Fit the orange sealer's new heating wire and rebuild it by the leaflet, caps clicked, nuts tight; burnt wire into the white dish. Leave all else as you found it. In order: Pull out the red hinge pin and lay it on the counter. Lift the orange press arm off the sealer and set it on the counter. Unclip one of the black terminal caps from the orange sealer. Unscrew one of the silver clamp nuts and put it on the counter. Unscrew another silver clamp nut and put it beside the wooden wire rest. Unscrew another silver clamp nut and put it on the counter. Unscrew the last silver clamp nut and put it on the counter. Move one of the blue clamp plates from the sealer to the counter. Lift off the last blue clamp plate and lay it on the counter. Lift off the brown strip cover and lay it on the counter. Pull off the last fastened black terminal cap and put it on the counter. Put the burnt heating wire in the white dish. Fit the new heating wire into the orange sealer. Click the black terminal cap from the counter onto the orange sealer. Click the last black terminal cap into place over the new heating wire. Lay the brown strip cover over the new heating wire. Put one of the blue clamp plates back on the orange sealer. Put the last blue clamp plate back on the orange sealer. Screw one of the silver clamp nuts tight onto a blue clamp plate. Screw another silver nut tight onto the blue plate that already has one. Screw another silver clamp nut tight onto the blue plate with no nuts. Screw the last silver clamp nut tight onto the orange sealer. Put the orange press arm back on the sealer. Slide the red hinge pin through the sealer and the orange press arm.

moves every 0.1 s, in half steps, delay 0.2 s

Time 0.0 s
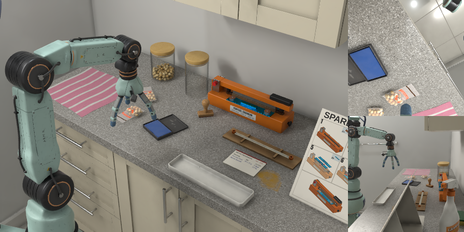C535 R456742602500600500404500527142t500418647i571541647m429541647e397666539

hold
R500496500
R500484500e501484498
R500468500e501466498
R500456500e501458498
R500448500e501460498
R500452500e501462498
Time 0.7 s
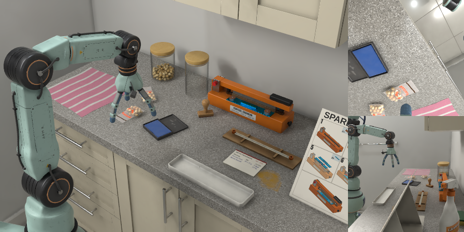C535 R456736601500600500404500527142t500418647i571541647m429541647e397660539

R499456502e502462499
R501460502e502460501
R502460501e500460500
R500462500e501460498
R500462500e501460498
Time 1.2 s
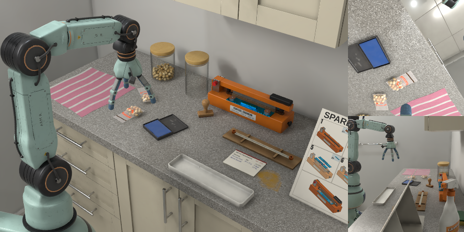C535 R457723602500600500404500527142t500418647i571541647m429541647e397650538

R500468500e502458501
R500482500e502462501
hold
hold
hold
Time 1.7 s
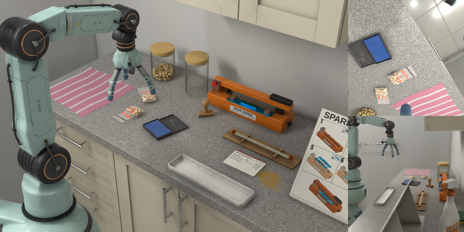C535 R457717602500600500404500527142t500418647i571541647m429541647e398640539

R499496498
hold
R499500504500504500500t500511500i491495500m509495500
R493498511500512500500t500512500i490494500m510494500
R488498515500518500500t500511500i490495500m509495500
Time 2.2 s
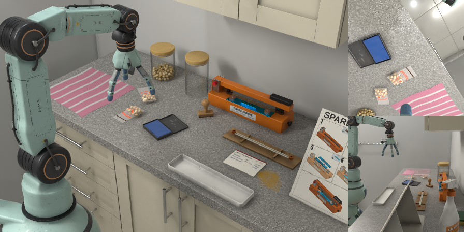C535 R456717602500600500404500528142t500420647i569540647m431540647e398641538

R485500517500520500500t500507499i491495499m509495499
R485500517500522500500t500506500i491495500m509495500
R485500519500522500500t500505500i491494500m509495500
R485500519500522500500t500506500i490494500m510494500
R485500519502522501500t500507500i490494500m510494500
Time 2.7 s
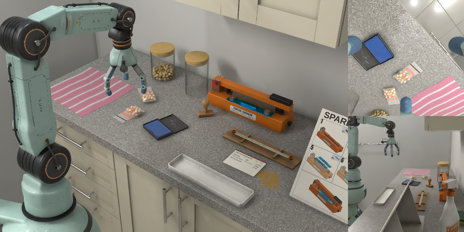C535 R452717606500600500411501546109t500435647i553531647m447531647e399641539

R485498517502522501500t500508500i490494500m510494500
R485498517500522500500t500508500i490494500m510494500
R485500519500520500500t500508500i490494500m510494500
R485502519499520502500t500508500i489494500m510494500
R485500517499522502500t500508500i489494500m511494500
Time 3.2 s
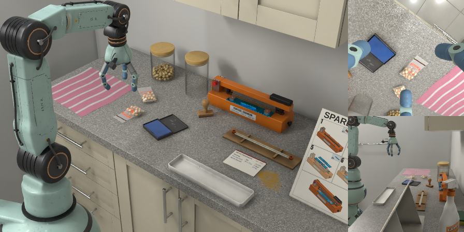C535 R448716611501600500423501563079t500447647i539522647m461522647e400641540

R485500517500522500500t500511500i489494500m511494500
R485498517502522501500t500512500i489494500m511494500
R485498519502522501500t500512500i495497500m505497500
R485500519500522500500t500512500i496497500m505497500
R485502519500522500500t500513500
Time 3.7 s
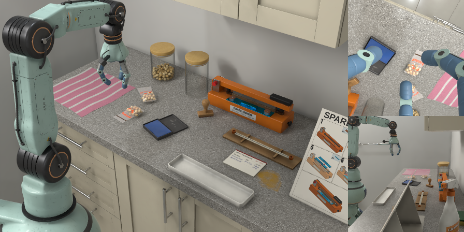C535 R444716616500600500438500578046t500462647i524514647m476514647e401641541

R485500517500522500500t500508497i487493495m513492495
R485500517500520500500t500503500i499500500m501499500
R485500517502520501500t500502500i501501500
R485500519502522501500m495503502
R485498517500522500500
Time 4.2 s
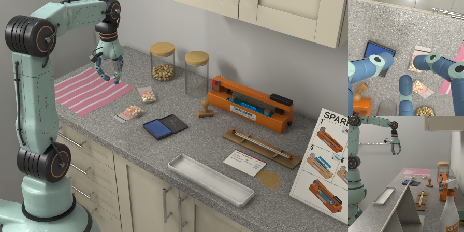C535 R440717621501600500455500589031t500474646i519511646m481511646e402641543

R487500517500522500500
R485500519499522502500
R485500519499520502500
R485500519500520500500
R485500517500522500500
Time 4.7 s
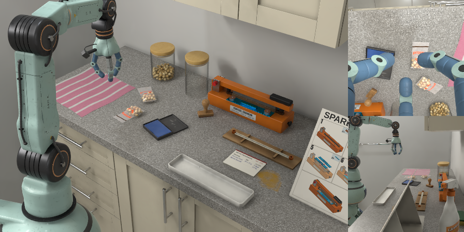C535 R435716626500600500475500597033t500475646i521512646m479512647e403642546

R485500517502522501500
R485500519502522501500
R485500519500522500500
R485500517500522500500
R485500517500522500500
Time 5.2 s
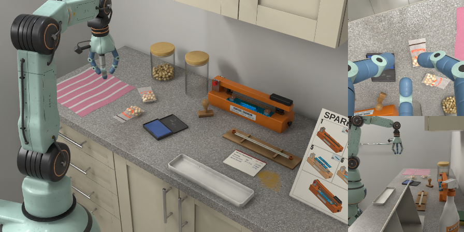C535 R431716631500600500495500600033t500475646i521512646m479512647e404642549

R485500519500522500500
R485500519500520500500
R487500517502522501500
R487500517502520501500
R486500515500518500500
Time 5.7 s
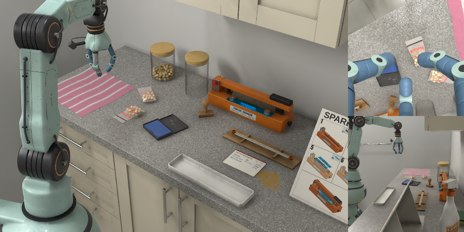C535 R427716636500600500516500599033t500475646i521512646m479512647e404643552

R489500511500514500500
hold
hold
hold
B500499499
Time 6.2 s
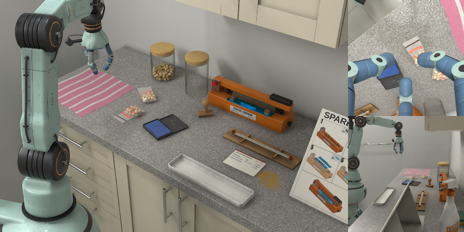C535 R425716638500600500526500597033t500475646i521512646m479512647e404644554

B501496496
B503492492
B504487488
B505482484
B507478480
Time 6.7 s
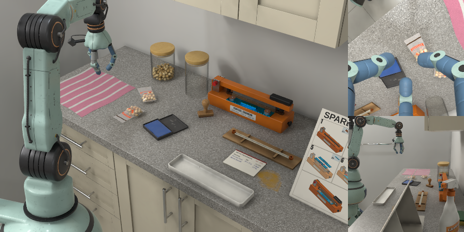C535 R430716638501600500528499596033t500475646i521512646m479512647e408644553

B508475477
B508472474
B509469471
B510466468
B510464466
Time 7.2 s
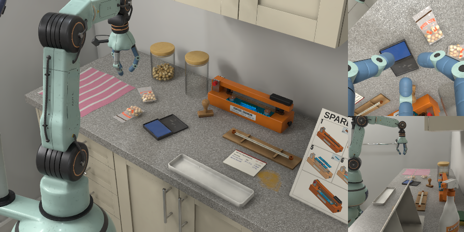C535 R454716634500600500536499593033t500475646i521512646m479512647e424644553

B510463466
B511463466
B511463465
B510463465
B510464467
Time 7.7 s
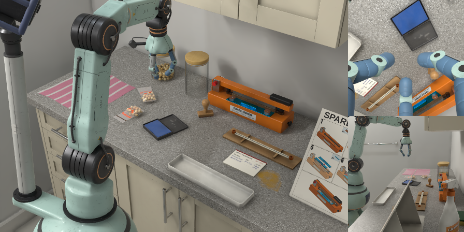C535 R488716625500600500548499587033t500475646i521512646m479512647e448644549

B510465468
B509469471
B508471473
B508474476
R498500500 B507477478
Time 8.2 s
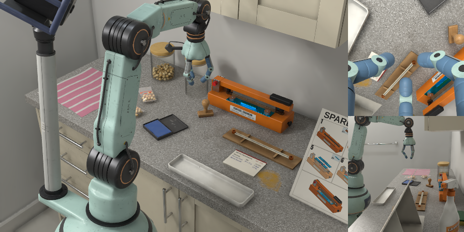C535 R517716614500600500558500581033t500475646i521512646m479512647e467644542

B505482482
B504486487
B503491491
B502495495
hold
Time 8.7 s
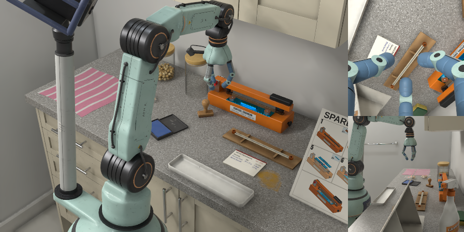C535 R531716606500600500563500577033t500475646i521512646m479512647e478644538

hold
hold
hold
hold
E508502
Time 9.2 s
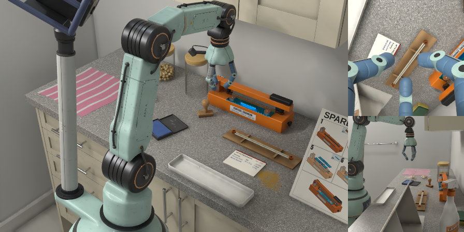C535 R532716606501600500563499577033t500475646i521512646m479512647e478644538

E530507
E562514
E595521
E620527
E633530
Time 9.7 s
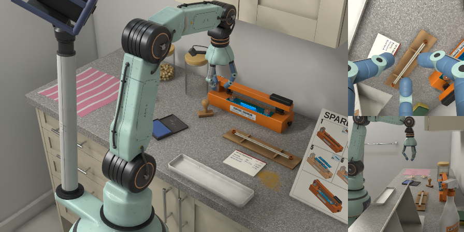C535 R532716606501600500564500577033t500475646i521512646m479512647e478644538

E631529
E614526
E584519
hold
hold
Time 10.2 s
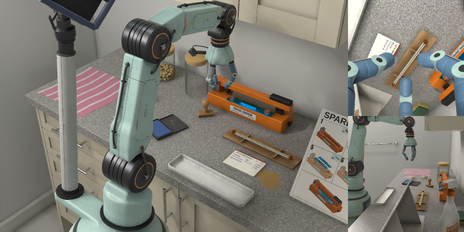C535 R532716606501600500564500577033t500475646i521512646m479512647e478644538

hold
hold
hold
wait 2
R499508510
R495518523
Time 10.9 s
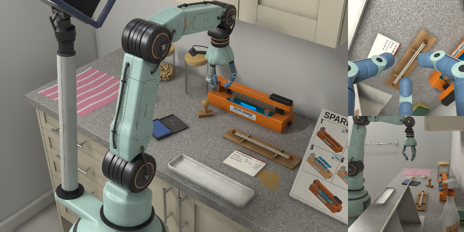C535 R532716606501600500564500577033t500475646i521512646m479512647e478644538

R492534543
R490550562
R485562575
R486568581
R484568582
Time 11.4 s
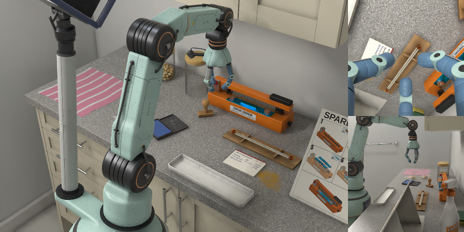C535 R530725617501600500564500577033t500475646i521512646m479512647e483647548

R483570584
R484568585
R488566586
R496562593
R506552595501502501500
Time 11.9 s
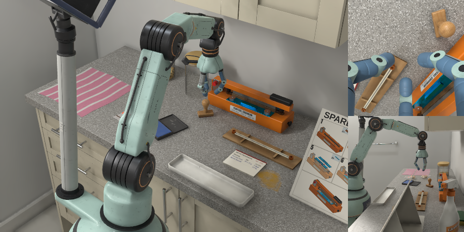C535 R525744640500600499564500577033t500475646i521512646m479512647e489659567

R518536593
R530520587
R531506563
R526498539
R516496518
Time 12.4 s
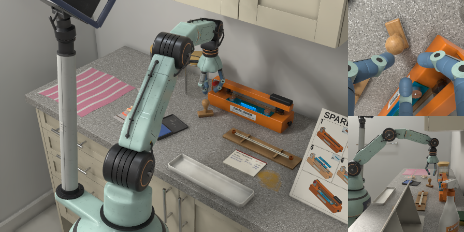C535 R529754664499600499564501577033t500475646i521512646m479512647e496679587

hold
hold
hold
R492498503
R485498507
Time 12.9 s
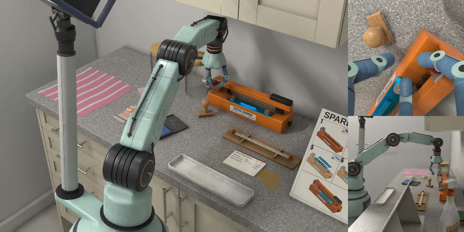C535 R532754668500600500564500577033t500475646i521512646m479512647e497682589

R480500509
R482500507501500499500
hold
R497500500
hold
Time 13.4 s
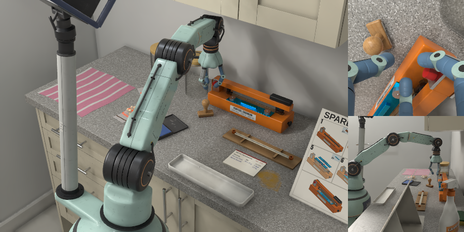C535 R528753670500600501564499577033t500475646i521512646m479512647e495681589

hold
R504506504
R509514508499502501500
R514516514
R519510521
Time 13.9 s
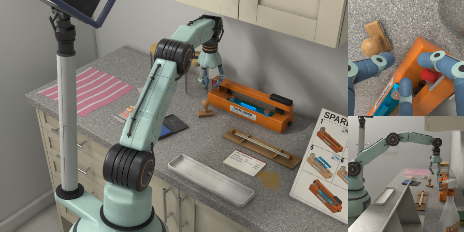C535 R528755670500600500565500576033t500475646i521512646m479512647e495684590

R517506520
R516504518
hold
hold
R501500501m500502500
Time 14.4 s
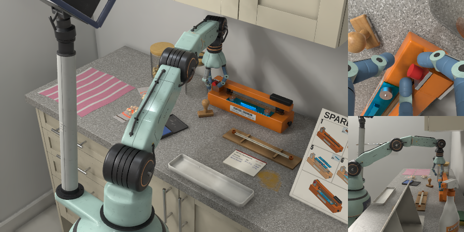C535 R532757675500600500565500576033t500475646i522511646m479511647e498693595

hold
Ri500502501
Ri491497501m509496500
hold
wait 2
Rm504499500
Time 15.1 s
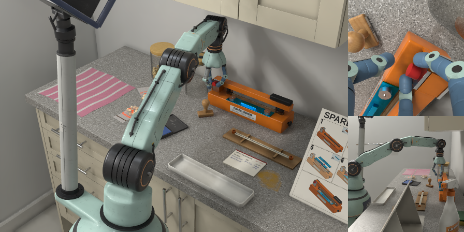C535 R532757675500600500565500576024t500475646i517508648m485508647e498693595

Rm505498499
Rm506498499
Ri496501499
hold
hold
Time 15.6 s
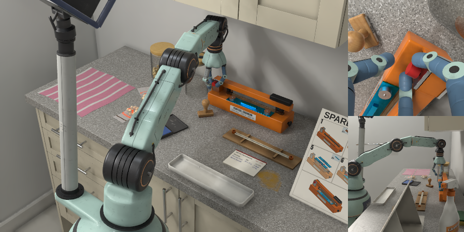C535 R532757675500600500565500576023t500475646i517507648m487507648e498693595

R496500496
R491500492
R490500487
R488500486
R484500482
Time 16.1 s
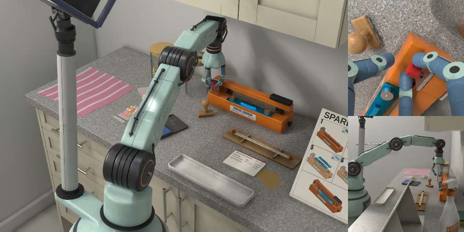C535 R531757673500600500565500576023t500475646i517508648m487507648e497689593

R481500476
R477500472
R476500471
R478498473
R480498478
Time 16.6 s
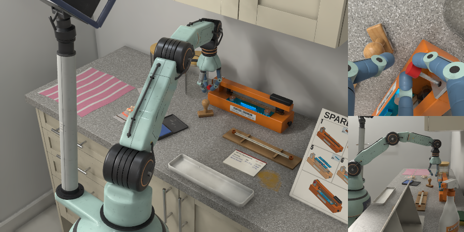C535 R525757667500600500565500576023t500475646i517508648m487507648e494679587

R489500489
R497500497
hold
R500500500
R499498499
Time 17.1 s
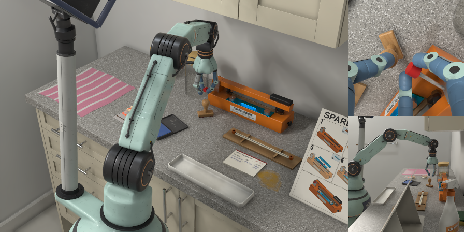C535 R523757664500600500565500576023t500475646i517508648m487507648e492675585

R490488502
R477478503499502499500
R448480505499504499500
R421494507500506500500
R411518508500506500500
R419544508499506501500
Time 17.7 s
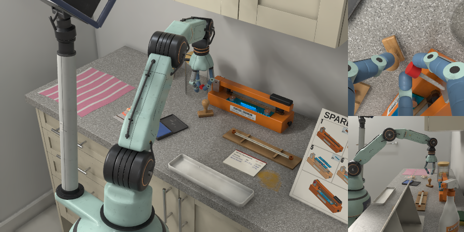C535 R515753665501600500566500575023t500475646i517508648m487507648e487671584

R448572505499504501500
R476588502
R494582500
R500564500
R501546499
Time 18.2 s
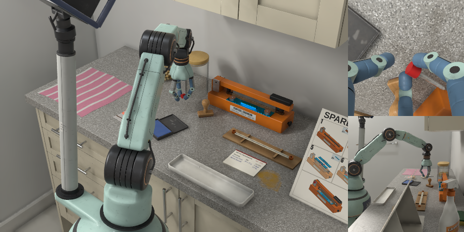C535 R500770666500600499569501572023t500475646i517508648m487507648e483675588

R501528499
hold
R500502500
hold
hold
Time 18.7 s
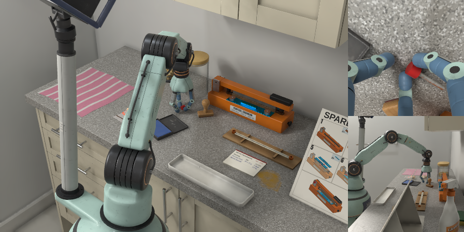C535 R500779666500600499569501572023t500475646i517508648m487507648e484677590

Ri498500499m502500499
Ri499500500m501500500
Rt500498500i502501500m498501500
R500498500t500495500i504502500m496502500
R500488500t500496500i504503500m496503500
R500478500t500501500i505503499m495503499
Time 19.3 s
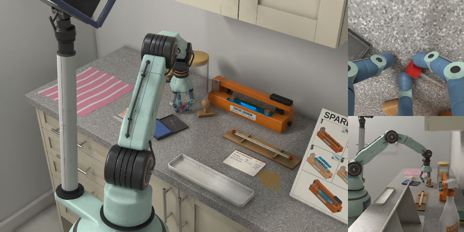C535 R500779666500600499569501572027t500473646i519509649m485507648e484677590

R501466504t500504500i503503499m493505499
R503456511i501502499m495504499
R506446523i500501499
R508442532i499500499m499501500
R507454530
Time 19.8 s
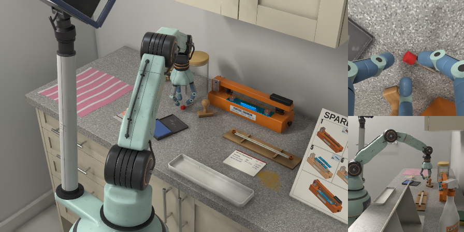C535 R501768668500600499569501572035t500475646i523513647m478513647e484676589

R505470521
R503486511
hold
hold
hold
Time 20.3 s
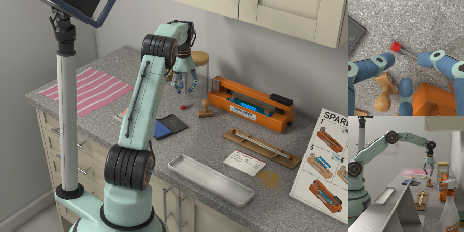C535 R502761673500600499569501572034t500475646i522512647m478513647e484678591

R493498487500504500500t500488500i510506500m490506500
R484492471500508500500t500481500i516510500m484509500
R471486449501514499500
R462482433501520499500t500490500
R463476417501524499500
R478472414501524499500
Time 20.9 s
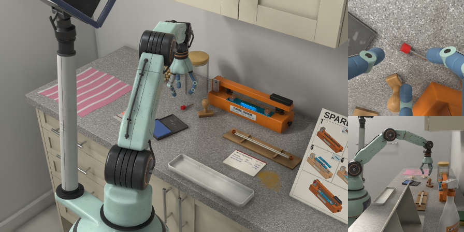C535 R497759665501600500575500566067t500458647i536521647m464521647e481668582

R520470430507518496500
R564470454511512491500
R590476479513504490500
R598480497513498487500
R599484507513494487500
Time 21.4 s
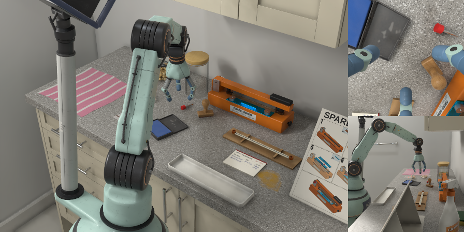C535 R503751648506600507584491553072t500456647i538522647m462522647e481655565

R601484508513494487500
R601484508511494486500
R601484511511494486500
R601488511511494486500
R602490510511492486500
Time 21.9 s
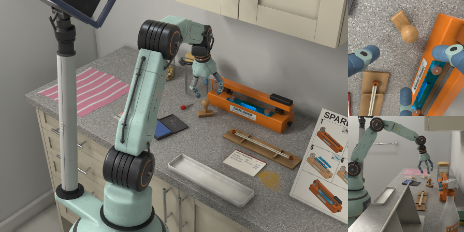C535 R530747650516597519580476555072t500456647i538522647m462522647e488656564

R601492508510490487500
R598500509508488486500
R592514506504482487500
R579524505498476487500
R559526505496480490500
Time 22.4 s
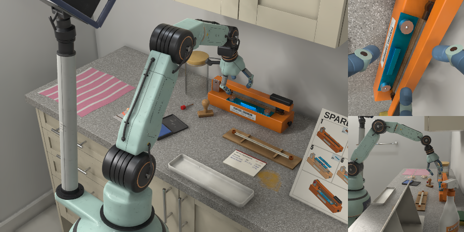C535 R558745653525592529570462560072t500456647i538522647m462522647e497662566

R537520502497486494500
R517510500499492496500
hold
hold
hold
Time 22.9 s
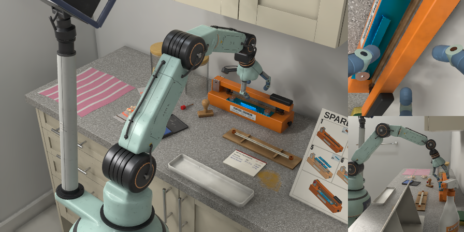C535 R570750654526592530559460570072t500456647i538522647m462522647e502666569

R500502500
R503508503
R509518511501502501500
R510526515
R512530514
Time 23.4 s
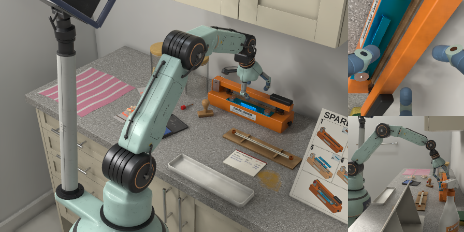C535 R571752655526592530559460570072t500456647i538522647m462522647e503668570

R507524510
hold
hold
hold
hold
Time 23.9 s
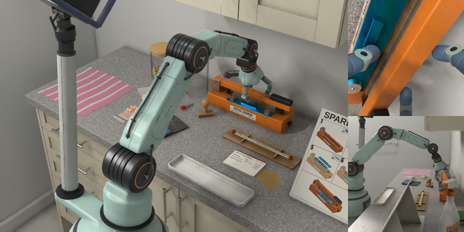C535 R572757657526592531560460569072t500456647i538522647m462522647e505671572

Rt500511500i491495500m509495500
Rt500509504i491495501m510494501
Rt500509504i491495501m510494501
Rt500510503i491494501m510494500
Rt500515499i490494499m511494499
Rt500518498i490494499m511493498
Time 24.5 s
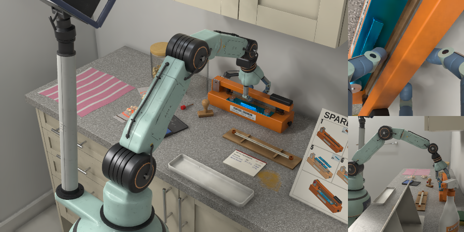C535 R572756657526591531559460569049t500467651i528517648m472516648e505671572

R500500500t500519496i489493498m511492498
R500500500501500499500t500521495i490491498m510491497
Rt500521493i492491497m507490497
Rt500519494i496491498m504489498
Ri497491498m503489498
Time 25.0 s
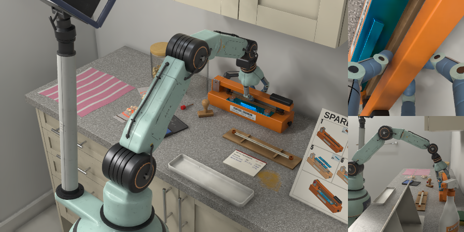C535 R572757657527591531559459569035t500474652i520516648m481516648e505670572

Ri498491498m502489498
hold
hold
R501496501
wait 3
R500488500503500503500
R500478500506500506500
R500474500507500507500
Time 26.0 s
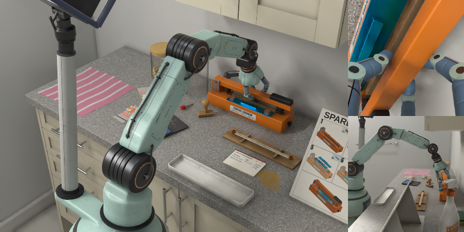C535 R572757657526591531559459570035t500474652i520515648m480516649e505670572

R500476500507500507500
R500482500
hold
hold
hold
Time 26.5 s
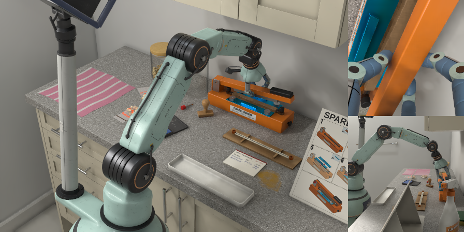C535 R572752657522591535561459568035t500473652i521514649m482516648e506669570

R499478499501502501500
R497460492501504501500
R497460460504518507500
R495472425509532514500
R493484404510540518500
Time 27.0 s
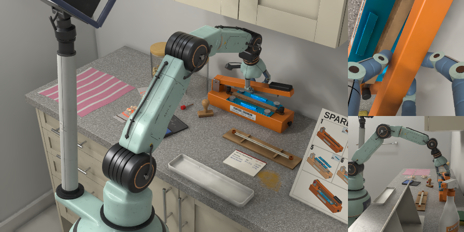C535 R572746653522591535565460564034t500473652i521514648m482516648e504666567

R490494398509542520500
R476500401507542518500
R458500409506540517500
R432500426504532515500
R413502446502522513500
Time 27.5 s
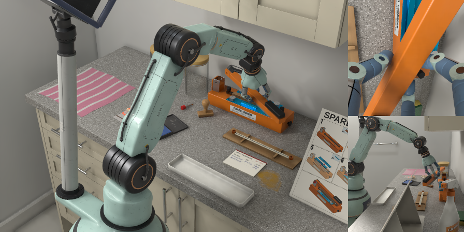C535 R567745627520591535590468530034t500474652i520515648m481515648e495652551

R401504470500512508500
R395504487497504506500
R394504497
R395504501499500504500
R395504501499498504500
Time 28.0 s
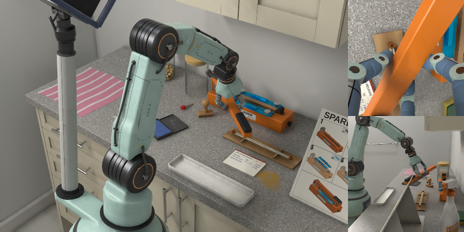C535 R540746619518592534594474520034t500474652i519515648m481515648e480645540

R395502501
R394502503497496503500
R394502503496496504500
R395502501497492503500
R395502501499490501500
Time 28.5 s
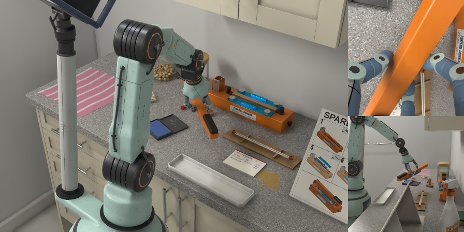C535 R511747620516593532595476522034t500474652i519515648m481515648e472642532

R394500500497486500500
R395498499496482499500
R394498497496476496500
R394498494494472494500
R394498494494468494500
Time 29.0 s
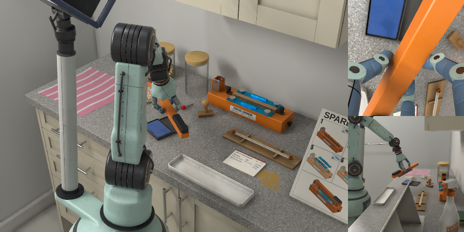C535 R483748619514594532590474536034t500474652i519515648m481515648e471641526

R395504496496466493500
R405524494496468493500
R416548494494474494500
R448574496496484499500
R477592500497492500500
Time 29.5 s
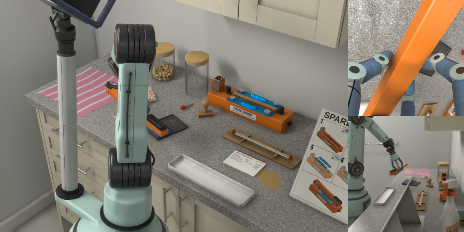C535 R456753617512594532575470560034t500474652i519515648m481515648e470641532

R494584500
R499566499500498500500
R500546497
R500528497
R501512499
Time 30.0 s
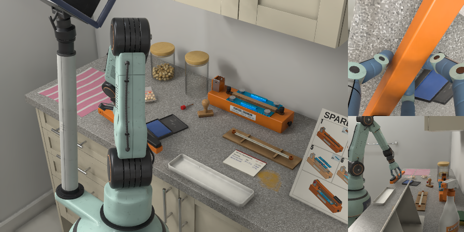C535 R453773617512594531572470563034t500474652i519515648m481515648e466645548

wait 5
R500500500
hold
hold
R500502500t500514496i498495499m503495499
Rt500505499i500498500m500497500
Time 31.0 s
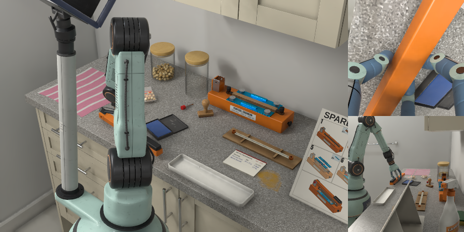C535 R453775617512594531572470563034t500474652i519515648m481515648e466646550

Rt500499500i501500500m499500500
R500498500t500496500i503501500m497501500
R500488500t500494499i505502499m495502499
R500478500t500485495i515505498m485505498
R500474500t500477493i526510497m476509498
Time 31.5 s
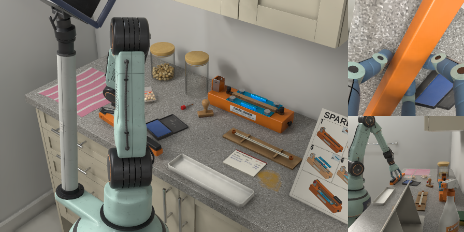C535 R453774617512594531572470563041t500470652i521518648m479517648e466645549

R500474500t500485496i520507499m482507499
R500474500t500496498i508502499m493502499
R499478499t500503500i498498500
R499488499t500504500m503498500
R500496500i497498500
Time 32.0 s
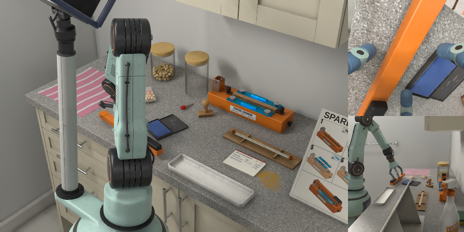C535 R453767617512594531572470563078t500454646i541524646m460524646e467644543

Rm501499500
Ri499499500
Rt500487500i491494500m509494500
Rt500484502i489494504m511493504
Rt500482501i479488496m521488496
Rt500486500i478488493m522488493
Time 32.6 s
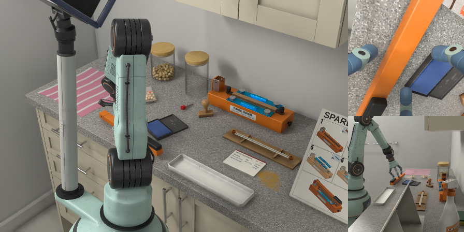C535 R453767617512594531572470563071t500446647i533519647m467519648e467643543

Rt500486500i477487491m523487490
Rt500488499i482489492m519489492
Rt500489499i484490493m516490493
Rt500489498i485491492m515491492
Rt500490498
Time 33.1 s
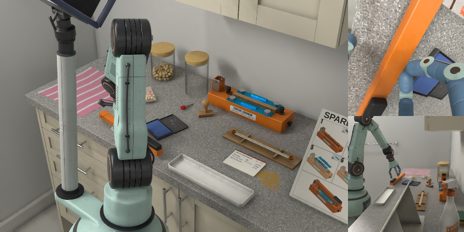C535 R453767617512594531572470563042t500425647i506502639m494502639e467643543

Rt500490497
Rt500491497m512498493
hold
hold
R501480501
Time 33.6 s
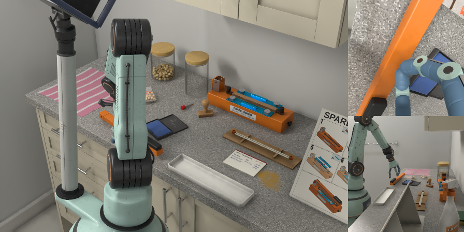C535 R453767617512594531572470563052t500409643i506498639m495497639e467643543

R509462503
R543460505499500501500t500501500
R579468510496498501500t500502500
R601480517494498500500
R608492518496498499500
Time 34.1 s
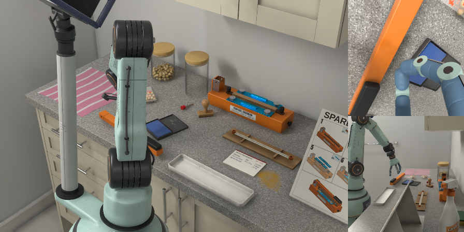C535 R462759618510595530572472564052t500410643i506498639m495497639e470642536

R611496518496498499500
R612496517494498497500
R612498517494498497500
R611498518496498499500
R612498517496498499500
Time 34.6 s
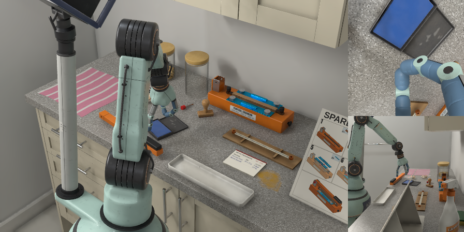C535 R492757623510596526570475567051t500411643i506498639m495497639e473643540

R611496515494498497500
R612496517
R611498518494498497500
R611498518
R611498518496498499500
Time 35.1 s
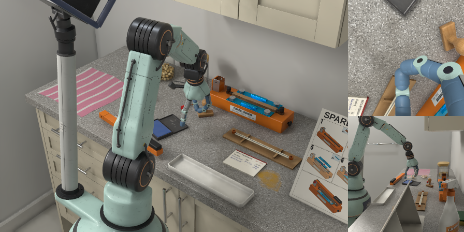C535 R522756628509597521568478570051t500411643i506498639m495497639e482648550

R609498517496498499500
R611498518494498497500
R609498517
R612498517496498499500
R611496515496498499500
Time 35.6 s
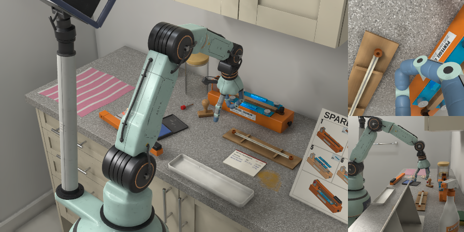C535 R552756633509598517567481572051t500411643i506498639m495497639e497658560

R611496518496498499500
R611498518496498499500
R608498518496498499500
R601500517497498497500
R594502516497500497500
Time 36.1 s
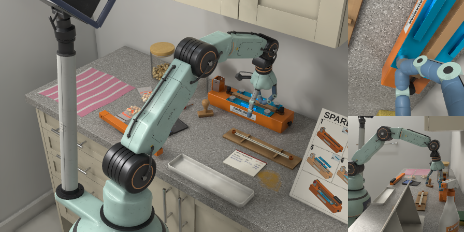C535 R583755637508599513565485574051t500411643i506498639m495497639e516677570

R568510513499500499500
R543522508499500499500
R518518504
hold
hold
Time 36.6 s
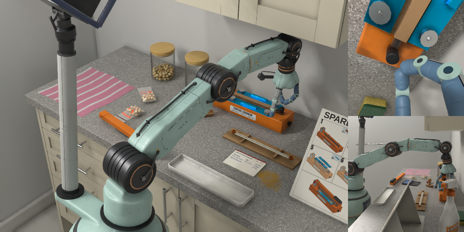C535 R598758640508599510565487575051t500411643i506498639m495497639e528699576

hold
hold
hold
R500500503
hold
hold
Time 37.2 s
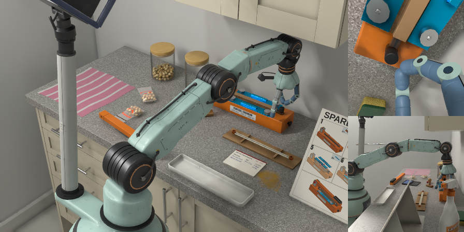C535 R598758640509599511565486575051t500411643i506498639m495497639e528699576

hold
R501514499500498500500
R501528499
R500532500500498500500
R500528500
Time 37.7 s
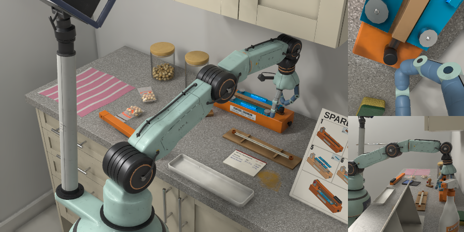C535 R599760640509599511564486575051t500411643i506498639m495497639e528699576

R500516500
hold
hold
R493500493500504500500
R486500483500506500500
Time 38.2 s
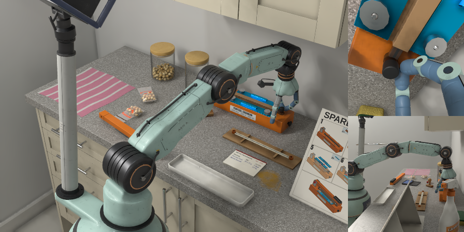C535 R599765640509599511564486576051t500411643i506498639m495497639e528700576

R481498479500508500500
R480500478500508500500m516494488
R477500475499510501500m519490484
R474500475499510501500
R473500474499510501500i482486483
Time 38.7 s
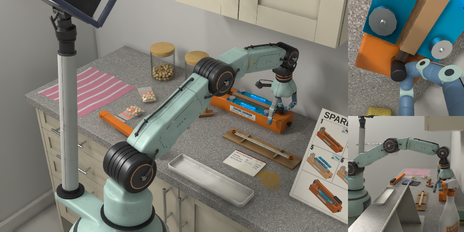C535 R596765637510599511568485571051t500411643i504504641m497504640e524689573

R471500475499510501500t500499500
R471500478499512501500m518489484
R473500479499512501500t500499500
R480500486499508501500
R489498495i483490484
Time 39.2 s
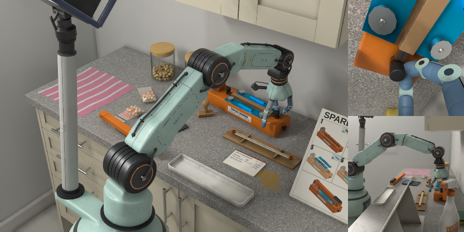C535 R591765631511599509575485564049t500410643i504501640m497501639e519680569

R500494506500498500500
R509486511499496501500t500501500
R504466507496498504500
R494454497494498509500
R486458489490500513500t500501500
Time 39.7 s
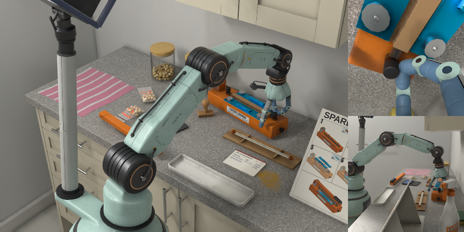C535 R591763631510599508576487564053t500410643i506494638m498496637e520682570

R481472485487500516500
R487486490490500510500
R497496497496500504500
R500500500
hold
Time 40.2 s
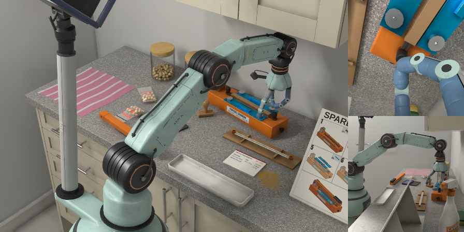C535 R587754629501600500577499564054t500411643i507493638m497495637e522685571

R499500501
R493502510501498501500
R483502526503498503500
R468504547507496504500
R454506567511492505500
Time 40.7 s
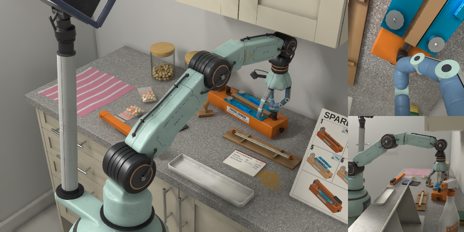C535 R586755630500600501576500565054t500411643i507493638m497495637e522686572

R445506580513492507500
R440506587513492507500
R438506590513490507500
R439506589516490507500
R438506590516490507500
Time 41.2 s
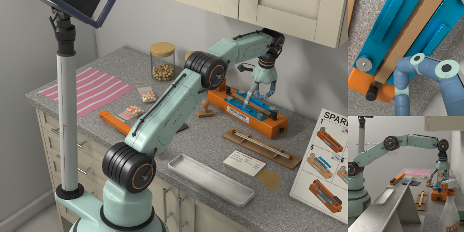C535 R572756650494599510571497570054t500411643i507493638m497495637e517690580

R440506587516490507500
R446506581514492505500
R456504566513494504500
R471504544509496503500
R483502526506498503500
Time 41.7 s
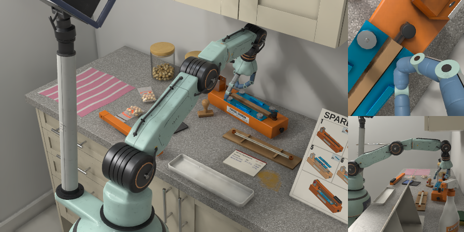C535 R556757674487597522565492575054t500411643i507493638m497495637e513700589

hold
hold
R500500500
hold
R500504500
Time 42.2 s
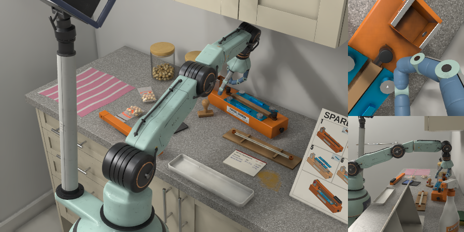C535 R552758678485596525564490576054t500411643i507493638m497495637e513703591

R496514499
R493526496
R494530497501498499500
R499528499
R499518499i480497486
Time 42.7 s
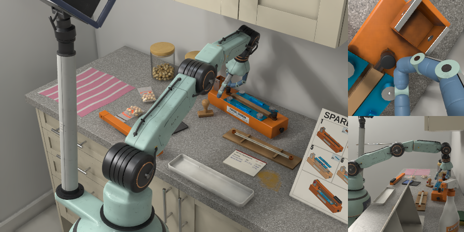C535 R551762678485596525564490576054t500411643i507493638m497495637e512700590

Ri481495485
Ri481493484
Ri481492484
hold
R490500493499496499500i482492484
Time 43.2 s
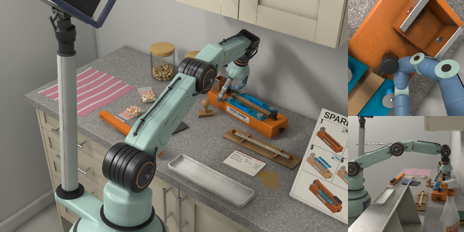C535 R552765678485595526564490576055t500411643i507492637m498494636e512700590

R481500485499494499500i482492483
R474500481500492500500i482491483
R471500478499490499500i482489482
R470502476499488499500
R471504475499488499500i483488483
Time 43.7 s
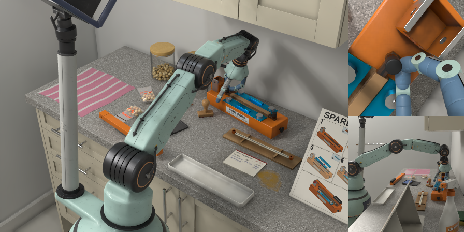C535 R549764675484595525561489579051t500411643i507494638m500497637e510693587

R473506474497486500500i485489486
R477508478497488500500
R493510493
R507508507497502500500
R513492510
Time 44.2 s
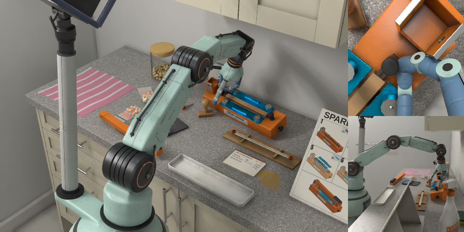C535 R544764672482595524554489584055t500411643i507489635m504500635e508688586

R507470504497504497500
R493456490484514490500i486494487
R483456480470522482500i489496490
R483470486466524478500
R487484490470522482500i497501499
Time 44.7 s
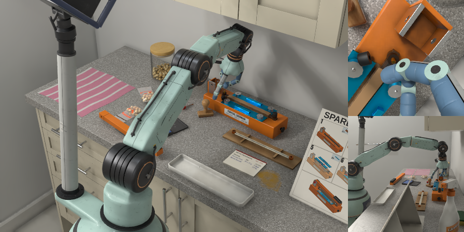C535 R544757671491599513562495578063t500411643i494480622m508498632e506690589

R493490493483514489500
R497496494
hold
hold
hold
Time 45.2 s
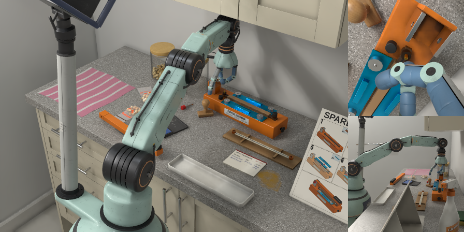C535 R543755670500600500570500571066t500411643i491478619m510497631e503693592

hold
hold
R499502499
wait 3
R501498501
Re500522503
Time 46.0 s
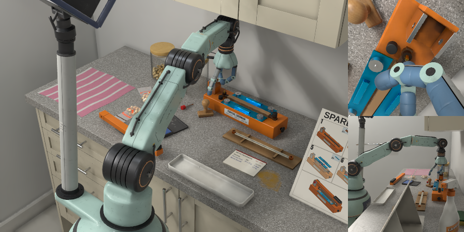C535 R543755669500600500570500571066t500411643i490478619m511497631e503692592

R500498500e500538503
Re500552506
Re502558507
R500502500e502562510
Re504564513
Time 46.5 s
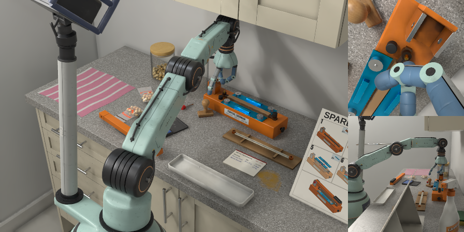C535 R543754669500600500570500571067t500411643i490478619m511497631e503703593

Re504554513
R500502500
hold
hold
hold
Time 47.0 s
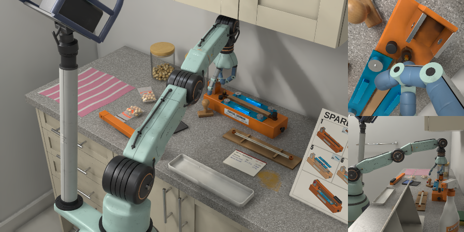C535 R543755669500600500570500571066t500411643i490478619m511497631e503712594

R500500500
R500498500t500506503i509509511m496500501
R501486493t500523504i544536528m459521516e503492500
R503470486t500513503i571556528m426540516e500472492
R504468473t500499501i565549521m433536513
R505480463i548536501m450528500
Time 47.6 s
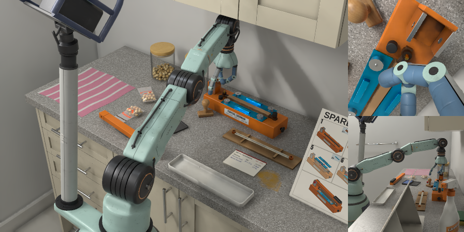C535 R543753669500600500570500571048t500425647i510495638m493506641e503710593

R504490470
R500498489
Ri504503498
hold
Rt500503500i497498500m502498500
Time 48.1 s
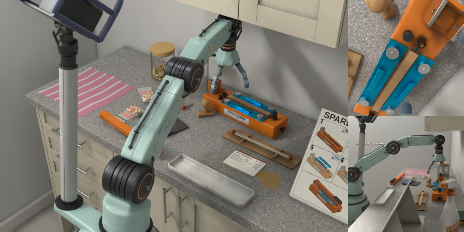C535 R544749663500600500570500571142t500418647i570540647m430541647e502697587

R501500499500508500500t500513500i490494500m510494500
R501502499500518500500i490494500
R500502497500528500500t500510499i491494499m509495499
R500502497500534500500t500506499i491494499m508495499
R500502497500536500500t500505500i490494500m509494500
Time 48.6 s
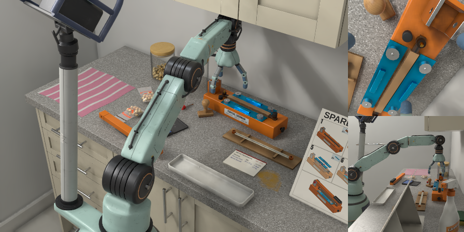C535 R544749663500600500576500565125t500430647i561535647m439536647e502696587

R501502496500536500500t500505500i489494500m510494500
R501502496500538500500t500506500i489494500m510494500
R500502497500538500500t500508500i489494500m510494500
R500502497500536500500t500508500i489494500m510494500
R500502497500536500500t500509500i489494500m510494500
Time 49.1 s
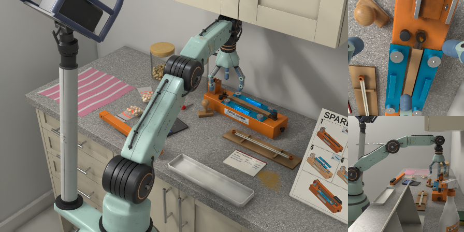C535 R544750661500600500594500534097t500439647i546526646m453527647e502695586

R500504497500536500500t500509500i490494500m510494500
R501504496500536500500t500509500i490494500m510494500
R501504496500536500500t500510500i490494500m511494500
R500502497500538500500t500512500i490494500m511494500
R500502497500538500500t500512500i491495500m511494500
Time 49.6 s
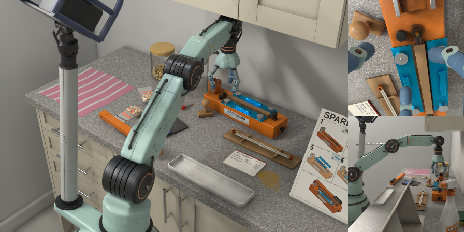C535 R544751661500600500600500500065t500452647i531518646m467519647e502693585

R500502497500536500500t500512500i496498500m505497500
R501502496500536500500t500512500i496498500m505497500
R501504496500536500500t500512500
R500504497500536500500t500507498i488493496m512493496
R499504496500538500500t500502500i499499500m501499500
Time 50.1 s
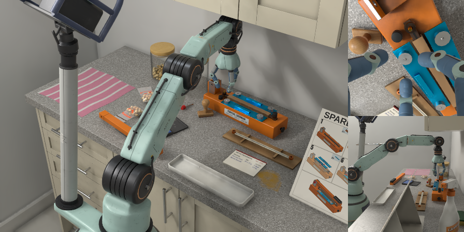C535 R544751660500600500594500465037t500471647i521512647m478513647e501692584

R500504497500538500500t500502500
R501504496500536500500
R501504496500536500500
R500502497500538500500
R500502497500536500500
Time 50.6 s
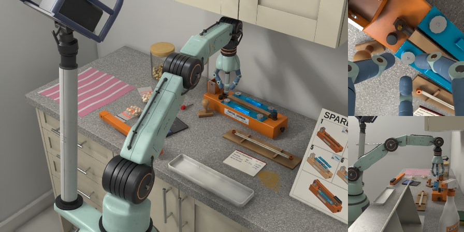C535 R544752659500600500576500435029t500477646i519511646m481511647e501691583

R501504496500536500500
R501504496500538500500
R500504497500536500500
R500506497500536500500
R501506496500538500500
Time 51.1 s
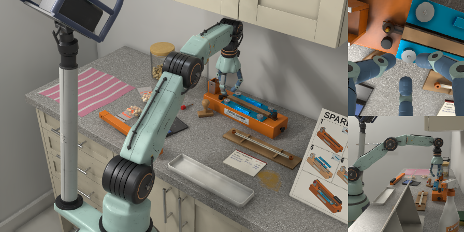C535 R544753658500600500548500412029t500477646i520511646m480511647e501690582

R501506496500536500500
R500506497500536500500
R500506497500536500500
R500506497500538500500
R500508497500538500500
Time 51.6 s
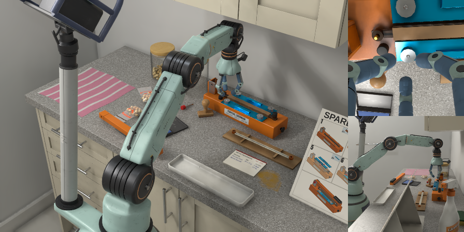C535 R545755657500600500515500401029t500477646i520511646m480511647e501689581

R501508496500536500500
R501512496500534500500
R500516497500530500500
R499512499500518500500
hold
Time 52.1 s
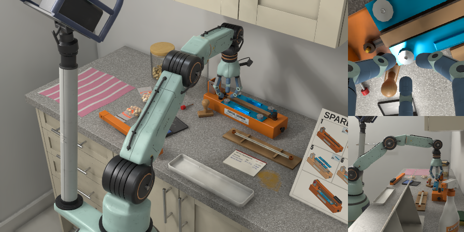C535 R545758656500600501481500402029t500477646i520511646m480511647e501688581

hold
R500512500499500499500
R500522500
R500526503
R500522503
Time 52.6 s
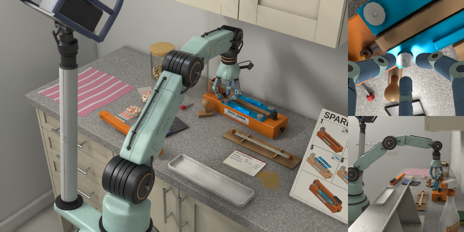C535 R545760656500600500476500403029t500477646i520511646m480511647e501688581

R500514500
Rt500498501
hold
hold
Rt500504501i496498501m505498500
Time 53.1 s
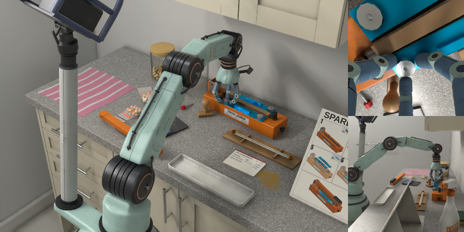C535 R545764656500600500476500403029t500478646i519511646m480511647e501689581

hold
Rt500505500i496498500m505497500
Rt500506500i495497500m501499500
Rt500503498i496498498m504497498
Rt500506497i492496496m508494495
Rt500509495i489493493m513492493
Rt500510496i489493494m513492493
R500502500500490500500
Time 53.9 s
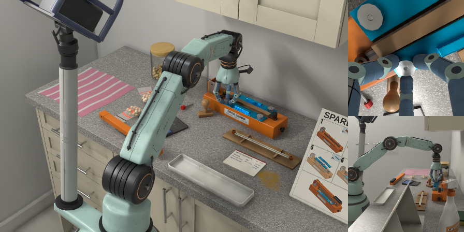C535 R545764656500600500476500403022t500482647i516509647m483511647e501689581

R500502500500472500500i489494495m511491494
R499500501499444499500m508493496
R499500501499416499500
R499500501499398501500
R499500499499392501500i490492494m510494495
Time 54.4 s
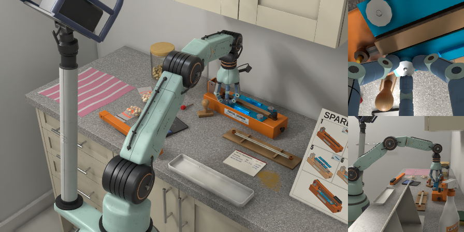C535 R545764656501600500506500400019t500483647i515510646m485509646e501689581

R499500499500392500500
R499500499500392500500
R499500499500390500500
R499500499500392500500
R499500499499392501500t500509496i491491495
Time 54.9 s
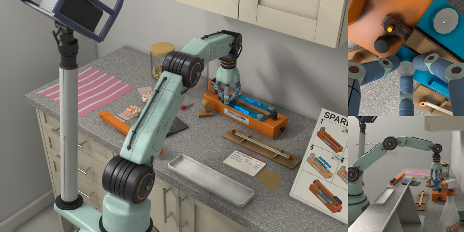C535 R545764656501600500588499453019t500483647i515510646m485510646e501689581

R500500500499392501500
R500500500499390501500
R499500499500390500500
R499500499500392500500
R500500500500394500500
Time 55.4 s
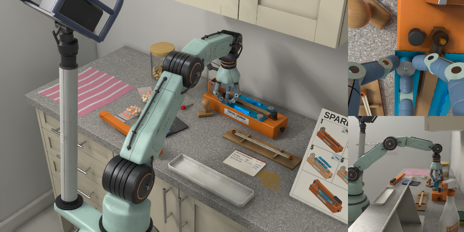C535 R545764656500600500586500552019t500483647i515509646m485510646e501689581

R500500500499394501500
R500500500499392501500
R500500500500390500500i491491495m509493496
R500500500500392500500
R500502500500392500500
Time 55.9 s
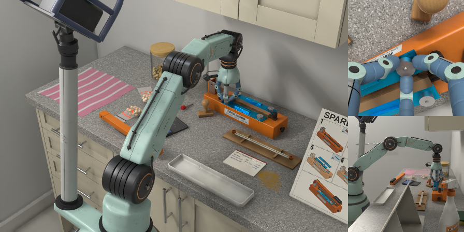C535 R545764656500600500501500600019t500483647i515509646m485509646e501689581

R500502500500392500500
R500500500500392500500i490495495
R501502501500392500500
R501502501499390501500
R500500500500392500500
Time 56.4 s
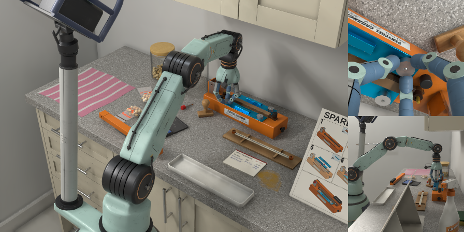C535 R545764656500600500415500553019t500483647i515506646m485509647e501689581

R499502501500416500500
R499502501500460500500i490496495m509493495
hold
hold
Rt500507497i492497497m507495497
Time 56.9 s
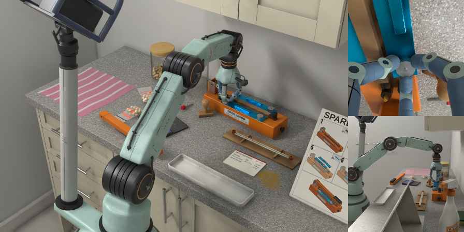C535 R545764656500600500401500486019t500483647i515506646m485509647e501689582

Rt500502499i497499499m502498499
R499500501500500500500t500499500i501501500m499501500
Rt500497500i503502500m497502500
Rt500496500i504502500m496502500
hold
Rm498501500
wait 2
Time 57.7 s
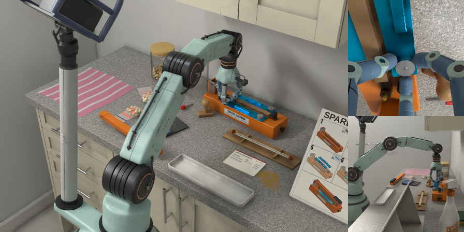C535 R544764656500600500401500486028t500478647i519509646m481511647e501689582

R500490500i500501500
R500482500500508500500
R500486500500548500500
R500496500500588500500i500502500
R501500499500608500500
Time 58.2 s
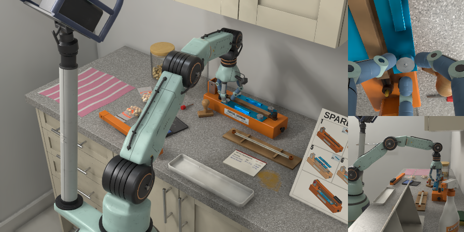C535 R545761656500600500400500502029t500477647i520510647m480511647e501689581

R501500499500612500500
R500500500500612500500
R500500500500610500500
R500500500500612500500
R500500500500614500500
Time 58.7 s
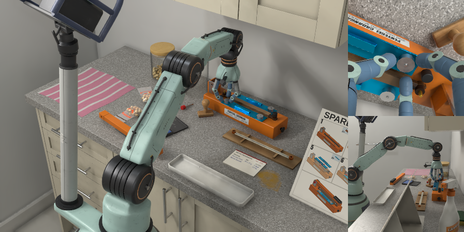C535 R545761656500600500451500587029t500477647i520511647m480511647e501689581

R500500500500614500500
R500500500500612500500
R500500500500612500500
R500500500500612500500
R500500500500610500500
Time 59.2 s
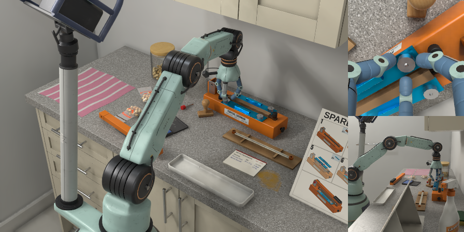C535 R545761656500600500553500585029t500477647i520511647m480511647e501689581

R500500500500610500500
R500500500500612500500
R500500500500614500500
R500500500500612500500
R500500500500610500500
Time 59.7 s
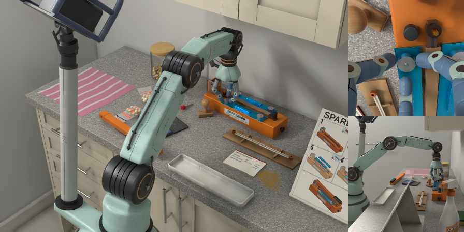C535 R545761656500600500600500495029t500477647i520511647m480511647e501689581

R500500500501612499500
R500500500501612499500
R500498500500614500500
R500500500500614500500
R500500500500612500500
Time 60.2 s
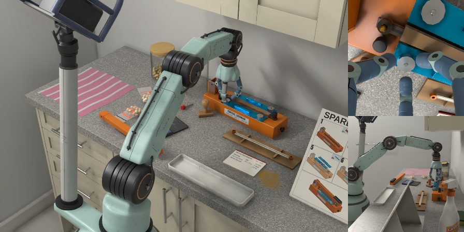C535 R545761656500600500545500411029t500477647i520511647m480511647e501688581

R499500501500604500500
R500510500500564500500
R500518500500524500500
R500512500
R500504500
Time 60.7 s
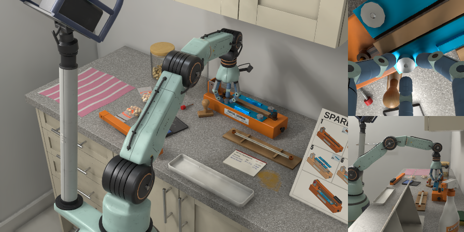C535 R545763656500600500475500403029t500478647i520511647m480511647e501689581

Rt500498500
hold
Rt500504500i496498500m504498500
hold
Ri496498500m505498500
Rt500502500i496497500m505497500
Rt500499500i495497500m501500500
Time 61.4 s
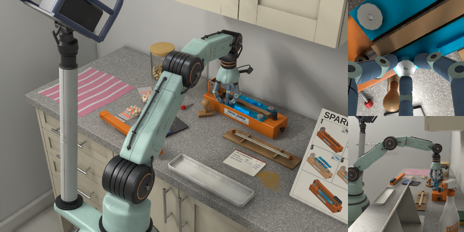C535 R545764656500600500475500403023t500481647i517510647m483510647e501689581

Rt500503499i496498498m504498498
Rt500507497i492496495m508495495
Rt500508497
R500500500500492500500i493496496
R500500500500452500500
R500500500500408500500
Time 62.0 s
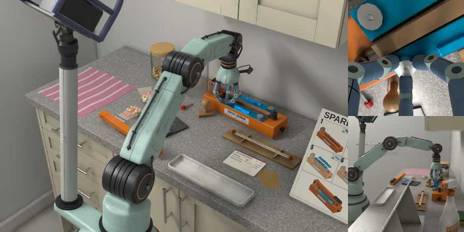C535 R545764656500600500478500403020t500482646i515509646m485509646e501689581

R500500500500388500500i493495496m508496496
R500500500500386500500t500507497i492494496m509495496
R500500500500384500500t500508496i491493495m511495495
R500500500500386500500
R500500500500386500500
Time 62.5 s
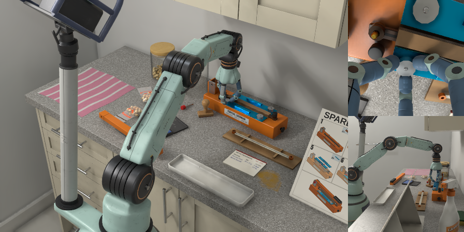C535 R545764656500600500569500428019t500483646i515509646m484509646e501689581

R500500500500386500500i491492495m511494495
R500500500500386500500
R500500500500386500500
R499500501500386500500
R499500501499384501500
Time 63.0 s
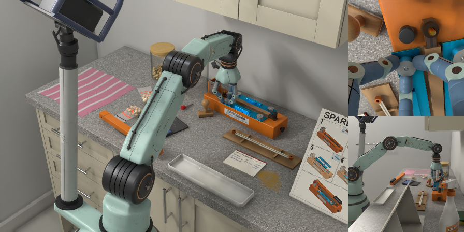C535 R545764656500600501596499527019t500483646i515509646m485509646e501689581

R500500500499384501500
R500500500500386500500
R499500499500384500500
R497500500500384500500
R499500501500384500500
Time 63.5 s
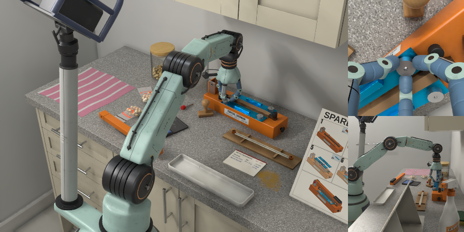C535 R545764656500600500521500598019t500483646i515509646m485509646e501689581

R499500499499386501500
R499500499499386501500
R500500500500384500500
R499500499500386500500
R499500499500386500500
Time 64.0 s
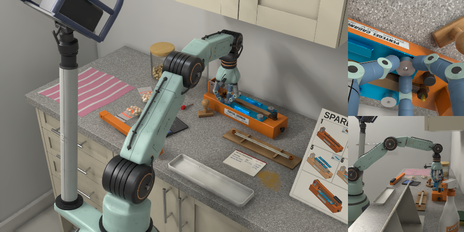C535 R545764656500600500423500563019t500482646i515509646m485508646e501689581

R500500500500384500500
R500500500500392500500
R500500500500432500500
R500500500500476500500
Rt500507497i493493496m510496495
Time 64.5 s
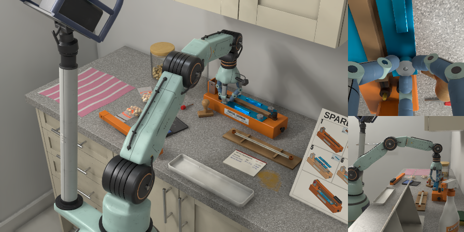C535 R545764656500600500403500476019t500482646i515509646m485508646e501689582

Rt500506498i495494497m508497496
Rt500504499i496496498m506498498
Rt500502499i498499499m502499499
Rt500499500i500501500m499500500
Rt500497500i502502500m497501500
Rt500497500i503502500m497501500
hold
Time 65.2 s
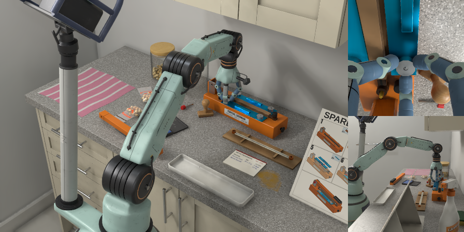C535 R545764656500600500403500474023t500480647i516510647m483509647e501689582

Ri502501500m498502500
hold
R500498500m499501500
R500490500
R500482500500508500500
R500486500500548500500t500499500
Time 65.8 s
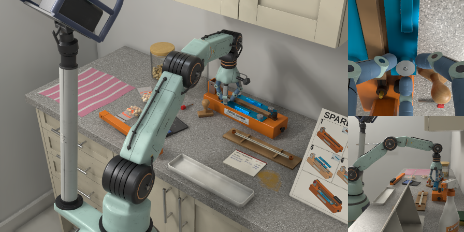C535 R545763656500600500403500474028t500478646i519511646m480511647e501689581

R500496500500592500500i501500500
R500500500500610500500
R500500500500614500500
R500500500500614500500
R500500500500614500500
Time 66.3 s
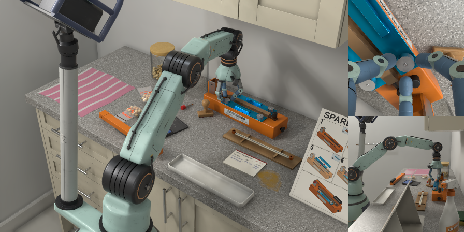C535 R545761656500600500414500551029t500477646i520511647m480511647e501689581

R500500500500614500500
R500500500500614500500
R500500500500614500500
R500500500500614500500
R500500500500616500500
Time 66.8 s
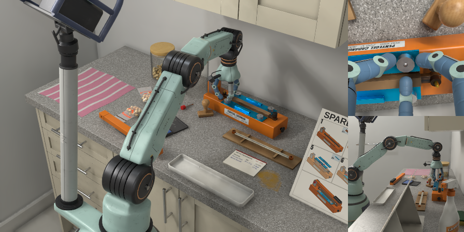C535 R545761656500600500504500600029t500477646i520511647m480511647e501689581

R500500500500616500500
R501500499500614500500
R501500499500614500500
R500500500500614500500
R499500501500614500500
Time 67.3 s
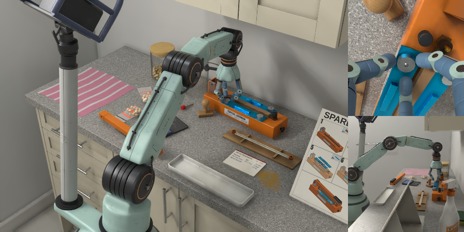C535 R545761656500600500591500542029t500477646i520511647m480511647e501689581

R500500500501614499500
R500500500501614499500
R500498500500616500500
R500500500500614500500
R500500500500614500500
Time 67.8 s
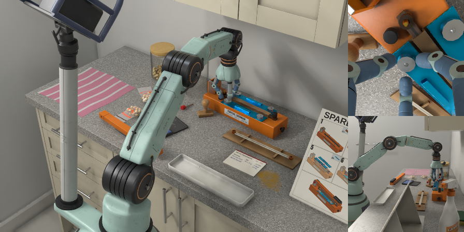C535 R545761656500600500579500439029t500477646i520511647m480511647e501689581

R500500500500614500500
R500500500500614500500
R500502500500606500500
R500510500500566500500
R500516500499524499500
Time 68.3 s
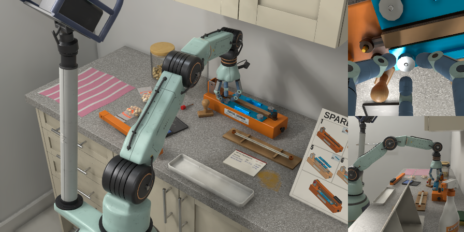C535 R545761656500600500486500401029t500477646i520511647m480511647e501689581

R500512500
hold
R500502500
Rt500499501
Rt500504501i496498500m504498500
hold
Rt500505500i496498500m505498500
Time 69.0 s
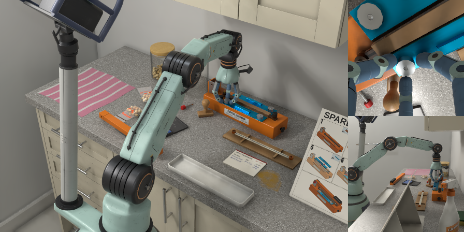C535 R545763656501600499476500403029t500478646i520511647m480511647e501689582

Rt500506500i495498500m505497500
Rt500501499i500500499m505497500
Rt500504498i496498498m503498498
Rt500507496i492495495m507496495
Rt500508496i491495496m507496495
R500500500500492500500
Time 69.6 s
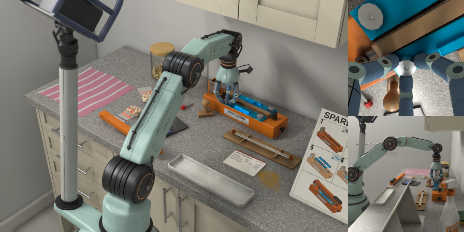C535 R545764656500600499476500403021t500482647i517510647m485509647e501689582

R500498500501452501500t500507497
R500498500501408501500i493495497
R500500500500388500500m508495496
R499500499500386500500t500508497i492493496m510495496
R499498499500386500500t500509496i491493495m511494495
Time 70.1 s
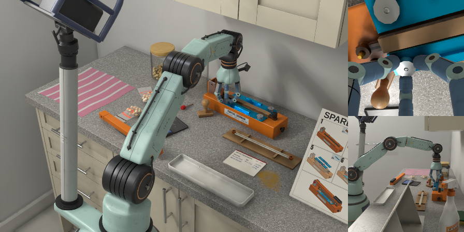C535 R545764656500600500522500402020t500483646i516510646m485509646e501689582

R500498500500386500500i490492495
R500500500500384500500
R500500500500384500500
R500500500500386500500
R500500500499386501500
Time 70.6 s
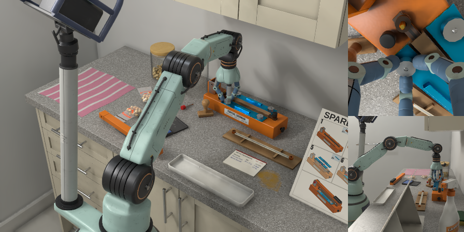C535 R545764656501600500596499474019t500483646i515509646m485508646e501689581

R500500500499386501500
R500500500501384501500
R500500500501384501500
R500500500500386500500
R500500500499386499500
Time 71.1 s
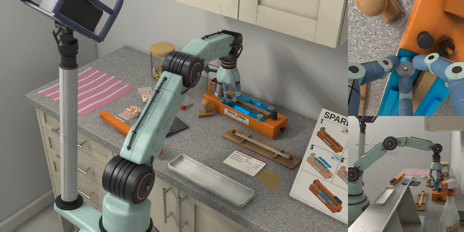C535 R545764656500600501568499573019t500483646i516509646m485508646e501689581

R500500500500384500500
R500500500500384500500
R500500500500384500500
R500500500500386500500
R500500500500384500500
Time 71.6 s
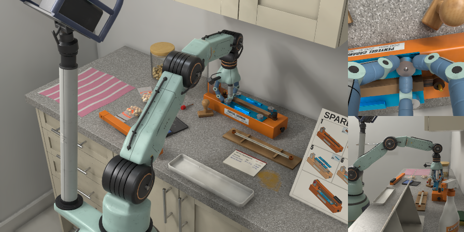C535 R545764656500600501467499594019t500483646i516509646m485508646e501689581

R500500500500386500500
R500500500500386500500
R500500500500386500500m512495494
R500500500500394500500
R500500500500434500500
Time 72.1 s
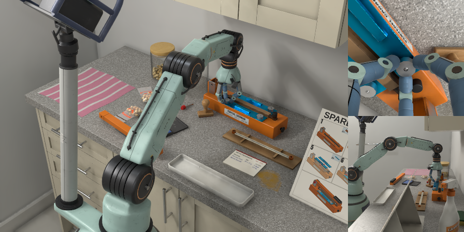C535 R545764656499600500401499514019t500483646i516509646m485508646e502690582

R500500500500476500500
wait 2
Rt500507497i493495496m508495496
Rt500502499i497498499m503498499
Rt500499500i501501500m499501500
Rt500497500i503502500m497502500
R500500500t500496500i504502500m497502500
hold
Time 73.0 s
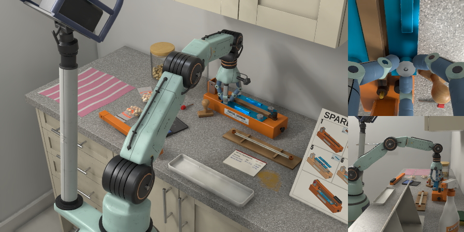C535 R545764656500600500403499474022t500481647i517510647m484509647e502690582

Ri501501500m498501500
Rt500498500
R500498500
R500490500
R500482500500508500500
R500486500500548500500
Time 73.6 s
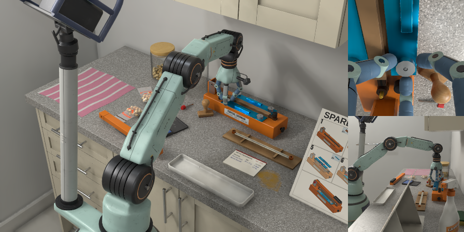C535 R545763656499600500403499474029t500478646i520512646m481511647e501689582

R500496500500590500500m499500500
R500500500499610499500
R500500500499614499500
R500500500500616500500
R500500500500616500500
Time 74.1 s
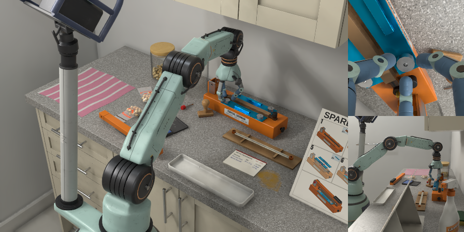C535 R545761656500600500408500540030t500477646i520512646m480511647e501689581

R500500500500616500500
R500502500500614500500
R500500500500614500500
R500500500500614500500
R500500500500614500500
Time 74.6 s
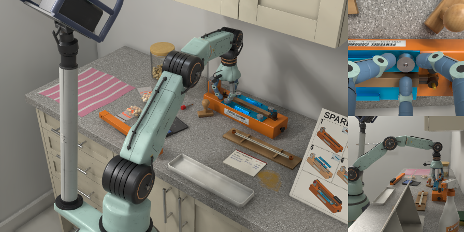C535 R545761656500600500494500600030t500477646i520512646m480511647e501689581

R500500500500616500500
R500500500500616500500
R500500500500614500500
R500500500500614500500
R500498500500616500500
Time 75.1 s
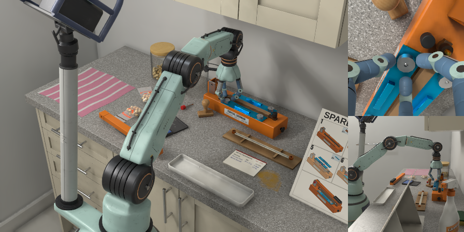C535 R545761656500600500585500552030t500477646i520512646m480511647e501689581

R500498500500614500500
R500500500500614500500
R500500500499614499500
R500500500499614499500
R500500500500614500500
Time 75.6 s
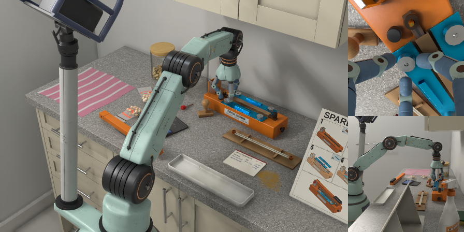C535 R545761656500600500586500448030t500477646i520512646m480511647e501689581

R500502500500616500500
R500500500500614500500
R500502500500606500500
R500510500500566500500
R500518500499524499500
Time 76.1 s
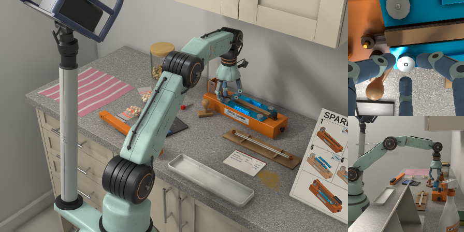C535 R545761656500600500495500400030t500477646i520512646m480511647e501689581

hold
R500504500
hold
hold
hold
hold
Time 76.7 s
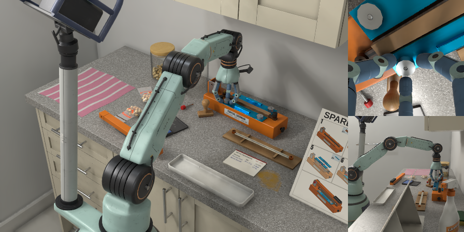C535 R545763656500600499476499403029t500478646i520512646m480511647e501689582

Rt500504500i496497500m504498500
hold
Rt500504500m505498500
Rt500499500i496497500m505498500
Ri496498500m505497500
Rt500503499i497498498m503498498
Rt500507498i493496496m507496496
Rt500510496i489494493m511494493
R500500500500474500500
R500500500501428501500
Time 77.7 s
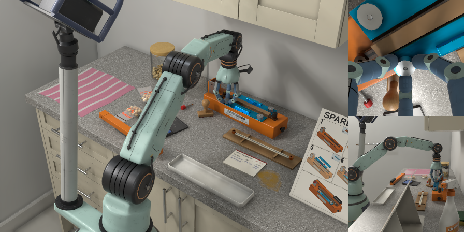C535 R545763656500600499476499403020t500481646i515508646m485508647e501689582

R500498500501396501500i490494495
R500498500500388500500m511496495
R500500500500384500500
R500500500500384500500
R500498500501386501500
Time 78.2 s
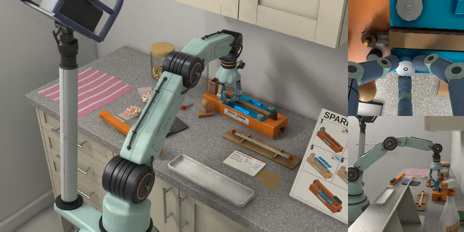C535 R545764656500600500552499414019t500482646i514509646m485507646e501689581

R500498500501386501500i490493495m512497495
R500500500500384500500
R499500501500384500500
R499500501500386500500
R500500500500386500500
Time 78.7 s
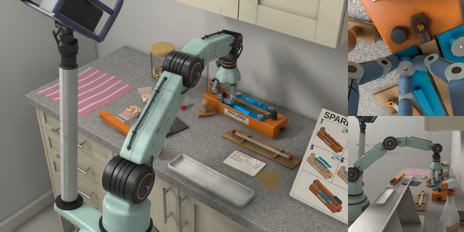C535 R545764656500600500600500506019t500482646i515509646m485508646e501689581

R500500500500384500500
R500500500499384501500m512498494
R500500500499384501500
R499500501500384500500
R497500500500386500500
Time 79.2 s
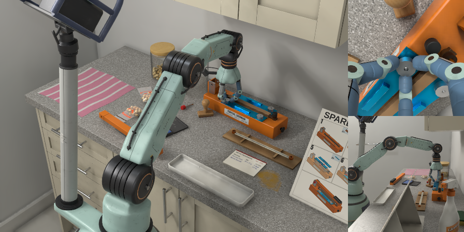C535 R545764656500600500541500591019t500482646i515509646m485508646e501689581

R497500500500386500500
R500500500500384500500
R500500500500384500500
R500500500500386500500
R499500499500386500500
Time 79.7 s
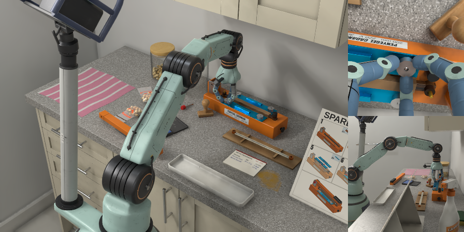C535 R545763656500600500438500579019t500482646i515509646m486509646e501689581

R499500499500386500500
R500500500500384500500
R500500500500412500500
R499500499500458500500i489494494m511497496
hold
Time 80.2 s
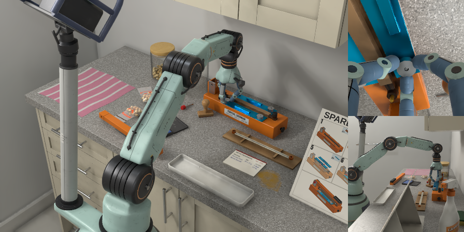C535 R545763656500600500401500484019t500482646i516509646m486509646e501689582

hold
R500488500
R499476499500504500500
R493470493500522500500
R484474485500546500500t500505498i492497496m506498497
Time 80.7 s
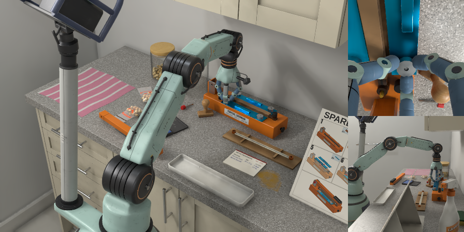C535 R545762656500600500403500474019t500482646i516509646m486510646e501689581

R478482476500572500500i491497496m507498497
R473492471500592500500t500506498i488495495m508497497
R470496468499598501500i487494494m510496496
R468498469499600501500t500507497
R468502469500600500500m511495495
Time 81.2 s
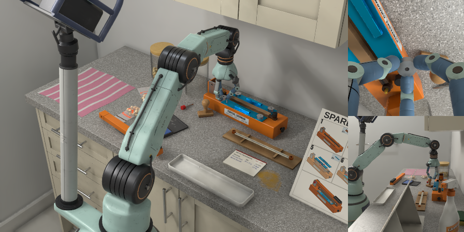C535 R539757650500600500406500534020t500483646i516510646m486510646e497679575

R470506468500600500500i488494494
R470512468499598501500m511496495
R470524471499596501500
R476552476499580501500
R484576482500556500500
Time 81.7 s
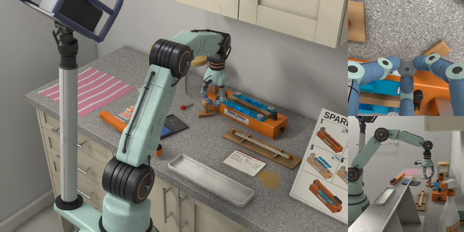C535 R531759642500600500472500596019t500483645i515510646m486510646e492671567

R493578490500528500500
R497564497500510500500
R500544500
R500528500
R500514500
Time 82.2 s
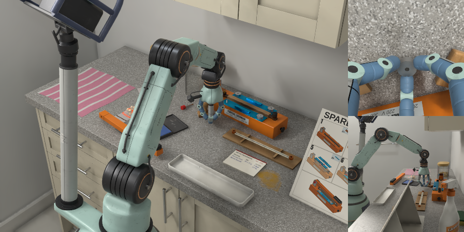C535 R528777639500600500507500600019t500483645i515510646m486510646e493674570

hold
Rm510497495
hold
Rt500505498i491496496m508498497
Rt500502499i497499499m503499499
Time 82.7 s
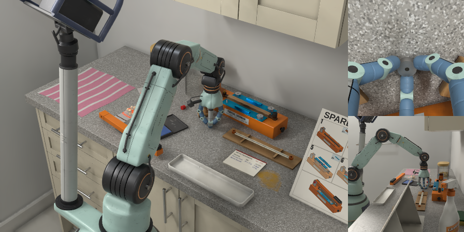C535 R528780639500600500507500600019t500483645i515510646m486510646e493674571

Rt500499500i501501500m499500500
Rt500497500i503501500m497501500
Rt500497500i503501500m497502500
Ri502501500
Rm499501500
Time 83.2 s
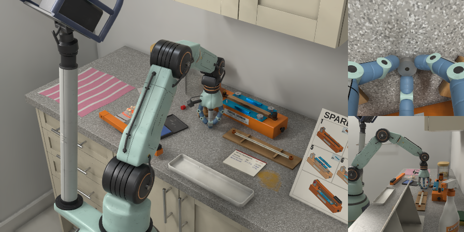C535 R528780639500600500507500600023t500481646i517511646m484510646e493674571

Ri501501500
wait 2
R500498500
R500488500
R500474500t500499500m498501500
R500456500i501500500m498500500
R501438499500502500500t500498501
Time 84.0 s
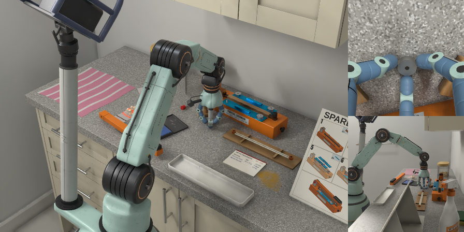C535 R528778639500600500507500600027t500479646i519512646m483511646e493673570

R508422497500520500500
R518416495499542501500
R532436492499568501500i500499500
R544464489500590500500
R548482488500600500500
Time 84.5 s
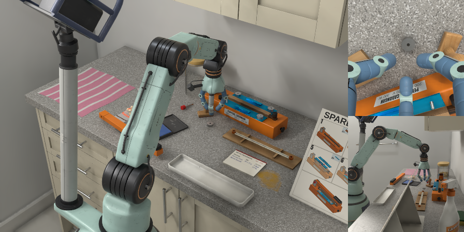C535 R531759638500600501529500596030t500477647i520512646m481511646e491669565

R548490488500600500500
R548496488499602499500
R548500488499602499500
R547500489500600500500
R547500489500600500500
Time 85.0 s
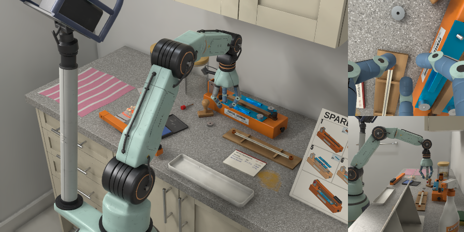C535 R544755635500600500595500532029t500477647i520511646m481511646e496672565

R548500488500602500500
R548500488499602499500
R545500488499600499500
R548500488501602499500
R548502488501600499500
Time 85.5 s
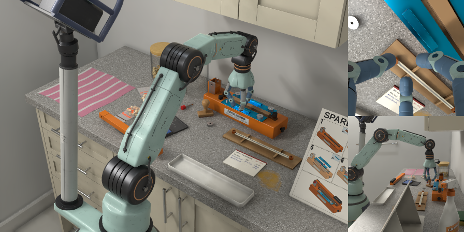C535 R557755632500600500581500441029t500477647i520511646m481511646e503676566

R548504488499600499500
R545504488499598499500
R541506490500592500500
R530514493500566500500
R518520495499536499500
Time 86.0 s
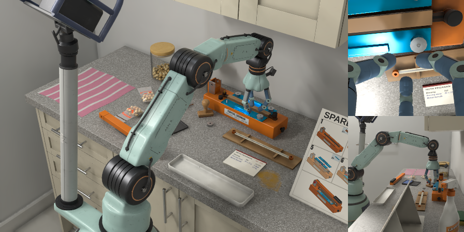C535 R570756628500600500500500400029t500477647i520511646m481511646e510682567

R506514500500514497500
R501506501501504499500
hold
hold
R501510501
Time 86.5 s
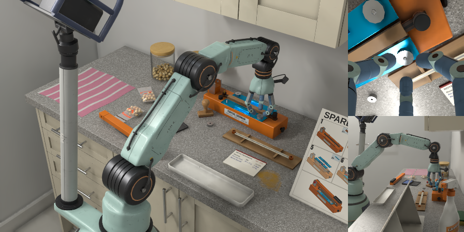C535 R573759628500600500475500403029t500477647i520511646m481511646e511683567

R503520503499498501500
R504526501
R503524500
R500514500
Rt500499500
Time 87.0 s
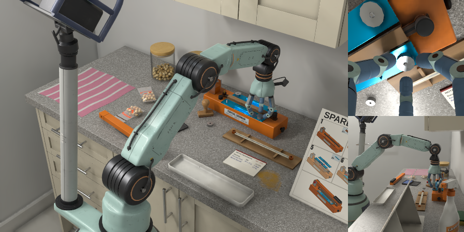C535 R574763628500600499476499403029t500477647i520511646m481511646e513685568

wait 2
Rt500504500i496498500m503498500
hold
Ri496498500m504498500
Rt500499500i500501500m504498500
Rm504498500
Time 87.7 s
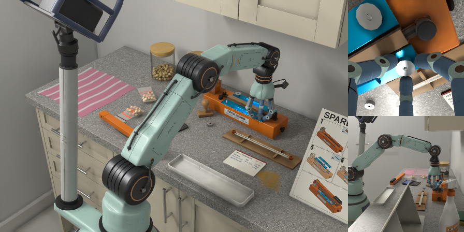C535 R574764628500600500476499403024t500480646i518510647m483510646e513685568

Rm504497500
Rt500503499i495497498m503498498
Rt500507498i491494496m506496496
Rt500510496i487492494m510494494
Rt500508497i490493495m509495495
R500500500500490500500t500505498i495496498m506496497
R500498500500472500500
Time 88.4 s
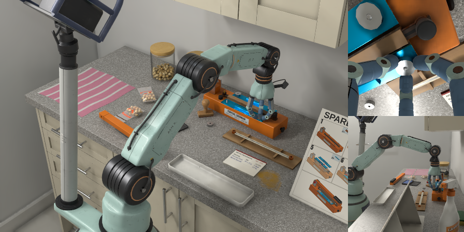C535 R574764628500600499476499403019t500481646i515510646m486509646e513685568

R501498501500444500500
R501498501500416500500
R500498500500398500500t500506498i494495497m508496496
R500500500501392501500i493494496m509495495
R500500500501392501500t500508497i492494496m510494495
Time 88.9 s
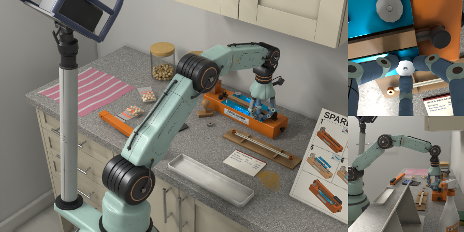C535 R574764628500600499526499403020t500481646i515510646m486508646e512685568

R500498500500390500500i491494495
R499498501500390500500
R499500501500392500500
R500500500500392500500
R499500499500394500500
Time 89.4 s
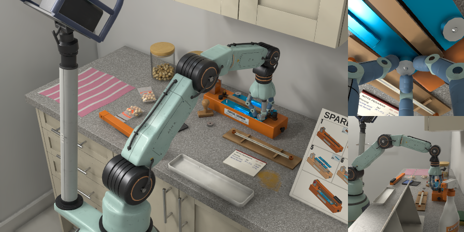C535 R574764628500600500596500473019t500482646i514511646m486509646e512685568

R499500499500392500500
R499498499499390501500
R499498499499392501500i492492496
R499500499500392500500
R499500499500390500500
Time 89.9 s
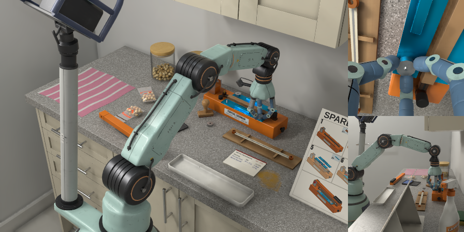C535 R574764628500600500574500568019t500482646i514511646m486509646e512685568

R499500499500390500500
R499500499500392500500
R499500499499392501500
R500500497499394501500
R500500497500392500500
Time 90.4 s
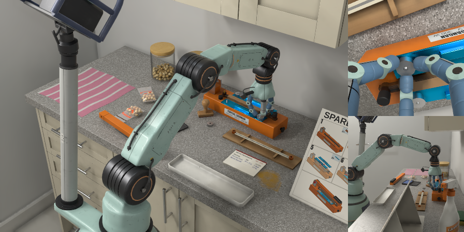C535 R574764628500600501480499598019t500482646i514511646m486509646e512685568

R500500497500392500500
R500500497500390500500
R501500499500392500500
R501500499500394500500
R501500499500416500500
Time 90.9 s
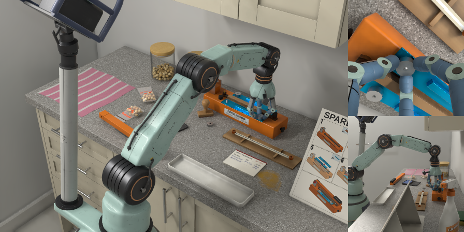C535 R574764628500600500406499534019t500482646i514510646m486509646e513685568

R501500499500458500500
hold
hold
Rt499506497i495494497m508495496
Rt500502499i498498499m503498499
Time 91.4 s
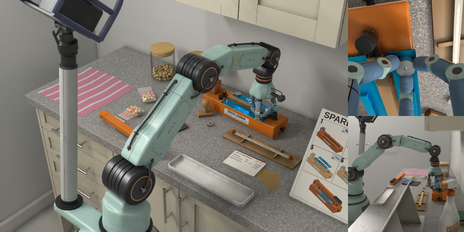C535 R574764628499600500401500486020t500481646i515511646m485509646e513685568

Rt500499500i501501500m499501500
Rt500497500i503502500m497502500
Rt500497500
Rt500497500
Rt500499500
Ri501500500m498501500
R500498500i502499500
R500490500t500499500
R500482500500508500500
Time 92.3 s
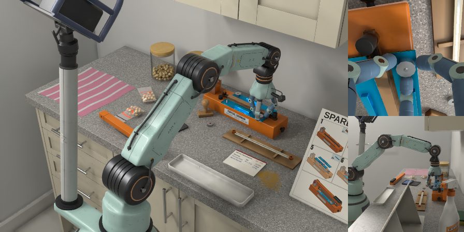C535 R574764628499600500401500486028t500478646i518512646m482511646e513685568

R500486500500548500500m499500500
R500496500500588500500i501500500
R500500500500608500500
R500500500500612500500
R500500500500612500500
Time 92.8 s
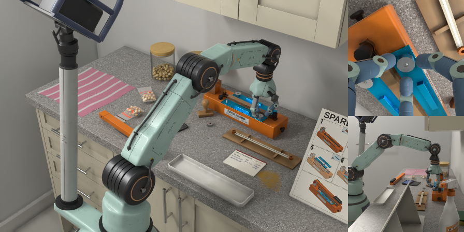C535 R574761628500600501409499540030t500477646i519512646m480512646e512684568

R500500500500612500500
R500500500500612500500
R499500501500612500500
R499500501500612500500
R500500500499610501500
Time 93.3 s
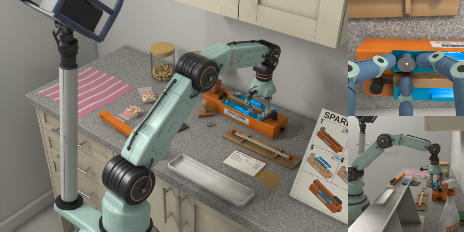C535 R574761628500600501492499600030t500477646i520512646m480512646e512684568

R501500499500612500500
R500500500500614500500
R500500500500612500500
R500500500500612500500
R500500500500612500500
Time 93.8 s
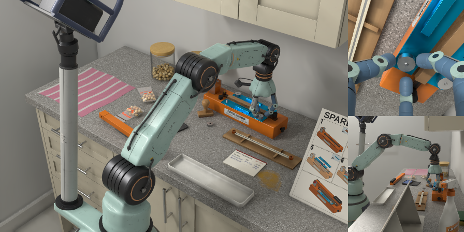C535 R574761628500600500583500556030t500477646i520512646m480512646e512684568

R500500500500612500500
R500500500500610500500
R500500500500612500500
R500500500500612500500
R500500500500614500500
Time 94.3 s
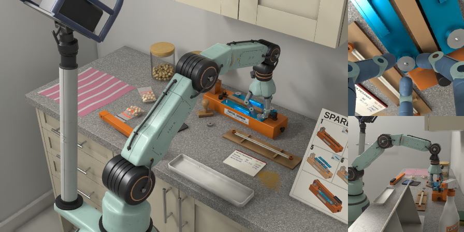C535 R574761628500600500590500456030t500477646i520512646m480512646e512685568

R500500500499614499500
R500500500499612499500
R500500500500610500500
R500502500500604500500
R500510500500564500500
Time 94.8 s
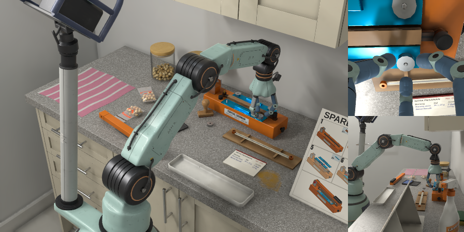C535 R574761628500600500504500400030t500477646i520512646m480512646e512685568

R500516500500522500500
R500512500
hold
R500502500t500499501
hold
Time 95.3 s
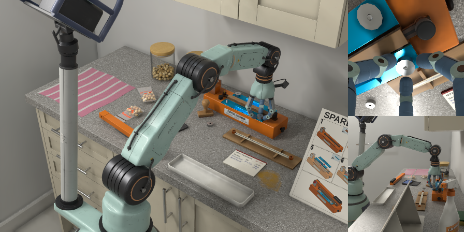C535 R574764628499600500476500403029t500478646i520512646m480512646e513685568

Rt500503501i497498501m504498500
Rt500504500
Rt500505500i496498500m504498500
Rt500505500i495497500m504497500
Rt500500499i495497500m502499500
Rt500502499i499499499m501499499
Rt500505497i496497497m505497497
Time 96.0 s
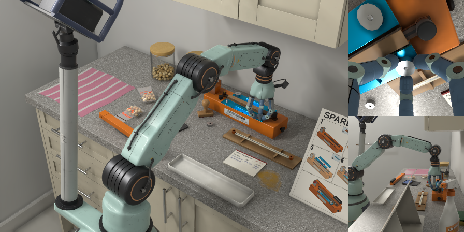C535 R574764628499600500476500403021t500481647i516509647m484510647e513685568

Rt500509497i493496496m508495496
R500500500500492500500i492496496
R500500500500452500500
R500500500500408500500i493495496
R500498500500390500500i493494496m509496496
R499498499500386500500t500508497i492493496m510495496
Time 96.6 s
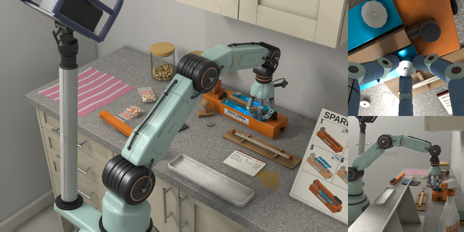C535 R574764628500600499501499400020t500482647i515510646m484509646e513685569

R499500499500384500500t500509496i491493495m511495495
R500500500500386500500i490493495
R500500500501386501500
R500500500501384501500
R500500500500384500500i490492494
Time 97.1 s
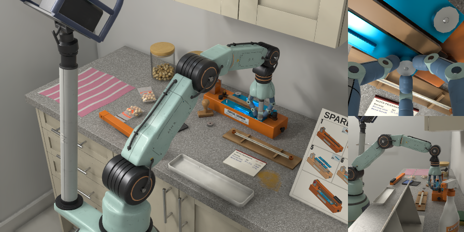C535 R574764628500600499589499453019t500483646i515509646m485509646e512685568

R500500500500386500500
R500500500500386500500
R500500500500384500500
R500500500500384500500
R500500500500386500500
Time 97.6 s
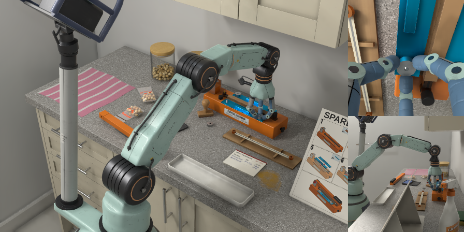C535 R574764628501600500582499557019t500483646i515509646m485509646e512685568

R499500499500386500500
R499500499500384500500
R500500500500386500500
R500500500499384501500
R499500499499384501500
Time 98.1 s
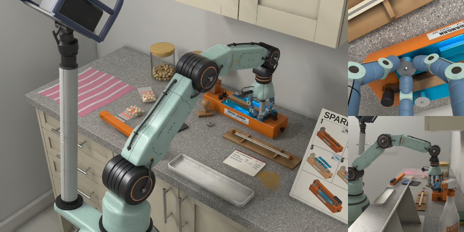C535 R574764628500600501488499599019t500483646i515509646m485509646e512685568

R499500499500386500500
R499500499500386500500
R499500499500386500500m512495495
R499500499500384500500
R499500499500392500500
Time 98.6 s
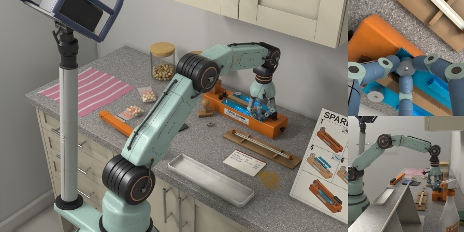C535 R574764628500600500406500535019t500483646i514509646m484509646e513685568

R500500500500434500500
R501500499500478500500
hold
Rt500506498i494494497m509497496
Rt500505498i495495497m507498497
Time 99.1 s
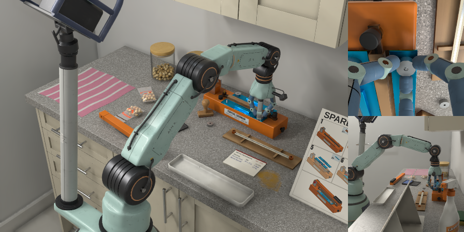C535 R574764628500600500403500474020t500482647i515509646m484509647e513685568

Rt500502499i498498499m502499499
Rt500499500i501501500m499500500
R499500499t500497500i503502500m498501500
Rt500496500i504502500m497502500
R500500500i503501500
hold
Rt500499500i501500500
R500498500
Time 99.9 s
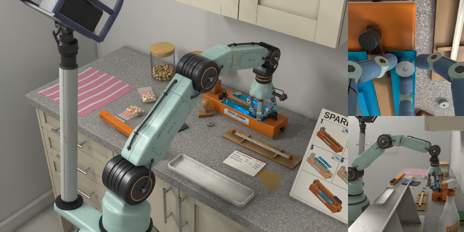C535 R574764628500600500403500474028t500478647i519511646m481511647e513685568

R500490500
R500482500500508500500t500499500
R500488500500548500500
R500496500500590500500i501500500
R500500500500610500500
R500500500500616500500
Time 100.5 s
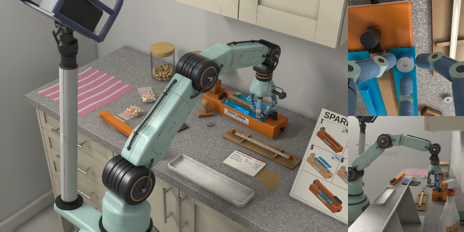C535 R574761628500600500400500499029t500477647i519511646m480511647e512684568

R500500500500616500500
R500500500500616500500
R500500500500614500500
R500500500500616500500
R500500500500616500500
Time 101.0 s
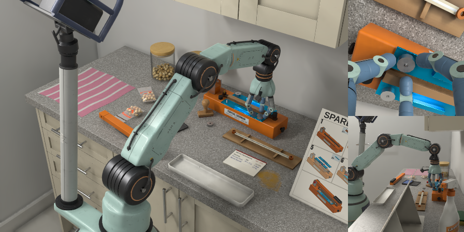C535 R574761628500600501452500588030t500477647i520511646m480511647e512684568

R500500500500614500500
R500500500500614500500
R500500500500616500500
R500500500500614500500
R500500500500616500500
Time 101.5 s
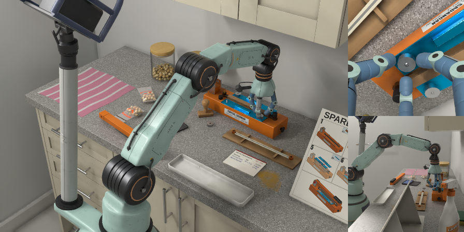C535 R574761628501600500555499583030t500477647i520511646m480511647e512684568

R500500500500614500500
R500500500500616500500
R500500500500614500500
R500500500500616500500
R500500500500614500500
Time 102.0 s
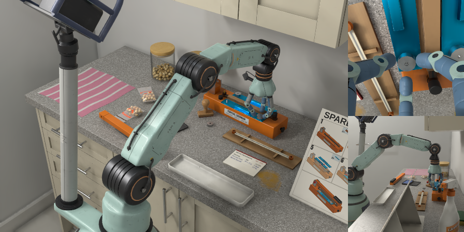C535 R574761628500600499599500489030t500477647i520511646m480511647e512685568

R500500500501614499500
R500500500501614499500
R500498500500614500500
R500500500500614500500
R500502500500606500500
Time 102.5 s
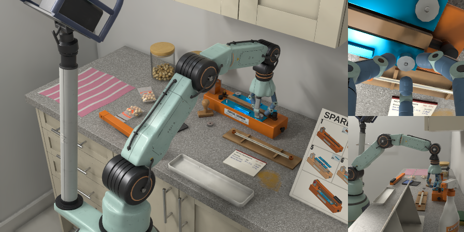C535 R574761628500600500537500407030t500477647i520511646m480511647e512684568

R500510500500568500500
R500516500
R500514500
hold
hold
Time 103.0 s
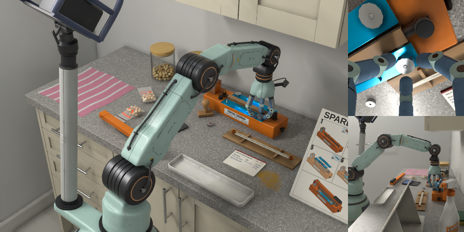C535 R574763628500600500476500403030t500477647i520511646m480511647e512685568

hold
Rt500504500i496498500m505497500
hold
Rt500505500i496498500
Rt500499500i496498500m505497500
Rt500499500i498499500m501499500
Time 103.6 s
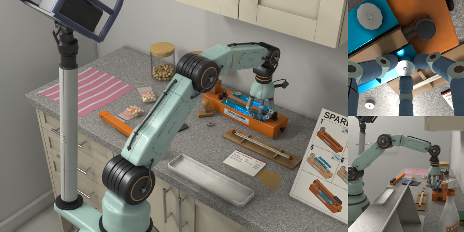C535 R574764628500600500476500403022t500481647i517510647m485509647e512685568

R500500500t500504498i496498498m505497497
Rt500508497i492495496m509495495
Rt500510496i489494494m512493493
R500500500500474500500
R500498500500428500500
R500498500500396500500i491493495
R500498500500386500500
R500498500500384500500
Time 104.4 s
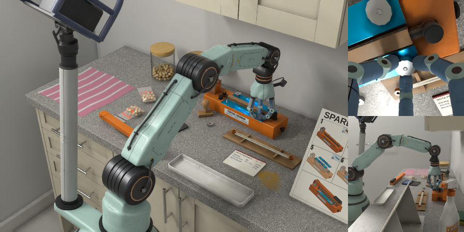C535 R574764628500600500511500401019t500482646i515510646m486508646e512685568

R499500501500386500500
R499500501500386500500
R500498500500384500500
R499498499500386500500
R497500500500386500500
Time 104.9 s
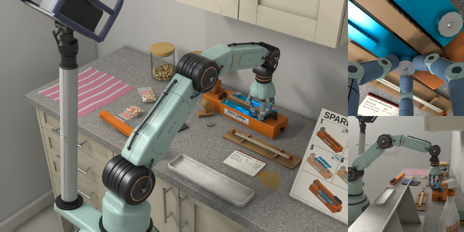C535 R574764628500600500593499464019t500482646i515509646m486509646e512685568

R497500500500384500500
R499498499500386500500
R499498499499384501500
R499500499499384501500
R499500499500384500500
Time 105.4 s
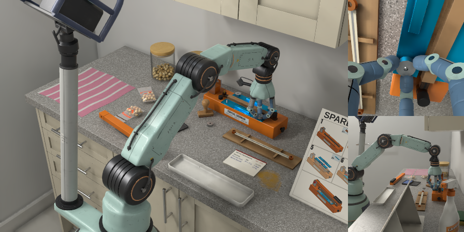C535 R574764628501600500576499565019t500482646i515510646m486509646e512685568

R499498499500386500500
R499500499500386500500
R499500499500384500500
R500498497500386500500
R500500497500386500500
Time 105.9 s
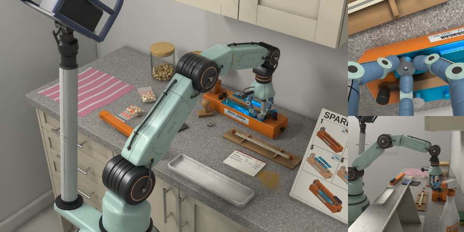C535 R574764628500600501477499597019t500482646i515510646m486509646e512685568

R500500497500386500500
R501500499500386500500m511494495
R501500499500384500500
R501500499500386500500
R501500499500412500500
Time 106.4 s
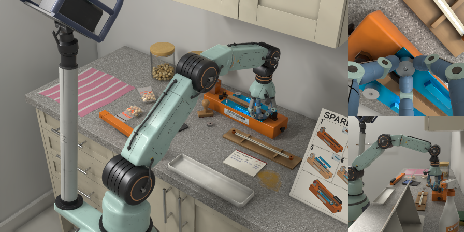C535 R574764628500600501403499525019t500482646i515510646m486509647e513685568

R500500500500458500500
hold
hold
Rt500506498i493495497m509495496
Rt500502499i498498499m503498499
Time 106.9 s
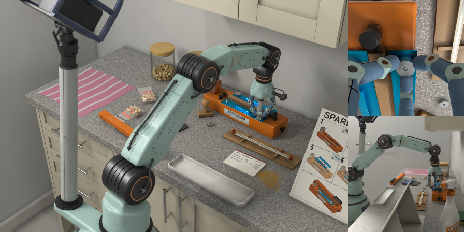C535 R574764628499600500403499474019t500482646i515510646m486509647e513685568

Rt500499500i501501500m499500500
R501500499t500497500i503502500m497502500
Rt500496500i503502500m497502500
hold
Rt500499500
Ri501500500m498501500
R500498500
R500490500
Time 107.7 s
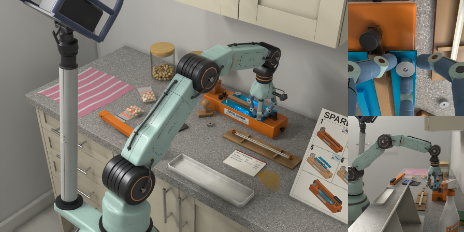C535 R574764628499600500403499474027t500478646i518512647m482511647e513685568

R500482500500506500500
R500486500500548500500t500499500i501500500
R500496500500592500500
R500500500500612500500
R500500500499612499500
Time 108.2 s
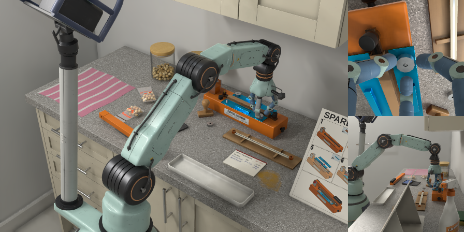C535 R574761628499600501400499510029t500478646i519512647m481512647e512684568

R500500500500614500500
R499500501500616500500
R500500500500614500500
R500500500500614500500
R500500500500616500500
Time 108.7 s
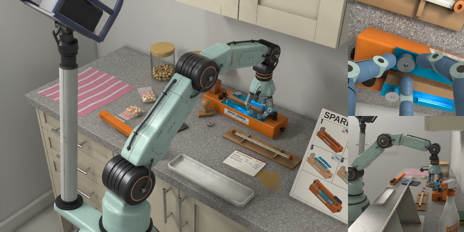C535 R574761628500600501461500592030t500477646i520512647m481512647e512684568

R500500500500614500500
R500500500500614500500
R500500500500616500500
R500500500500614500500
R500500500500614500500
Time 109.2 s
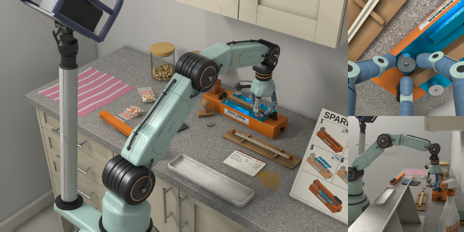C535 R574761628501600500564499577030t500477646i520512647m481512647e512684568

R500500500500614500500
R500500500500616500500
R500500500500616500500
R500500500500616500500
R500500500500614500500
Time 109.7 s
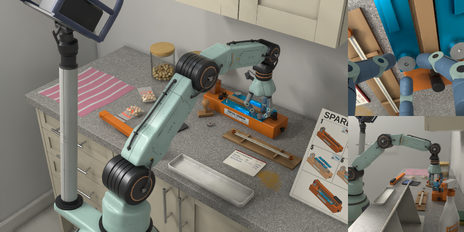C535 R574761628500600499598500479030t500477646i520512647m481512647e512685568

R500500500501614499500
R500500500500614500500
R500500500500616500500
R500500500499616499500
R500500500499606499500
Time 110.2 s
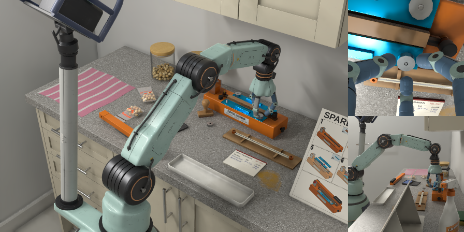C535 R574761628500600500526500403030t500477646i520512647m481512647e512685568

R500510500500566500500
R500518500500522500500
hold
R500504500
hold
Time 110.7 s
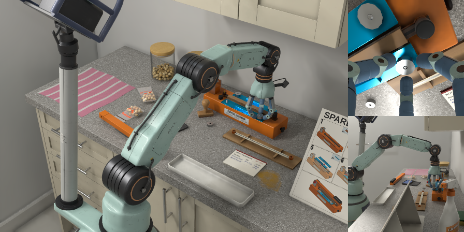C535 R574763628500600499475499403030t500477646i520512647m481512647e513685568

hold
Rt500504500i496497500m505496499
hold
Ri496497500
Rt500499500i496497500m504497500
Ri496497500m499500500
Rt500503499i497498498m503498498
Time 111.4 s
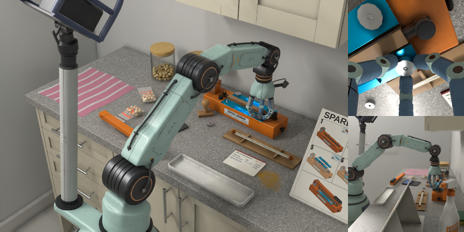C535 R574763628500600499476499403022t500479647i516509647m484509647e513685568

Rt500507498i493496496m507496496
Ri492496496m508496496
R500500500500492500500t500506498
R500500500500452500500i493496496
R500500500500408500500
R500500500500390500500i493495496m509496496
R500500500500386500500t500507497i492494496m510496496
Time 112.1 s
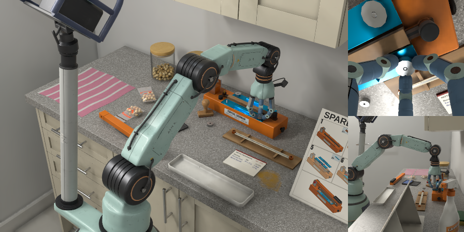C535 R574763628500600499501499400020t500481646i514509646m485508646e513685568

R500500500501386501500t500508497i491494495m511495495
R500500500501386501500i490494495m511495495
R499500499500386500500
R499500499500386500500
R500500500500384500500i491493495
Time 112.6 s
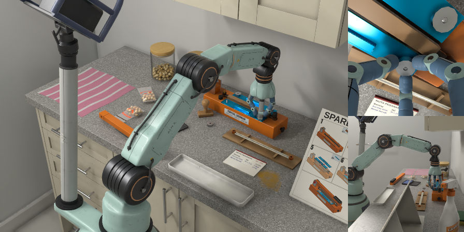C535 R574763628500600500588500453019t500481646i515509646m485508646e512685568

R500500500500384500500
R499500501500384500500
R499500501500384500500t500507497m511497495
R499500499500384500500i490491494
R499500499500384500500
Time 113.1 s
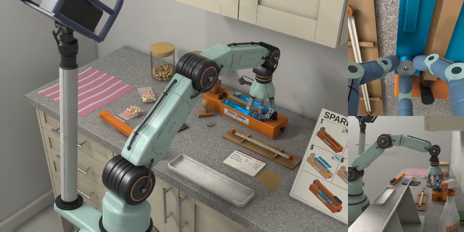C535 R574763628500600500582499557019t500482646i515510646m485508646e512685568

R499500499500384500500i491492495m512497495
R499500499500386500500
R499500499500386500500
R499500499500386500500
R499500499500386500500
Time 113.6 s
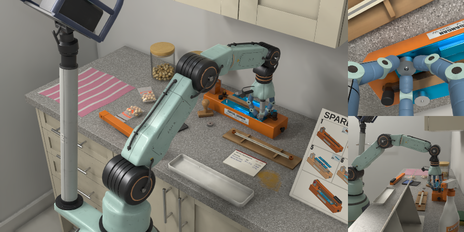C535 R574763628500600501488499599019t500482646i515510646m485509646e512684568

R499500499499384499500
R499500499499386499500
R499500499500384500500
R499500499499384501500i490491494m512497495
R500500497500394500500
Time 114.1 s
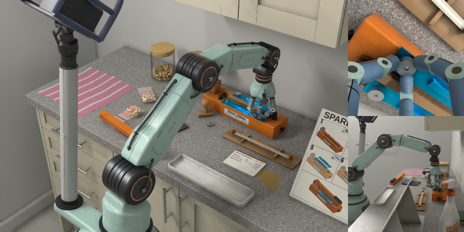C535 R574763628500600500406500535019t500482646i515509646m486509646e512685568

R500500497500434500500
Ri490493495
hold
hold
R500488497
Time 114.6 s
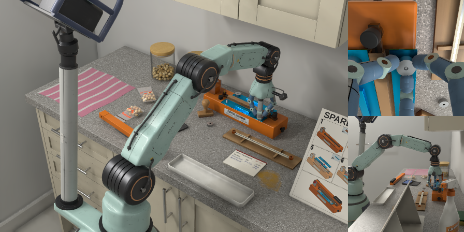C535 R574763628500600500404500473019t500482646i516509646m486509646e513685568

R501476496500506500500
R504472493500526500500
R508476489500550500500
R515484484500576500500
R518492479500596500500i489494495m509497496
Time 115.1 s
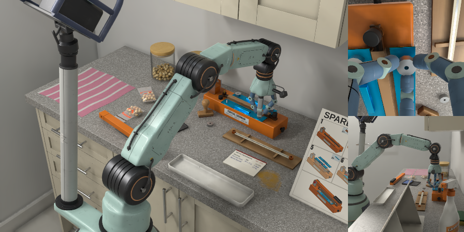C535 R574759627500600500401500486019t500482646i517509647m487509646e512684567

R518496479500602500500
R518498479500602500500
R518498479500602500500i488494494
R517498477499602501500
R517500477499602501500
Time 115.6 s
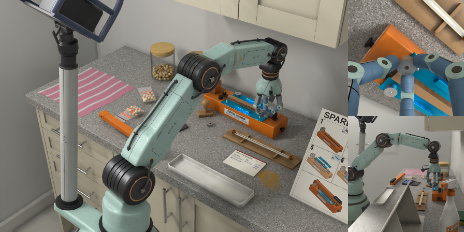C535 R579757622500600501428499570019t500482646i517509647m487509646e514683564

R518500479499602499500
R518500479499602499500
R518500479500604500500
R518504479500604500500
R518504479500604500500
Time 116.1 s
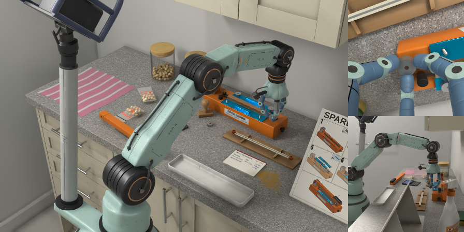C535 R584757616500600500517500599019t500482646i516509647m487509646e516683562

R518506479500604500500
R518508476500602500500t501507497i488495494m508496496
R518514476499604499500
R518524479499600499500
R515546481500588500500
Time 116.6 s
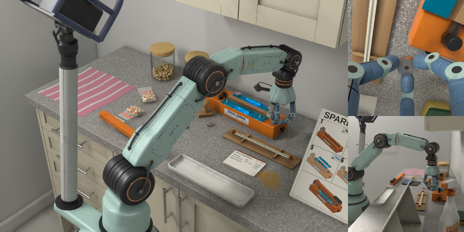C535 R589759610500600500591500541019t500482646i516509647m487509646e518684560

R511568486501568499500
R506572491500538500500
R501564499500512500500
R500548500
R500530500
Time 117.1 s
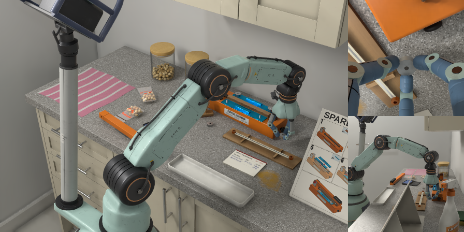C535 R592774606500600500598500481019t500482646i516510647m486509646e522688560

R499514499
Rt501507497i488493494m509498496
R500500500t501507497i489494495
hold
hold
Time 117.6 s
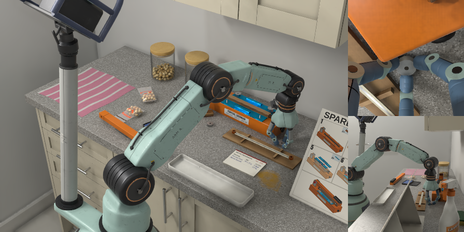C535 R592780606500600500598500481019t500482646i515510647m486509646e523689561

hold
Rt500503498i494497497m505499498
Rt500499500i499500500m500499500
Rt500498500i502501500m498501500
Rt500496500i503502500m497502500
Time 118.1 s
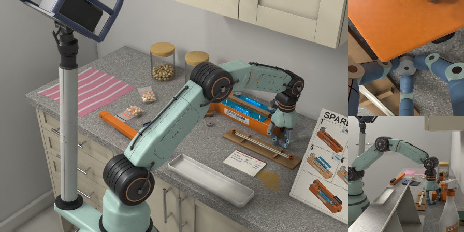C535 R592780606500600500598500481020t500482646i516510647m486509646e523689561

hold
Rt500498500i502501500
Rt500500501
Rt500501500
hold
Ri501501500
R500494500
R500486500
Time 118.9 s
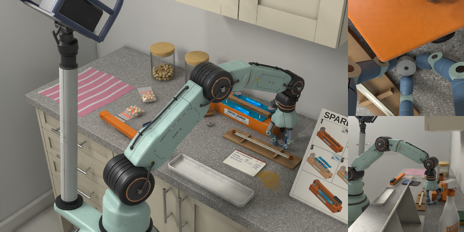C535 R592780606500600500598500481027t500479646i519512647m483511646e523689561

R500482500t500499500i501500500m498501500
R500482500
R500486500i500499500m498500500
Rt500499500
hold
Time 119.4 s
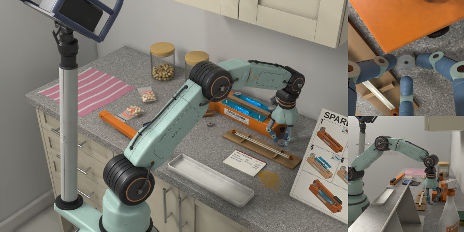C535 R592776606500600500598500481029t500478646i520512647m481512646e522688560

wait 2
R500502500e501494501
Re504486504
Re506478506
Re509474506
Re510470507
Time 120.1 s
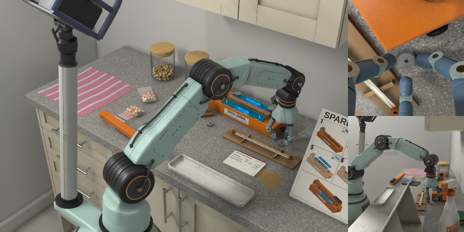C535 R592775606500600500598500481029t500477646i520512647m481511646e523685561

Re510468507
Re510468507
R500500500e510472507
Re509478506
R500498500
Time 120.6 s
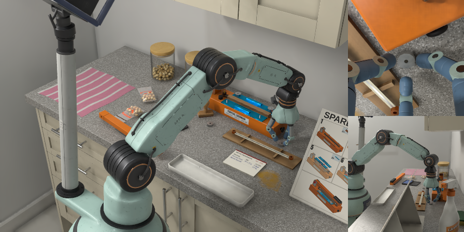C535 R592776606500600500598500481029t500477646i520512647m481511646e525677563

hold
hold
hold
hold
hold
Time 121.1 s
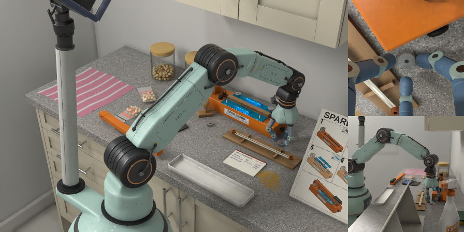C535 R592775606500600500598500481029t500477646i520512647m481511646e526675563

R500484500
R500464500500502500500
R500438503500506500500
R499422510500516500500
R495428531500546500500
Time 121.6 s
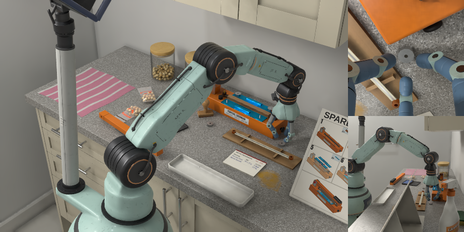C535 R592768606500600500598500479029t500477646i520512647m481511646e524673562

R491450550500578500500
R491472561500592500500
R492486562500598500500
R491496561500600500500
R491500561500598500500
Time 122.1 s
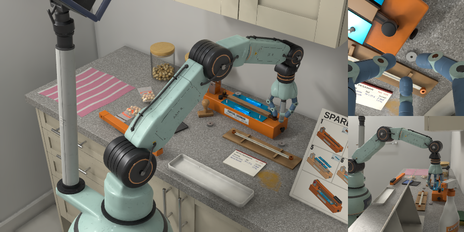C535 R590755619500600500562499422029t500477646i520512647m481511646e522675567

R491502561500598500500
R491502561500596500500
R491504558501592499500e506540534
R492508554501586499500e505542532
R496514538500562500500e503536523
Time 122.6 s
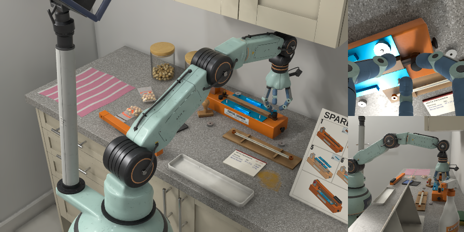C535 R587756635500600499476499403029t500477646i520512647m481511646e524686576

R497522520500534500500
R500514508501514499500
R499506501
hold
hold
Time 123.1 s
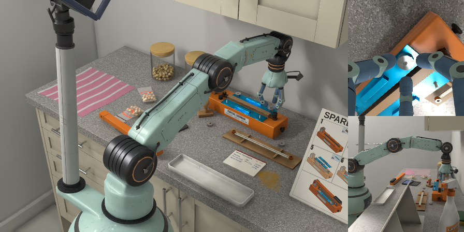C535 R586759641500600500447500415029t500477646i520512647m481511646e524691580

hold
hold
hold
R500498500
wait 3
R500510500
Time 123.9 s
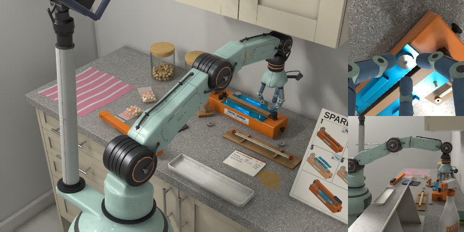C535 R586759641500600500448500415029t500477646i520512647m481511646e524691580

R500522500
R499524501500500503500
R497520500
R499512499500500500500
hold
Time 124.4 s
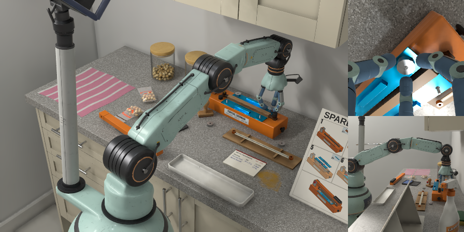C535 R586764641499600500448499415029t500477646i520512647m481511646e525693580

R499502501
Ri501501500
Rt500504500i496498500m504498500
hold
hold
Rt500504500i496498500m504498500
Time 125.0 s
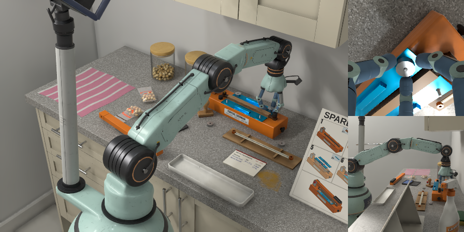C535 R586764641500600500448499415024t500480646i518510646m483510646e525692580

Rt500499500i496498500m499500500
Rt500501500i499500500m501499500
Rt500503498i495498497m505497497
Rt500508497i492496496m510494495
R501502501500496500500t500509496i490494495m512493494
R501500501500480500500t500508497m510494495
R501498501500460500500t500507497m510494495
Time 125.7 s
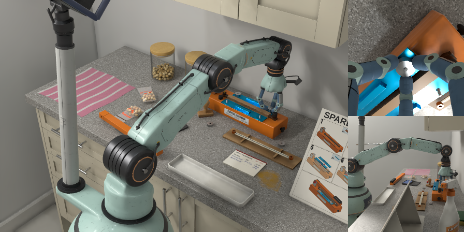C535 R586764641499600500448499415020t500482646i515509646m484509646e525692580

R500498500500430500500
R500498500500404500500i492492495m511495495
R500498500501394501500
R500498500501392501500
R500500500500392500500
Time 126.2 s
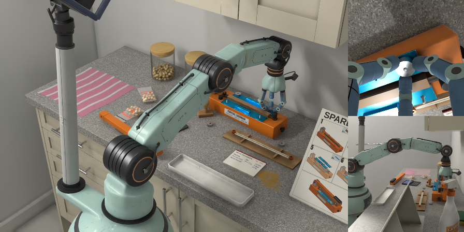C535 R586764641500600499506499400019t500482646i514510646m484508646e525692580

R500500500501390499500
R500500500500392500500
R500500500500392500500
R500500500500390500500
R500498500501392501500
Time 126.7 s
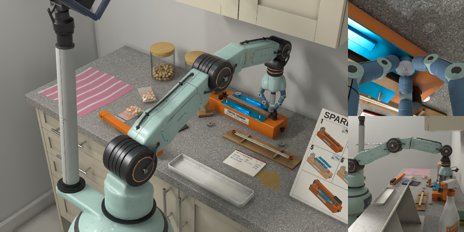C535 R586764641500600499588499453019t500482646i514509646m485509646e524692580

R500500500500392500500i492492496m511496496
R500500500500392500500
R499500499500390500500
R500500500500392500500
R500500500500394500500
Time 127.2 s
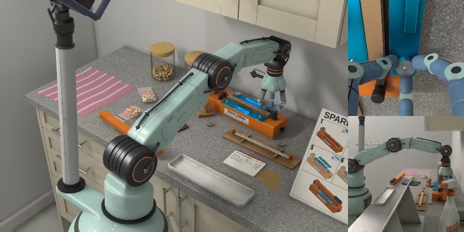C535 R586764641501600500586499552019t500482646i515508646m485509646e524691580

R499500499500392500500
R499500499500390500500
R500500500499392501500
R500500500500392500500
R499500499500390500500i491492494m509495495
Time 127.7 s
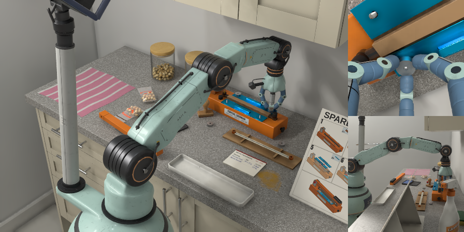C535 R586764641500600501501499600019t500482646i515508647m486509646e524691580

R500500497500392500500
R501500499500392500500
R501500499500392500500
R501500499500400500500
R501500499500436500500
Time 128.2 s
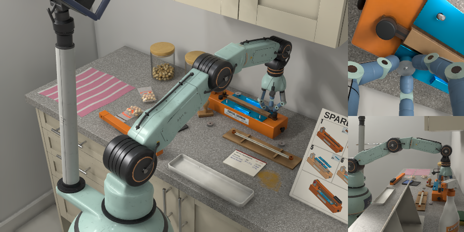C535 R586764641499600501415499552019t500482646i515508646m485509646e525692580

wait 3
Rt500504499i496496498m505497498
Rt500501500i499500500m501500500
Rt500498500i502501500m498501500
Rt500496500i503501500m497502500
Ri503501500
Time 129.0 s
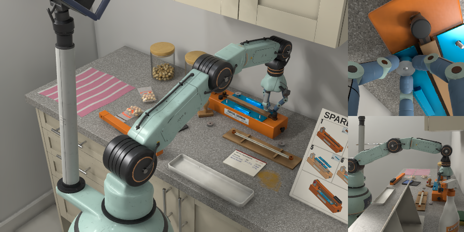C535 R586764641499600500401499517021t500482646i515509646m484510647e525692580

Rt500499500
Ri503501501
Ri504501501
R500494500
R500486500i505501501
R500484500501524499500
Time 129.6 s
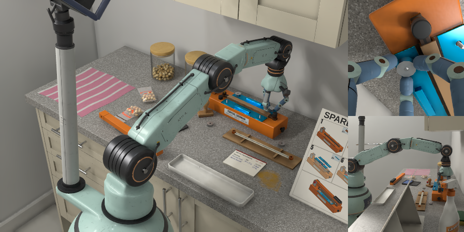C535 R586763641499600500401499517026t500479646i517510646m482511647e525692580

R500490500500570500500t500499500i501501500m499500500
R500498500500602500500
R500502500499610499500t500498500
R500500500499612499500m499500500
R500500500500612500500
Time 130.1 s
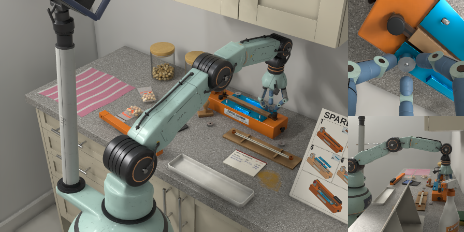C535 R586761641500600501433500574029t500478646i520511646m481511647e524690579

R500500500500612500500
R500500500500612500500
R499500501500612500500
R500500500500612500500
R500500500500612500500
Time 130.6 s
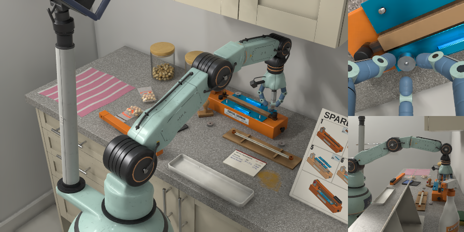C535 R586761641501600500532500595030t500477646i520511646m480511647e524691580

R500500500500610500500
R500500500500610500500
R500500500500612500500
R500500500500612500500
R500500500500614500500
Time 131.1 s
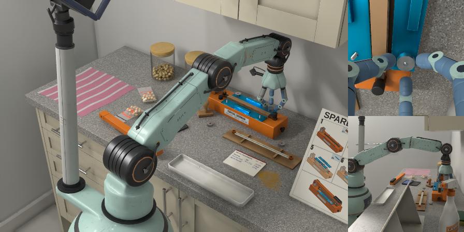C535 R586761641500600499598500519030t500477646i520511646m480511647e524691580

R500500500501612499500
R500500500501610499500
R500500500500612500500
R500500500500612500500
R500500500500612500500
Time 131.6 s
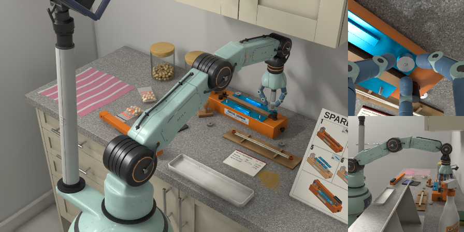C535 R586761641500600500564500423030t500477646i520511646m480511647e524692580

R500500500500610500500
R500500500500612500500
R500500500500612500500
R500506500500586500500
R500514500499542501500
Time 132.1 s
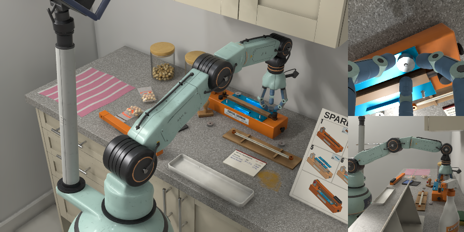C535 R586761641500600500464500407030t500477646i520511646m480511647e524691580

R500516500
hold
hold
hold
Rt500504500i497498500m504498500
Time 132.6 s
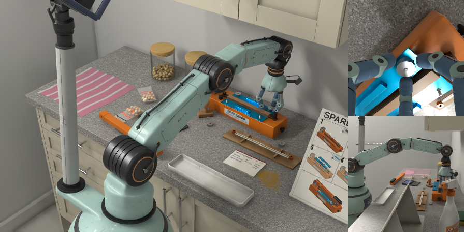C535 R586764641499600500448499415030t500477646i520511646m480511647e525693580

hold
Ri497498500m504498500
Rt500504501i496498501m505497500
hold
Rt500501500i499500500m501499499
Rt500503498i495497497m505497497
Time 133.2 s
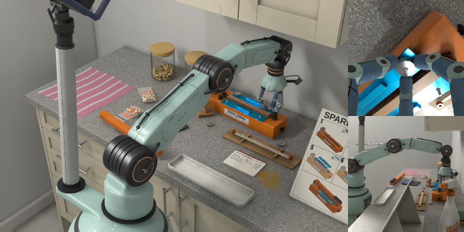C535 R586764641499600500448499415022t500481647i516510647m484509647e525692580

Rt500506496i491495495m510494495
Rt500509496i489494494m512493494
Rt500508496
R500500500500474500500
R500500500501428499500
R500500500501396499500
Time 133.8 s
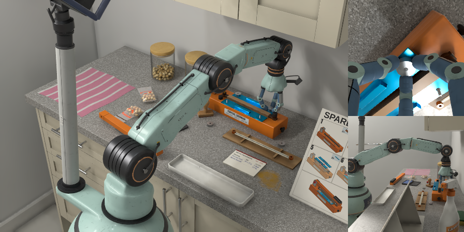C535 R586764641499600500450499414019t500482646i515509646m485509647e525693580

R500498500500386500500
R500500500500384500500
R500500500500384500500
R500500500500386500500
R500500500500386500500
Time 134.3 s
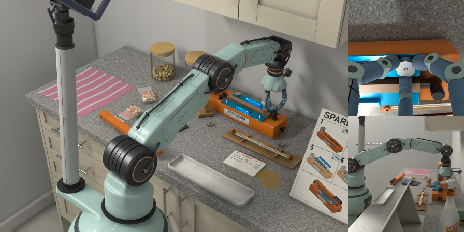C535 R586764641500600500545500410019t500482646i515509646m485508647e525692580

R500500500500386500500
R500500500500386500500
R501500499501384501500
R501500499501384501500
R501500499500384500500
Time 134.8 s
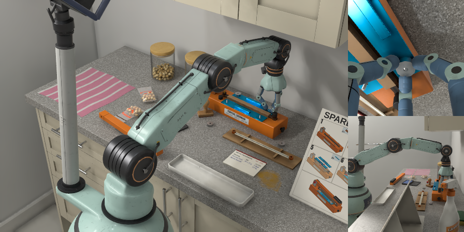C535 R586764641501600499600499497019t500482646i515509646m485508647e524692580

R500500500500386500500
R500500500500386500500
R501500499500384500500
R501500499500384500500
R501500499500386500500
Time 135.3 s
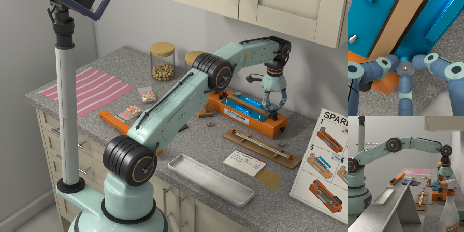C535 R586764641501600500549499587019t500482646i515508646m485508646e524691580

R501500499500384500500
R500500500500386500500
R500500500500386500500
R500500500500386500500
R500500500500384500500i491494495m512495494
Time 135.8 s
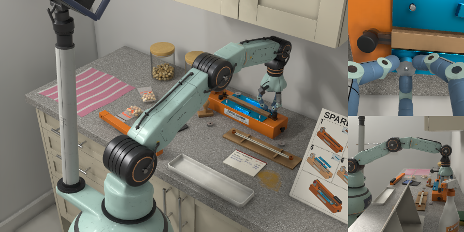C535 R586764641500600501446499584019t500482646i515509646m485508646e524691580

R500500500500386500500
R500500500500410500500
R500500500500456500500
hold
hold
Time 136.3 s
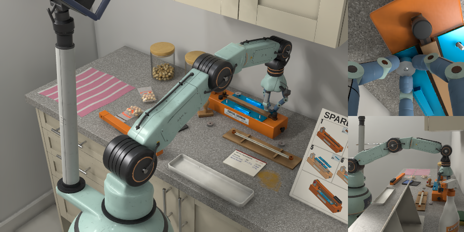C535 R586764641499600500400499506019t500482646i515508646m485509646e525691580

Rt500506498i493496497m508496496
Rt500502499i497499499m503499499
Rt500499500i501501500m499500500
Rt500497500i503502500m497501500
Rt500497500m497502500
Rm498501500
hold
Ri503502501
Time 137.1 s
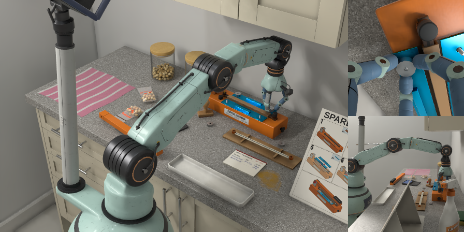C535 R586764641499600500400499504025t500479646i517509646m482510647e525691580

R500498500
R500490500
R500484500500508500500i503502501
R500486500500548500500m499501500
R500494500500592500500
R500500500500612500500t500499500m499501500
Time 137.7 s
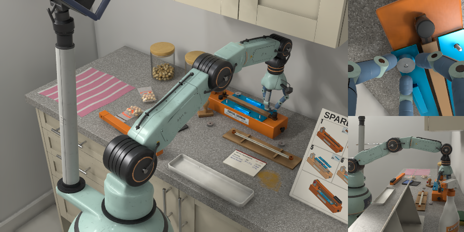C535 R586761641500600501402499519028t500478646i520511647m482511647e524691580

R500500500500614500500
R500500500500614500500m499500500
R500500500500614500500
R500500500500614500500
R500500500500614500500
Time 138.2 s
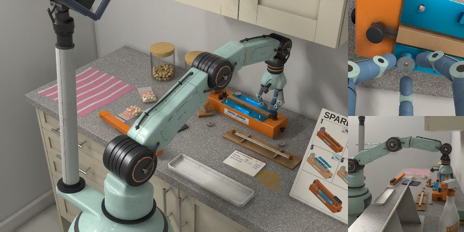C535 R586761641500600501470499595030t500477646i520511647m480511647e524690579

R500500500500616500500
R500500500500614500500
R500500500500614500500
R500500500500616500500
R500500500500616500500
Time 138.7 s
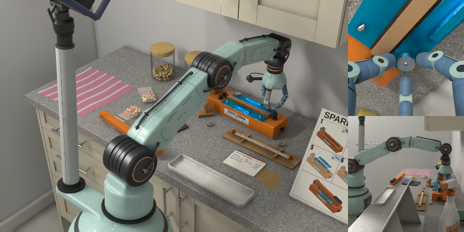C535 R586761641501600500570499571030t500477646i520511647m480511647e524690580

R500500500500616500500
R500500500500614500500
R500500500500614500500
R500500500500614500500
R500502500500614500500
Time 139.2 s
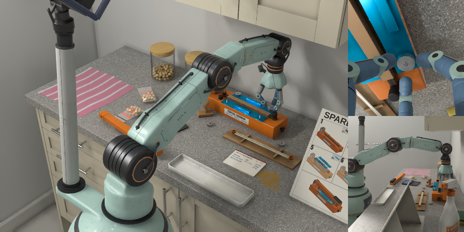C535 R586761641500600499595499470030t500477646i520511647m480511647e524691580

R500502500500614500500
R501500501500614500500
R501498501500616500500
R500500500500616500500
R499500499499616499500
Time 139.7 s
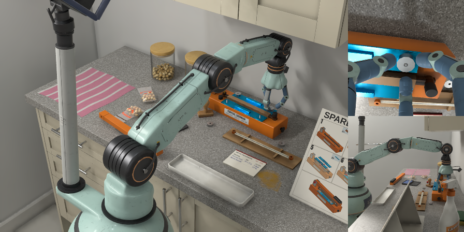C535 R586761641499600499518500402030t500477646i520511647m480511647e525692580

R500500500499608499500
R500508500500566500500
R500518500500522500500
R500514500
hold
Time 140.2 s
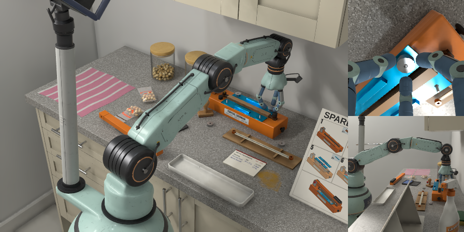C535 R586763641499600500447499415030t500477646i520511647m480511647e525692580

hold
Rt500504501i495498500m505497500
hold
Rt500504500i495498500
Rt500506500i495497500
Rt500502499i499499499
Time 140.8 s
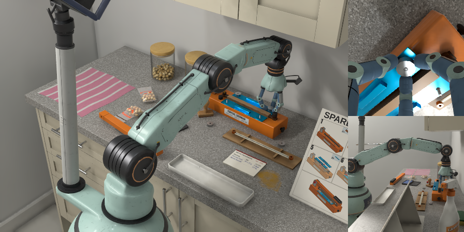C535 R586764641499600500448499415022t500481647i516510647m483509647e525692580

Rt500504498i495497497m506497497
Rt500507496i492495495m510494495
hold
R501500499500492500500m509495496
R501498499500452500500
R500498500500408500500m509496496
R500500500500390500500t500507497i492495496m511496495
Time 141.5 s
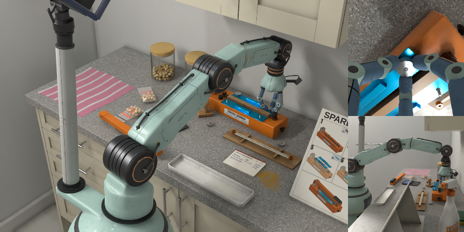C535 R586764641499600500454499411020t500482646i515509646m484508647e525692580

R500500500500388500500t500508497i491494496m512495495
R500498500501386501500t500509496i490493495m513495494
R501500499501384501500
R501500499500386500500
R500498500500384500500
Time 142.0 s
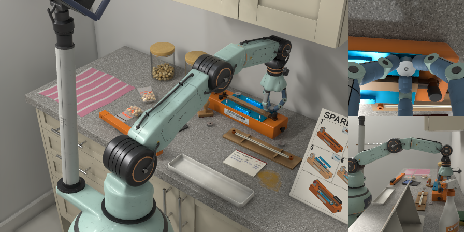C535 R586764641499600499553500415019t500483646i515509646m485508647e525692580

R501500501501384501500
R501500501501386501500
R500500500500386500500
R500500500500386500500
R500500500500384500500
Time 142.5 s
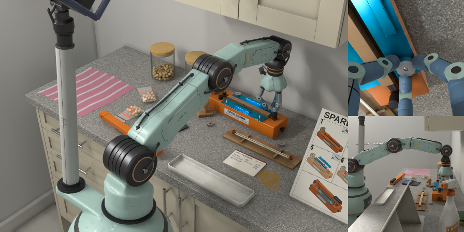C535 R586764641500600499600500508019t500482646i515509646m485508647e524692580

R500500500500386500500
R500500500500386500500
R500500500501384501500
R500500500500384500500
R500500500500386500500
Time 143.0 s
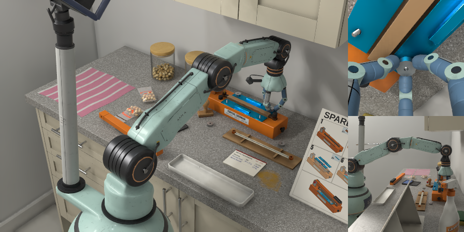C535 R586764641501600500539499592019t500482646i515509646m485508647e524691580

R500500500500384500500
R500500500500384500500
R500500500500386500500
R500500500500386500500
R500500500500384500500
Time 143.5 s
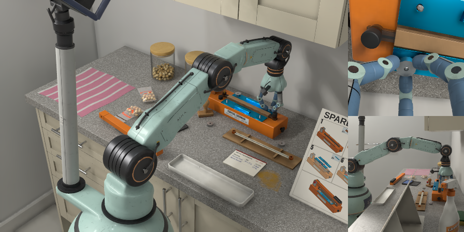C535 R586764641500600501436499577019t500483646i515509646m485508647e524691580

R500500500500394500500
R500500500500434500500
R501500499500476500500
Rt500507497i491494495m511497495
Rt500505498i492495496m509498496
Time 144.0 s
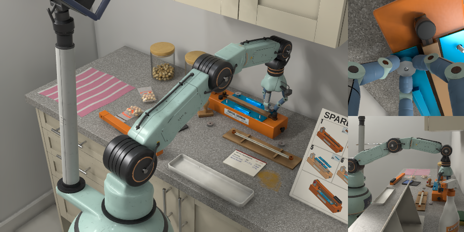C535 R586764641499600500400499504019t500483646i515509646m485508647e525692580

Rt500504498i494496497m507498497
Rt500502499i498499499m503499499
R500500500t500499500i501500500m499500500
Rt500497500i503501500m498501500
Rt500496500i504502500m497501500
hold
Rm498501500
hold
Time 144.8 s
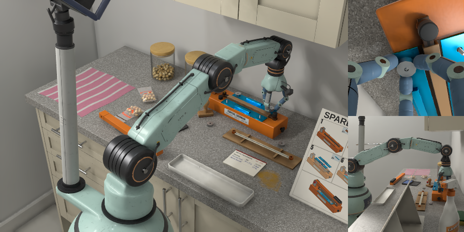C535 R586764641499600500400499504026t500478646i517510646m481510647e525692580

R500498500i504502501
R500490500
R500482500500508500500i504502501
R499486499500548500500i502501501
R499496499500590500500t500499500i500500501
R500500500500610500500i499499500
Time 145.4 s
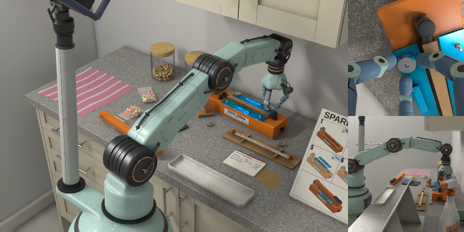C535 R586761641499600501402499520030t500478646i521512647m480511647e524691580

R500500500499614499500
R500500500500616500500
R500500500500616500500
R500500500500614500500
R500500500500614500500
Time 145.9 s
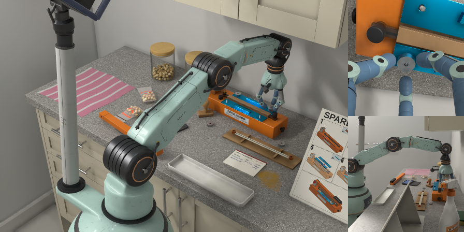C535 R586761641500600501471500596030t500477646i520511647m480511647e524690579

R500500500500614500500
R500500500500614500500
R500500500500614500500
R500500500500614500500
R500502500500614500500
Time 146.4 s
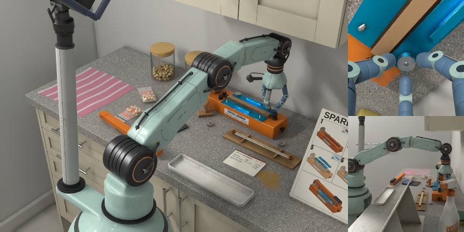C535 R586761641501600500571499571030t500477646i520511647m480511647e524690580

R500500500500616500500
R500500500500614500500
R500500500500614500500
R500500500500614500500
R500500500500614500500
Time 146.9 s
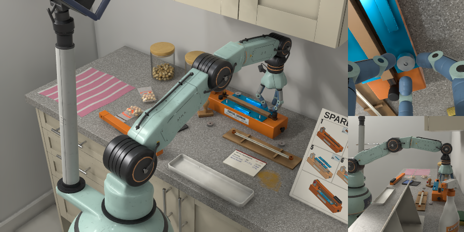C535 R586761641500600499595500470030t500477646i520511647m480511647e524691580

R501500501500616500500
R501500501500616500500
R500500500499616499500
R499500499499614499500
R500500500501614499500
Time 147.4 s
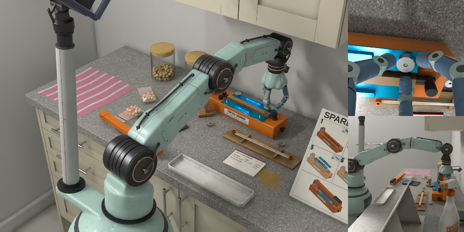C535 R586761641499600499518499402030t500477646i520511647m480511647e525692580

R500500500501604499500
R500508500500566500500
R500518500499524501500
R500514500
hold
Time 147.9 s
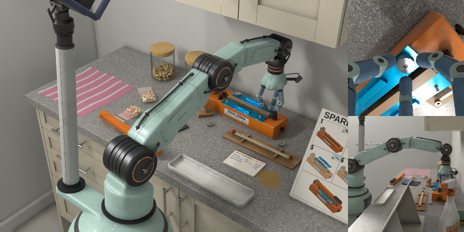C535 R586763641499600500448499415030t500477646i520511647m480511647e525692580

hold
Rt500504500i495498500m505497500
hold
Rt500504500i495497500m505497500
Rt500505500i495497499m501500499
Ri499499499m501500499
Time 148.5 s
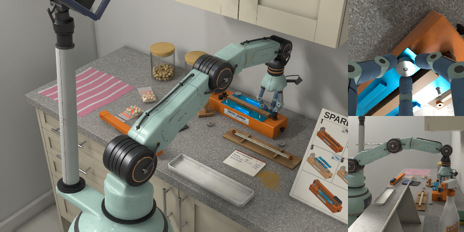C535 R586763641499600500448499415023t500480646i517510647m483509647e525692580

Rt500502499i495497498m506497497
Rt500505497i491495496m511494495
Ri491495496
R500500500500492500500
R501500501501452499500m509495496
R501500501501408499500
R500500500500388500500i492494496m510495496
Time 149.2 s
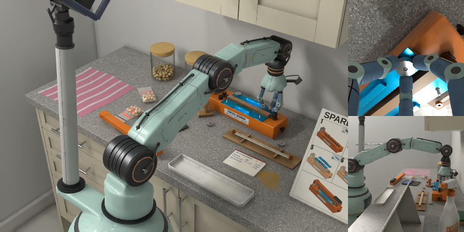C535 R586764641499600500454499411020t500482646i515509647m485509647e525692580

R500500500500386500500t500506497i491493495m511494495
R500500500500386500500t500508497i490493495m512494495
R500500500500386500500t500508496i489493494m512494494
R499500501500386500500
R499500501500384500500
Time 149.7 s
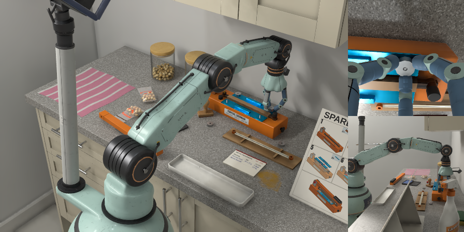C535 R586763641500600499554499416019t500482646i515509647m485508647e525692580

R500500500500386500500
R500500500500386500500
R500500500499384501500
R500500500499384501500
R499500499501386501500
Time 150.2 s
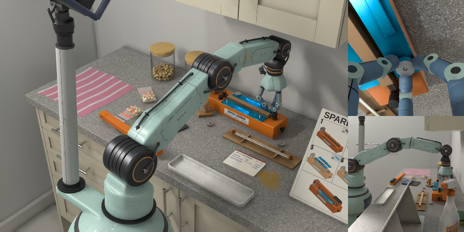C535 R586763641501600500600499509019t500482646i515509647m485508647e524691580

R499500499501386501500
R499500499500386500500
R500500500500384500500
R501500499500384500500
R501500499500386500500m511493495
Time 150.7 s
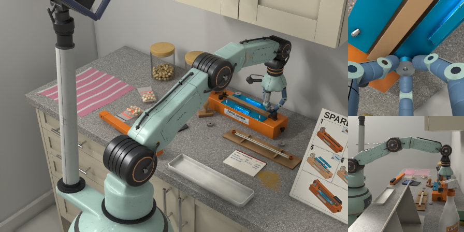C535 R586763641501600501538499592019t500482646i515509646m485508647e524691580

R500500500500386500500
R501500499500384500500
R501500499499386499500
R501500499499386499500
R501500499500386500500
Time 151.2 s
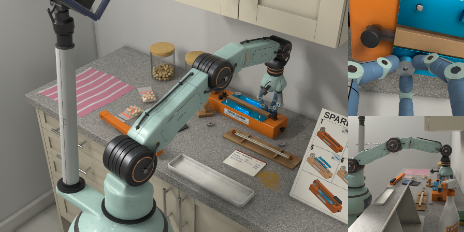C535 R586763641500600501436499577019t500482646i515509646m485509647e524691580

R501500499500394500500
R501500499500432500500i490492494m510492494
hold
hold
hold
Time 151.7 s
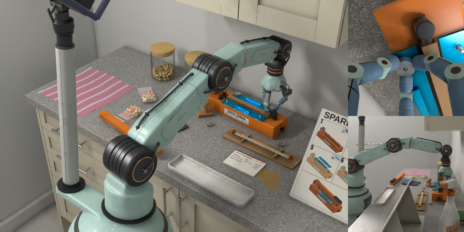C535 R586763641499600500400499504019t500482646i515509646m485508647e525692580

R501488501
R503476500500504500500
R507472493500522500500
R512474481500544500500
R517482471500570500500t500506498i493496497m507495497
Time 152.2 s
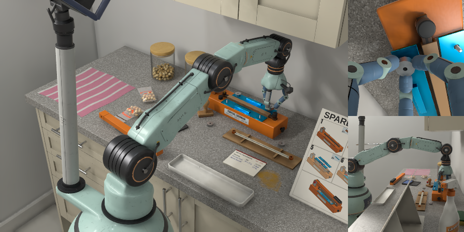C535 R586760641499600500400499507019t500482646i515508646m485508647e525691579

R521492464500590500500i492495496m508494496
R525496463500598500500t500508497i491495496m509493496
R525498463500598500500t500509496i490494495m510493494
R524498461499598499500
R524498461499598499500
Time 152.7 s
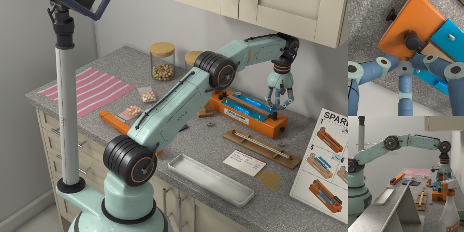C535 R592757632500600501432499573019t500481646i515508646m485507647e527687574

R525500463500598500500m510493495
R525502460500600500500
R525504460500600500500
R524506461500598500500
R525514463500598500500
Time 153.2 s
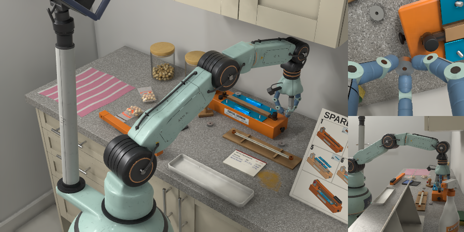C535 R598757622501600500518500598019t500481646i515508646m485507647e529684569

R524526464500596500500
R518554470500578500500
R512576479500554500500
R507576490500528500500
R503560497
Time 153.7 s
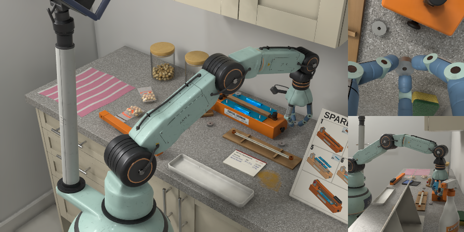C535 R604766612500600500585500553019t500481646i515508646m485507647e533687566

R500542500
R500528500t500507497i495495497m507495497
R500516500
hold
Ri493495497m507495496
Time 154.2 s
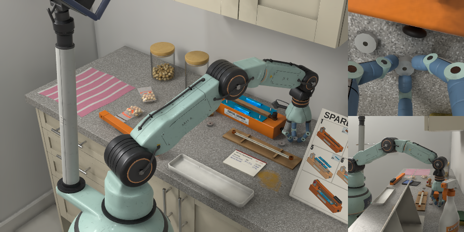C535 R605780612500600500588500547019t500481646i515508646m485507647e535691567

Ri494495497m507495497
Rt500506498i495496498m505496498
Rt500502499i498499499m502499499
Rt500499500i501501500m499501500
Rt500497500i503502500m497502500
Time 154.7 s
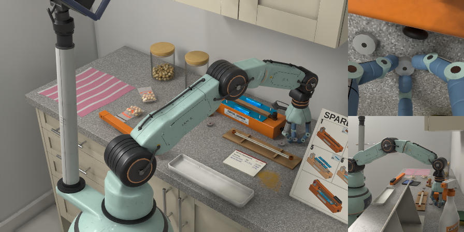C535 R605780612501600500588499547020t500481646i515508647m485508647e535691567

Rt500497500i503502500m496502500
hold
R500500500i502501500
Rt500501500i502501500
hold
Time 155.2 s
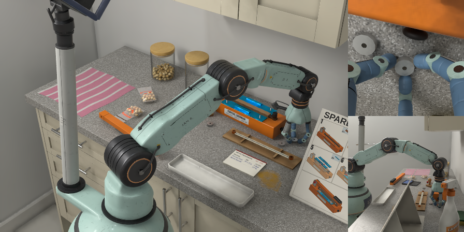C535 R605780612500600500588500547027t500477646i519510646m481510647e535691567

hold
R500498500m499501501
R500488500
R500474500t500499500m498502500
R500454500i500501500
R499438501500502500500m500501499
R492420509500506500500
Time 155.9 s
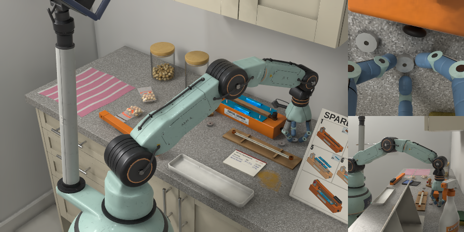C535 R605776612500600500588500547029t500478646i520511646m480511647e534688566

R482412521499514501500
R464430546499528501500
R444460569500542500500
R436484580500550500500
R433496583500552500500
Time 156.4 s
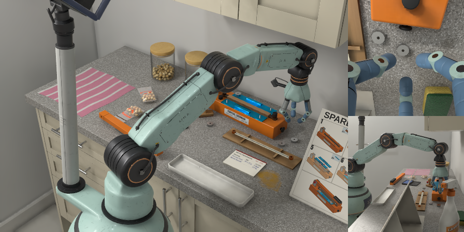C535 R599756619500600500595500532030t500477646i520511646m480511646e528682569

R433502583500552500500
R433500583500552500500
R433500583500552500500
R432502584501552501500
R432500584501552501500
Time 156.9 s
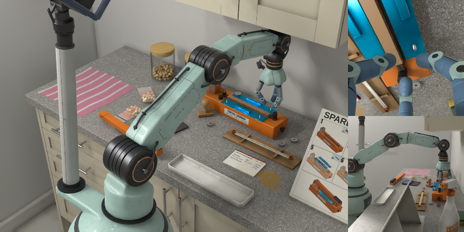C535 R580755641501600499599499484030t500477646i520511646m480511646e519685580

R433500583500552500500
R436504580500550500500
R443508573500546500500
R461516549500532500500
R479524527501516501500
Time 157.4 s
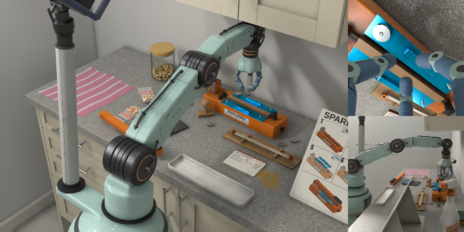C535 R562755664500600499580499439030t500477646i520511646m480512646e513700594

R493516510501506501500
hold
hold
R499510499501500499500
R496520496
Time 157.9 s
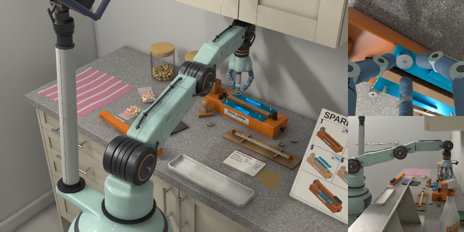C535 R558759669500600499572500430030t500477646i520511646m480512646e512706596

R494524494
R499524499
R500514500
hold
hold
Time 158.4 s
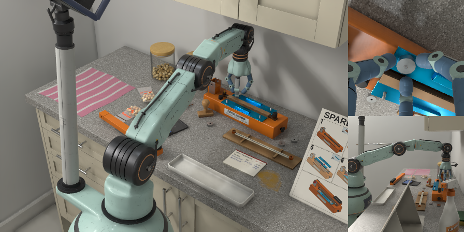C535 R557764669500600500572500430029t500477646i520511646m482511646e511699595

Rt500505500i496498500m501498501
Rm502498501
Rt500505500i499499500
Rt500499500i500500499m503498501
Rm504497500
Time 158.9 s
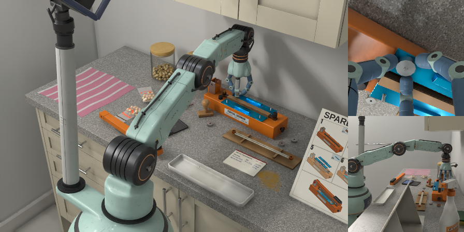C535 R557764668500600500572500430024t500481647i519511647m484510646e511699594

Rt500502499i498499499m500499500
Rt500506498i494497498m504497497
Rt500510496i490494496m508495495
R501502501500496500500t500507497i492496497m507496496
R503500500500480500500
R503498500500458500500t500507497m507496496
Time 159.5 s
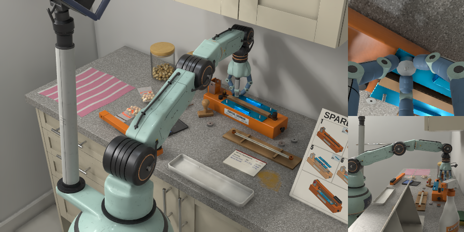C535 R557764668500600500573500431020t500481646i516509646m486509646e511699595

R500498500500428500500i495496498m507497497
R500498500500400500500t500509497i495495497m510497496
R501498499500388500500t500510496i495493497m512497495
R501498499501386501500t500508497i491493495m511495495
R501500501501386501500
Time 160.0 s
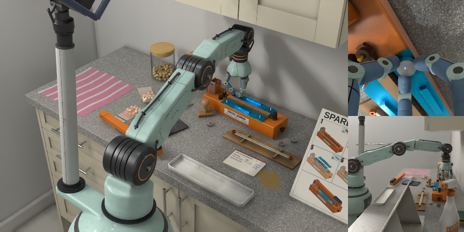C535 R557764668500600500600500497019t500483646i515510646m485507646e511699594

R501500501500388500500i490494495
R500498500500386500500m510496495
R500500500500386500500
R500500500500386500500
R500498500500386500500
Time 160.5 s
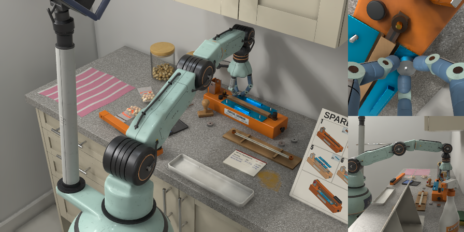C535 R557764668500600500550500587019t500483646i515510646m485506646e511699594

R500500500500388500500
R500500500500386500500
R499498499500386500500
R499500499500386500500m511497495
R500500500500386500500
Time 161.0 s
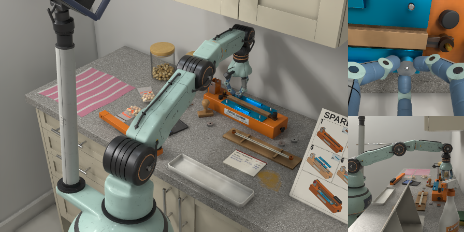C535 R557764668500600500447500585019t500483646i514511646m484507646e511700595

R499500499500386500500
R499500499500386500500
R499500499500394500500
R499500499500434500500
R499500499500478500500
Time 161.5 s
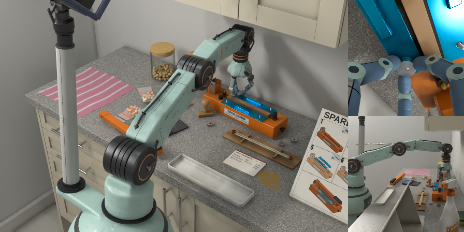C535 R557764669500600500400500496019t500483646i514511645m484507646e511699595

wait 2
Rt500504498i496497498m506499498
Rt500501500i499500500m501500500
Rt500498500i502501500m498501500
Rt500496500i503502500m497502500
hold
R500500500
Ri503502501
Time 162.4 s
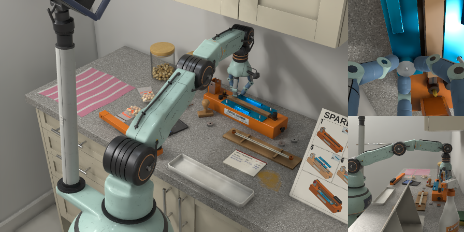C535 R557764669500600500401500486024t500480646i515511645m481508646e511699594

Ri504502501
R500494500
R500486500i504502501
R500484500500524500500i503502501
R500492500500566500500t500499500i500500501m500501500
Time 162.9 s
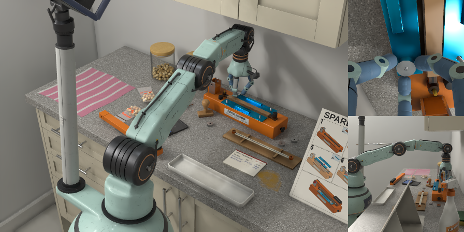C535 R557763669500600500401500486027t500479646i518512645m480509646e511699595

R500498500500596500500i500499500m500502500
R500500500500606500500t500499500i500498500
R500500500500606500500t500499500
R501500499500606500500
R501500499500606500500
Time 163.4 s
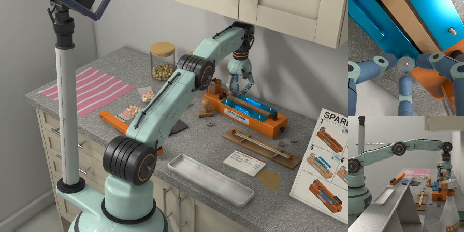C535 R557761669500600500417500556029t500478646i520512646m481511646e511699594

R500500500500608500500
R500500500500606500500
R500500500500606500500m500501500
R500500500500608500500
R500500500500606500500
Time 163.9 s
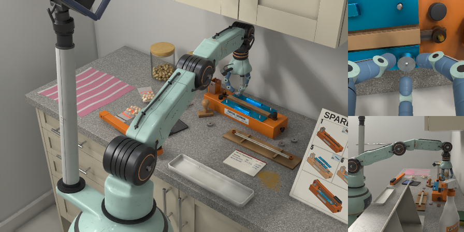C535 R557761668500600500504500600029t500477646i520512646m481511646e511699594

R500500500500608500500
R500500500500606500500
R500500500500606500500
R500500500500608500500
R500500500500606500500
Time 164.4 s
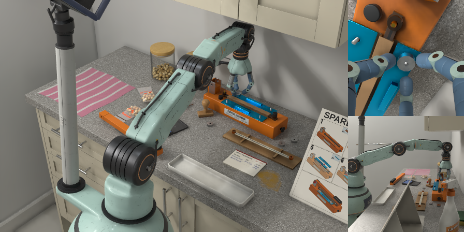C535 R557761668500600500587500550030t500477646i520512646m481512647e511699595

R500500500500608500500
R500500500501608499500
R500500500501606499500
R500504500500582500500
R500514500500538500500
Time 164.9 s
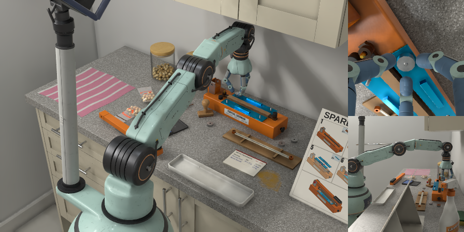C535 R557761668500600500588500452030t500477646i520512646m481512647e511698594

R500516500
R500508500500500500500
Rm499500500
hold
hold
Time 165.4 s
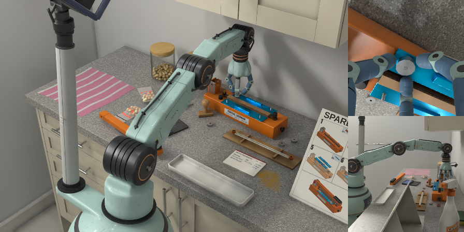C535 R557764668500600500572500431029t500477646i520512646m481512646e511699594

Rt500504500i497498500m503498500
hold
Rt500504500i497498500
Rt500499500i496498500m503498500
Rt500499500m503498500
Ri496498500m499500500
Rt500504499i497498498m503498498
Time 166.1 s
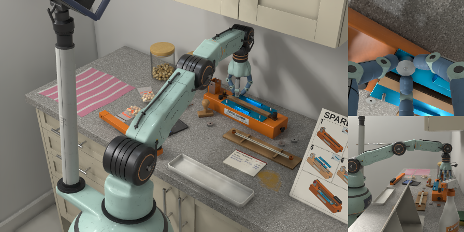C535 R557764668500600500572500431022t500479647i516509647m484509647e511699594

Rt500507497i493496496m507496496
hold
Rt500506498
R500500500500476500500
R500500500500430500500
R500500500500400500500
R500500500500392500500
R500500500500390500500t500506497i492494496m509497496
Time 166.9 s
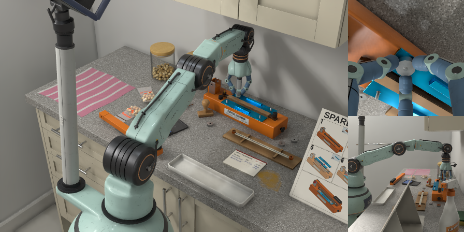C535 R557764668500600500591500459020t500482646i515509646m484508646e511699594

R500500500500388500500t500507497i491493495m510496496
R500500500500390500500m511496495
R500500500500390500500
R500500500499390501500
R499500499499388501500
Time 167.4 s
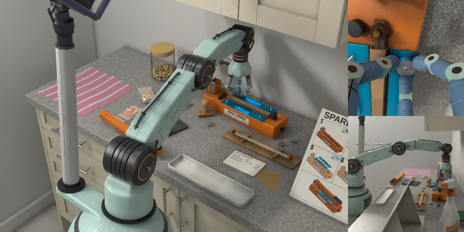C535 R557764669500600500582499558019t500482646i515509646m485508646e511698594

R499500499500388500500
R499500499500390500500
R499500499500390500500
R500500500500390500500
R499500499500388500500
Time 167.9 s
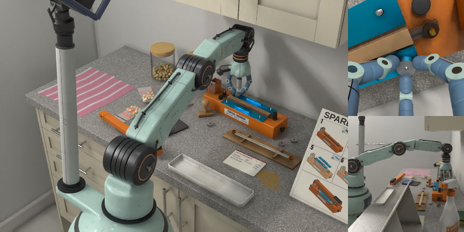C535 R557764669500600500491500600019t500482646i515510646m485509646e511699594

R499500499500388500500i491492495m511497495
R501500499499390501500
R501500499500392500500
R500500497500388500500
R500500497500388500500
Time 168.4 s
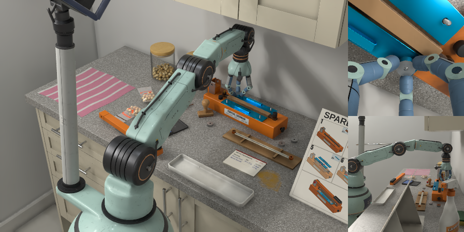C535 R557764669499600500409500542019t500482646i515509646m485509646e511700595

R501500499500416500500
R501500499500460500500
hold
hold
R501500499500500500500t500505498i494495497m509498497
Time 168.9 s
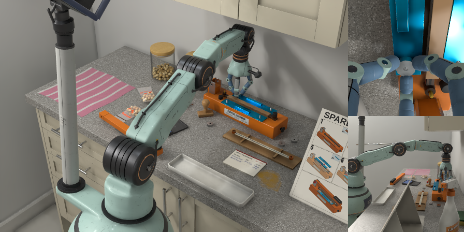C535 R557764669500600500404499473019t500482646i514509646m485509646e511700595

Rt500502499i498498499m503499499
Rt500499500i501500500m499501500
Rt500497500i503501500m497502500
hold
Ri502501500
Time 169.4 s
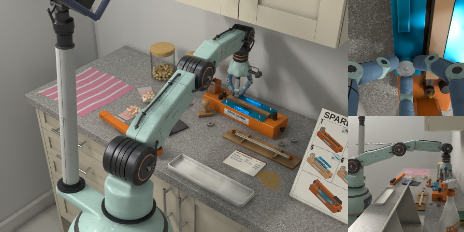C535 R557764668499600500404499473023t500480646i516510646m483510646e511700595

R500496500
R500488500
R500482500500508500500i501501500
R500488500500546500500t500499500i502501500m499500500
R500496500499588499500
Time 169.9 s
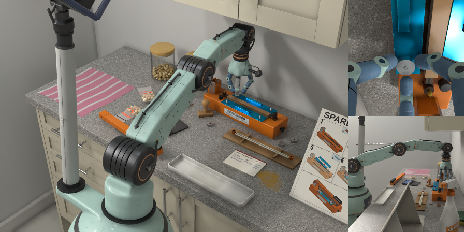C535 R557761668500600500403500475026t500479646i518511646m482511646e511700595

R500500500499608499500t500498501
R499502501500610500500
R500500500500610500500m499500501
R500500500500610500500
R500500500500610500500
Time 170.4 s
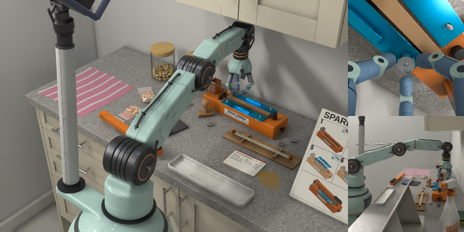C535 R557761668500600500423500564030t500477647i519512646m481511646e511700595

R500500500500610500500
R500500500500612500500
R500500500500610500500
R500500500500610500500
R500500500500610500500
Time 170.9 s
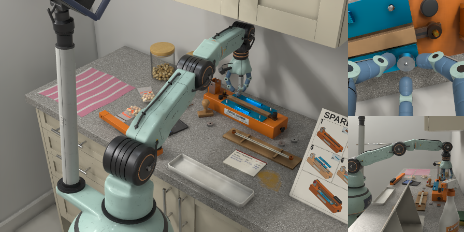C535 R557761669500600500517500599030t500477647i519512646m480511647e511699594

R500500500500610500500
R500500500500610500500
R500500500500610500500
R500500500500610500500
R500500500500610500500
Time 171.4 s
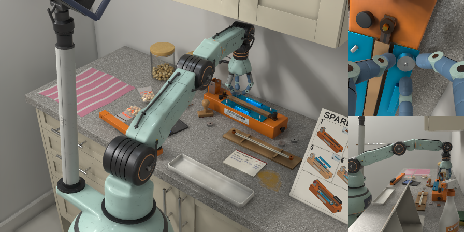C535 R557761669500600500594500535030t500477647i519512646m480511647e511699594

R500500500500610500500
R500500500500610500500
R500502500500604500500
R500510500500564500500
R500516500
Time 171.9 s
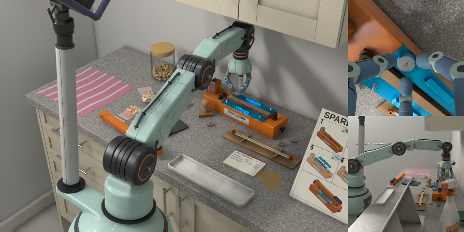C535 R557761669500600500579500438030t500477647i519512646m480511647e511699594

R500512500
R500506500500500500500
hold
hold
Rt500506500i497498501m504497500
hold
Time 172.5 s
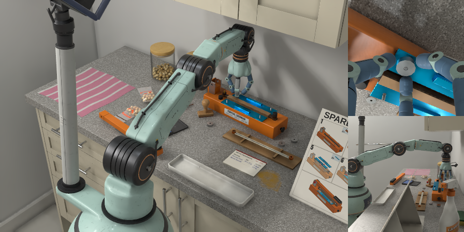C535 R557763669500600500572500431029t500477647i519512646m481511647e511699594

Rt500506500i496497500m504497500
Rt500501500i495497500m505497500
Rt500500499i497498499m500500499
R501500499t500505498i495497498m505497498
Rt500509496i492495495m509495495
Rt500511496i491495495m510495495
R500500500500474500500t500508497i493496496m508496496
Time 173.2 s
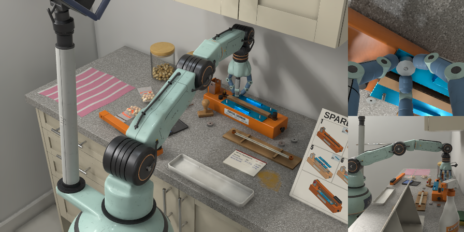C535 R557764669500600500572500431020t500481647i516509647m485508647e511699594

R500498500500430500500
R501498499500402500500
R501500499500392500500t500508497i492495496m509495496
R500500500500388500500t500509496i491494495m510495495
R500498500500390500500t500510496i490494495m511494495
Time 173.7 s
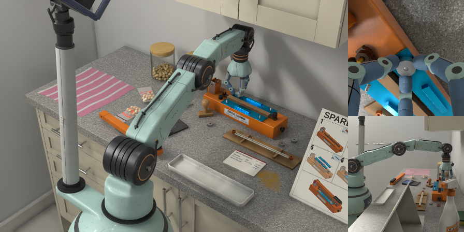C535 R557764669500600500599500489020t500482647i516509647m485508646e511699594

R500498500500390500500m511494494
R501500499500390500500i490493495
R500500500500390500500
R500498500501390501500
R500500500501390501500
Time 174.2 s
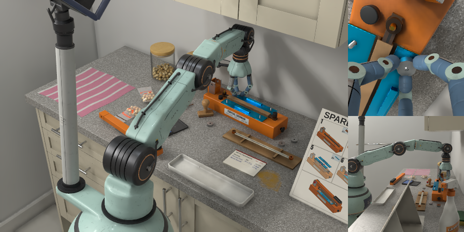C535 R557764668500600500560500580019t500482647i515510646m485508646e511699594

R500500500500388500500
R500498500500390500500
R500500500500388500500
R500500500500388500500
R500500500500390500500
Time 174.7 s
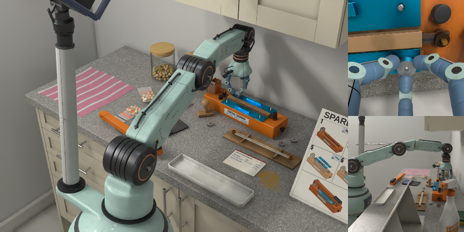C535 R557764668500600500460500592019t500483647i515510647m485508646e511699594

R500500500500390500500
R500500500500388500500
R499500499500388500500
R499500499500390500500
R500500500500416500500i492492495m512495495
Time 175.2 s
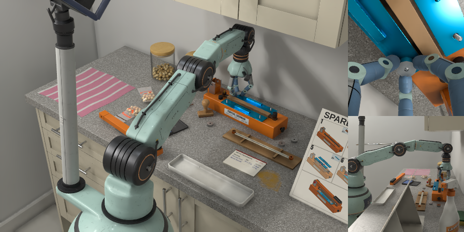C535 R557764669500600500401500511019t500483647i515510646m484508646e511700595

R500500500500458500500
Rm513495494
hold
hold
Rt500505498i495496498m506497497
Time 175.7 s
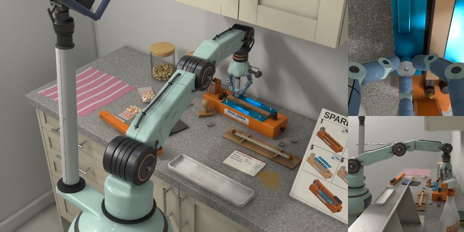C535 R557764669500600500404500473019t500483647i515509646m485508646e511700595

Rt500499500i499500500m500499500
Rt500498500i502501500m498501500
Rt500496500i504502500m496502500
R500500500t500496500
Rm497502500
Ri502501500
hold
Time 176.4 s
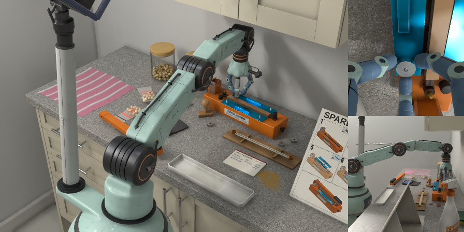C535 R557764669500600500404500473028t500477647i518510647m481510647e511700595

R500494500i502502500
R500484500
R500484500500524500500i501501500
R500492500500570500500
R500498500500600500500
R500500500500610500500
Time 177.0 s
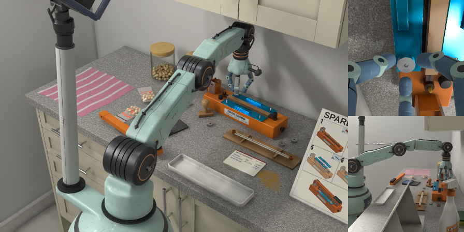C535 R557761669500600500401500487031t500477647i520512646m480511647e511700595

R500500500500608500500t500500499
R500500500500608500500
R501500499500612500500
R501500499500612500500
R499500499500610500500
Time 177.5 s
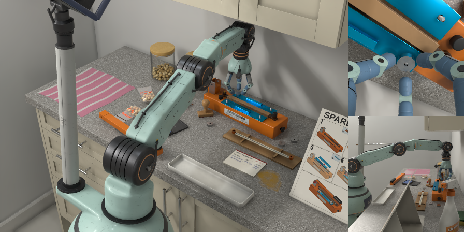C535 R557761669500600500438500578031t500477646i520512646m480511647e511699594

R499500499500610500500
R500500500500610500500
R501502501500612500500
R500502500500610500500
R500500500500608500500
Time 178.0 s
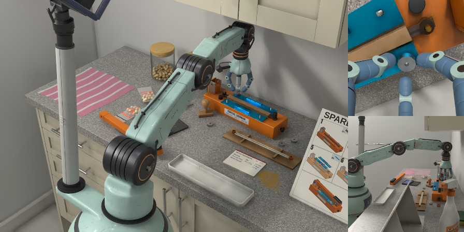C535 R557761668500600500537500593031t500477646i520512646m480511647e511699594

R500498500500610500500
R500500500500612500500
R500500500500610500500
R500500500500610500500
R500500500500610500500
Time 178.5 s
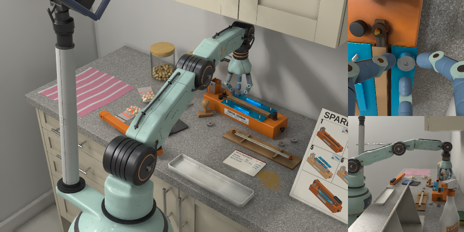C535 R557761668500600500599500515031t500477646i520512646m480511647e511699594

R500500500500610500500
R500506500500584500500
R500514500500542500500
R500516500
hold
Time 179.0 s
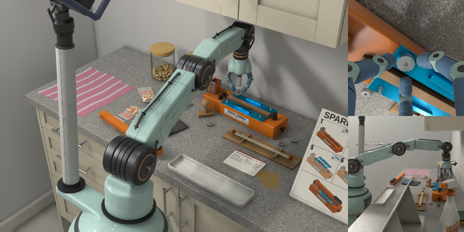C535 R557762668500600500573500432031t500477646i520512646m480511647e511699594

hold
hold
Rm499501501
Rt500504500i496497500m503498500
hold
Rt500504500m504498500
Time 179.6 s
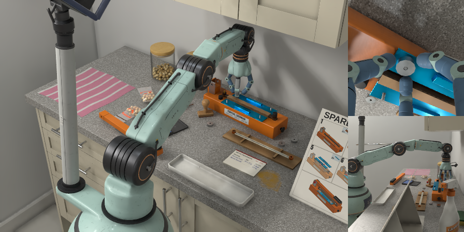C535 R557763668500600500572500431029t500478646i520512646m481511646e511699594

Rt500504500i496498500m504498500
Rt500499500i499500500m504498500
Rt500501499i498499499m501499499
Rt500504498i494497497m505497497
Rt500508497i490494495m509495495
R500500500500476500500t500506498i492495496m507496496
R500500500500432500500
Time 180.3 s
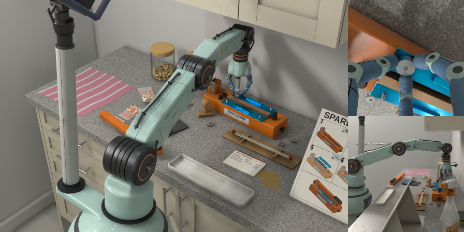C535 R557763668500600500572500431021t500481646i516509646m485509646e511699594

R500500500500400500500
R500500500500392500500t500506498m508496497
R500500500500390500500t500507497i492494496m509496496
R500500500500388500500i491494495m510495495
R499500499500388500500t500508497i490493495
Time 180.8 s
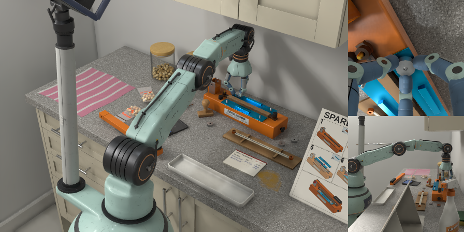C535 R557764669500600500600500499020t500482646i515509646m485508646e511699594

R499500499500390500500
R500500500500390500500
R500500500499390501500t500507497m510494495
R500500500499390501500
R499500499500388500500
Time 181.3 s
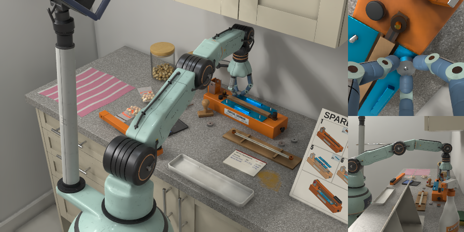C535 R557763669500600500551500586019t500482646i515510646m486509646e511699595

R499500499500388500500
R499500499500388500500
R501500499500390500500
R501500499500390500500
R501500499500390500500
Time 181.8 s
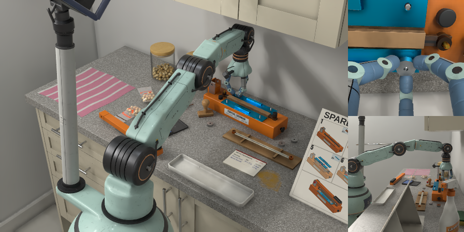C535 R557763669500600500451500587019t500482646i515510646m485509646e511699594

R501500499500390500500
R501500499500390500500
R501500499500390500500
R501500499500414500500
R501500499500458500500
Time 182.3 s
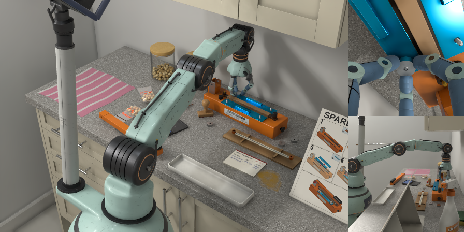C535 R557763669500600500400500502019t500482646i515510646m485509646e511699594

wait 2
Rt500505498i493495497m508496497
Rt500502499i498498499m503499499
Rt500499500i501500500m499500500
Rt500497500i503501500m497501500
Rt500496500i503502500m497501500
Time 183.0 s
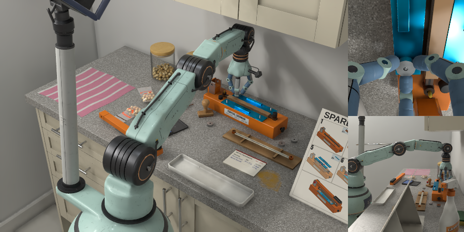C535 R557763668500600500404500473021t500482646i515510647m484509647e511699594

Rt500497500
Rt500499500
hold
R499498501i501500500
R499490501
R500484500500508500500
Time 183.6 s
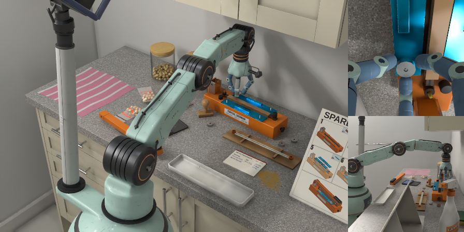C535 R557763668500600500404500473027t500478646i518512646m481510647e511699594

R500486500500546500500m499501500
R500494500500588500500t500499500i501500500
R500500500500606500500
R500500500500608500500
R500500500500608500500
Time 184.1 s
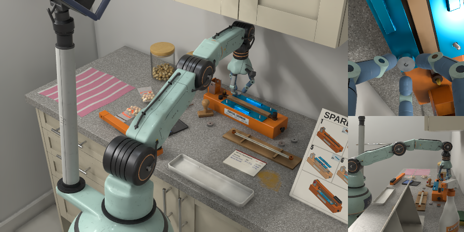C535 R557761669500600500404500528029t500478646i519512646m480511647e511699594

R500500500499612501500
R500500500499610501500
R500502500500610500500
R500500500500610500500
R499500499500610500500
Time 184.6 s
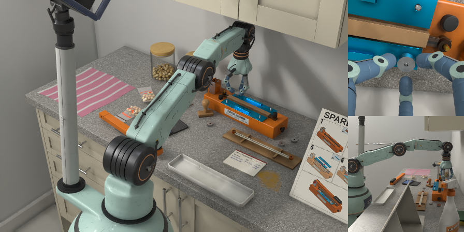C535 R557761669500600500476500597029t500477646i519512646m480511647e511699594

R500500500500610500500
R500498500500610500500
R500500500500610500500
R500500500500610500500
R500500500500610500500
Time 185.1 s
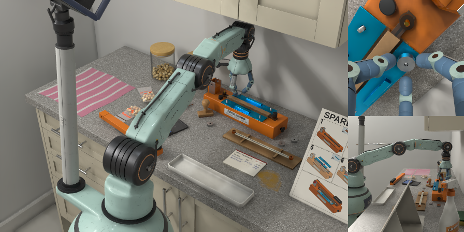C535 R557761669500600500571500570029t500477646i519512646m480511647e511698594

R500500500500610500500
R500500500500610500500
R500500500500612500500
R500500500500612500500
R500502500500602500500
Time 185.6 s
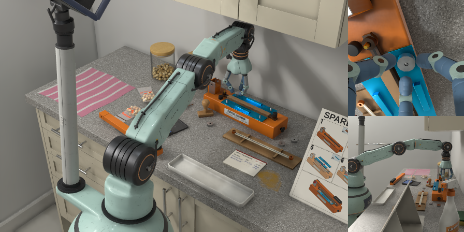C535 R557761668500600500596500473029t500477646i519512646m480511647e511698594

R500510500500562500500
R500518500500522500500
hold
R500504500
hold
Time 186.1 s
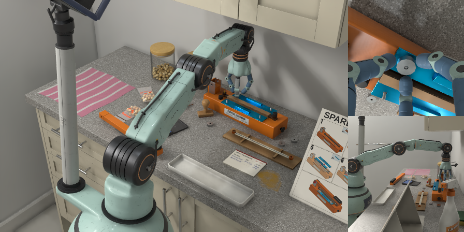C535 R557763668500600500572500430029t500477646i519512646m481511646e511699594

Rm498501500
Rt500504500i496497500m503498500
Rm504498500
Rt500504500
Rt500504500i496498500m504498500
Rt500500501i499500500m500499500
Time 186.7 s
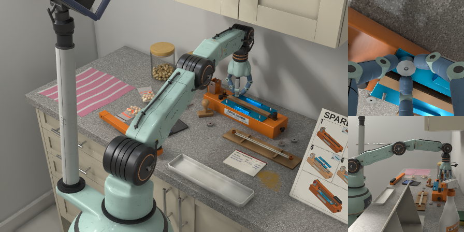C535 R557763668500600500572500431022t500481646i517509647m484510647e511698594

Rt500502499i495497498m504497498
Rt500506497i491495495m509495495
Rt500508496i488493494m512494494
R500500500500492500500i489494494
R500500500500454500500m510494495
R500500500500414500500
R500498500500394500500i491493495m510495495
R500498500500388500500
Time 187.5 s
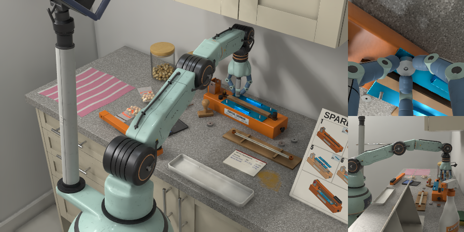C535 R557763668500600500586500450019t500482646i515509646m485508646e511698594

R500500500500388500500
R500500500500390500500
R500500500500390500500
R500500500500390500500
R499500499500390500500
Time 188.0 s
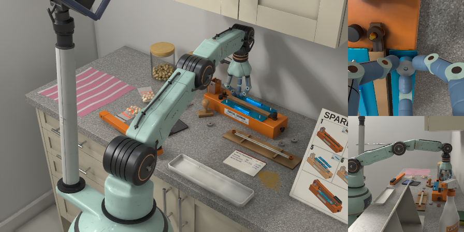C535 R557763669500600500587500550019t500482646i515509646m485508646e511699594

R499500499500390500500
R500500500499392501500
R500500500499390501500
R499500499500388500500
R500500497500388500500
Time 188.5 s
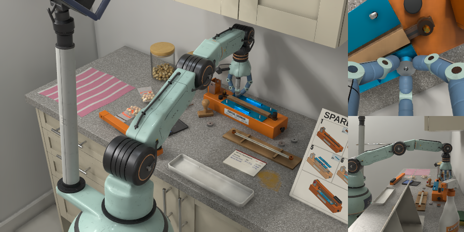C535 R557763669500600500502500600019t500482646i515509646m485509646e511700595

R500500497500390500500
R500500500500390500500
R500500500500392500500
R501500499500392500500
R501500499500390500500
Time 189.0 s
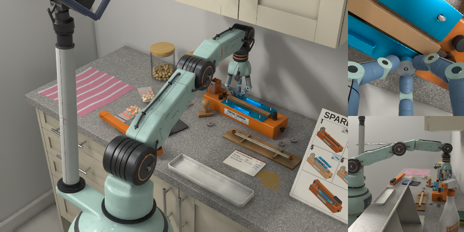C535 R557763669500600500414500551019t500482646i515509646m485509646e511700595

R501500499500398500500
R500500500500438500500i491492495m511495495
R500500500500478500500
hold
hold
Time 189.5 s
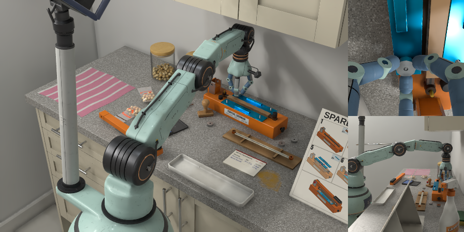C535 R557763669500600500404500473019t500482646i515509646m485509646e511700595

R501486499
R500474497500506500500
R496470487500528500500
R487476476500554500500
R480484466500580500500
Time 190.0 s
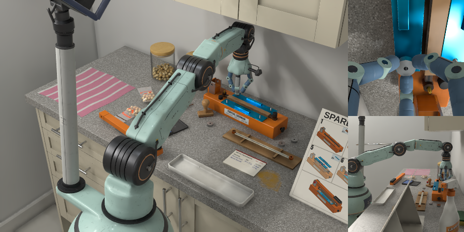C535 R557760668500600500403500477019t500482646i516508646m486509646e511697594

R477492461500596500500i490495495m509495496
R475496457500604500500
R475498457500606500500
R475498457499606501500
R475498457499606501500
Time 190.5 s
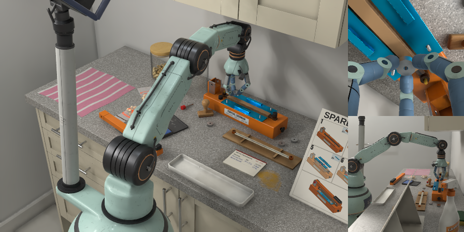C535 R551757658500600500418500557019t500482646i516508646m486509646e506676584

R475500457499608501500t500508496i490494495m509494495
R475504457499606501500
R475512457497606500500
R477522458499604499500
R480546464500588500500
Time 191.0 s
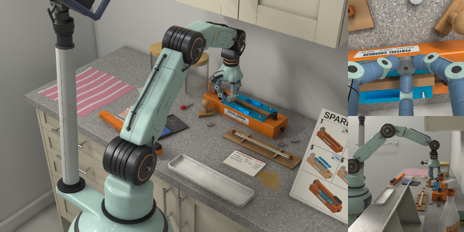C535 R545758646500600500504500600019t500482646i516508646m486509646e501664576

R484570473500568500500
R491578486499540501500
R497568494
R500550497
R500532500
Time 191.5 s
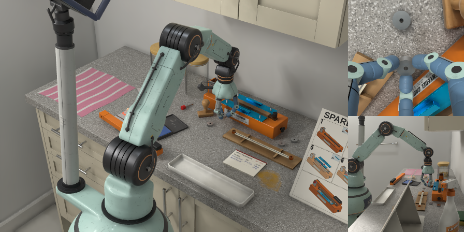C535 R541774639500600500562500579019t500482646i516508646m486509646e502665577

R500514500
R500504500501500499500
hold
hold
Rt500506498i492496497m506495497
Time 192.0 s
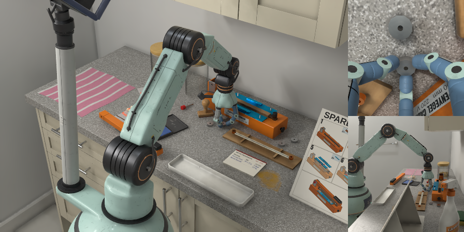C535 R541780639500600500562500579019t500482646i516508646m486509646e503667578

Rt500502499i497499499m502498499
Rt500499500i501501500m499501500
Rt500497500i503501500m498502500
Ri503501500m498502500
hold
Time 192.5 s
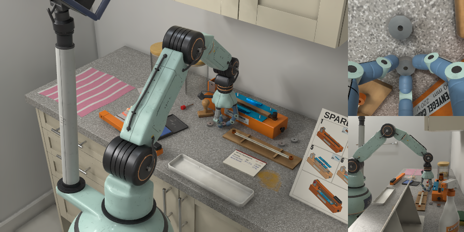C535 R541780639500600500562500579022t500481646i517509647m484509646e503667578

hold
Ri501501500
Ri501501500
hold
R500498500
R500490500
R500484500m498501500
R500482500t500499500i501501500
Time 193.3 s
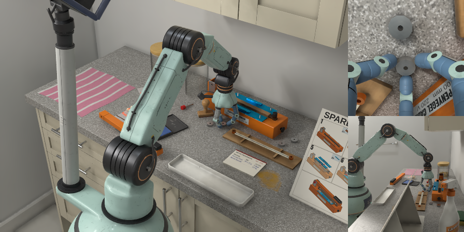C535 R541779639500600500562500579026t500479646i519510646m482510646e502666578

R501484501
R501490501
R500496500m499500500
Rt500499500
hold
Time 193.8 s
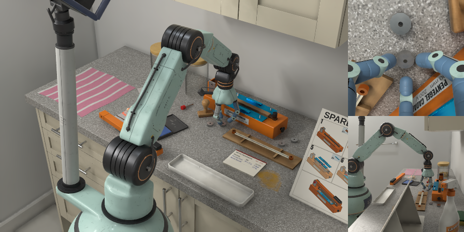C535 R541775639500600500562500579029t500478646i520511646m480511646e502665577

R500498500
Re497506497
R501498501e496514493
R500498500e493522490
Re491524486
R500500500e493528487
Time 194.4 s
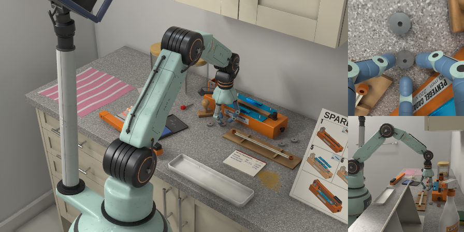C535 R541775639500600500562500579030t500477646i520511646m480511646e501668575

Re493526490
R500502500e494520492
Re497512497
hold
hold
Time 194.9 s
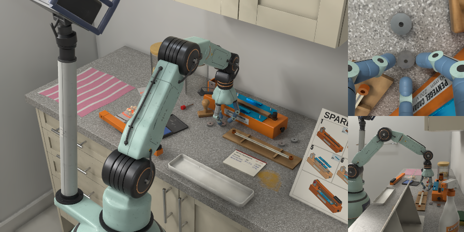C535 R541775639500600500562500579030t500477646i520511646m480511646e499673573

hold
hold
hold
R501486501
R504470501
R513454501
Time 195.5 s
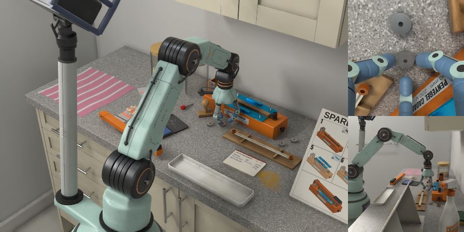C535 R541775639500600500562500579030t500477646i520511646m480511646e499673572

R523444505
R533444507
R537452508
R530466507
R521478504
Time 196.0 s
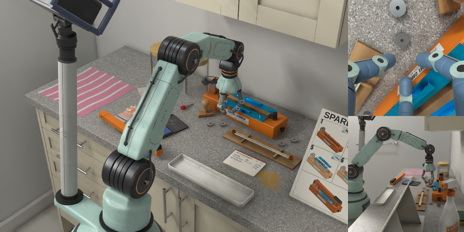C535 R546762640500600500562500579030t500477646i520511646m480511646e500673571

R511490503
R504496501
hold
hold
Ri500501500
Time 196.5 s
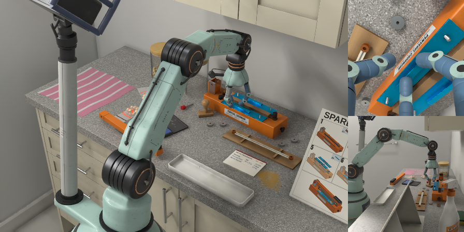C535 R550757641500600500562500579030t500477646i520511646m480511646e501674572

Rt500492503i507505503m493504503
Rt500473506i523514505m476514505
Rt500455504i540523503m460523503
Rt500454499i543525498m457525498
Rt500465494i531518495m469518495
Rt500482495
hold
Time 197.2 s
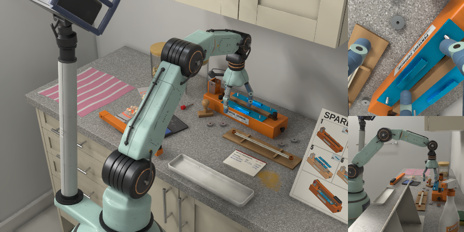C535 R550757641500600500562500579125t500429651i561535650m439535650e501674572

hold
hold
R503502500t500509500i493496499m507496499
R504504501500502500500t500513500i490494500m510494500
R506504503t500512500i491494500m509495500
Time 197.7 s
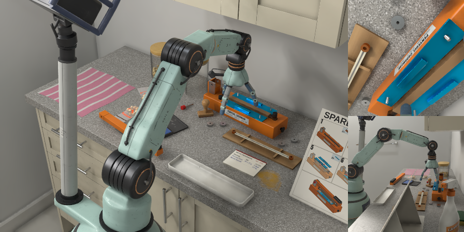C535 R550757641500600500562500579142t500418647i570541647m430541647e502674572

R507502501500502500500t500509500i491494500m509495500
R506502500500502500500t500506500i491495500m509495500
R506502500500502500500t500505500i491495500m509495500
R506502503500502500500t500505500i491495500m509495500
R506504503500502500500t500506500i490495500m509495500
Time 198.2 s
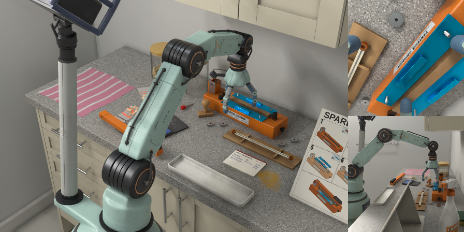C535 R552758641500600500563500578112t500435647i555531647m445532647e503675572

R504504501500502500500t500507500i490495500m509495500
R506502500500502500500t500508500i490495500m510494500
R507502501500502500500t500508500i490494496m510494497
R506502503500502500500t500508499i490494492m510494493
R504502501500502500500t500508500i490494489m510494489
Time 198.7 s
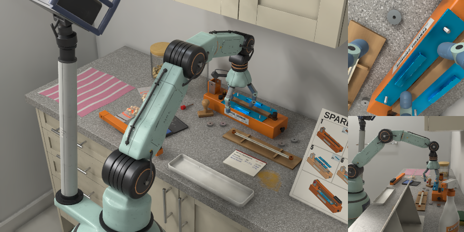C535 R554759641500600500565500576085t500444647i541524647m458524647e504676573

R506504500500502500500t500510497i490494489m511494488
R507504501500502500500t500512493i490494493m510494492
R507502501500502500500t500512489i492495496m509495496
R506502503500502500500t500512489i497498499m502499499
R504502501500502500500t500510492i497498499m503498499
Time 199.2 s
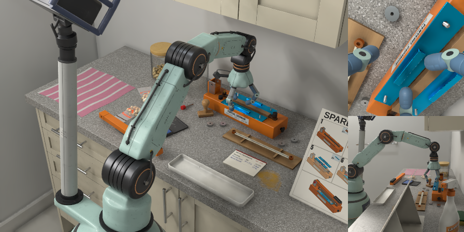C535 R555760642500600500566500575049t500460642i525515633m475515633e505678574

R506502500500502500500t500508496i498499500m502499500
R506502500500502500500t500506499
R507502501500504500500t500495503i498499499m502499499
R507504501t500496502i495497498m505497498
R506504500500502500500t500503499i500499500m501500500
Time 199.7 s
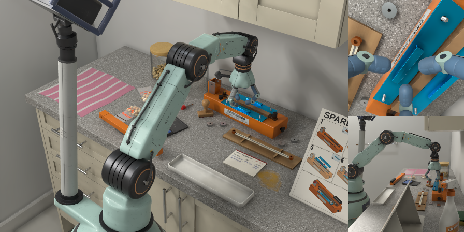C535 R557760642500600500568500574034t500474633i521512633m479512633e506679574

R504502501i501501501m499500501
R506502503500502500500m498501501
R506502503
R506502500500502500500
R506502500
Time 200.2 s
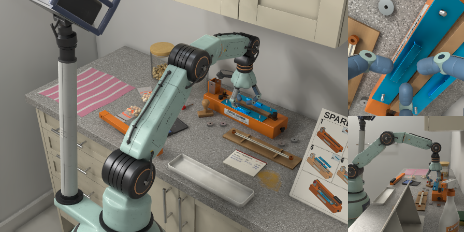C535 R558761643500600500569500572032t500476632i520512633m480512632e507680575

R506502503500502500500
R506502503500502500500
hold
hold
hold
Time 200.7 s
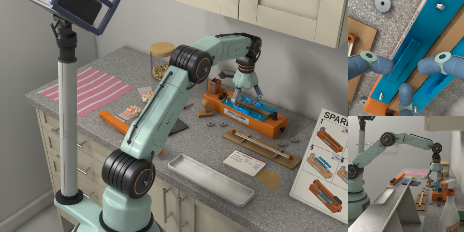C535 R560761643500600500570500571032t500476632i521512633m479512632e508682575

R501514501
R504526504
R503530503
R501526501
R500516500500500497500
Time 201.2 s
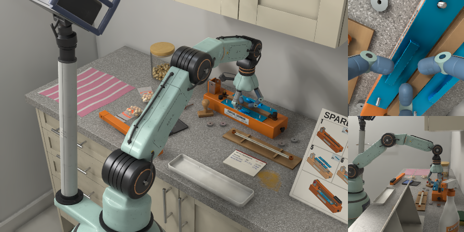C535 R560766644500600500570500571032t500476632i521512633m479512632e509683576

hold
hold
hold
Rt500505500i497499501m504499501
hold
Ri496499501m504498500
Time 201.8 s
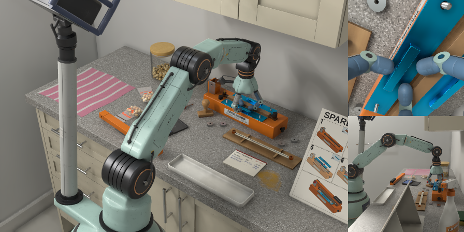C535 R560767643501600500570499571031t500476632i520511632m480511632e508683576

Rt500504500i496499500m505498500
Rt500499500i496499500m505498500
Ri496498500
Ri496498500m505498500
Rt500499500i496498500m505498500
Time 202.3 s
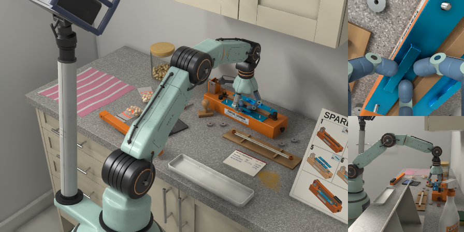C535 R560767644501600500570499571021t500480633i516509632m486508633e508683576

R501506499i496498500m505498500
Ri500501500m505498500
Rm504498500
Rm504497500
Rt500502500i500502501m502498500
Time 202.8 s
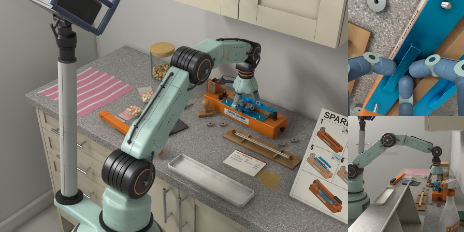C535 R560767643501600500570499571014t500478633i513506632m492505633e508683576

Rt500506498i495499498m504497496
Rt500510495i491496494m509495491
Rt500511493i487494491m512493488
Rt500510494i491495494m510492490
Rt500511494i491494494m510491491
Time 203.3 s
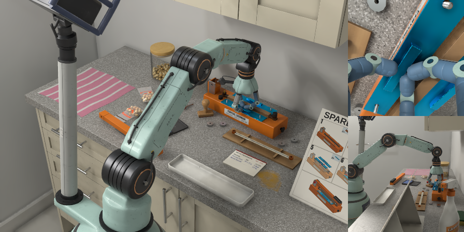C535 R560768643501600500570499571008t500481632i509505629m496505631e508683576

hold
hold
hold
R501494501
R501484501
R500476500
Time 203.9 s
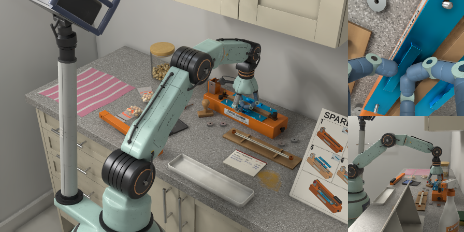C535 R560767643501600500570499571007t500481632i509505630m496505631e508683576

R500474500
R500476500
R500478500
hold
R500496500i490494492
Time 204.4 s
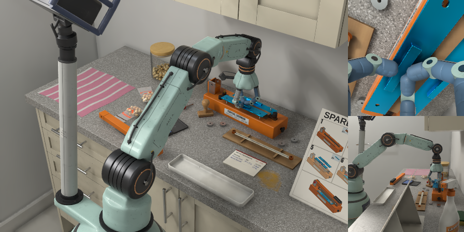C535 R560761643501600500570500571007t500481632i509505630m496505632e508682576

hold
hold
R500482500
R500464492500502500500
R504464459501504501500
R506474425501506501500
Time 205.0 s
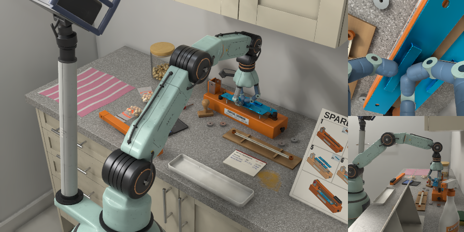C535 R560758643501600500571500571007t500481632i508505630m496505632e507680575

R507484404500508500500
R506492397499510501500
R507498395499510501500
R508500397499510501500
R507500395497510500500m509490491
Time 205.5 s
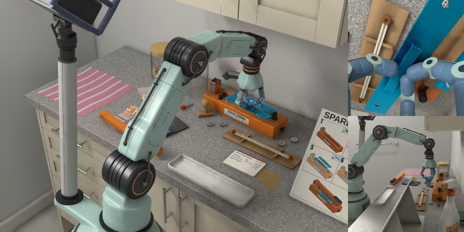C535 R562753621500600501575500566007t500481632i508505630m496505632e503666559

R506498397499508499500
R506498397500508500500
R508498397499510501500
R508500397499510501500
R507500395499510501500
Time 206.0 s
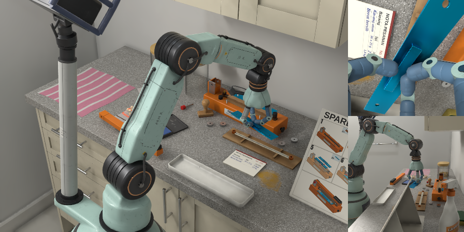C535 R564753592500600501581499559007t500481632i508505631m496505632e497657545

R507498395497510500500
R508498397497510500500
R508500397497510500500
R507500398499508499500
R508502397500508500500
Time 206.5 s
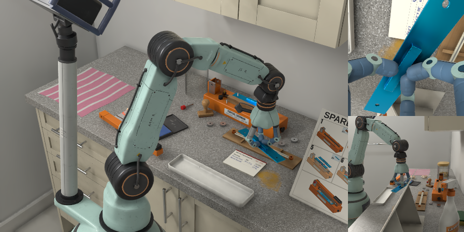C535 R567753563500600501586500551007t500481632i508505631m496505632e492653536

R508512399499510501500
R507536415497508500500
R506564431497506500500
R504586459
R501594484
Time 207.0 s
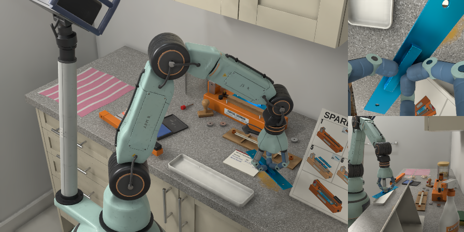C535 R569759537500600501590500544007t500481632i508505631m496505632e495653531

R500582497
R500564500
R500546500m508489491
R499528501
R499512501
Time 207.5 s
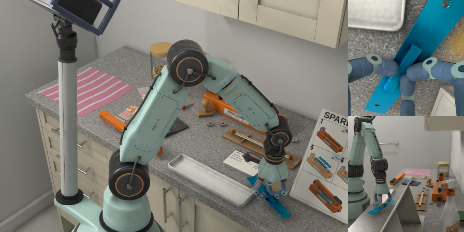C535 R569780533499600500590501543007t500481632i508505631m496505632e507658532

R500504500m511492490
hold
hold
Rt500508496i493496495m508493493
Rt500503499i497498498m503498498
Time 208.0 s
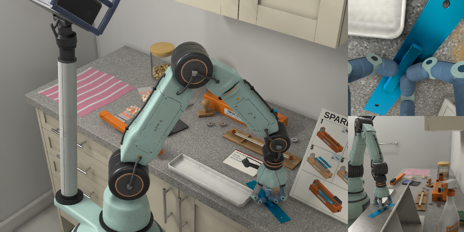C535 R569782533500600500590500543008t500481633i508505631m496505631e507659532

Rt500499500i501500500m499500500
Rt500497500i503502500m497502500
Rt500495499i505503500m495503500
Rt500490500i510506501m486507500
Rt500493500i509505502m486506501
Rt500500501i507504502
Rt500504500i504502501
hold
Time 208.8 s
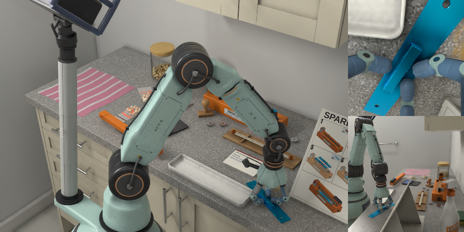C535 R569783533500600500590500543030t500471633i518511632m483511632e507659532

Rm499500500
hold
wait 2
R500498500
R500486500
R500472500
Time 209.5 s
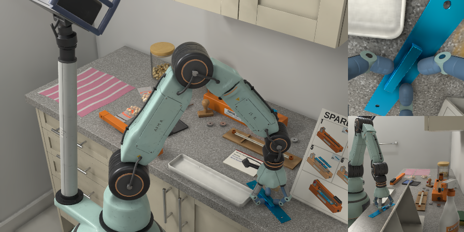C535 R569782533500600500590500543032t500476633i520512632m480512632e507659532

R500454500
R500438506500502500500
R500426525500504500500
R501426551500508500500
R503450578500514500500
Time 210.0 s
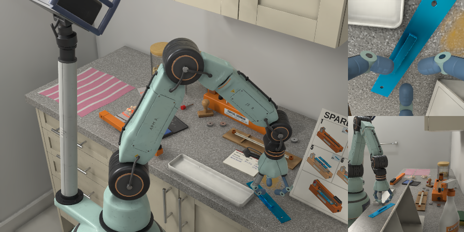C535 R569768536500600500591500542032t500476633i520512632m480512632e499654532

R503478598501518501500
R503496609501518501500
R503500609500518500500
R503502612500518500500
R502502610501518501500
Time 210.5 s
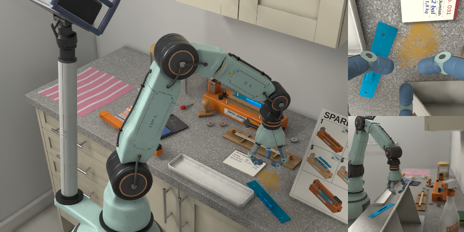C535 R570761562500600499596500527032t500476633i520512632m480512632e498655538

R503502609503518500500
R503500609503518500500
R503500609503518500500
R503502612501518499500
R502502610501518499500
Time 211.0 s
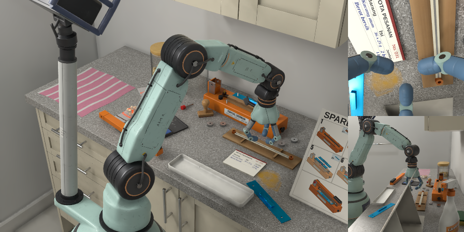C535 R570761592500600500599500510032t500476633i520512632m480512632e504662550

R503502609503518500500
R503502609501520501500
R503502612500520500500
R503500609501518499500
R503500609503518500500
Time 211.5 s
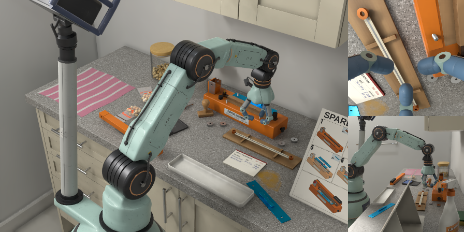C535 R570761622500600499600500492032t500476633i520512632m480512632e510674565

R503502606503516500500
R503502600501516499500
R503502578501512499500
R502502552501508499500
R502500530501506499500
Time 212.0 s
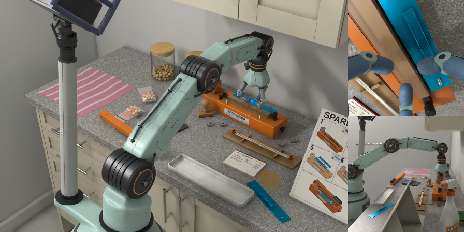C535 R571762649500600500597500477032t500476633i520512632m480512632e515697582

R503500517
R502500507
R500500503501500501500
hold
hold
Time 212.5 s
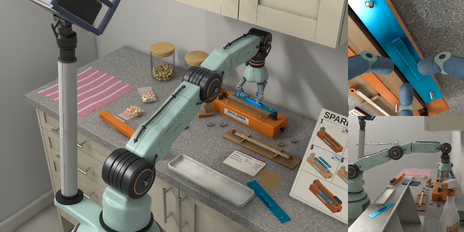C535 R571761654500600500597500474032t500476633i520512632m480512632e517705586

R501514499
R500526497
R499530499497498500500
R499526499
R500518500
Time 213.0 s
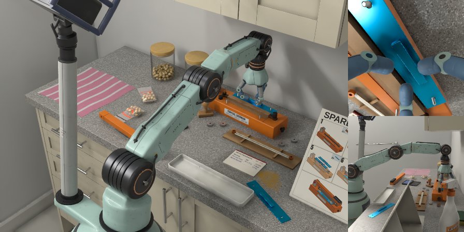C535 R571766653500600500597500475032t500476633i520512632m480512632e517705585

hold
hold
Rt500504501i496497500m504497500
hold
Rt500504501
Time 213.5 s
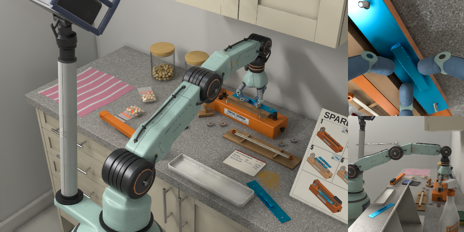C535 R570767653499600500597501475030t500477632i520512632m480512632e517706586

Rt500503501i500501500m504497500
Rt500503501i501501500
Rt500504501m504498501
Rt500504500m504498500
Rt500505500m504498500
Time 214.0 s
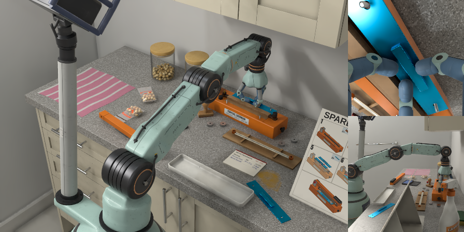C535 R570767653499600500597501475021t500482633i518511633m486508633e517706586

Rt500505500m505497500
Rm504497500
Rt500504500m504497500
Rt500504500m505497500
Rt500504500
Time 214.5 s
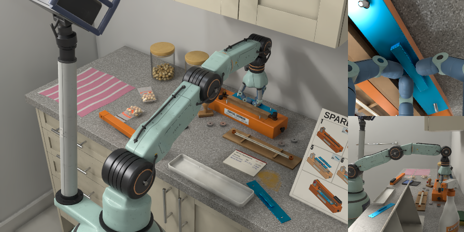C535 R571767653499600500597501475013t500488633i519511633m492505633e517706586

Rt500504500m500500499
Rt500505500m499501499
Rt500501498i497498498m504498497
R500502500t500504496i492495495m509494494
Rt500507493i487492491m514491489
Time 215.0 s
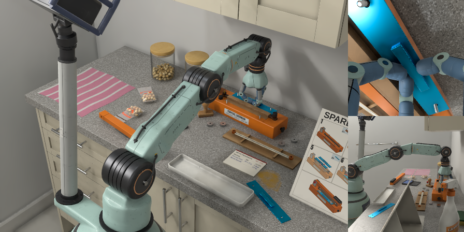C535 R570768653500600499597500475009t500493633i519511633m493505633e517705586

Rt500508494i486492491m514491488
Rt500508494
hold
hold
R499492501
R499482501
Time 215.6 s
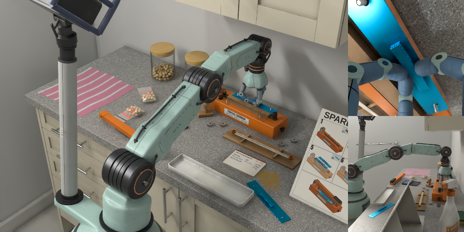C535 R571768653500600499597500475007t500493631i518510632m494503632e517706586

R501476501
R500474500t500507495i489494494m512494491
R500476500t500506496i490495495m511495492
R500478500i491495495m510495493
R500488500
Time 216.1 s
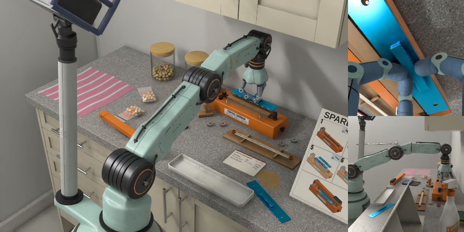C535 R570762653500600499597500475006t500493632i518510632m495502632e517706586

Ri489495494m511494491
R500500500t500508494i488494492m512494489
Ri487493491m514493488
R500496500i487493492
R499480499
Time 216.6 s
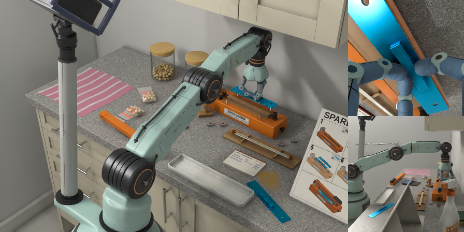C535 R571760653500600499597500475006t500493632i518510632m495502633e517706586

R494466497
R480470486500502500500
R463480475500504500500
R454484467500504500500
R446488461500506500500
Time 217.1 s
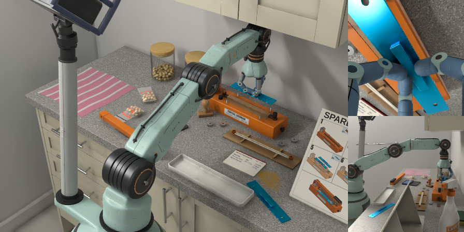C535 R566754651500600499596500474006t500493632i518510632m495502633e513695582

R430494451500508500500
R414496442500508500500
R407498435500508500500
R407500435500508500500
R410504435499508501500
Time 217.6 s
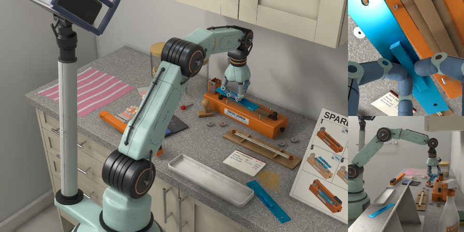C535 R547753637501600500595499467006t500493632i518510632m495502633e498669567

R416516440499508501500
R426542447499508501500
R444568463499506501500
R471590481
R490594493
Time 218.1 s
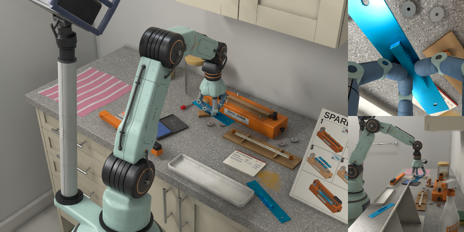C535 R526762622501600500592499461006t500493632i518510632m495502633e487657556

R497582497
R499560499
R500540500
R501524499
hold
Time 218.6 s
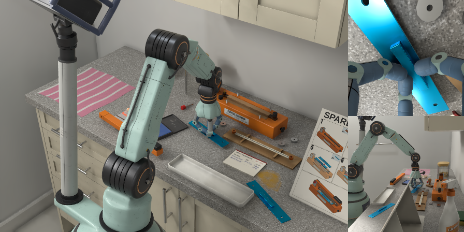C535 R524781621500600500592499461006t500493632i518509632m495502633e491663563

hold
R500502500t500508494m513493489
Rt500503496i490495494m508496492
Rt500493500i497499498m496503498
Rt500485501i502502500m486509500
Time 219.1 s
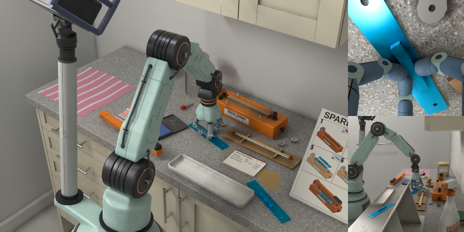C535 R525783621500600500592500461006t500493632i518509632m495502632e492663564

Rt500485502i503503501m485510501
Rt500488502i504503502m486510502
Ri502502501m494504501
Rt500496500
Rt500497500
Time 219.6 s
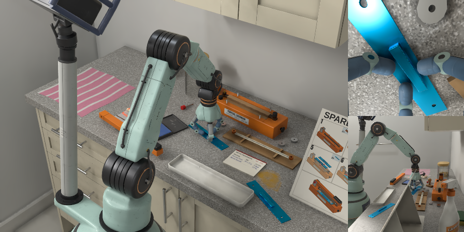C535 R525783621500600500592500461032t500476633i520512633m479512633e492663564

hold
R500498500t500501500i501500500
R500488500t500502500
R500474503
R506462511
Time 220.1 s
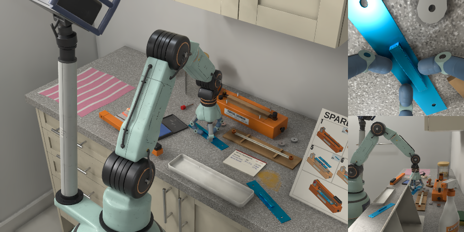C535 R525782621500600500592499461033t500475632i521512633m479512633e491663563

R513452521
R519458529
R519472529
R510486518
R504494507
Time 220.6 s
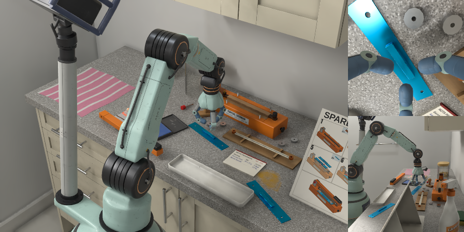C535 R528771627500600500592500461033t500476632i521512633m479512633e491662563

hold
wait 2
Rt500495505i504503505m495503505
Rt500478514i519511514m481511514
Rt500461516i537521516m463521516
Rt500452509i543525509m457525509
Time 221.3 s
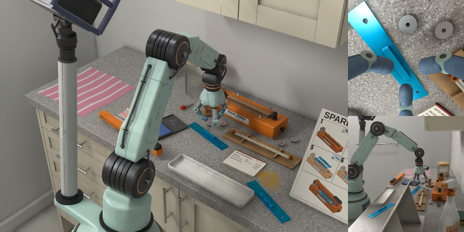C535 R529771627501600500592499461038t500473635i523514635m476514635e491663563

Rt500464501i533519501m467519501
Rt500479497i517510497m483510497
hold
hold
R500490500t500504500i497498499m504498499
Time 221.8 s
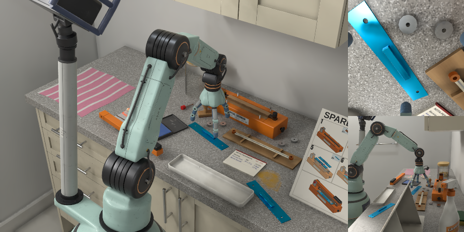C535 R529771627501600500592499461142t500420647i570540647m430540647e491663563

R501478501t500515500i490494500m510494500
R503472503500496500500t500514500i490494500m510494500
R507474504500494500500t500510500i490495500m509495500
R511476505500490500500t500505500i491495500m509495500
R514478508500488500500t500504500i491495500m509495500
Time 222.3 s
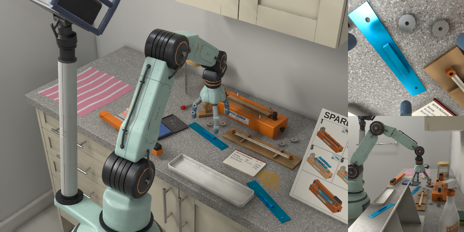C535 R529766628501600500593499462123t500432647i561535647m439535647e490661561

R516480510500486500500t500504500i491494500m509495500
R519484510499484501500t500506500i491494500m509495500
R521486512500482500500t500507500i491494500m509495500
R523490514500480500500t500508500i490495500m510494500
R523492514500480500500t500508500i490495500m510494500
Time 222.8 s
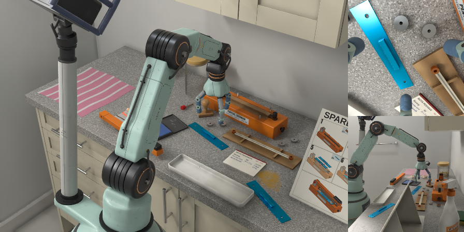C535 R533761630500600500597500475098t500439647i548527647m452528647e492663563

R524494512500478500500t500508500i490494500m510494500
R526496514500478500500t500508500i490494500m510494500
R524498515500478500500t500509500i489494500m511494500
R524500515500478500500t500511500i495497500m505497500
R524500512500478500500t500512500i495497500m505497500
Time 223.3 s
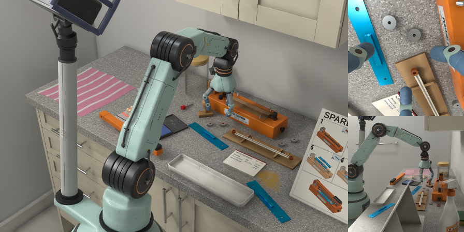C535 R540759634500600500600500495068t500452647i534519647m466519647e496666566

R524500512500480500500t500513500
R524500515501480499500t500503499i493496498m508496498
R524502515501478499500t500505500i499499500m501499500
R523500514500478500500t500502500
R526500514500478500500
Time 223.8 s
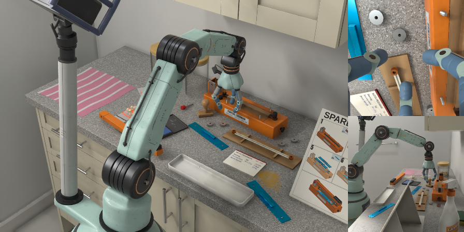C535 R546759638500600500599500515046t500466647i525515646m475515646e499671570

R526500514500478500500i501501500m499501500
R523502514500478500500
R524500515500478500500
R524500515500480500500
R526500514500480500500
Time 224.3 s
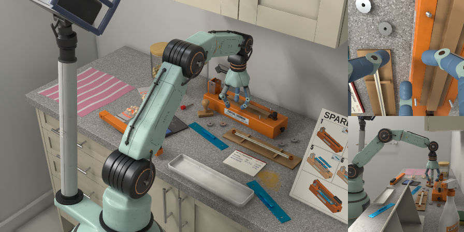C535 R553759642500600500593500536046t500469647i527515647m473516647e504677574

R524500512501478499500
R523502514501478499500
R524500515500478500500
R526500514500480500500
R526500514500478500500
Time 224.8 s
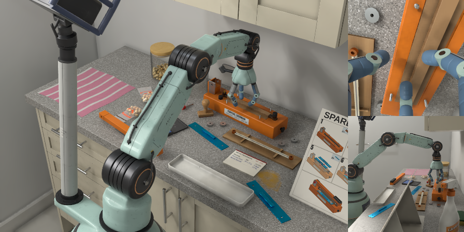C535 R560759646500600500584500554046t500469647i527515647m473516647e508684577

R523500514500478500500
R520502514500482500500
R517502511500486500500
R510500507500492500500
R504498501501496499500
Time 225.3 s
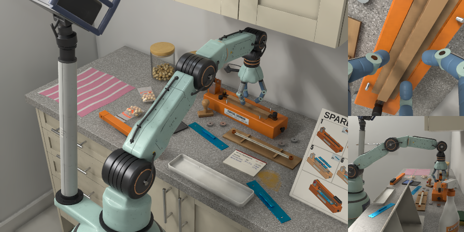C535 R566759649500600500572500569046t500469647i527515647m473516647e513693581

R500500500
R500500500500500500500
hold
hold
R500512500
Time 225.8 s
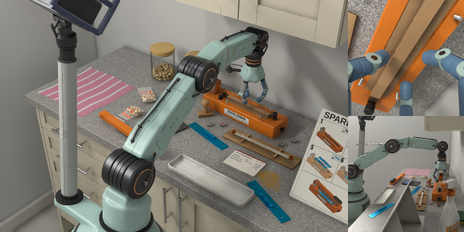C535 R567759650500600500570500571046t500469647i527515647m473516647e513694582

R499524501
R500530503
R501526501
R500516500
hold
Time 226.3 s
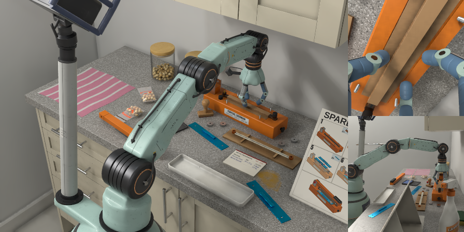C535 R567764650500600500570500571046t500469647i527515647m473516647e513695582

hold
hold
Rt500506500i496497500m504497500
hold
Rt500506500m504497500
Rt500506500i496498500m504497500
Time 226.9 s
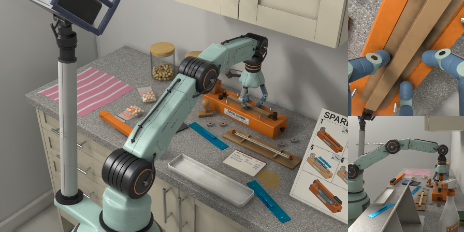C535 R567765650500600500570500571042t500471647i525515647m474515647e513695582

Rt500506500i496498500m504498500
Rt500501500i496498500m504498500
Ri496498500m504498500
Ri496498500m504498500
Ri496497500m504498500
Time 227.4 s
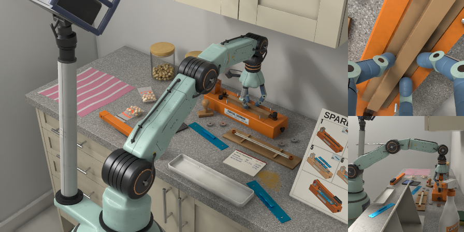C535 R567765650500600500570500571030t500476647i520511647m480511647e513695582

Ri496497500m504497500
Ri496497500m504497500
Ri495498500m504497500
Ri495498500m505497500
Ri499500500m505497500
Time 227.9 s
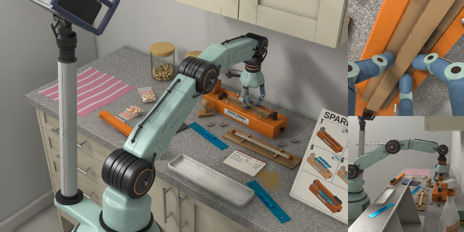C535 R567765650500600500570500571023t500476647i514508647m485508647e513695582

Rm505497500
Rm506497499
Rm506496499
Rt500501499m506496499
hold
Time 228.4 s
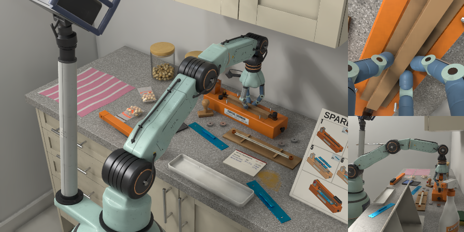C535 R567765650500600500570500571019t500475647i513508647m490506647e513695582

Rt500508497i493495496m507495495
Rt500515494i485491491m513491490
Rt500520492i480488487m519488485
R500496500i484490489m517487486
R500484500m517488487
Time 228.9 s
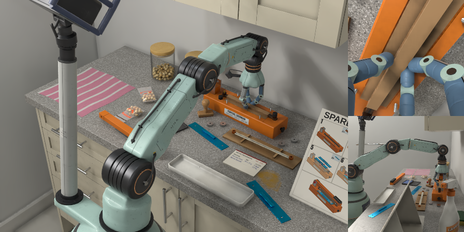C535 R567765650500600500570500571011t500476646i508505644m496505646e513695582

R499472499
R496466496m516488487
R479470482
R453482460
R431490442
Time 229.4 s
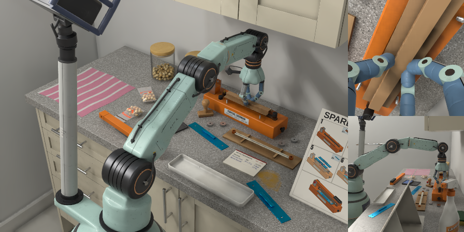C535 R566759649500600500570500571010t500477646i507505644m496505645e511690580

R423494433
R423498433
R423500433
R421500432
R421500432
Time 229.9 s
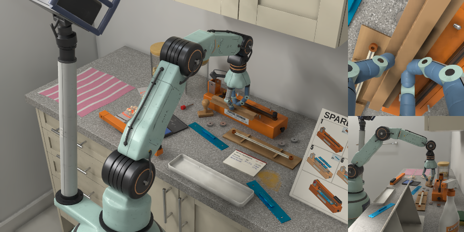C535 R547757633501600501570499571010t500477646i507505644m496505645e497666564

R423500433499498501500
R423500433
R424506435
R427518437
R440542450
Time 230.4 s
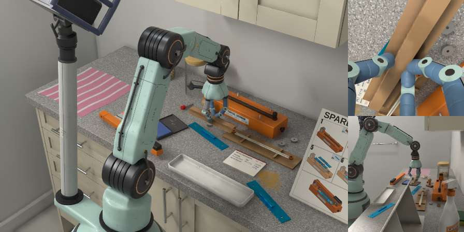C535 R526757615501600501570499572010t500477647i507505644m496505645e483653548

R461570468
R481578485
R494566494
R499550499
R500534500
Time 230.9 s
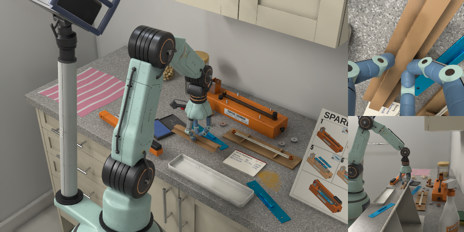C535 R515773605500600500570500572010t500476647i507505644m496505645e483653548

R500520500
hold
hold
Rt500513495i489493493m512490491
R501500501t500505499i496497498m504497498
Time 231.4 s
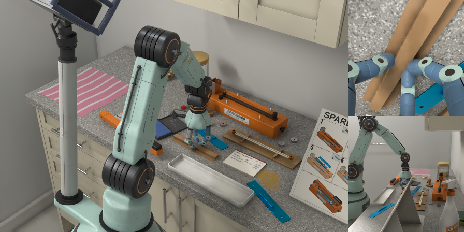C535 R515779605500600500570500572010t500477646i507505644m496505645e484655551

Rt500499500i501501500m499501500
Rt500497500i503502500m497502500
Rt500495499i504502499m496502499
Rt500487499i515508501m480509500
Rt500487500i516508502m479509501
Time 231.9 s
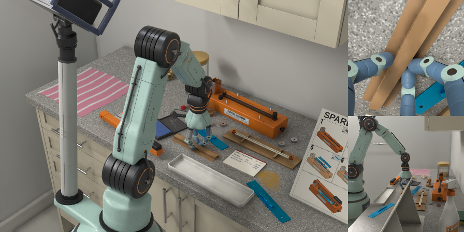C535 R515779605500600500570500572017t500473647i510507644m494507645e484655551

Rt500495500m483507501
Rt500505500i507503501
hold
hold
Ri501501500
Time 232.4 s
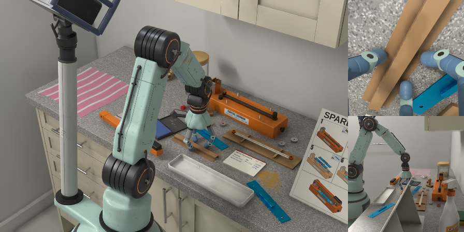C535 R515779605500600500570500572046t500467646i525515646m474516646e484655551

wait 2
R500498500
R500488500
R500474500
R500456500
R501438501500498500500
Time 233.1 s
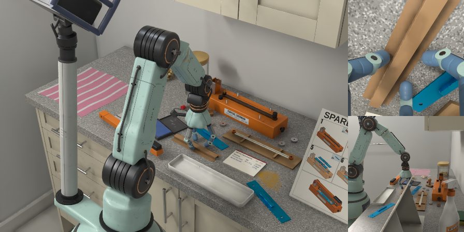C535 R515776605500600500570500572046t500469646i526516646m473516646e483654550

R506422511500492500500
R512416528500482500500
R523436556499462501500
R538464581497444500500
R545486597499434499500
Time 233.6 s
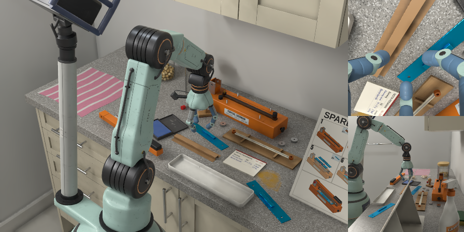C535 R517757611500600501558499582046t500469646i526516646m473516646e480651545

R545498600500432500500
R544502598501432501500
R544502598501434501500
R544502598501434499500
R545502600501432499500
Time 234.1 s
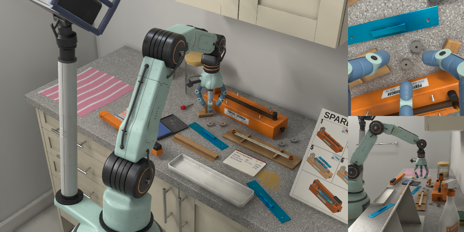C535 R529755638499600499498501600046t500469646i526516646m473516646e491664566

R547502598501432499500
R545502597503434500500
R539502586503442500500
R531502566501456499500
R519502544501472499500
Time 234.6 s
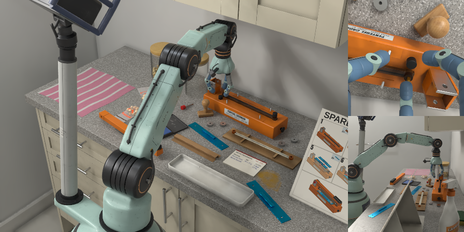C535 R541755664499600499441500580046t500469646i526516646m473516646e501690587

R510502524501484499500
R506502511
hold
R500500500500500500500
hold
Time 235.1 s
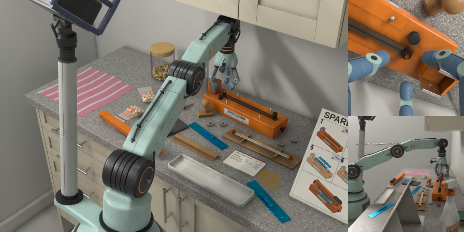C535 R544755670500600500430500571046t500469646i526516646m473516646e503704594

R501500499t500504500i497497500m504498500
R508500491500510500500
R517500483500524500500t500504500i497498500m504498500
R532500467501546501500t500504500i496498500m504497500
R546500453500564500500t500503499i496498499m504497499
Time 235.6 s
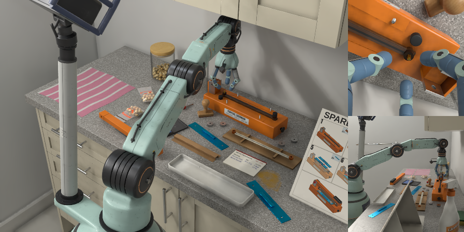C535 R545755668500600500436500577039t500473646i524513646m477514646e504701592

R557498441501580499500t500502500i498499500m502498500
R563498435501588499500t500505499i494497498m506496498
R566498433500592500500t500499501i501500501m499500501
R566500433500592500500t500505498i493496497m507496497
R566500433500592500500t500498501i502501501m498502501
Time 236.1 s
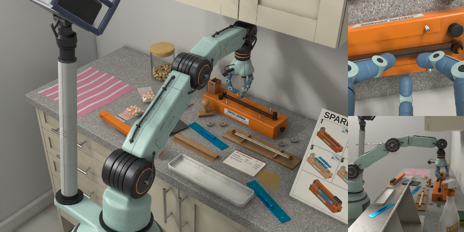C535 R561755653500600501506499600027t500478646i519511645m482510645e510691582

R566498433500594500500
R564500431500594500500
R563500435500590500500
R556500443499580499500
R545500454499564499500m499500500
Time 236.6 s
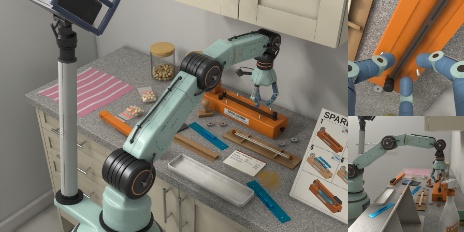C535 R579755634500600501581499559031t500476647i520512646m480512646e517687573

R529500470500542500500
R517500483500524500500
R507500493
hold
R500500500500500500500
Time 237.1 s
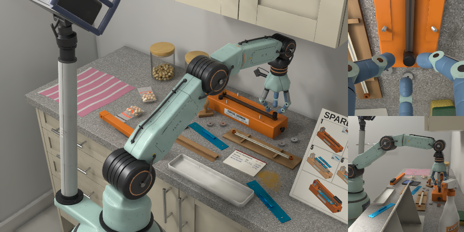C535 R586755627500600500596499527032t500476647i520512646m479512646e520688569

hold
R500502500
R504512504499500501500
R507522507499502501500
R506530506
R501528501
R499518499
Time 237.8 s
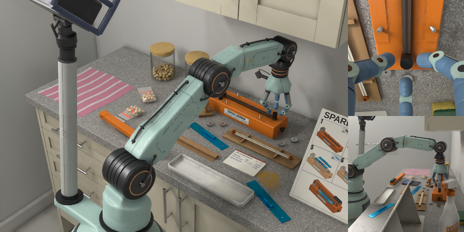C535 R587759628500600500597500526032t500476647i520512646m479512646e522691571

hold
hold
Rt500505500i496498500m504498500
hold
Rt500505500m504498500
Rt500505500i496498500m504498500
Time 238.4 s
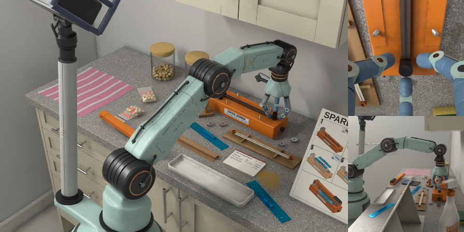C535 R587762627500600500597500526028t500478647i519511646m481511646e522691571

Rt500505500i496498500m504498500
Rt500505500i496498500m504498500
Rt500505500i496498500m504497500
Rt500500499i496498500m504497500
Rt500502499i499499500m501499500
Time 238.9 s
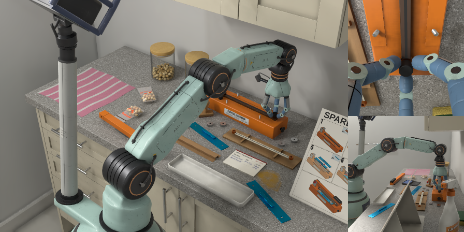C535 R587761627500600500597500526016t500485647i514508646m486509647e522691571

Rt500508496i492495495m508495495
Rt500515493i485491490m516491490
Rt500518491i481489487m520488486
Rm519489487
R501492501t500512494i487492492m513493492
R501482501t500513493i485491491m515493491
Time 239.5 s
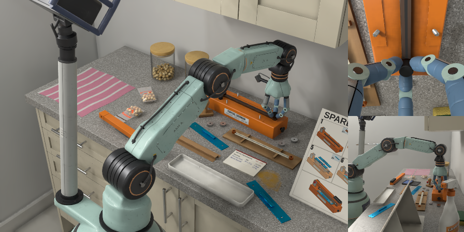C535 R587762627500600500597500526011t500487646i512507646m488506646e522691571

R501474499t500514493i483490490m517492490
R506478494t500516491i482489488m519491488
R522498471t500511495i487492492m513493493
R543522447
R556540431
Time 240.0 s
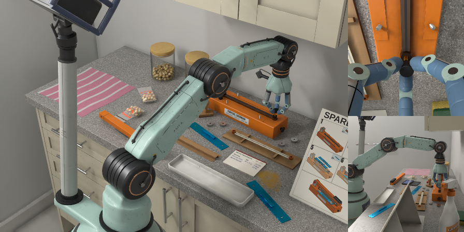C535 R589758625500600500597500526011t500487646i512507646m488507646e523691569

R560550424500502500500
R560552424
R556552429
R543552444
R529548464
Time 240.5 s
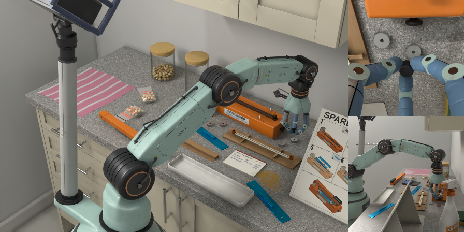C535 R605771605500600500597501525012t500487647i512507646m488507646e531695562

R514538483
R503526494
R500514500
hold
hold
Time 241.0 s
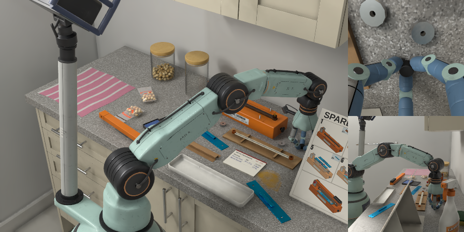C535 R609780600500600500597500525012t500487647i512507646m488507646e534698560

R499502501500502500500t500509496i490493494m510495495
Rt500503499i496498499m504498499
R500500500t500499500i501500500m499500500
Rt500496500i502501500m497501500
Rt500495499i504502499m496502499
Rt500490500i508505500m492505500
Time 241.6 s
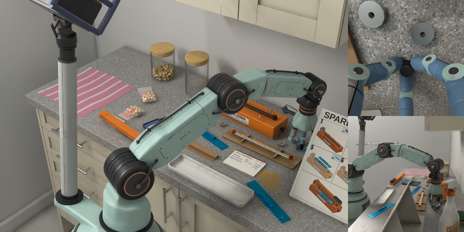C535 R609780600500600500597500524015t500486647i513508647m486508647e534698560

Rt500491500i507504500m494504500
Rt500495500
Ri501501500
hold
R500498500
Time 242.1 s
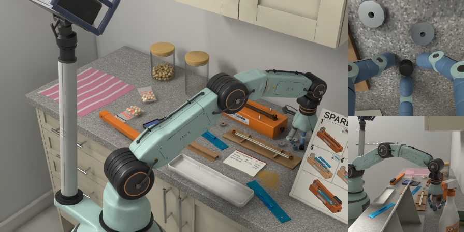C535 R609780600500600500597500524033t500476646i521512646m479512646e534698560

R500488500
R500472500
R500452500
R500434503
R492416511500496500500
R481410523500492500500
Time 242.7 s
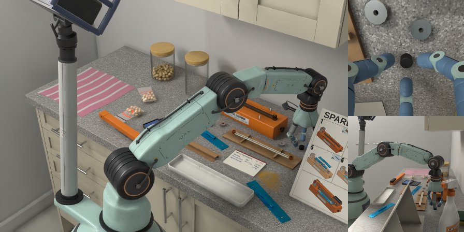C535 R609772600500600500597500524032t500476646i521512646m479512646e533696559

R460432547500486500500
R440460570499478501500
R432484582499474501500
R430496586500474500500
R429500584500474500500
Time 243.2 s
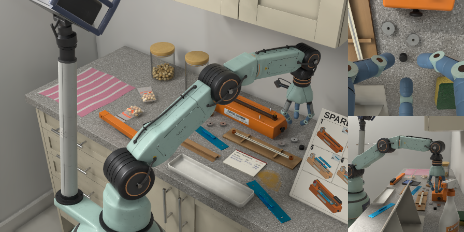C535 R599754613500600500593500537032t500476646i520512646m479512646e526690565

R429500584500474500500
R429500584501474501500
R430502583501474501500
R432502582500474500500
R439506574500478500500
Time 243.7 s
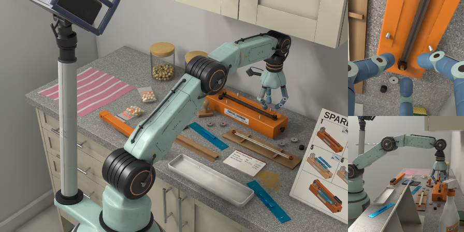C535 R579754636500600500581500559032t500476646i520512646m479512646e517690575

R457516553501484501500
R478522526501492501500
R492516509
R497506503
hold
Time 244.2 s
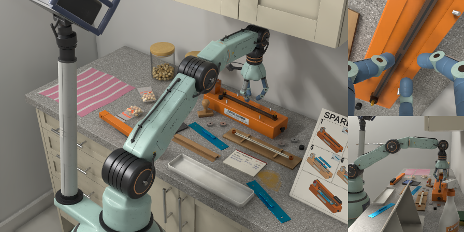C535 R567758650500600500571500570032t500476646i520512646m479512646e513694582

hold
R501512499500498500500
R500522497t500503499i496497498m504497498
R500526497t500499500i501500500m499500500
R500520500500498500500t500503499i496497499m504497499
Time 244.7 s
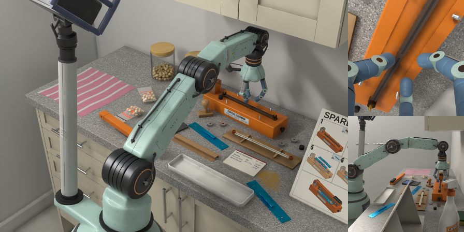C535 R567760650500600500571500571032t500476646i520512646m479512646e513694582

R500512500t500507498i492495497m508495497
R500504500t500510496i488493494m513493494
Rt500497501i503502501m498502501
Rt500494503i507504504m493504504
Rt500498503i504502504m496502504
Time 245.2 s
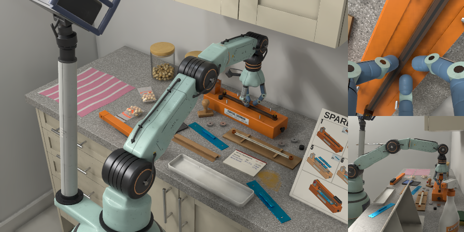C535 R567763650500600500570500571012t500484643i511506642m489506642e513694582

Ri499500502m501499502
Rt500505500i497498500
Rt500505500i496498500m504498500
Rt500505500i496498500m504497500
Rt500503500i496498500m505497500
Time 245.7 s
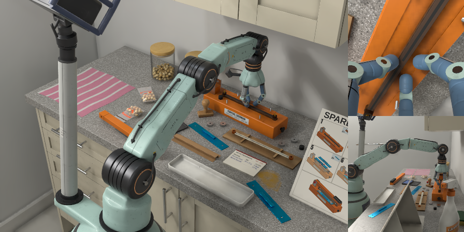C535 R567763650500600500570500571020t500482647i515509646m485509647e513694582

Rt500499500i496498500m504497500
Ri496497500m505497500
Ri496497500m505497500
Ri496497500m505497500
Ri496498500m505498500
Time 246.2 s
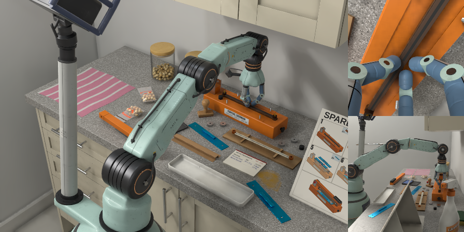C535 R567763650500600500570500571010t500483647i510506647m491505647e513694582

Ri495498500
Rt500503499i496498498m505498497
Rt500506497i493496495m508496494
hold
Rt500506498i491496495m510495495
Rt500505499i490496495m511495495
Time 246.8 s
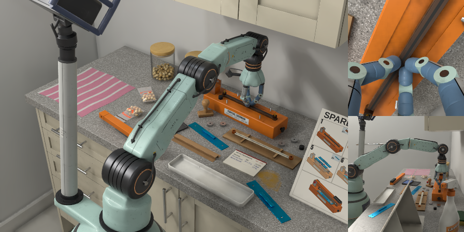C535 R567763650500600500570500571002t500487645i507503646m495503647e513694582

Rt500506498i489495494m512494493
Rt500506497i488494493m512493492
Rt500507497i487494492m513492491
R500494500t500508496i486493491m514492490
R500486500m515492490
R500478500
R500478500
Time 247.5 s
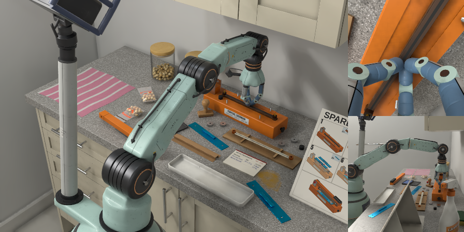C535 R567763650500600500570500571000t500488646i507502646m495502647e513694582

R500480500
R500482500
R500488500
hold
hold
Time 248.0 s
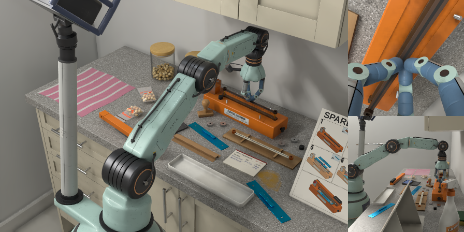C535 R567757650500600500570500571000t500488646i507502646m495502647e513694581

R496490490
R488480478
R477484452
R462498427499498501500
R455506412497498503500
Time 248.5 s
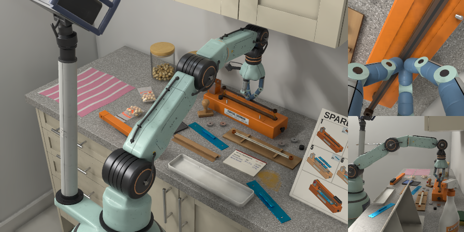C535 R565755646500600500570500571000t500488646i507502646m496502647e510685577

R453508410
R453510410497498503500
R452512409
R453512407497498503500
R455510409
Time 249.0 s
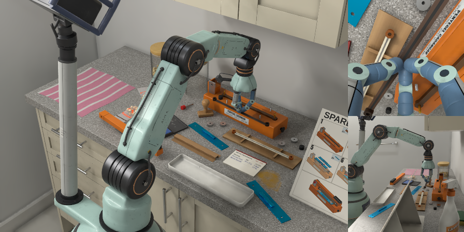C535 R553757623499600499569502573000t500488646i506502646m496502647e499664560

R455510409494498503500
R453510410
R453512410
R453510410497500503500
R453510410496498504500
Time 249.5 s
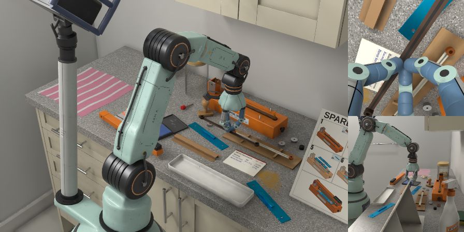C535 R541760597498600497568504574000t500488646i506502646m496502647e487653545

R455510409
R456512410497498503500
R455512412497498503500
R456512416496498501500
R461516423496498501500
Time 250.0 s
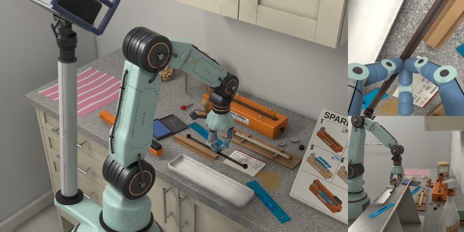C535 R528763572496600495566506575000t500488646i506502646m496502647e475647532

R474522449
R487524476
R497516492
R500504497499500501500
hold
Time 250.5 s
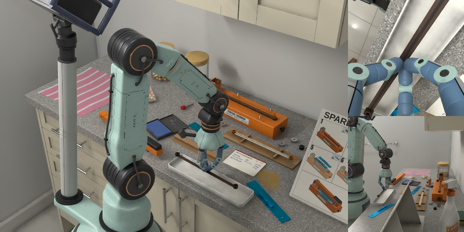C535 R521768558495600494566508575000t500488646i507502646m496502647e470646529

hold
R507510501
R514520503
R514526503500498500500
R511526500
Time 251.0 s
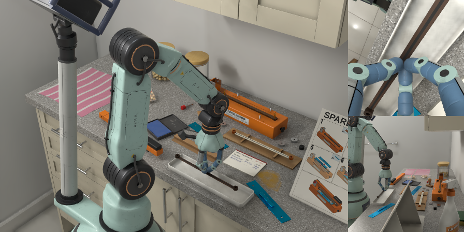C535 R522770558494600493565509575000t500488646i507502646m496502647e473647530

R504524499
R500524500
R500522500
R500520500
R500512500
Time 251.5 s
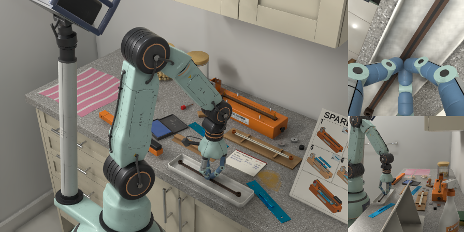C535 R524777558494600493565509576000t500488646i507502646m496502647e479648534

hold
Rm514493491
hold
hold
Rt500505497i491497494m508497494
Rt500500499i501503498m497503498
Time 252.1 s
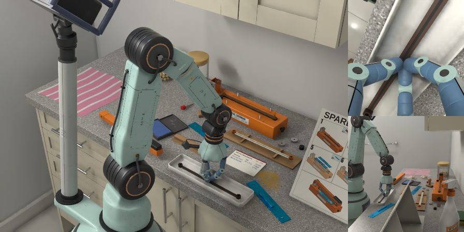C535 R524779558495600493565508576000t500487646i507501646m496501646e479649535

Rt500495501i508507501m490507501
Ri509507501m489507501
Rt500495502i508506502m491506502
Ri507505502m492505502
Rt500499500i506504502m493505502
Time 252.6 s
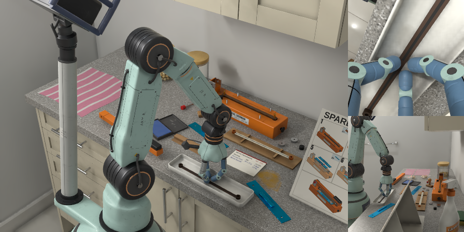C535 R524779558495600493565509576014t500483647i512507645m488506645e480649535

Ri506504502
Ri506504503m494504503
R501500501m495504503
R501490501
R500478500
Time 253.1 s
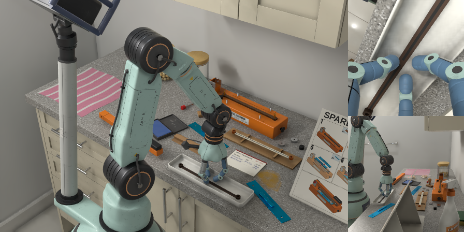C535 R524778558495600493565508576021t500482647i516509646m484509646e479649534

R500470500i499500500m501500500
R501470501i497498499m503498499
R513474507m503497499
R523480514
R529496517
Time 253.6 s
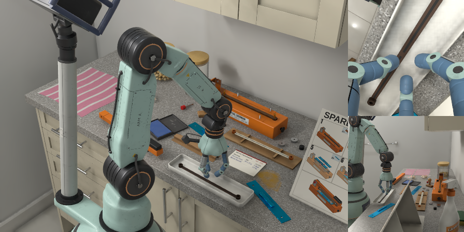C535 R525771558495600494565508576023t500482647i517510647m483510647e475647532

R530510518
R517510511m501500499
R504504504
hold
hold
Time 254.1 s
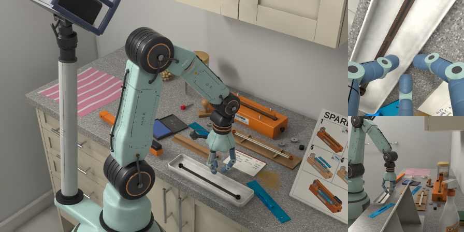C535 R530772562494600493565509576021t500482647i516509647m484509646e480649535

hold
Rt500491503i507504502m492505503
Rt500470506i525514505m474515506
Rt500454504i544525503m456525504
Rt500448497i547527497m453527497
Rt500463494i534520494m466519494
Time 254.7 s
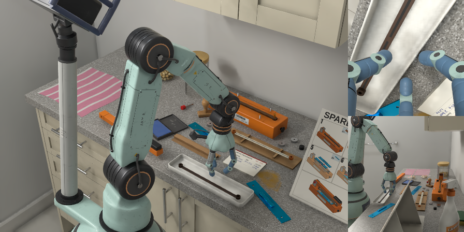C535 R530772562494600493565509576071t500455653i537521652m463522652e480649535

Rt500480495
hold
hold
hold
R509500508t500507500i494496500m506497500
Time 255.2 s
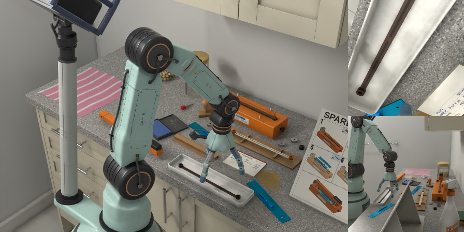C535 R530772562494600493565509576142t500418647i571541647m429541647e480649535

R516500515t500513500i489494500m510494500
R520502520i490494500m510494500
R523502519501500499500t500509499i491495499m509495499
R524500521t500506500i490494500m509495500
R523500522501500499500t500505500i490494500m510495500
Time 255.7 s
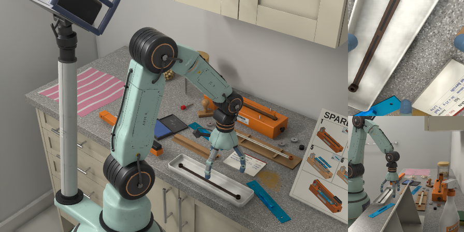C535 R534772566495600494565508576121t500431647i559534647m441534647e483650537

R523500522t500505500i489494500m511494500
R523500522501500499500t500507500i490494500m510494500
R523500522t500508500i490494500m510494500
R523500522501500499500t500508500i490494498m510494499
R523500522t500508500i490494494m510494495
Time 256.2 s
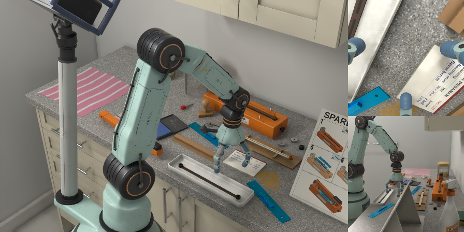C535 R541772572496600494565507576092t500441647i544525647m455526647e488652540

R522502521501502499500t500509500i490494490m510494491
R522502521t500509500i489494488m512493487
R524500521501500499500t500511495i490494491m510494490
R524500521t500512491i491495495m509495494
R523500522501500499500t500512489i497498499m503499499
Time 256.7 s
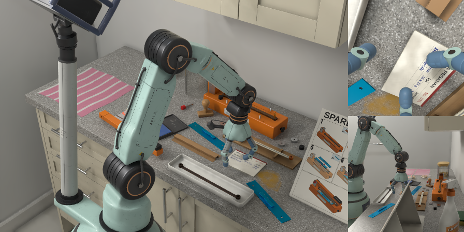C535 R547772578496600495566506575056t500455646i527516634m473516634e493655544

R523500522503500497500t500513490i497498500m504498500
R523500522t500510494
R523500522t500507497
R523502522t500498503i497499499m502498499
R523502522503500500500t500497502i494497497m505497497
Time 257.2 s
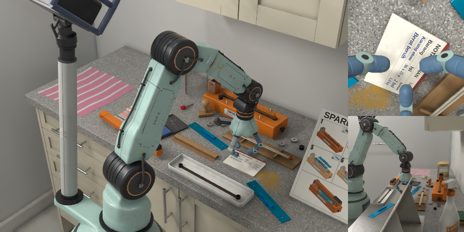C535 R553772584497600496566504575036t500473633i522513633m478513633e497658547

R522500521t500499499i499500500m499500500
R523500519501502499500t500505498i501501501m499501501
R523502522t500505498
R523500522501500499500
R523500522i501500500
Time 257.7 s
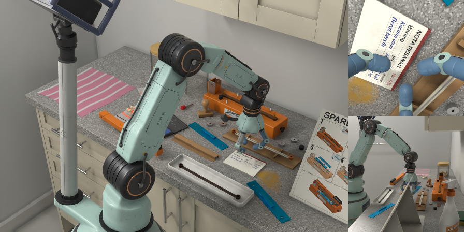C535 R559773590498600497566503575034t500474633i521512633m479512633e502661550

R524500521503500497500
R524500521
R523500522
R523500522501500499500
R522502521
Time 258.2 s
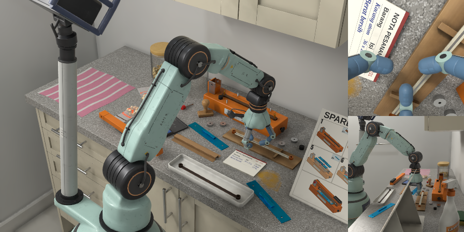C535 R566773596499600499566502575034t500475633i521512633m479512633e506665554

R522500521
R520500520501500499500
R517500514
hold
R501502501
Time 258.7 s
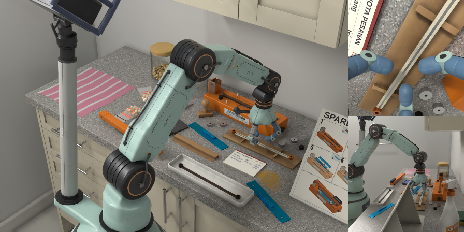C535 R571773602500600500566501575034t500475633i521512633m479512633e509669557

hold
R500500500
R501500501
R507510504
R511522505
R509530503
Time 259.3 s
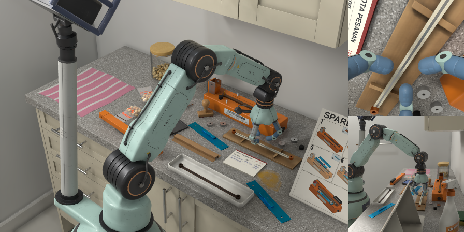C535 R572774602500600500566500575034t500475633i521512633m479512633e510670557

R503534500501500499500
R500530500
R500522500
R500512500
hold
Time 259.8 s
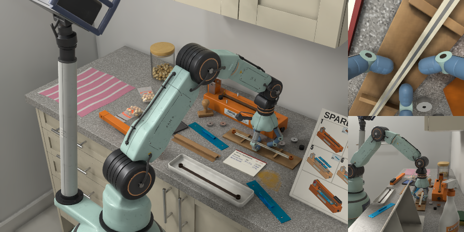C535 R573781603500600500566500575033t500475633i521512632m479512633e513673559

hold
R500494500t500505500i496498500m504498500
R500486500
R500486500i496498500m504497500
Rt500503500i496498500m504497500
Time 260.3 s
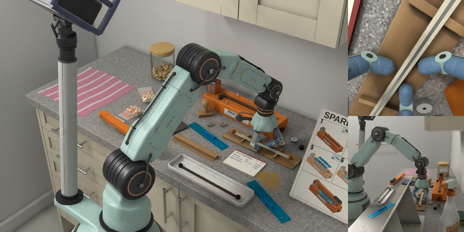C535 R573780603500600500566499575027t500479632i519511632m481511633e513672559

Rt500503500i496498500m504497500
Rt500503500i496497500m504498500
Rt500503500i496497500m504498500
Rt500504500i496497500m504498500
Rt500504500i496498500m504498500
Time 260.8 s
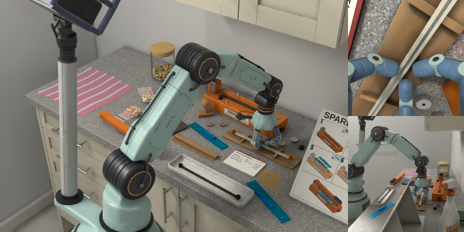C535 R573779603500600500566500575016t500483633i514508632m487508633e512672558

Rt500499500i498499500m504497500
R500498500i501500500m505497500
R500496500m505496499
Rt500502499i499499499m501499499
Rt500505498i495497497m502498497
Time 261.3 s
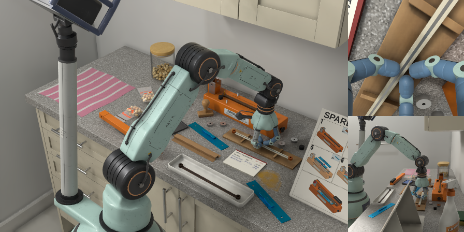C535 R573779602500600500566500575011t500483633i512507633m492505634e512672558

Rt500507497i493496496m503497496
hold
Ri496498498m504494496
Ri498499499
R500494500m503493496
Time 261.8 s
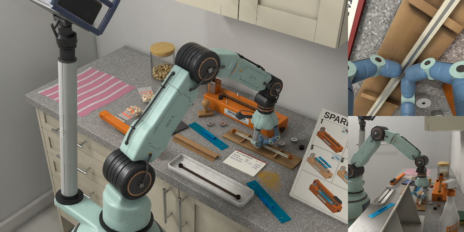C535 R573779602500600500566500575006t500485633i506503630m493507633e512672558

R500480500
R501462504
R497444517
R493436538499502501500
R491446567
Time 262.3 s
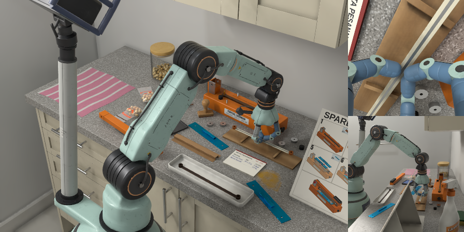C535 R573771604500600500566499575005t500485633i506503630m493507632e510669557

R488464586499502501500m502493497
R489476595
R487480596500502503500
R486482598
R486482598500502500500
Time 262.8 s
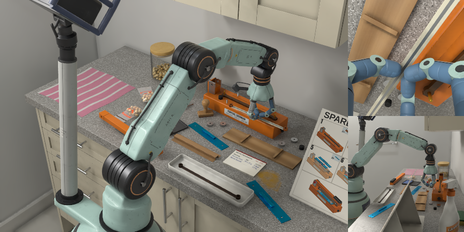C535 R570760626499600499568501574005t500485633i506503630m493507632e511677567

R487486594500502500500
R490494579
R495510551501502501500
R498518525
hold
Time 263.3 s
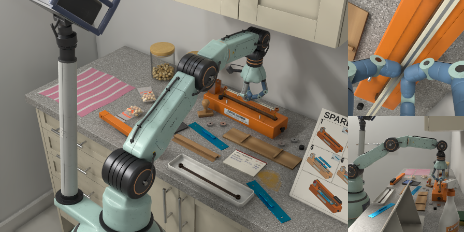C535 R566758648498600498569502572005t500485633i506503630m493507632e513693581

hold
hold
Rt500505496m501492498
R500502500499500501500
R501506501497498506500
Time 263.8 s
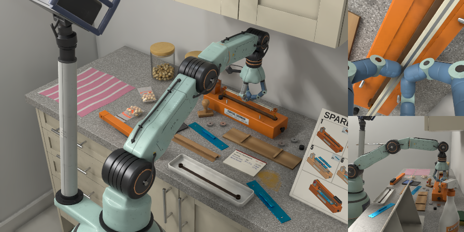C535 R566760649498600499569502572005t500485633i506503630m493507633e514695582

R501512501496498507500
R501514499496500507500
R501514499497500506500
R500514500
R500518500
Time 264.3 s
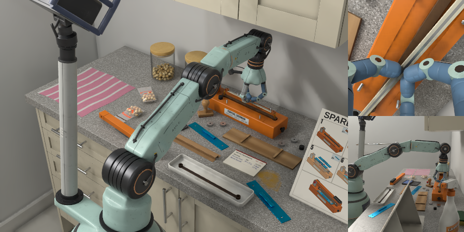C535 R567762649493600496568508573006t500485633i506503629m492507634e516702584

R500518500
R500518500
R500510500
hold
hold
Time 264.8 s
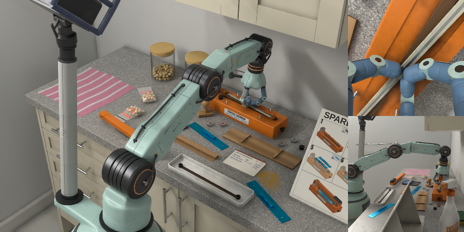C535 R566766649492600496568508573006t500485633i506503629m492507634e516702584

R500496500
R500490500
R500484500m503492495
R500482500
R500480500
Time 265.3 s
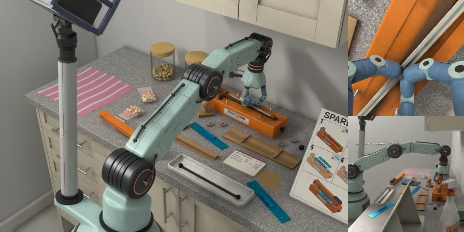C535 R566765649492600496568508573006t500485633i506503629m492507634e516702584

R500480500
R500486500
hold
hold
R500500500503496500500
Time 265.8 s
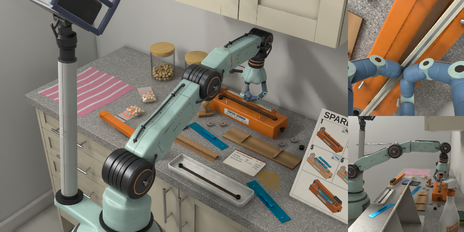C535 R566761649493600496568508573006t500485633i506503629m492507634e517703584

R499500499506494497500
R499502499510494496500
R499500499510494496500
R499500499508494497500
R500502500508494497500
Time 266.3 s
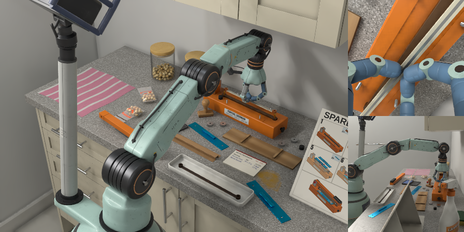C535 R566761649495600501565502576006t500485633i506503629m492507634e514695581

R500502500508494494500
R499500499508494494500
R496500499506496497500
hold
hold
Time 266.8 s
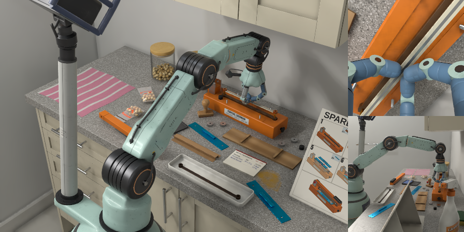C535 R566761649498600508561495579005t500485633i506503629m492507634e512688577

hold
R501502501499500501500
R503508503499502501500
R501512501
R500510500
R500510500
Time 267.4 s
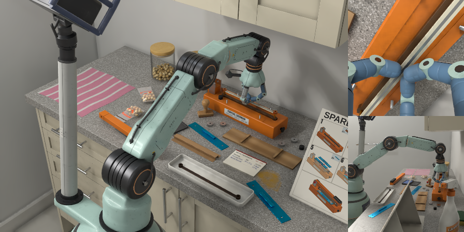C535 R566762649498600508562495579005t500485633i506503629m492507633e513689578

R500510500
hold
hold
hold
R500504500
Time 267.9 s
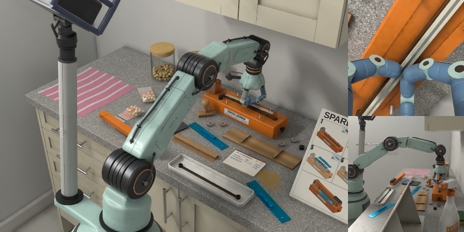C535 R566764649498600508562495579006t500485633i506503629m492507633e513689578

R500506500
R500508500
R500508500t500505498m503492495
hold
hold
hold
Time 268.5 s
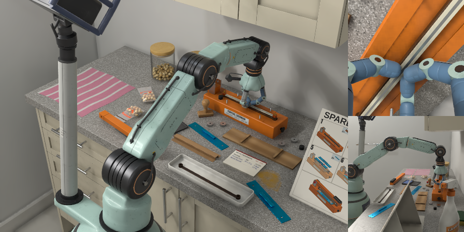C535 R566766649498600508562495579006t500484633i506503629m492507633e513689578

Rt500503498m501496498
Rt500500499i499500500m500500501
Rt500498500i502501500m498501500
Rt500495500i504502500m496502500
Rt500490500i512507501m489506499
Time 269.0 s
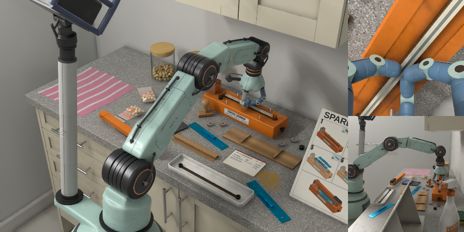C535 R566766649498600508562495579006t500484633i506503629m492507634e513689578

Ri513508503m488506500
Ri511507503m490504500
Rt500499500i507504502
Ri504502501
hold
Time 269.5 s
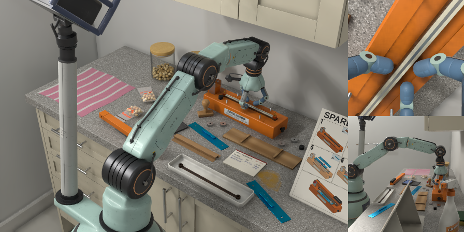C535 R566766649498600508562495579031t500474633i519511632m480512633e513689578

hold
Ri500501500
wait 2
R500494500
R500482500
R500474500
R500472500
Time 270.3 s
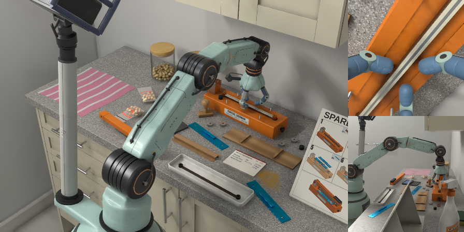C535 R566764649498600508562495579034t500475633i521513632m478513633e513689578

R500480500
hold
hold
hold
Rt500498502i502501503m498501502
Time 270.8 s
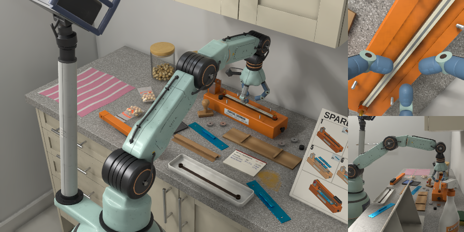C535 R566760649498600508562495579034t500475633i521513632m478513633e512688578

Rt500486510i513507511m488507510
Rt500470515i531517516m470517516
Rt500452512i541523512m459523512
Rt500461505i537521504m463521504
Rt500472498i523514498m477514498
hold
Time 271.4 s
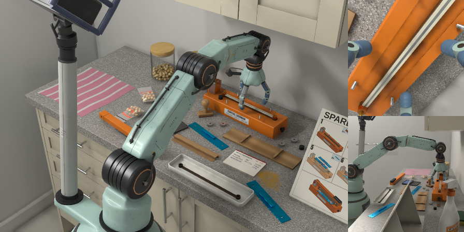C535 R566760649498600508562495579124t500430649i561535649m440535649e512688578

hold
hold
R504488496500502500500t500513500i490494499m509494499
R508478489500504500500i490494500m510494500
R517482480499508501500t500512500i491494500m509494500
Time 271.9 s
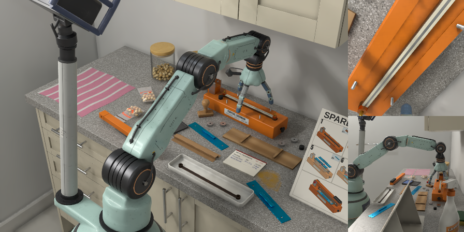C535 R567759649498600508562495578142t500421647i569540647m432540647e512688578

R524492473499510501500t500507499i491495499m509495499
R528496468497512500500t500505500i491494500m509495500
R528496468497512500500t500505500i490495500m509495500
R528498468497512500500t500505500i490494500m510494500
R528500468497512500500t500507500i490494500m510494500
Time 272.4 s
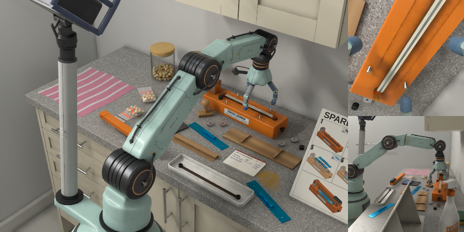C535 R573756642498600506569497572108t500436647i553530647m447531647e515687574

R526500470500512500500t500508500i490494500m510494500
R526500470500512500500t500508500i490494500m510494500
R526500467497512500500t500508500i490494500m510494500
R528500468497512500500t500508500i490494500m510494500
R526500470497512500500t500508500i489494500m511494500
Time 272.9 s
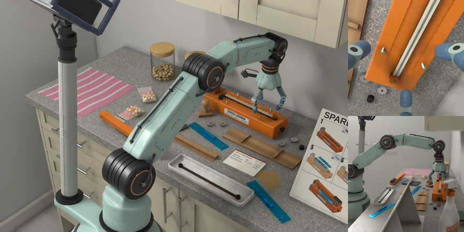C535 R580756633498600505577498564078t500447647i538522647m462522647e518686571

R528500468497512500500t500511500i489494500m511494500
R528500468499512499500t500512500i489494500m511494500
R526500470499512499500t500512500i495497500m505497500
R525500469499512501500t500512500i495497500m505497500
R526500470499512501500t500512500
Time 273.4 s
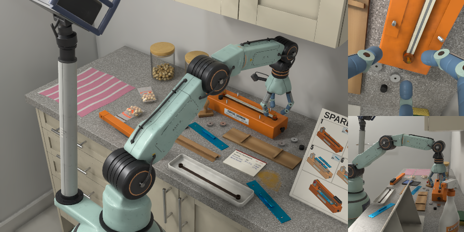C535 R588756625499600504584499554045t500463647i524514647m476514647e521687568

R528500468499512499500t500502499i495497498m505497498
R528500468499512499500t500504498i491495497m509494497
R526500467497512500500t500502499i498499499m502499499
R528500468497512500500t500506499i496498499m504498499
R528500468499512499500t500507499i496498498m504498498
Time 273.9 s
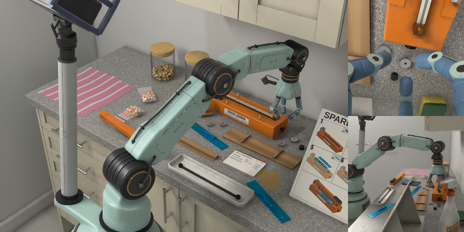C535 R595756616499600502590500544027t500473645i516509645m483509645e525688564

R526500470499512499500t500502501i504502501m496502501
R526502470497512500500i505503502m495503502
R528504468497512500500
R526508470499512499500
R525512471499512499500
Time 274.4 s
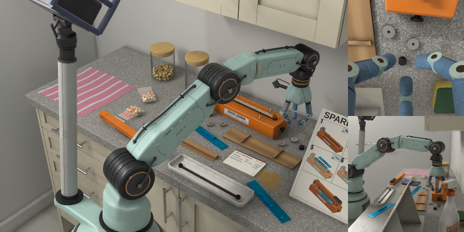C535 R603757607499600501594500534030t500477646i520511646m480512646e529691561

R522518474500510500500
R519526477500508500500
R514534483499506499500
R508536491499504499500
R504540496
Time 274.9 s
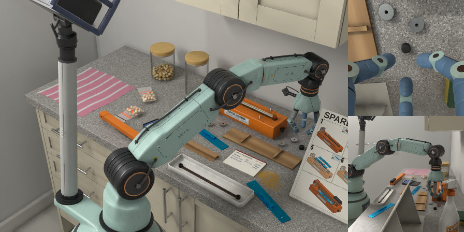C535 R609763601500600500597500525031t500476646i520512646m480512647e532694559

R501540499
R500536500
R499532501
R499518501
R500506500
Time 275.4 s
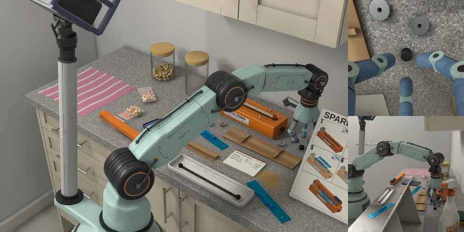C535 R609773600500600500597500525031t500476646i520512646m480512647e534696559

hold
hold
R500512500
R501524501
R501528501
R500524500
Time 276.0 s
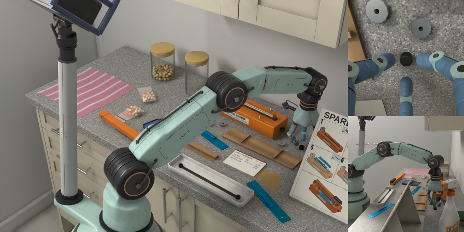C535 R609776600500600500597500525031t500476646i520512646m480512647e534697560

R500516500
hold
hold
Rt500505500i496498500m504498500
hold
Ri496498500m504497500
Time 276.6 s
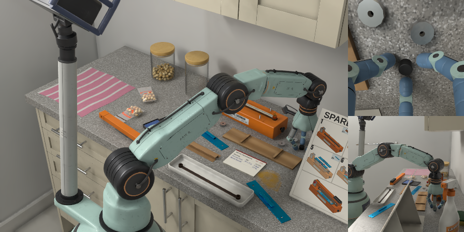C535 R609780600500600500597500525030t500477646i520512646m480512647e534698560

Rt500505500i496497500m504497500
Ri496498500m504497500
Rt500505500i496498500m504498500
Rt500505500i496498500m505498500
Rt500501500i499500500m501500500
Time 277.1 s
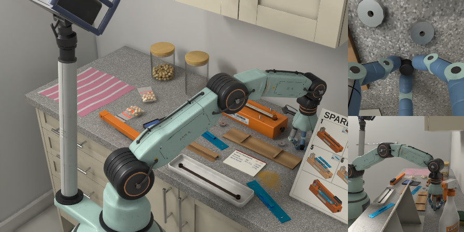C535 R609780600500600500597500525016t500485647i514508647m485508647e534698560

Rt500505497i492495495m508495495
Rt500511493i484491490m516491490
R500500500t500515491i480488487m520488487
R500488500i481489488m519490488
R500472500
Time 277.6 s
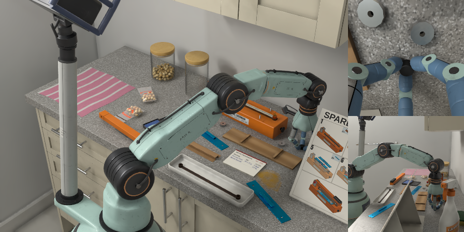C535 R609780600500600500597500525012t500487645i513507646m488506646e534698560

R500452500t500513493
R499436501
R492424511
R483418523
R464438543
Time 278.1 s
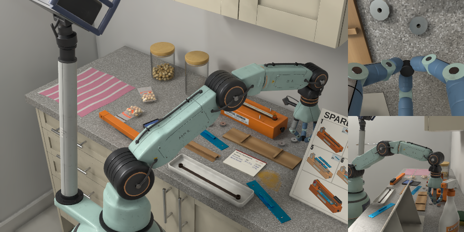C535 R609766601500600500597500525011t500487645i513507646m488506645e532694559

R449464562
R440484573500498503500
R440494573
R447500566500498500500
R453500557
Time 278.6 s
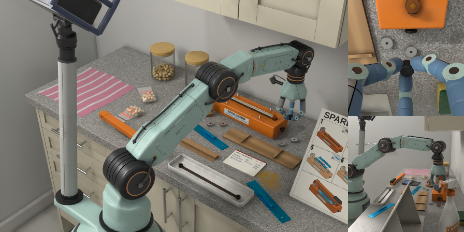C535 R595756617500600500597500525011t500487645i513507646m488506645e525690566

R467500540
R481500526
R492500511
hold
R500500500m518492489
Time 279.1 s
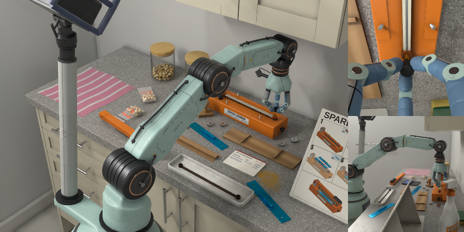C535 R587756627500600500597500526011t500487645i513507646m488506645e521690570

hold
R500502500
R500510500
R500516500
R500518500
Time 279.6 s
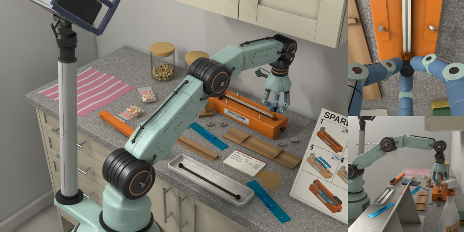C535 R587757627500600500597500526011t500487645i513507646m488507645e521690570

R500516500
R500514500
R500514500
hold
hold
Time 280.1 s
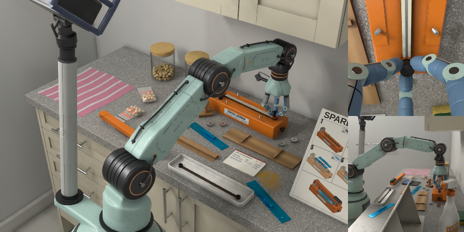C535 R587761627500600500597500526011t500487645i513507646m488507645e522690571

hold
R500506500
R500510500
R500512500i480489488
R500514500
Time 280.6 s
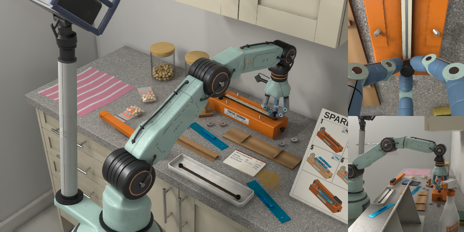C535 R587762627500600500597500526011t500488645i513507646m489507645e522690571

hold
hold
R500506503
R500500503
R500496500
R500492500
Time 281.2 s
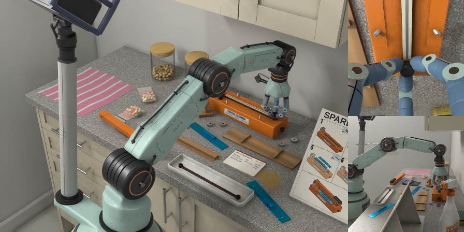C535 R587762627500600500597500526011t500488645i513507646m488507645e522690571

R500490500
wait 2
Rt500510495i484492490m513493493
Rt500503498i494497497m505498498
Rt500499500i501501500m499501500
R500494500t500497500i503502500m498502500
Rt500496499i504502499m496502499
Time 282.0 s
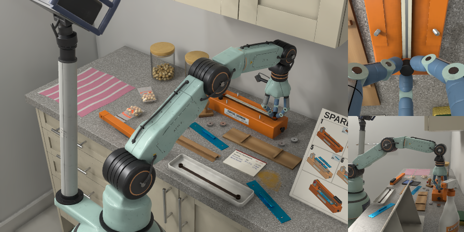C535 R587761627500600500597500526013t500486646i513507646m487507646e522690570

Rt500492500i507504500m493504500
Ri505503500
Rt500495501
hold
hold
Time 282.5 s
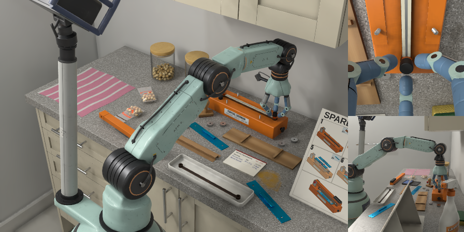C535 R587760627500600500597500526030t500477646i520511646m480511646e522690570

R500498500
R500488500
R497478503
R487472510500496500500
R472474520500492500500
R451484539500486500500
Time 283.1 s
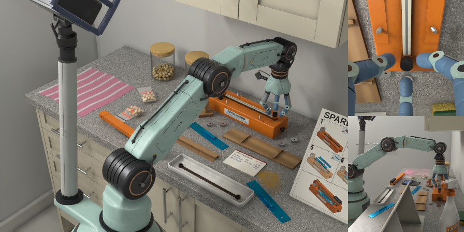C535 R587757628500600500596500526031t500476646i520512646m479512646e521690571

R431496553500482500500
R422502563500478500500
R419502563500478500500
R419504563501478501500
R420504562501478501500
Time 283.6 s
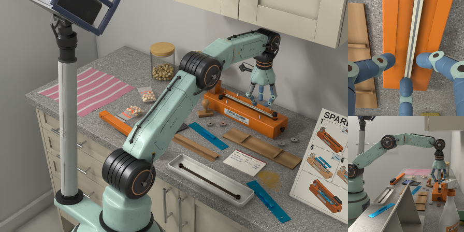C535 R570755640500600500591500541031t500476646i520512646m479512646e512685576

R422504563500478500500
R422506563500478500500
R424508560500480500500
R431508553500482503500
R452512537501488501500
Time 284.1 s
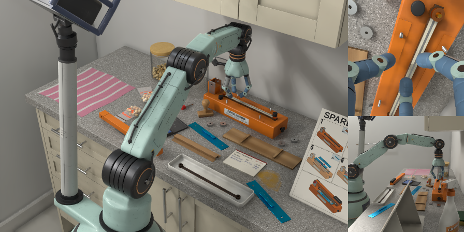C535 R548756658501600500580500559031t500476646i520512646m479512646e502687584

R473518522500492500500
R489514509
hold
hold
R501510499
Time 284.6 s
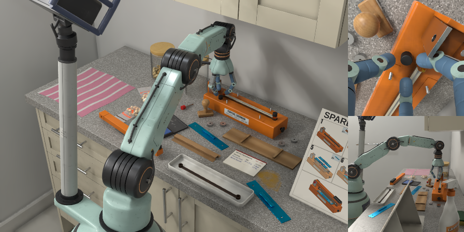C535 R539759665500600499575500566031t500476646i520512646m479512646e500690588

R503524500501502501500t500504498i495497498m505497498
R503528500t500502500i499499500m502499500
R500526500t500505498i495497498m506496497
R499520501t500510496i490494495m512493494
Rt500515494i486490492m518490491
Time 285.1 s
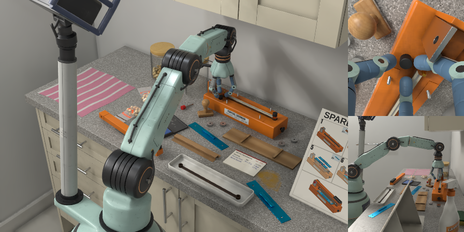C535 R540763665499600500576500565024t500479646i515510644m482511646e500690587

Rt500496502i508503504m495503503
Rt500493504i512504506m492504505
Rt500496502i507502504m496502503
Rt500507498i496496498m508495497
Rt500516493i486491491m518489490
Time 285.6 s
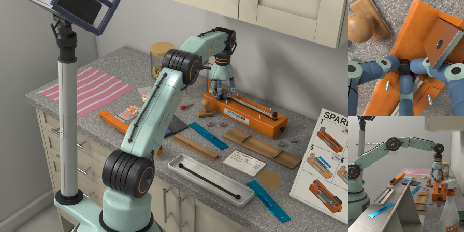C535 R540765664499600500576500565022t500479647i513509645m483510646e501690587

Rt500516493i484489490m519489489
R499498501
R500488500t500513494
R500478500i488491493
R500470500t500514493
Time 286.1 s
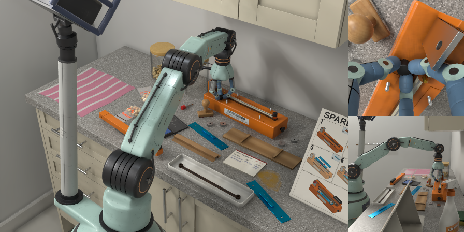C535 R539764665499600500576500565012t500484645i509506643m488507644e500690588

R500466500500498500500
R501458501500486500500
R503454503500468500500
R507462507500438500500
R510478510500412500500i486492491m514490491
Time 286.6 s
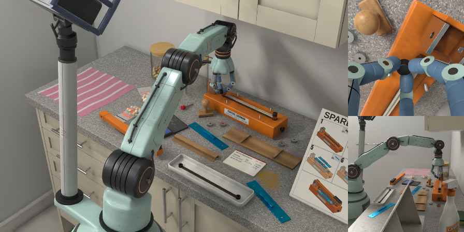C535 R540755665500600500570500571012t500484645i510506644m488508644e500690587

R509488511500402500500
R509492511500400500500
R510496510500398500500
R510498510500400500500
R509506511500402500500
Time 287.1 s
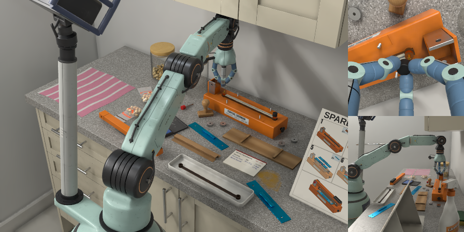C535 R542750668499600500493500600012t500484645i509507644m488507644e502698591

R509516511500414500500
R506528506500446500500
R501534501500480500500
R499522499i487491491m513489491
hold
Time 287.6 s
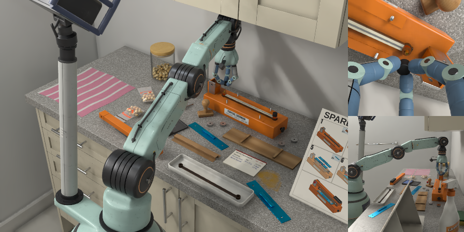C535 R544754670499600500430500571012t500484645i509507644m488507644e504705594

hold
hold
R497508500
R494516500500500497500
R494516500
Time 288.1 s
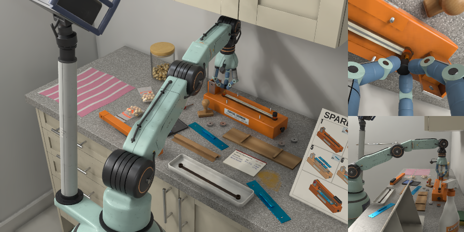C535 R544756670499600500429500571012t500484645i509507643m488507644e504703593

R497512500
R500514500
R500514500i488491492m514490492
hold
hold
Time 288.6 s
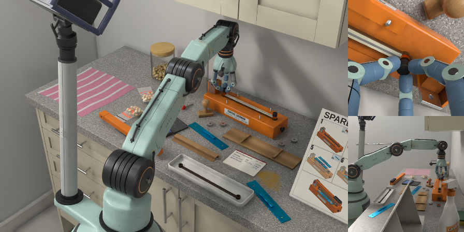C535 R543760670500600500429500571012t500484645i509507643m488507644e503700593

R503506500
R503510500
R501512501
R501514501
R503514500
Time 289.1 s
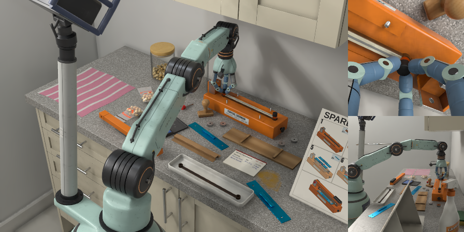C535 R543761670501600500429500571012t500484645i509507643m488507645e503700592

R503512500
hold
hold
R503506500
R503500500
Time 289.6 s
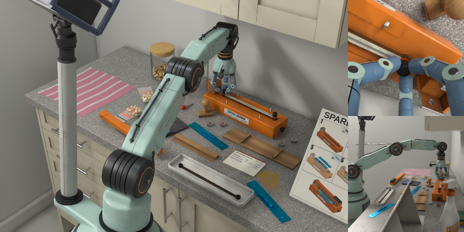C535 R543761670501600500429500571012t500484645i509506643m488507645e502700592

R503496500
R503492500
R503492500
hold
hold
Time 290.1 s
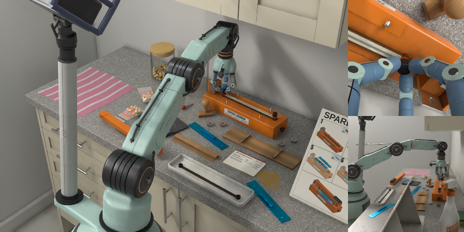C535 R543760670500600500429500571012t500484645i509507644m488507645e503700593

Rt500507497i494495496m507494496
Rt500499500i499500500m501500500
Rt500498500i502501500m498501500
Rt500496500i503502500m497502500
Rt500489500i511505500m489506500
Rt500489501i516507501m487507501
Rt500491501i513506502
hold
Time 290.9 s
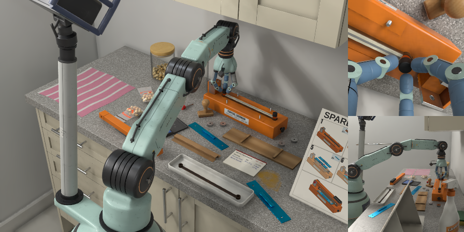C535 R543760670501600500429500571027t500476646i516511645m482511646e503700592

hold
Rt500499500
Rt500499500
hold
R500492500
R500482500
R496474493500506500500
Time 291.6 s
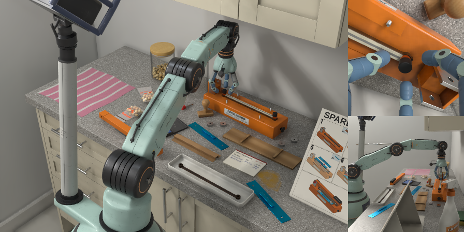C535 R543760670501600500429500571045t500469647i526515646m474516646e503700593

R490470479500514500500
R480474455500530500500
R468486430500548500500
R461494411500558500500
R456498404500562500500
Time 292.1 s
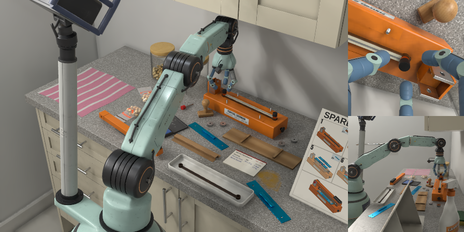C535 R540753663501600500443500582046t500469647i526515646m474516647e499683583

R456500404499564501500
R456500404499566501500
R458500403499566501500
R456500402499566501500
R456500404499566501500
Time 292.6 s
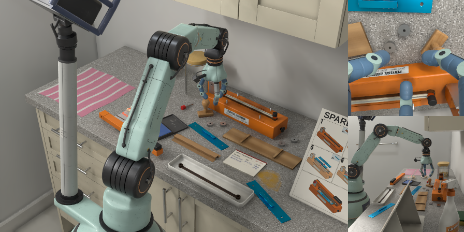C535 R528753637501600501499499600046t500469647i526515646m474516647e488661562

R458502406497564503500
R459516410497562503500
R464538420499556501500
R474558441499542501500
R487574470499520501500
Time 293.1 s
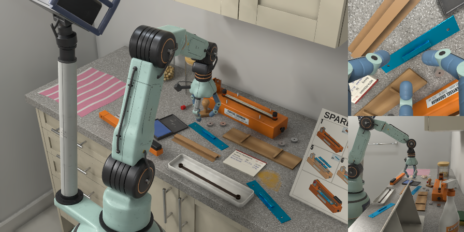C535 R517756612500600501556499583046t500469647i526515646m474515647e479651544

R496572493497506500500
R499554499
R500532500
hold
R500502500
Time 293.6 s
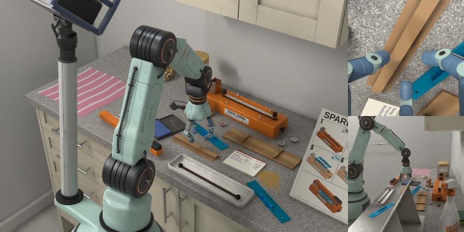C535 R514772606500600499568501574046t500469647i526515646m474515647e482653549

hold
hold
R500512500
R500524500503500500500
R500528500
R500526500
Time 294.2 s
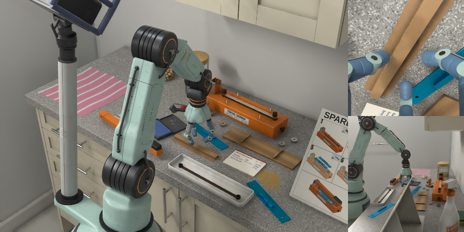C535 R514775606500600499567500574046t500469647i526515646m474515647e483654550

R499516501
hold
hold
hold
R500502500t500505500i496498500m504498500
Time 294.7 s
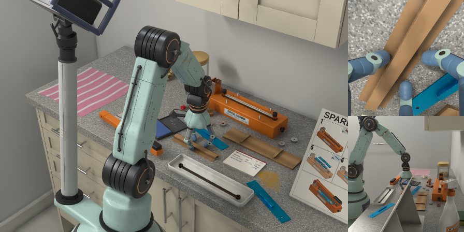C535 R514779606500600500568500574046t500469647i526515646m474515646e484655552

hold
Rt500505500
Rt500502500i496498500m504498500
Rt500499500i496498500m504498500
Ri496498500m504498500
Ri496497500m504498500
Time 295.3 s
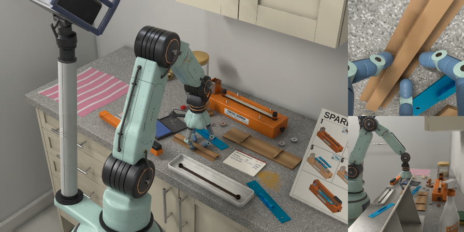C535 R514779606500600500568500574036t500474647i522513646m478513646e484655552

Ri496497500m504498500
Rm503498500
Ri496498500m504498500
Ri496498500m503498500
Ri496498500m503498500
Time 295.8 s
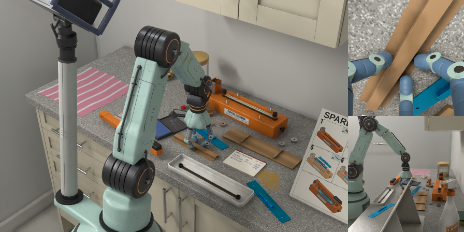C535 R514779606500600501568500574028t500473646i517510646m483510646e484655552

Ri496498500m503498500
Ri496498500m503498500
Ri496498500m504498500
Ri496498500m504498500
Ri496498500m504498500
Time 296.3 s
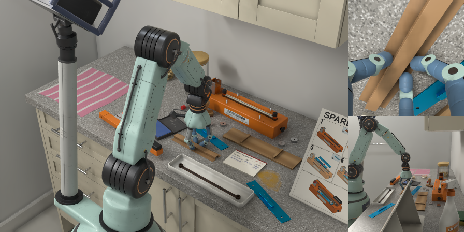C535 R514779606500600501568500574021t500473646i511507646m487507646e484655552

Ri501500500m504498500
Ri501500500m504497500
Rm504497500
Rm504497500
Rt500504499i496498498m503498498
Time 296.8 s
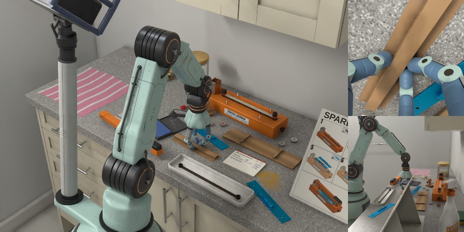C535 R514779606500600501568500574016t500472647i510506646m493505647e484655552

Rt500510497i489493494m510494493
Rt500516494i482490488m516490487
R500494500t500517493i482490487m517489486
R500480500i482490488m518489487
R500458500m517489487
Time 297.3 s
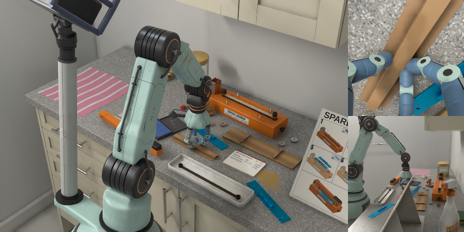C535 R514779606500600500568500574010t500474646i507504645m496503645e484655552

R500436500
R509420508
R526416522
R550432540
R572460558500502500500
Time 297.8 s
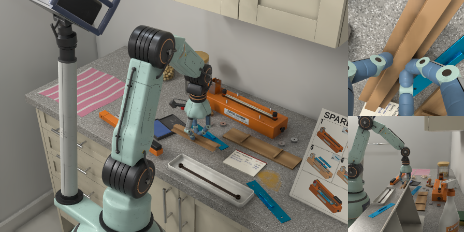C535 R516763607500600501567499574010t500474646i506503645m496503645e480651544

R583486570
R586498572499502499500
R586500572499502499500
R586502572
R586502572501502499500
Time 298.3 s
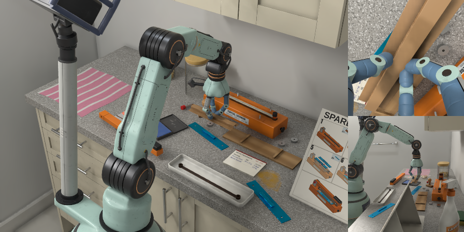C535 R536755624500600500569500573010t500474646i506503645m496503645e492661559

R587502571
R584502571501502499500
R583506570
R567514557501502499500
R542522535
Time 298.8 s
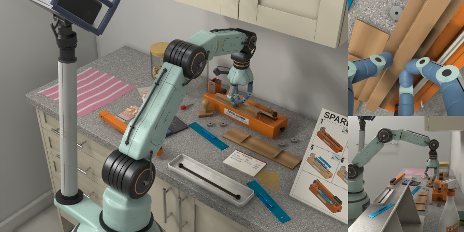C535 R559755644500600500570501572010t500474646i506503645m496503645e508684577

R519520515
R504510504
hold
hold
hold
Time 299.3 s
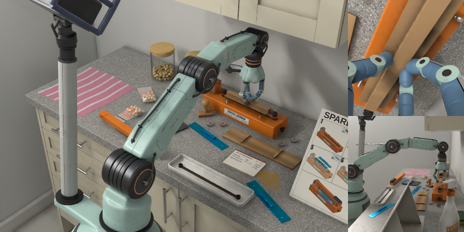C535 R567759650500600500570500571010t500474646i506503645m496503645e513694582

R504508501501500501500
R507516501500500503500
R507520501499500504500
R504518501
R501518501
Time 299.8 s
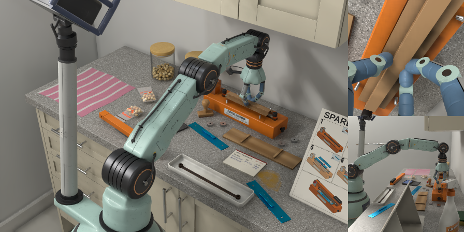C535 R568762650498600500570501571010t500474646i506503645m496503645e514697582

R500514500
R500508500
hold
R500502500
hold
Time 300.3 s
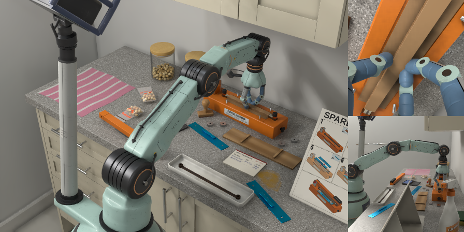C535 R568765650498600500570502571010t500474646i507504645m495503645e515698583

Rt500512496i487493492m513492491
Rt500504498i495497497m505497497
Rt500499500i501500500m499500500
Rt500497500i503501500m497501500
Rt500495500i504502500m496502500
Rt500487500i517510501m480511501
Rt500485500i519511501m479511501
Rt500486500i520512501m478512501
Rt500498500i515509500m483509500
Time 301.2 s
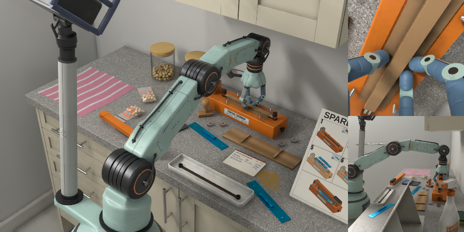C535 R568765650498600500570502571037t500462646i518510646m483510645e515697583

Rt500507501i511507501m487508501
Rt500512501i507504501m491506501
Rt500510501
Rt500502499i502501500
Rt500506498i489494498m511494499
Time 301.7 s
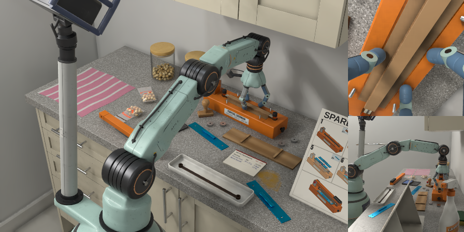C535 R568765650498600500570501571057t500467647i533519646m467519645e515697583

Ri488493498
Rt500506498i488493497m512493498
Rt500506499i491495498m510494498
Rt500497501i504502502m497502502
Rt500495502m494503503
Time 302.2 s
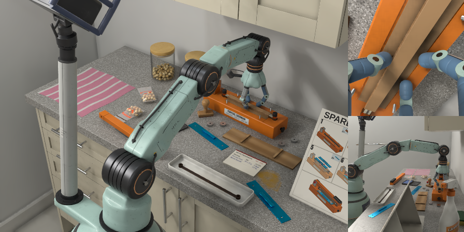C535 R568765650498600500570501571034t500473645i520512643m479512644e515697583

Rt500494502i507504503m493504503
R501500501t500498501m494503502
R501490501i503502501m494503502
R500480497t500501500i503502501m495503502
R491472489i501501500m499501501
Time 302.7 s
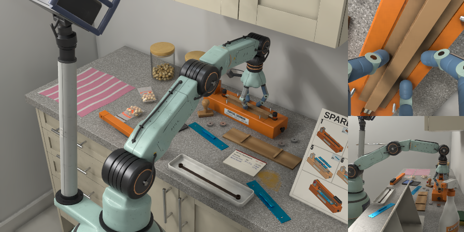C535 R568764651498600500570502571046t500468647i526515647m473515646e515698583

R484472479m501500500
R478484473i499499500m502499499
R478496473
R486502483
hold
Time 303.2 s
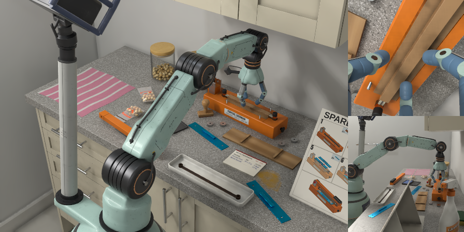C535 R564759645498600500570501571047t500469647i527516647m473516647e511687578

hold
hold
Ri501500500
Rt500493502i507504502m494504502
Rt500477504i521512504m480512504
Rt500462503i531518503m467519503
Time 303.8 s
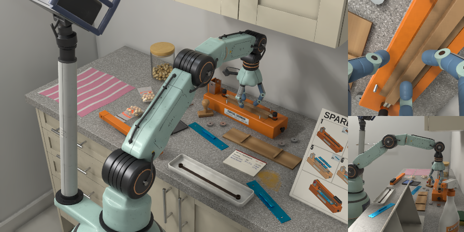C535 R563759645498600500570501571048t500468647i528516647m472516647e510686577

Rt500458498i537521498m466519499
Ri527516496m475514497
Rt500485496m485509496
hold
hold
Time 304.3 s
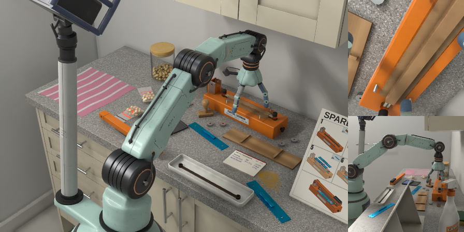C535 R563759645498600500570502571142t500420647i569540648m433539648e510686577

Rm498501499
R499500499500502500500t500508500i493496499m506496499
R490502493500510500500t500513500i490494500m510494500
R481504490500516500500t500512500i491495499m510494500
R479502488500518500500t500509499i491495499m510494499
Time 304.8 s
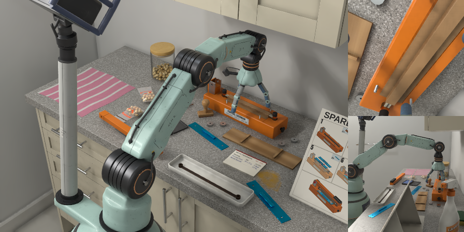C535 R562760644498600500572502569133t500425647i564537647m436537647e510684577

R479504488500518500500t500506500i491495500m510494500
R479504488500520500500t500505500i490494500m510494500
R477506486499520499500t500505500i490494500m511494500
R477504486499520499500t500506500i490494500m510494500
R477504486500520500500t500507500i490494500m510494500
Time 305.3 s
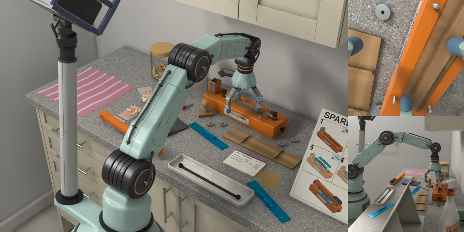C535 R556761640499600500584501554103t500437647i551529647m451529647e506678573

R477504486500520500500t500508500i490494499m510494497
R479504488500518500500t500509500i490494495m510494493
R477506486499518501500t500509500i490494491m510494490
R477504486500520500500t500509500i488493487m511494489
R479504488500520500500t500511494i490494490m510494492
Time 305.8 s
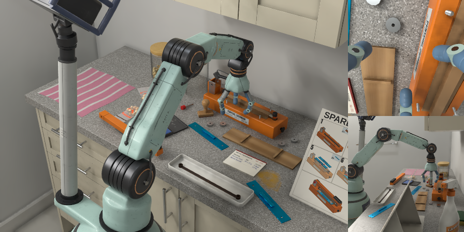C535 R550762637499600500592501538070t500449647i535520642m467519640e502673570

R479504488500520500500t500512491i490495495m509495496
R477506486500520500500t500512488i497499498m502499498
R477506486500520500500t500513491i495497500m504498500
R477504486499520499500
R480504486499520499500t500507498
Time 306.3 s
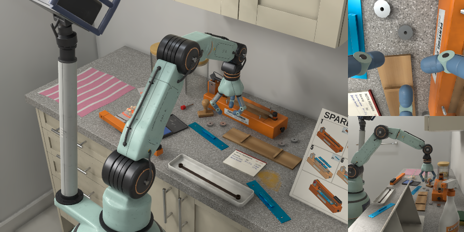C535 R544764633499600501598501520042t500468635i523514633m477514633e498668567

R479504485500518500500t500505499m501499500
R477506486500518500500t500495502i496498498m504498498
R477504486500520500500t500496501i500500499m500500499
R479504488499520501500t500502500
R479506488499520501500i502501501
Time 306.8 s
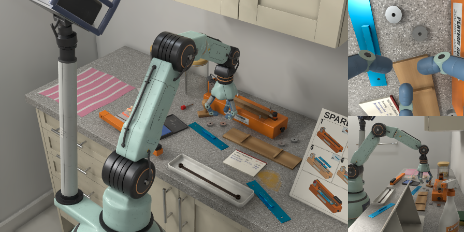C535 R538765629500600500600500501033t500470634i519511632m481511632e495664564

R479506488500520500500t500505499m499500501
R477506486500520500500t500502499
R479508485500518500500
R480510486500518500500
R479510488500518500500
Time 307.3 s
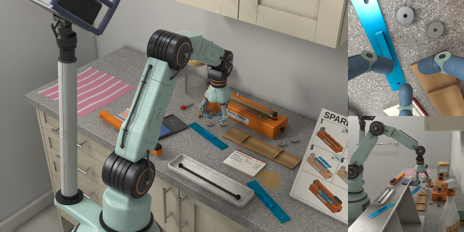C535 R532767625500600500598500483032t500476633i521512633m479512633e492662561

R479512488499518499500
R480514489499516499500
R483516489500516500500
R484518490500514500500
R487520493500512500500
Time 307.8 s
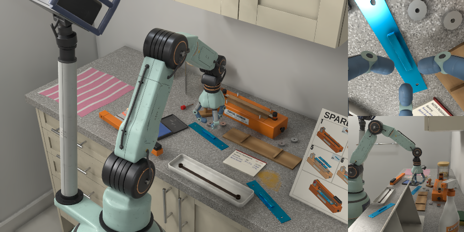C535 R527770622500600500594500467032t500476633i521512633m479512633e489660559

R491522494500508500500
R493524496500506500500
R496522499
R499512499
hold
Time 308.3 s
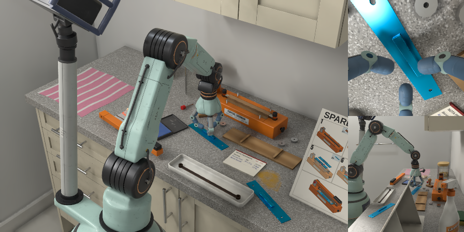C535 R524776621500600500592499460032t500476633i521512633m479512633e490661561

hold
R500512500
R497524500
R497528500
R499524499501500501500
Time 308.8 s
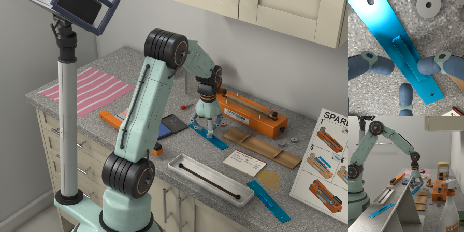C535 R524779621500600500592500460032t500476633i521512633m479512633e490662562

R500514500
hold
hold
Rt500505500i495498500m505498500
hold
Ri498499500m505498500
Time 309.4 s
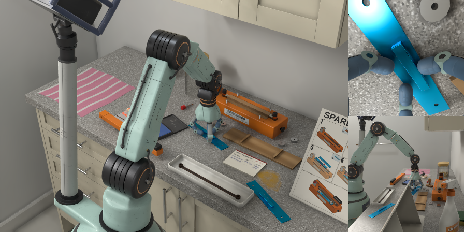C535 R524783621500600500592500460030t500477633i520512633m480511633e491663563

Rt500504500i502501500m504497500
Rm504497500
Rt500503500m504497500
Rt500504500m504498500
Rt500504500m504498500
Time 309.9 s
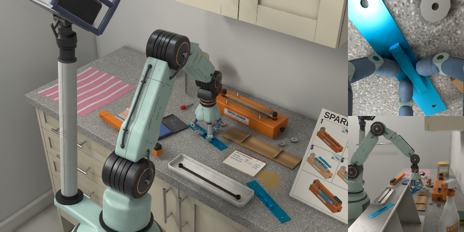C535 R524783621500600500592500460020t500483633i519511633m487507633e491663563

Rt500504500m504498500
Rt500504500m504498500
Rt500504500m504498500
Rt500504500m505498500
Rt500504500m505498500
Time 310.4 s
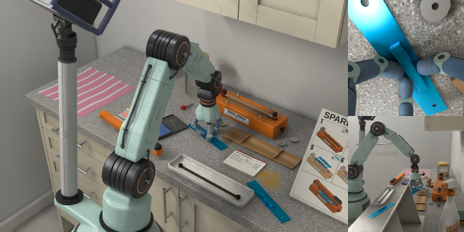C535 R524783621500600500592500460013t500490633i520512633m492505633e491663563

Rt500505500m504498500
R500502500t500501499i497498499m502498498
Rt500505495i492495495m507495493
Rt500508493i487492492m512492489
Rt500508494m511493490
R500494500t500507495i491495495m510494492
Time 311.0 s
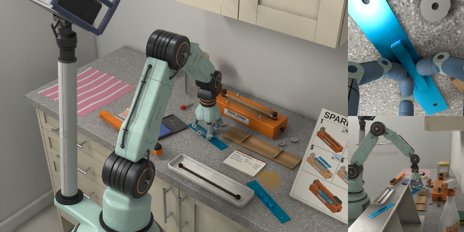C535 R524783621500600500592500460008t500492632i518510632m494504633e491663563

R500482500t500508494i490494494m511493491
R500462500t500505496i492496496m509495493
R500440500i492496495
R503422503t500506496i491495495m509495492
R510408507t500507495i490495494m511494491
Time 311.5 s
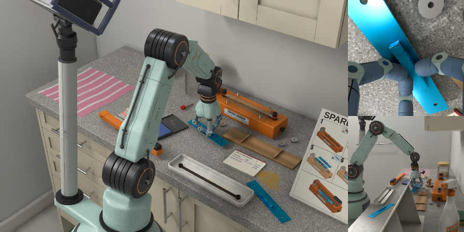C535 R524775621500600500592500460007t500493632i518510632m494503632e489660559

R527412521500498500500t500508494i489494493m512494490
R553434537499496501500i488494492m512493489
R574462553497494500500
R586484558499492499500
R587498560500490500500
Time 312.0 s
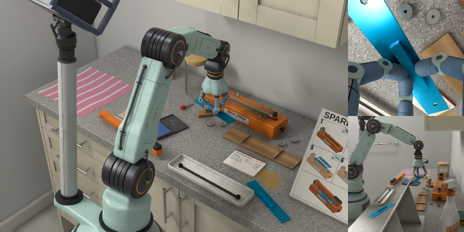C535 R535755628500600500593500463006t500493632i518510631m494503632e491661560

R587502560500492500500
R589502564501492499500
R589502564501492499500
R579506557501492499500
R563514544501494499500
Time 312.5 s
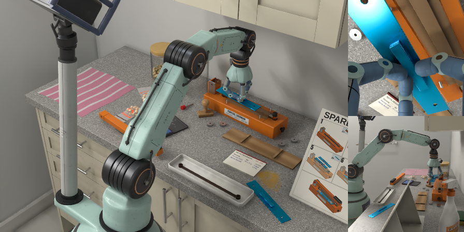C535 R558755645499600499596501470006t500493632i518510631m494503632e507682576

R554518539501494499500
R536526526
R514536511
R501524501
R500508500
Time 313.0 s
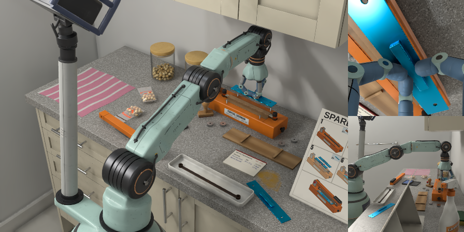C535 R570761653499600499597500474006t500493632i518510631m494503632e517705586

hold
hold
R501506499500498500500
R504514496499496501500
R503518497
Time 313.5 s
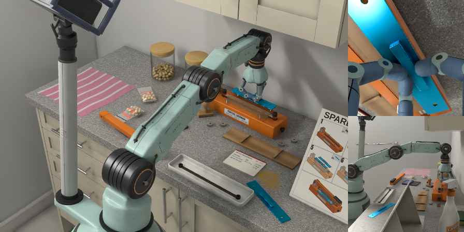C535 R570763653500600500597500475006t500493632i518510631m494503632e516705585

R501518499
R500516500
R500514500
R500508500
hold
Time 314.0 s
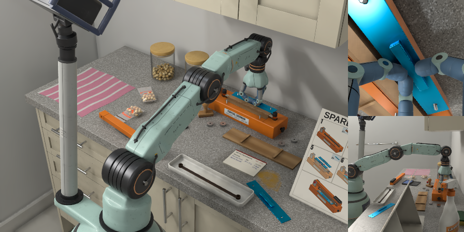C535 R571767653499600499597501476006t500493632i518510631m495503632e517706585

hold
Rt500506495i489494494m510495491
Rt500497498i494497497m500500496
Rt500487501i500501500m489507500
Rt500483503i503502501m485509501
Rt500483504i504503502m484510502
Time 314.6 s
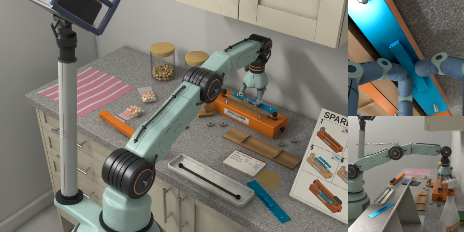C535 R571768653499600499597500476010t500490630i517510631m493503630e517706585

Rt500487503m487508502
Rt500490501i501501501m490506501
Rt500491501
hold
Rt500495503m496501502
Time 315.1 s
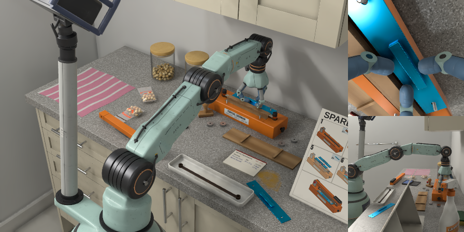C535 R571767653499600499597501476035t500475631i521512633m477515632e517706585

R497500500t500503501i496497497m501498499
R497488500t500508499i490494494m508494496
R500476489500498500500t500512496i486492491m513491493
R501468467501494499500i490494494
R499476438501490499500t500496503i508505505m497502504
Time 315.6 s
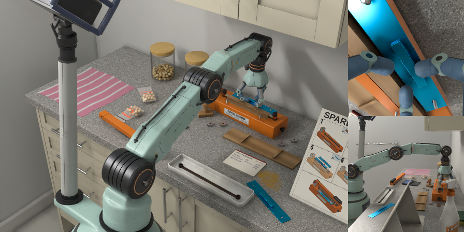C535 R571764652499600499597501476021t500480630i513507628m482510629e517704585

R497486408500486500500m493504506
R497494391500482500500i511506506
R497498385500482500500t500497501
R497500388499482501500
R498500390499482501500
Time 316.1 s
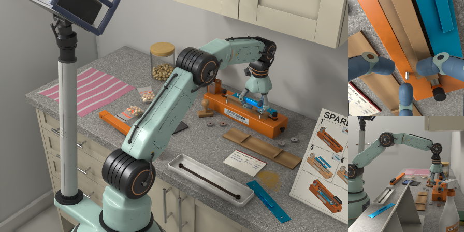C535 R571761628500600500599500490031t500477633i520512632m480512632e511677568

R498500390499482501500
R497500388499482501500
R498500390499482499500
R498500390499482499500
R497500388499482501500
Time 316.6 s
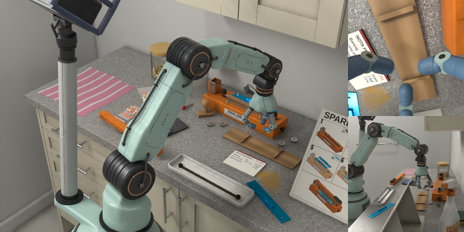C535 R571761597500600501600500507032t500476633i520512632m480512632e505663552

R498500390499482501500
R498500390497482500500
R498500390499482499500
R498500390500482500500
R500500388499482501500
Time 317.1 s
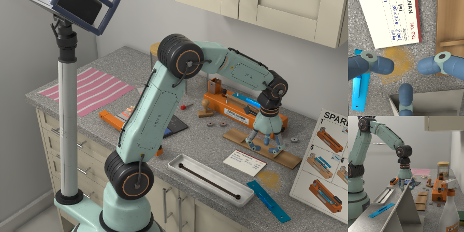C535 R570761567500600501597500525032t500476633i521512632m480512632e499656540

R500504391497482500500
R498510393497482500500
R499530409497486500500
R501560436497490500500
R501570467
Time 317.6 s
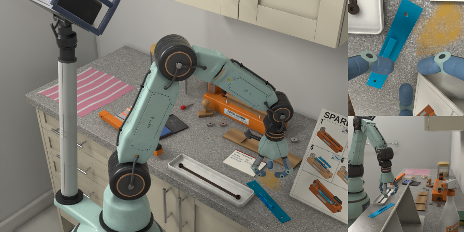C535 R570764538500600501592500540032t500476633i521512632m480512632e497654532

R501554490500498500500
R499532499
R500514500
R500504500
hold
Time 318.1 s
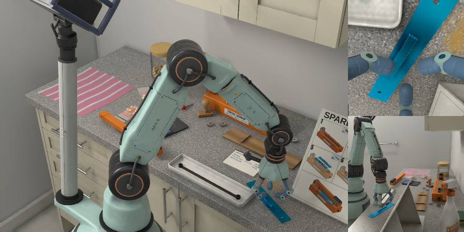C535 R570777534500600501590500543032t500476633i521512632m480512632e504657532

hold
R500512500
R501524501499500499500
R500528503
R500526503
R500516500
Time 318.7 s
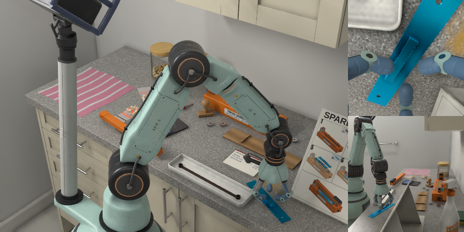C535 R570780534500600500590500543032t500476633i521512632m480512632e506658532

R500504500
hold
hold
Rt500506500i496498500m504498500
R500500500499500501500
Ri496498500m504498500
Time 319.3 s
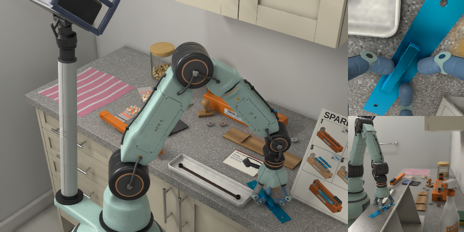C535 R570783534501600500590500543031t500476633i520512632m480512632e508659532

Rt500504500i496498500m504498500
Rt500503500i496498500m504498500
Rt500503500i496498500m504497500
Rt500498500i496497500m504497500
Ri496497500m499500500
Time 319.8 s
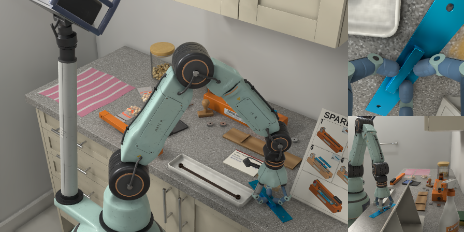C535 R570783534500600499590500543018t500483633i515509633m485509633e508659532

Ri496497500
Ri495497500
Ri495497500
Ri495497500
Ri495496499
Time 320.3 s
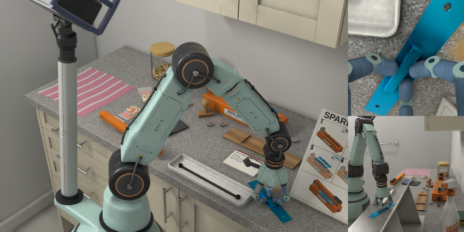C535 R570783534500600499590500543016t500480633i509506633m485509633e508659532

Rt500503499i498497498m503498499
Rt500508496i494495494m508495495
Rt500511493i490493489m512493491
R500494500t500512493i488491488m511494491
R500480500i490490490m508494495
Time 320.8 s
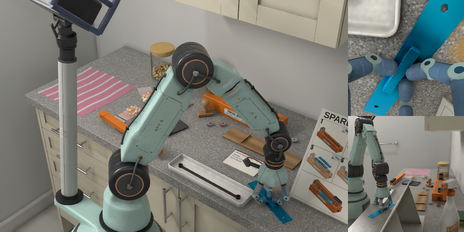C535 R570783534500600499590500543010t500482633i505506632m489506630e508659532

R500458500m508494494
R500434500t500511494
R500416506i491490491
R500404517500498500500
R498414542500496500500
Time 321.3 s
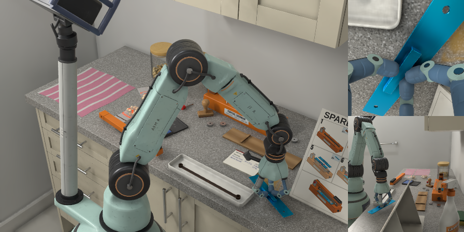C535 R570772534500600499591500543008t500482632i503506631m491506630e500655532

R494442575500494500500
R493468599500492500500
R493488608500490500500
R492498609501490501500
R492500612501490501500
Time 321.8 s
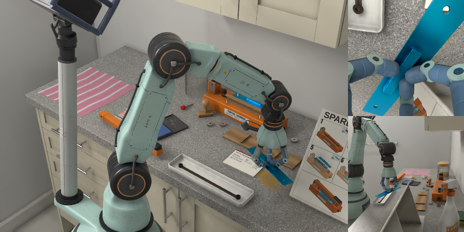C535 R569755552501600499588500547008t500483633i503506632m491506630e493653535

R492502612501488501500
R490502610501490501500
R490502610503490500500t500511493i492489491
R492502612503490500500
R493502610501490499500
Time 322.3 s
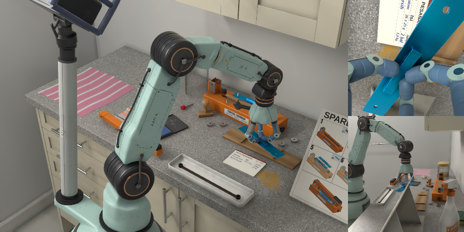C535 R566754582500600499583501556008t500483633i503506632m491506630e497657545

R493500610500490500500
R493500610501490501500
R492502612503490500500
R492502612503488500500
R490502610503488500500
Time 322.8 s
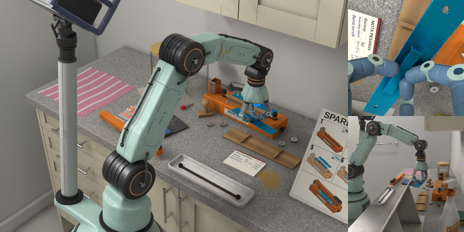C535 R563755613500600499577501563008t500483633i503506632m491506630e503666559

R492508606501490499500
R492516601500492500500
R495528574501494501500i493488492
R499536535
R500530506
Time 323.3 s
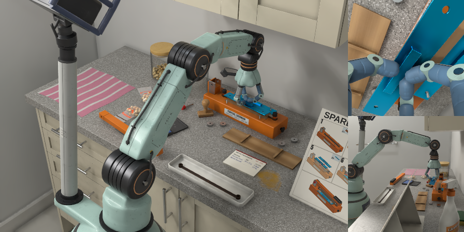C535 R561757642500600499571501570008t500483633i503506632m491506630e508682576

R500514497501500499500
hold
hold
hold
R499502499503498497500
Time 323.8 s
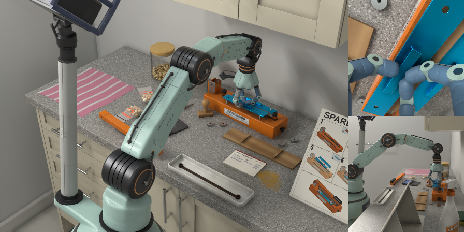C535 R561762644500600499571500571008t500482633i503506632m491506630e508683576

R496504499506498494500
R493504499508498494500
R494506497508498494500
R499510499504498496500
R500516500i494487492
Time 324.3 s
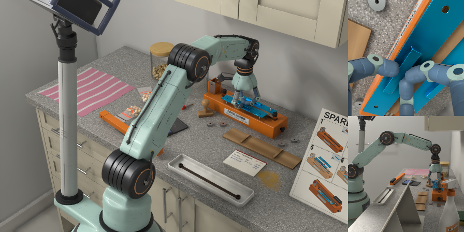C535 R560763644505600505569493572008t500482633i503506632m491506630e506678574

R500518500
R500518500
R500510500
R500504500
hold
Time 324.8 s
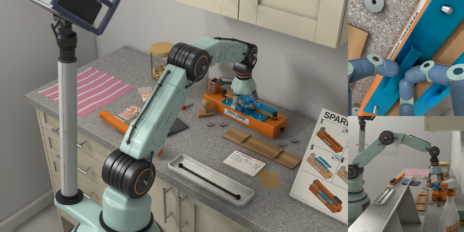C535 R560767644505600505569493572008t500482633i503506632m491506630e506679574

hold
Rt500506496i496494496m504497496
Rt500500499i499500500m501500500
Rt500498500i502501500m498501500
Rt500496500i504502500m496502500
Rt500489502i515507500m491505501
Rt500489502i519508500m491505502
Rt500490501i518507500
Rt500497500i509503500m496502501
Rt500504499i504501501m497501501
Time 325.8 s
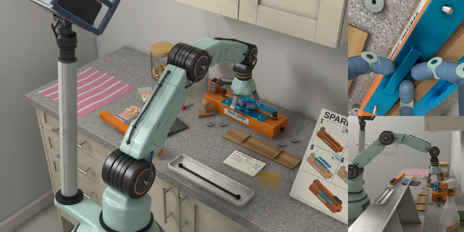C535 R560768644505600505569493572031t500472634i518512632m483511632e506679574

Rt500506499i501500501
Ri501499502m498501501
Ri500499502m498501501
Rt500501500
Ri499500501
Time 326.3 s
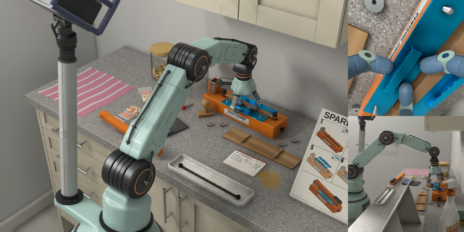C535 R560767644505600505569493572034t500475632i523512633m479512633e506679574

R500494500i498500500m498501500
R500482500i498500500
R494470500m500500499
R480464500i499500499m501500500
R469466500
R465478499
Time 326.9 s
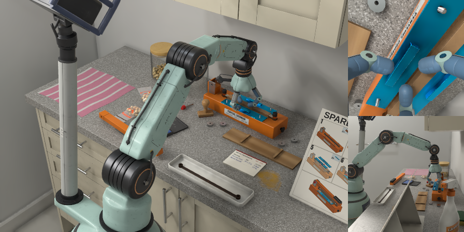C535 R558762644505600505569492572033t500476632i521512633m478512632e504677573

R470488499
hold
hold
hold
hold
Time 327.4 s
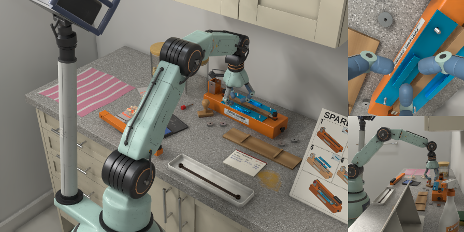C535 R552759643505600505569492572033t500476632i521512632m479513633e501673571

hold
Rt500493506i506503506m495503506
Rt500478513i521512514m479512514
Rt500458515i534520515m466519515
Rt500456509i539523509m460523509
Rt500465501i531518501m468518500
Rt500480498i519511498
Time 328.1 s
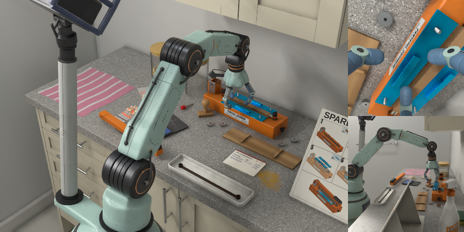C535 R552759644505600505569493572091t500446648i546526648m454526648e501673571

Rm492505498
hold
Rt500505500i495497500m506497500
R499490499500494500500t500513500i490494500m511494500
R497484500500488500500i490494500m510494500
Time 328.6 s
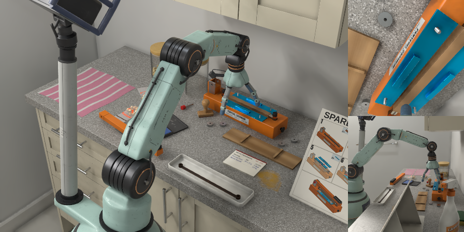C535 R552759643505600505569493572142t500419647i570540647m430541647e501673571

R496488499499478499500t500510499i491495499m509495499
R496496499497470500500t500506500i491495500m509494500
R494500497497468500500t500505500i491495500m510494500
R494502497497468500500t500505500i490494500m510494500
R493502499499468499500t500506500i490494500m510494500
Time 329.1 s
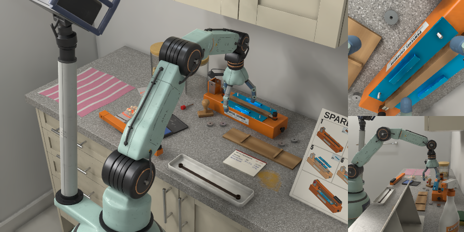C535 R551756643505600505552494585110t500435647i554531647m447531647e500672571

R493502499499468499500t500507500i490494500m510494500
R494502497497468500500t500508500i490494500m510494500
R496502499497466500500t500509500i490494500m510494500
R494504500499466499500t500509500i490494500m510494500
R493504499499468499500t500509500i489494500m511494500
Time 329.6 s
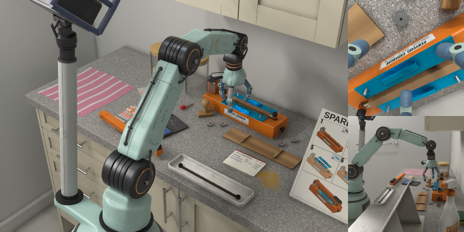C535 R549757642504600504523495597081t500446647i540523647m461522647e500672570

R493502496497468500500t500511500i489494500m511494500
R494504497497468500500t500512500i489494500m511494500
R494504497499468501500t500512500i490494500m510494500
R493504499499468501500t500513500i495497500m505497500
R494504497499468499500t500513500i496497500m504498500
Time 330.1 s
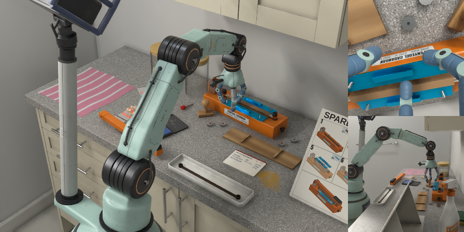C535 R548758642503600503492497600046t500462647i524514647m476514647e499671570

R494504497499468499500t500502499i497498499m503498499
R494504497497468500500t500505498i489494496m510494496
R494504497497468500500t500504499i496498499m503498499
R494504497499468501500t500511497i491495496m509495496
R493504499500466500500t500514495i487493493m513493493
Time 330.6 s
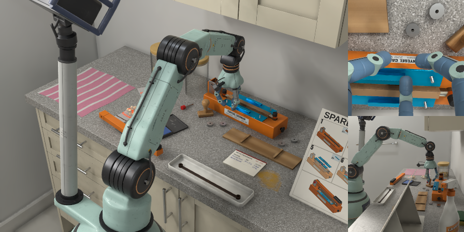C535 R546759641503600502462499592025t500474646i515509645m485509645e498671570

R494506497500466500500t500499501i503501501m497502501
R494504497497468500500t500496503i509505504m491505504
R496504499497468500500
R494506500499468501500
R494508497500468500500
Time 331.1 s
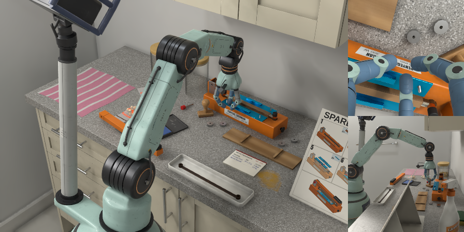C535 R544760641502600502435500576026t500477646i517510646m483510646e498671570

R493506496500468500500
R494506497499468501500
R496508499499468501500
R494508500500468500500
R493508499499468499500
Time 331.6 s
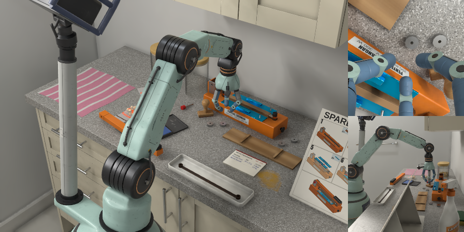C535 R543762640500600501415500552029t500477647i520511647m481511646e498671570

R493510496497468500500
R494514497499468501500
R494518497500468500500
R494522497500470500500
R496526499500480500500
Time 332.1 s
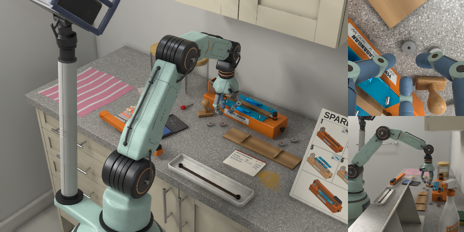C535 R541766639500600500403500524029t500477647i520511647m481511646e498671571

R497532500499492501500
R500532500
R500528500
R500516500
hold
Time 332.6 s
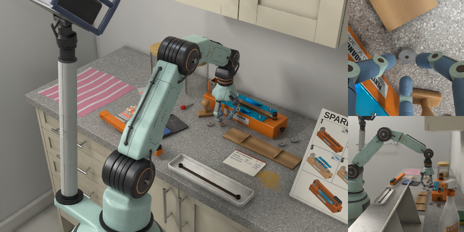C535 R540774639500600500401500514029t500477647i520511647m481511646e499673573

hold
R500500500
R500502500
Re503488503
R499502499e506478508
Re509470511
R501504501500498500500e509472514
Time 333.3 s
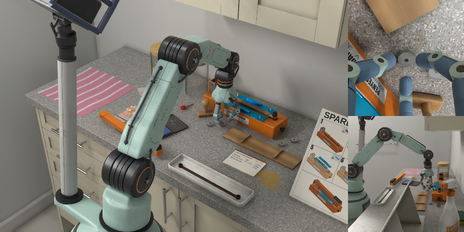C535 R540774639500600500401500515029t500477647i520511647m481511646e500671574

R500500500e509474511
R500500500e506480508
R500498500e504488504
R499498499
hold
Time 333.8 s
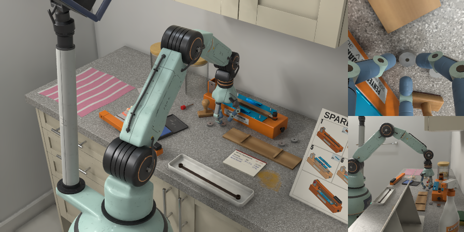C535 R541774639500600500401500514029t500477647i520511647m481511646e502665577

hold
hold
hold
R500510500
R500522500500502500500
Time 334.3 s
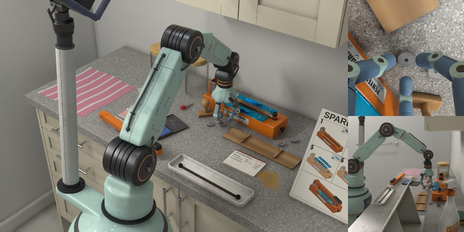C535 R540774639500600500401500514029t500477647i520511647m481511646e501665577

R500524500
R500522500
R499514499501500499500
hold
hold
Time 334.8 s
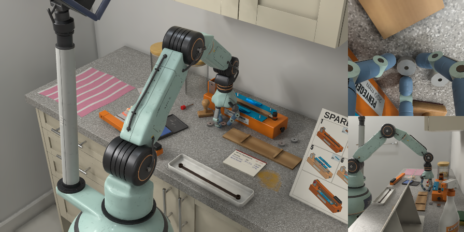C535 R540780639500600500401500515029t500477646i520511646m481511646e502667578

Rm499501500
Rt500505500i496498500m504498500
hold
Rt500505500
Rt500505500i496498500m504498500
Rt500501500i499500500m501500500
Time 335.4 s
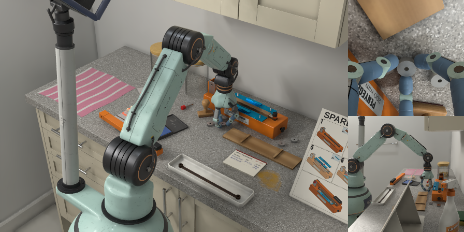C535 R540779639500600500401500515022t500482647i517510647m484509647e502667578

Rt500503498i495497497m505497497
Rt500506496i491495495m509495495
Rt500509496i489493494m511493494
R500498500i490494495m510494495
R500488500t500508497
R500474500m510495495
R500454500
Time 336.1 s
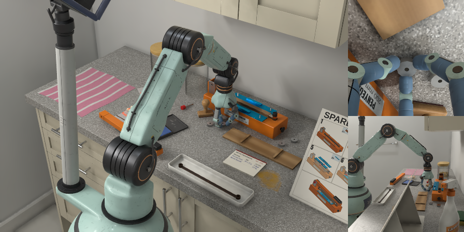C535 R540779639500600500401500515019t500483646i516509646m485508646e502666578

R503436503
R507420513500490500500
R514420525499478501500
R529440548499460501500
R542464572500442500500
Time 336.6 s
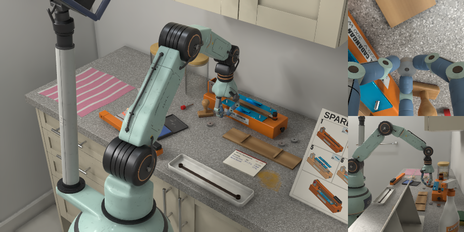C535 R541763641500600501400500509019t500483646i516509646m485509646e500662574

R548486583500432500500
R549498584500430500500
R545504572501440501500
R536506560503450500500
R529512548501460499500
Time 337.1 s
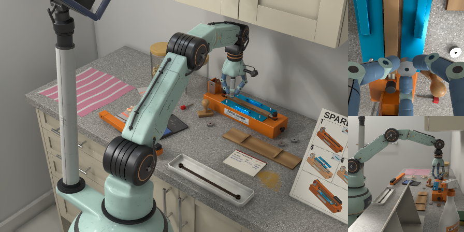C535 R552756660499600500411499455019t500483646i516509646m485509646e508684588

R519520532501472499500
R510522515500486500500
R504512504
R501506501
hold
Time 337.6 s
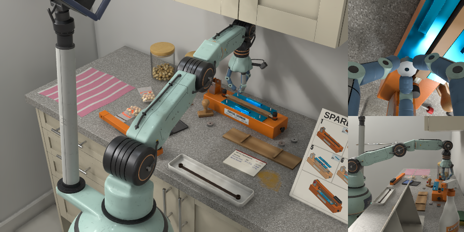C535 R558760669499600500426499433019t500483646i516509646m485509646e512704595

hold
hold
R497508500501500499500
R497514500
R497516500
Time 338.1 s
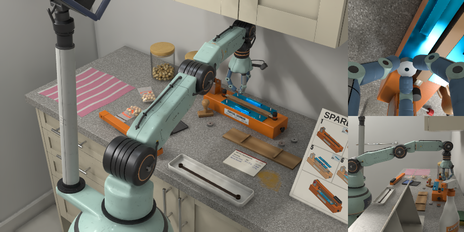C535 R558761669500600500426500433019t500483646i516509646m485509646e512702595

R499516499500504500500
R500512500500520500500
R500502500500542500500
R501500501500572500500
R501500501500598500500
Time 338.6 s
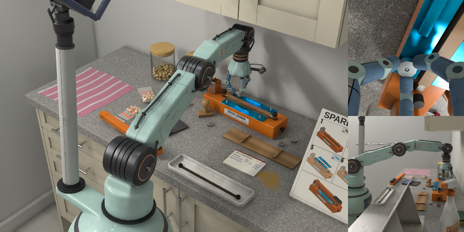C535 R557764669500600500416500446019t500483646i516508646m485509646e511700595

R500500500500610500500
R500500500500614500500i488496495m508493496
R500500500500612500500
R499500501500612500500
R500500503500612500500
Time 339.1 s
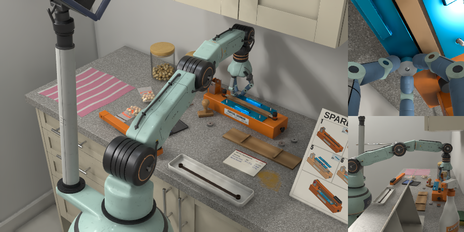C535 R557764669500600500409500542019t500483646i517509646m486509646e511700595

R500500503500612500500
R500500503500614500500
R500500503500614500500
R500500503500612500500
R500500503500612500500
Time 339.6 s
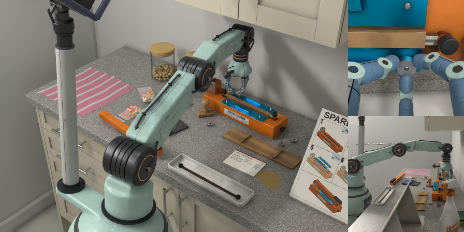C535 R557764669500600500493500600019t500482647i516508646m486508646e511701595

R500500503500614500500
R501500501500614500500
R501500501501614499500i489498496
R501500501501612499500
R501500501500612500500
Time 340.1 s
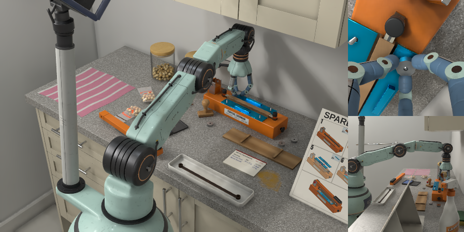C535 R557764669500600499584500554019t500482647i515508646m485508646e511701595

R503500503500612500500
R503500503500612500500
R501500501500614500500
R501500501500612500500t500509496i492496496m511496495
R503500500500604500500
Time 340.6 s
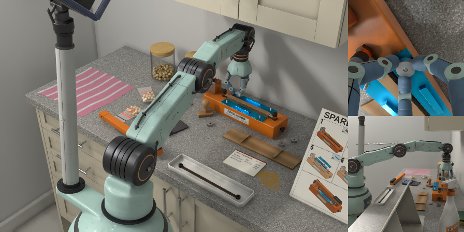C535 R557764669499600500588501452019t500482646i514509646m484508646e512702595

R503500500501564499500
R501500501500522497500
R500500500500504500500
hold
Rm511493494
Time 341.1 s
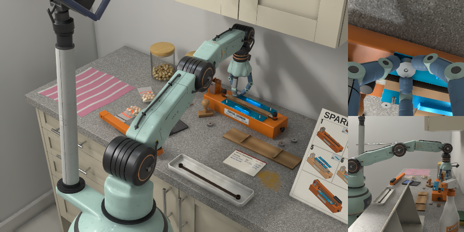C535 R557764669500600500554501416019t500483646i515508646m484510646e511701595

Rt500506497i493497497m508494496
Rt500502499i498499499m503498499
Rt500499500i501501500m499501500
Rt500497500i503502500m497502500
Rt500496500i503502500m497502500
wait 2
R500500500m498502500
R500498500
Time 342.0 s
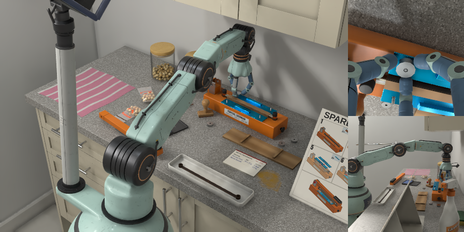C535 R557764669499600501554501416027t500478646i518510646m482511646e512701595

R500490500m497502501
R500484500500492500500
R500488500500450500500i501501500m499500500
R500496500500406500500m501499500
R500500500500388500500t500499500
R500500500500384500500
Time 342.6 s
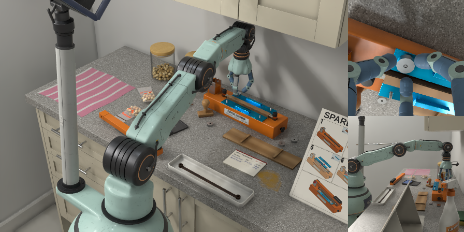C535 R557761669499600500574501432029t500478646i519511646m479512647e512702595

R500500500500382500500
R500500500500382500500
R500500500500382500500i501500500
R500500500500382500500
R500500500500384500500
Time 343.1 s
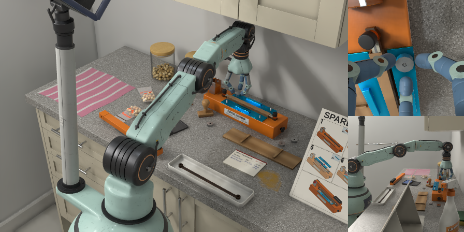C535 R557761669500600500593500536029t500477646i519511646m480512647e512702595

R500500500500382500500
R500500500500382500500
R500500500500382500500
R500500500500382500500
R500500500500382500500
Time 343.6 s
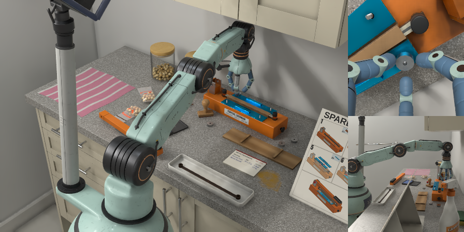C535 R557761669500600500510500599030t500477646i520511646m480512647e511702595

R499500499500384500500
R499500499500382500500
R500500500500382500500
R501500501500384500500
R501500501500384500500
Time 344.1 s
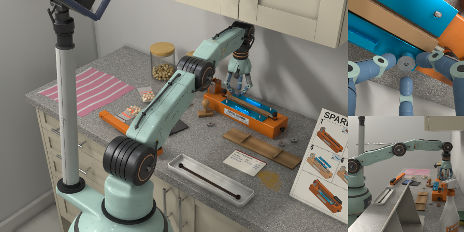C535 R557761669500600500415500553030t500477646i520511646m480512647e511701595

R500500500500384500500
R499500499500384500500
R500502500500392500500
R500510500500432500500
R499518499500476500500
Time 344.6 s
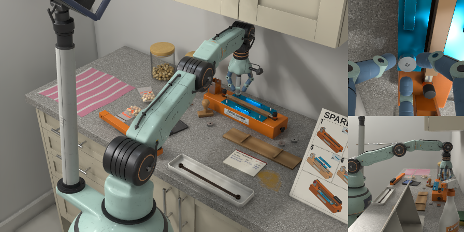C535 R557761669500600500414500449030t500477646i520511646m480512647e511701595

R497512497
hold
hold
hold
Rt500504500i496498500m505497500
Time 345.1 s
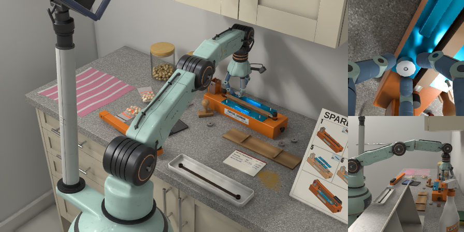C535 R557764669500600500426500433030t500477646i520511646m480512647e511699594

hold
Rt500504500
Ri496498500m505497499
Rt500499500i496498500m501499499
Rt500501500i499500500m502499499
Rt500505498i496498497m506497497
Rt500508497i493496496m509495496
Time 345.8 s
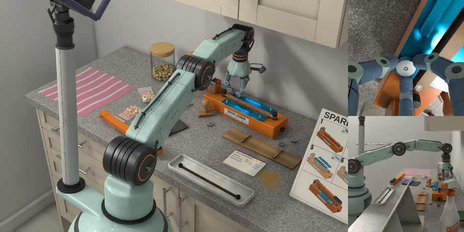C535 R557764669500600500426500433021t500481647i516509647m484509647e511699594

R501500501500506500500t500507497
R503500500500544500500
R501500499500586500500t500505498
R500500500500604500500i492496497m508494496
R500500500500606500500t500506497i491495496m509493495
R500500500500606500500t500507497i490495495m510493495
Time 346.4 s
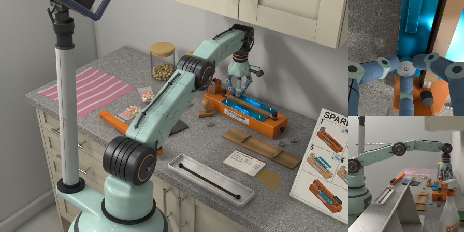C535 R557764669500600500402500480020t500482646i516509646m485509647e511700595

R501500499500606500500t500508497i489495495
R501498499499608499500
R500498500499608499500
R500500500500608500500m511492494
R500500500500608500500
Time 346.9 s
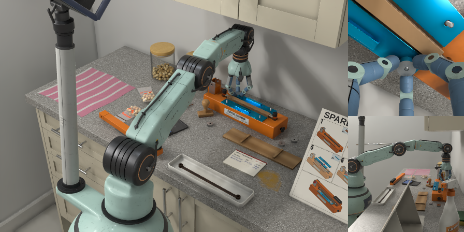C535 R557764669501600500431501572019t500482646i516509646m486509647e511700595

R500500500500606500500
R500498500500608500500
R500498500500608500500
R500500500500606500500
R500500500500606500500
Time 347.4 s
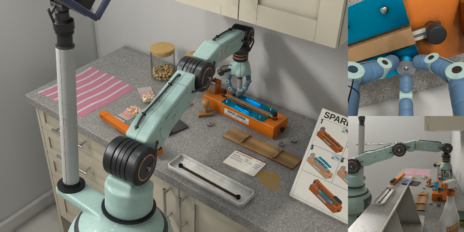C535 R557764669500600499525501597019t500482646i516509646m486508646e511701595

R500498500500608500500m510494495
R499498501500608500500
R499500501500606500500
R500500500500606500500
R500498500500600500500
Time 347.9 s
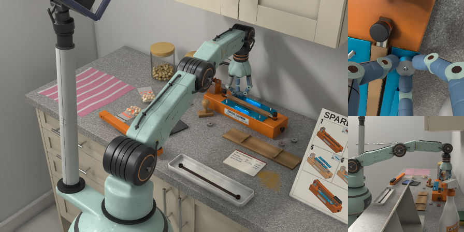C535 R557764669499600499595501530019t500482646i515509646m485508647e512702595

R499498501500562500500
hold
hold
R500500500501500499500
hold
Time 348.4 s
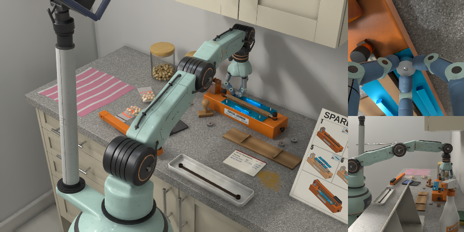C535 R557764669499600500598501483019t500482646i515509646m485508647e512701595

Rt500507497i492495496m510495495
Rt500504498i495497497m506497497
Rt500501499i498499499m502499499
R500498503t500499500i501501500m499500500
Rt500497500i503502500m497501500
R500500500t500496500i504502500m497502500
Ri503501500
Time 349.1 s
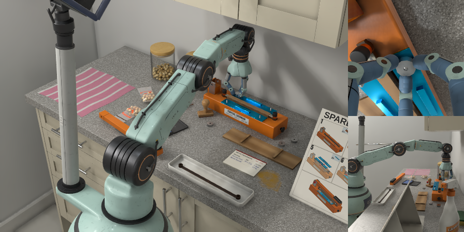C535 R557764669500600500598500483022t500480647i516509646m483509647e511700595

Rt500499500m498502500
R500500500i501501500
R500498500
R500492500
R500484500500492500500t500499500
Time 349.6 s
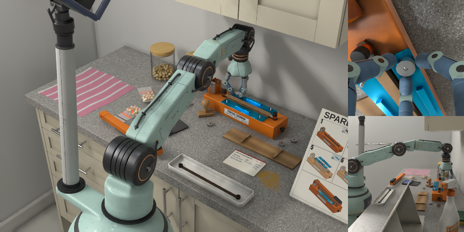C535 R557763669500600500598500483029t500478646i520511646m480511647e511700594

R500488500500456500500
R500496500500416500500
R500500500499396499500
R500500500499394499500
R500500500499392501500
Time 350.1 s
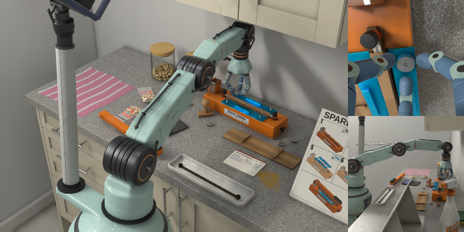C535 R557761669500600500594500535030t500477646i520512646m480512647e511700595

R500500500499394501500
R500500500500394500500
R499500499500392500500
R500500500500392500500
R500500500500394500500
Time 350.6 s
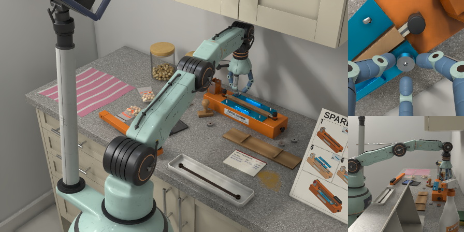C535 R557761669500600499519500598030t500477646i520512646m480512647e511700595

R500500500500394500500
R500500500500394500500
R500500500500392500500
R500500500500392500500
R500500500500394500500
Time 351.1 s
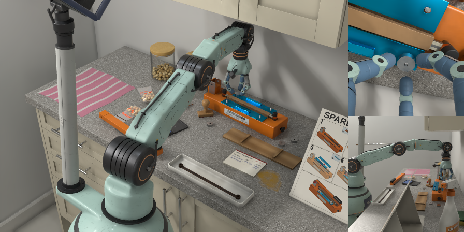C535 R557761669501600500427500568030t500477646i520512646m480512647e511699594

R500500500500394500500
R500500500500392500500
R500500500500392500500
R500500500500394500500
R500502500500400500500
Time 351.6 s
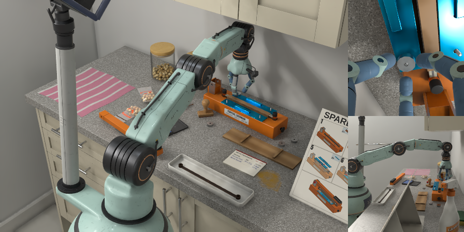C535 R557761669500600501403500474030t500477646i520512646m480512647e511699594

R500510500500438500500
R500516500500478500500
R500512500
hold
R500500500
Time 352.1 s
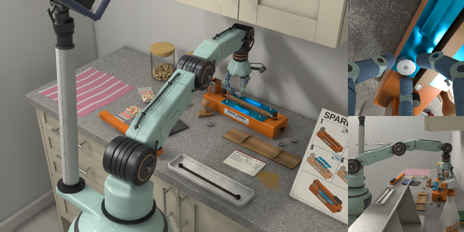C535 R557764669500600500427500432030t500477646i520512646m480512647e511699594

hold
Rt500505500i497498500m505497499
hold
Rt500505500i496498500m505497499
Rt500505500i496498500m502499500
Rt500501500i496498500m499500500
Rt500501499i499499499m502499499
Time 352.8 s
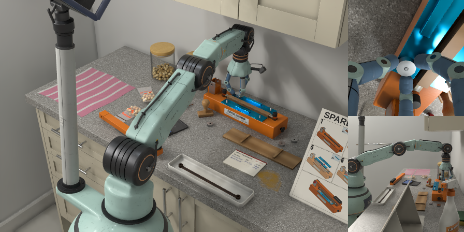C535 R557764669500600501427500432022t500482647i516510647m483510647e511699594

Rt500504498i495497497m507496497
Rt500505498
R500500500500508500500t500506497i494496497m508495496
R501500499500546500500i493496497
R501500499500586500500
R500500500500604500500t500506498
R500500500500608500500t500507497i492496496m509495496
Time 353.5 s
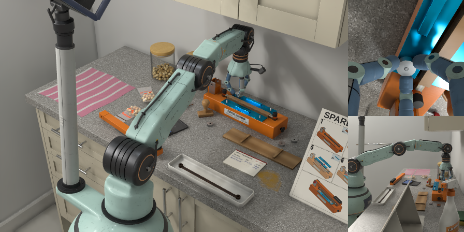C535 R557764669500600501413500451020t500482646i516509646m485509646e511699594

R500500500500608500500t500508497i490495495m510494495
R500500500500606500500
R500500500500608500500m510493495
R500500500500606500500
R500500500499606501500
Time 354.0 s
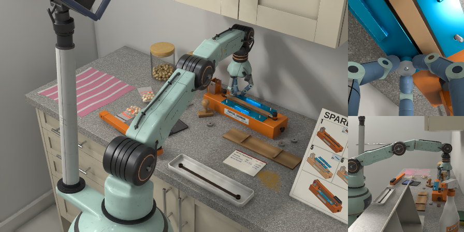C535 R557764669501600501412500548019t500483646i516509646m485509646e511699594

R500500500499608501500
R500500500500608500500
R500498500500608500500
R500498500500608500500
R500500500500608500500
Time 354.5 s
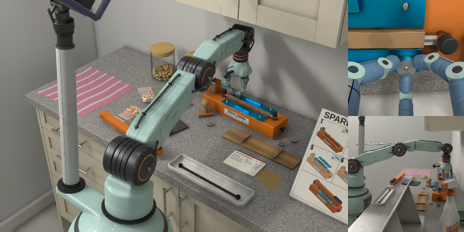C535 R557764669500600500494500600019t500482646i516509646m485508646e511701595

R499500501500608500500
R499498501500608500500
R499498501500606500500
R499500501500608500500
R500500500500608500500
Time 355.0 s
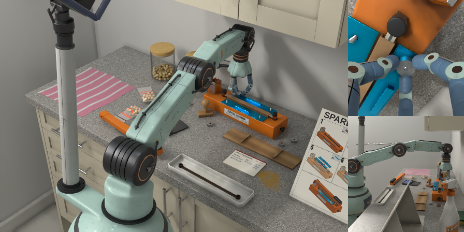C535 R557764669500600500582500557019t500482646i516508646m485508646e511701595

R500498500500598500500
R500498503500562500500
hold
R500500500500504500500
hold
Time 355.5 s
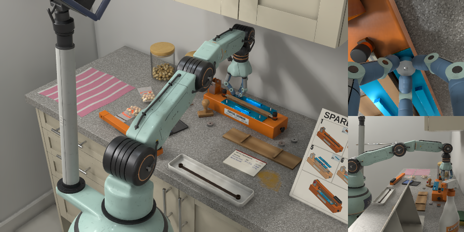C535 R557764669499600500599501483019t500482646i515509646m484508646e512701595

hold
Rt500506498i494497498m507497497
Rt500502499i498499499m502499499
Rt500499500i501500500m499500500
Rt500497500i503501500m497501500
Rt500496500i503502500m497501500
Rm498501500
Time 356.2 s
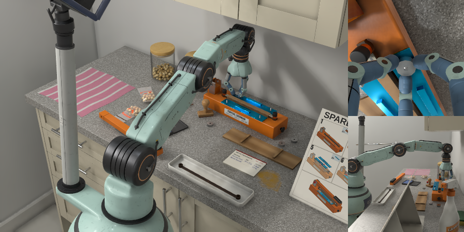C535 R557764669499600500598501482023t500481647i517509646m483509647e512701595

R500500500i501501500m498501500
Rm499501500
R500498500i501500500m499501500
R500490500i501501500
R500484500500492500500m500501500
R500488500501454499500m500501500
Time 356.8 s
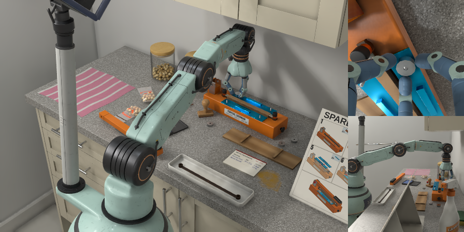C535 R557763669499600500598501482029t500478647i519511646m480511647e512701595

R500496500500414500500
R500498500500398500500
R501502501500394500500
R500500500500392500500
R500500500500392500500
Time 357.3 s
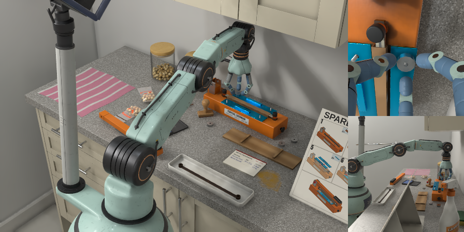C535 R557761669500600500585500553029t500478647i520512646m480511647e511701595

R500500500500394500500
R500500500500394500500
R500500500500392500500
R500500500500392500500
R500500500500392500500
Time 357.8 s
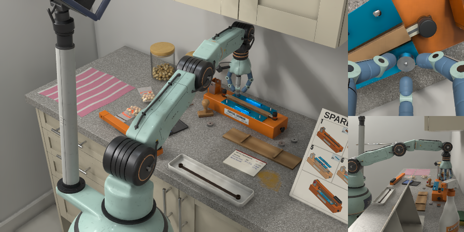C535 R557761669500600500499500600029t500478647i520512646m480512647e511700595

R500500500500394500500
R499500499500394500500
R499500499500392500500
R500500500500392500500
R500500500500392500500
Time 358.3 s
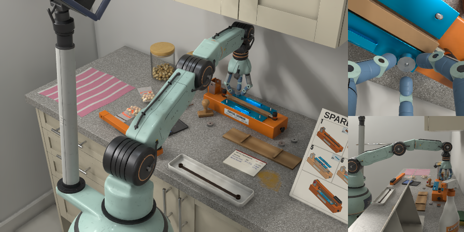C535 R557761669500600500415500552029t500478647i520512646m480512647e511699594

R500500500500392500500
R500500500500394500500
R500500500500394500500
R501502501500400500500
R500510500500438500500
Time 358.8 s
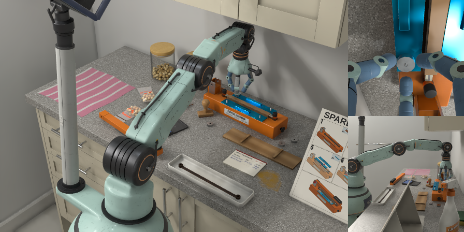C535 R557761669500600500411500455029t500478647i520512646m480512647e511699594

R500518500500478500500
R500512500
hold
hold
Rt500505500i496498500m504497500
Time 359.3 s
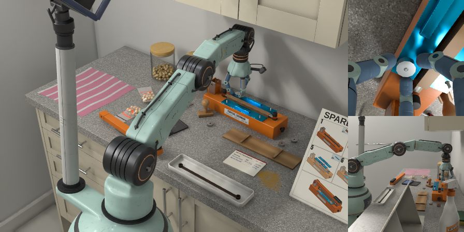C535 R557764669500600500427500432029t500478647i520512646m480511647e511699594

hold
Rt500505500i496498500m505497500
Rt500505500i496497500m502499500
Rt500500499i496497500m500500499
Rt500503499i498498499m504498498
Rt500506497i494496497m509495496
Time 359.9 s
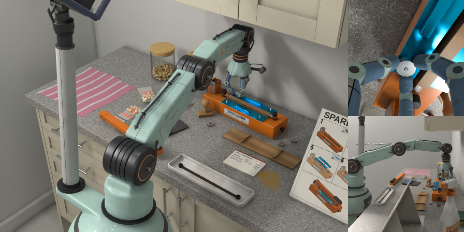C535 R557764669500600500426500432022t500482647i516509647m483510647e511699594

Rt500508497i493496496m510494496
R500500500500508500500
R500500500500546500500m508495496
R500500500500586500500
R500500500500602500500m508494496
R500500500500606500500t500508496i491496495m509493495
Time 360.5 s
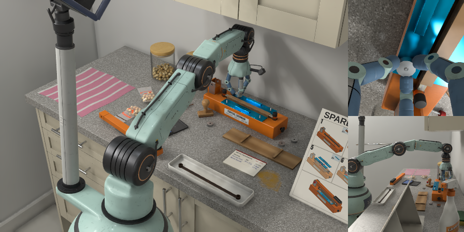C535 R557764669500600500408500460020t500483647i516509646m485510647e511699594

R500500500500608500500t500509496i490495495m510492495
R500500500500608500500
R500500500500606500500m510492494
R500500500500606500500i490496495
R500498500500606500500
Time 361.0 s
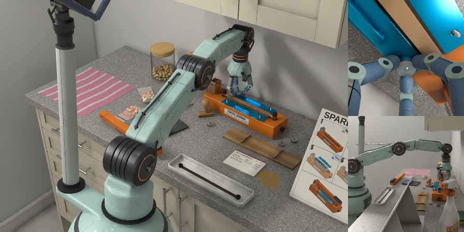C535 R557764669500600500418500557019t500483647i515509646m485509647e511699594

R500498500500606500500
R500498500500608500500
R500498500500608500500
R500498500500608500500
R500498500500608500500
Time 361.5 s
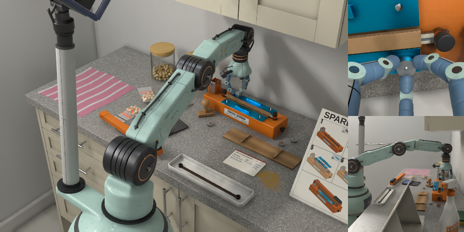C535 R557764669501600500504500600019t500483647i515509646m485509646e511699595

R500498500500608500500
R500498500500608500500
R500498500500606500500
R500498500500606500500i489495495m509492495
R500498500500608500500
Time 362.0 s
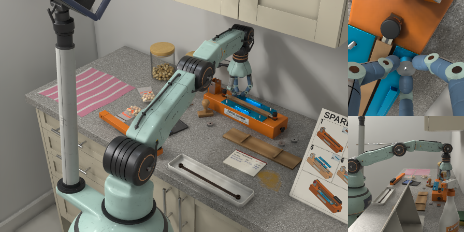C535 R557764669500600499587500549019t500483647i515509646m485509646e511701595

R500498500500600500500
R500498500500562500500
hold
hold
hold
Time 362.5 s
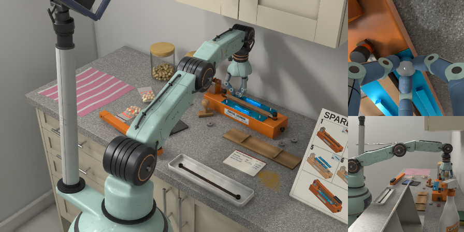C535 R557764669499600499598501483019t500483647i515509646m484509647e511701595

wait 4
Rt500505498i495497498m505496498
R500496500t500501500i499500500m501500500
Rt500498500i502501500m498501500
Rt500496500i504502500m497502500
Rt500496499m497502499
R500500500500502500500i502501500
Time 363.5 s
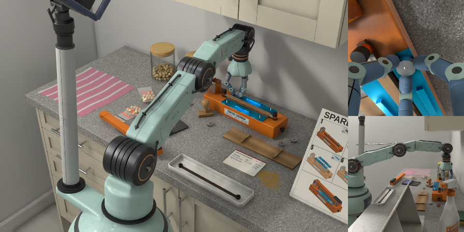C535 R557763669499600500599501483023t500481647i516510647m483510647e511701595

Rt500498500i501500500
Ri501500500
R500496500
R500488500
R500486500500476500500
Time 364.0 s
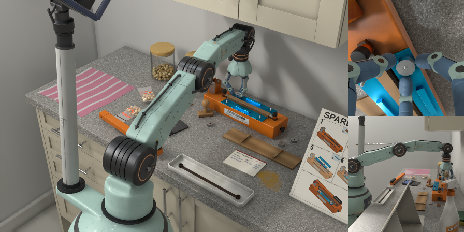C535 R557763669499600500598501482029t500477647i519511646m480511646e511701595

R500492500500432500500
R500498500500402500500
R500500500500394500500
R500500500500392500500
R500500500500392500500
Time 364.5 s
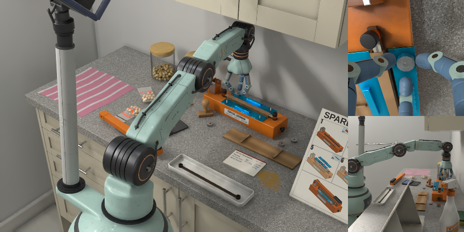C535 R557761669500600500594500535030t500477647i519511647m480512646e511701595

R500500500500394500500
R500500500500394500500
R500500500500394500500
R500500500500394500500
R499500499500394500500
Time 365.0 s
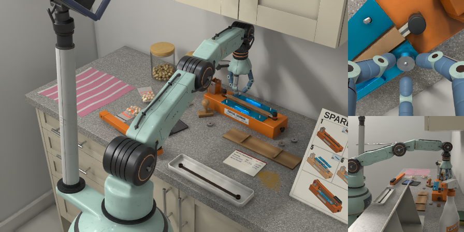C535 R557761669501600500519500598030t500477647i519511647m480512646e511700595

R499500499499392501500
R500500500500392500500
R501502501500392500500
R500498500500392500500
R500500500500394500500
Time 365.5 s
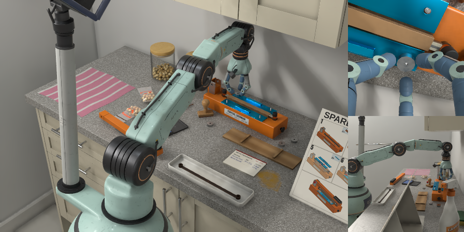C535 R557761669501600500427500568030t500477647i519511647m480512646e511699594

R500500500500394500500
R500500500500392500500
R500500500500394500500
R500500500500394500500
R500506500500418500500
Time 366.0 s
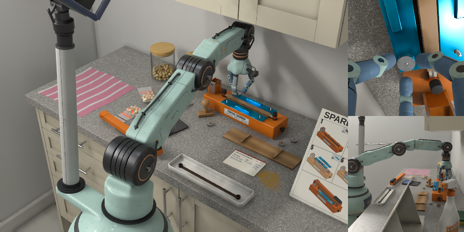C535 R557761669500600500404500474030t500477647i519511647m480512646e511699594

R500514500500462500500
R500516500
hold
hold
hold
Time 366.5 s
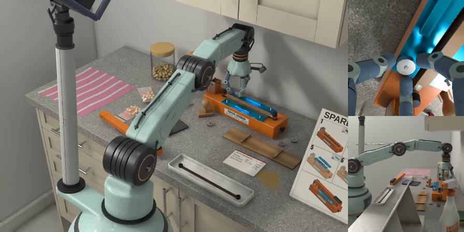C535 R557764669500600500426500432030t500477647i519511647m480512646e511700594

Rt500505500i496497500m504498500
hold
Rt500506500i496497500m504498500
Rt500506500i499500500m504498500
Rt500501500m504497500
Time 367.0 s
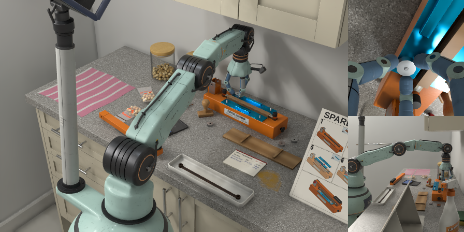C535 R557764669500600500426500433022t500481647i517510647m483510647e511699594

Rt500503499i496498499m502498499
Rt500506497i491495496m506496497
Rt500508496i490494495m507496495
R500500500500524500500m507496496
R500500500500566500500t500507497i492495496
R500500500500596500500
R500500500500606500500m507495497
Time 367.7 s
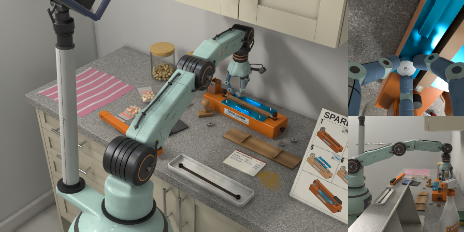C535 R557764669500600500417500444019t500483647i516509647m485510646e511699594

R500500500500608500500t500508496i490494495m508494496
R500500500500608500500t500509496i489494494m509493495
R500500500500610500500
R500500500500608500500m509492495
R500498500500608500500
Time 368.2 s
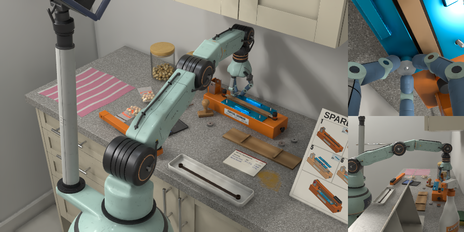C535 R557764669500600500408500540019t500483647i516508646m485510646e511699594

R500498500500608500500
R500500500500608500500
R500498500500608500500
R500498500500610500500
R500500500500608500500
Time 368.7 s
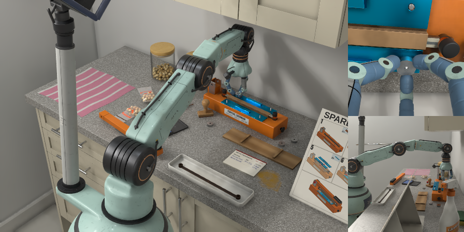C535 R557764669500600500486500599019t500483647i516509646m485510646e511700595

R500498500500608500500
R500498500500610500500t500508496i490496496m506493496
R499498501500584500500t500507497i491497497m504493497
R499498501500540500500i491498497m503492497
Ri489498496m505494497
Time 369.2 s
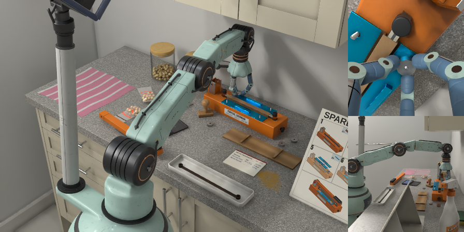C535 R557764668500600499576500565019t500483647i517507646m486510646e511701595

R501502501t500509496i488498495m507495496
Rt500510496i488497495m509494496
R501502501500524500500m509495496
R501502501500564500500
R501502501500592500500m508494496
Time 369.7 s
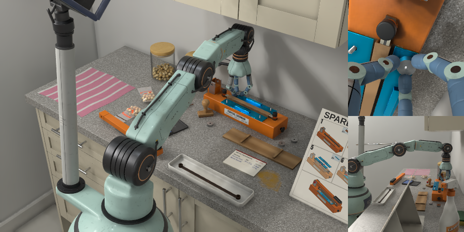C535 R557763669500600499586500551018t500483647i516507646m485508646e511701595

R501506499500602500500t500505498i494501498m504495498
R501510499500582500500i495499498m504497498
R500510500500540500500i494498497m505496497
Rt500503499i493498497m506496497
Rt500503498i491497496m507495496
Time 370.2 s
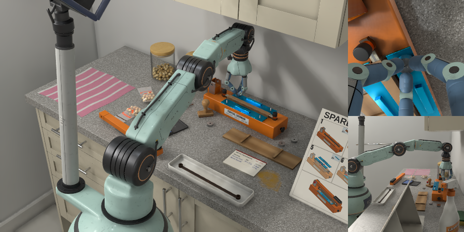C535 R557762669500600500599500483011t500488645i513505645m488508645e511700594

hold
Rt500502499i493498497m505496497
Rt500497500i498502499m500499499
Rt500491502i505505501m494503501
Rt500489502i507507502m492504502
R500508500t500488503i508507503m491504503
Rt500491502i505503501m495503501
Rt500498501i502501501m499501501
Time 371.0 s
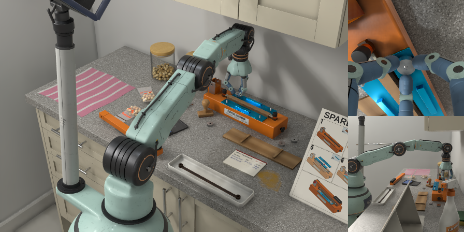C535 R557764669500600500598500482027t500478646i519511646m481511646e511700595

Rt500501500
R500492500
R500480500i499500500
R504466496500494500500
R511456486499484501500
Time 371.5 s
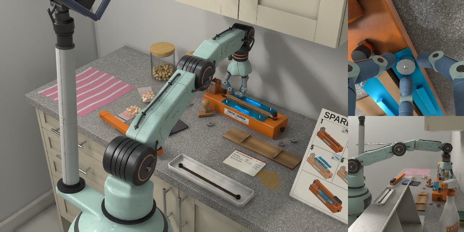C535 R557761669500600500598500483031t500477647i521512647m480512647e511700595

R528458466499462501500
R551474438500432500500
R565488418500412500500
R568496413500406500500
R568500416500404500500
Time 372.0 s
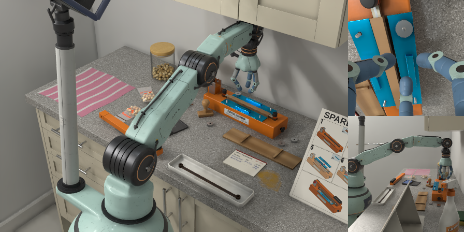C535 R567753656500600500595500530031t500477647i520512647m480512647e515690587

R571500416500402500500
R571500416500404500500
R572498414499404499500
R570500414499402499500
R570502414500402500500
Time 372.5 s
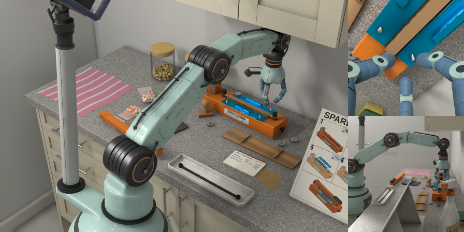C535 R587753633500600500535500594031t500477647i520512647m480512647e523682574

R568514418500408500500
R563536427499416499500
R546562444499436499500
R522582471499468499500
R506580491499490499500
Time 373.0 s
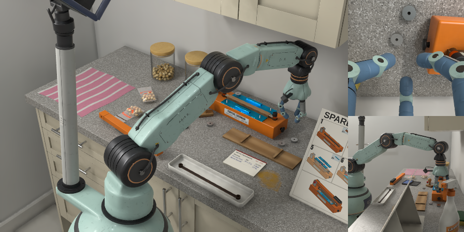C535 R604761613500600500458500591030t500477647i520512647m480512647e532685566

R500558500500498500500
R500532500
R500514500
hold
hold
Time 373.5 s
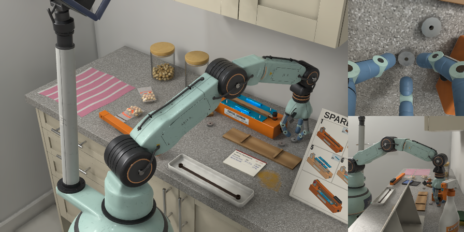C535 R605774612500600500453500588030t500477647i520512647m480512647e534689566

hold
R500510500
R499522499
R497526500
R497524500500498500500
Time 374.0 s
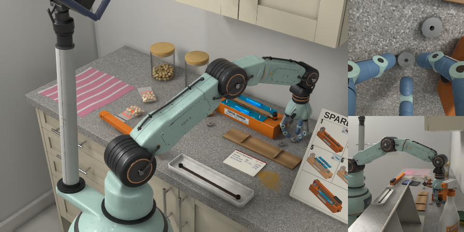C535 R605777612500600500453500588030t500477647i520512647m480512647e534690567

hold
R500504500
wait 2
Rt500505500i495497500m505497500
hold
Rt500505500i495497500m505497500
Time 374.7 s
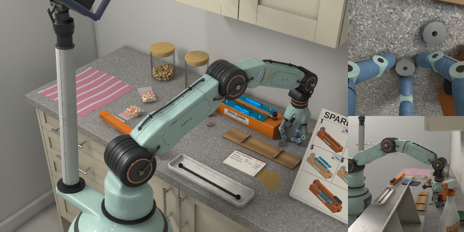C535 R604779612500600500453500588030t500477647i520512647m480512647e534691567

Rt500505500i495497499m505497499
Rt500502499i497498498m503498498
Rt500505497i493495496m507496496
Rt500508496i489493494m511493494
Rt500509496i488493494m511493494
R500492500
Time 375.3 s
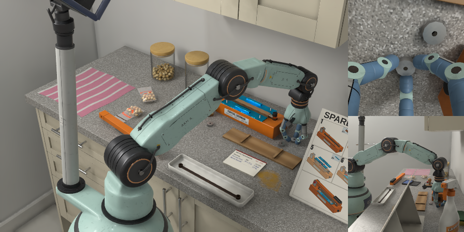C535 R604780612500600500453500588020t500482646i515509647m485509646e534691567

R500478500i489494495
R500454500
R499430504500496500500
R488422519500470500500
R472428543500432500500
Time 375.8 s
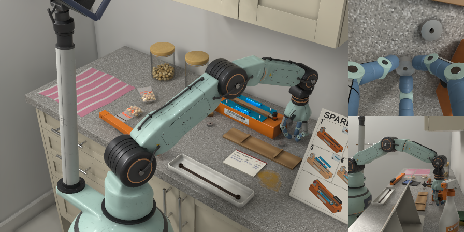C535 R604772612500600500452500588019t500482646i514509646m485509646e533687566

R461444560500408500500
R457464564500398500500
R458476566500396500500
R457478567500394500500i490493495
R457488564500396500500
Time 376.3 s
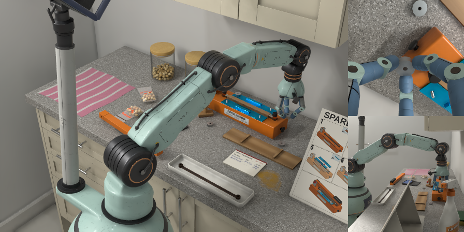C535 R596757625501600500406500534019t500482646i514509647m485509646e527685572

R458498563501398501500
R470512549501422501500
R485528524500460500500
R497530506
R500516500
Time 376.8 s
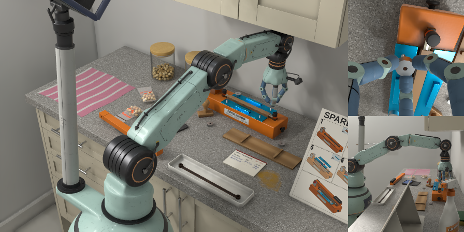C535 R585757640500600501413500452019t500482646i515509647m486509646e524689579

hold
hold
hold
hold
hold
hold
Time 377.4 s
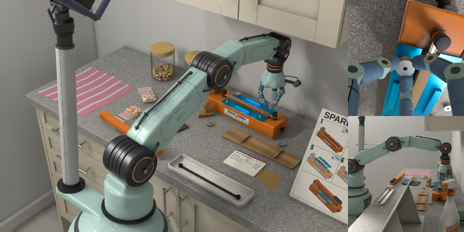C535 R585760640500600500413500451019t500482646i515509647m486509646e524689579

R501502501
hold
R500500500
Rt500509496m509493495
R500500500
R500508500
R500514500
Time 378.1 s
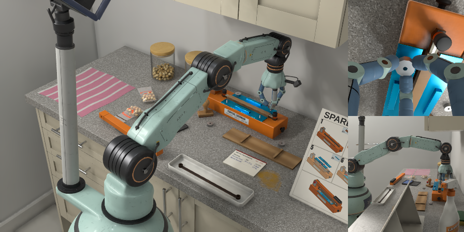C535 R585760641500600500413500451019t500482646i515509647m485508646e524690579

R501516501
R501516501500502500500
R500508500500518500500
R499502499500542500500
R500502500500574500500
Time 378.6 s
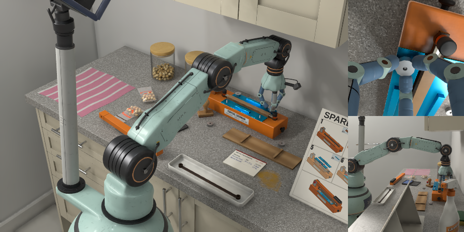C535 R586763641500600500412500453019t500482646i515509647m485508646e524691580

R500500500499600501500
R500500500499612501500
R501502499500614500500
R500500497500612500500
R500500497500614500500
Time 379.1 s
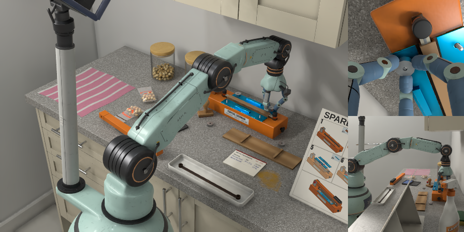C535 R586763641500600500406500533019t500482646i515508647m485509646e524691580

R501502499500616500500i491492495
R499500499500614500500
R500500497500614500500
R500500497499614501500
R500500497499614501500
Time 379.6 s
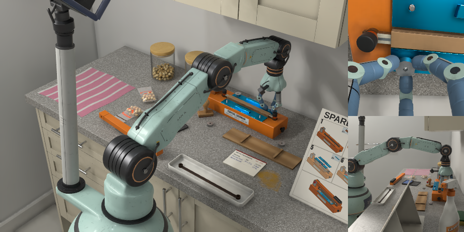C535 R586763641500600501484500599019t500482646i514509647m485509646e524690580

R499500499500612500500
R499500499500614500500
R497500497500614500500
R497500497500612500500
R499500499500614500500
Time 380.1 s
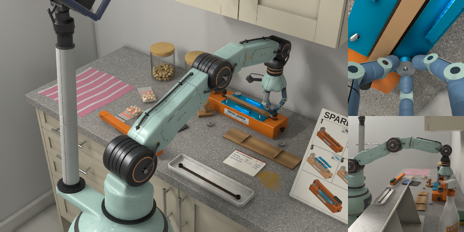C535 R586764641500600500580500560019t500483646i515509647m485510646e524691580

R499500499500614500500i489492494m509490495
R499500499500614500500
R497500500499614501500
R497500500499614501500
R497500500500614500500
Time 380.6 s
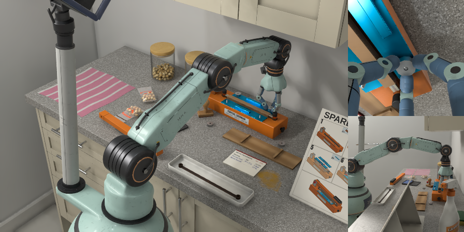C535 R586763641500600500591500459019t500482646i515508647m486509646e524692580

R497500500501614499500
R497500500500614500500i488494493m507491495
R499500501500606500500
R499500501500566500500
R497500500500524500500
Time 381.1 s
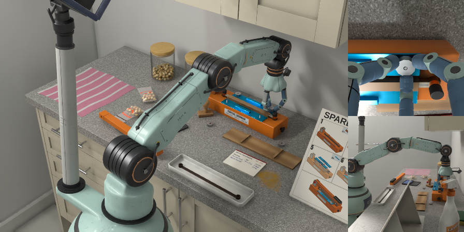C535 R586764641500600500507500400019t500482646i515508646m486508646e524691580

hold
Ri490494495
Rt500507497i492495496m506494497
Rt500502499i497498499m502498499
Rt500499500i501501500m499501500
Rt500497500i502502500m497502500
Rt500496500i503502500m496502500
R500500500t500497500m497501500
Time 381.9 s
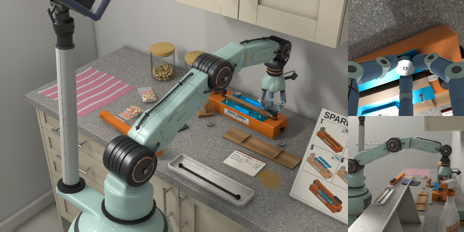C535 R586764641500600500487500401022t500480647i517509647m484509646e524691580

Rt500499500
Rm497501501
R500498500m497502501
R500490500
R500484500500492500500
R500488500500450500500m498502500
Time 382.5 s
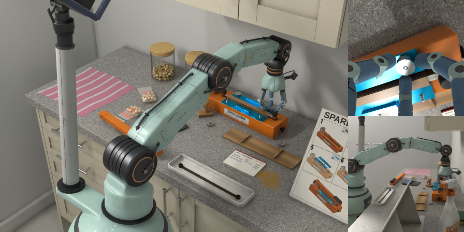C535 R586763641500600500488500401027t500477646i519511647m482510646e524691580

R500496500500406500500i501501500m499501500
R500500500500388500500
R500500500500382500500
R500500500500382500500
R500500500500382500500
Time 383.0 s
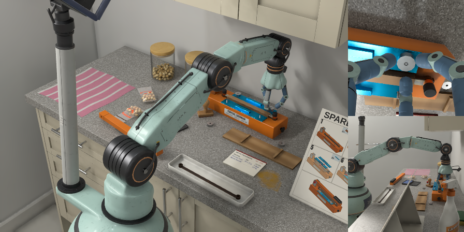C535 R586761641500600500563500423030t500477646i520511647m480511647e524690580

R500500500500382500500
R500500500499384501500
R500500500499382501500
R500500500501380501500
R500500500501382501500
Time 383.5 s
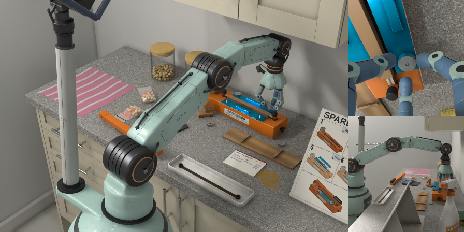C535 R586761641500600499597500523030t500477646i520512647m480511647e524691580

R500500500500382500500
R500500500500382500500
R500500500500384500500
R500500500500382500500
R500500500500382500500
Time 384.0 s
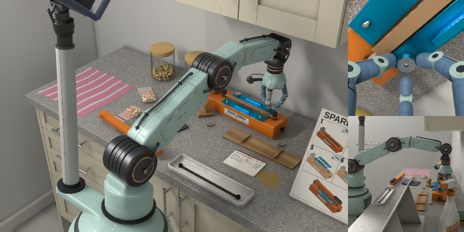C535 R586761641500600500522500598030t500477646i520512647m480511647e524690579

R500500500500382500500
R500500500500382500500
R500500500500382500500
R500500500500382500500
R500500500500382500500
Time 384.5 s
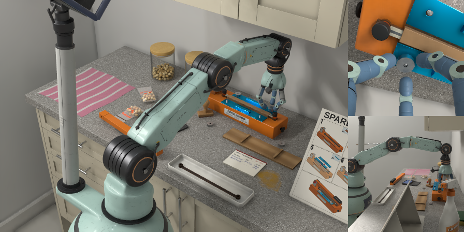C535 R586761641500600500422500563030t500477646i520512647m480511647e524691579

R500500500500384500500
R500500500500382500500
R500502500500390500500
R500510500500430500500
R501516501
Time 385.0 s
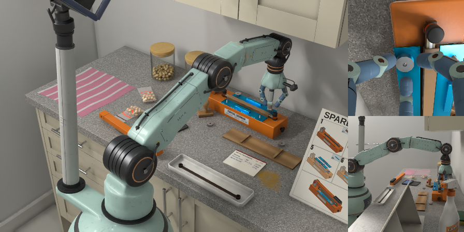C535 R586761641500600500408500460030t500477646i520512647m480511647e524691580

R501512501500496500500
R500504500
hold
hold
Rt500505500i497497500m504498500
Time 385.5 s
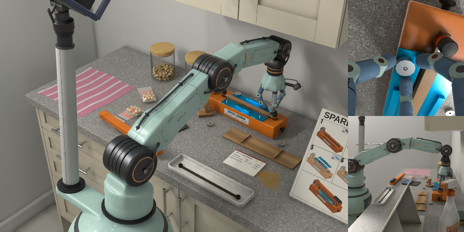C535 R586763641500600500413499450029t500477646i519511646m480511647e524692580

Ri496497500
Rt500505500m504497500
Rt500499500i496498500m505497500
Rt500501500i499500500m501499500
Rt500505498i495498498m505497498
Rt500509496i492495495m508495495
Rt500511496i489493494m511494494
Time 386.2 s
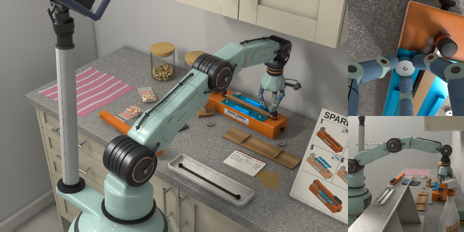C535 R586763641500600500413500450021t500481647i515509647m484509647e524692580

R500500500500508500500
R500500500501548499500t500509496
R500500500500592500500
R500500500500612500500m509493495
R500500500500616500500
R499500499500616500500
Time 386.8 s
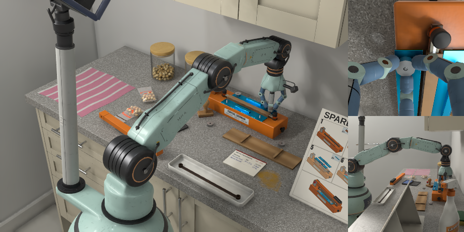C535 R586764641500600500400500494019t500482646i515508646m485510646e524691580

R500500500500616500500
R500500500500616500500
R499500499500616500500
R500500497500614500500
R500500500500616500500
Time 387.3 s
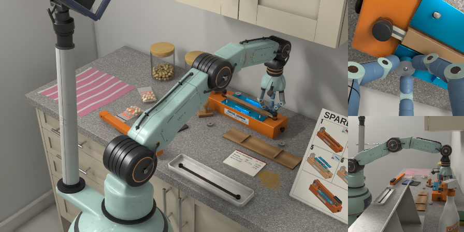C535 R586764641500600500449500586019t500482646i514508646m485509646e524691580

R500500500500616500500
R499500499500616500500
R499500499500614500500
R499498499500616500500m510492495
R499498499501618501500
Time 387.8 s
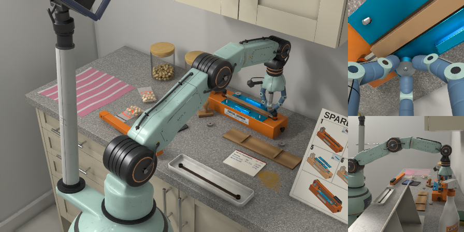C535 R586764641501600500553500585019t500483646i514509646m485510646e524691580

R499500499501616501500
R499500499500614500500
R499498499500616500500
R499498499500616500500
R499500499500616500500
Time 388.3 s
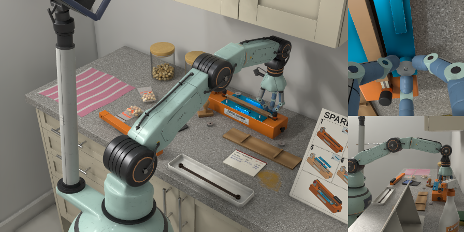C535 R586764641500600500600500492019t500482646i515509646m485510646e524691580

R499500501500616500500
R499498501500618500500
R500498500500616500500
R500500500500608500500m508492494
R500500500500566500500
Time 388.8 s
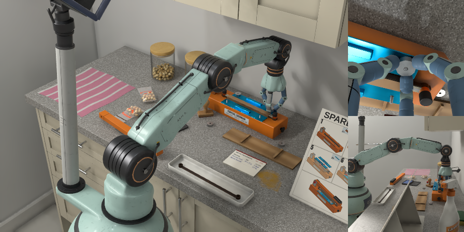C535 R586764641500600500538500407019t500482646i515508646m485509646e524692580

R500498500500524500500
R500498500500504500500
hold
Rt500506498i492495496m507494497
Rt500502499i497498499m502498499
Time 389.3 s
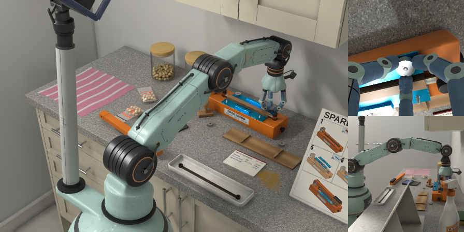C535 R586764641500600500498500400019t500482646i515508646m485509646e524692580

Rt500499500i501500500m499501500
Rt500497500i503502500m497502500
Rt500497500i503502500
hold
Rm498501500
Rm497501500
hold
R500492500m497502501
R499484501500492500500m497502501
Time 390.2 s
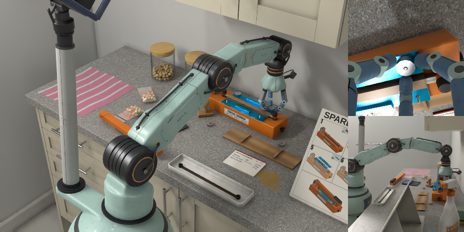C535 R586763641500600500498500400026t500478647i518510647m482510645e524692580

R497486500500452500500i501501500m499501501
R499496499500408500500t500499500
R500500500500388500500
R501500501500384500500i501500500
R500500500500386500500i501500500
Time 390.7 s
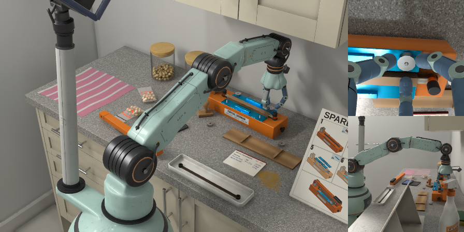C535 R586761641500600500553500415029t500477647i519511647m480511646e524691580

R500502500500384500500
R500500500501386501500
R500500500499384501500
R501500499500384500500
R500500500500384500500
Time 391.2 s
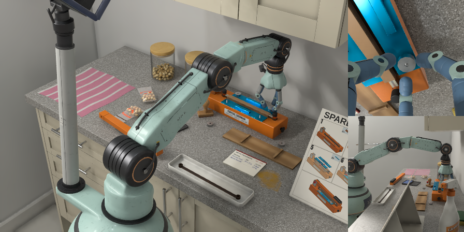C535 R586761641500600500600500508030t500477647i520511647m480511646e524691580

R500500500500384500500
R500500500500384500500
R500500500500386500500
R500500500500384500500
R500500500500384500500
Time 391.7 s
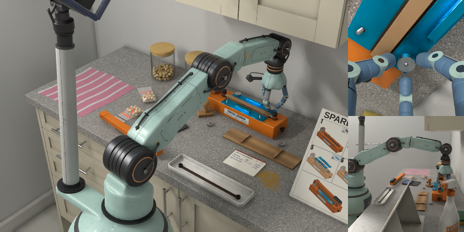C535 R586761641501600500539500592030t500477647i520511647m480511646e524690579

R500500500500386500500
R500500500500384500500
R500500500500384500500
R500500500500386500500
R500500500500384500500
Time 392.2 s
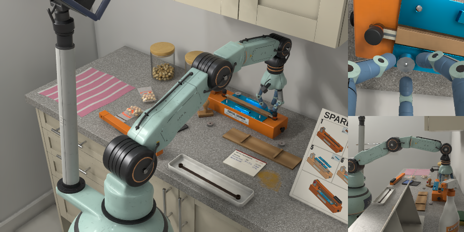C535 R586761641500600501436500577030t500477647i520511647m480511646e524690579

R500500500500384500500
R500500500500386500500
R500500500500386500500
R500502500500394500500
R500510500500432500500
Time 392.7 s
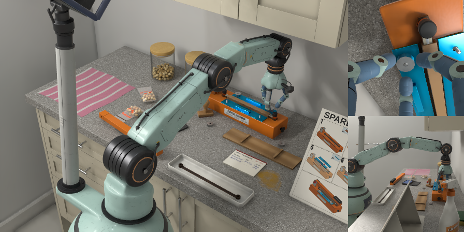C535 R586761641499600500402500479030t500477647i520511647m480511646e524691580

R500516500
R500512500500496500500
hold
hold
hold
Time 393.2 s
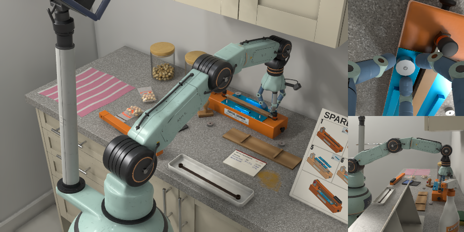C535 R586764641499600500413499450029t500477647i519511646m480511646e525692580

Rt500505500i496498500m504498500
hold
Rt500505500i496497500m504498500
Rt500500499i496497500m504497500
Rt500500499i500499500m502499500
Rt500505498i496498498m504498498
Rt500509497i492496496m508496496
Rt500511496i488494494m511494494
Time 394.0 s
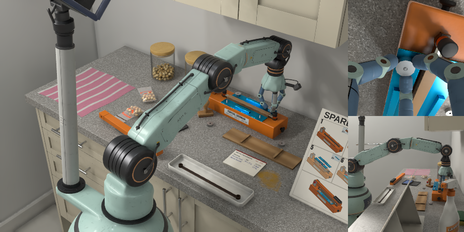C535 R586764641499600500413499450020t500481647i515509647m485509647e525692580

R500500500500526500500
R499500499500574500500
R499500499500604500500
R500500500499614499500
R500500500499616499500
R499500501500618500500m509492494
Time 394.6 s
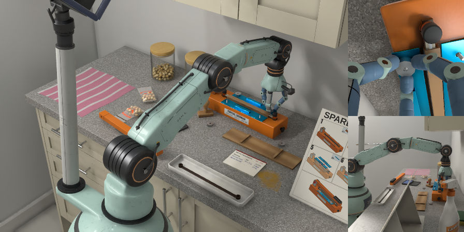C535 R586764641500600500401500516019t500482646i515508646m485510646e524691580

R500500500500616500500
R500500500500614500500
R500500500500616500500
R500500500500616500500i488496494m509491495
R500500500500614500500
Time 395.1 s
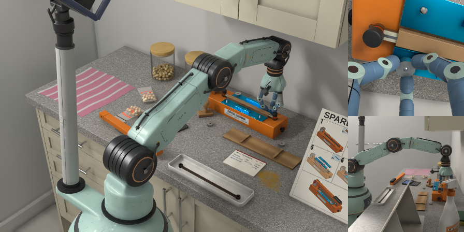C535 R586764641500600500470500595019t500482646i515508646m485510646e524691580

R500500500500616500500
R501500499500616500500
R501500499500618500500
R501500499500616500500
R500500497500614500500
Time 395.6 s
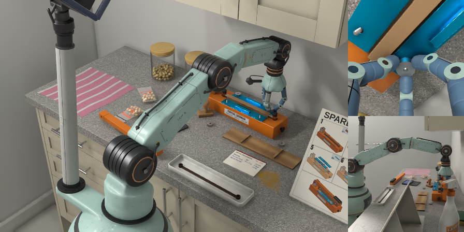C535 R586764641500600500571500571019t500482646i515508646m485509646e524691580

R500498497500616500500t500508497i488497495
R500498497500616500500
R500500497500616500500
R500500497500616500500
R499500499500616500500
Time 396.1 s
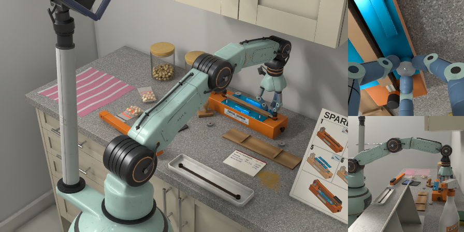C535 R586764641500600500595500470019t500483646i515509646m485510646e524691580

R499500499500616500500
R499498499500616500500
R499498499499618501500
R499500499499590501500
R499500499500544500500
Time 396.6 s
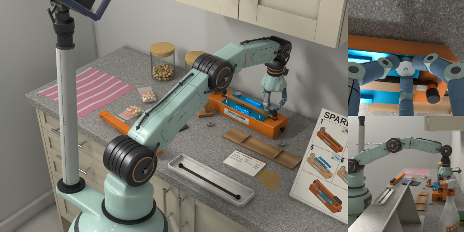C535 R586764641500600500517500401019t500482647i515509646m485509646e525692580

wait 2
Rt500506498i490498496m507493496
Rt500502499i497499499m502498499
R497498500t500499500i501501500m499501500
Rt500497500i503502500m497502500
Rt500496500i503502500m496502500
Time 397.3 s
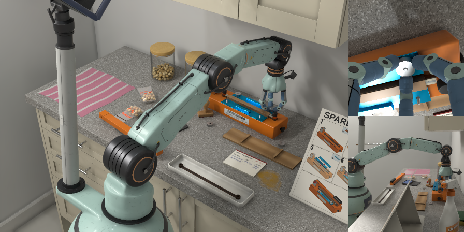C535 R586764641500600500497500400020t500481647i515508647m484509646e525692580

hold
hold
Rm496502501
Rm496503501
R500492500
R499484499500492500500m495503502
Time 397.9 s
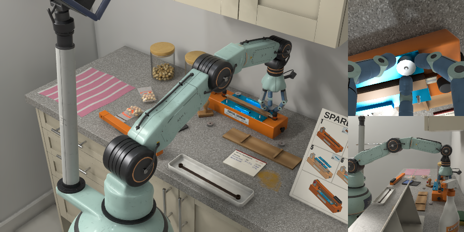C535 R586764641500600500498500400027t500477647i519510647m482510645e524692580

R499486499500452500500i501501500m497502501
R500496500500408500500m500499500
R501502501500388500500
R500500500500386500500
R500500500500384500500
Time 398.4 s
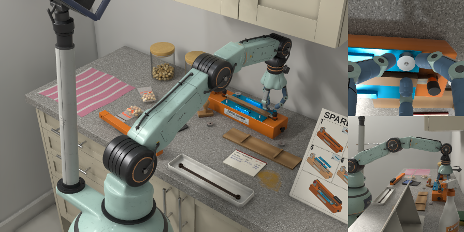C535 R586761641500600500552500415030t500477647i519511647m479512647e524691580

R500500500500384500500m501500500
R500500500500384500500
R500500500500384500500
R500500500500384500500
R500500500500384500500
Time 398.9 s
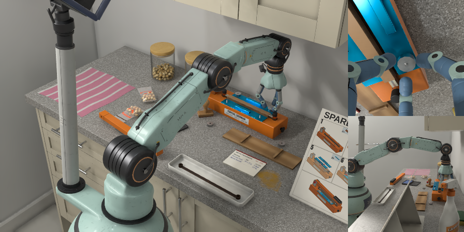C535 R586761641500600500600500508030t500477647i519511647m480512647e524691580

R500500500500384500500
R500500500500384500500
R500500500499384501500
R500500500499384501500
R500500500500384500500
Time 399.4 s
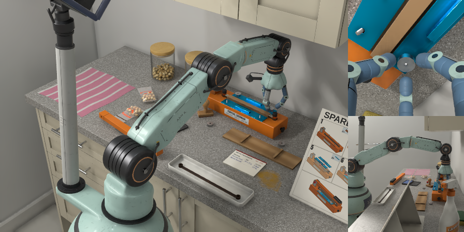C535 R586761641500600500539500592030t500477647i519511647m480512647e524691580

R500500500500384500500
R500500500500384500500
R500500500500386500500
R500500500500384500500
R500500500500384500500
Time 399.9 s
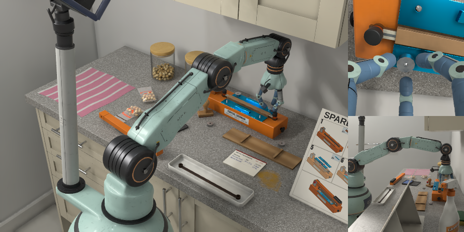C535 R586761641500600500436500577030t500477647i519511647m480512647e524691580

R500500500500384500500
R500500500500386500500
R500500500500386500500
R500502500500392500500
R500510500500432500500
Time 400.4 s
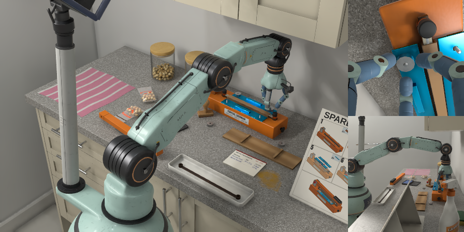C535 R586761641500600500402500478030t500477647i519511647m480512647e524691580

R500516500
R500512500
R500506500500500500500
Ri501500500
hold
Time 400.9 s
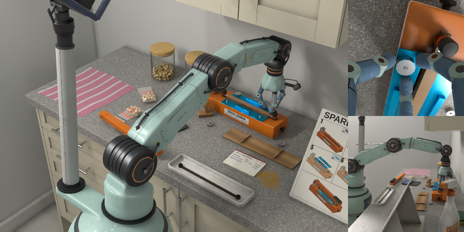C535 R586764641500600500413500450029t500477647i519511647m480512647e524692580

Rt500506500i496497500m504498500
hold
Rt500506500m504497500
Rt500501499i500499500m504497500
Rm504497500
Rt500505498i496498498m503498498
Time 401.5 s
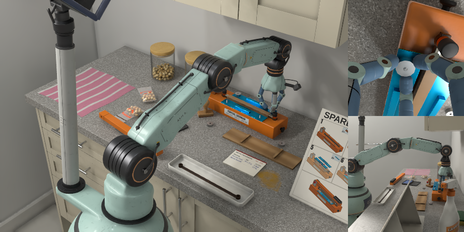C535 R586764641500600500413500450022t500481648i516510647m484509647e524692580

Rt500509497i491495496m506497496
Rt500510497i490495496m507496496
R500500500500508500500
R500498500500550500500t500508497i492494496
R499500499500594500500
R499500499500614500500m507494496
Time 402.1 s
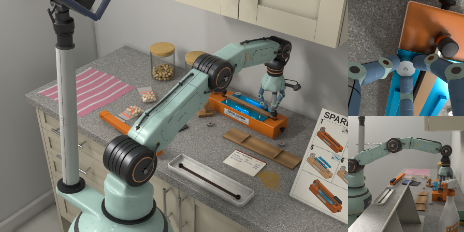C535 R586764641500600500406500465019t500483647i515509647m485510646e524692580

R499500499500618500500t500509496i490494495m508493496
R500500500500618500500t500510496i489495495m509492495
R500500500500618500500t500510495
R500500500500618500500i489494494
R500500500500620500500i489493494m510492494
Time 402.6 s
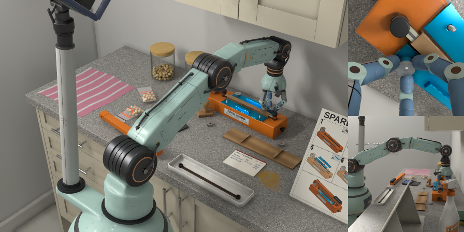C535 R586764641500600500426500567019t500483647i515509647m485510646e524691580

R500500500500618500500
R500500500500618500500
R499498499500618500500
R499498499500618500500
R500500500500618500500
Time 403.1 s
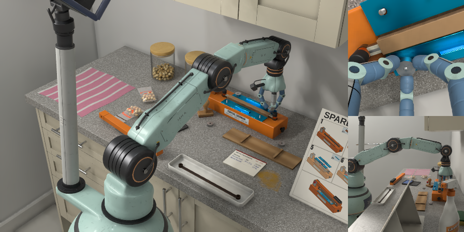C535 R586764641500600500528500596019t500483647i515509646m485510646e524691580

R500498500500618500500
R499498499500618500500t500509496m509491494
R499498499501618499500
R499498499501618499500
R499498499500618500500
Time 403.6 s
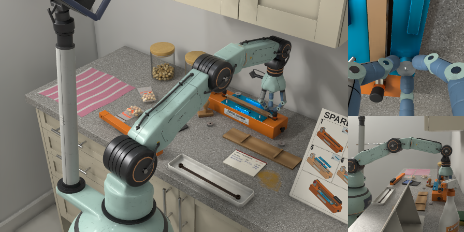C535 R586764641500600500599500517019t500483647i515509646m486510646e524691580

R500498500500618500500i488494494m508489494
R500498500500610500500
R500500500500570500500i485497494m506488495
R500500500500526500500i484499494m508493496
hold
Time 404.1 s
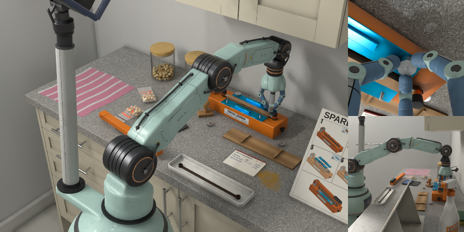C535 R585764641500600500571500429019t500483647i517506647m485507645e524692580

R501500499
R501500499500506500500
R501500499500544500500
R501500499500584500500i484500493
R501500499500600500500
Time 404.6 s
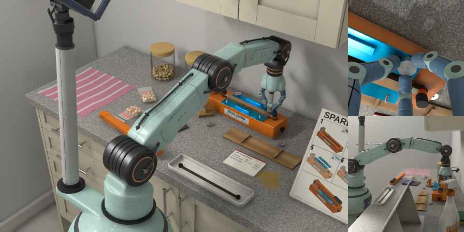C535 R585764641500600500559500419019t500483647i517506647m485508646e524692580

R500500497499596499500
R499500499499562499500t501509497i484502494m508490495
R499500499500524500500
Rt501509496m507487494
R499502499
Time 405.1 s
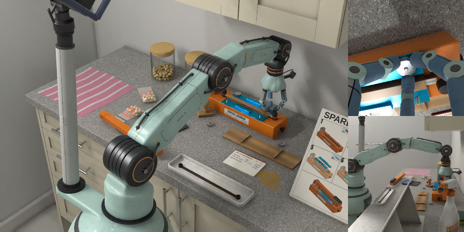C535 R586764641500600500498500400019t500483647i516505646m486511646e524692580

Rt501507497i491498496m505491496
Rt500503499i500497500m501498500
Rt500499501i505499502m498505502
Rt500496501i507500502m496506502
Rt500494500i509501502m494507502
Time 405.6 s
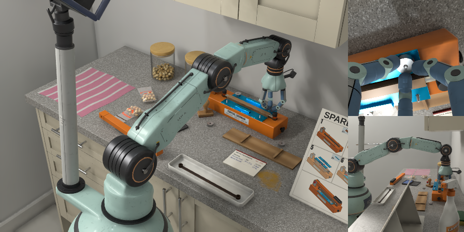C535 R586763641500600500498500400015t500482647i510511645m488506644e524691580

Rt500494499i510501501m492505501
Ri509501501m493503501
Rt500499499i503500500m493503501
R499498499m492503502
R499492499t500501500m492503503
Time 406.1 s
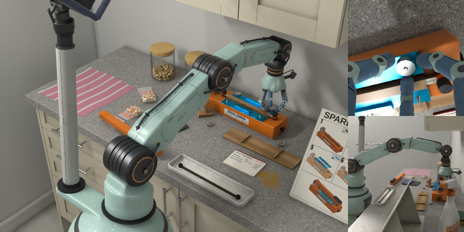C535 R586764641500600500498500400030t500476647i522512646m483511645e524692580

R497484500500492500500m491503503
R499486501500452500500
R500496500500408500500m498501501
R500500500500388500500m504499499
R500500500500384500500m505498499
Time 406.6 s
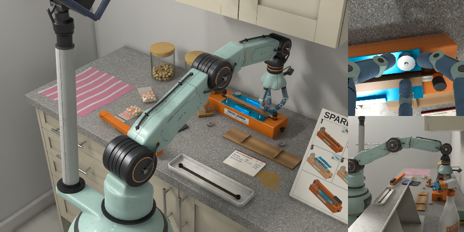C535 R586761641500600500533500405035t500477647i521512646m475514648e524691580

R500500500500386500500
R500500500500384500500
R500500500500384500500
R500500500500384500500
R500500500499384501500
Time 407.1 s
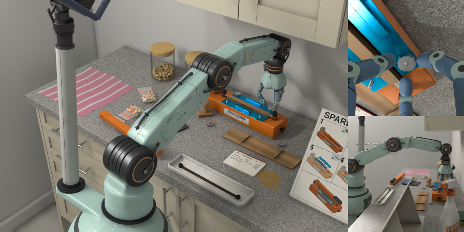C535 R586761641501600500599499486031t500477647i521512646m479512647e524690580

R500500500499386501500m501500500
R500500500500384500500
R500500500501386501500
R500500500500386500500
R500500500500386500500
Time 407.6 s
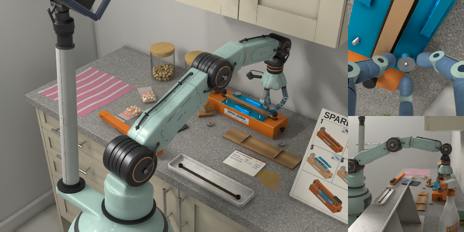C535 R586761641500600500558500582031t500477647i521512646m480512647e524691580

R500500500500384500500
R500502500500384500500
R500500500500384500500
R500500500500384500500
R500500500500384500500
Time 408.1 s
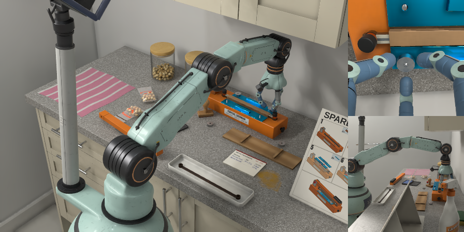C535 R586761641500600500454500589031t500477647i521512646m480512647e524691579

R500500500500386500500
R500500500500384500500
R500500500500384500500
R500500500500384500500
R500502500500392500500
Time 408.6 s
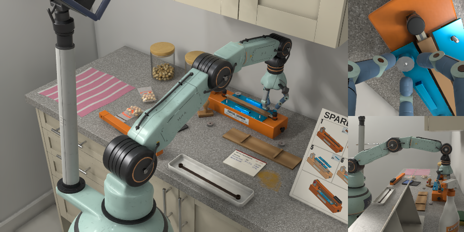C535 R586761641500600500400500501031t500477647i521512646m480512647e524691580

R500510500500432500500
R500516500
R500512500500496500500
hold
Ri501500501
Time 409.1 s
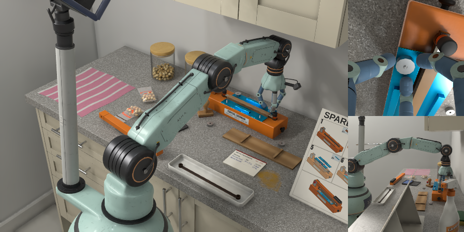C535 R585764641500600500413499450030t500477647i519512646m480512647e524692580

hold
Rt500505500i498498501m504497500
Ri497497500
Rt500505500i496497500m504497500
Rt500500499i495497500m505497500
Rm505497500
Rt500504498i497498498m503498498
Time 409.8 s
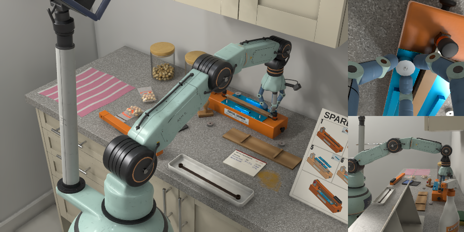C535 R586764641500600500413500450022t500480647i516509647m484509647e524692580

Rt500508498i494496496m507497496
Rt500512496i490494493m510494493
R500500500500506500500i489494494m511494494
R500500500500540500500
R500500500500574500500
R499500499500588500500m509492495
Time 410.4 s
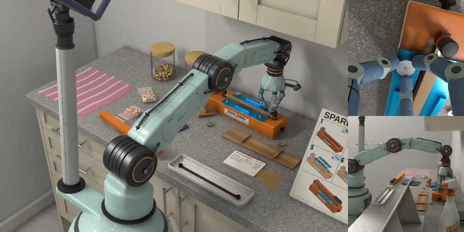C535 R586764641500600500408500462019t500482646i516507646m486509646e524692580

R500500500500592500500t500508497i488498495m508490495
R500500500500592500500i487501495m507488495
R499500501500586500500i486503495m505485495
R500500500500554500500t500509496m503483495
R501500501500520500500i490501497
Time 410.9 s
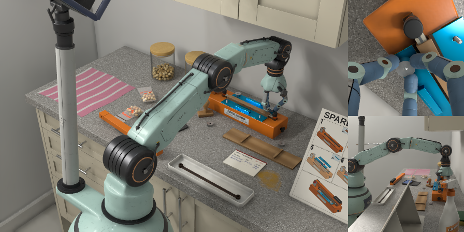C535 R585764641500600500410500543018t500482647i514506645m490514646e524691580

hold
hold
R504500501500548500500
R504500501499596499500
R504500501499616499500
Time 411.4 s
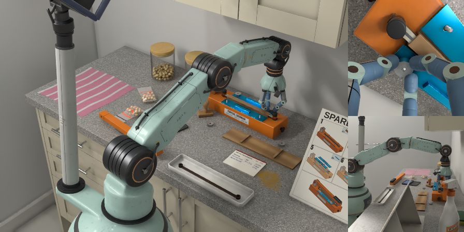C535 R585764641499600500421499562018t500481647i513507645m490514646e524691580

R501506499500616500500i496498498m502489497
R501510499500616500500t500502499i498496498m505499498
R500510497499608501500i497496498m506499498
R500510497499568501500t500502499i495496497m507497497
R500510497499524501500t500503499i493496497
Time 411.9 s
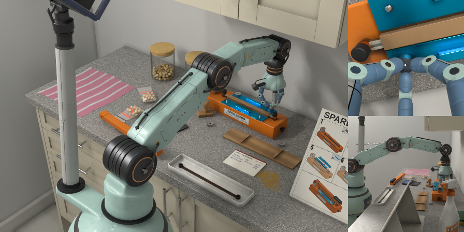C535 R586762641501600501516499599011t500487644i512507645m489509645e524691580

Rm506493496
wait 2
Rt500500499i496499498m503495498
Rt500494501i503503500m496499500
Rt500490503i507505502m491502502
Rt500490503i508506502m490502502
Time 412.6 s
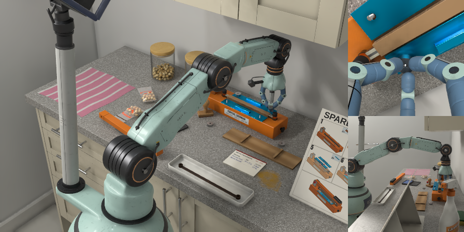C535 R586763641501600501526499596012t500487644i512506644m489510644e524691580

Rt500491503i507505502m490502503
Rt500497501i503502501
Rt500496501m499501501
Rm501500500
hold
R499500499t500495501
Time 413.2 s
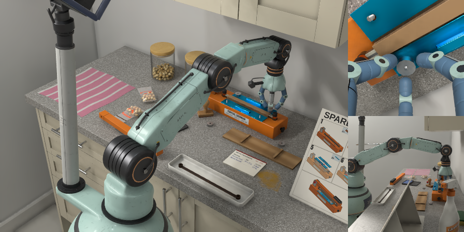C535 R586764641500600500526500597029t500479646i520512647m479512647e524691580

R499488499
R503474500500502500500t500494502
R517462503500506500500t500497501
R534458497500516500500t500501500
R546470467500548500500t500503499
R550488434500582500500
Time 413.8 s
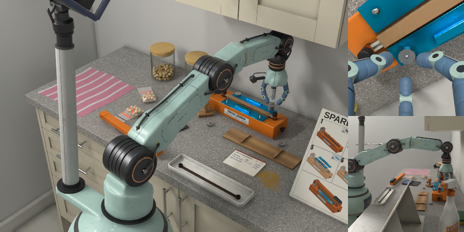C535 R589756641500600500532500595033t500474647i520512647m480512647e527696580

R544498415500598500500
R533504406500602500500
R524510406500604500500
R521516406499604499500
R509532411499600499500
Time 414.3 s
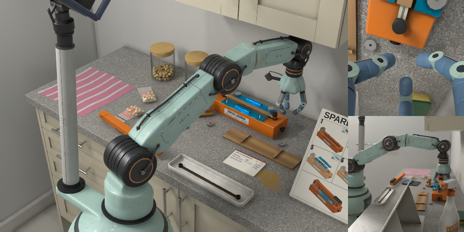C535 R600756619500600500594500535031t500476646i520512647m480512647e530684568

R492548425500586500500
R470562462500548500500
R453566499499510499500
R459552513499494499500
R472534512500492500500
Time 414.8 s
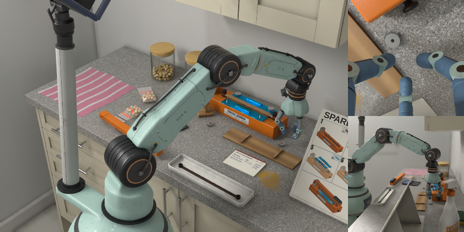C535 R596770604500600500597500477031t500476646i520512647m480512647e527675562

R487516504
R496506501
R499500501500498500500
hold
R500498500
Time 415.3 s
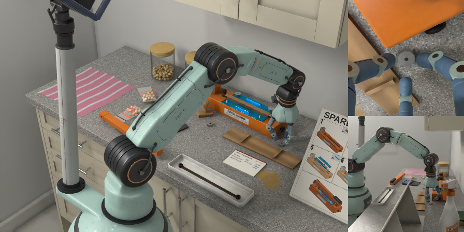C535 R592774606500600500598500480031t500476646i520512647m480512647e526674563

hold
R501498501e497512497
R501498501e491524494
Re490530493
Re489530492
Re490532493
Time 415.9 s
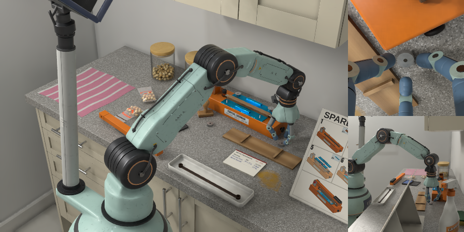C535 R592774606500600500598500481031t500476646i520512647m480512647e524678562

Re491532494
R500500500e494528494
Re496524496
R500502500e497518497
Re499510499
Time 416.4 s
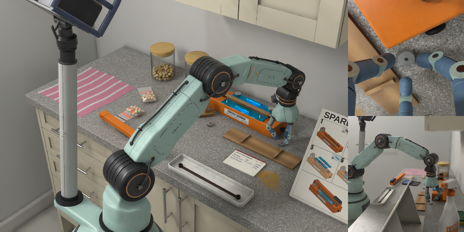C535 R592774606500600500598500481031t500476646i520512647m480512647e522686560

hold
hold
R500514500
R500526500
R501528501
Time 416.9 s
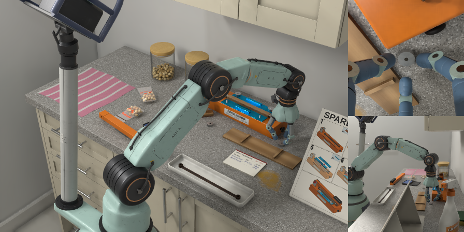C535 R592774606500600500598500481031t500476646i520512647m480512647e522688560

R501524501
R500516500
hold
hold
R500504500t500505500i496498500m505498500
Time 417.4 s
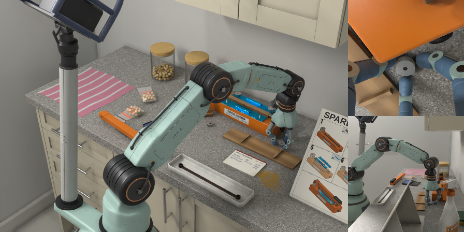C535 R592780606500600500598500481031t500476646i520512647m480511647e523689561

hold
Rt500505500i495497500m505497500
Rt500505500i495497500m505497500
Rt500502500
Rt500503499i496498498m504498498
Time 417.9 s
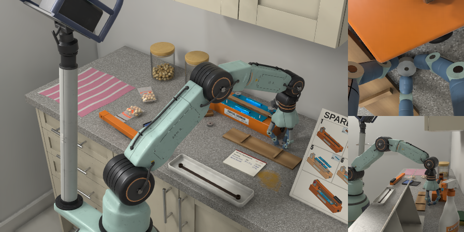C535 R592779606501600500598499481021t500482647i516509647m484509647e523689561

Rt500506497i492495495m508495495
Rt500509495i489493493m512493493
R500496500t500508496i489494494m511494494
R500480500
R500456500
R500430500
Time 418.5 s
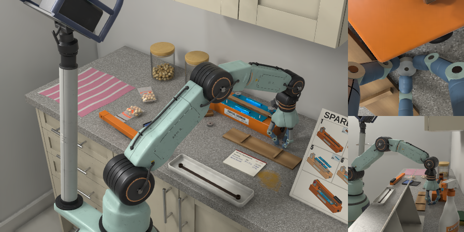C535 R592778606500600500598500481019t500483646i515509646m485508646e522689561

R497416503500484500500
R492416509499454501500
R487430516499426501500
R483454520500406500500
R482474521500398500500
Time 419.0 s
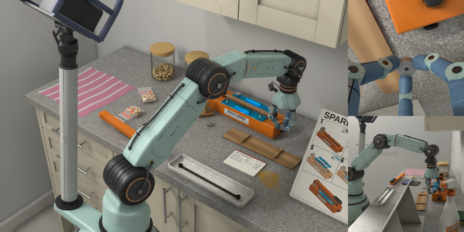C535 R591758608500600500599500512019t500483646i515509646m485508646e519684560

R483484520499396501500
R485490521499396501500
R483494523501396501500
R482496521501394501500
R480498520500396500500
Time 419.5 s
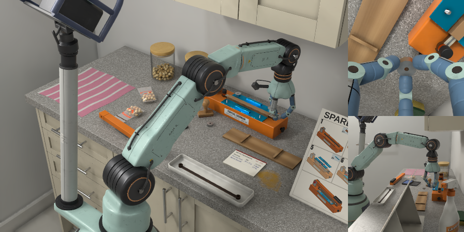C535 R586753614500600500545500589019t500483646i515509646m485508646e516683561

R482498521500396500500
R482500521500396500500
R483502520500396500500i490493495m511496495
R482502521500394500500
R482500521500396500500
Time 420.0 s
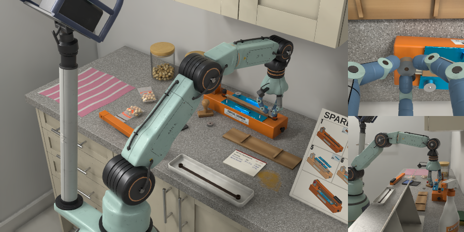C535 R581753619500600500450500587019t500483646i516509646m485508646e514683563

R483502520500396500500
R483504520500396500500
R482506521500396500500
R482508521500396500500
R483512520500400500500
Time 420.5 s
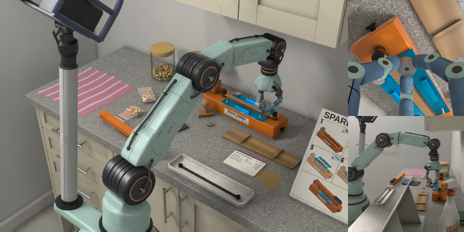C535 R576754625500600500400500505019t500483646i516508646m486509646e512683566

R487522516500422500500
R494532509501460501500
R499528501501488501500
R501514499
Ri489495494m510495495
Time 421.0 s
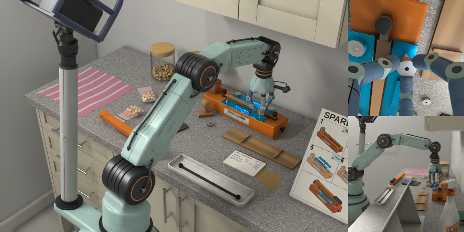C535 R573760628500600500413500451019t500483646i516508646m486509646e512684568

hold
hold
R501506501499500499500
R501514504
R500516503
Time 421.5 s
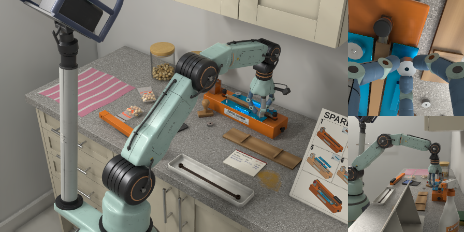C535 R574761628500600500413500451019t500483646i516509646m485509646e512684568

R500514500500502500500
R500508500500518500500
R500504500500542500500
R500500500500574500500
R500500500500600500500
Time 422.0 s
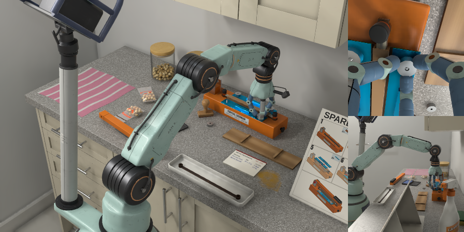C535 R574764629500600500406500465019t500483646i516509646m486509646e513685569

R499500501500612500500
R499500501500614500500
R499500501500614500500
R499500501500614500500i488495495m508495496
R499500501500612500500
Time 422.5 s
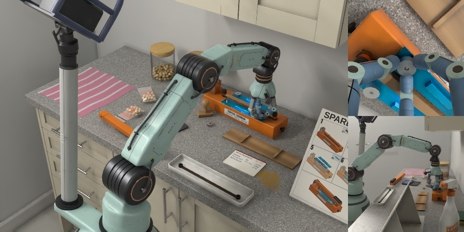C535 R574764629500600500421500562019t500482646i516508646m486509646e513685569

R499500501500612500500
R499500501500614500500
R499500501500614500500
R499500501501614501500
R499500501501616501500
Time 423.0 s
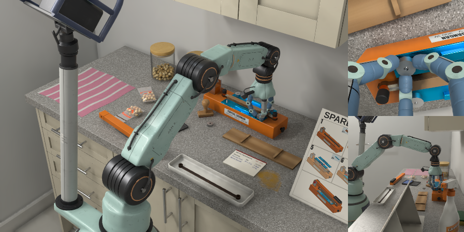C535 R574764628500600500516500599019t500482646i516508646m485508646e513685569

R500500503500614500500
R499500504500614500500
R499500504500614500500
R500500503500614500500t500509496i491495496m511496495
R500500503500614500500
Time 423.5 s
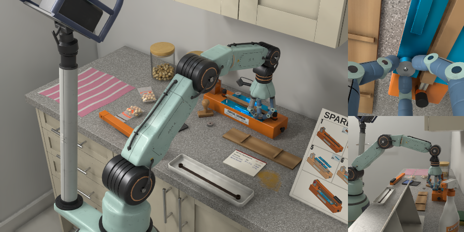C535 R574764628500600500595500532019t500482646i515509646m484508646e513685569

R500500503501614499500
R500500503501614499500
R500500503500614500500
R501500501500612500500
R501500501500614500500
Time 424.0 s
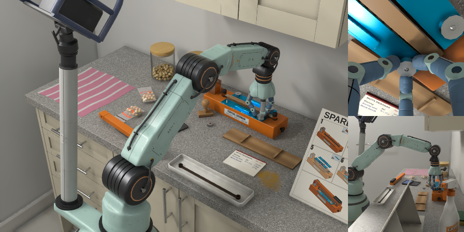C535 R574764628500600500573500431019t500483646i515509646m485509646e512685568

R501500501500614500500
R501500501500608500500
R501500501500568500500
Rt500507497i489494495
hold
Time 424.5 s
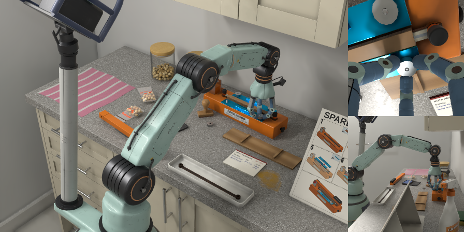C535 R574764629500600500488500401019t500483646i516509646m485509646e513685568

hold
Rt500504499i494497498m505497498
Rt500501500i500499500m501500500
Rt500498500i502501500m498501500
Rt500496500i503502500m497502500
hold
Rt500498500
Ri501501500
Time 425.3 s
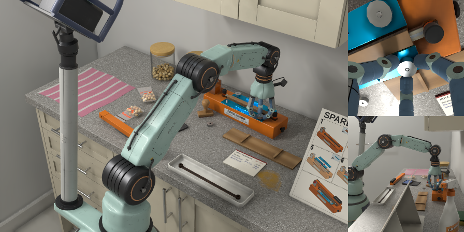C535 R574764629500600500487500401025t500480646i518511647m483511647e513685569

Rt500499500m499500500
R500494500
R500486500
R500484500500476500500
R500492500500430500500t500499500i501500500m499500500
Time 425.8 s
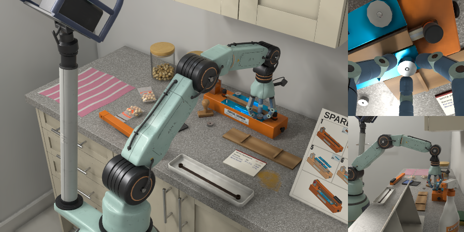C535 R574762629500600500487500401028t500479646i519512647m481511647e512685568

R500498500500398500500
R500500500500388500500
R500500500500390500500
R500500500500388500500
R500500500500388500500
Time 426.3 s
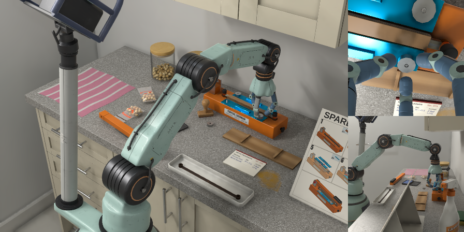C535 R574761629500600500568500427030t500478646i520512647m480511647e512685568

R500500500501388501500
R500500500501388501500
R500500500500388500500
R500500500500388500500
R500500500500388500500
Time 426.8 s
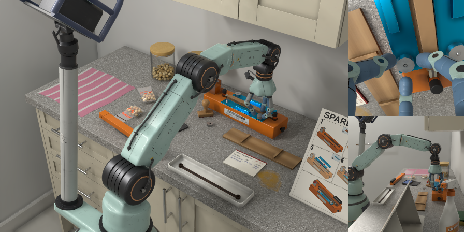C535 R574761629500600500597500524030t500478646i520512647m480511647e512685568

R500500500500388500500
R500500500500388500500
R500500500500390500500
R500500500500390500500
R500500500500386500500
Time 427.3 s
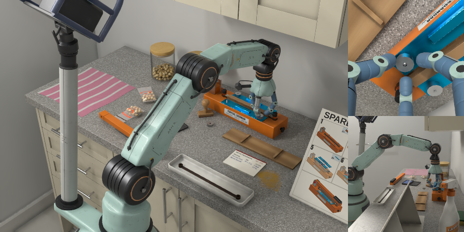C535 R574761629500600500527500596030t500478646i520512647m480511647e512685568

R500500500500386500500
R500500500500390500500
R500500500500388500500
R500502500500388500500
R500502500500388500500
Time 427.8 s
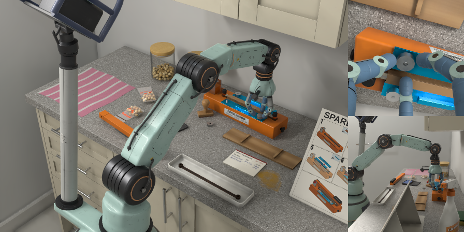C535 R574761629500600500429500570030t500478646i520512647m480511647e512685568

R500500500500388500500
R500498500500388500500
R500504500500414500500
R499516499500458500500
R497516497
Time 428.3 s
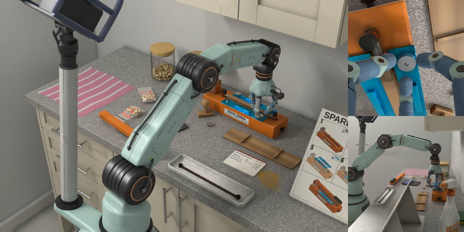C535 R574761629500600500402500479030t500478646i520512647m480511647e513685569

R499508499
Rt500499501
hold
hold
Rt500505500i495497500m505497500
hold
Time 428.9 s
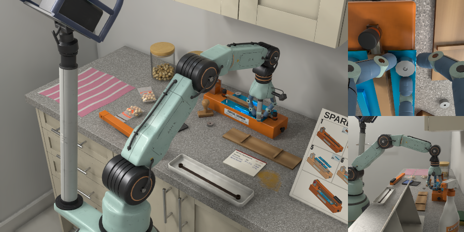C535 R573764628500600500403500475030t500478647i520512647m480511647e512685568

Rt500506500i495497500
Rt500500499i495497500m505497500
Rt500502499i497498499m502499499
Rt500506497i493496496m506496496
Rt500510496i490494494m510494494
Rt500511496i488493494m511494494
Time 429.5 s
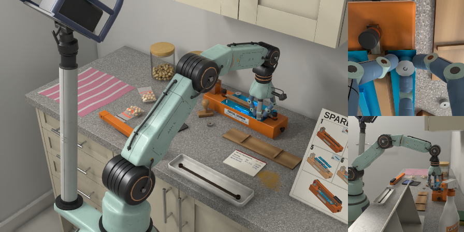C535 R573764628500600500403500475020t500481647i516509647m485509647e512685568

R500498500500526500500t500510496i489493494
R500498500500572500500
R500500500500604500500m510493495
R500498500500614500500
R500498500499616499500
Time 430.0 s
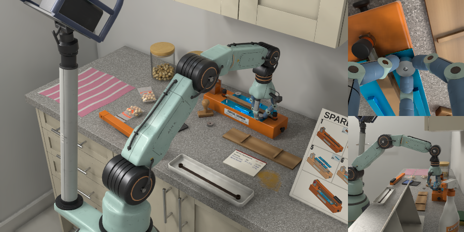C535 R574764628500600500402500521019t500482647i515509647m486509646e512685568

R500500500499616499500
R500498500500616500500
R499498499500616500500
R499500499500614500500m509492494
R499500499500616500500
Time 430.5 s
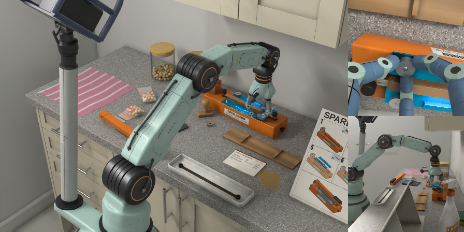C535 R574764629500600500474500596019t500482647i515509647m486509646e512685569

R499498499500616500500
R499498499500616500500
R497498500500614500500
R497498500500616500500
R497498500500614500500
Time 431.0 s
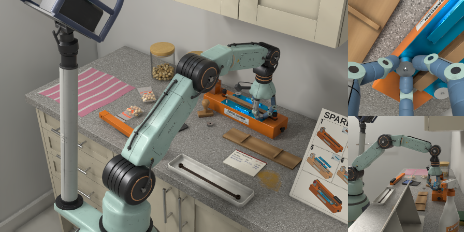C535 R574764628500600500574500567019t500483646i515509647m485509646e513685568

R497498500500614500500
R497498500500616500500
R497498500500616500500
R499500501500616500500t500508496m510490494
R499500501500616500500
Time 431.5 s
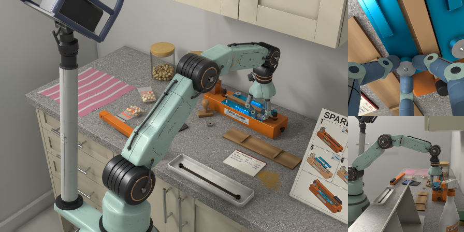C535 R574764628500600500594500466019t500483646i515509647m486510646e512685568

R497498500500616500500
R497498500500616500500
R499498501500616500500
R499498501500616500500m508490495
R499498501500590500500
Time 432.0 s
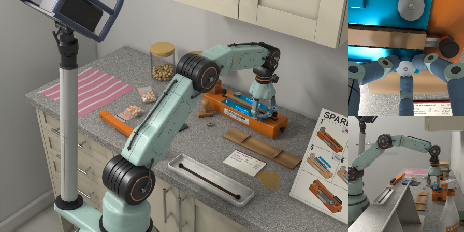C535 R574764628500600500513500401019t500482646i515509647m486509646e512685568

R499498501500544500500
hold
hold
Rt500507497i492495496m506493496
Rt500502499i497498499m502498499
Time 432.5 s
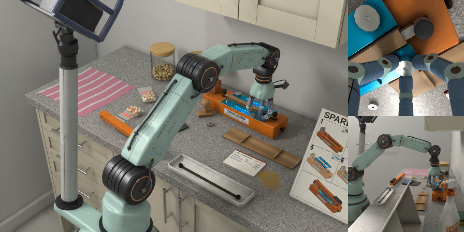C535 R574764628500600500472500404021t500481647i516509647m485509647e512685568

Rt500499500i501501500m499501500
Rt500497500i503502500m497502500
Rt500496500i504502500m496502500
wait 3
R501498501
R501490501
R500486500500492500500
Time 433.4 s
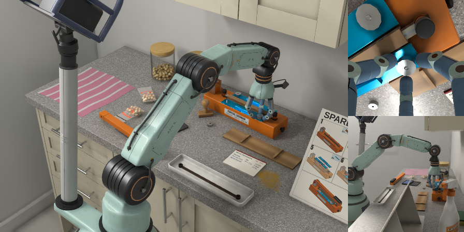C535 R573764628500600500472500404028t500478646i520511647m481511647e512685568

R499490499500452500500m499500500
R500496500500408500500
R500498500500388500500
R500500500500386500500
R500500500500384500500
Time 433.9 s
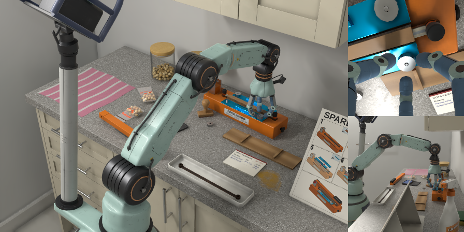C535 R573761628500600500518500402030t500477647i520511647m480511647e512685568

R500500500500384500500
R500500500500384500500
R500500500501384501500
R500500500501384501500
R500500500500386500500
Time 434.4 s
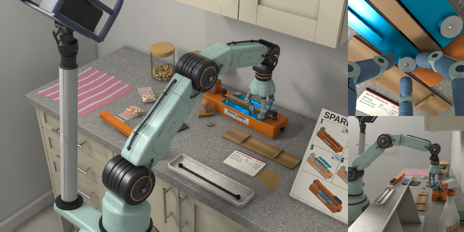C535 R573761628500600500596500471030t500477647i520511647m480511647e512684568

R500500500500386500500
R500500500500384500500
R501500501500384500500
R500500500500384500500
R500500500500384500500
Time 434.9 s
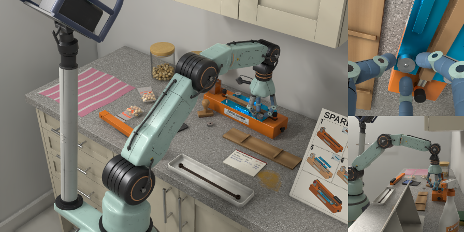C535 R573761628500600500570500572030t500477647i520511647m480511647e512685568

R500500500500384500500
R500500500500384500500
R500500500500384500500
R500500500500386500500
R500500500500386500500
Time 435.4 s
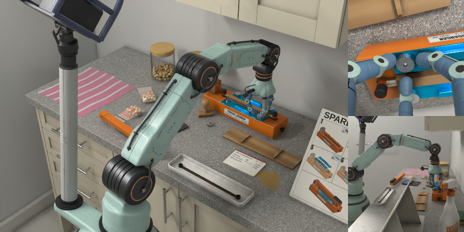C535 R573761628500600500468500595030t500477647i520511647m480511647e512685568

R500500500500386500500
R500500500500386500500
R500500500500384500500
R500502500500392500500
R500510500500434500500
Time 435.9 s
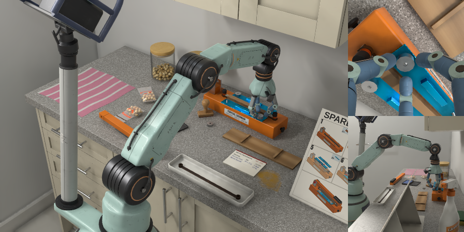C535 R573761628500600500401500515030t500477647i520511647m480511647e512685568

R500518500
R500514500500496500500
hold
hold
Rt500498501
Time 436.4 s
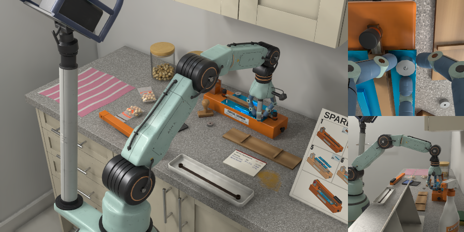C535 R573764628500600500403500474029t500478646i520511647m480511647e512685569

Rt500504501i494497500m505497500
Rt500504500
Rt500506500
Rt500501499i499499499m505497499
Rt500503499i495497498m503498499
Rt500506497i491494495m507496496
R500500500500508500500t500508497i490494495m508496496
R500500500500548500500
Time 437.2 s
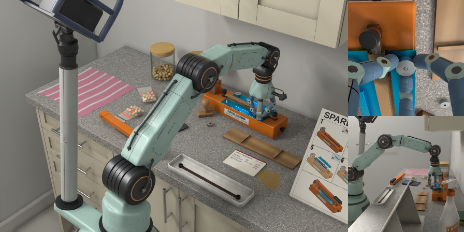C535 R573764628500600500403500475022t500481647i516510647m484509647e513685569

R500500500500592500500
R500500500500612500500
R500500500499616499500t500508496i490494495m509495495
R499500499499616499500t500509496i489493494m510494495
R499500499500616500500i488493494
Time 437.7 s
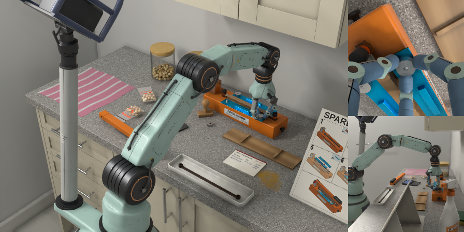C535 R574764629500600500409500541019t500482647i515509647m485509646e513685569

R499500499500616500500
R499500499500614500500
R499500499500614500500m509493495
R497500500500616500500
R497500500500616500500
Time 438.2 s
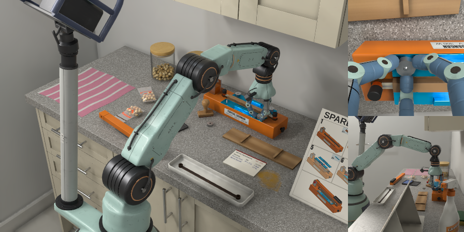C535 R574764628500600500495500600019t500482647i515508647m486509646e512685568

R497500500500616500500
R497500500500618500500
R499500501501616501500
R499500501501614501500
R497498500500616500500
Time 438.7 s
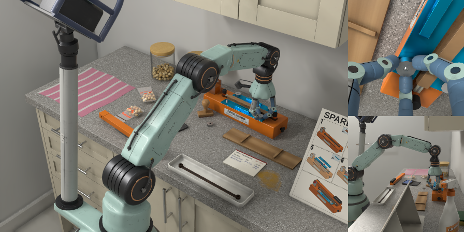C535 R574764628500600500587500550019t500482646i514509647m485509646e513685568

R499500501500616500500
R499500501500616500500m511492494
R499500501500618500500
R499500501500616500500
R499500501500614500500
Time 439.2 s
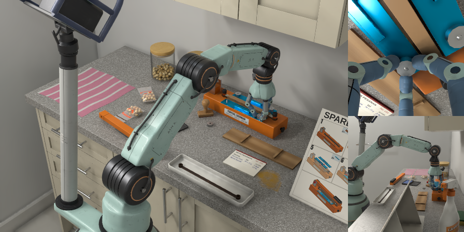C535 R574764628500600500584500446019t500482646i515509647m485509646e512685568

R499500501500616500500
R499500501500616500500
R499500501500608500500
R499500501500568500500
hold
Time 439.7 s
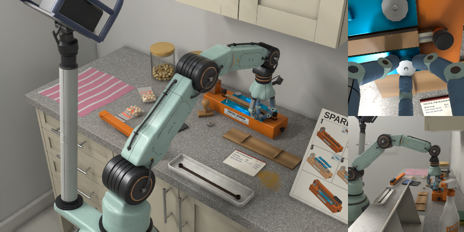C535 R574764628500600500492500400019t500482646i515508647m485508646e512685568

R500500500500504500500
hold
hold
Rt500507497i491496496m507495496
Rt500502499i497499499m503498499
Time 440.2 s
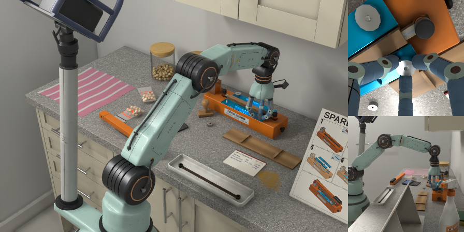C535 R573764628500600500472500404020t500481647i516509647m485508647e512685568

Rt500499500i501500500m499501500
Rt500497500i503501500m497502500
R501500501t500496500i504502500m496502500
hold
R500500500t500498500m498501500
hold
R500498500t500498500
R500490500
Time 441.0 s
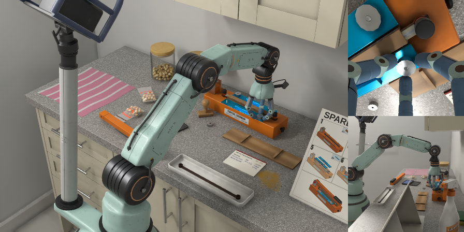C535 R573764628500600500472500404028t500479646i520511647m481510647e512685568

R500484500500492500500t500498501
R500488500500452500500
R500496500500408500500i500501500m499501500
R500500500500388500500
R500500500500384500500
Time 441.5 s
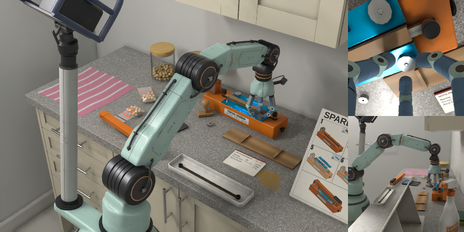C535 R574761628500600500507500400029t500476647i520511647m481511646e512684568

R500500500500386500500
R500500500500386500500
R500500500499384501500
R500500500499386501500
R500500500501386501500
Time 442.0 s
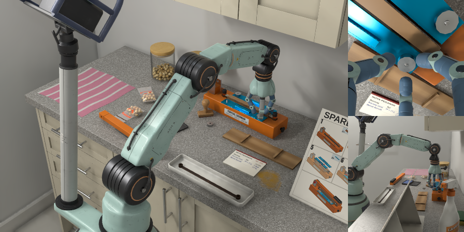C535 R573761628500600500592500461030t500476647i520512647m480511647e512684568

R500500500501384501500
R500500500500384500500
R501500501500386500500
R500500500500386500500
R500502500500384500500
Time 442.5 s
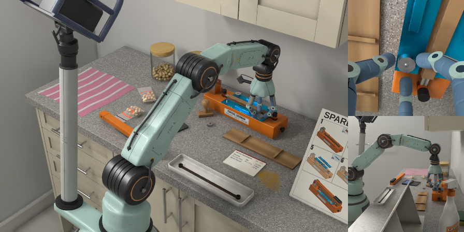C535 R574761628500600500577500564030t500476647i520512647m480511647e512685568

R500500500500384500500
R500500500500386500500
R500500500500384500500
R500500500500384500500
R500500500500384500500
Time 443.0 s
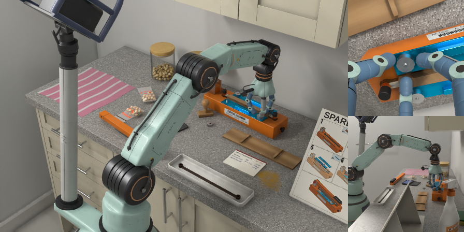C535 R574761628500600500479500598030t500476647i520512647m480511647e512685568

R500500500500386500500
R500500500500386500500
R500500500500384500500
R500500500500384500500
R500502500500392500500
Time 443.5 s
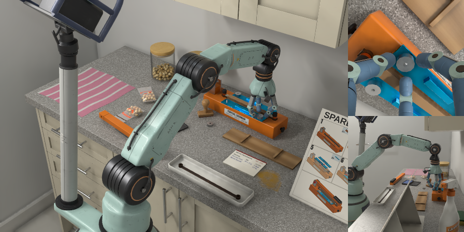C535 R574761628500600500403500526030t500476647i520512647m480511647e512685568

R500510500500434500500
R500516500500476500500
R500512500
Rt500499500
hold
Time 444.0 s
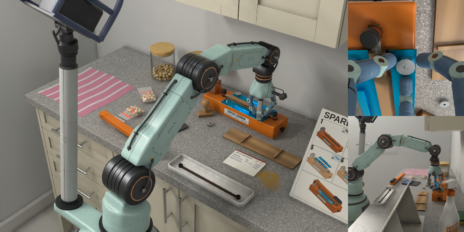C535 R574764628500600500403500474029t500478647i520512647m480511647e512685568

hold
Rt500504500i495497500m504498500
hold
Rt500505500i495497500m504498500
Rt500499500m504498500
Rt500499500i499499499m504498500
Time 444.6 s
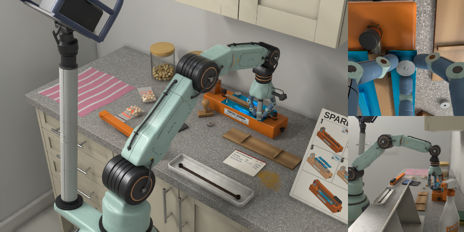C535 R574764628500600500403500475023t500481647i517510647m483510647e512685568

R499502501t500501500i498498499m501500500
Rt500506498i493496497m504498497
Rt500509497i489494495m507496496
R500502500500508500500m508495496
R500500500500550500500t500508497i489494495m509495496
R500500500500594500500t500508496i488494494m510494495
R500500500500614500500t500509496i487494494
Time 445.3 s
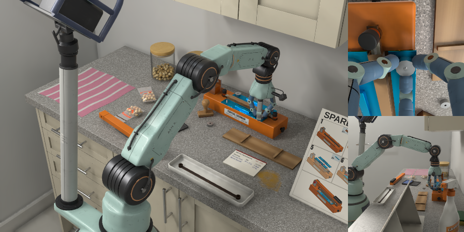C535 R574764628500600500402500482020t500482647i516508647m485509646e512685569

R500500500500616500500
R500500500500616500500
R500500500500618500500
R500500500500620500500i487496494m510493495
R500500500500620500500
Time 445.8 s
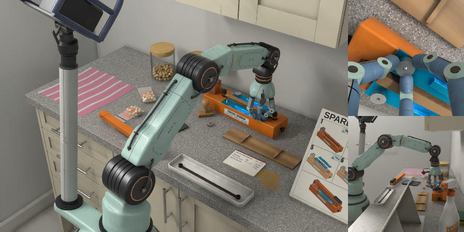C535 R573764628500600500436500577019t500482646i515507647m486509646e513685568

R500500500500618500500
R500500500500618500500
R500500500500618500500
R500500500499618501500i487496494m509492495
R500500500499618501500
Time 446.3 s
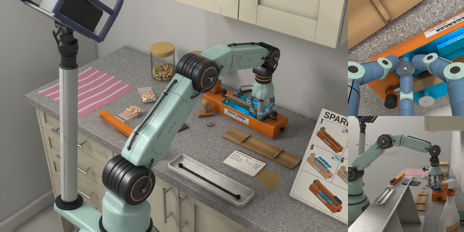C535 R574764629500600500542500591019t500482646i515508647m485510646e512685568

R499500499500618500500
R499500499500618500500
R499500499500616500500
R499500499500620500500
R499500499500620500500i486498494
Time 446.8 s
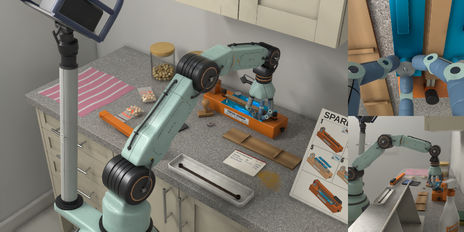C535 R574764629500600500600500503019t500483646i515508647m485510647e513685568

R499502499500620500500
R499500499500612500500i485499494m510489494
R497500500500570500500m508488495
R499500501m506487494
Rm504486495
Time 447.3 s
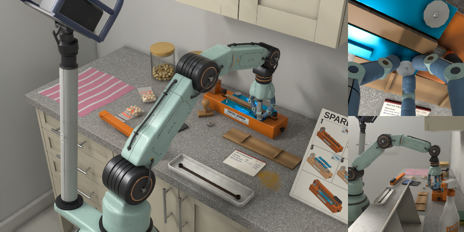C535 R574764628500600501552500414018t500482646i514509647m488512646e512685568

hold
R499500501500508500500
R499500501500544500500
R499500501500582500500i487497494m504485495
R499500501500600500500
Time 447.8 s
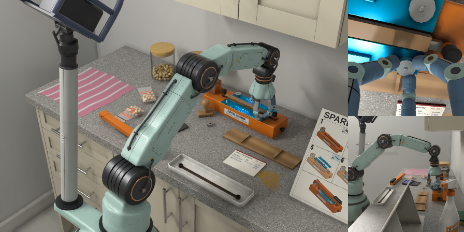C535 R574764628500600501542500409019t500482646i514509647m488512646e512685568

R499500501500596500500i486499495
R499500501500562500500i484500494m508490495
hold
R499500501500504500500i488496494m508488494
Ri489494494m509491494
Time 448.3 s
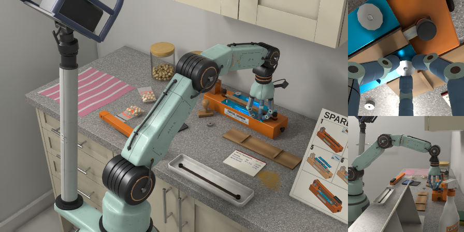C535 R574764628501600500472500404019t500482646i513512647m485508646e512685568

R500500500t500506498i491495496m508497497
Rt500502499i497498498m503501499
Rt500499500i501501500m499503501
Rt500497500i502502500m497503500
Rt500495500i503502500m496504500
hold
Rt500498500
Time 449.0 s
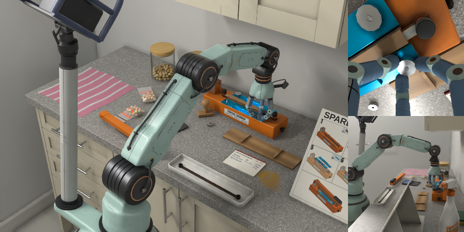C535 R574764628501600500472500404023t500481646i515513647m482505646e512685568

hold
Ri501501500
Ri501501500
R500498500
R500488500
R499476501500496500500
R492472503500480500500i501499500m500501500
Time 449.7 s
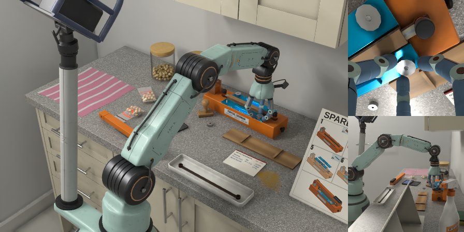C535 R573763628501600500472500404029t500478646i517515647m479507646e512684568

R479474505500460500500t500499500i502498500m500503500
R468482508500432500500i502497500
R458492509499410501500m501503500
R453496511499402501500
R452498512500398500500
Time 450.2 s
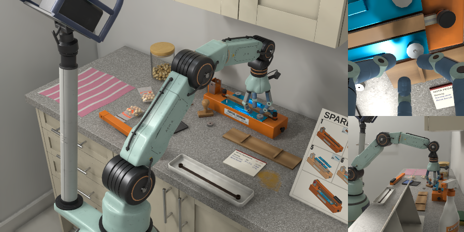C535 R567757630500600500520500402030t500477646i519512647m480510646e508680567

R453500511501400501500
R451500511501400501500
R453500511500400500500
R452500512500398500500
R453500511499400501500
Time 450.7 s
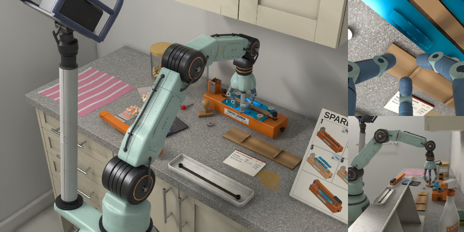C535 R554757633500600501592500461030t500477646i520512647m480511646e501675566

R453500511499400501500
R453500511500400500500
R453502511500398500500
R452504512499398501500
R453506511499400501500
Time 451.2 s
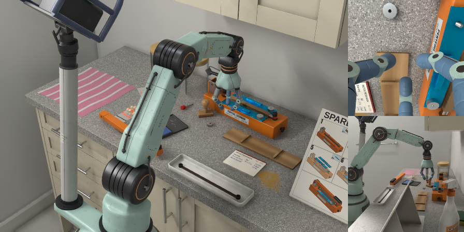C535 R541757636501600500585499553030t500477646i520512647m480511646e495671565

R451516511500398503500
R455528509501404501500
R468552508500430500500
R480570506500458500500
R493564502499482501500
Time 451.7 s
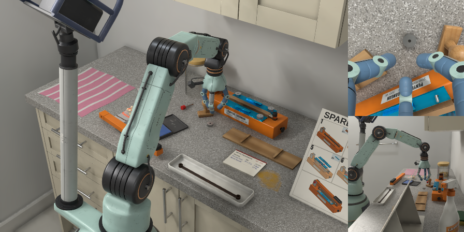C535 R529764638500600500515500599030t500477646i520512647m480511646e491670566

R500542500
R500522500
hold
hold
hold
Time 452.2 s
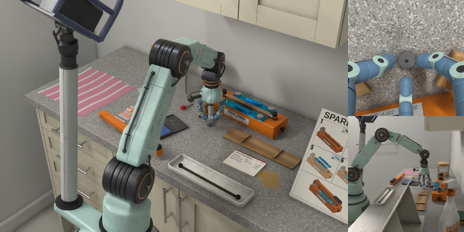C535 R528775639500600499507501600030t500477646i520512647m480511646e492673570

R500510500501500499500
R501520501
R501524501
R501522501
R500514500
hold
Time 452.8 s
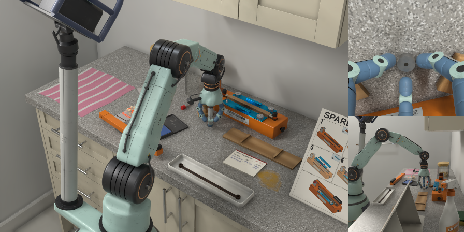C535 R528779639500600500507500600030t500477646i520512647m480511646e493675571

hold
Rt500504500i496497500m503498500
hold
Rt500504500m503498500
Rt500504500i496497500m504498500
Rt500504500i496497500
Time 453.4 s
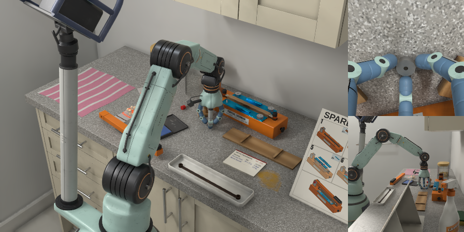C535 R528779639500600500507500600024t500480646i517510647m482510646e493675571

R500502500t500501500i499499500m501500500
Rt500503498i495497497m504498498
Rt500506497i491494495m509495496
Rt500508496i489493494m511494494
hold
R500492500m509495495
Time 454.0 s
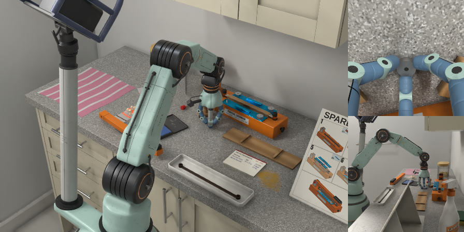C535 R528780639500600500507500600019t500482646i515509646m485508646e493675571

R500478500
R500456500m509496496
R500430500
R506418506500480500500
R514424514500444500500
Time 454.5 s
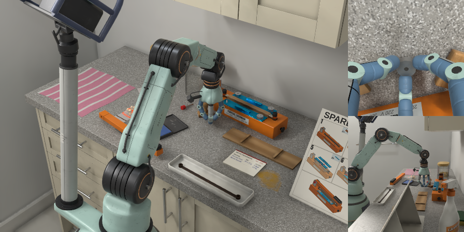C535 R528770639500600500507500600019t500483646i515509646m485508646e491672568

R523442522501416501500
R526466525500402500500
R526484525500398500500
R524492527500398500500
R526496528500396500500
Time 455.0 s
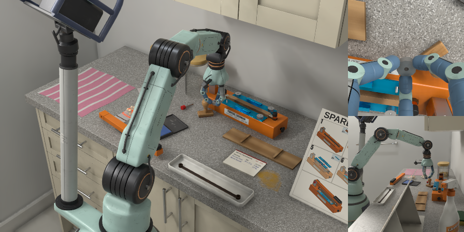C535 R534757645500600501436499577019t500483646i515509646m485508646e493674570

R527500526500396500500
R527502526500394500500
R526502525500394500500
R526502525500398500500
R526504525503400500500
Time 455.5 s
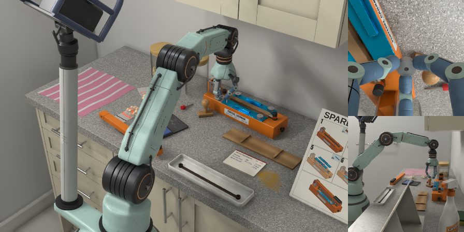C535 R541756652499600500401499488019t500483646i515509646m485508646e498683577

R522512521503416500500
R513520513500448500500
R506518506500474500500
R501508501501490499500
hold
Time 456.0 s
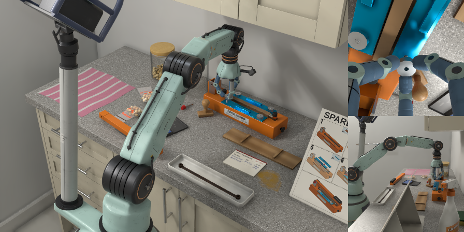C535 R545760656499600499427499432019t500483646i515509646m485508646e502690582

hold
hold
R497510500
R497518500
R497518500
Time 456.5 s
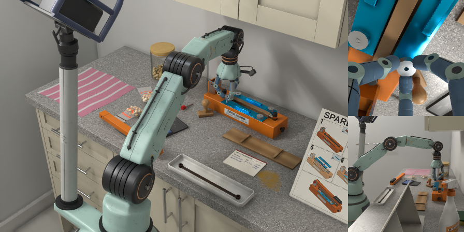C535 R545761656500600500428500431019t500483646i515509646m485508646e502689582

R500516500500504500500
R500510500500520500500
R500504500500542500500
R500502500500572500500
R500502500500600500500
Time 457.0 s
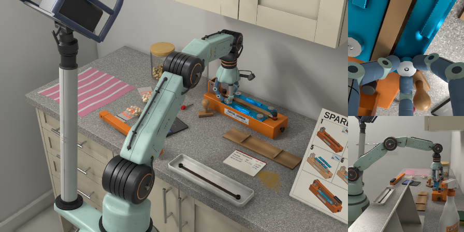C535 R545764656500600500418500443019t500483646i515509646m485509646e502690582

R500502500500612500500
R499502501500614500500
R499502501500614500500
R499502501499616501500
R499502501499616501500
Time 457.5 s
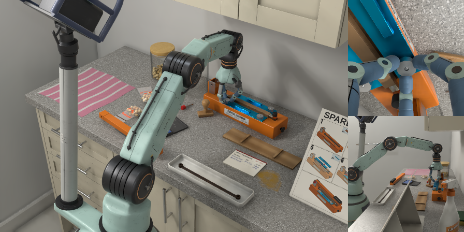C535 R545764656500600501408500540019t500482646i516508646m485508646e501689581

R500502500500612500500
R499502501500614500500
R499502501500614500500
R499502501500612500500
R499502501500614500500
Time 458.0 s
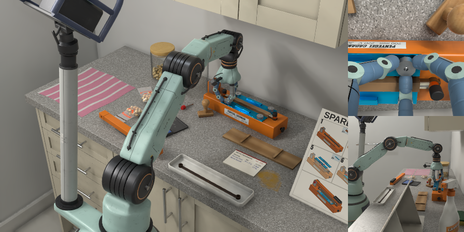C535 R545764656500600500492500600019t500482646i515508646m485508646e501689581

R499502501500616500500
R500502503500614500500
R500502503500614500500
R500502503500616500500
R500502503500612500500
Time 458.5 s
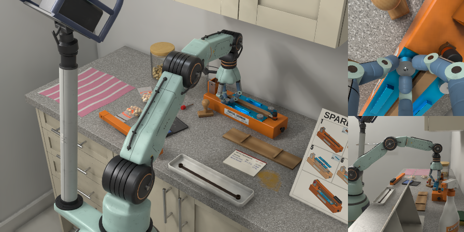C535 R545764656500600500584500554019t500482646i515508646m485508646e501689582

R500502503501612499500
R500502503501614499500
R500502503500614500500
R500502503500616500500
R501502501500614500500
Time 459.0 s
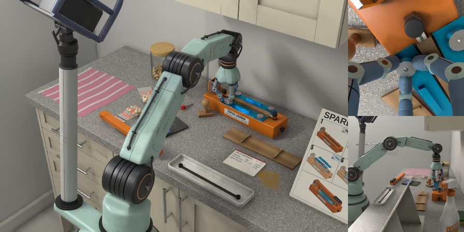C535 R545764656500600500587500451019t500482646i515509646m485508646e501690582

R501502501500614500500i490495495m509494495
R501502501500606500500
R501502501500566500500
hold
hold
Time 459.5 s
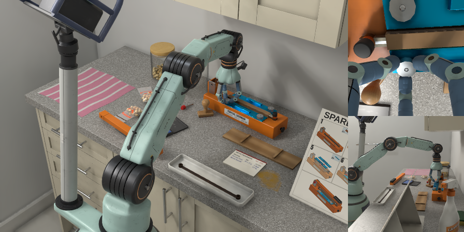C535 R545764656500600500513500401019t500483646i515509646m484508646e502690582

R499500501500500500500
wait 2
R501502501t500505498i492495496m507496497
Rt500502499i497498499m502499499
Rt500499500i501500500m499500500
Rt500497500i503502500m497501500
R500500500t500497500m498501500
hold
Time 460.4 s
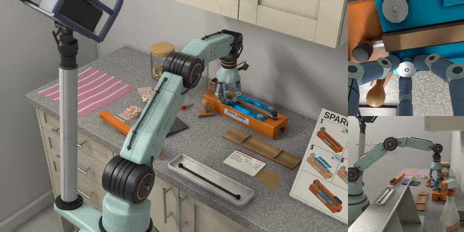C535 R545764656500600500512500401022t500481646i516511646m482509646e502690582

R500498500i502501500
R500490500t500498500i502500500m499501500
R500484500500492500500
R500488500500452500500t500498501m499502501
R500496500500408500500
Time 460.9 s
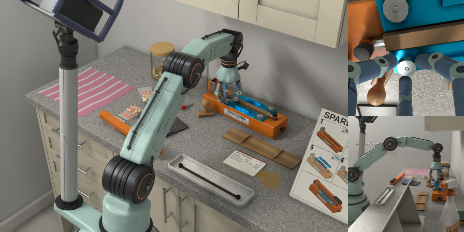C535 R545762656500600500514500401028t500478646i519512646m481510646e501690582

R500500500500388500500
R500500500500382500500
R500500500500384500500
R500500500500384500500
R500500500500384500500
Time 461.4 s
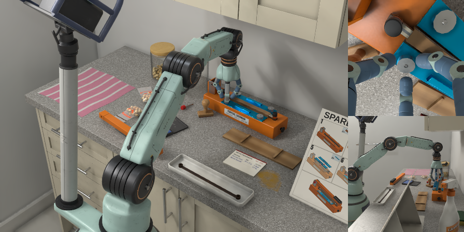C535 R545761656500600500591499459030t500477647i519511646m480512647e501689582

R500500500500384500500
R500500500500386500500
R500500500500384500500
R500500500499382501500
R500500500499382501500
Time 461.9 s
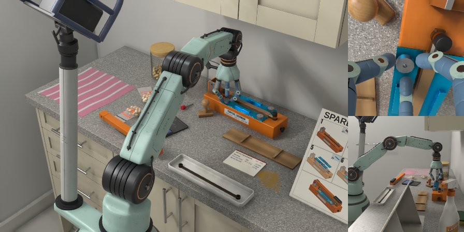C535 R545761656501600500579499562030t500477647i519511646m480512647e501689581

R500500500501384501500
R500500500501384501500
R500500500500386500500
R500500500499384499500
R500500500500384500500
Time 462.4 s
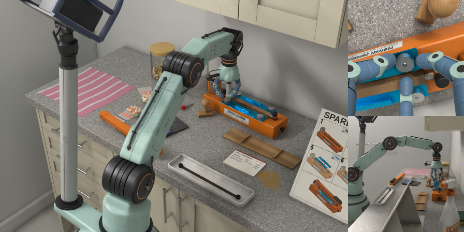C535 R545761656500600501480499598030t500477647i519511646m480512647e501689581

R500500500500384500500
R500500500500384500500
R500500500500384500500
R500500500500384500500
R500502500500392500500
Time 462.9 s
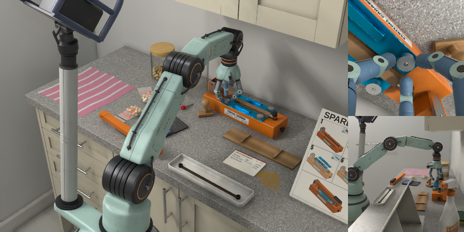C535 R545761656499600500403499526030t500477647i519511646m480512647e501689582

R499510499500432500500
R499518499
hold
R500504500
hold
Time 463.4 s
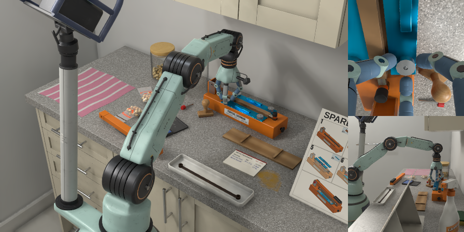C535 R545764656500600500403500475029t500478646i519511646m480512647e501690582

Rt500498500
Rt500504500i497498500m505497499
hold
Rm505497500
Rt500502500i497498500m504498500
Rt500499500i497498500m499500500
Ri499499501
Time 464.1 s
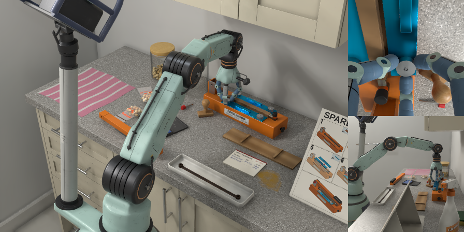C535 R545764656500600500403500475022t500481647i516509647m484509647e501690582

Rt500504498i497498498m505497497
Rt500508497i493496496m510494496
R500502500500508500500t500505498i496498497m507496497
R500500500500548500500t500505498i495497497
R500500500500592500500t500506498i494497497m507496497
R500500500500610500500i492496497m508495497
R500500500500614500500t500508497i491496496m509494496
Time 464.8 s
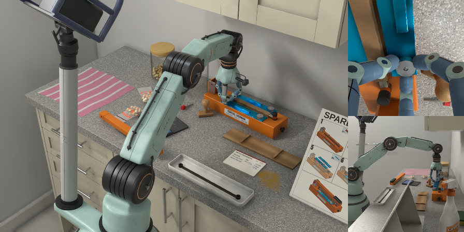C535 R545764656500600500400500500020t500482646i516509646m485509646e501690582

R499500499500616500500i490495496m510493495
R499500499500616500500t500509496i490495495
R499500499500614500500
R499500499499616501500
R499500499499616501500
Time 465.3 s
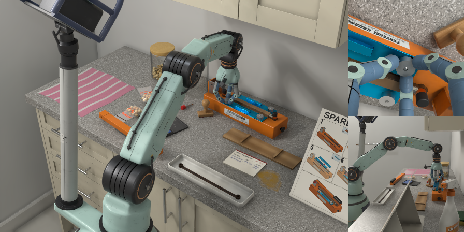C535 R545764656500600501454499589019t500482646i515508646m486509646e501689581

R499500499500616500500m509491494
R497500500500614500500
R497500500500616500500
R497500500500616500500
R497500500500616500500
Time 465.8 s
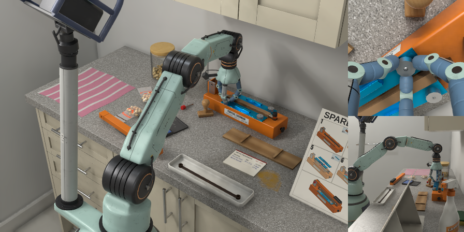C535 R545764656501600500557499582019t500482646i515509646m485509646e501689581

R499500501500616500500
R499500501500616500500
R499500501500616500500
R499500501500616500500i492495496m511492494
R499500501501614499500
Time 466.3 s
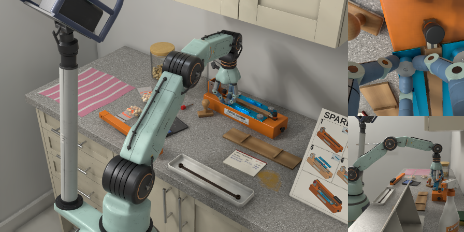C535 R545764656501600500599499487019t500482646i515509646m485509646e501689582

R499500501501616499500
R499500501500614500500
R500500503500616500500
R500500503500616500500
R500500503500608500500
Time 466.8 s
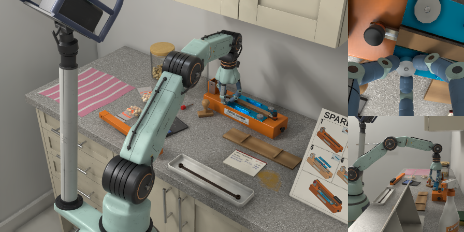C535 R545764656500600499534499406019t500483646i515509646m485509646e501690582

R501500501500566500500
R500500500500524500500
hold
Rt500505498i494497498m508494496
Rt500504498i495498498m506495497
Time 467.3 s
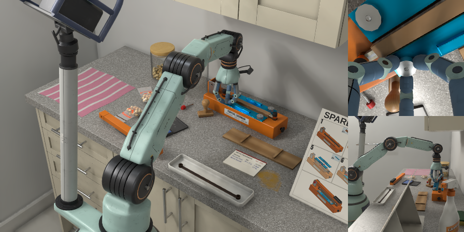C535 R544764656499600500471499404019t500483646i516509646m486509646e501690582

Rt500501499i498499499m502498499
R501498501t500499500i501500500m499500500
Rt500497500i503501500m497501500
R500500500t500497500i503502500m497501500
hold
R500500500i501501500m498501500
Rt500499500
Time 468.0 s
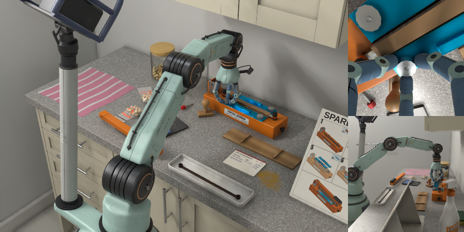C535 R545764656500600499472499404027t500479646i519511646m482511647e501690582

R500498500
R500492500
R500484500501492499500t500498501
R500488500500452500500m499500500
R500496500500408500500
R500500500500388500500
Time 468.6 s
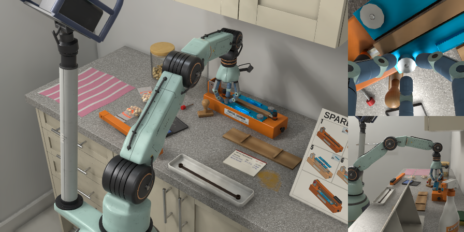C535 R545761656500600500487500401029t500477647i519511646m481511647e501689581

R500500500500384500500
R500500500500386500500i501500500
R500500500500386500500
R500500500500384500500
R500500500500384500500
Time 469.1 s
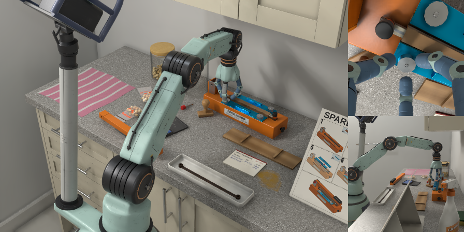C535 R545761656501600500581499442030t500477647i520511646m480511647e501689581

R500500500500384500500
R500500500499386501500
R500500500499384501500
R500500500501384501500
R500500500501384501500
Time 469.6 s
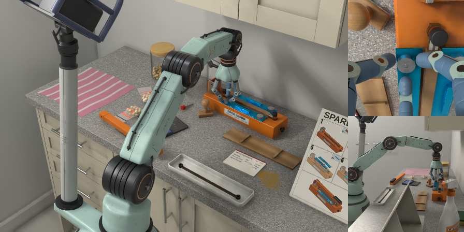C535 R545761656500600500589500545030t500477647i520511646m480511647e501689581

R501500499500384500500
R500500500500386500500
R500500500500386500500
R500500500500384500500
R500500500500384500500
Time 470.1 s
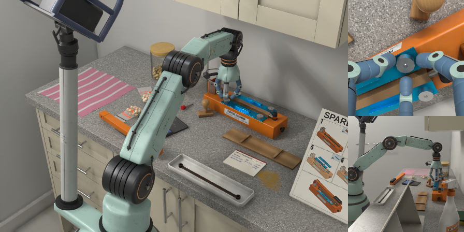C535 R545761656500600501501499600030t500477647i520511646m480511647e501689581

R500500500500384500500
R500500500500386500500
R500500500500386500500
R500500500500384500500
R500500500500384500500
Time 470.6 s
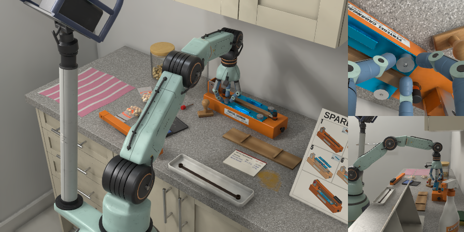C535 R545761656499600500411499547030t500477647i520511646m480511647e501689581

R500502500500394500500
R500510500500434500500
R500518500500476500500
R500514500500496500500
Rt500499500
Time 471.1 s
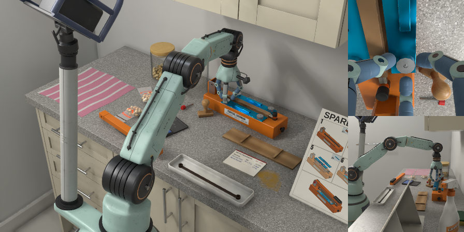C535 R545763656499600500403499475029t500478646i520511646m480511647e502690582

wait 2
Rt500504500i496498500m504497500
hold
Ri496498500m505497500
Rt500499500i496498500m500500499
Ri495498500
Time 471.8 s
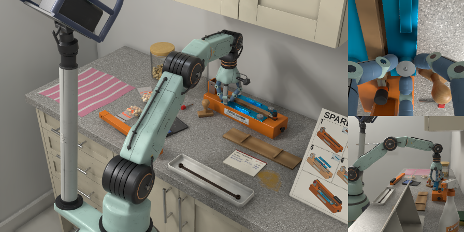C535 R545764656499600500403499475024t500480647i517509647m482510648e502690582

Rt500503499i497499499m505497498
Rt500507497i493496496m510495496
Rt500510496i490494494m513493495
R499500501500526500500t500506498i493496496m508496497
R499500501500572500500
R500500500500604500500m506495497
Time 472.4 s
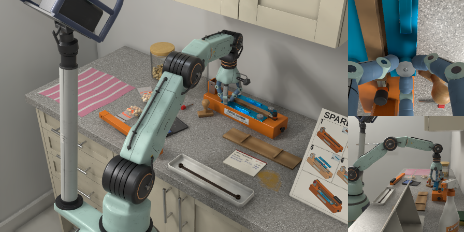C535 R545764656499600500402499482019t500481646i516508646m486509646e502690582

R500500500500614500500t500506498i491498496
R500500500500616500500t500507497i490497495m507494496
R500500500500614500500t500508497i489497495m509493495
R500500500499616499500i489497495
R500500500500616500500
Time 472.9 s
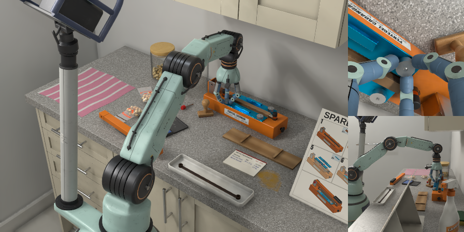C535 R545764656500600501435499576019t500481646i516507646m486509646e501689581

R500500500500614500500m509492495
R500500500500616500500t500507497i490498496m507493496
R500500500500616500500i489497495m508492495
R500500500500616500500t500508497m509492495
R500500500500616500500
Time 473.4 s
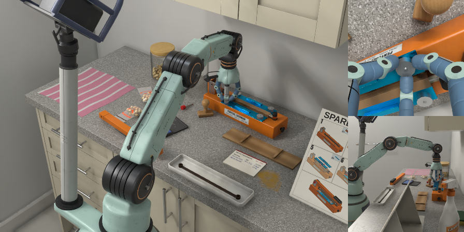C535 R545764656501600500538499593019t500482646i515508646m485509646e501689581

R500500500500616500500
R500500500500618500500
R500500500500616500500
R499500499500616500500
R500500500501616499500
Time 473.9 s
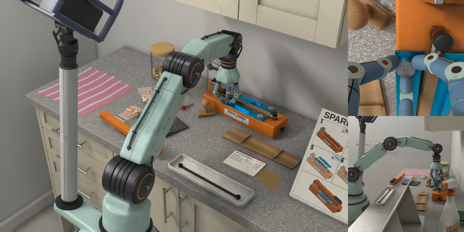C535 R545764656500600500600500509019t500482646i515508646m485509646e501690582

R500500500501616499500i489499496m510491494
R500500500500616500500t501506497i491500497m509491495
R500500500500616500500i490499496m510491494
R497500500500616500500t501507497i489497495
R497500500500618500500t501507497
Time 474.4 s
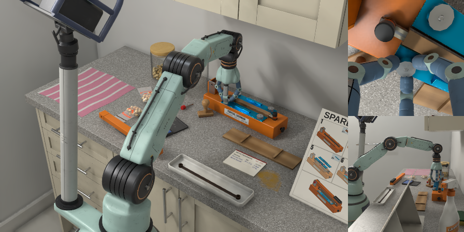C535 R545764656500600500554500416019t500482646i515509646m485510646e501689582

R499500501500614500500t501507497
R499500501500590500500
R499500501500544500500
hold
hold
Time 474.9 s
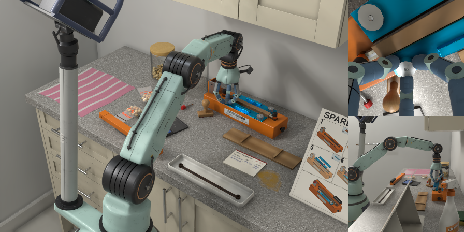C535 R545764656500600500472500404019t500482646i515509646m485510646e501690582

Rt501505498i491498497m508493496
Rt500502499i497499499m503498499
Rt500499500i501501500m499501500
Rt500497500i503502500m497502500
Rt500496500i503502500m496501500
Rt500497500m497501500
Ri501501500
Ri501501500
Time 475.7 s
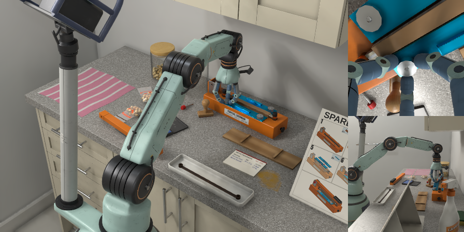C535 R545764656500600500472500404025t500480646i518510646m483511646e501690582

R500498500
R500490500
R500484500500492500500t500498500
R500488500500452500500
R500496500500408500500t500499500m499500500
R500500500500388500500
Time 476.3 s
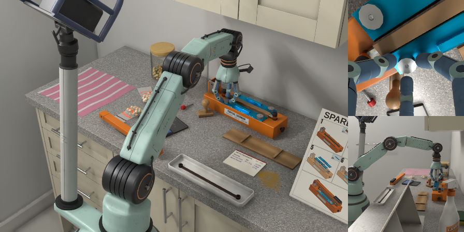C535 R545762656500600500479500402029t500478646i519511646m482512646e501689581

R501500499500386500500
R501500499500384500500
R500500500500384500500
R500500500500384500500
R500500500500386500500
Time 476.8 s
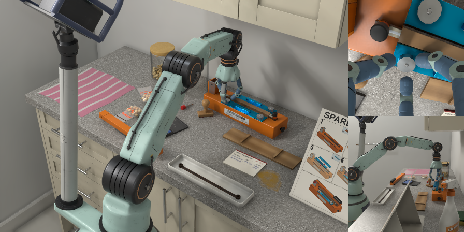C535 R545762656500600500575500433029t500477646i519511646m481512647e501689581

R500500500500384500500
R500500500500384500500
R500500500500386500500
R500500500499384501500
R500500500499386501500
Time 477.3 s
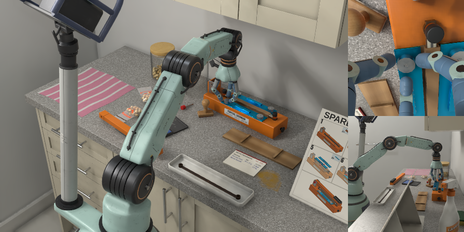C535 R545762656501600500593499536029t500477646i519511646m481512647e501688581

R500500500500386500500
R500500500500386500500
R500500500500384500500
R500500500500384500500
R500500500500384500500
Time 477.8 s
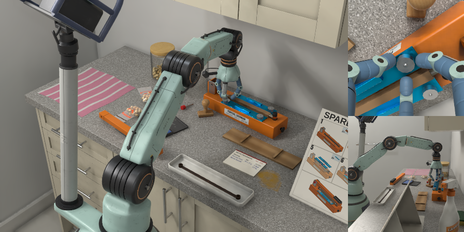C535 R545762656500600500512500599029t500477646i519511646m481512647e501689581

R500500500500384500500
R500500500500384500500
R500500500500386500500
R500500500500386500500
R500500500500384500500
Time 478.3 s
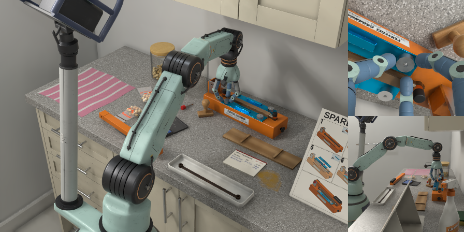C535 R545762656500600500417499556029t500477646i519511646m481512647e501689581

R500502500500392500500
R500510500500434500500
R500518500500478500500
hold
R500504500t500499501
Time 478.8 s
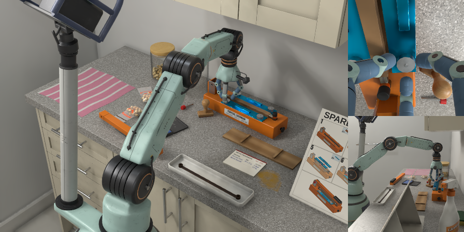C535 R545763656499600500403499475029t500477646i519511646m481512647e501689582

R500502500500500500500
Rt500498501
Rt500504501i496498500m504497500
hold
Rt500505500i496498500m504497500
Rt500506500i496498500m504497500
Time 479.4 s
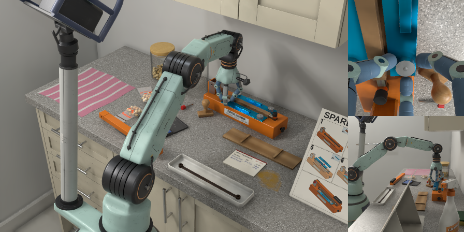C535 R545764656500600500403500475026t500479647i518510646m482511647e501689581

Rt500502499i498499499m502499499
Rt500505498i494496497m506496497
Rt500508495i490494494m510494494
Rt500509495i489493494m511494494
R499502501500508500500t500509496
R499500501500550500500i490494495
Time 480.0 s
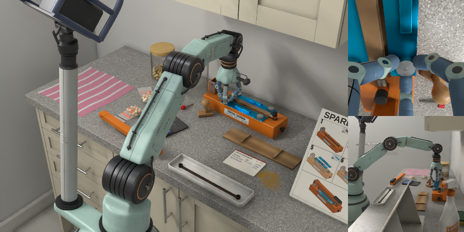C535 R545764656500600500403500475019t500482646i515509646m485509646e501689581

R500500500500594500500m509494495
R500502500500614500500
R500502500500616500500
R500500500499618501500
R499500499499620501500
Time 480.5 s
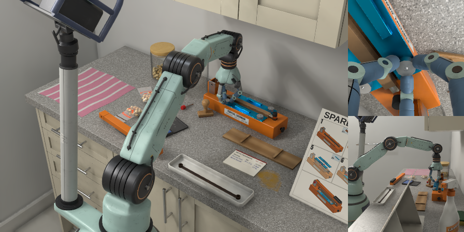C535 R545764656500600500410500543019t500483646i516508646m486509646e501689581

R499502499500620500500m508492495
R497500500501616499500
R500502500500616500500
R500502500501618501500
R497500500500618500500
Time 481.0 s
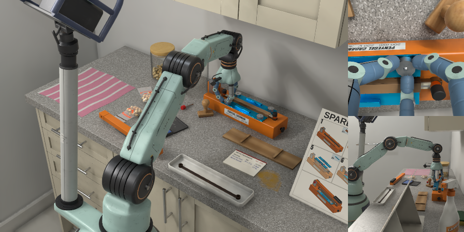C535 R545764656501600500499500600019t500482646i515509646m486509646e501689581

R497500500500618500500
R500500500500618500500
R500500500500616500500
R499500501500618500500
R499500501500618500500
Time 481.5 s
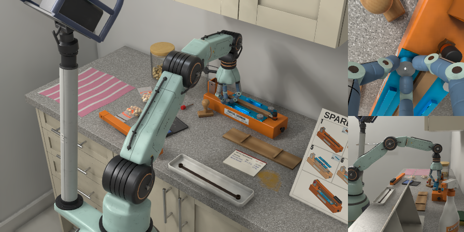C535 R545764656500600500589500545019t500483646i515509646m485509646e501689582

R499500501501618499500
R502502507501620499500m508495496
R503504506500620500500m509497496
R503502503501612499500t500506497m510498496
R503502500501568499500
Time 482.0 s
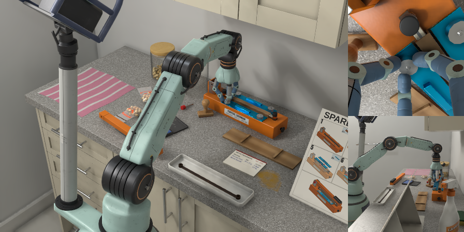C535 R544764656500600499580500440018t500484646i518508646m485506645e501689582

R503502500500526500500
Rm510496495
hold
R504502499500506497500
R504504499500542497500
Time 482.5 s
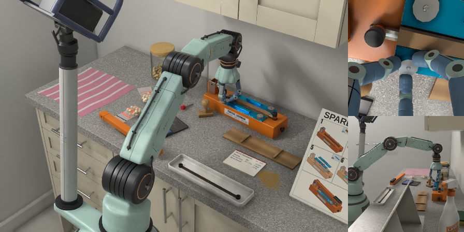C535 R544764656500600500548500412018t500484646i519506647m487507645e501689582

R506502500500582500500
R506502500500600500500i485499494m508494496
R503504500500598500500i486503495m507492496
R501502499500562500500i486505496m507490496
Ri486506496m507488495
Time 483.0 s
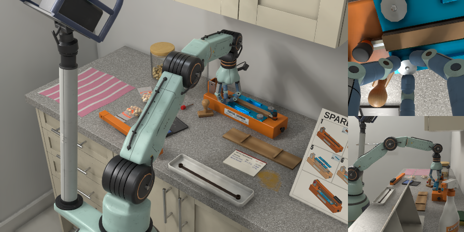C535 R544764656500600500490500401018t500484646i519502646m487511645e501690582

hold
Ri486507497m506487495
Rt500505498i491502497m505490496
Rt500502499i496502499m502497499
Rt500499500i501500500m500501500
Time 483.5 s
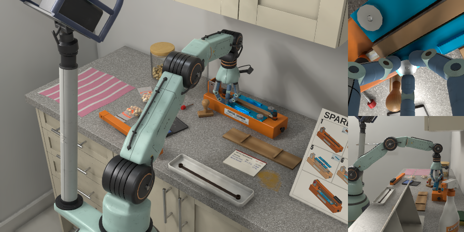C535 R545764656500600500472500404019t500484646i518503646m487510645e501690582

Rt500497500i503502500m498502500
Rt500497500m497502500
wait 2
R500500500m501500500
R500498500m501500500
R500490500
R500484500500492500500t500498500i499503500m498499500
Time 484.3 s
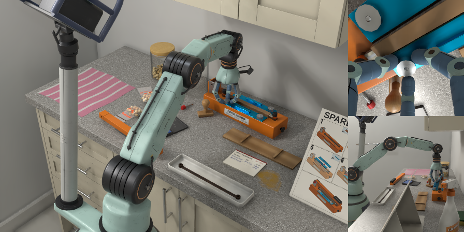C535 R545764656500600500472500404026t500480646i522504646m484513645e501690582

R500488500500452500500i499505501m497499501
R500496500500408500500i499506501m497499501
R500500500500390500500t500499501i499505501m497500501
R500500500500386500500
R500500500500384500500
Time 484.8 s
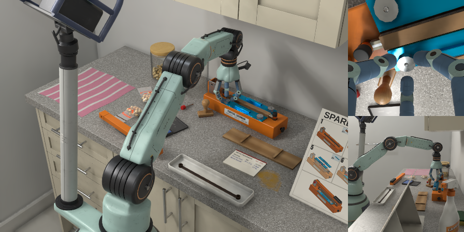C535 R545762656500600500518500402028t500478646i520509646m482512646e501689581

R500500500500386500500
R500500500500384500500
R500500500500384500500
R500500500500386500500
R500500500500386500500
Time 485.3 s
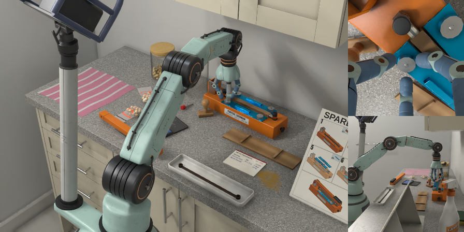C535 R545762656501600500596499471029t500478647i520511647m480512646e501689581

R500500500499384501500
R500500500499384501500
R500500500501384501500
R500500500501384501500
R500500500500386500500
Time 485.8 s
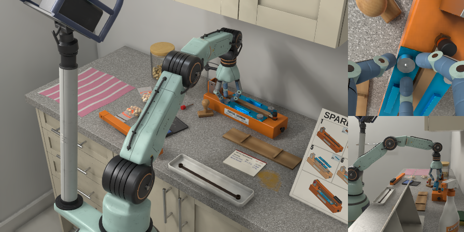C535 R545762656500600500570500572029t500478647i520511647m480512646e501689581

R500500500500384500500
R500500500500384500500
R500500500500386500500
R500500500500384500500
R500500500500384500500
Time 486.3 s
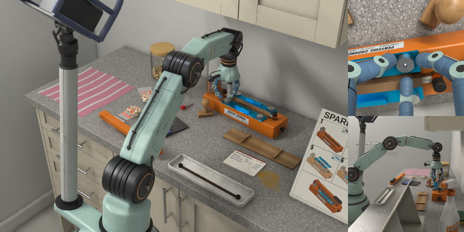C535 R545762656500600501468499595029t500478647i520511647m480512646e501689581

R500500500500384500500
R500500500500386500500
R500500500500386500500
R500502500500394500500
R500510500500432500500
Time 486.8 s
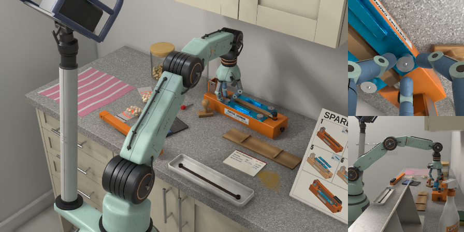C535 R545762656499600500401499515029t500478647i520511647m480512646e501689581

R500518500
R500514500
Rt500499500
Rt500498500
R500502500500500500500
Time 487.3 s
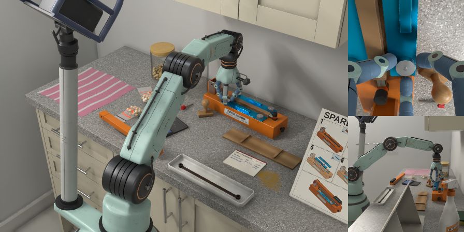C535 R545764656500600500403499475029t500478646i520511647m480512646e502690582

Rt500504500i496498500m503497500
hold
Ri495498500m504497500
Rt500499500i495498500m500501500
Rt500502499i497498499m503498499
Rt500506498i493496497m507496497
Rt500509497i490494494m511494495
Rt500509496i489493493m512493494
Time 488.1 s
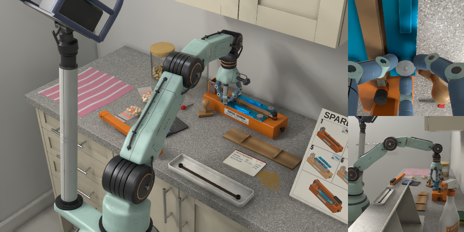C535 R545764656500600500403500475023t500481647i516510647m482510647e501690582

R500502500500506500500t500509496
R500502500500538500500
R500502500500574500500i490495495
R500502500499590499500
R500502500499594499500i488498495
R500500500500594500500t500506498i490499496m504493498
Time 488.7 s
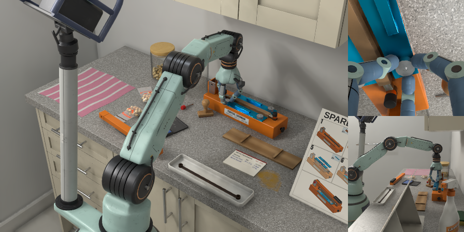C535 R545764656500600500402500520019t500482646i516507646m487512645e501689581

R500500500500586500500t500505498i491500497m500492499
R500500500500554500500t500507497i491500496m500489498
Rt500508497i491500497m501487497
Rt500509496i491499496m503487496
Rt500507497i492497497m505492496
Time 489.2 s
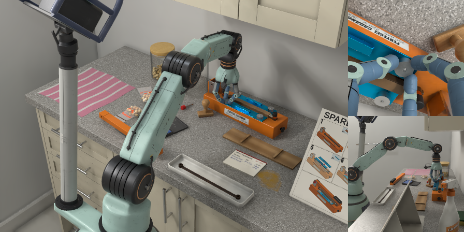C535 R544764656500600500430500571019t500482646i514509645m486511646e501689581

R501500501500508500500t500508496i492495496m507493495
R501500501500548500500i493494496
R500500500500592500500m507493496
R500500500500612500500t500507497i494496497m504493497
R500500500500616500500t500506498i493500498m501492499
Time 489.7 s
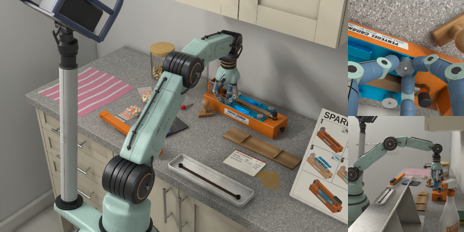C535 R545764656500600500459500591019t500481646i515507645m488512645e501689581

R501500499500614500500m499489498
R503500497500606500500t500507497i493502498m500486497
R501502499500568500500t500508497i492498497m504488496
Ri491497495m507489495
R500500500500504500500t500507497i491497496m509496496
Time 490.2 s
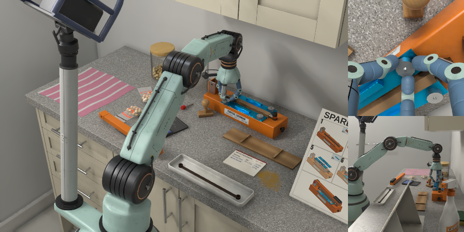C535 R545764656500600500549500587019t500482646i515509646m483507645e501689581

Ri490497496m511496496
Rt500505498i493498497m508497497
Rt500502499i497499499m502498499
Rt500499500i501500500m499500500
Rt500497500i502502500m497501500
Rt500497500
hold
Ri502501500
hold
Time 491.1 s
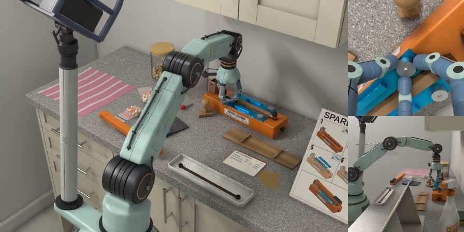C535 R545764656500600500551500586026t500479646i517511646m481509646e501689581

R500498500
R500488500
R501478499t500499500m500501500
R510472490i501500500
R524472476m499502500
R545482457t500499501m499501501
R563492438m499501501
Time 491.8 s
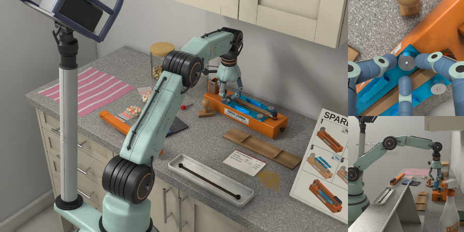C535 R546759655500600500551500586028t500478646i519511646m481510646e502687579

R571498430i501501500
R570500428
R567504431
R563502438
R550504451
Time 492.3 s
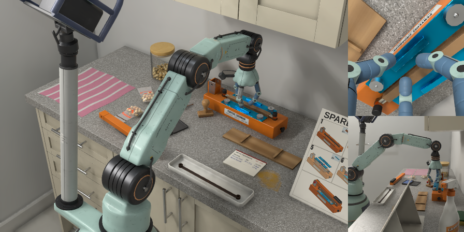C535 R563758637500600501551500586030t500477647i520512646m480511647e508683570

R532504467500498500500
R515504484
hold
hold
hold
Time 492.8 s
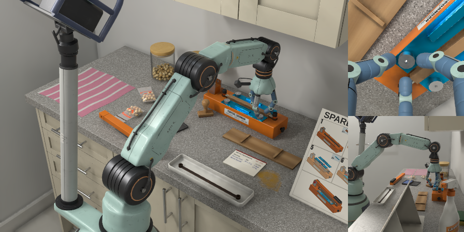C535 R573759628500600501550499587030t500477647i520512646m480511647e512683567

R501510501499500499500
R504520504
R504524504499500499500
R501522501
R500514500
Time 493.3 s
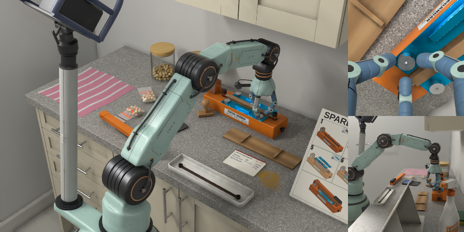C535 R574761629500600500550500587030t500477647i520512646m480511647e512685568

hold
Rm499501500
hold
Rt500506499i497498500m504498500
hold
Ri497498501
Rt500499500i496498500m504497500
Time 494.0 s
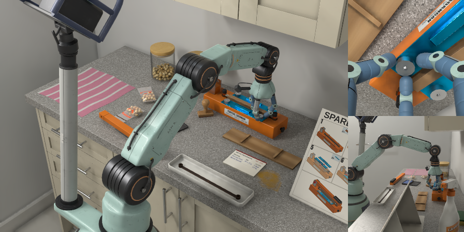C535 R574764629501600500550500587026t500480647i519511646m483510646e512685569

Rt500499500i496498500m500499500
Ri495497500
Rt500502499i499499499m503499499
Rt500506498i495497497m508496497
R500502500500508500500t500508497i493496496m511495495
R500500500500544500500
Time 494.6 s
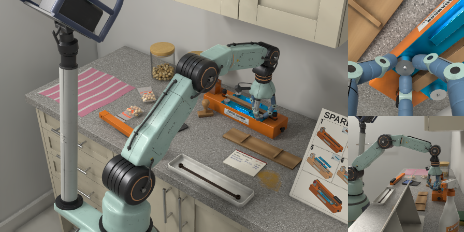C535 R574764629501600500550500587022t500479647i515509647m484509647e512685569

R500500500500582500500m508495496
R499500501500600500500
R500500500500596500500i490500496m507491496
R499500499500560500500t500505498i491502497m505489496
hold
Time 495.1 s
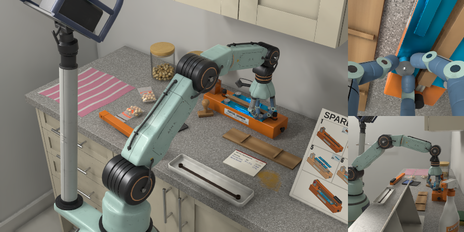C535 R574764629500600499590500543019t500481646i516506646m488512646e513686569

R499500501500504500500t500507497i491499496m503487495
Rt500508497i491497496m504485495
Rt500509496i490497495m505484494
Rt500507497i493498497m506492496
Rt500502499i498499499m502496499
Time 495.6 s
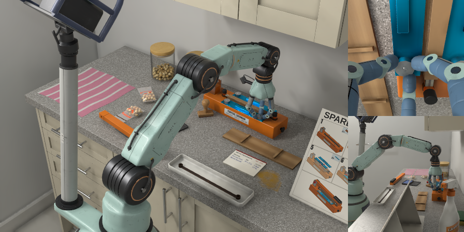C535 R574764629500600499597500526020t500480646i514508646m488513646e513686569

Rt500499500i501501500m499501500
R499498499t500497500i503502500m497501500
Rt500496500i503502500m496501500
Rt500497500
Rt500499500
Ri502501500m498500500
Rm497499500
hold
R500498500i502501501
R500486500
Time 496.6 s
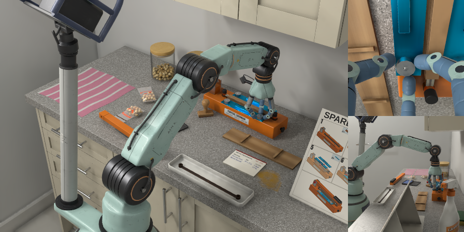C535 R574764629500600499597500526028t500477647i518511646m482514646e513685569

R500474500
R500468500m499499500
R500472500
R501484501m499499500
Rm499499500
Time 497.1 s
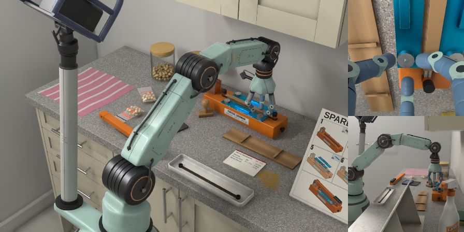C535 R574758628500600499597500526030t500477647i519511646m481513646e512684568

R500500500
hold
Rt500494500i506503500m494503500
R492500500t500482500i516509500m484509500
R482502499500498500500t500480500i518510500m482510500
R462502496500496500500
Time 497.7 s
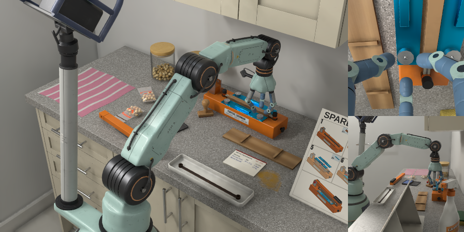C535 R573757629500600499597500526042t500470647i524514647m475515647e512684568

R441504495500492500500
R418506493500490500500
R401508493500490500500
R394508492499488501500
R392508490499488501500
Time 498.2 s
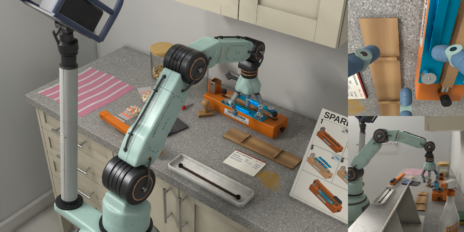C535 R555759627501600500594499533072t500456647i538522647m462522647e500673563

R394508492499488501500
R394508492500488503500
R394508492501488501500
R392508490501488501500
R394508492499488501500
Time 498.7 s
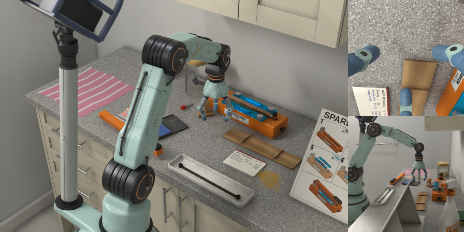C535 R525761625501600500590499544072t500456647i538522647m462522647e486662555

R395508493499488501500
R392508493500488503500
R394508492500488503500
R394508492499488501500
R394508492499488501500
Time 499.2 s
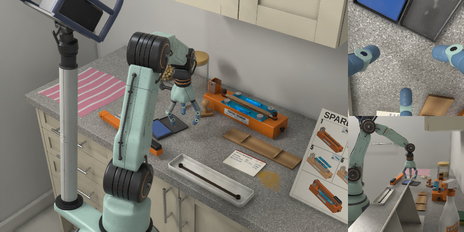C535 R496763622501600499584499554072t500456647i538522647m462522647e477657549

R394510492500488503500
R395510493500488503500
R398508493500488503500
R405508494500488503500
R426506495501492501500
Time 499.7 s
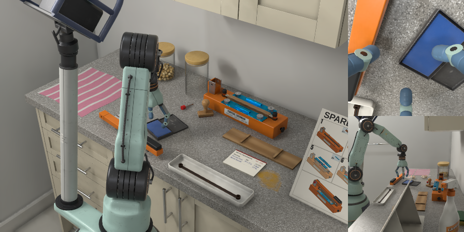C535 R467766620501600499577500563072t500456647i538522647m462522647e471656547

R453504496500496500500
R473502499499496501500
R483500500
hold
hold
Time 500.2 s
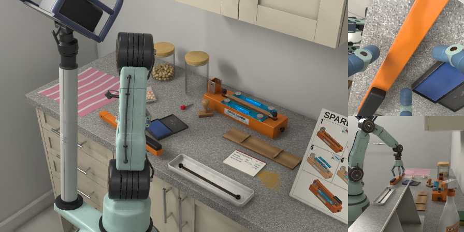C535 R454767619501600499574500567072t500456647i538522647m462522647e468656548

hold
R501518501501500501500
R500534500
R501538499
R501532499501500501500
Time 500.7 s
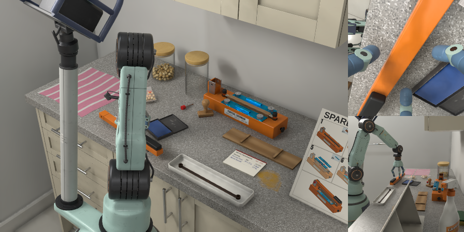C535 R454770619500600500574500567072t500456647i538522647m462522647e468657550

R501520499
hold
hold
hold
Rt500515501i491495501m509494501
Rt500508504m509495501
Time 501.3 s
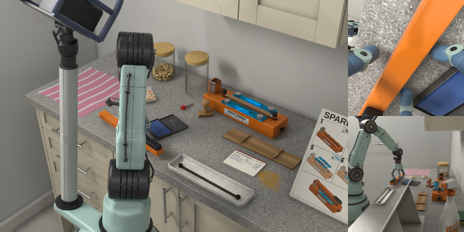C535 R454775618500600500574500567072t500456647i538522647m462522647e468657552

Rt500509504i491495501m509495501
Rt500512502i490494500m510494500
Rt500516499i490494499m510494499
Rt500518497i490494499m510494499
Rt500520495i491494498m511493498
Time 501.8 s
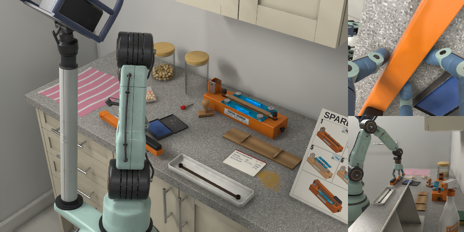C535 R454775618500600500574500567042t500472651i525515648m475515648e468657552

Rt500521494i490492498m510492498
Ri490489497m510488497
Ri491486496m509484495
Ri490482493m509481493
Ri491480493m509480493
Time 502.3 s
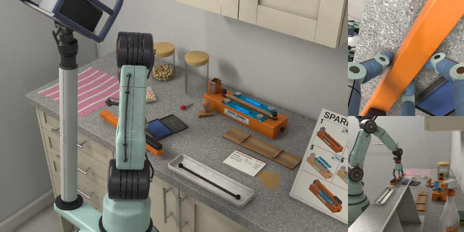C535 R454775618499600500574500567034t500475652i519515648m481515648e468657552

R501498501
R500488500
R501474501
R510454501
R525440502
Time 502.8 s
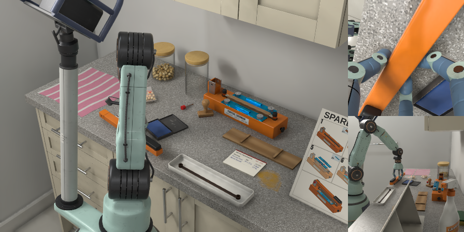C535 R454772619500600500574500567032t500471653i519510648m481511648e468657550

R557448508501498501500
R588464513
R603478514
R603482514501498501500
R603484514
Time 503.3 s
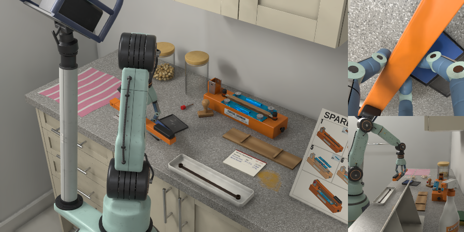C535 R472761621498600501573500568032t500470653i519510647m481510648e472655545

R605484513
R605484515501498499500
R603486514
R605484513501500501500
R605484513501500501500
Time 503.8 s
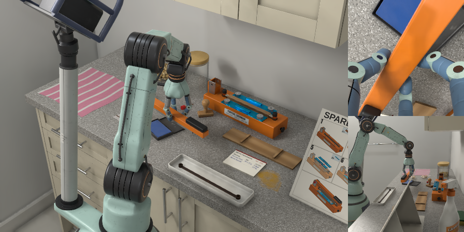C535 R501757625497600502572500570032t500470653i519510647m481510648e478657548

R606484514501498499500
R605486515501498499500
R603486517
R604486520501498501500
R602486524
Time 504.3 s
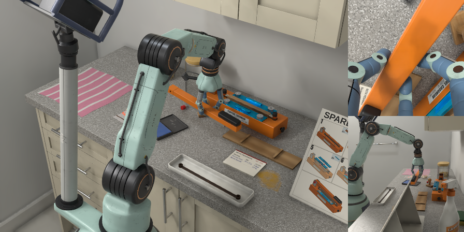C535 R530753629496600504571501570032t500470653i519510647m481510648e488664556

R601488531
R594492544501500499500
R588496555
R577498564501500499500
R563500564
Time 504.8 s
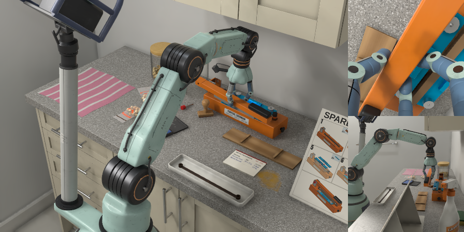C535 R556751640494600504570501571032t500470653i518510647m481510648e505680570

R543500550
R527500532
R513498515
hold
hold
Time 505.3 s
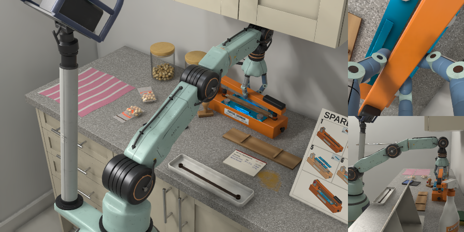C535 R567752651495600505570500571032t500470653i518510647m481510648e515703582

hold
hold
R499504499499500499500
R497512497497498497500
R497516497496498496500
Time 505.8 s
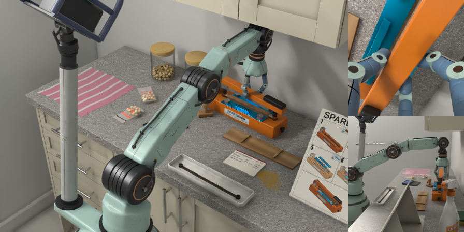C535 R567752651495600504570500571032t500470653i518510647m481510648e515703581

R499514499494500494500
R500514500494500494500
R500512500496500496500
R500506500497500497500
hold
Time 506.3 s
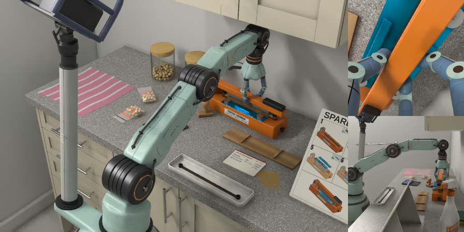C535 R567757650500600500570500571032t500470653i518510647m481510648e513702582

hold
R499500499
R499502499t500518494i500500499m501500499
Rt500506499i500500499m501500500
Rt500498500i501500500m499500500
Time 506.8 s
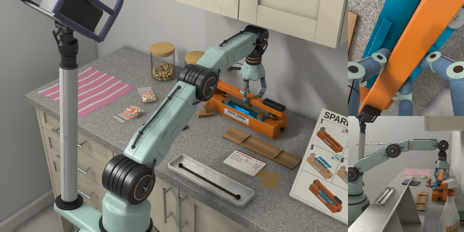C535 R567757650500600500570500572033t500471653i519511648m481511648e513701582

Rt500495500i502498500m497498500
R501498501t500494499i504500500m495499499
R500488500t500488495i514506499m486506499
R499478499t500483494i525513498m474513497
R500474500t500488496i519511499m476514498
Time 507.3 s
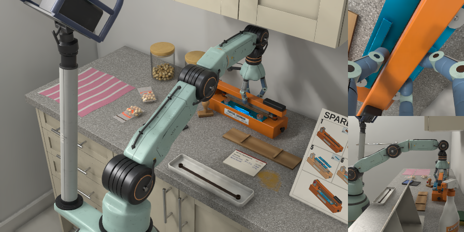C535 R567756650500600500570500572044t500464651i524514647m476514647e513702582

R501474501t500496498i508505499m490506499
R500476500t500502499i499500500m502500500
R500478500m506497501
R500486500t500502500
hold
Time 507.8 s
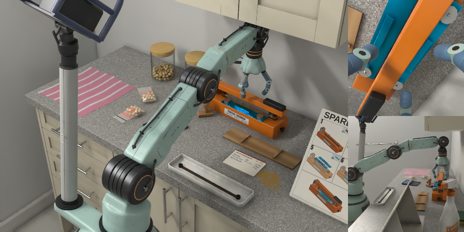C535 R567749650500600500570500572075t500455646i539522646m460523646e514705584

hold
hold
R487500502t500506500i495497500m505497500
R473500507t500512500i490494500m511494500
R448500513500496500500t500512500i490494500
R427500521t500512500i489494500m511494500
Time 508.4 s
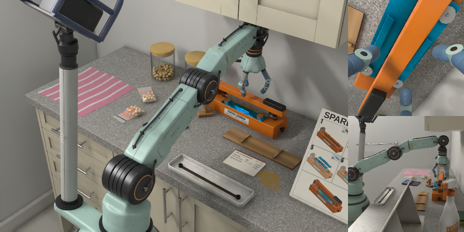C535 R565749651500600500570500572068t500459647i536521647m464521647e512702583

R408498525500494500500t500501500i498499500m502499500
R400500528500494500500t500508498i490494497m510494497
R397500528500494500500t500504500i496497500m505497500
R397498528501494501500t500509498i490494497m510494497
R397498528501494501500t500516493i481489490m520489490
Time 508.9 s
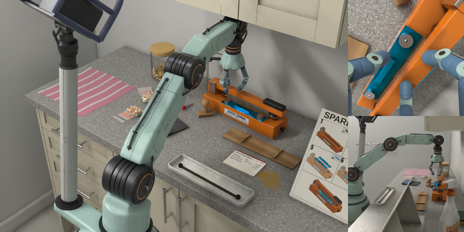C535 R542749657501600499566500575039t500472646i524514646m476514646e498687581

R400500528500494500500t500504499i495498499m505497499
R399506530500494500500t500495502i506504503m494504503
R401514530501494501500t500490505m488507506
R415540524500494503500
R435568518
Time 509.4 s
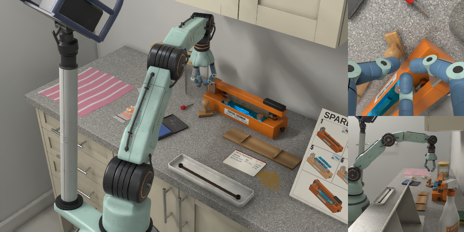C535 R514750665501600500562499578024t500478645i517510645m484510645e486682582

R463584509500498500500i501500501
R486582503
R497564500
R500542500
R500520500
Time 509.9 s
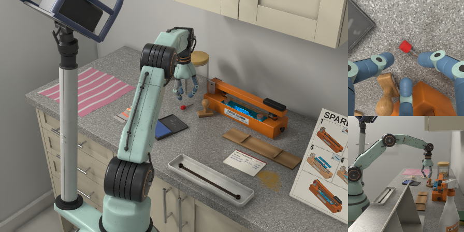C535 R502769668501600500560500580034t500475647i522513647m479512646e483685586

hold
hold
R500514500
R501528501
R501532501501502501500
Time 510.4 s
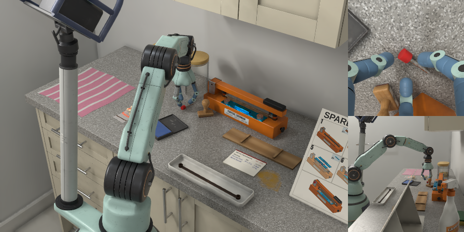C535 R502773668500600500560500580034t500475647i522512647m479512646e484686587

R500530500
R500518500
hold
hold
Rt500506500i495498500m504498500
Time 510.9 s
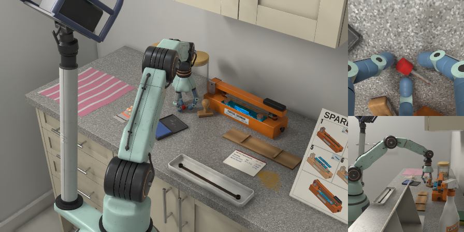C535 R502779668500600500561500580034t500475647i522512647m479512646e484687588

hold
Rt500506500i495497500m504497500
Rt500506500i495497500m504497500
Rt500506500i495497500m504497500
Rt500506500i495497500m504498500
Rt500506500i495497500m504498500
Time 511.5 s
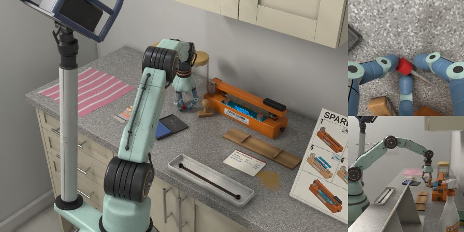C535 R502779668500600500561500580021t500483647i516509647m484509647e484687588

Rt500503498i496498498m503498498
Rt500507496i490494494m510494495
Rt500512493i484491490m516491491
R500500500t500511494i486492492m514492492
R500490500t500509496i490494495m512494494
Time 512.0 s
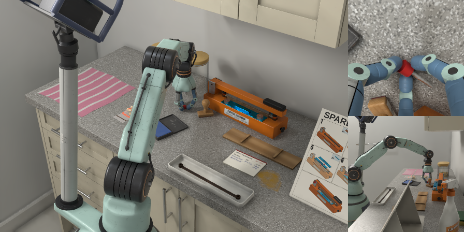C535 R502779668500600500561500580014t500486647i512507646m485508647e484687588

R500482500
Ri490494494
R499496499m511493494
hold
R500500500
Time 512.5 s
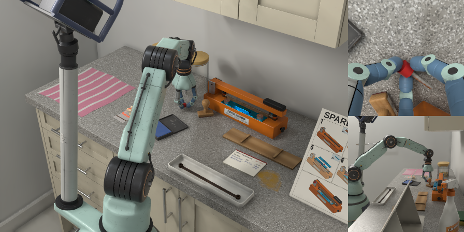C535 R502777668500600501561500580013t500487646i512507646m486508646e484687587

R500498500
R500488500
R501472501
R503452500
R508434497500498500500
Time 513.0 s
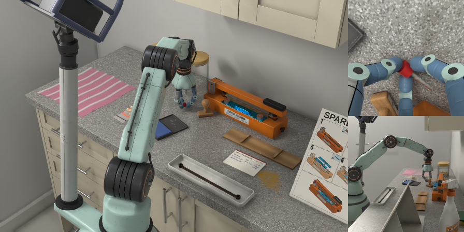C535 R502775668500600501561500580013t500487647i512507646m486508646e484686587

R528430491503494497500
R548436485503490494500
R559456482503486494500
R562480482503486494500
R548494488503490494500
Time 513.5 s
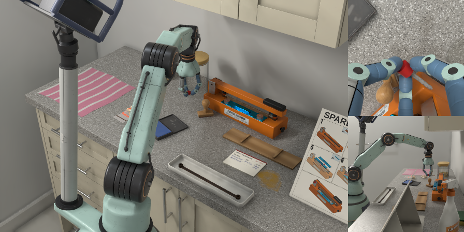C535 R510758666502600503556497583013t500487647i512507646m486508646e486681581

R530498490501494496500
R514500494i490495495
hold
hold
hold
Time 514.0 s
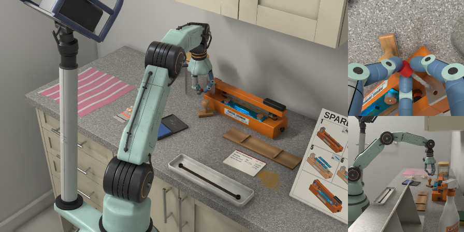C535 R519757663505600504550493586013t500487647i512507646m486508646e488680579

R504500504501498499500
R509498508503496500500
R511500508
R510502510
R509500511
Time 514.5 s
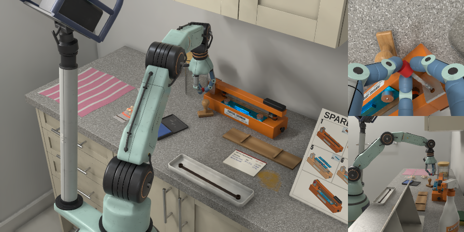C535 R521757665505600506549492587013t500487647i512507646m486508646e489681580

R509498508
hold
hold
hold
R509500508
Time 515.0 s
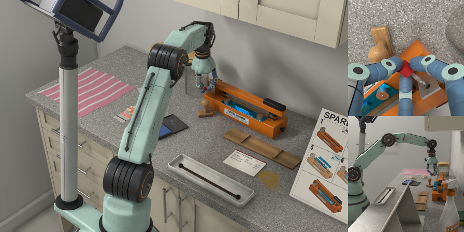C535 R522757666505600506549492587013t500487647i512507646m486508646e490683582

R516500515
R517502520
R517502517
R511500511i491495495m512493493
hold
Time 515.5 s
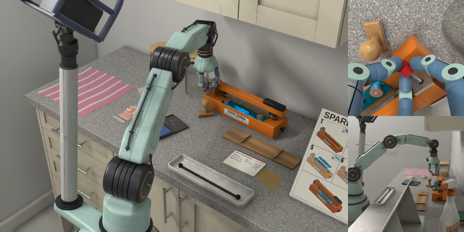C535 R526757670505600506549493587013t500487647i512507646m486508646e492688585

Rt499510495i490494495m513494493
Rt499511494i489494494m515493492
Rt499509496i491495495m512494494
R500500500t500503499i497498499m504498498
R499500499t500499500i501501500m499500500
R497500497t500497500i503502500m497502500
R496500496t500495500i504503500m496502500
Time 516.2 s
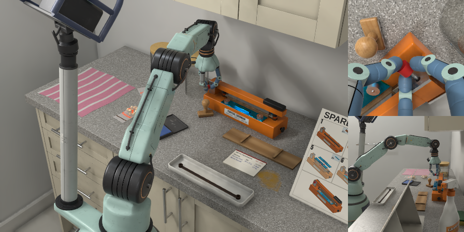C535 R526757670505600506549492587014t500486647i512507646m485507646e492688586

R493500493497510503500t500492500i506504500m494504500
R490500490496520504500i505503500m496503500
R489500489496524504500t500497499m499502500
R489500489497524506500
R489500489496524507500
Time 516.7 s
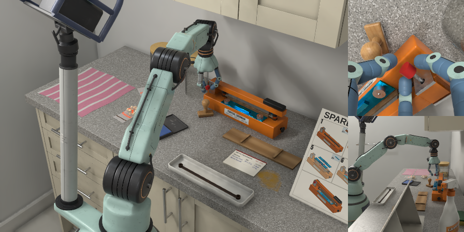C535 R524757669504600504557495582029t500477647i519511646m479511646e491687585

R491500489496522504500
R494502494497514503500
hold
R500500500
hold
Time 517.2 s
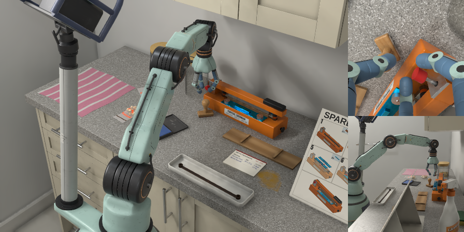C535 R522757666500600500571500571029t500478646i519511646m480511646e491687585

Rt500504500i496498500m504498500
hold
Ri496498500m504498500
Rt500504500i496497500m504498500
Ri496497500m504498500
Rt500504500i496497500m504497500
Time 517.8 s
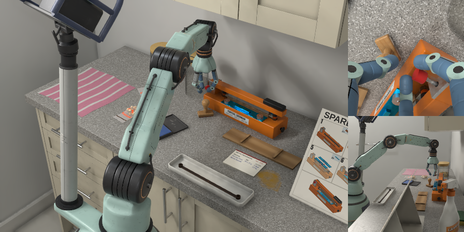C535 R522757666500600500571500571021t500482646i516510646m484510646e491687585

Rt500504500i496498500m504497500
Ri496498500m504497500
Rt500504500i496498500m504498500
Rt500504501i496497500m504498500
Rt500504501i496497500m505498500
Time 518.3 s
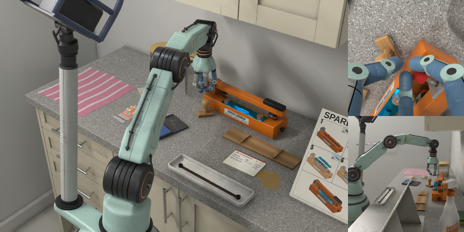C535 R522757666500600500571500571009t500487646i510506647m489506647e491687585

Rt500504500i496497500m505497500
Rt500506500i496498500
R504500504t500506497i492496496m507496496
R509500508t500509496i489494494m510494494
R510502510t500506497i493496496m507496496
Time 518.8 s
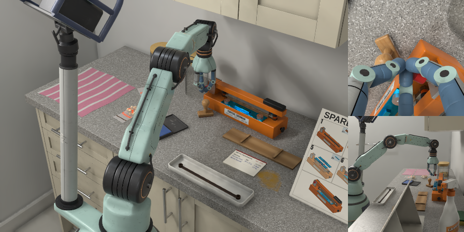C535 R522757666500600500571500571000t500492648i507504648m493504648e491687585

R511500511
R511500511t500505498
R510500510
R510500510
R509500508m506496497
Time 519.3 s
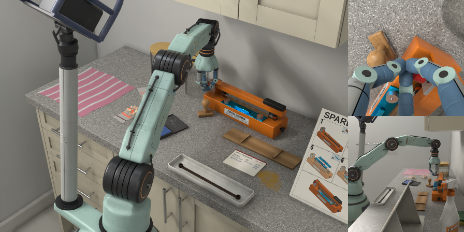C535 R525757669500600500571500571000t500493647i506503647m494504647e493692588

R506500506
Ri494497497
Rt500505497i494498497
hold
R500500500t500505497m505498497
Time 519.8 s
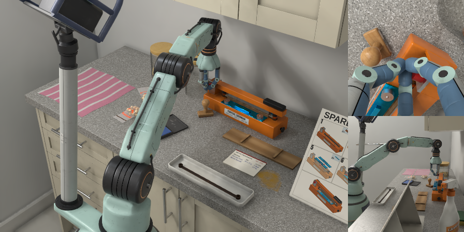C535 R526757670500600500571500571000t500492648i507502647m494503647e494694589

R493500493t500496499i502503499m497503499
R481498482t500481500i516511500m483511500
R467492468t500471500i526516500m474515500
R457486458t500474500i524515500m476514500
R450480451
R447480448t500495499i507504499
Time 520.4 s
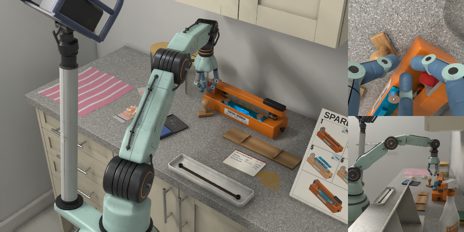C535 R521756665500600500571500571039t500470647i523513647m477513647e490683582

R457484458i502501500m498501500
R474490472t500501500
R489496489
hold
hold
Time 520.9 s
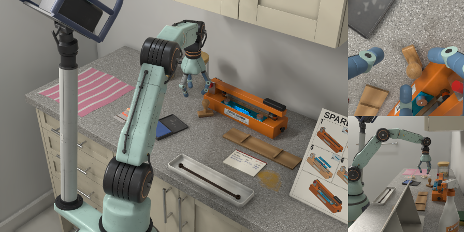C535 R511752655500600501571499571061t500462647i533520647m467519647e485672573

R500500500
hold
hold
hold
hold
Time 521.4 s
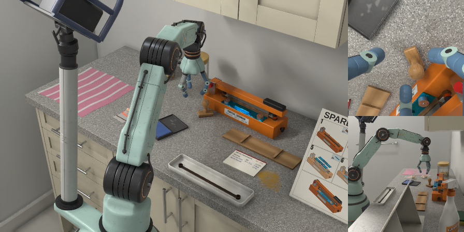C535 R510752655500600500571500571060t500462647i533520647m467519647e485673573

hold
hold
hold
hold
hold
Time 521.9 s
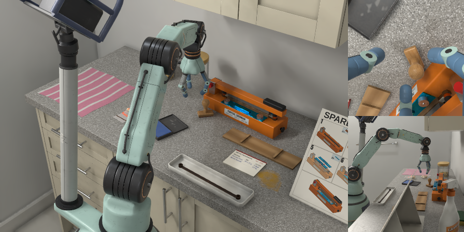C535 R511752655500600500571500571060t500462647i533520647m467519647e485673573

done
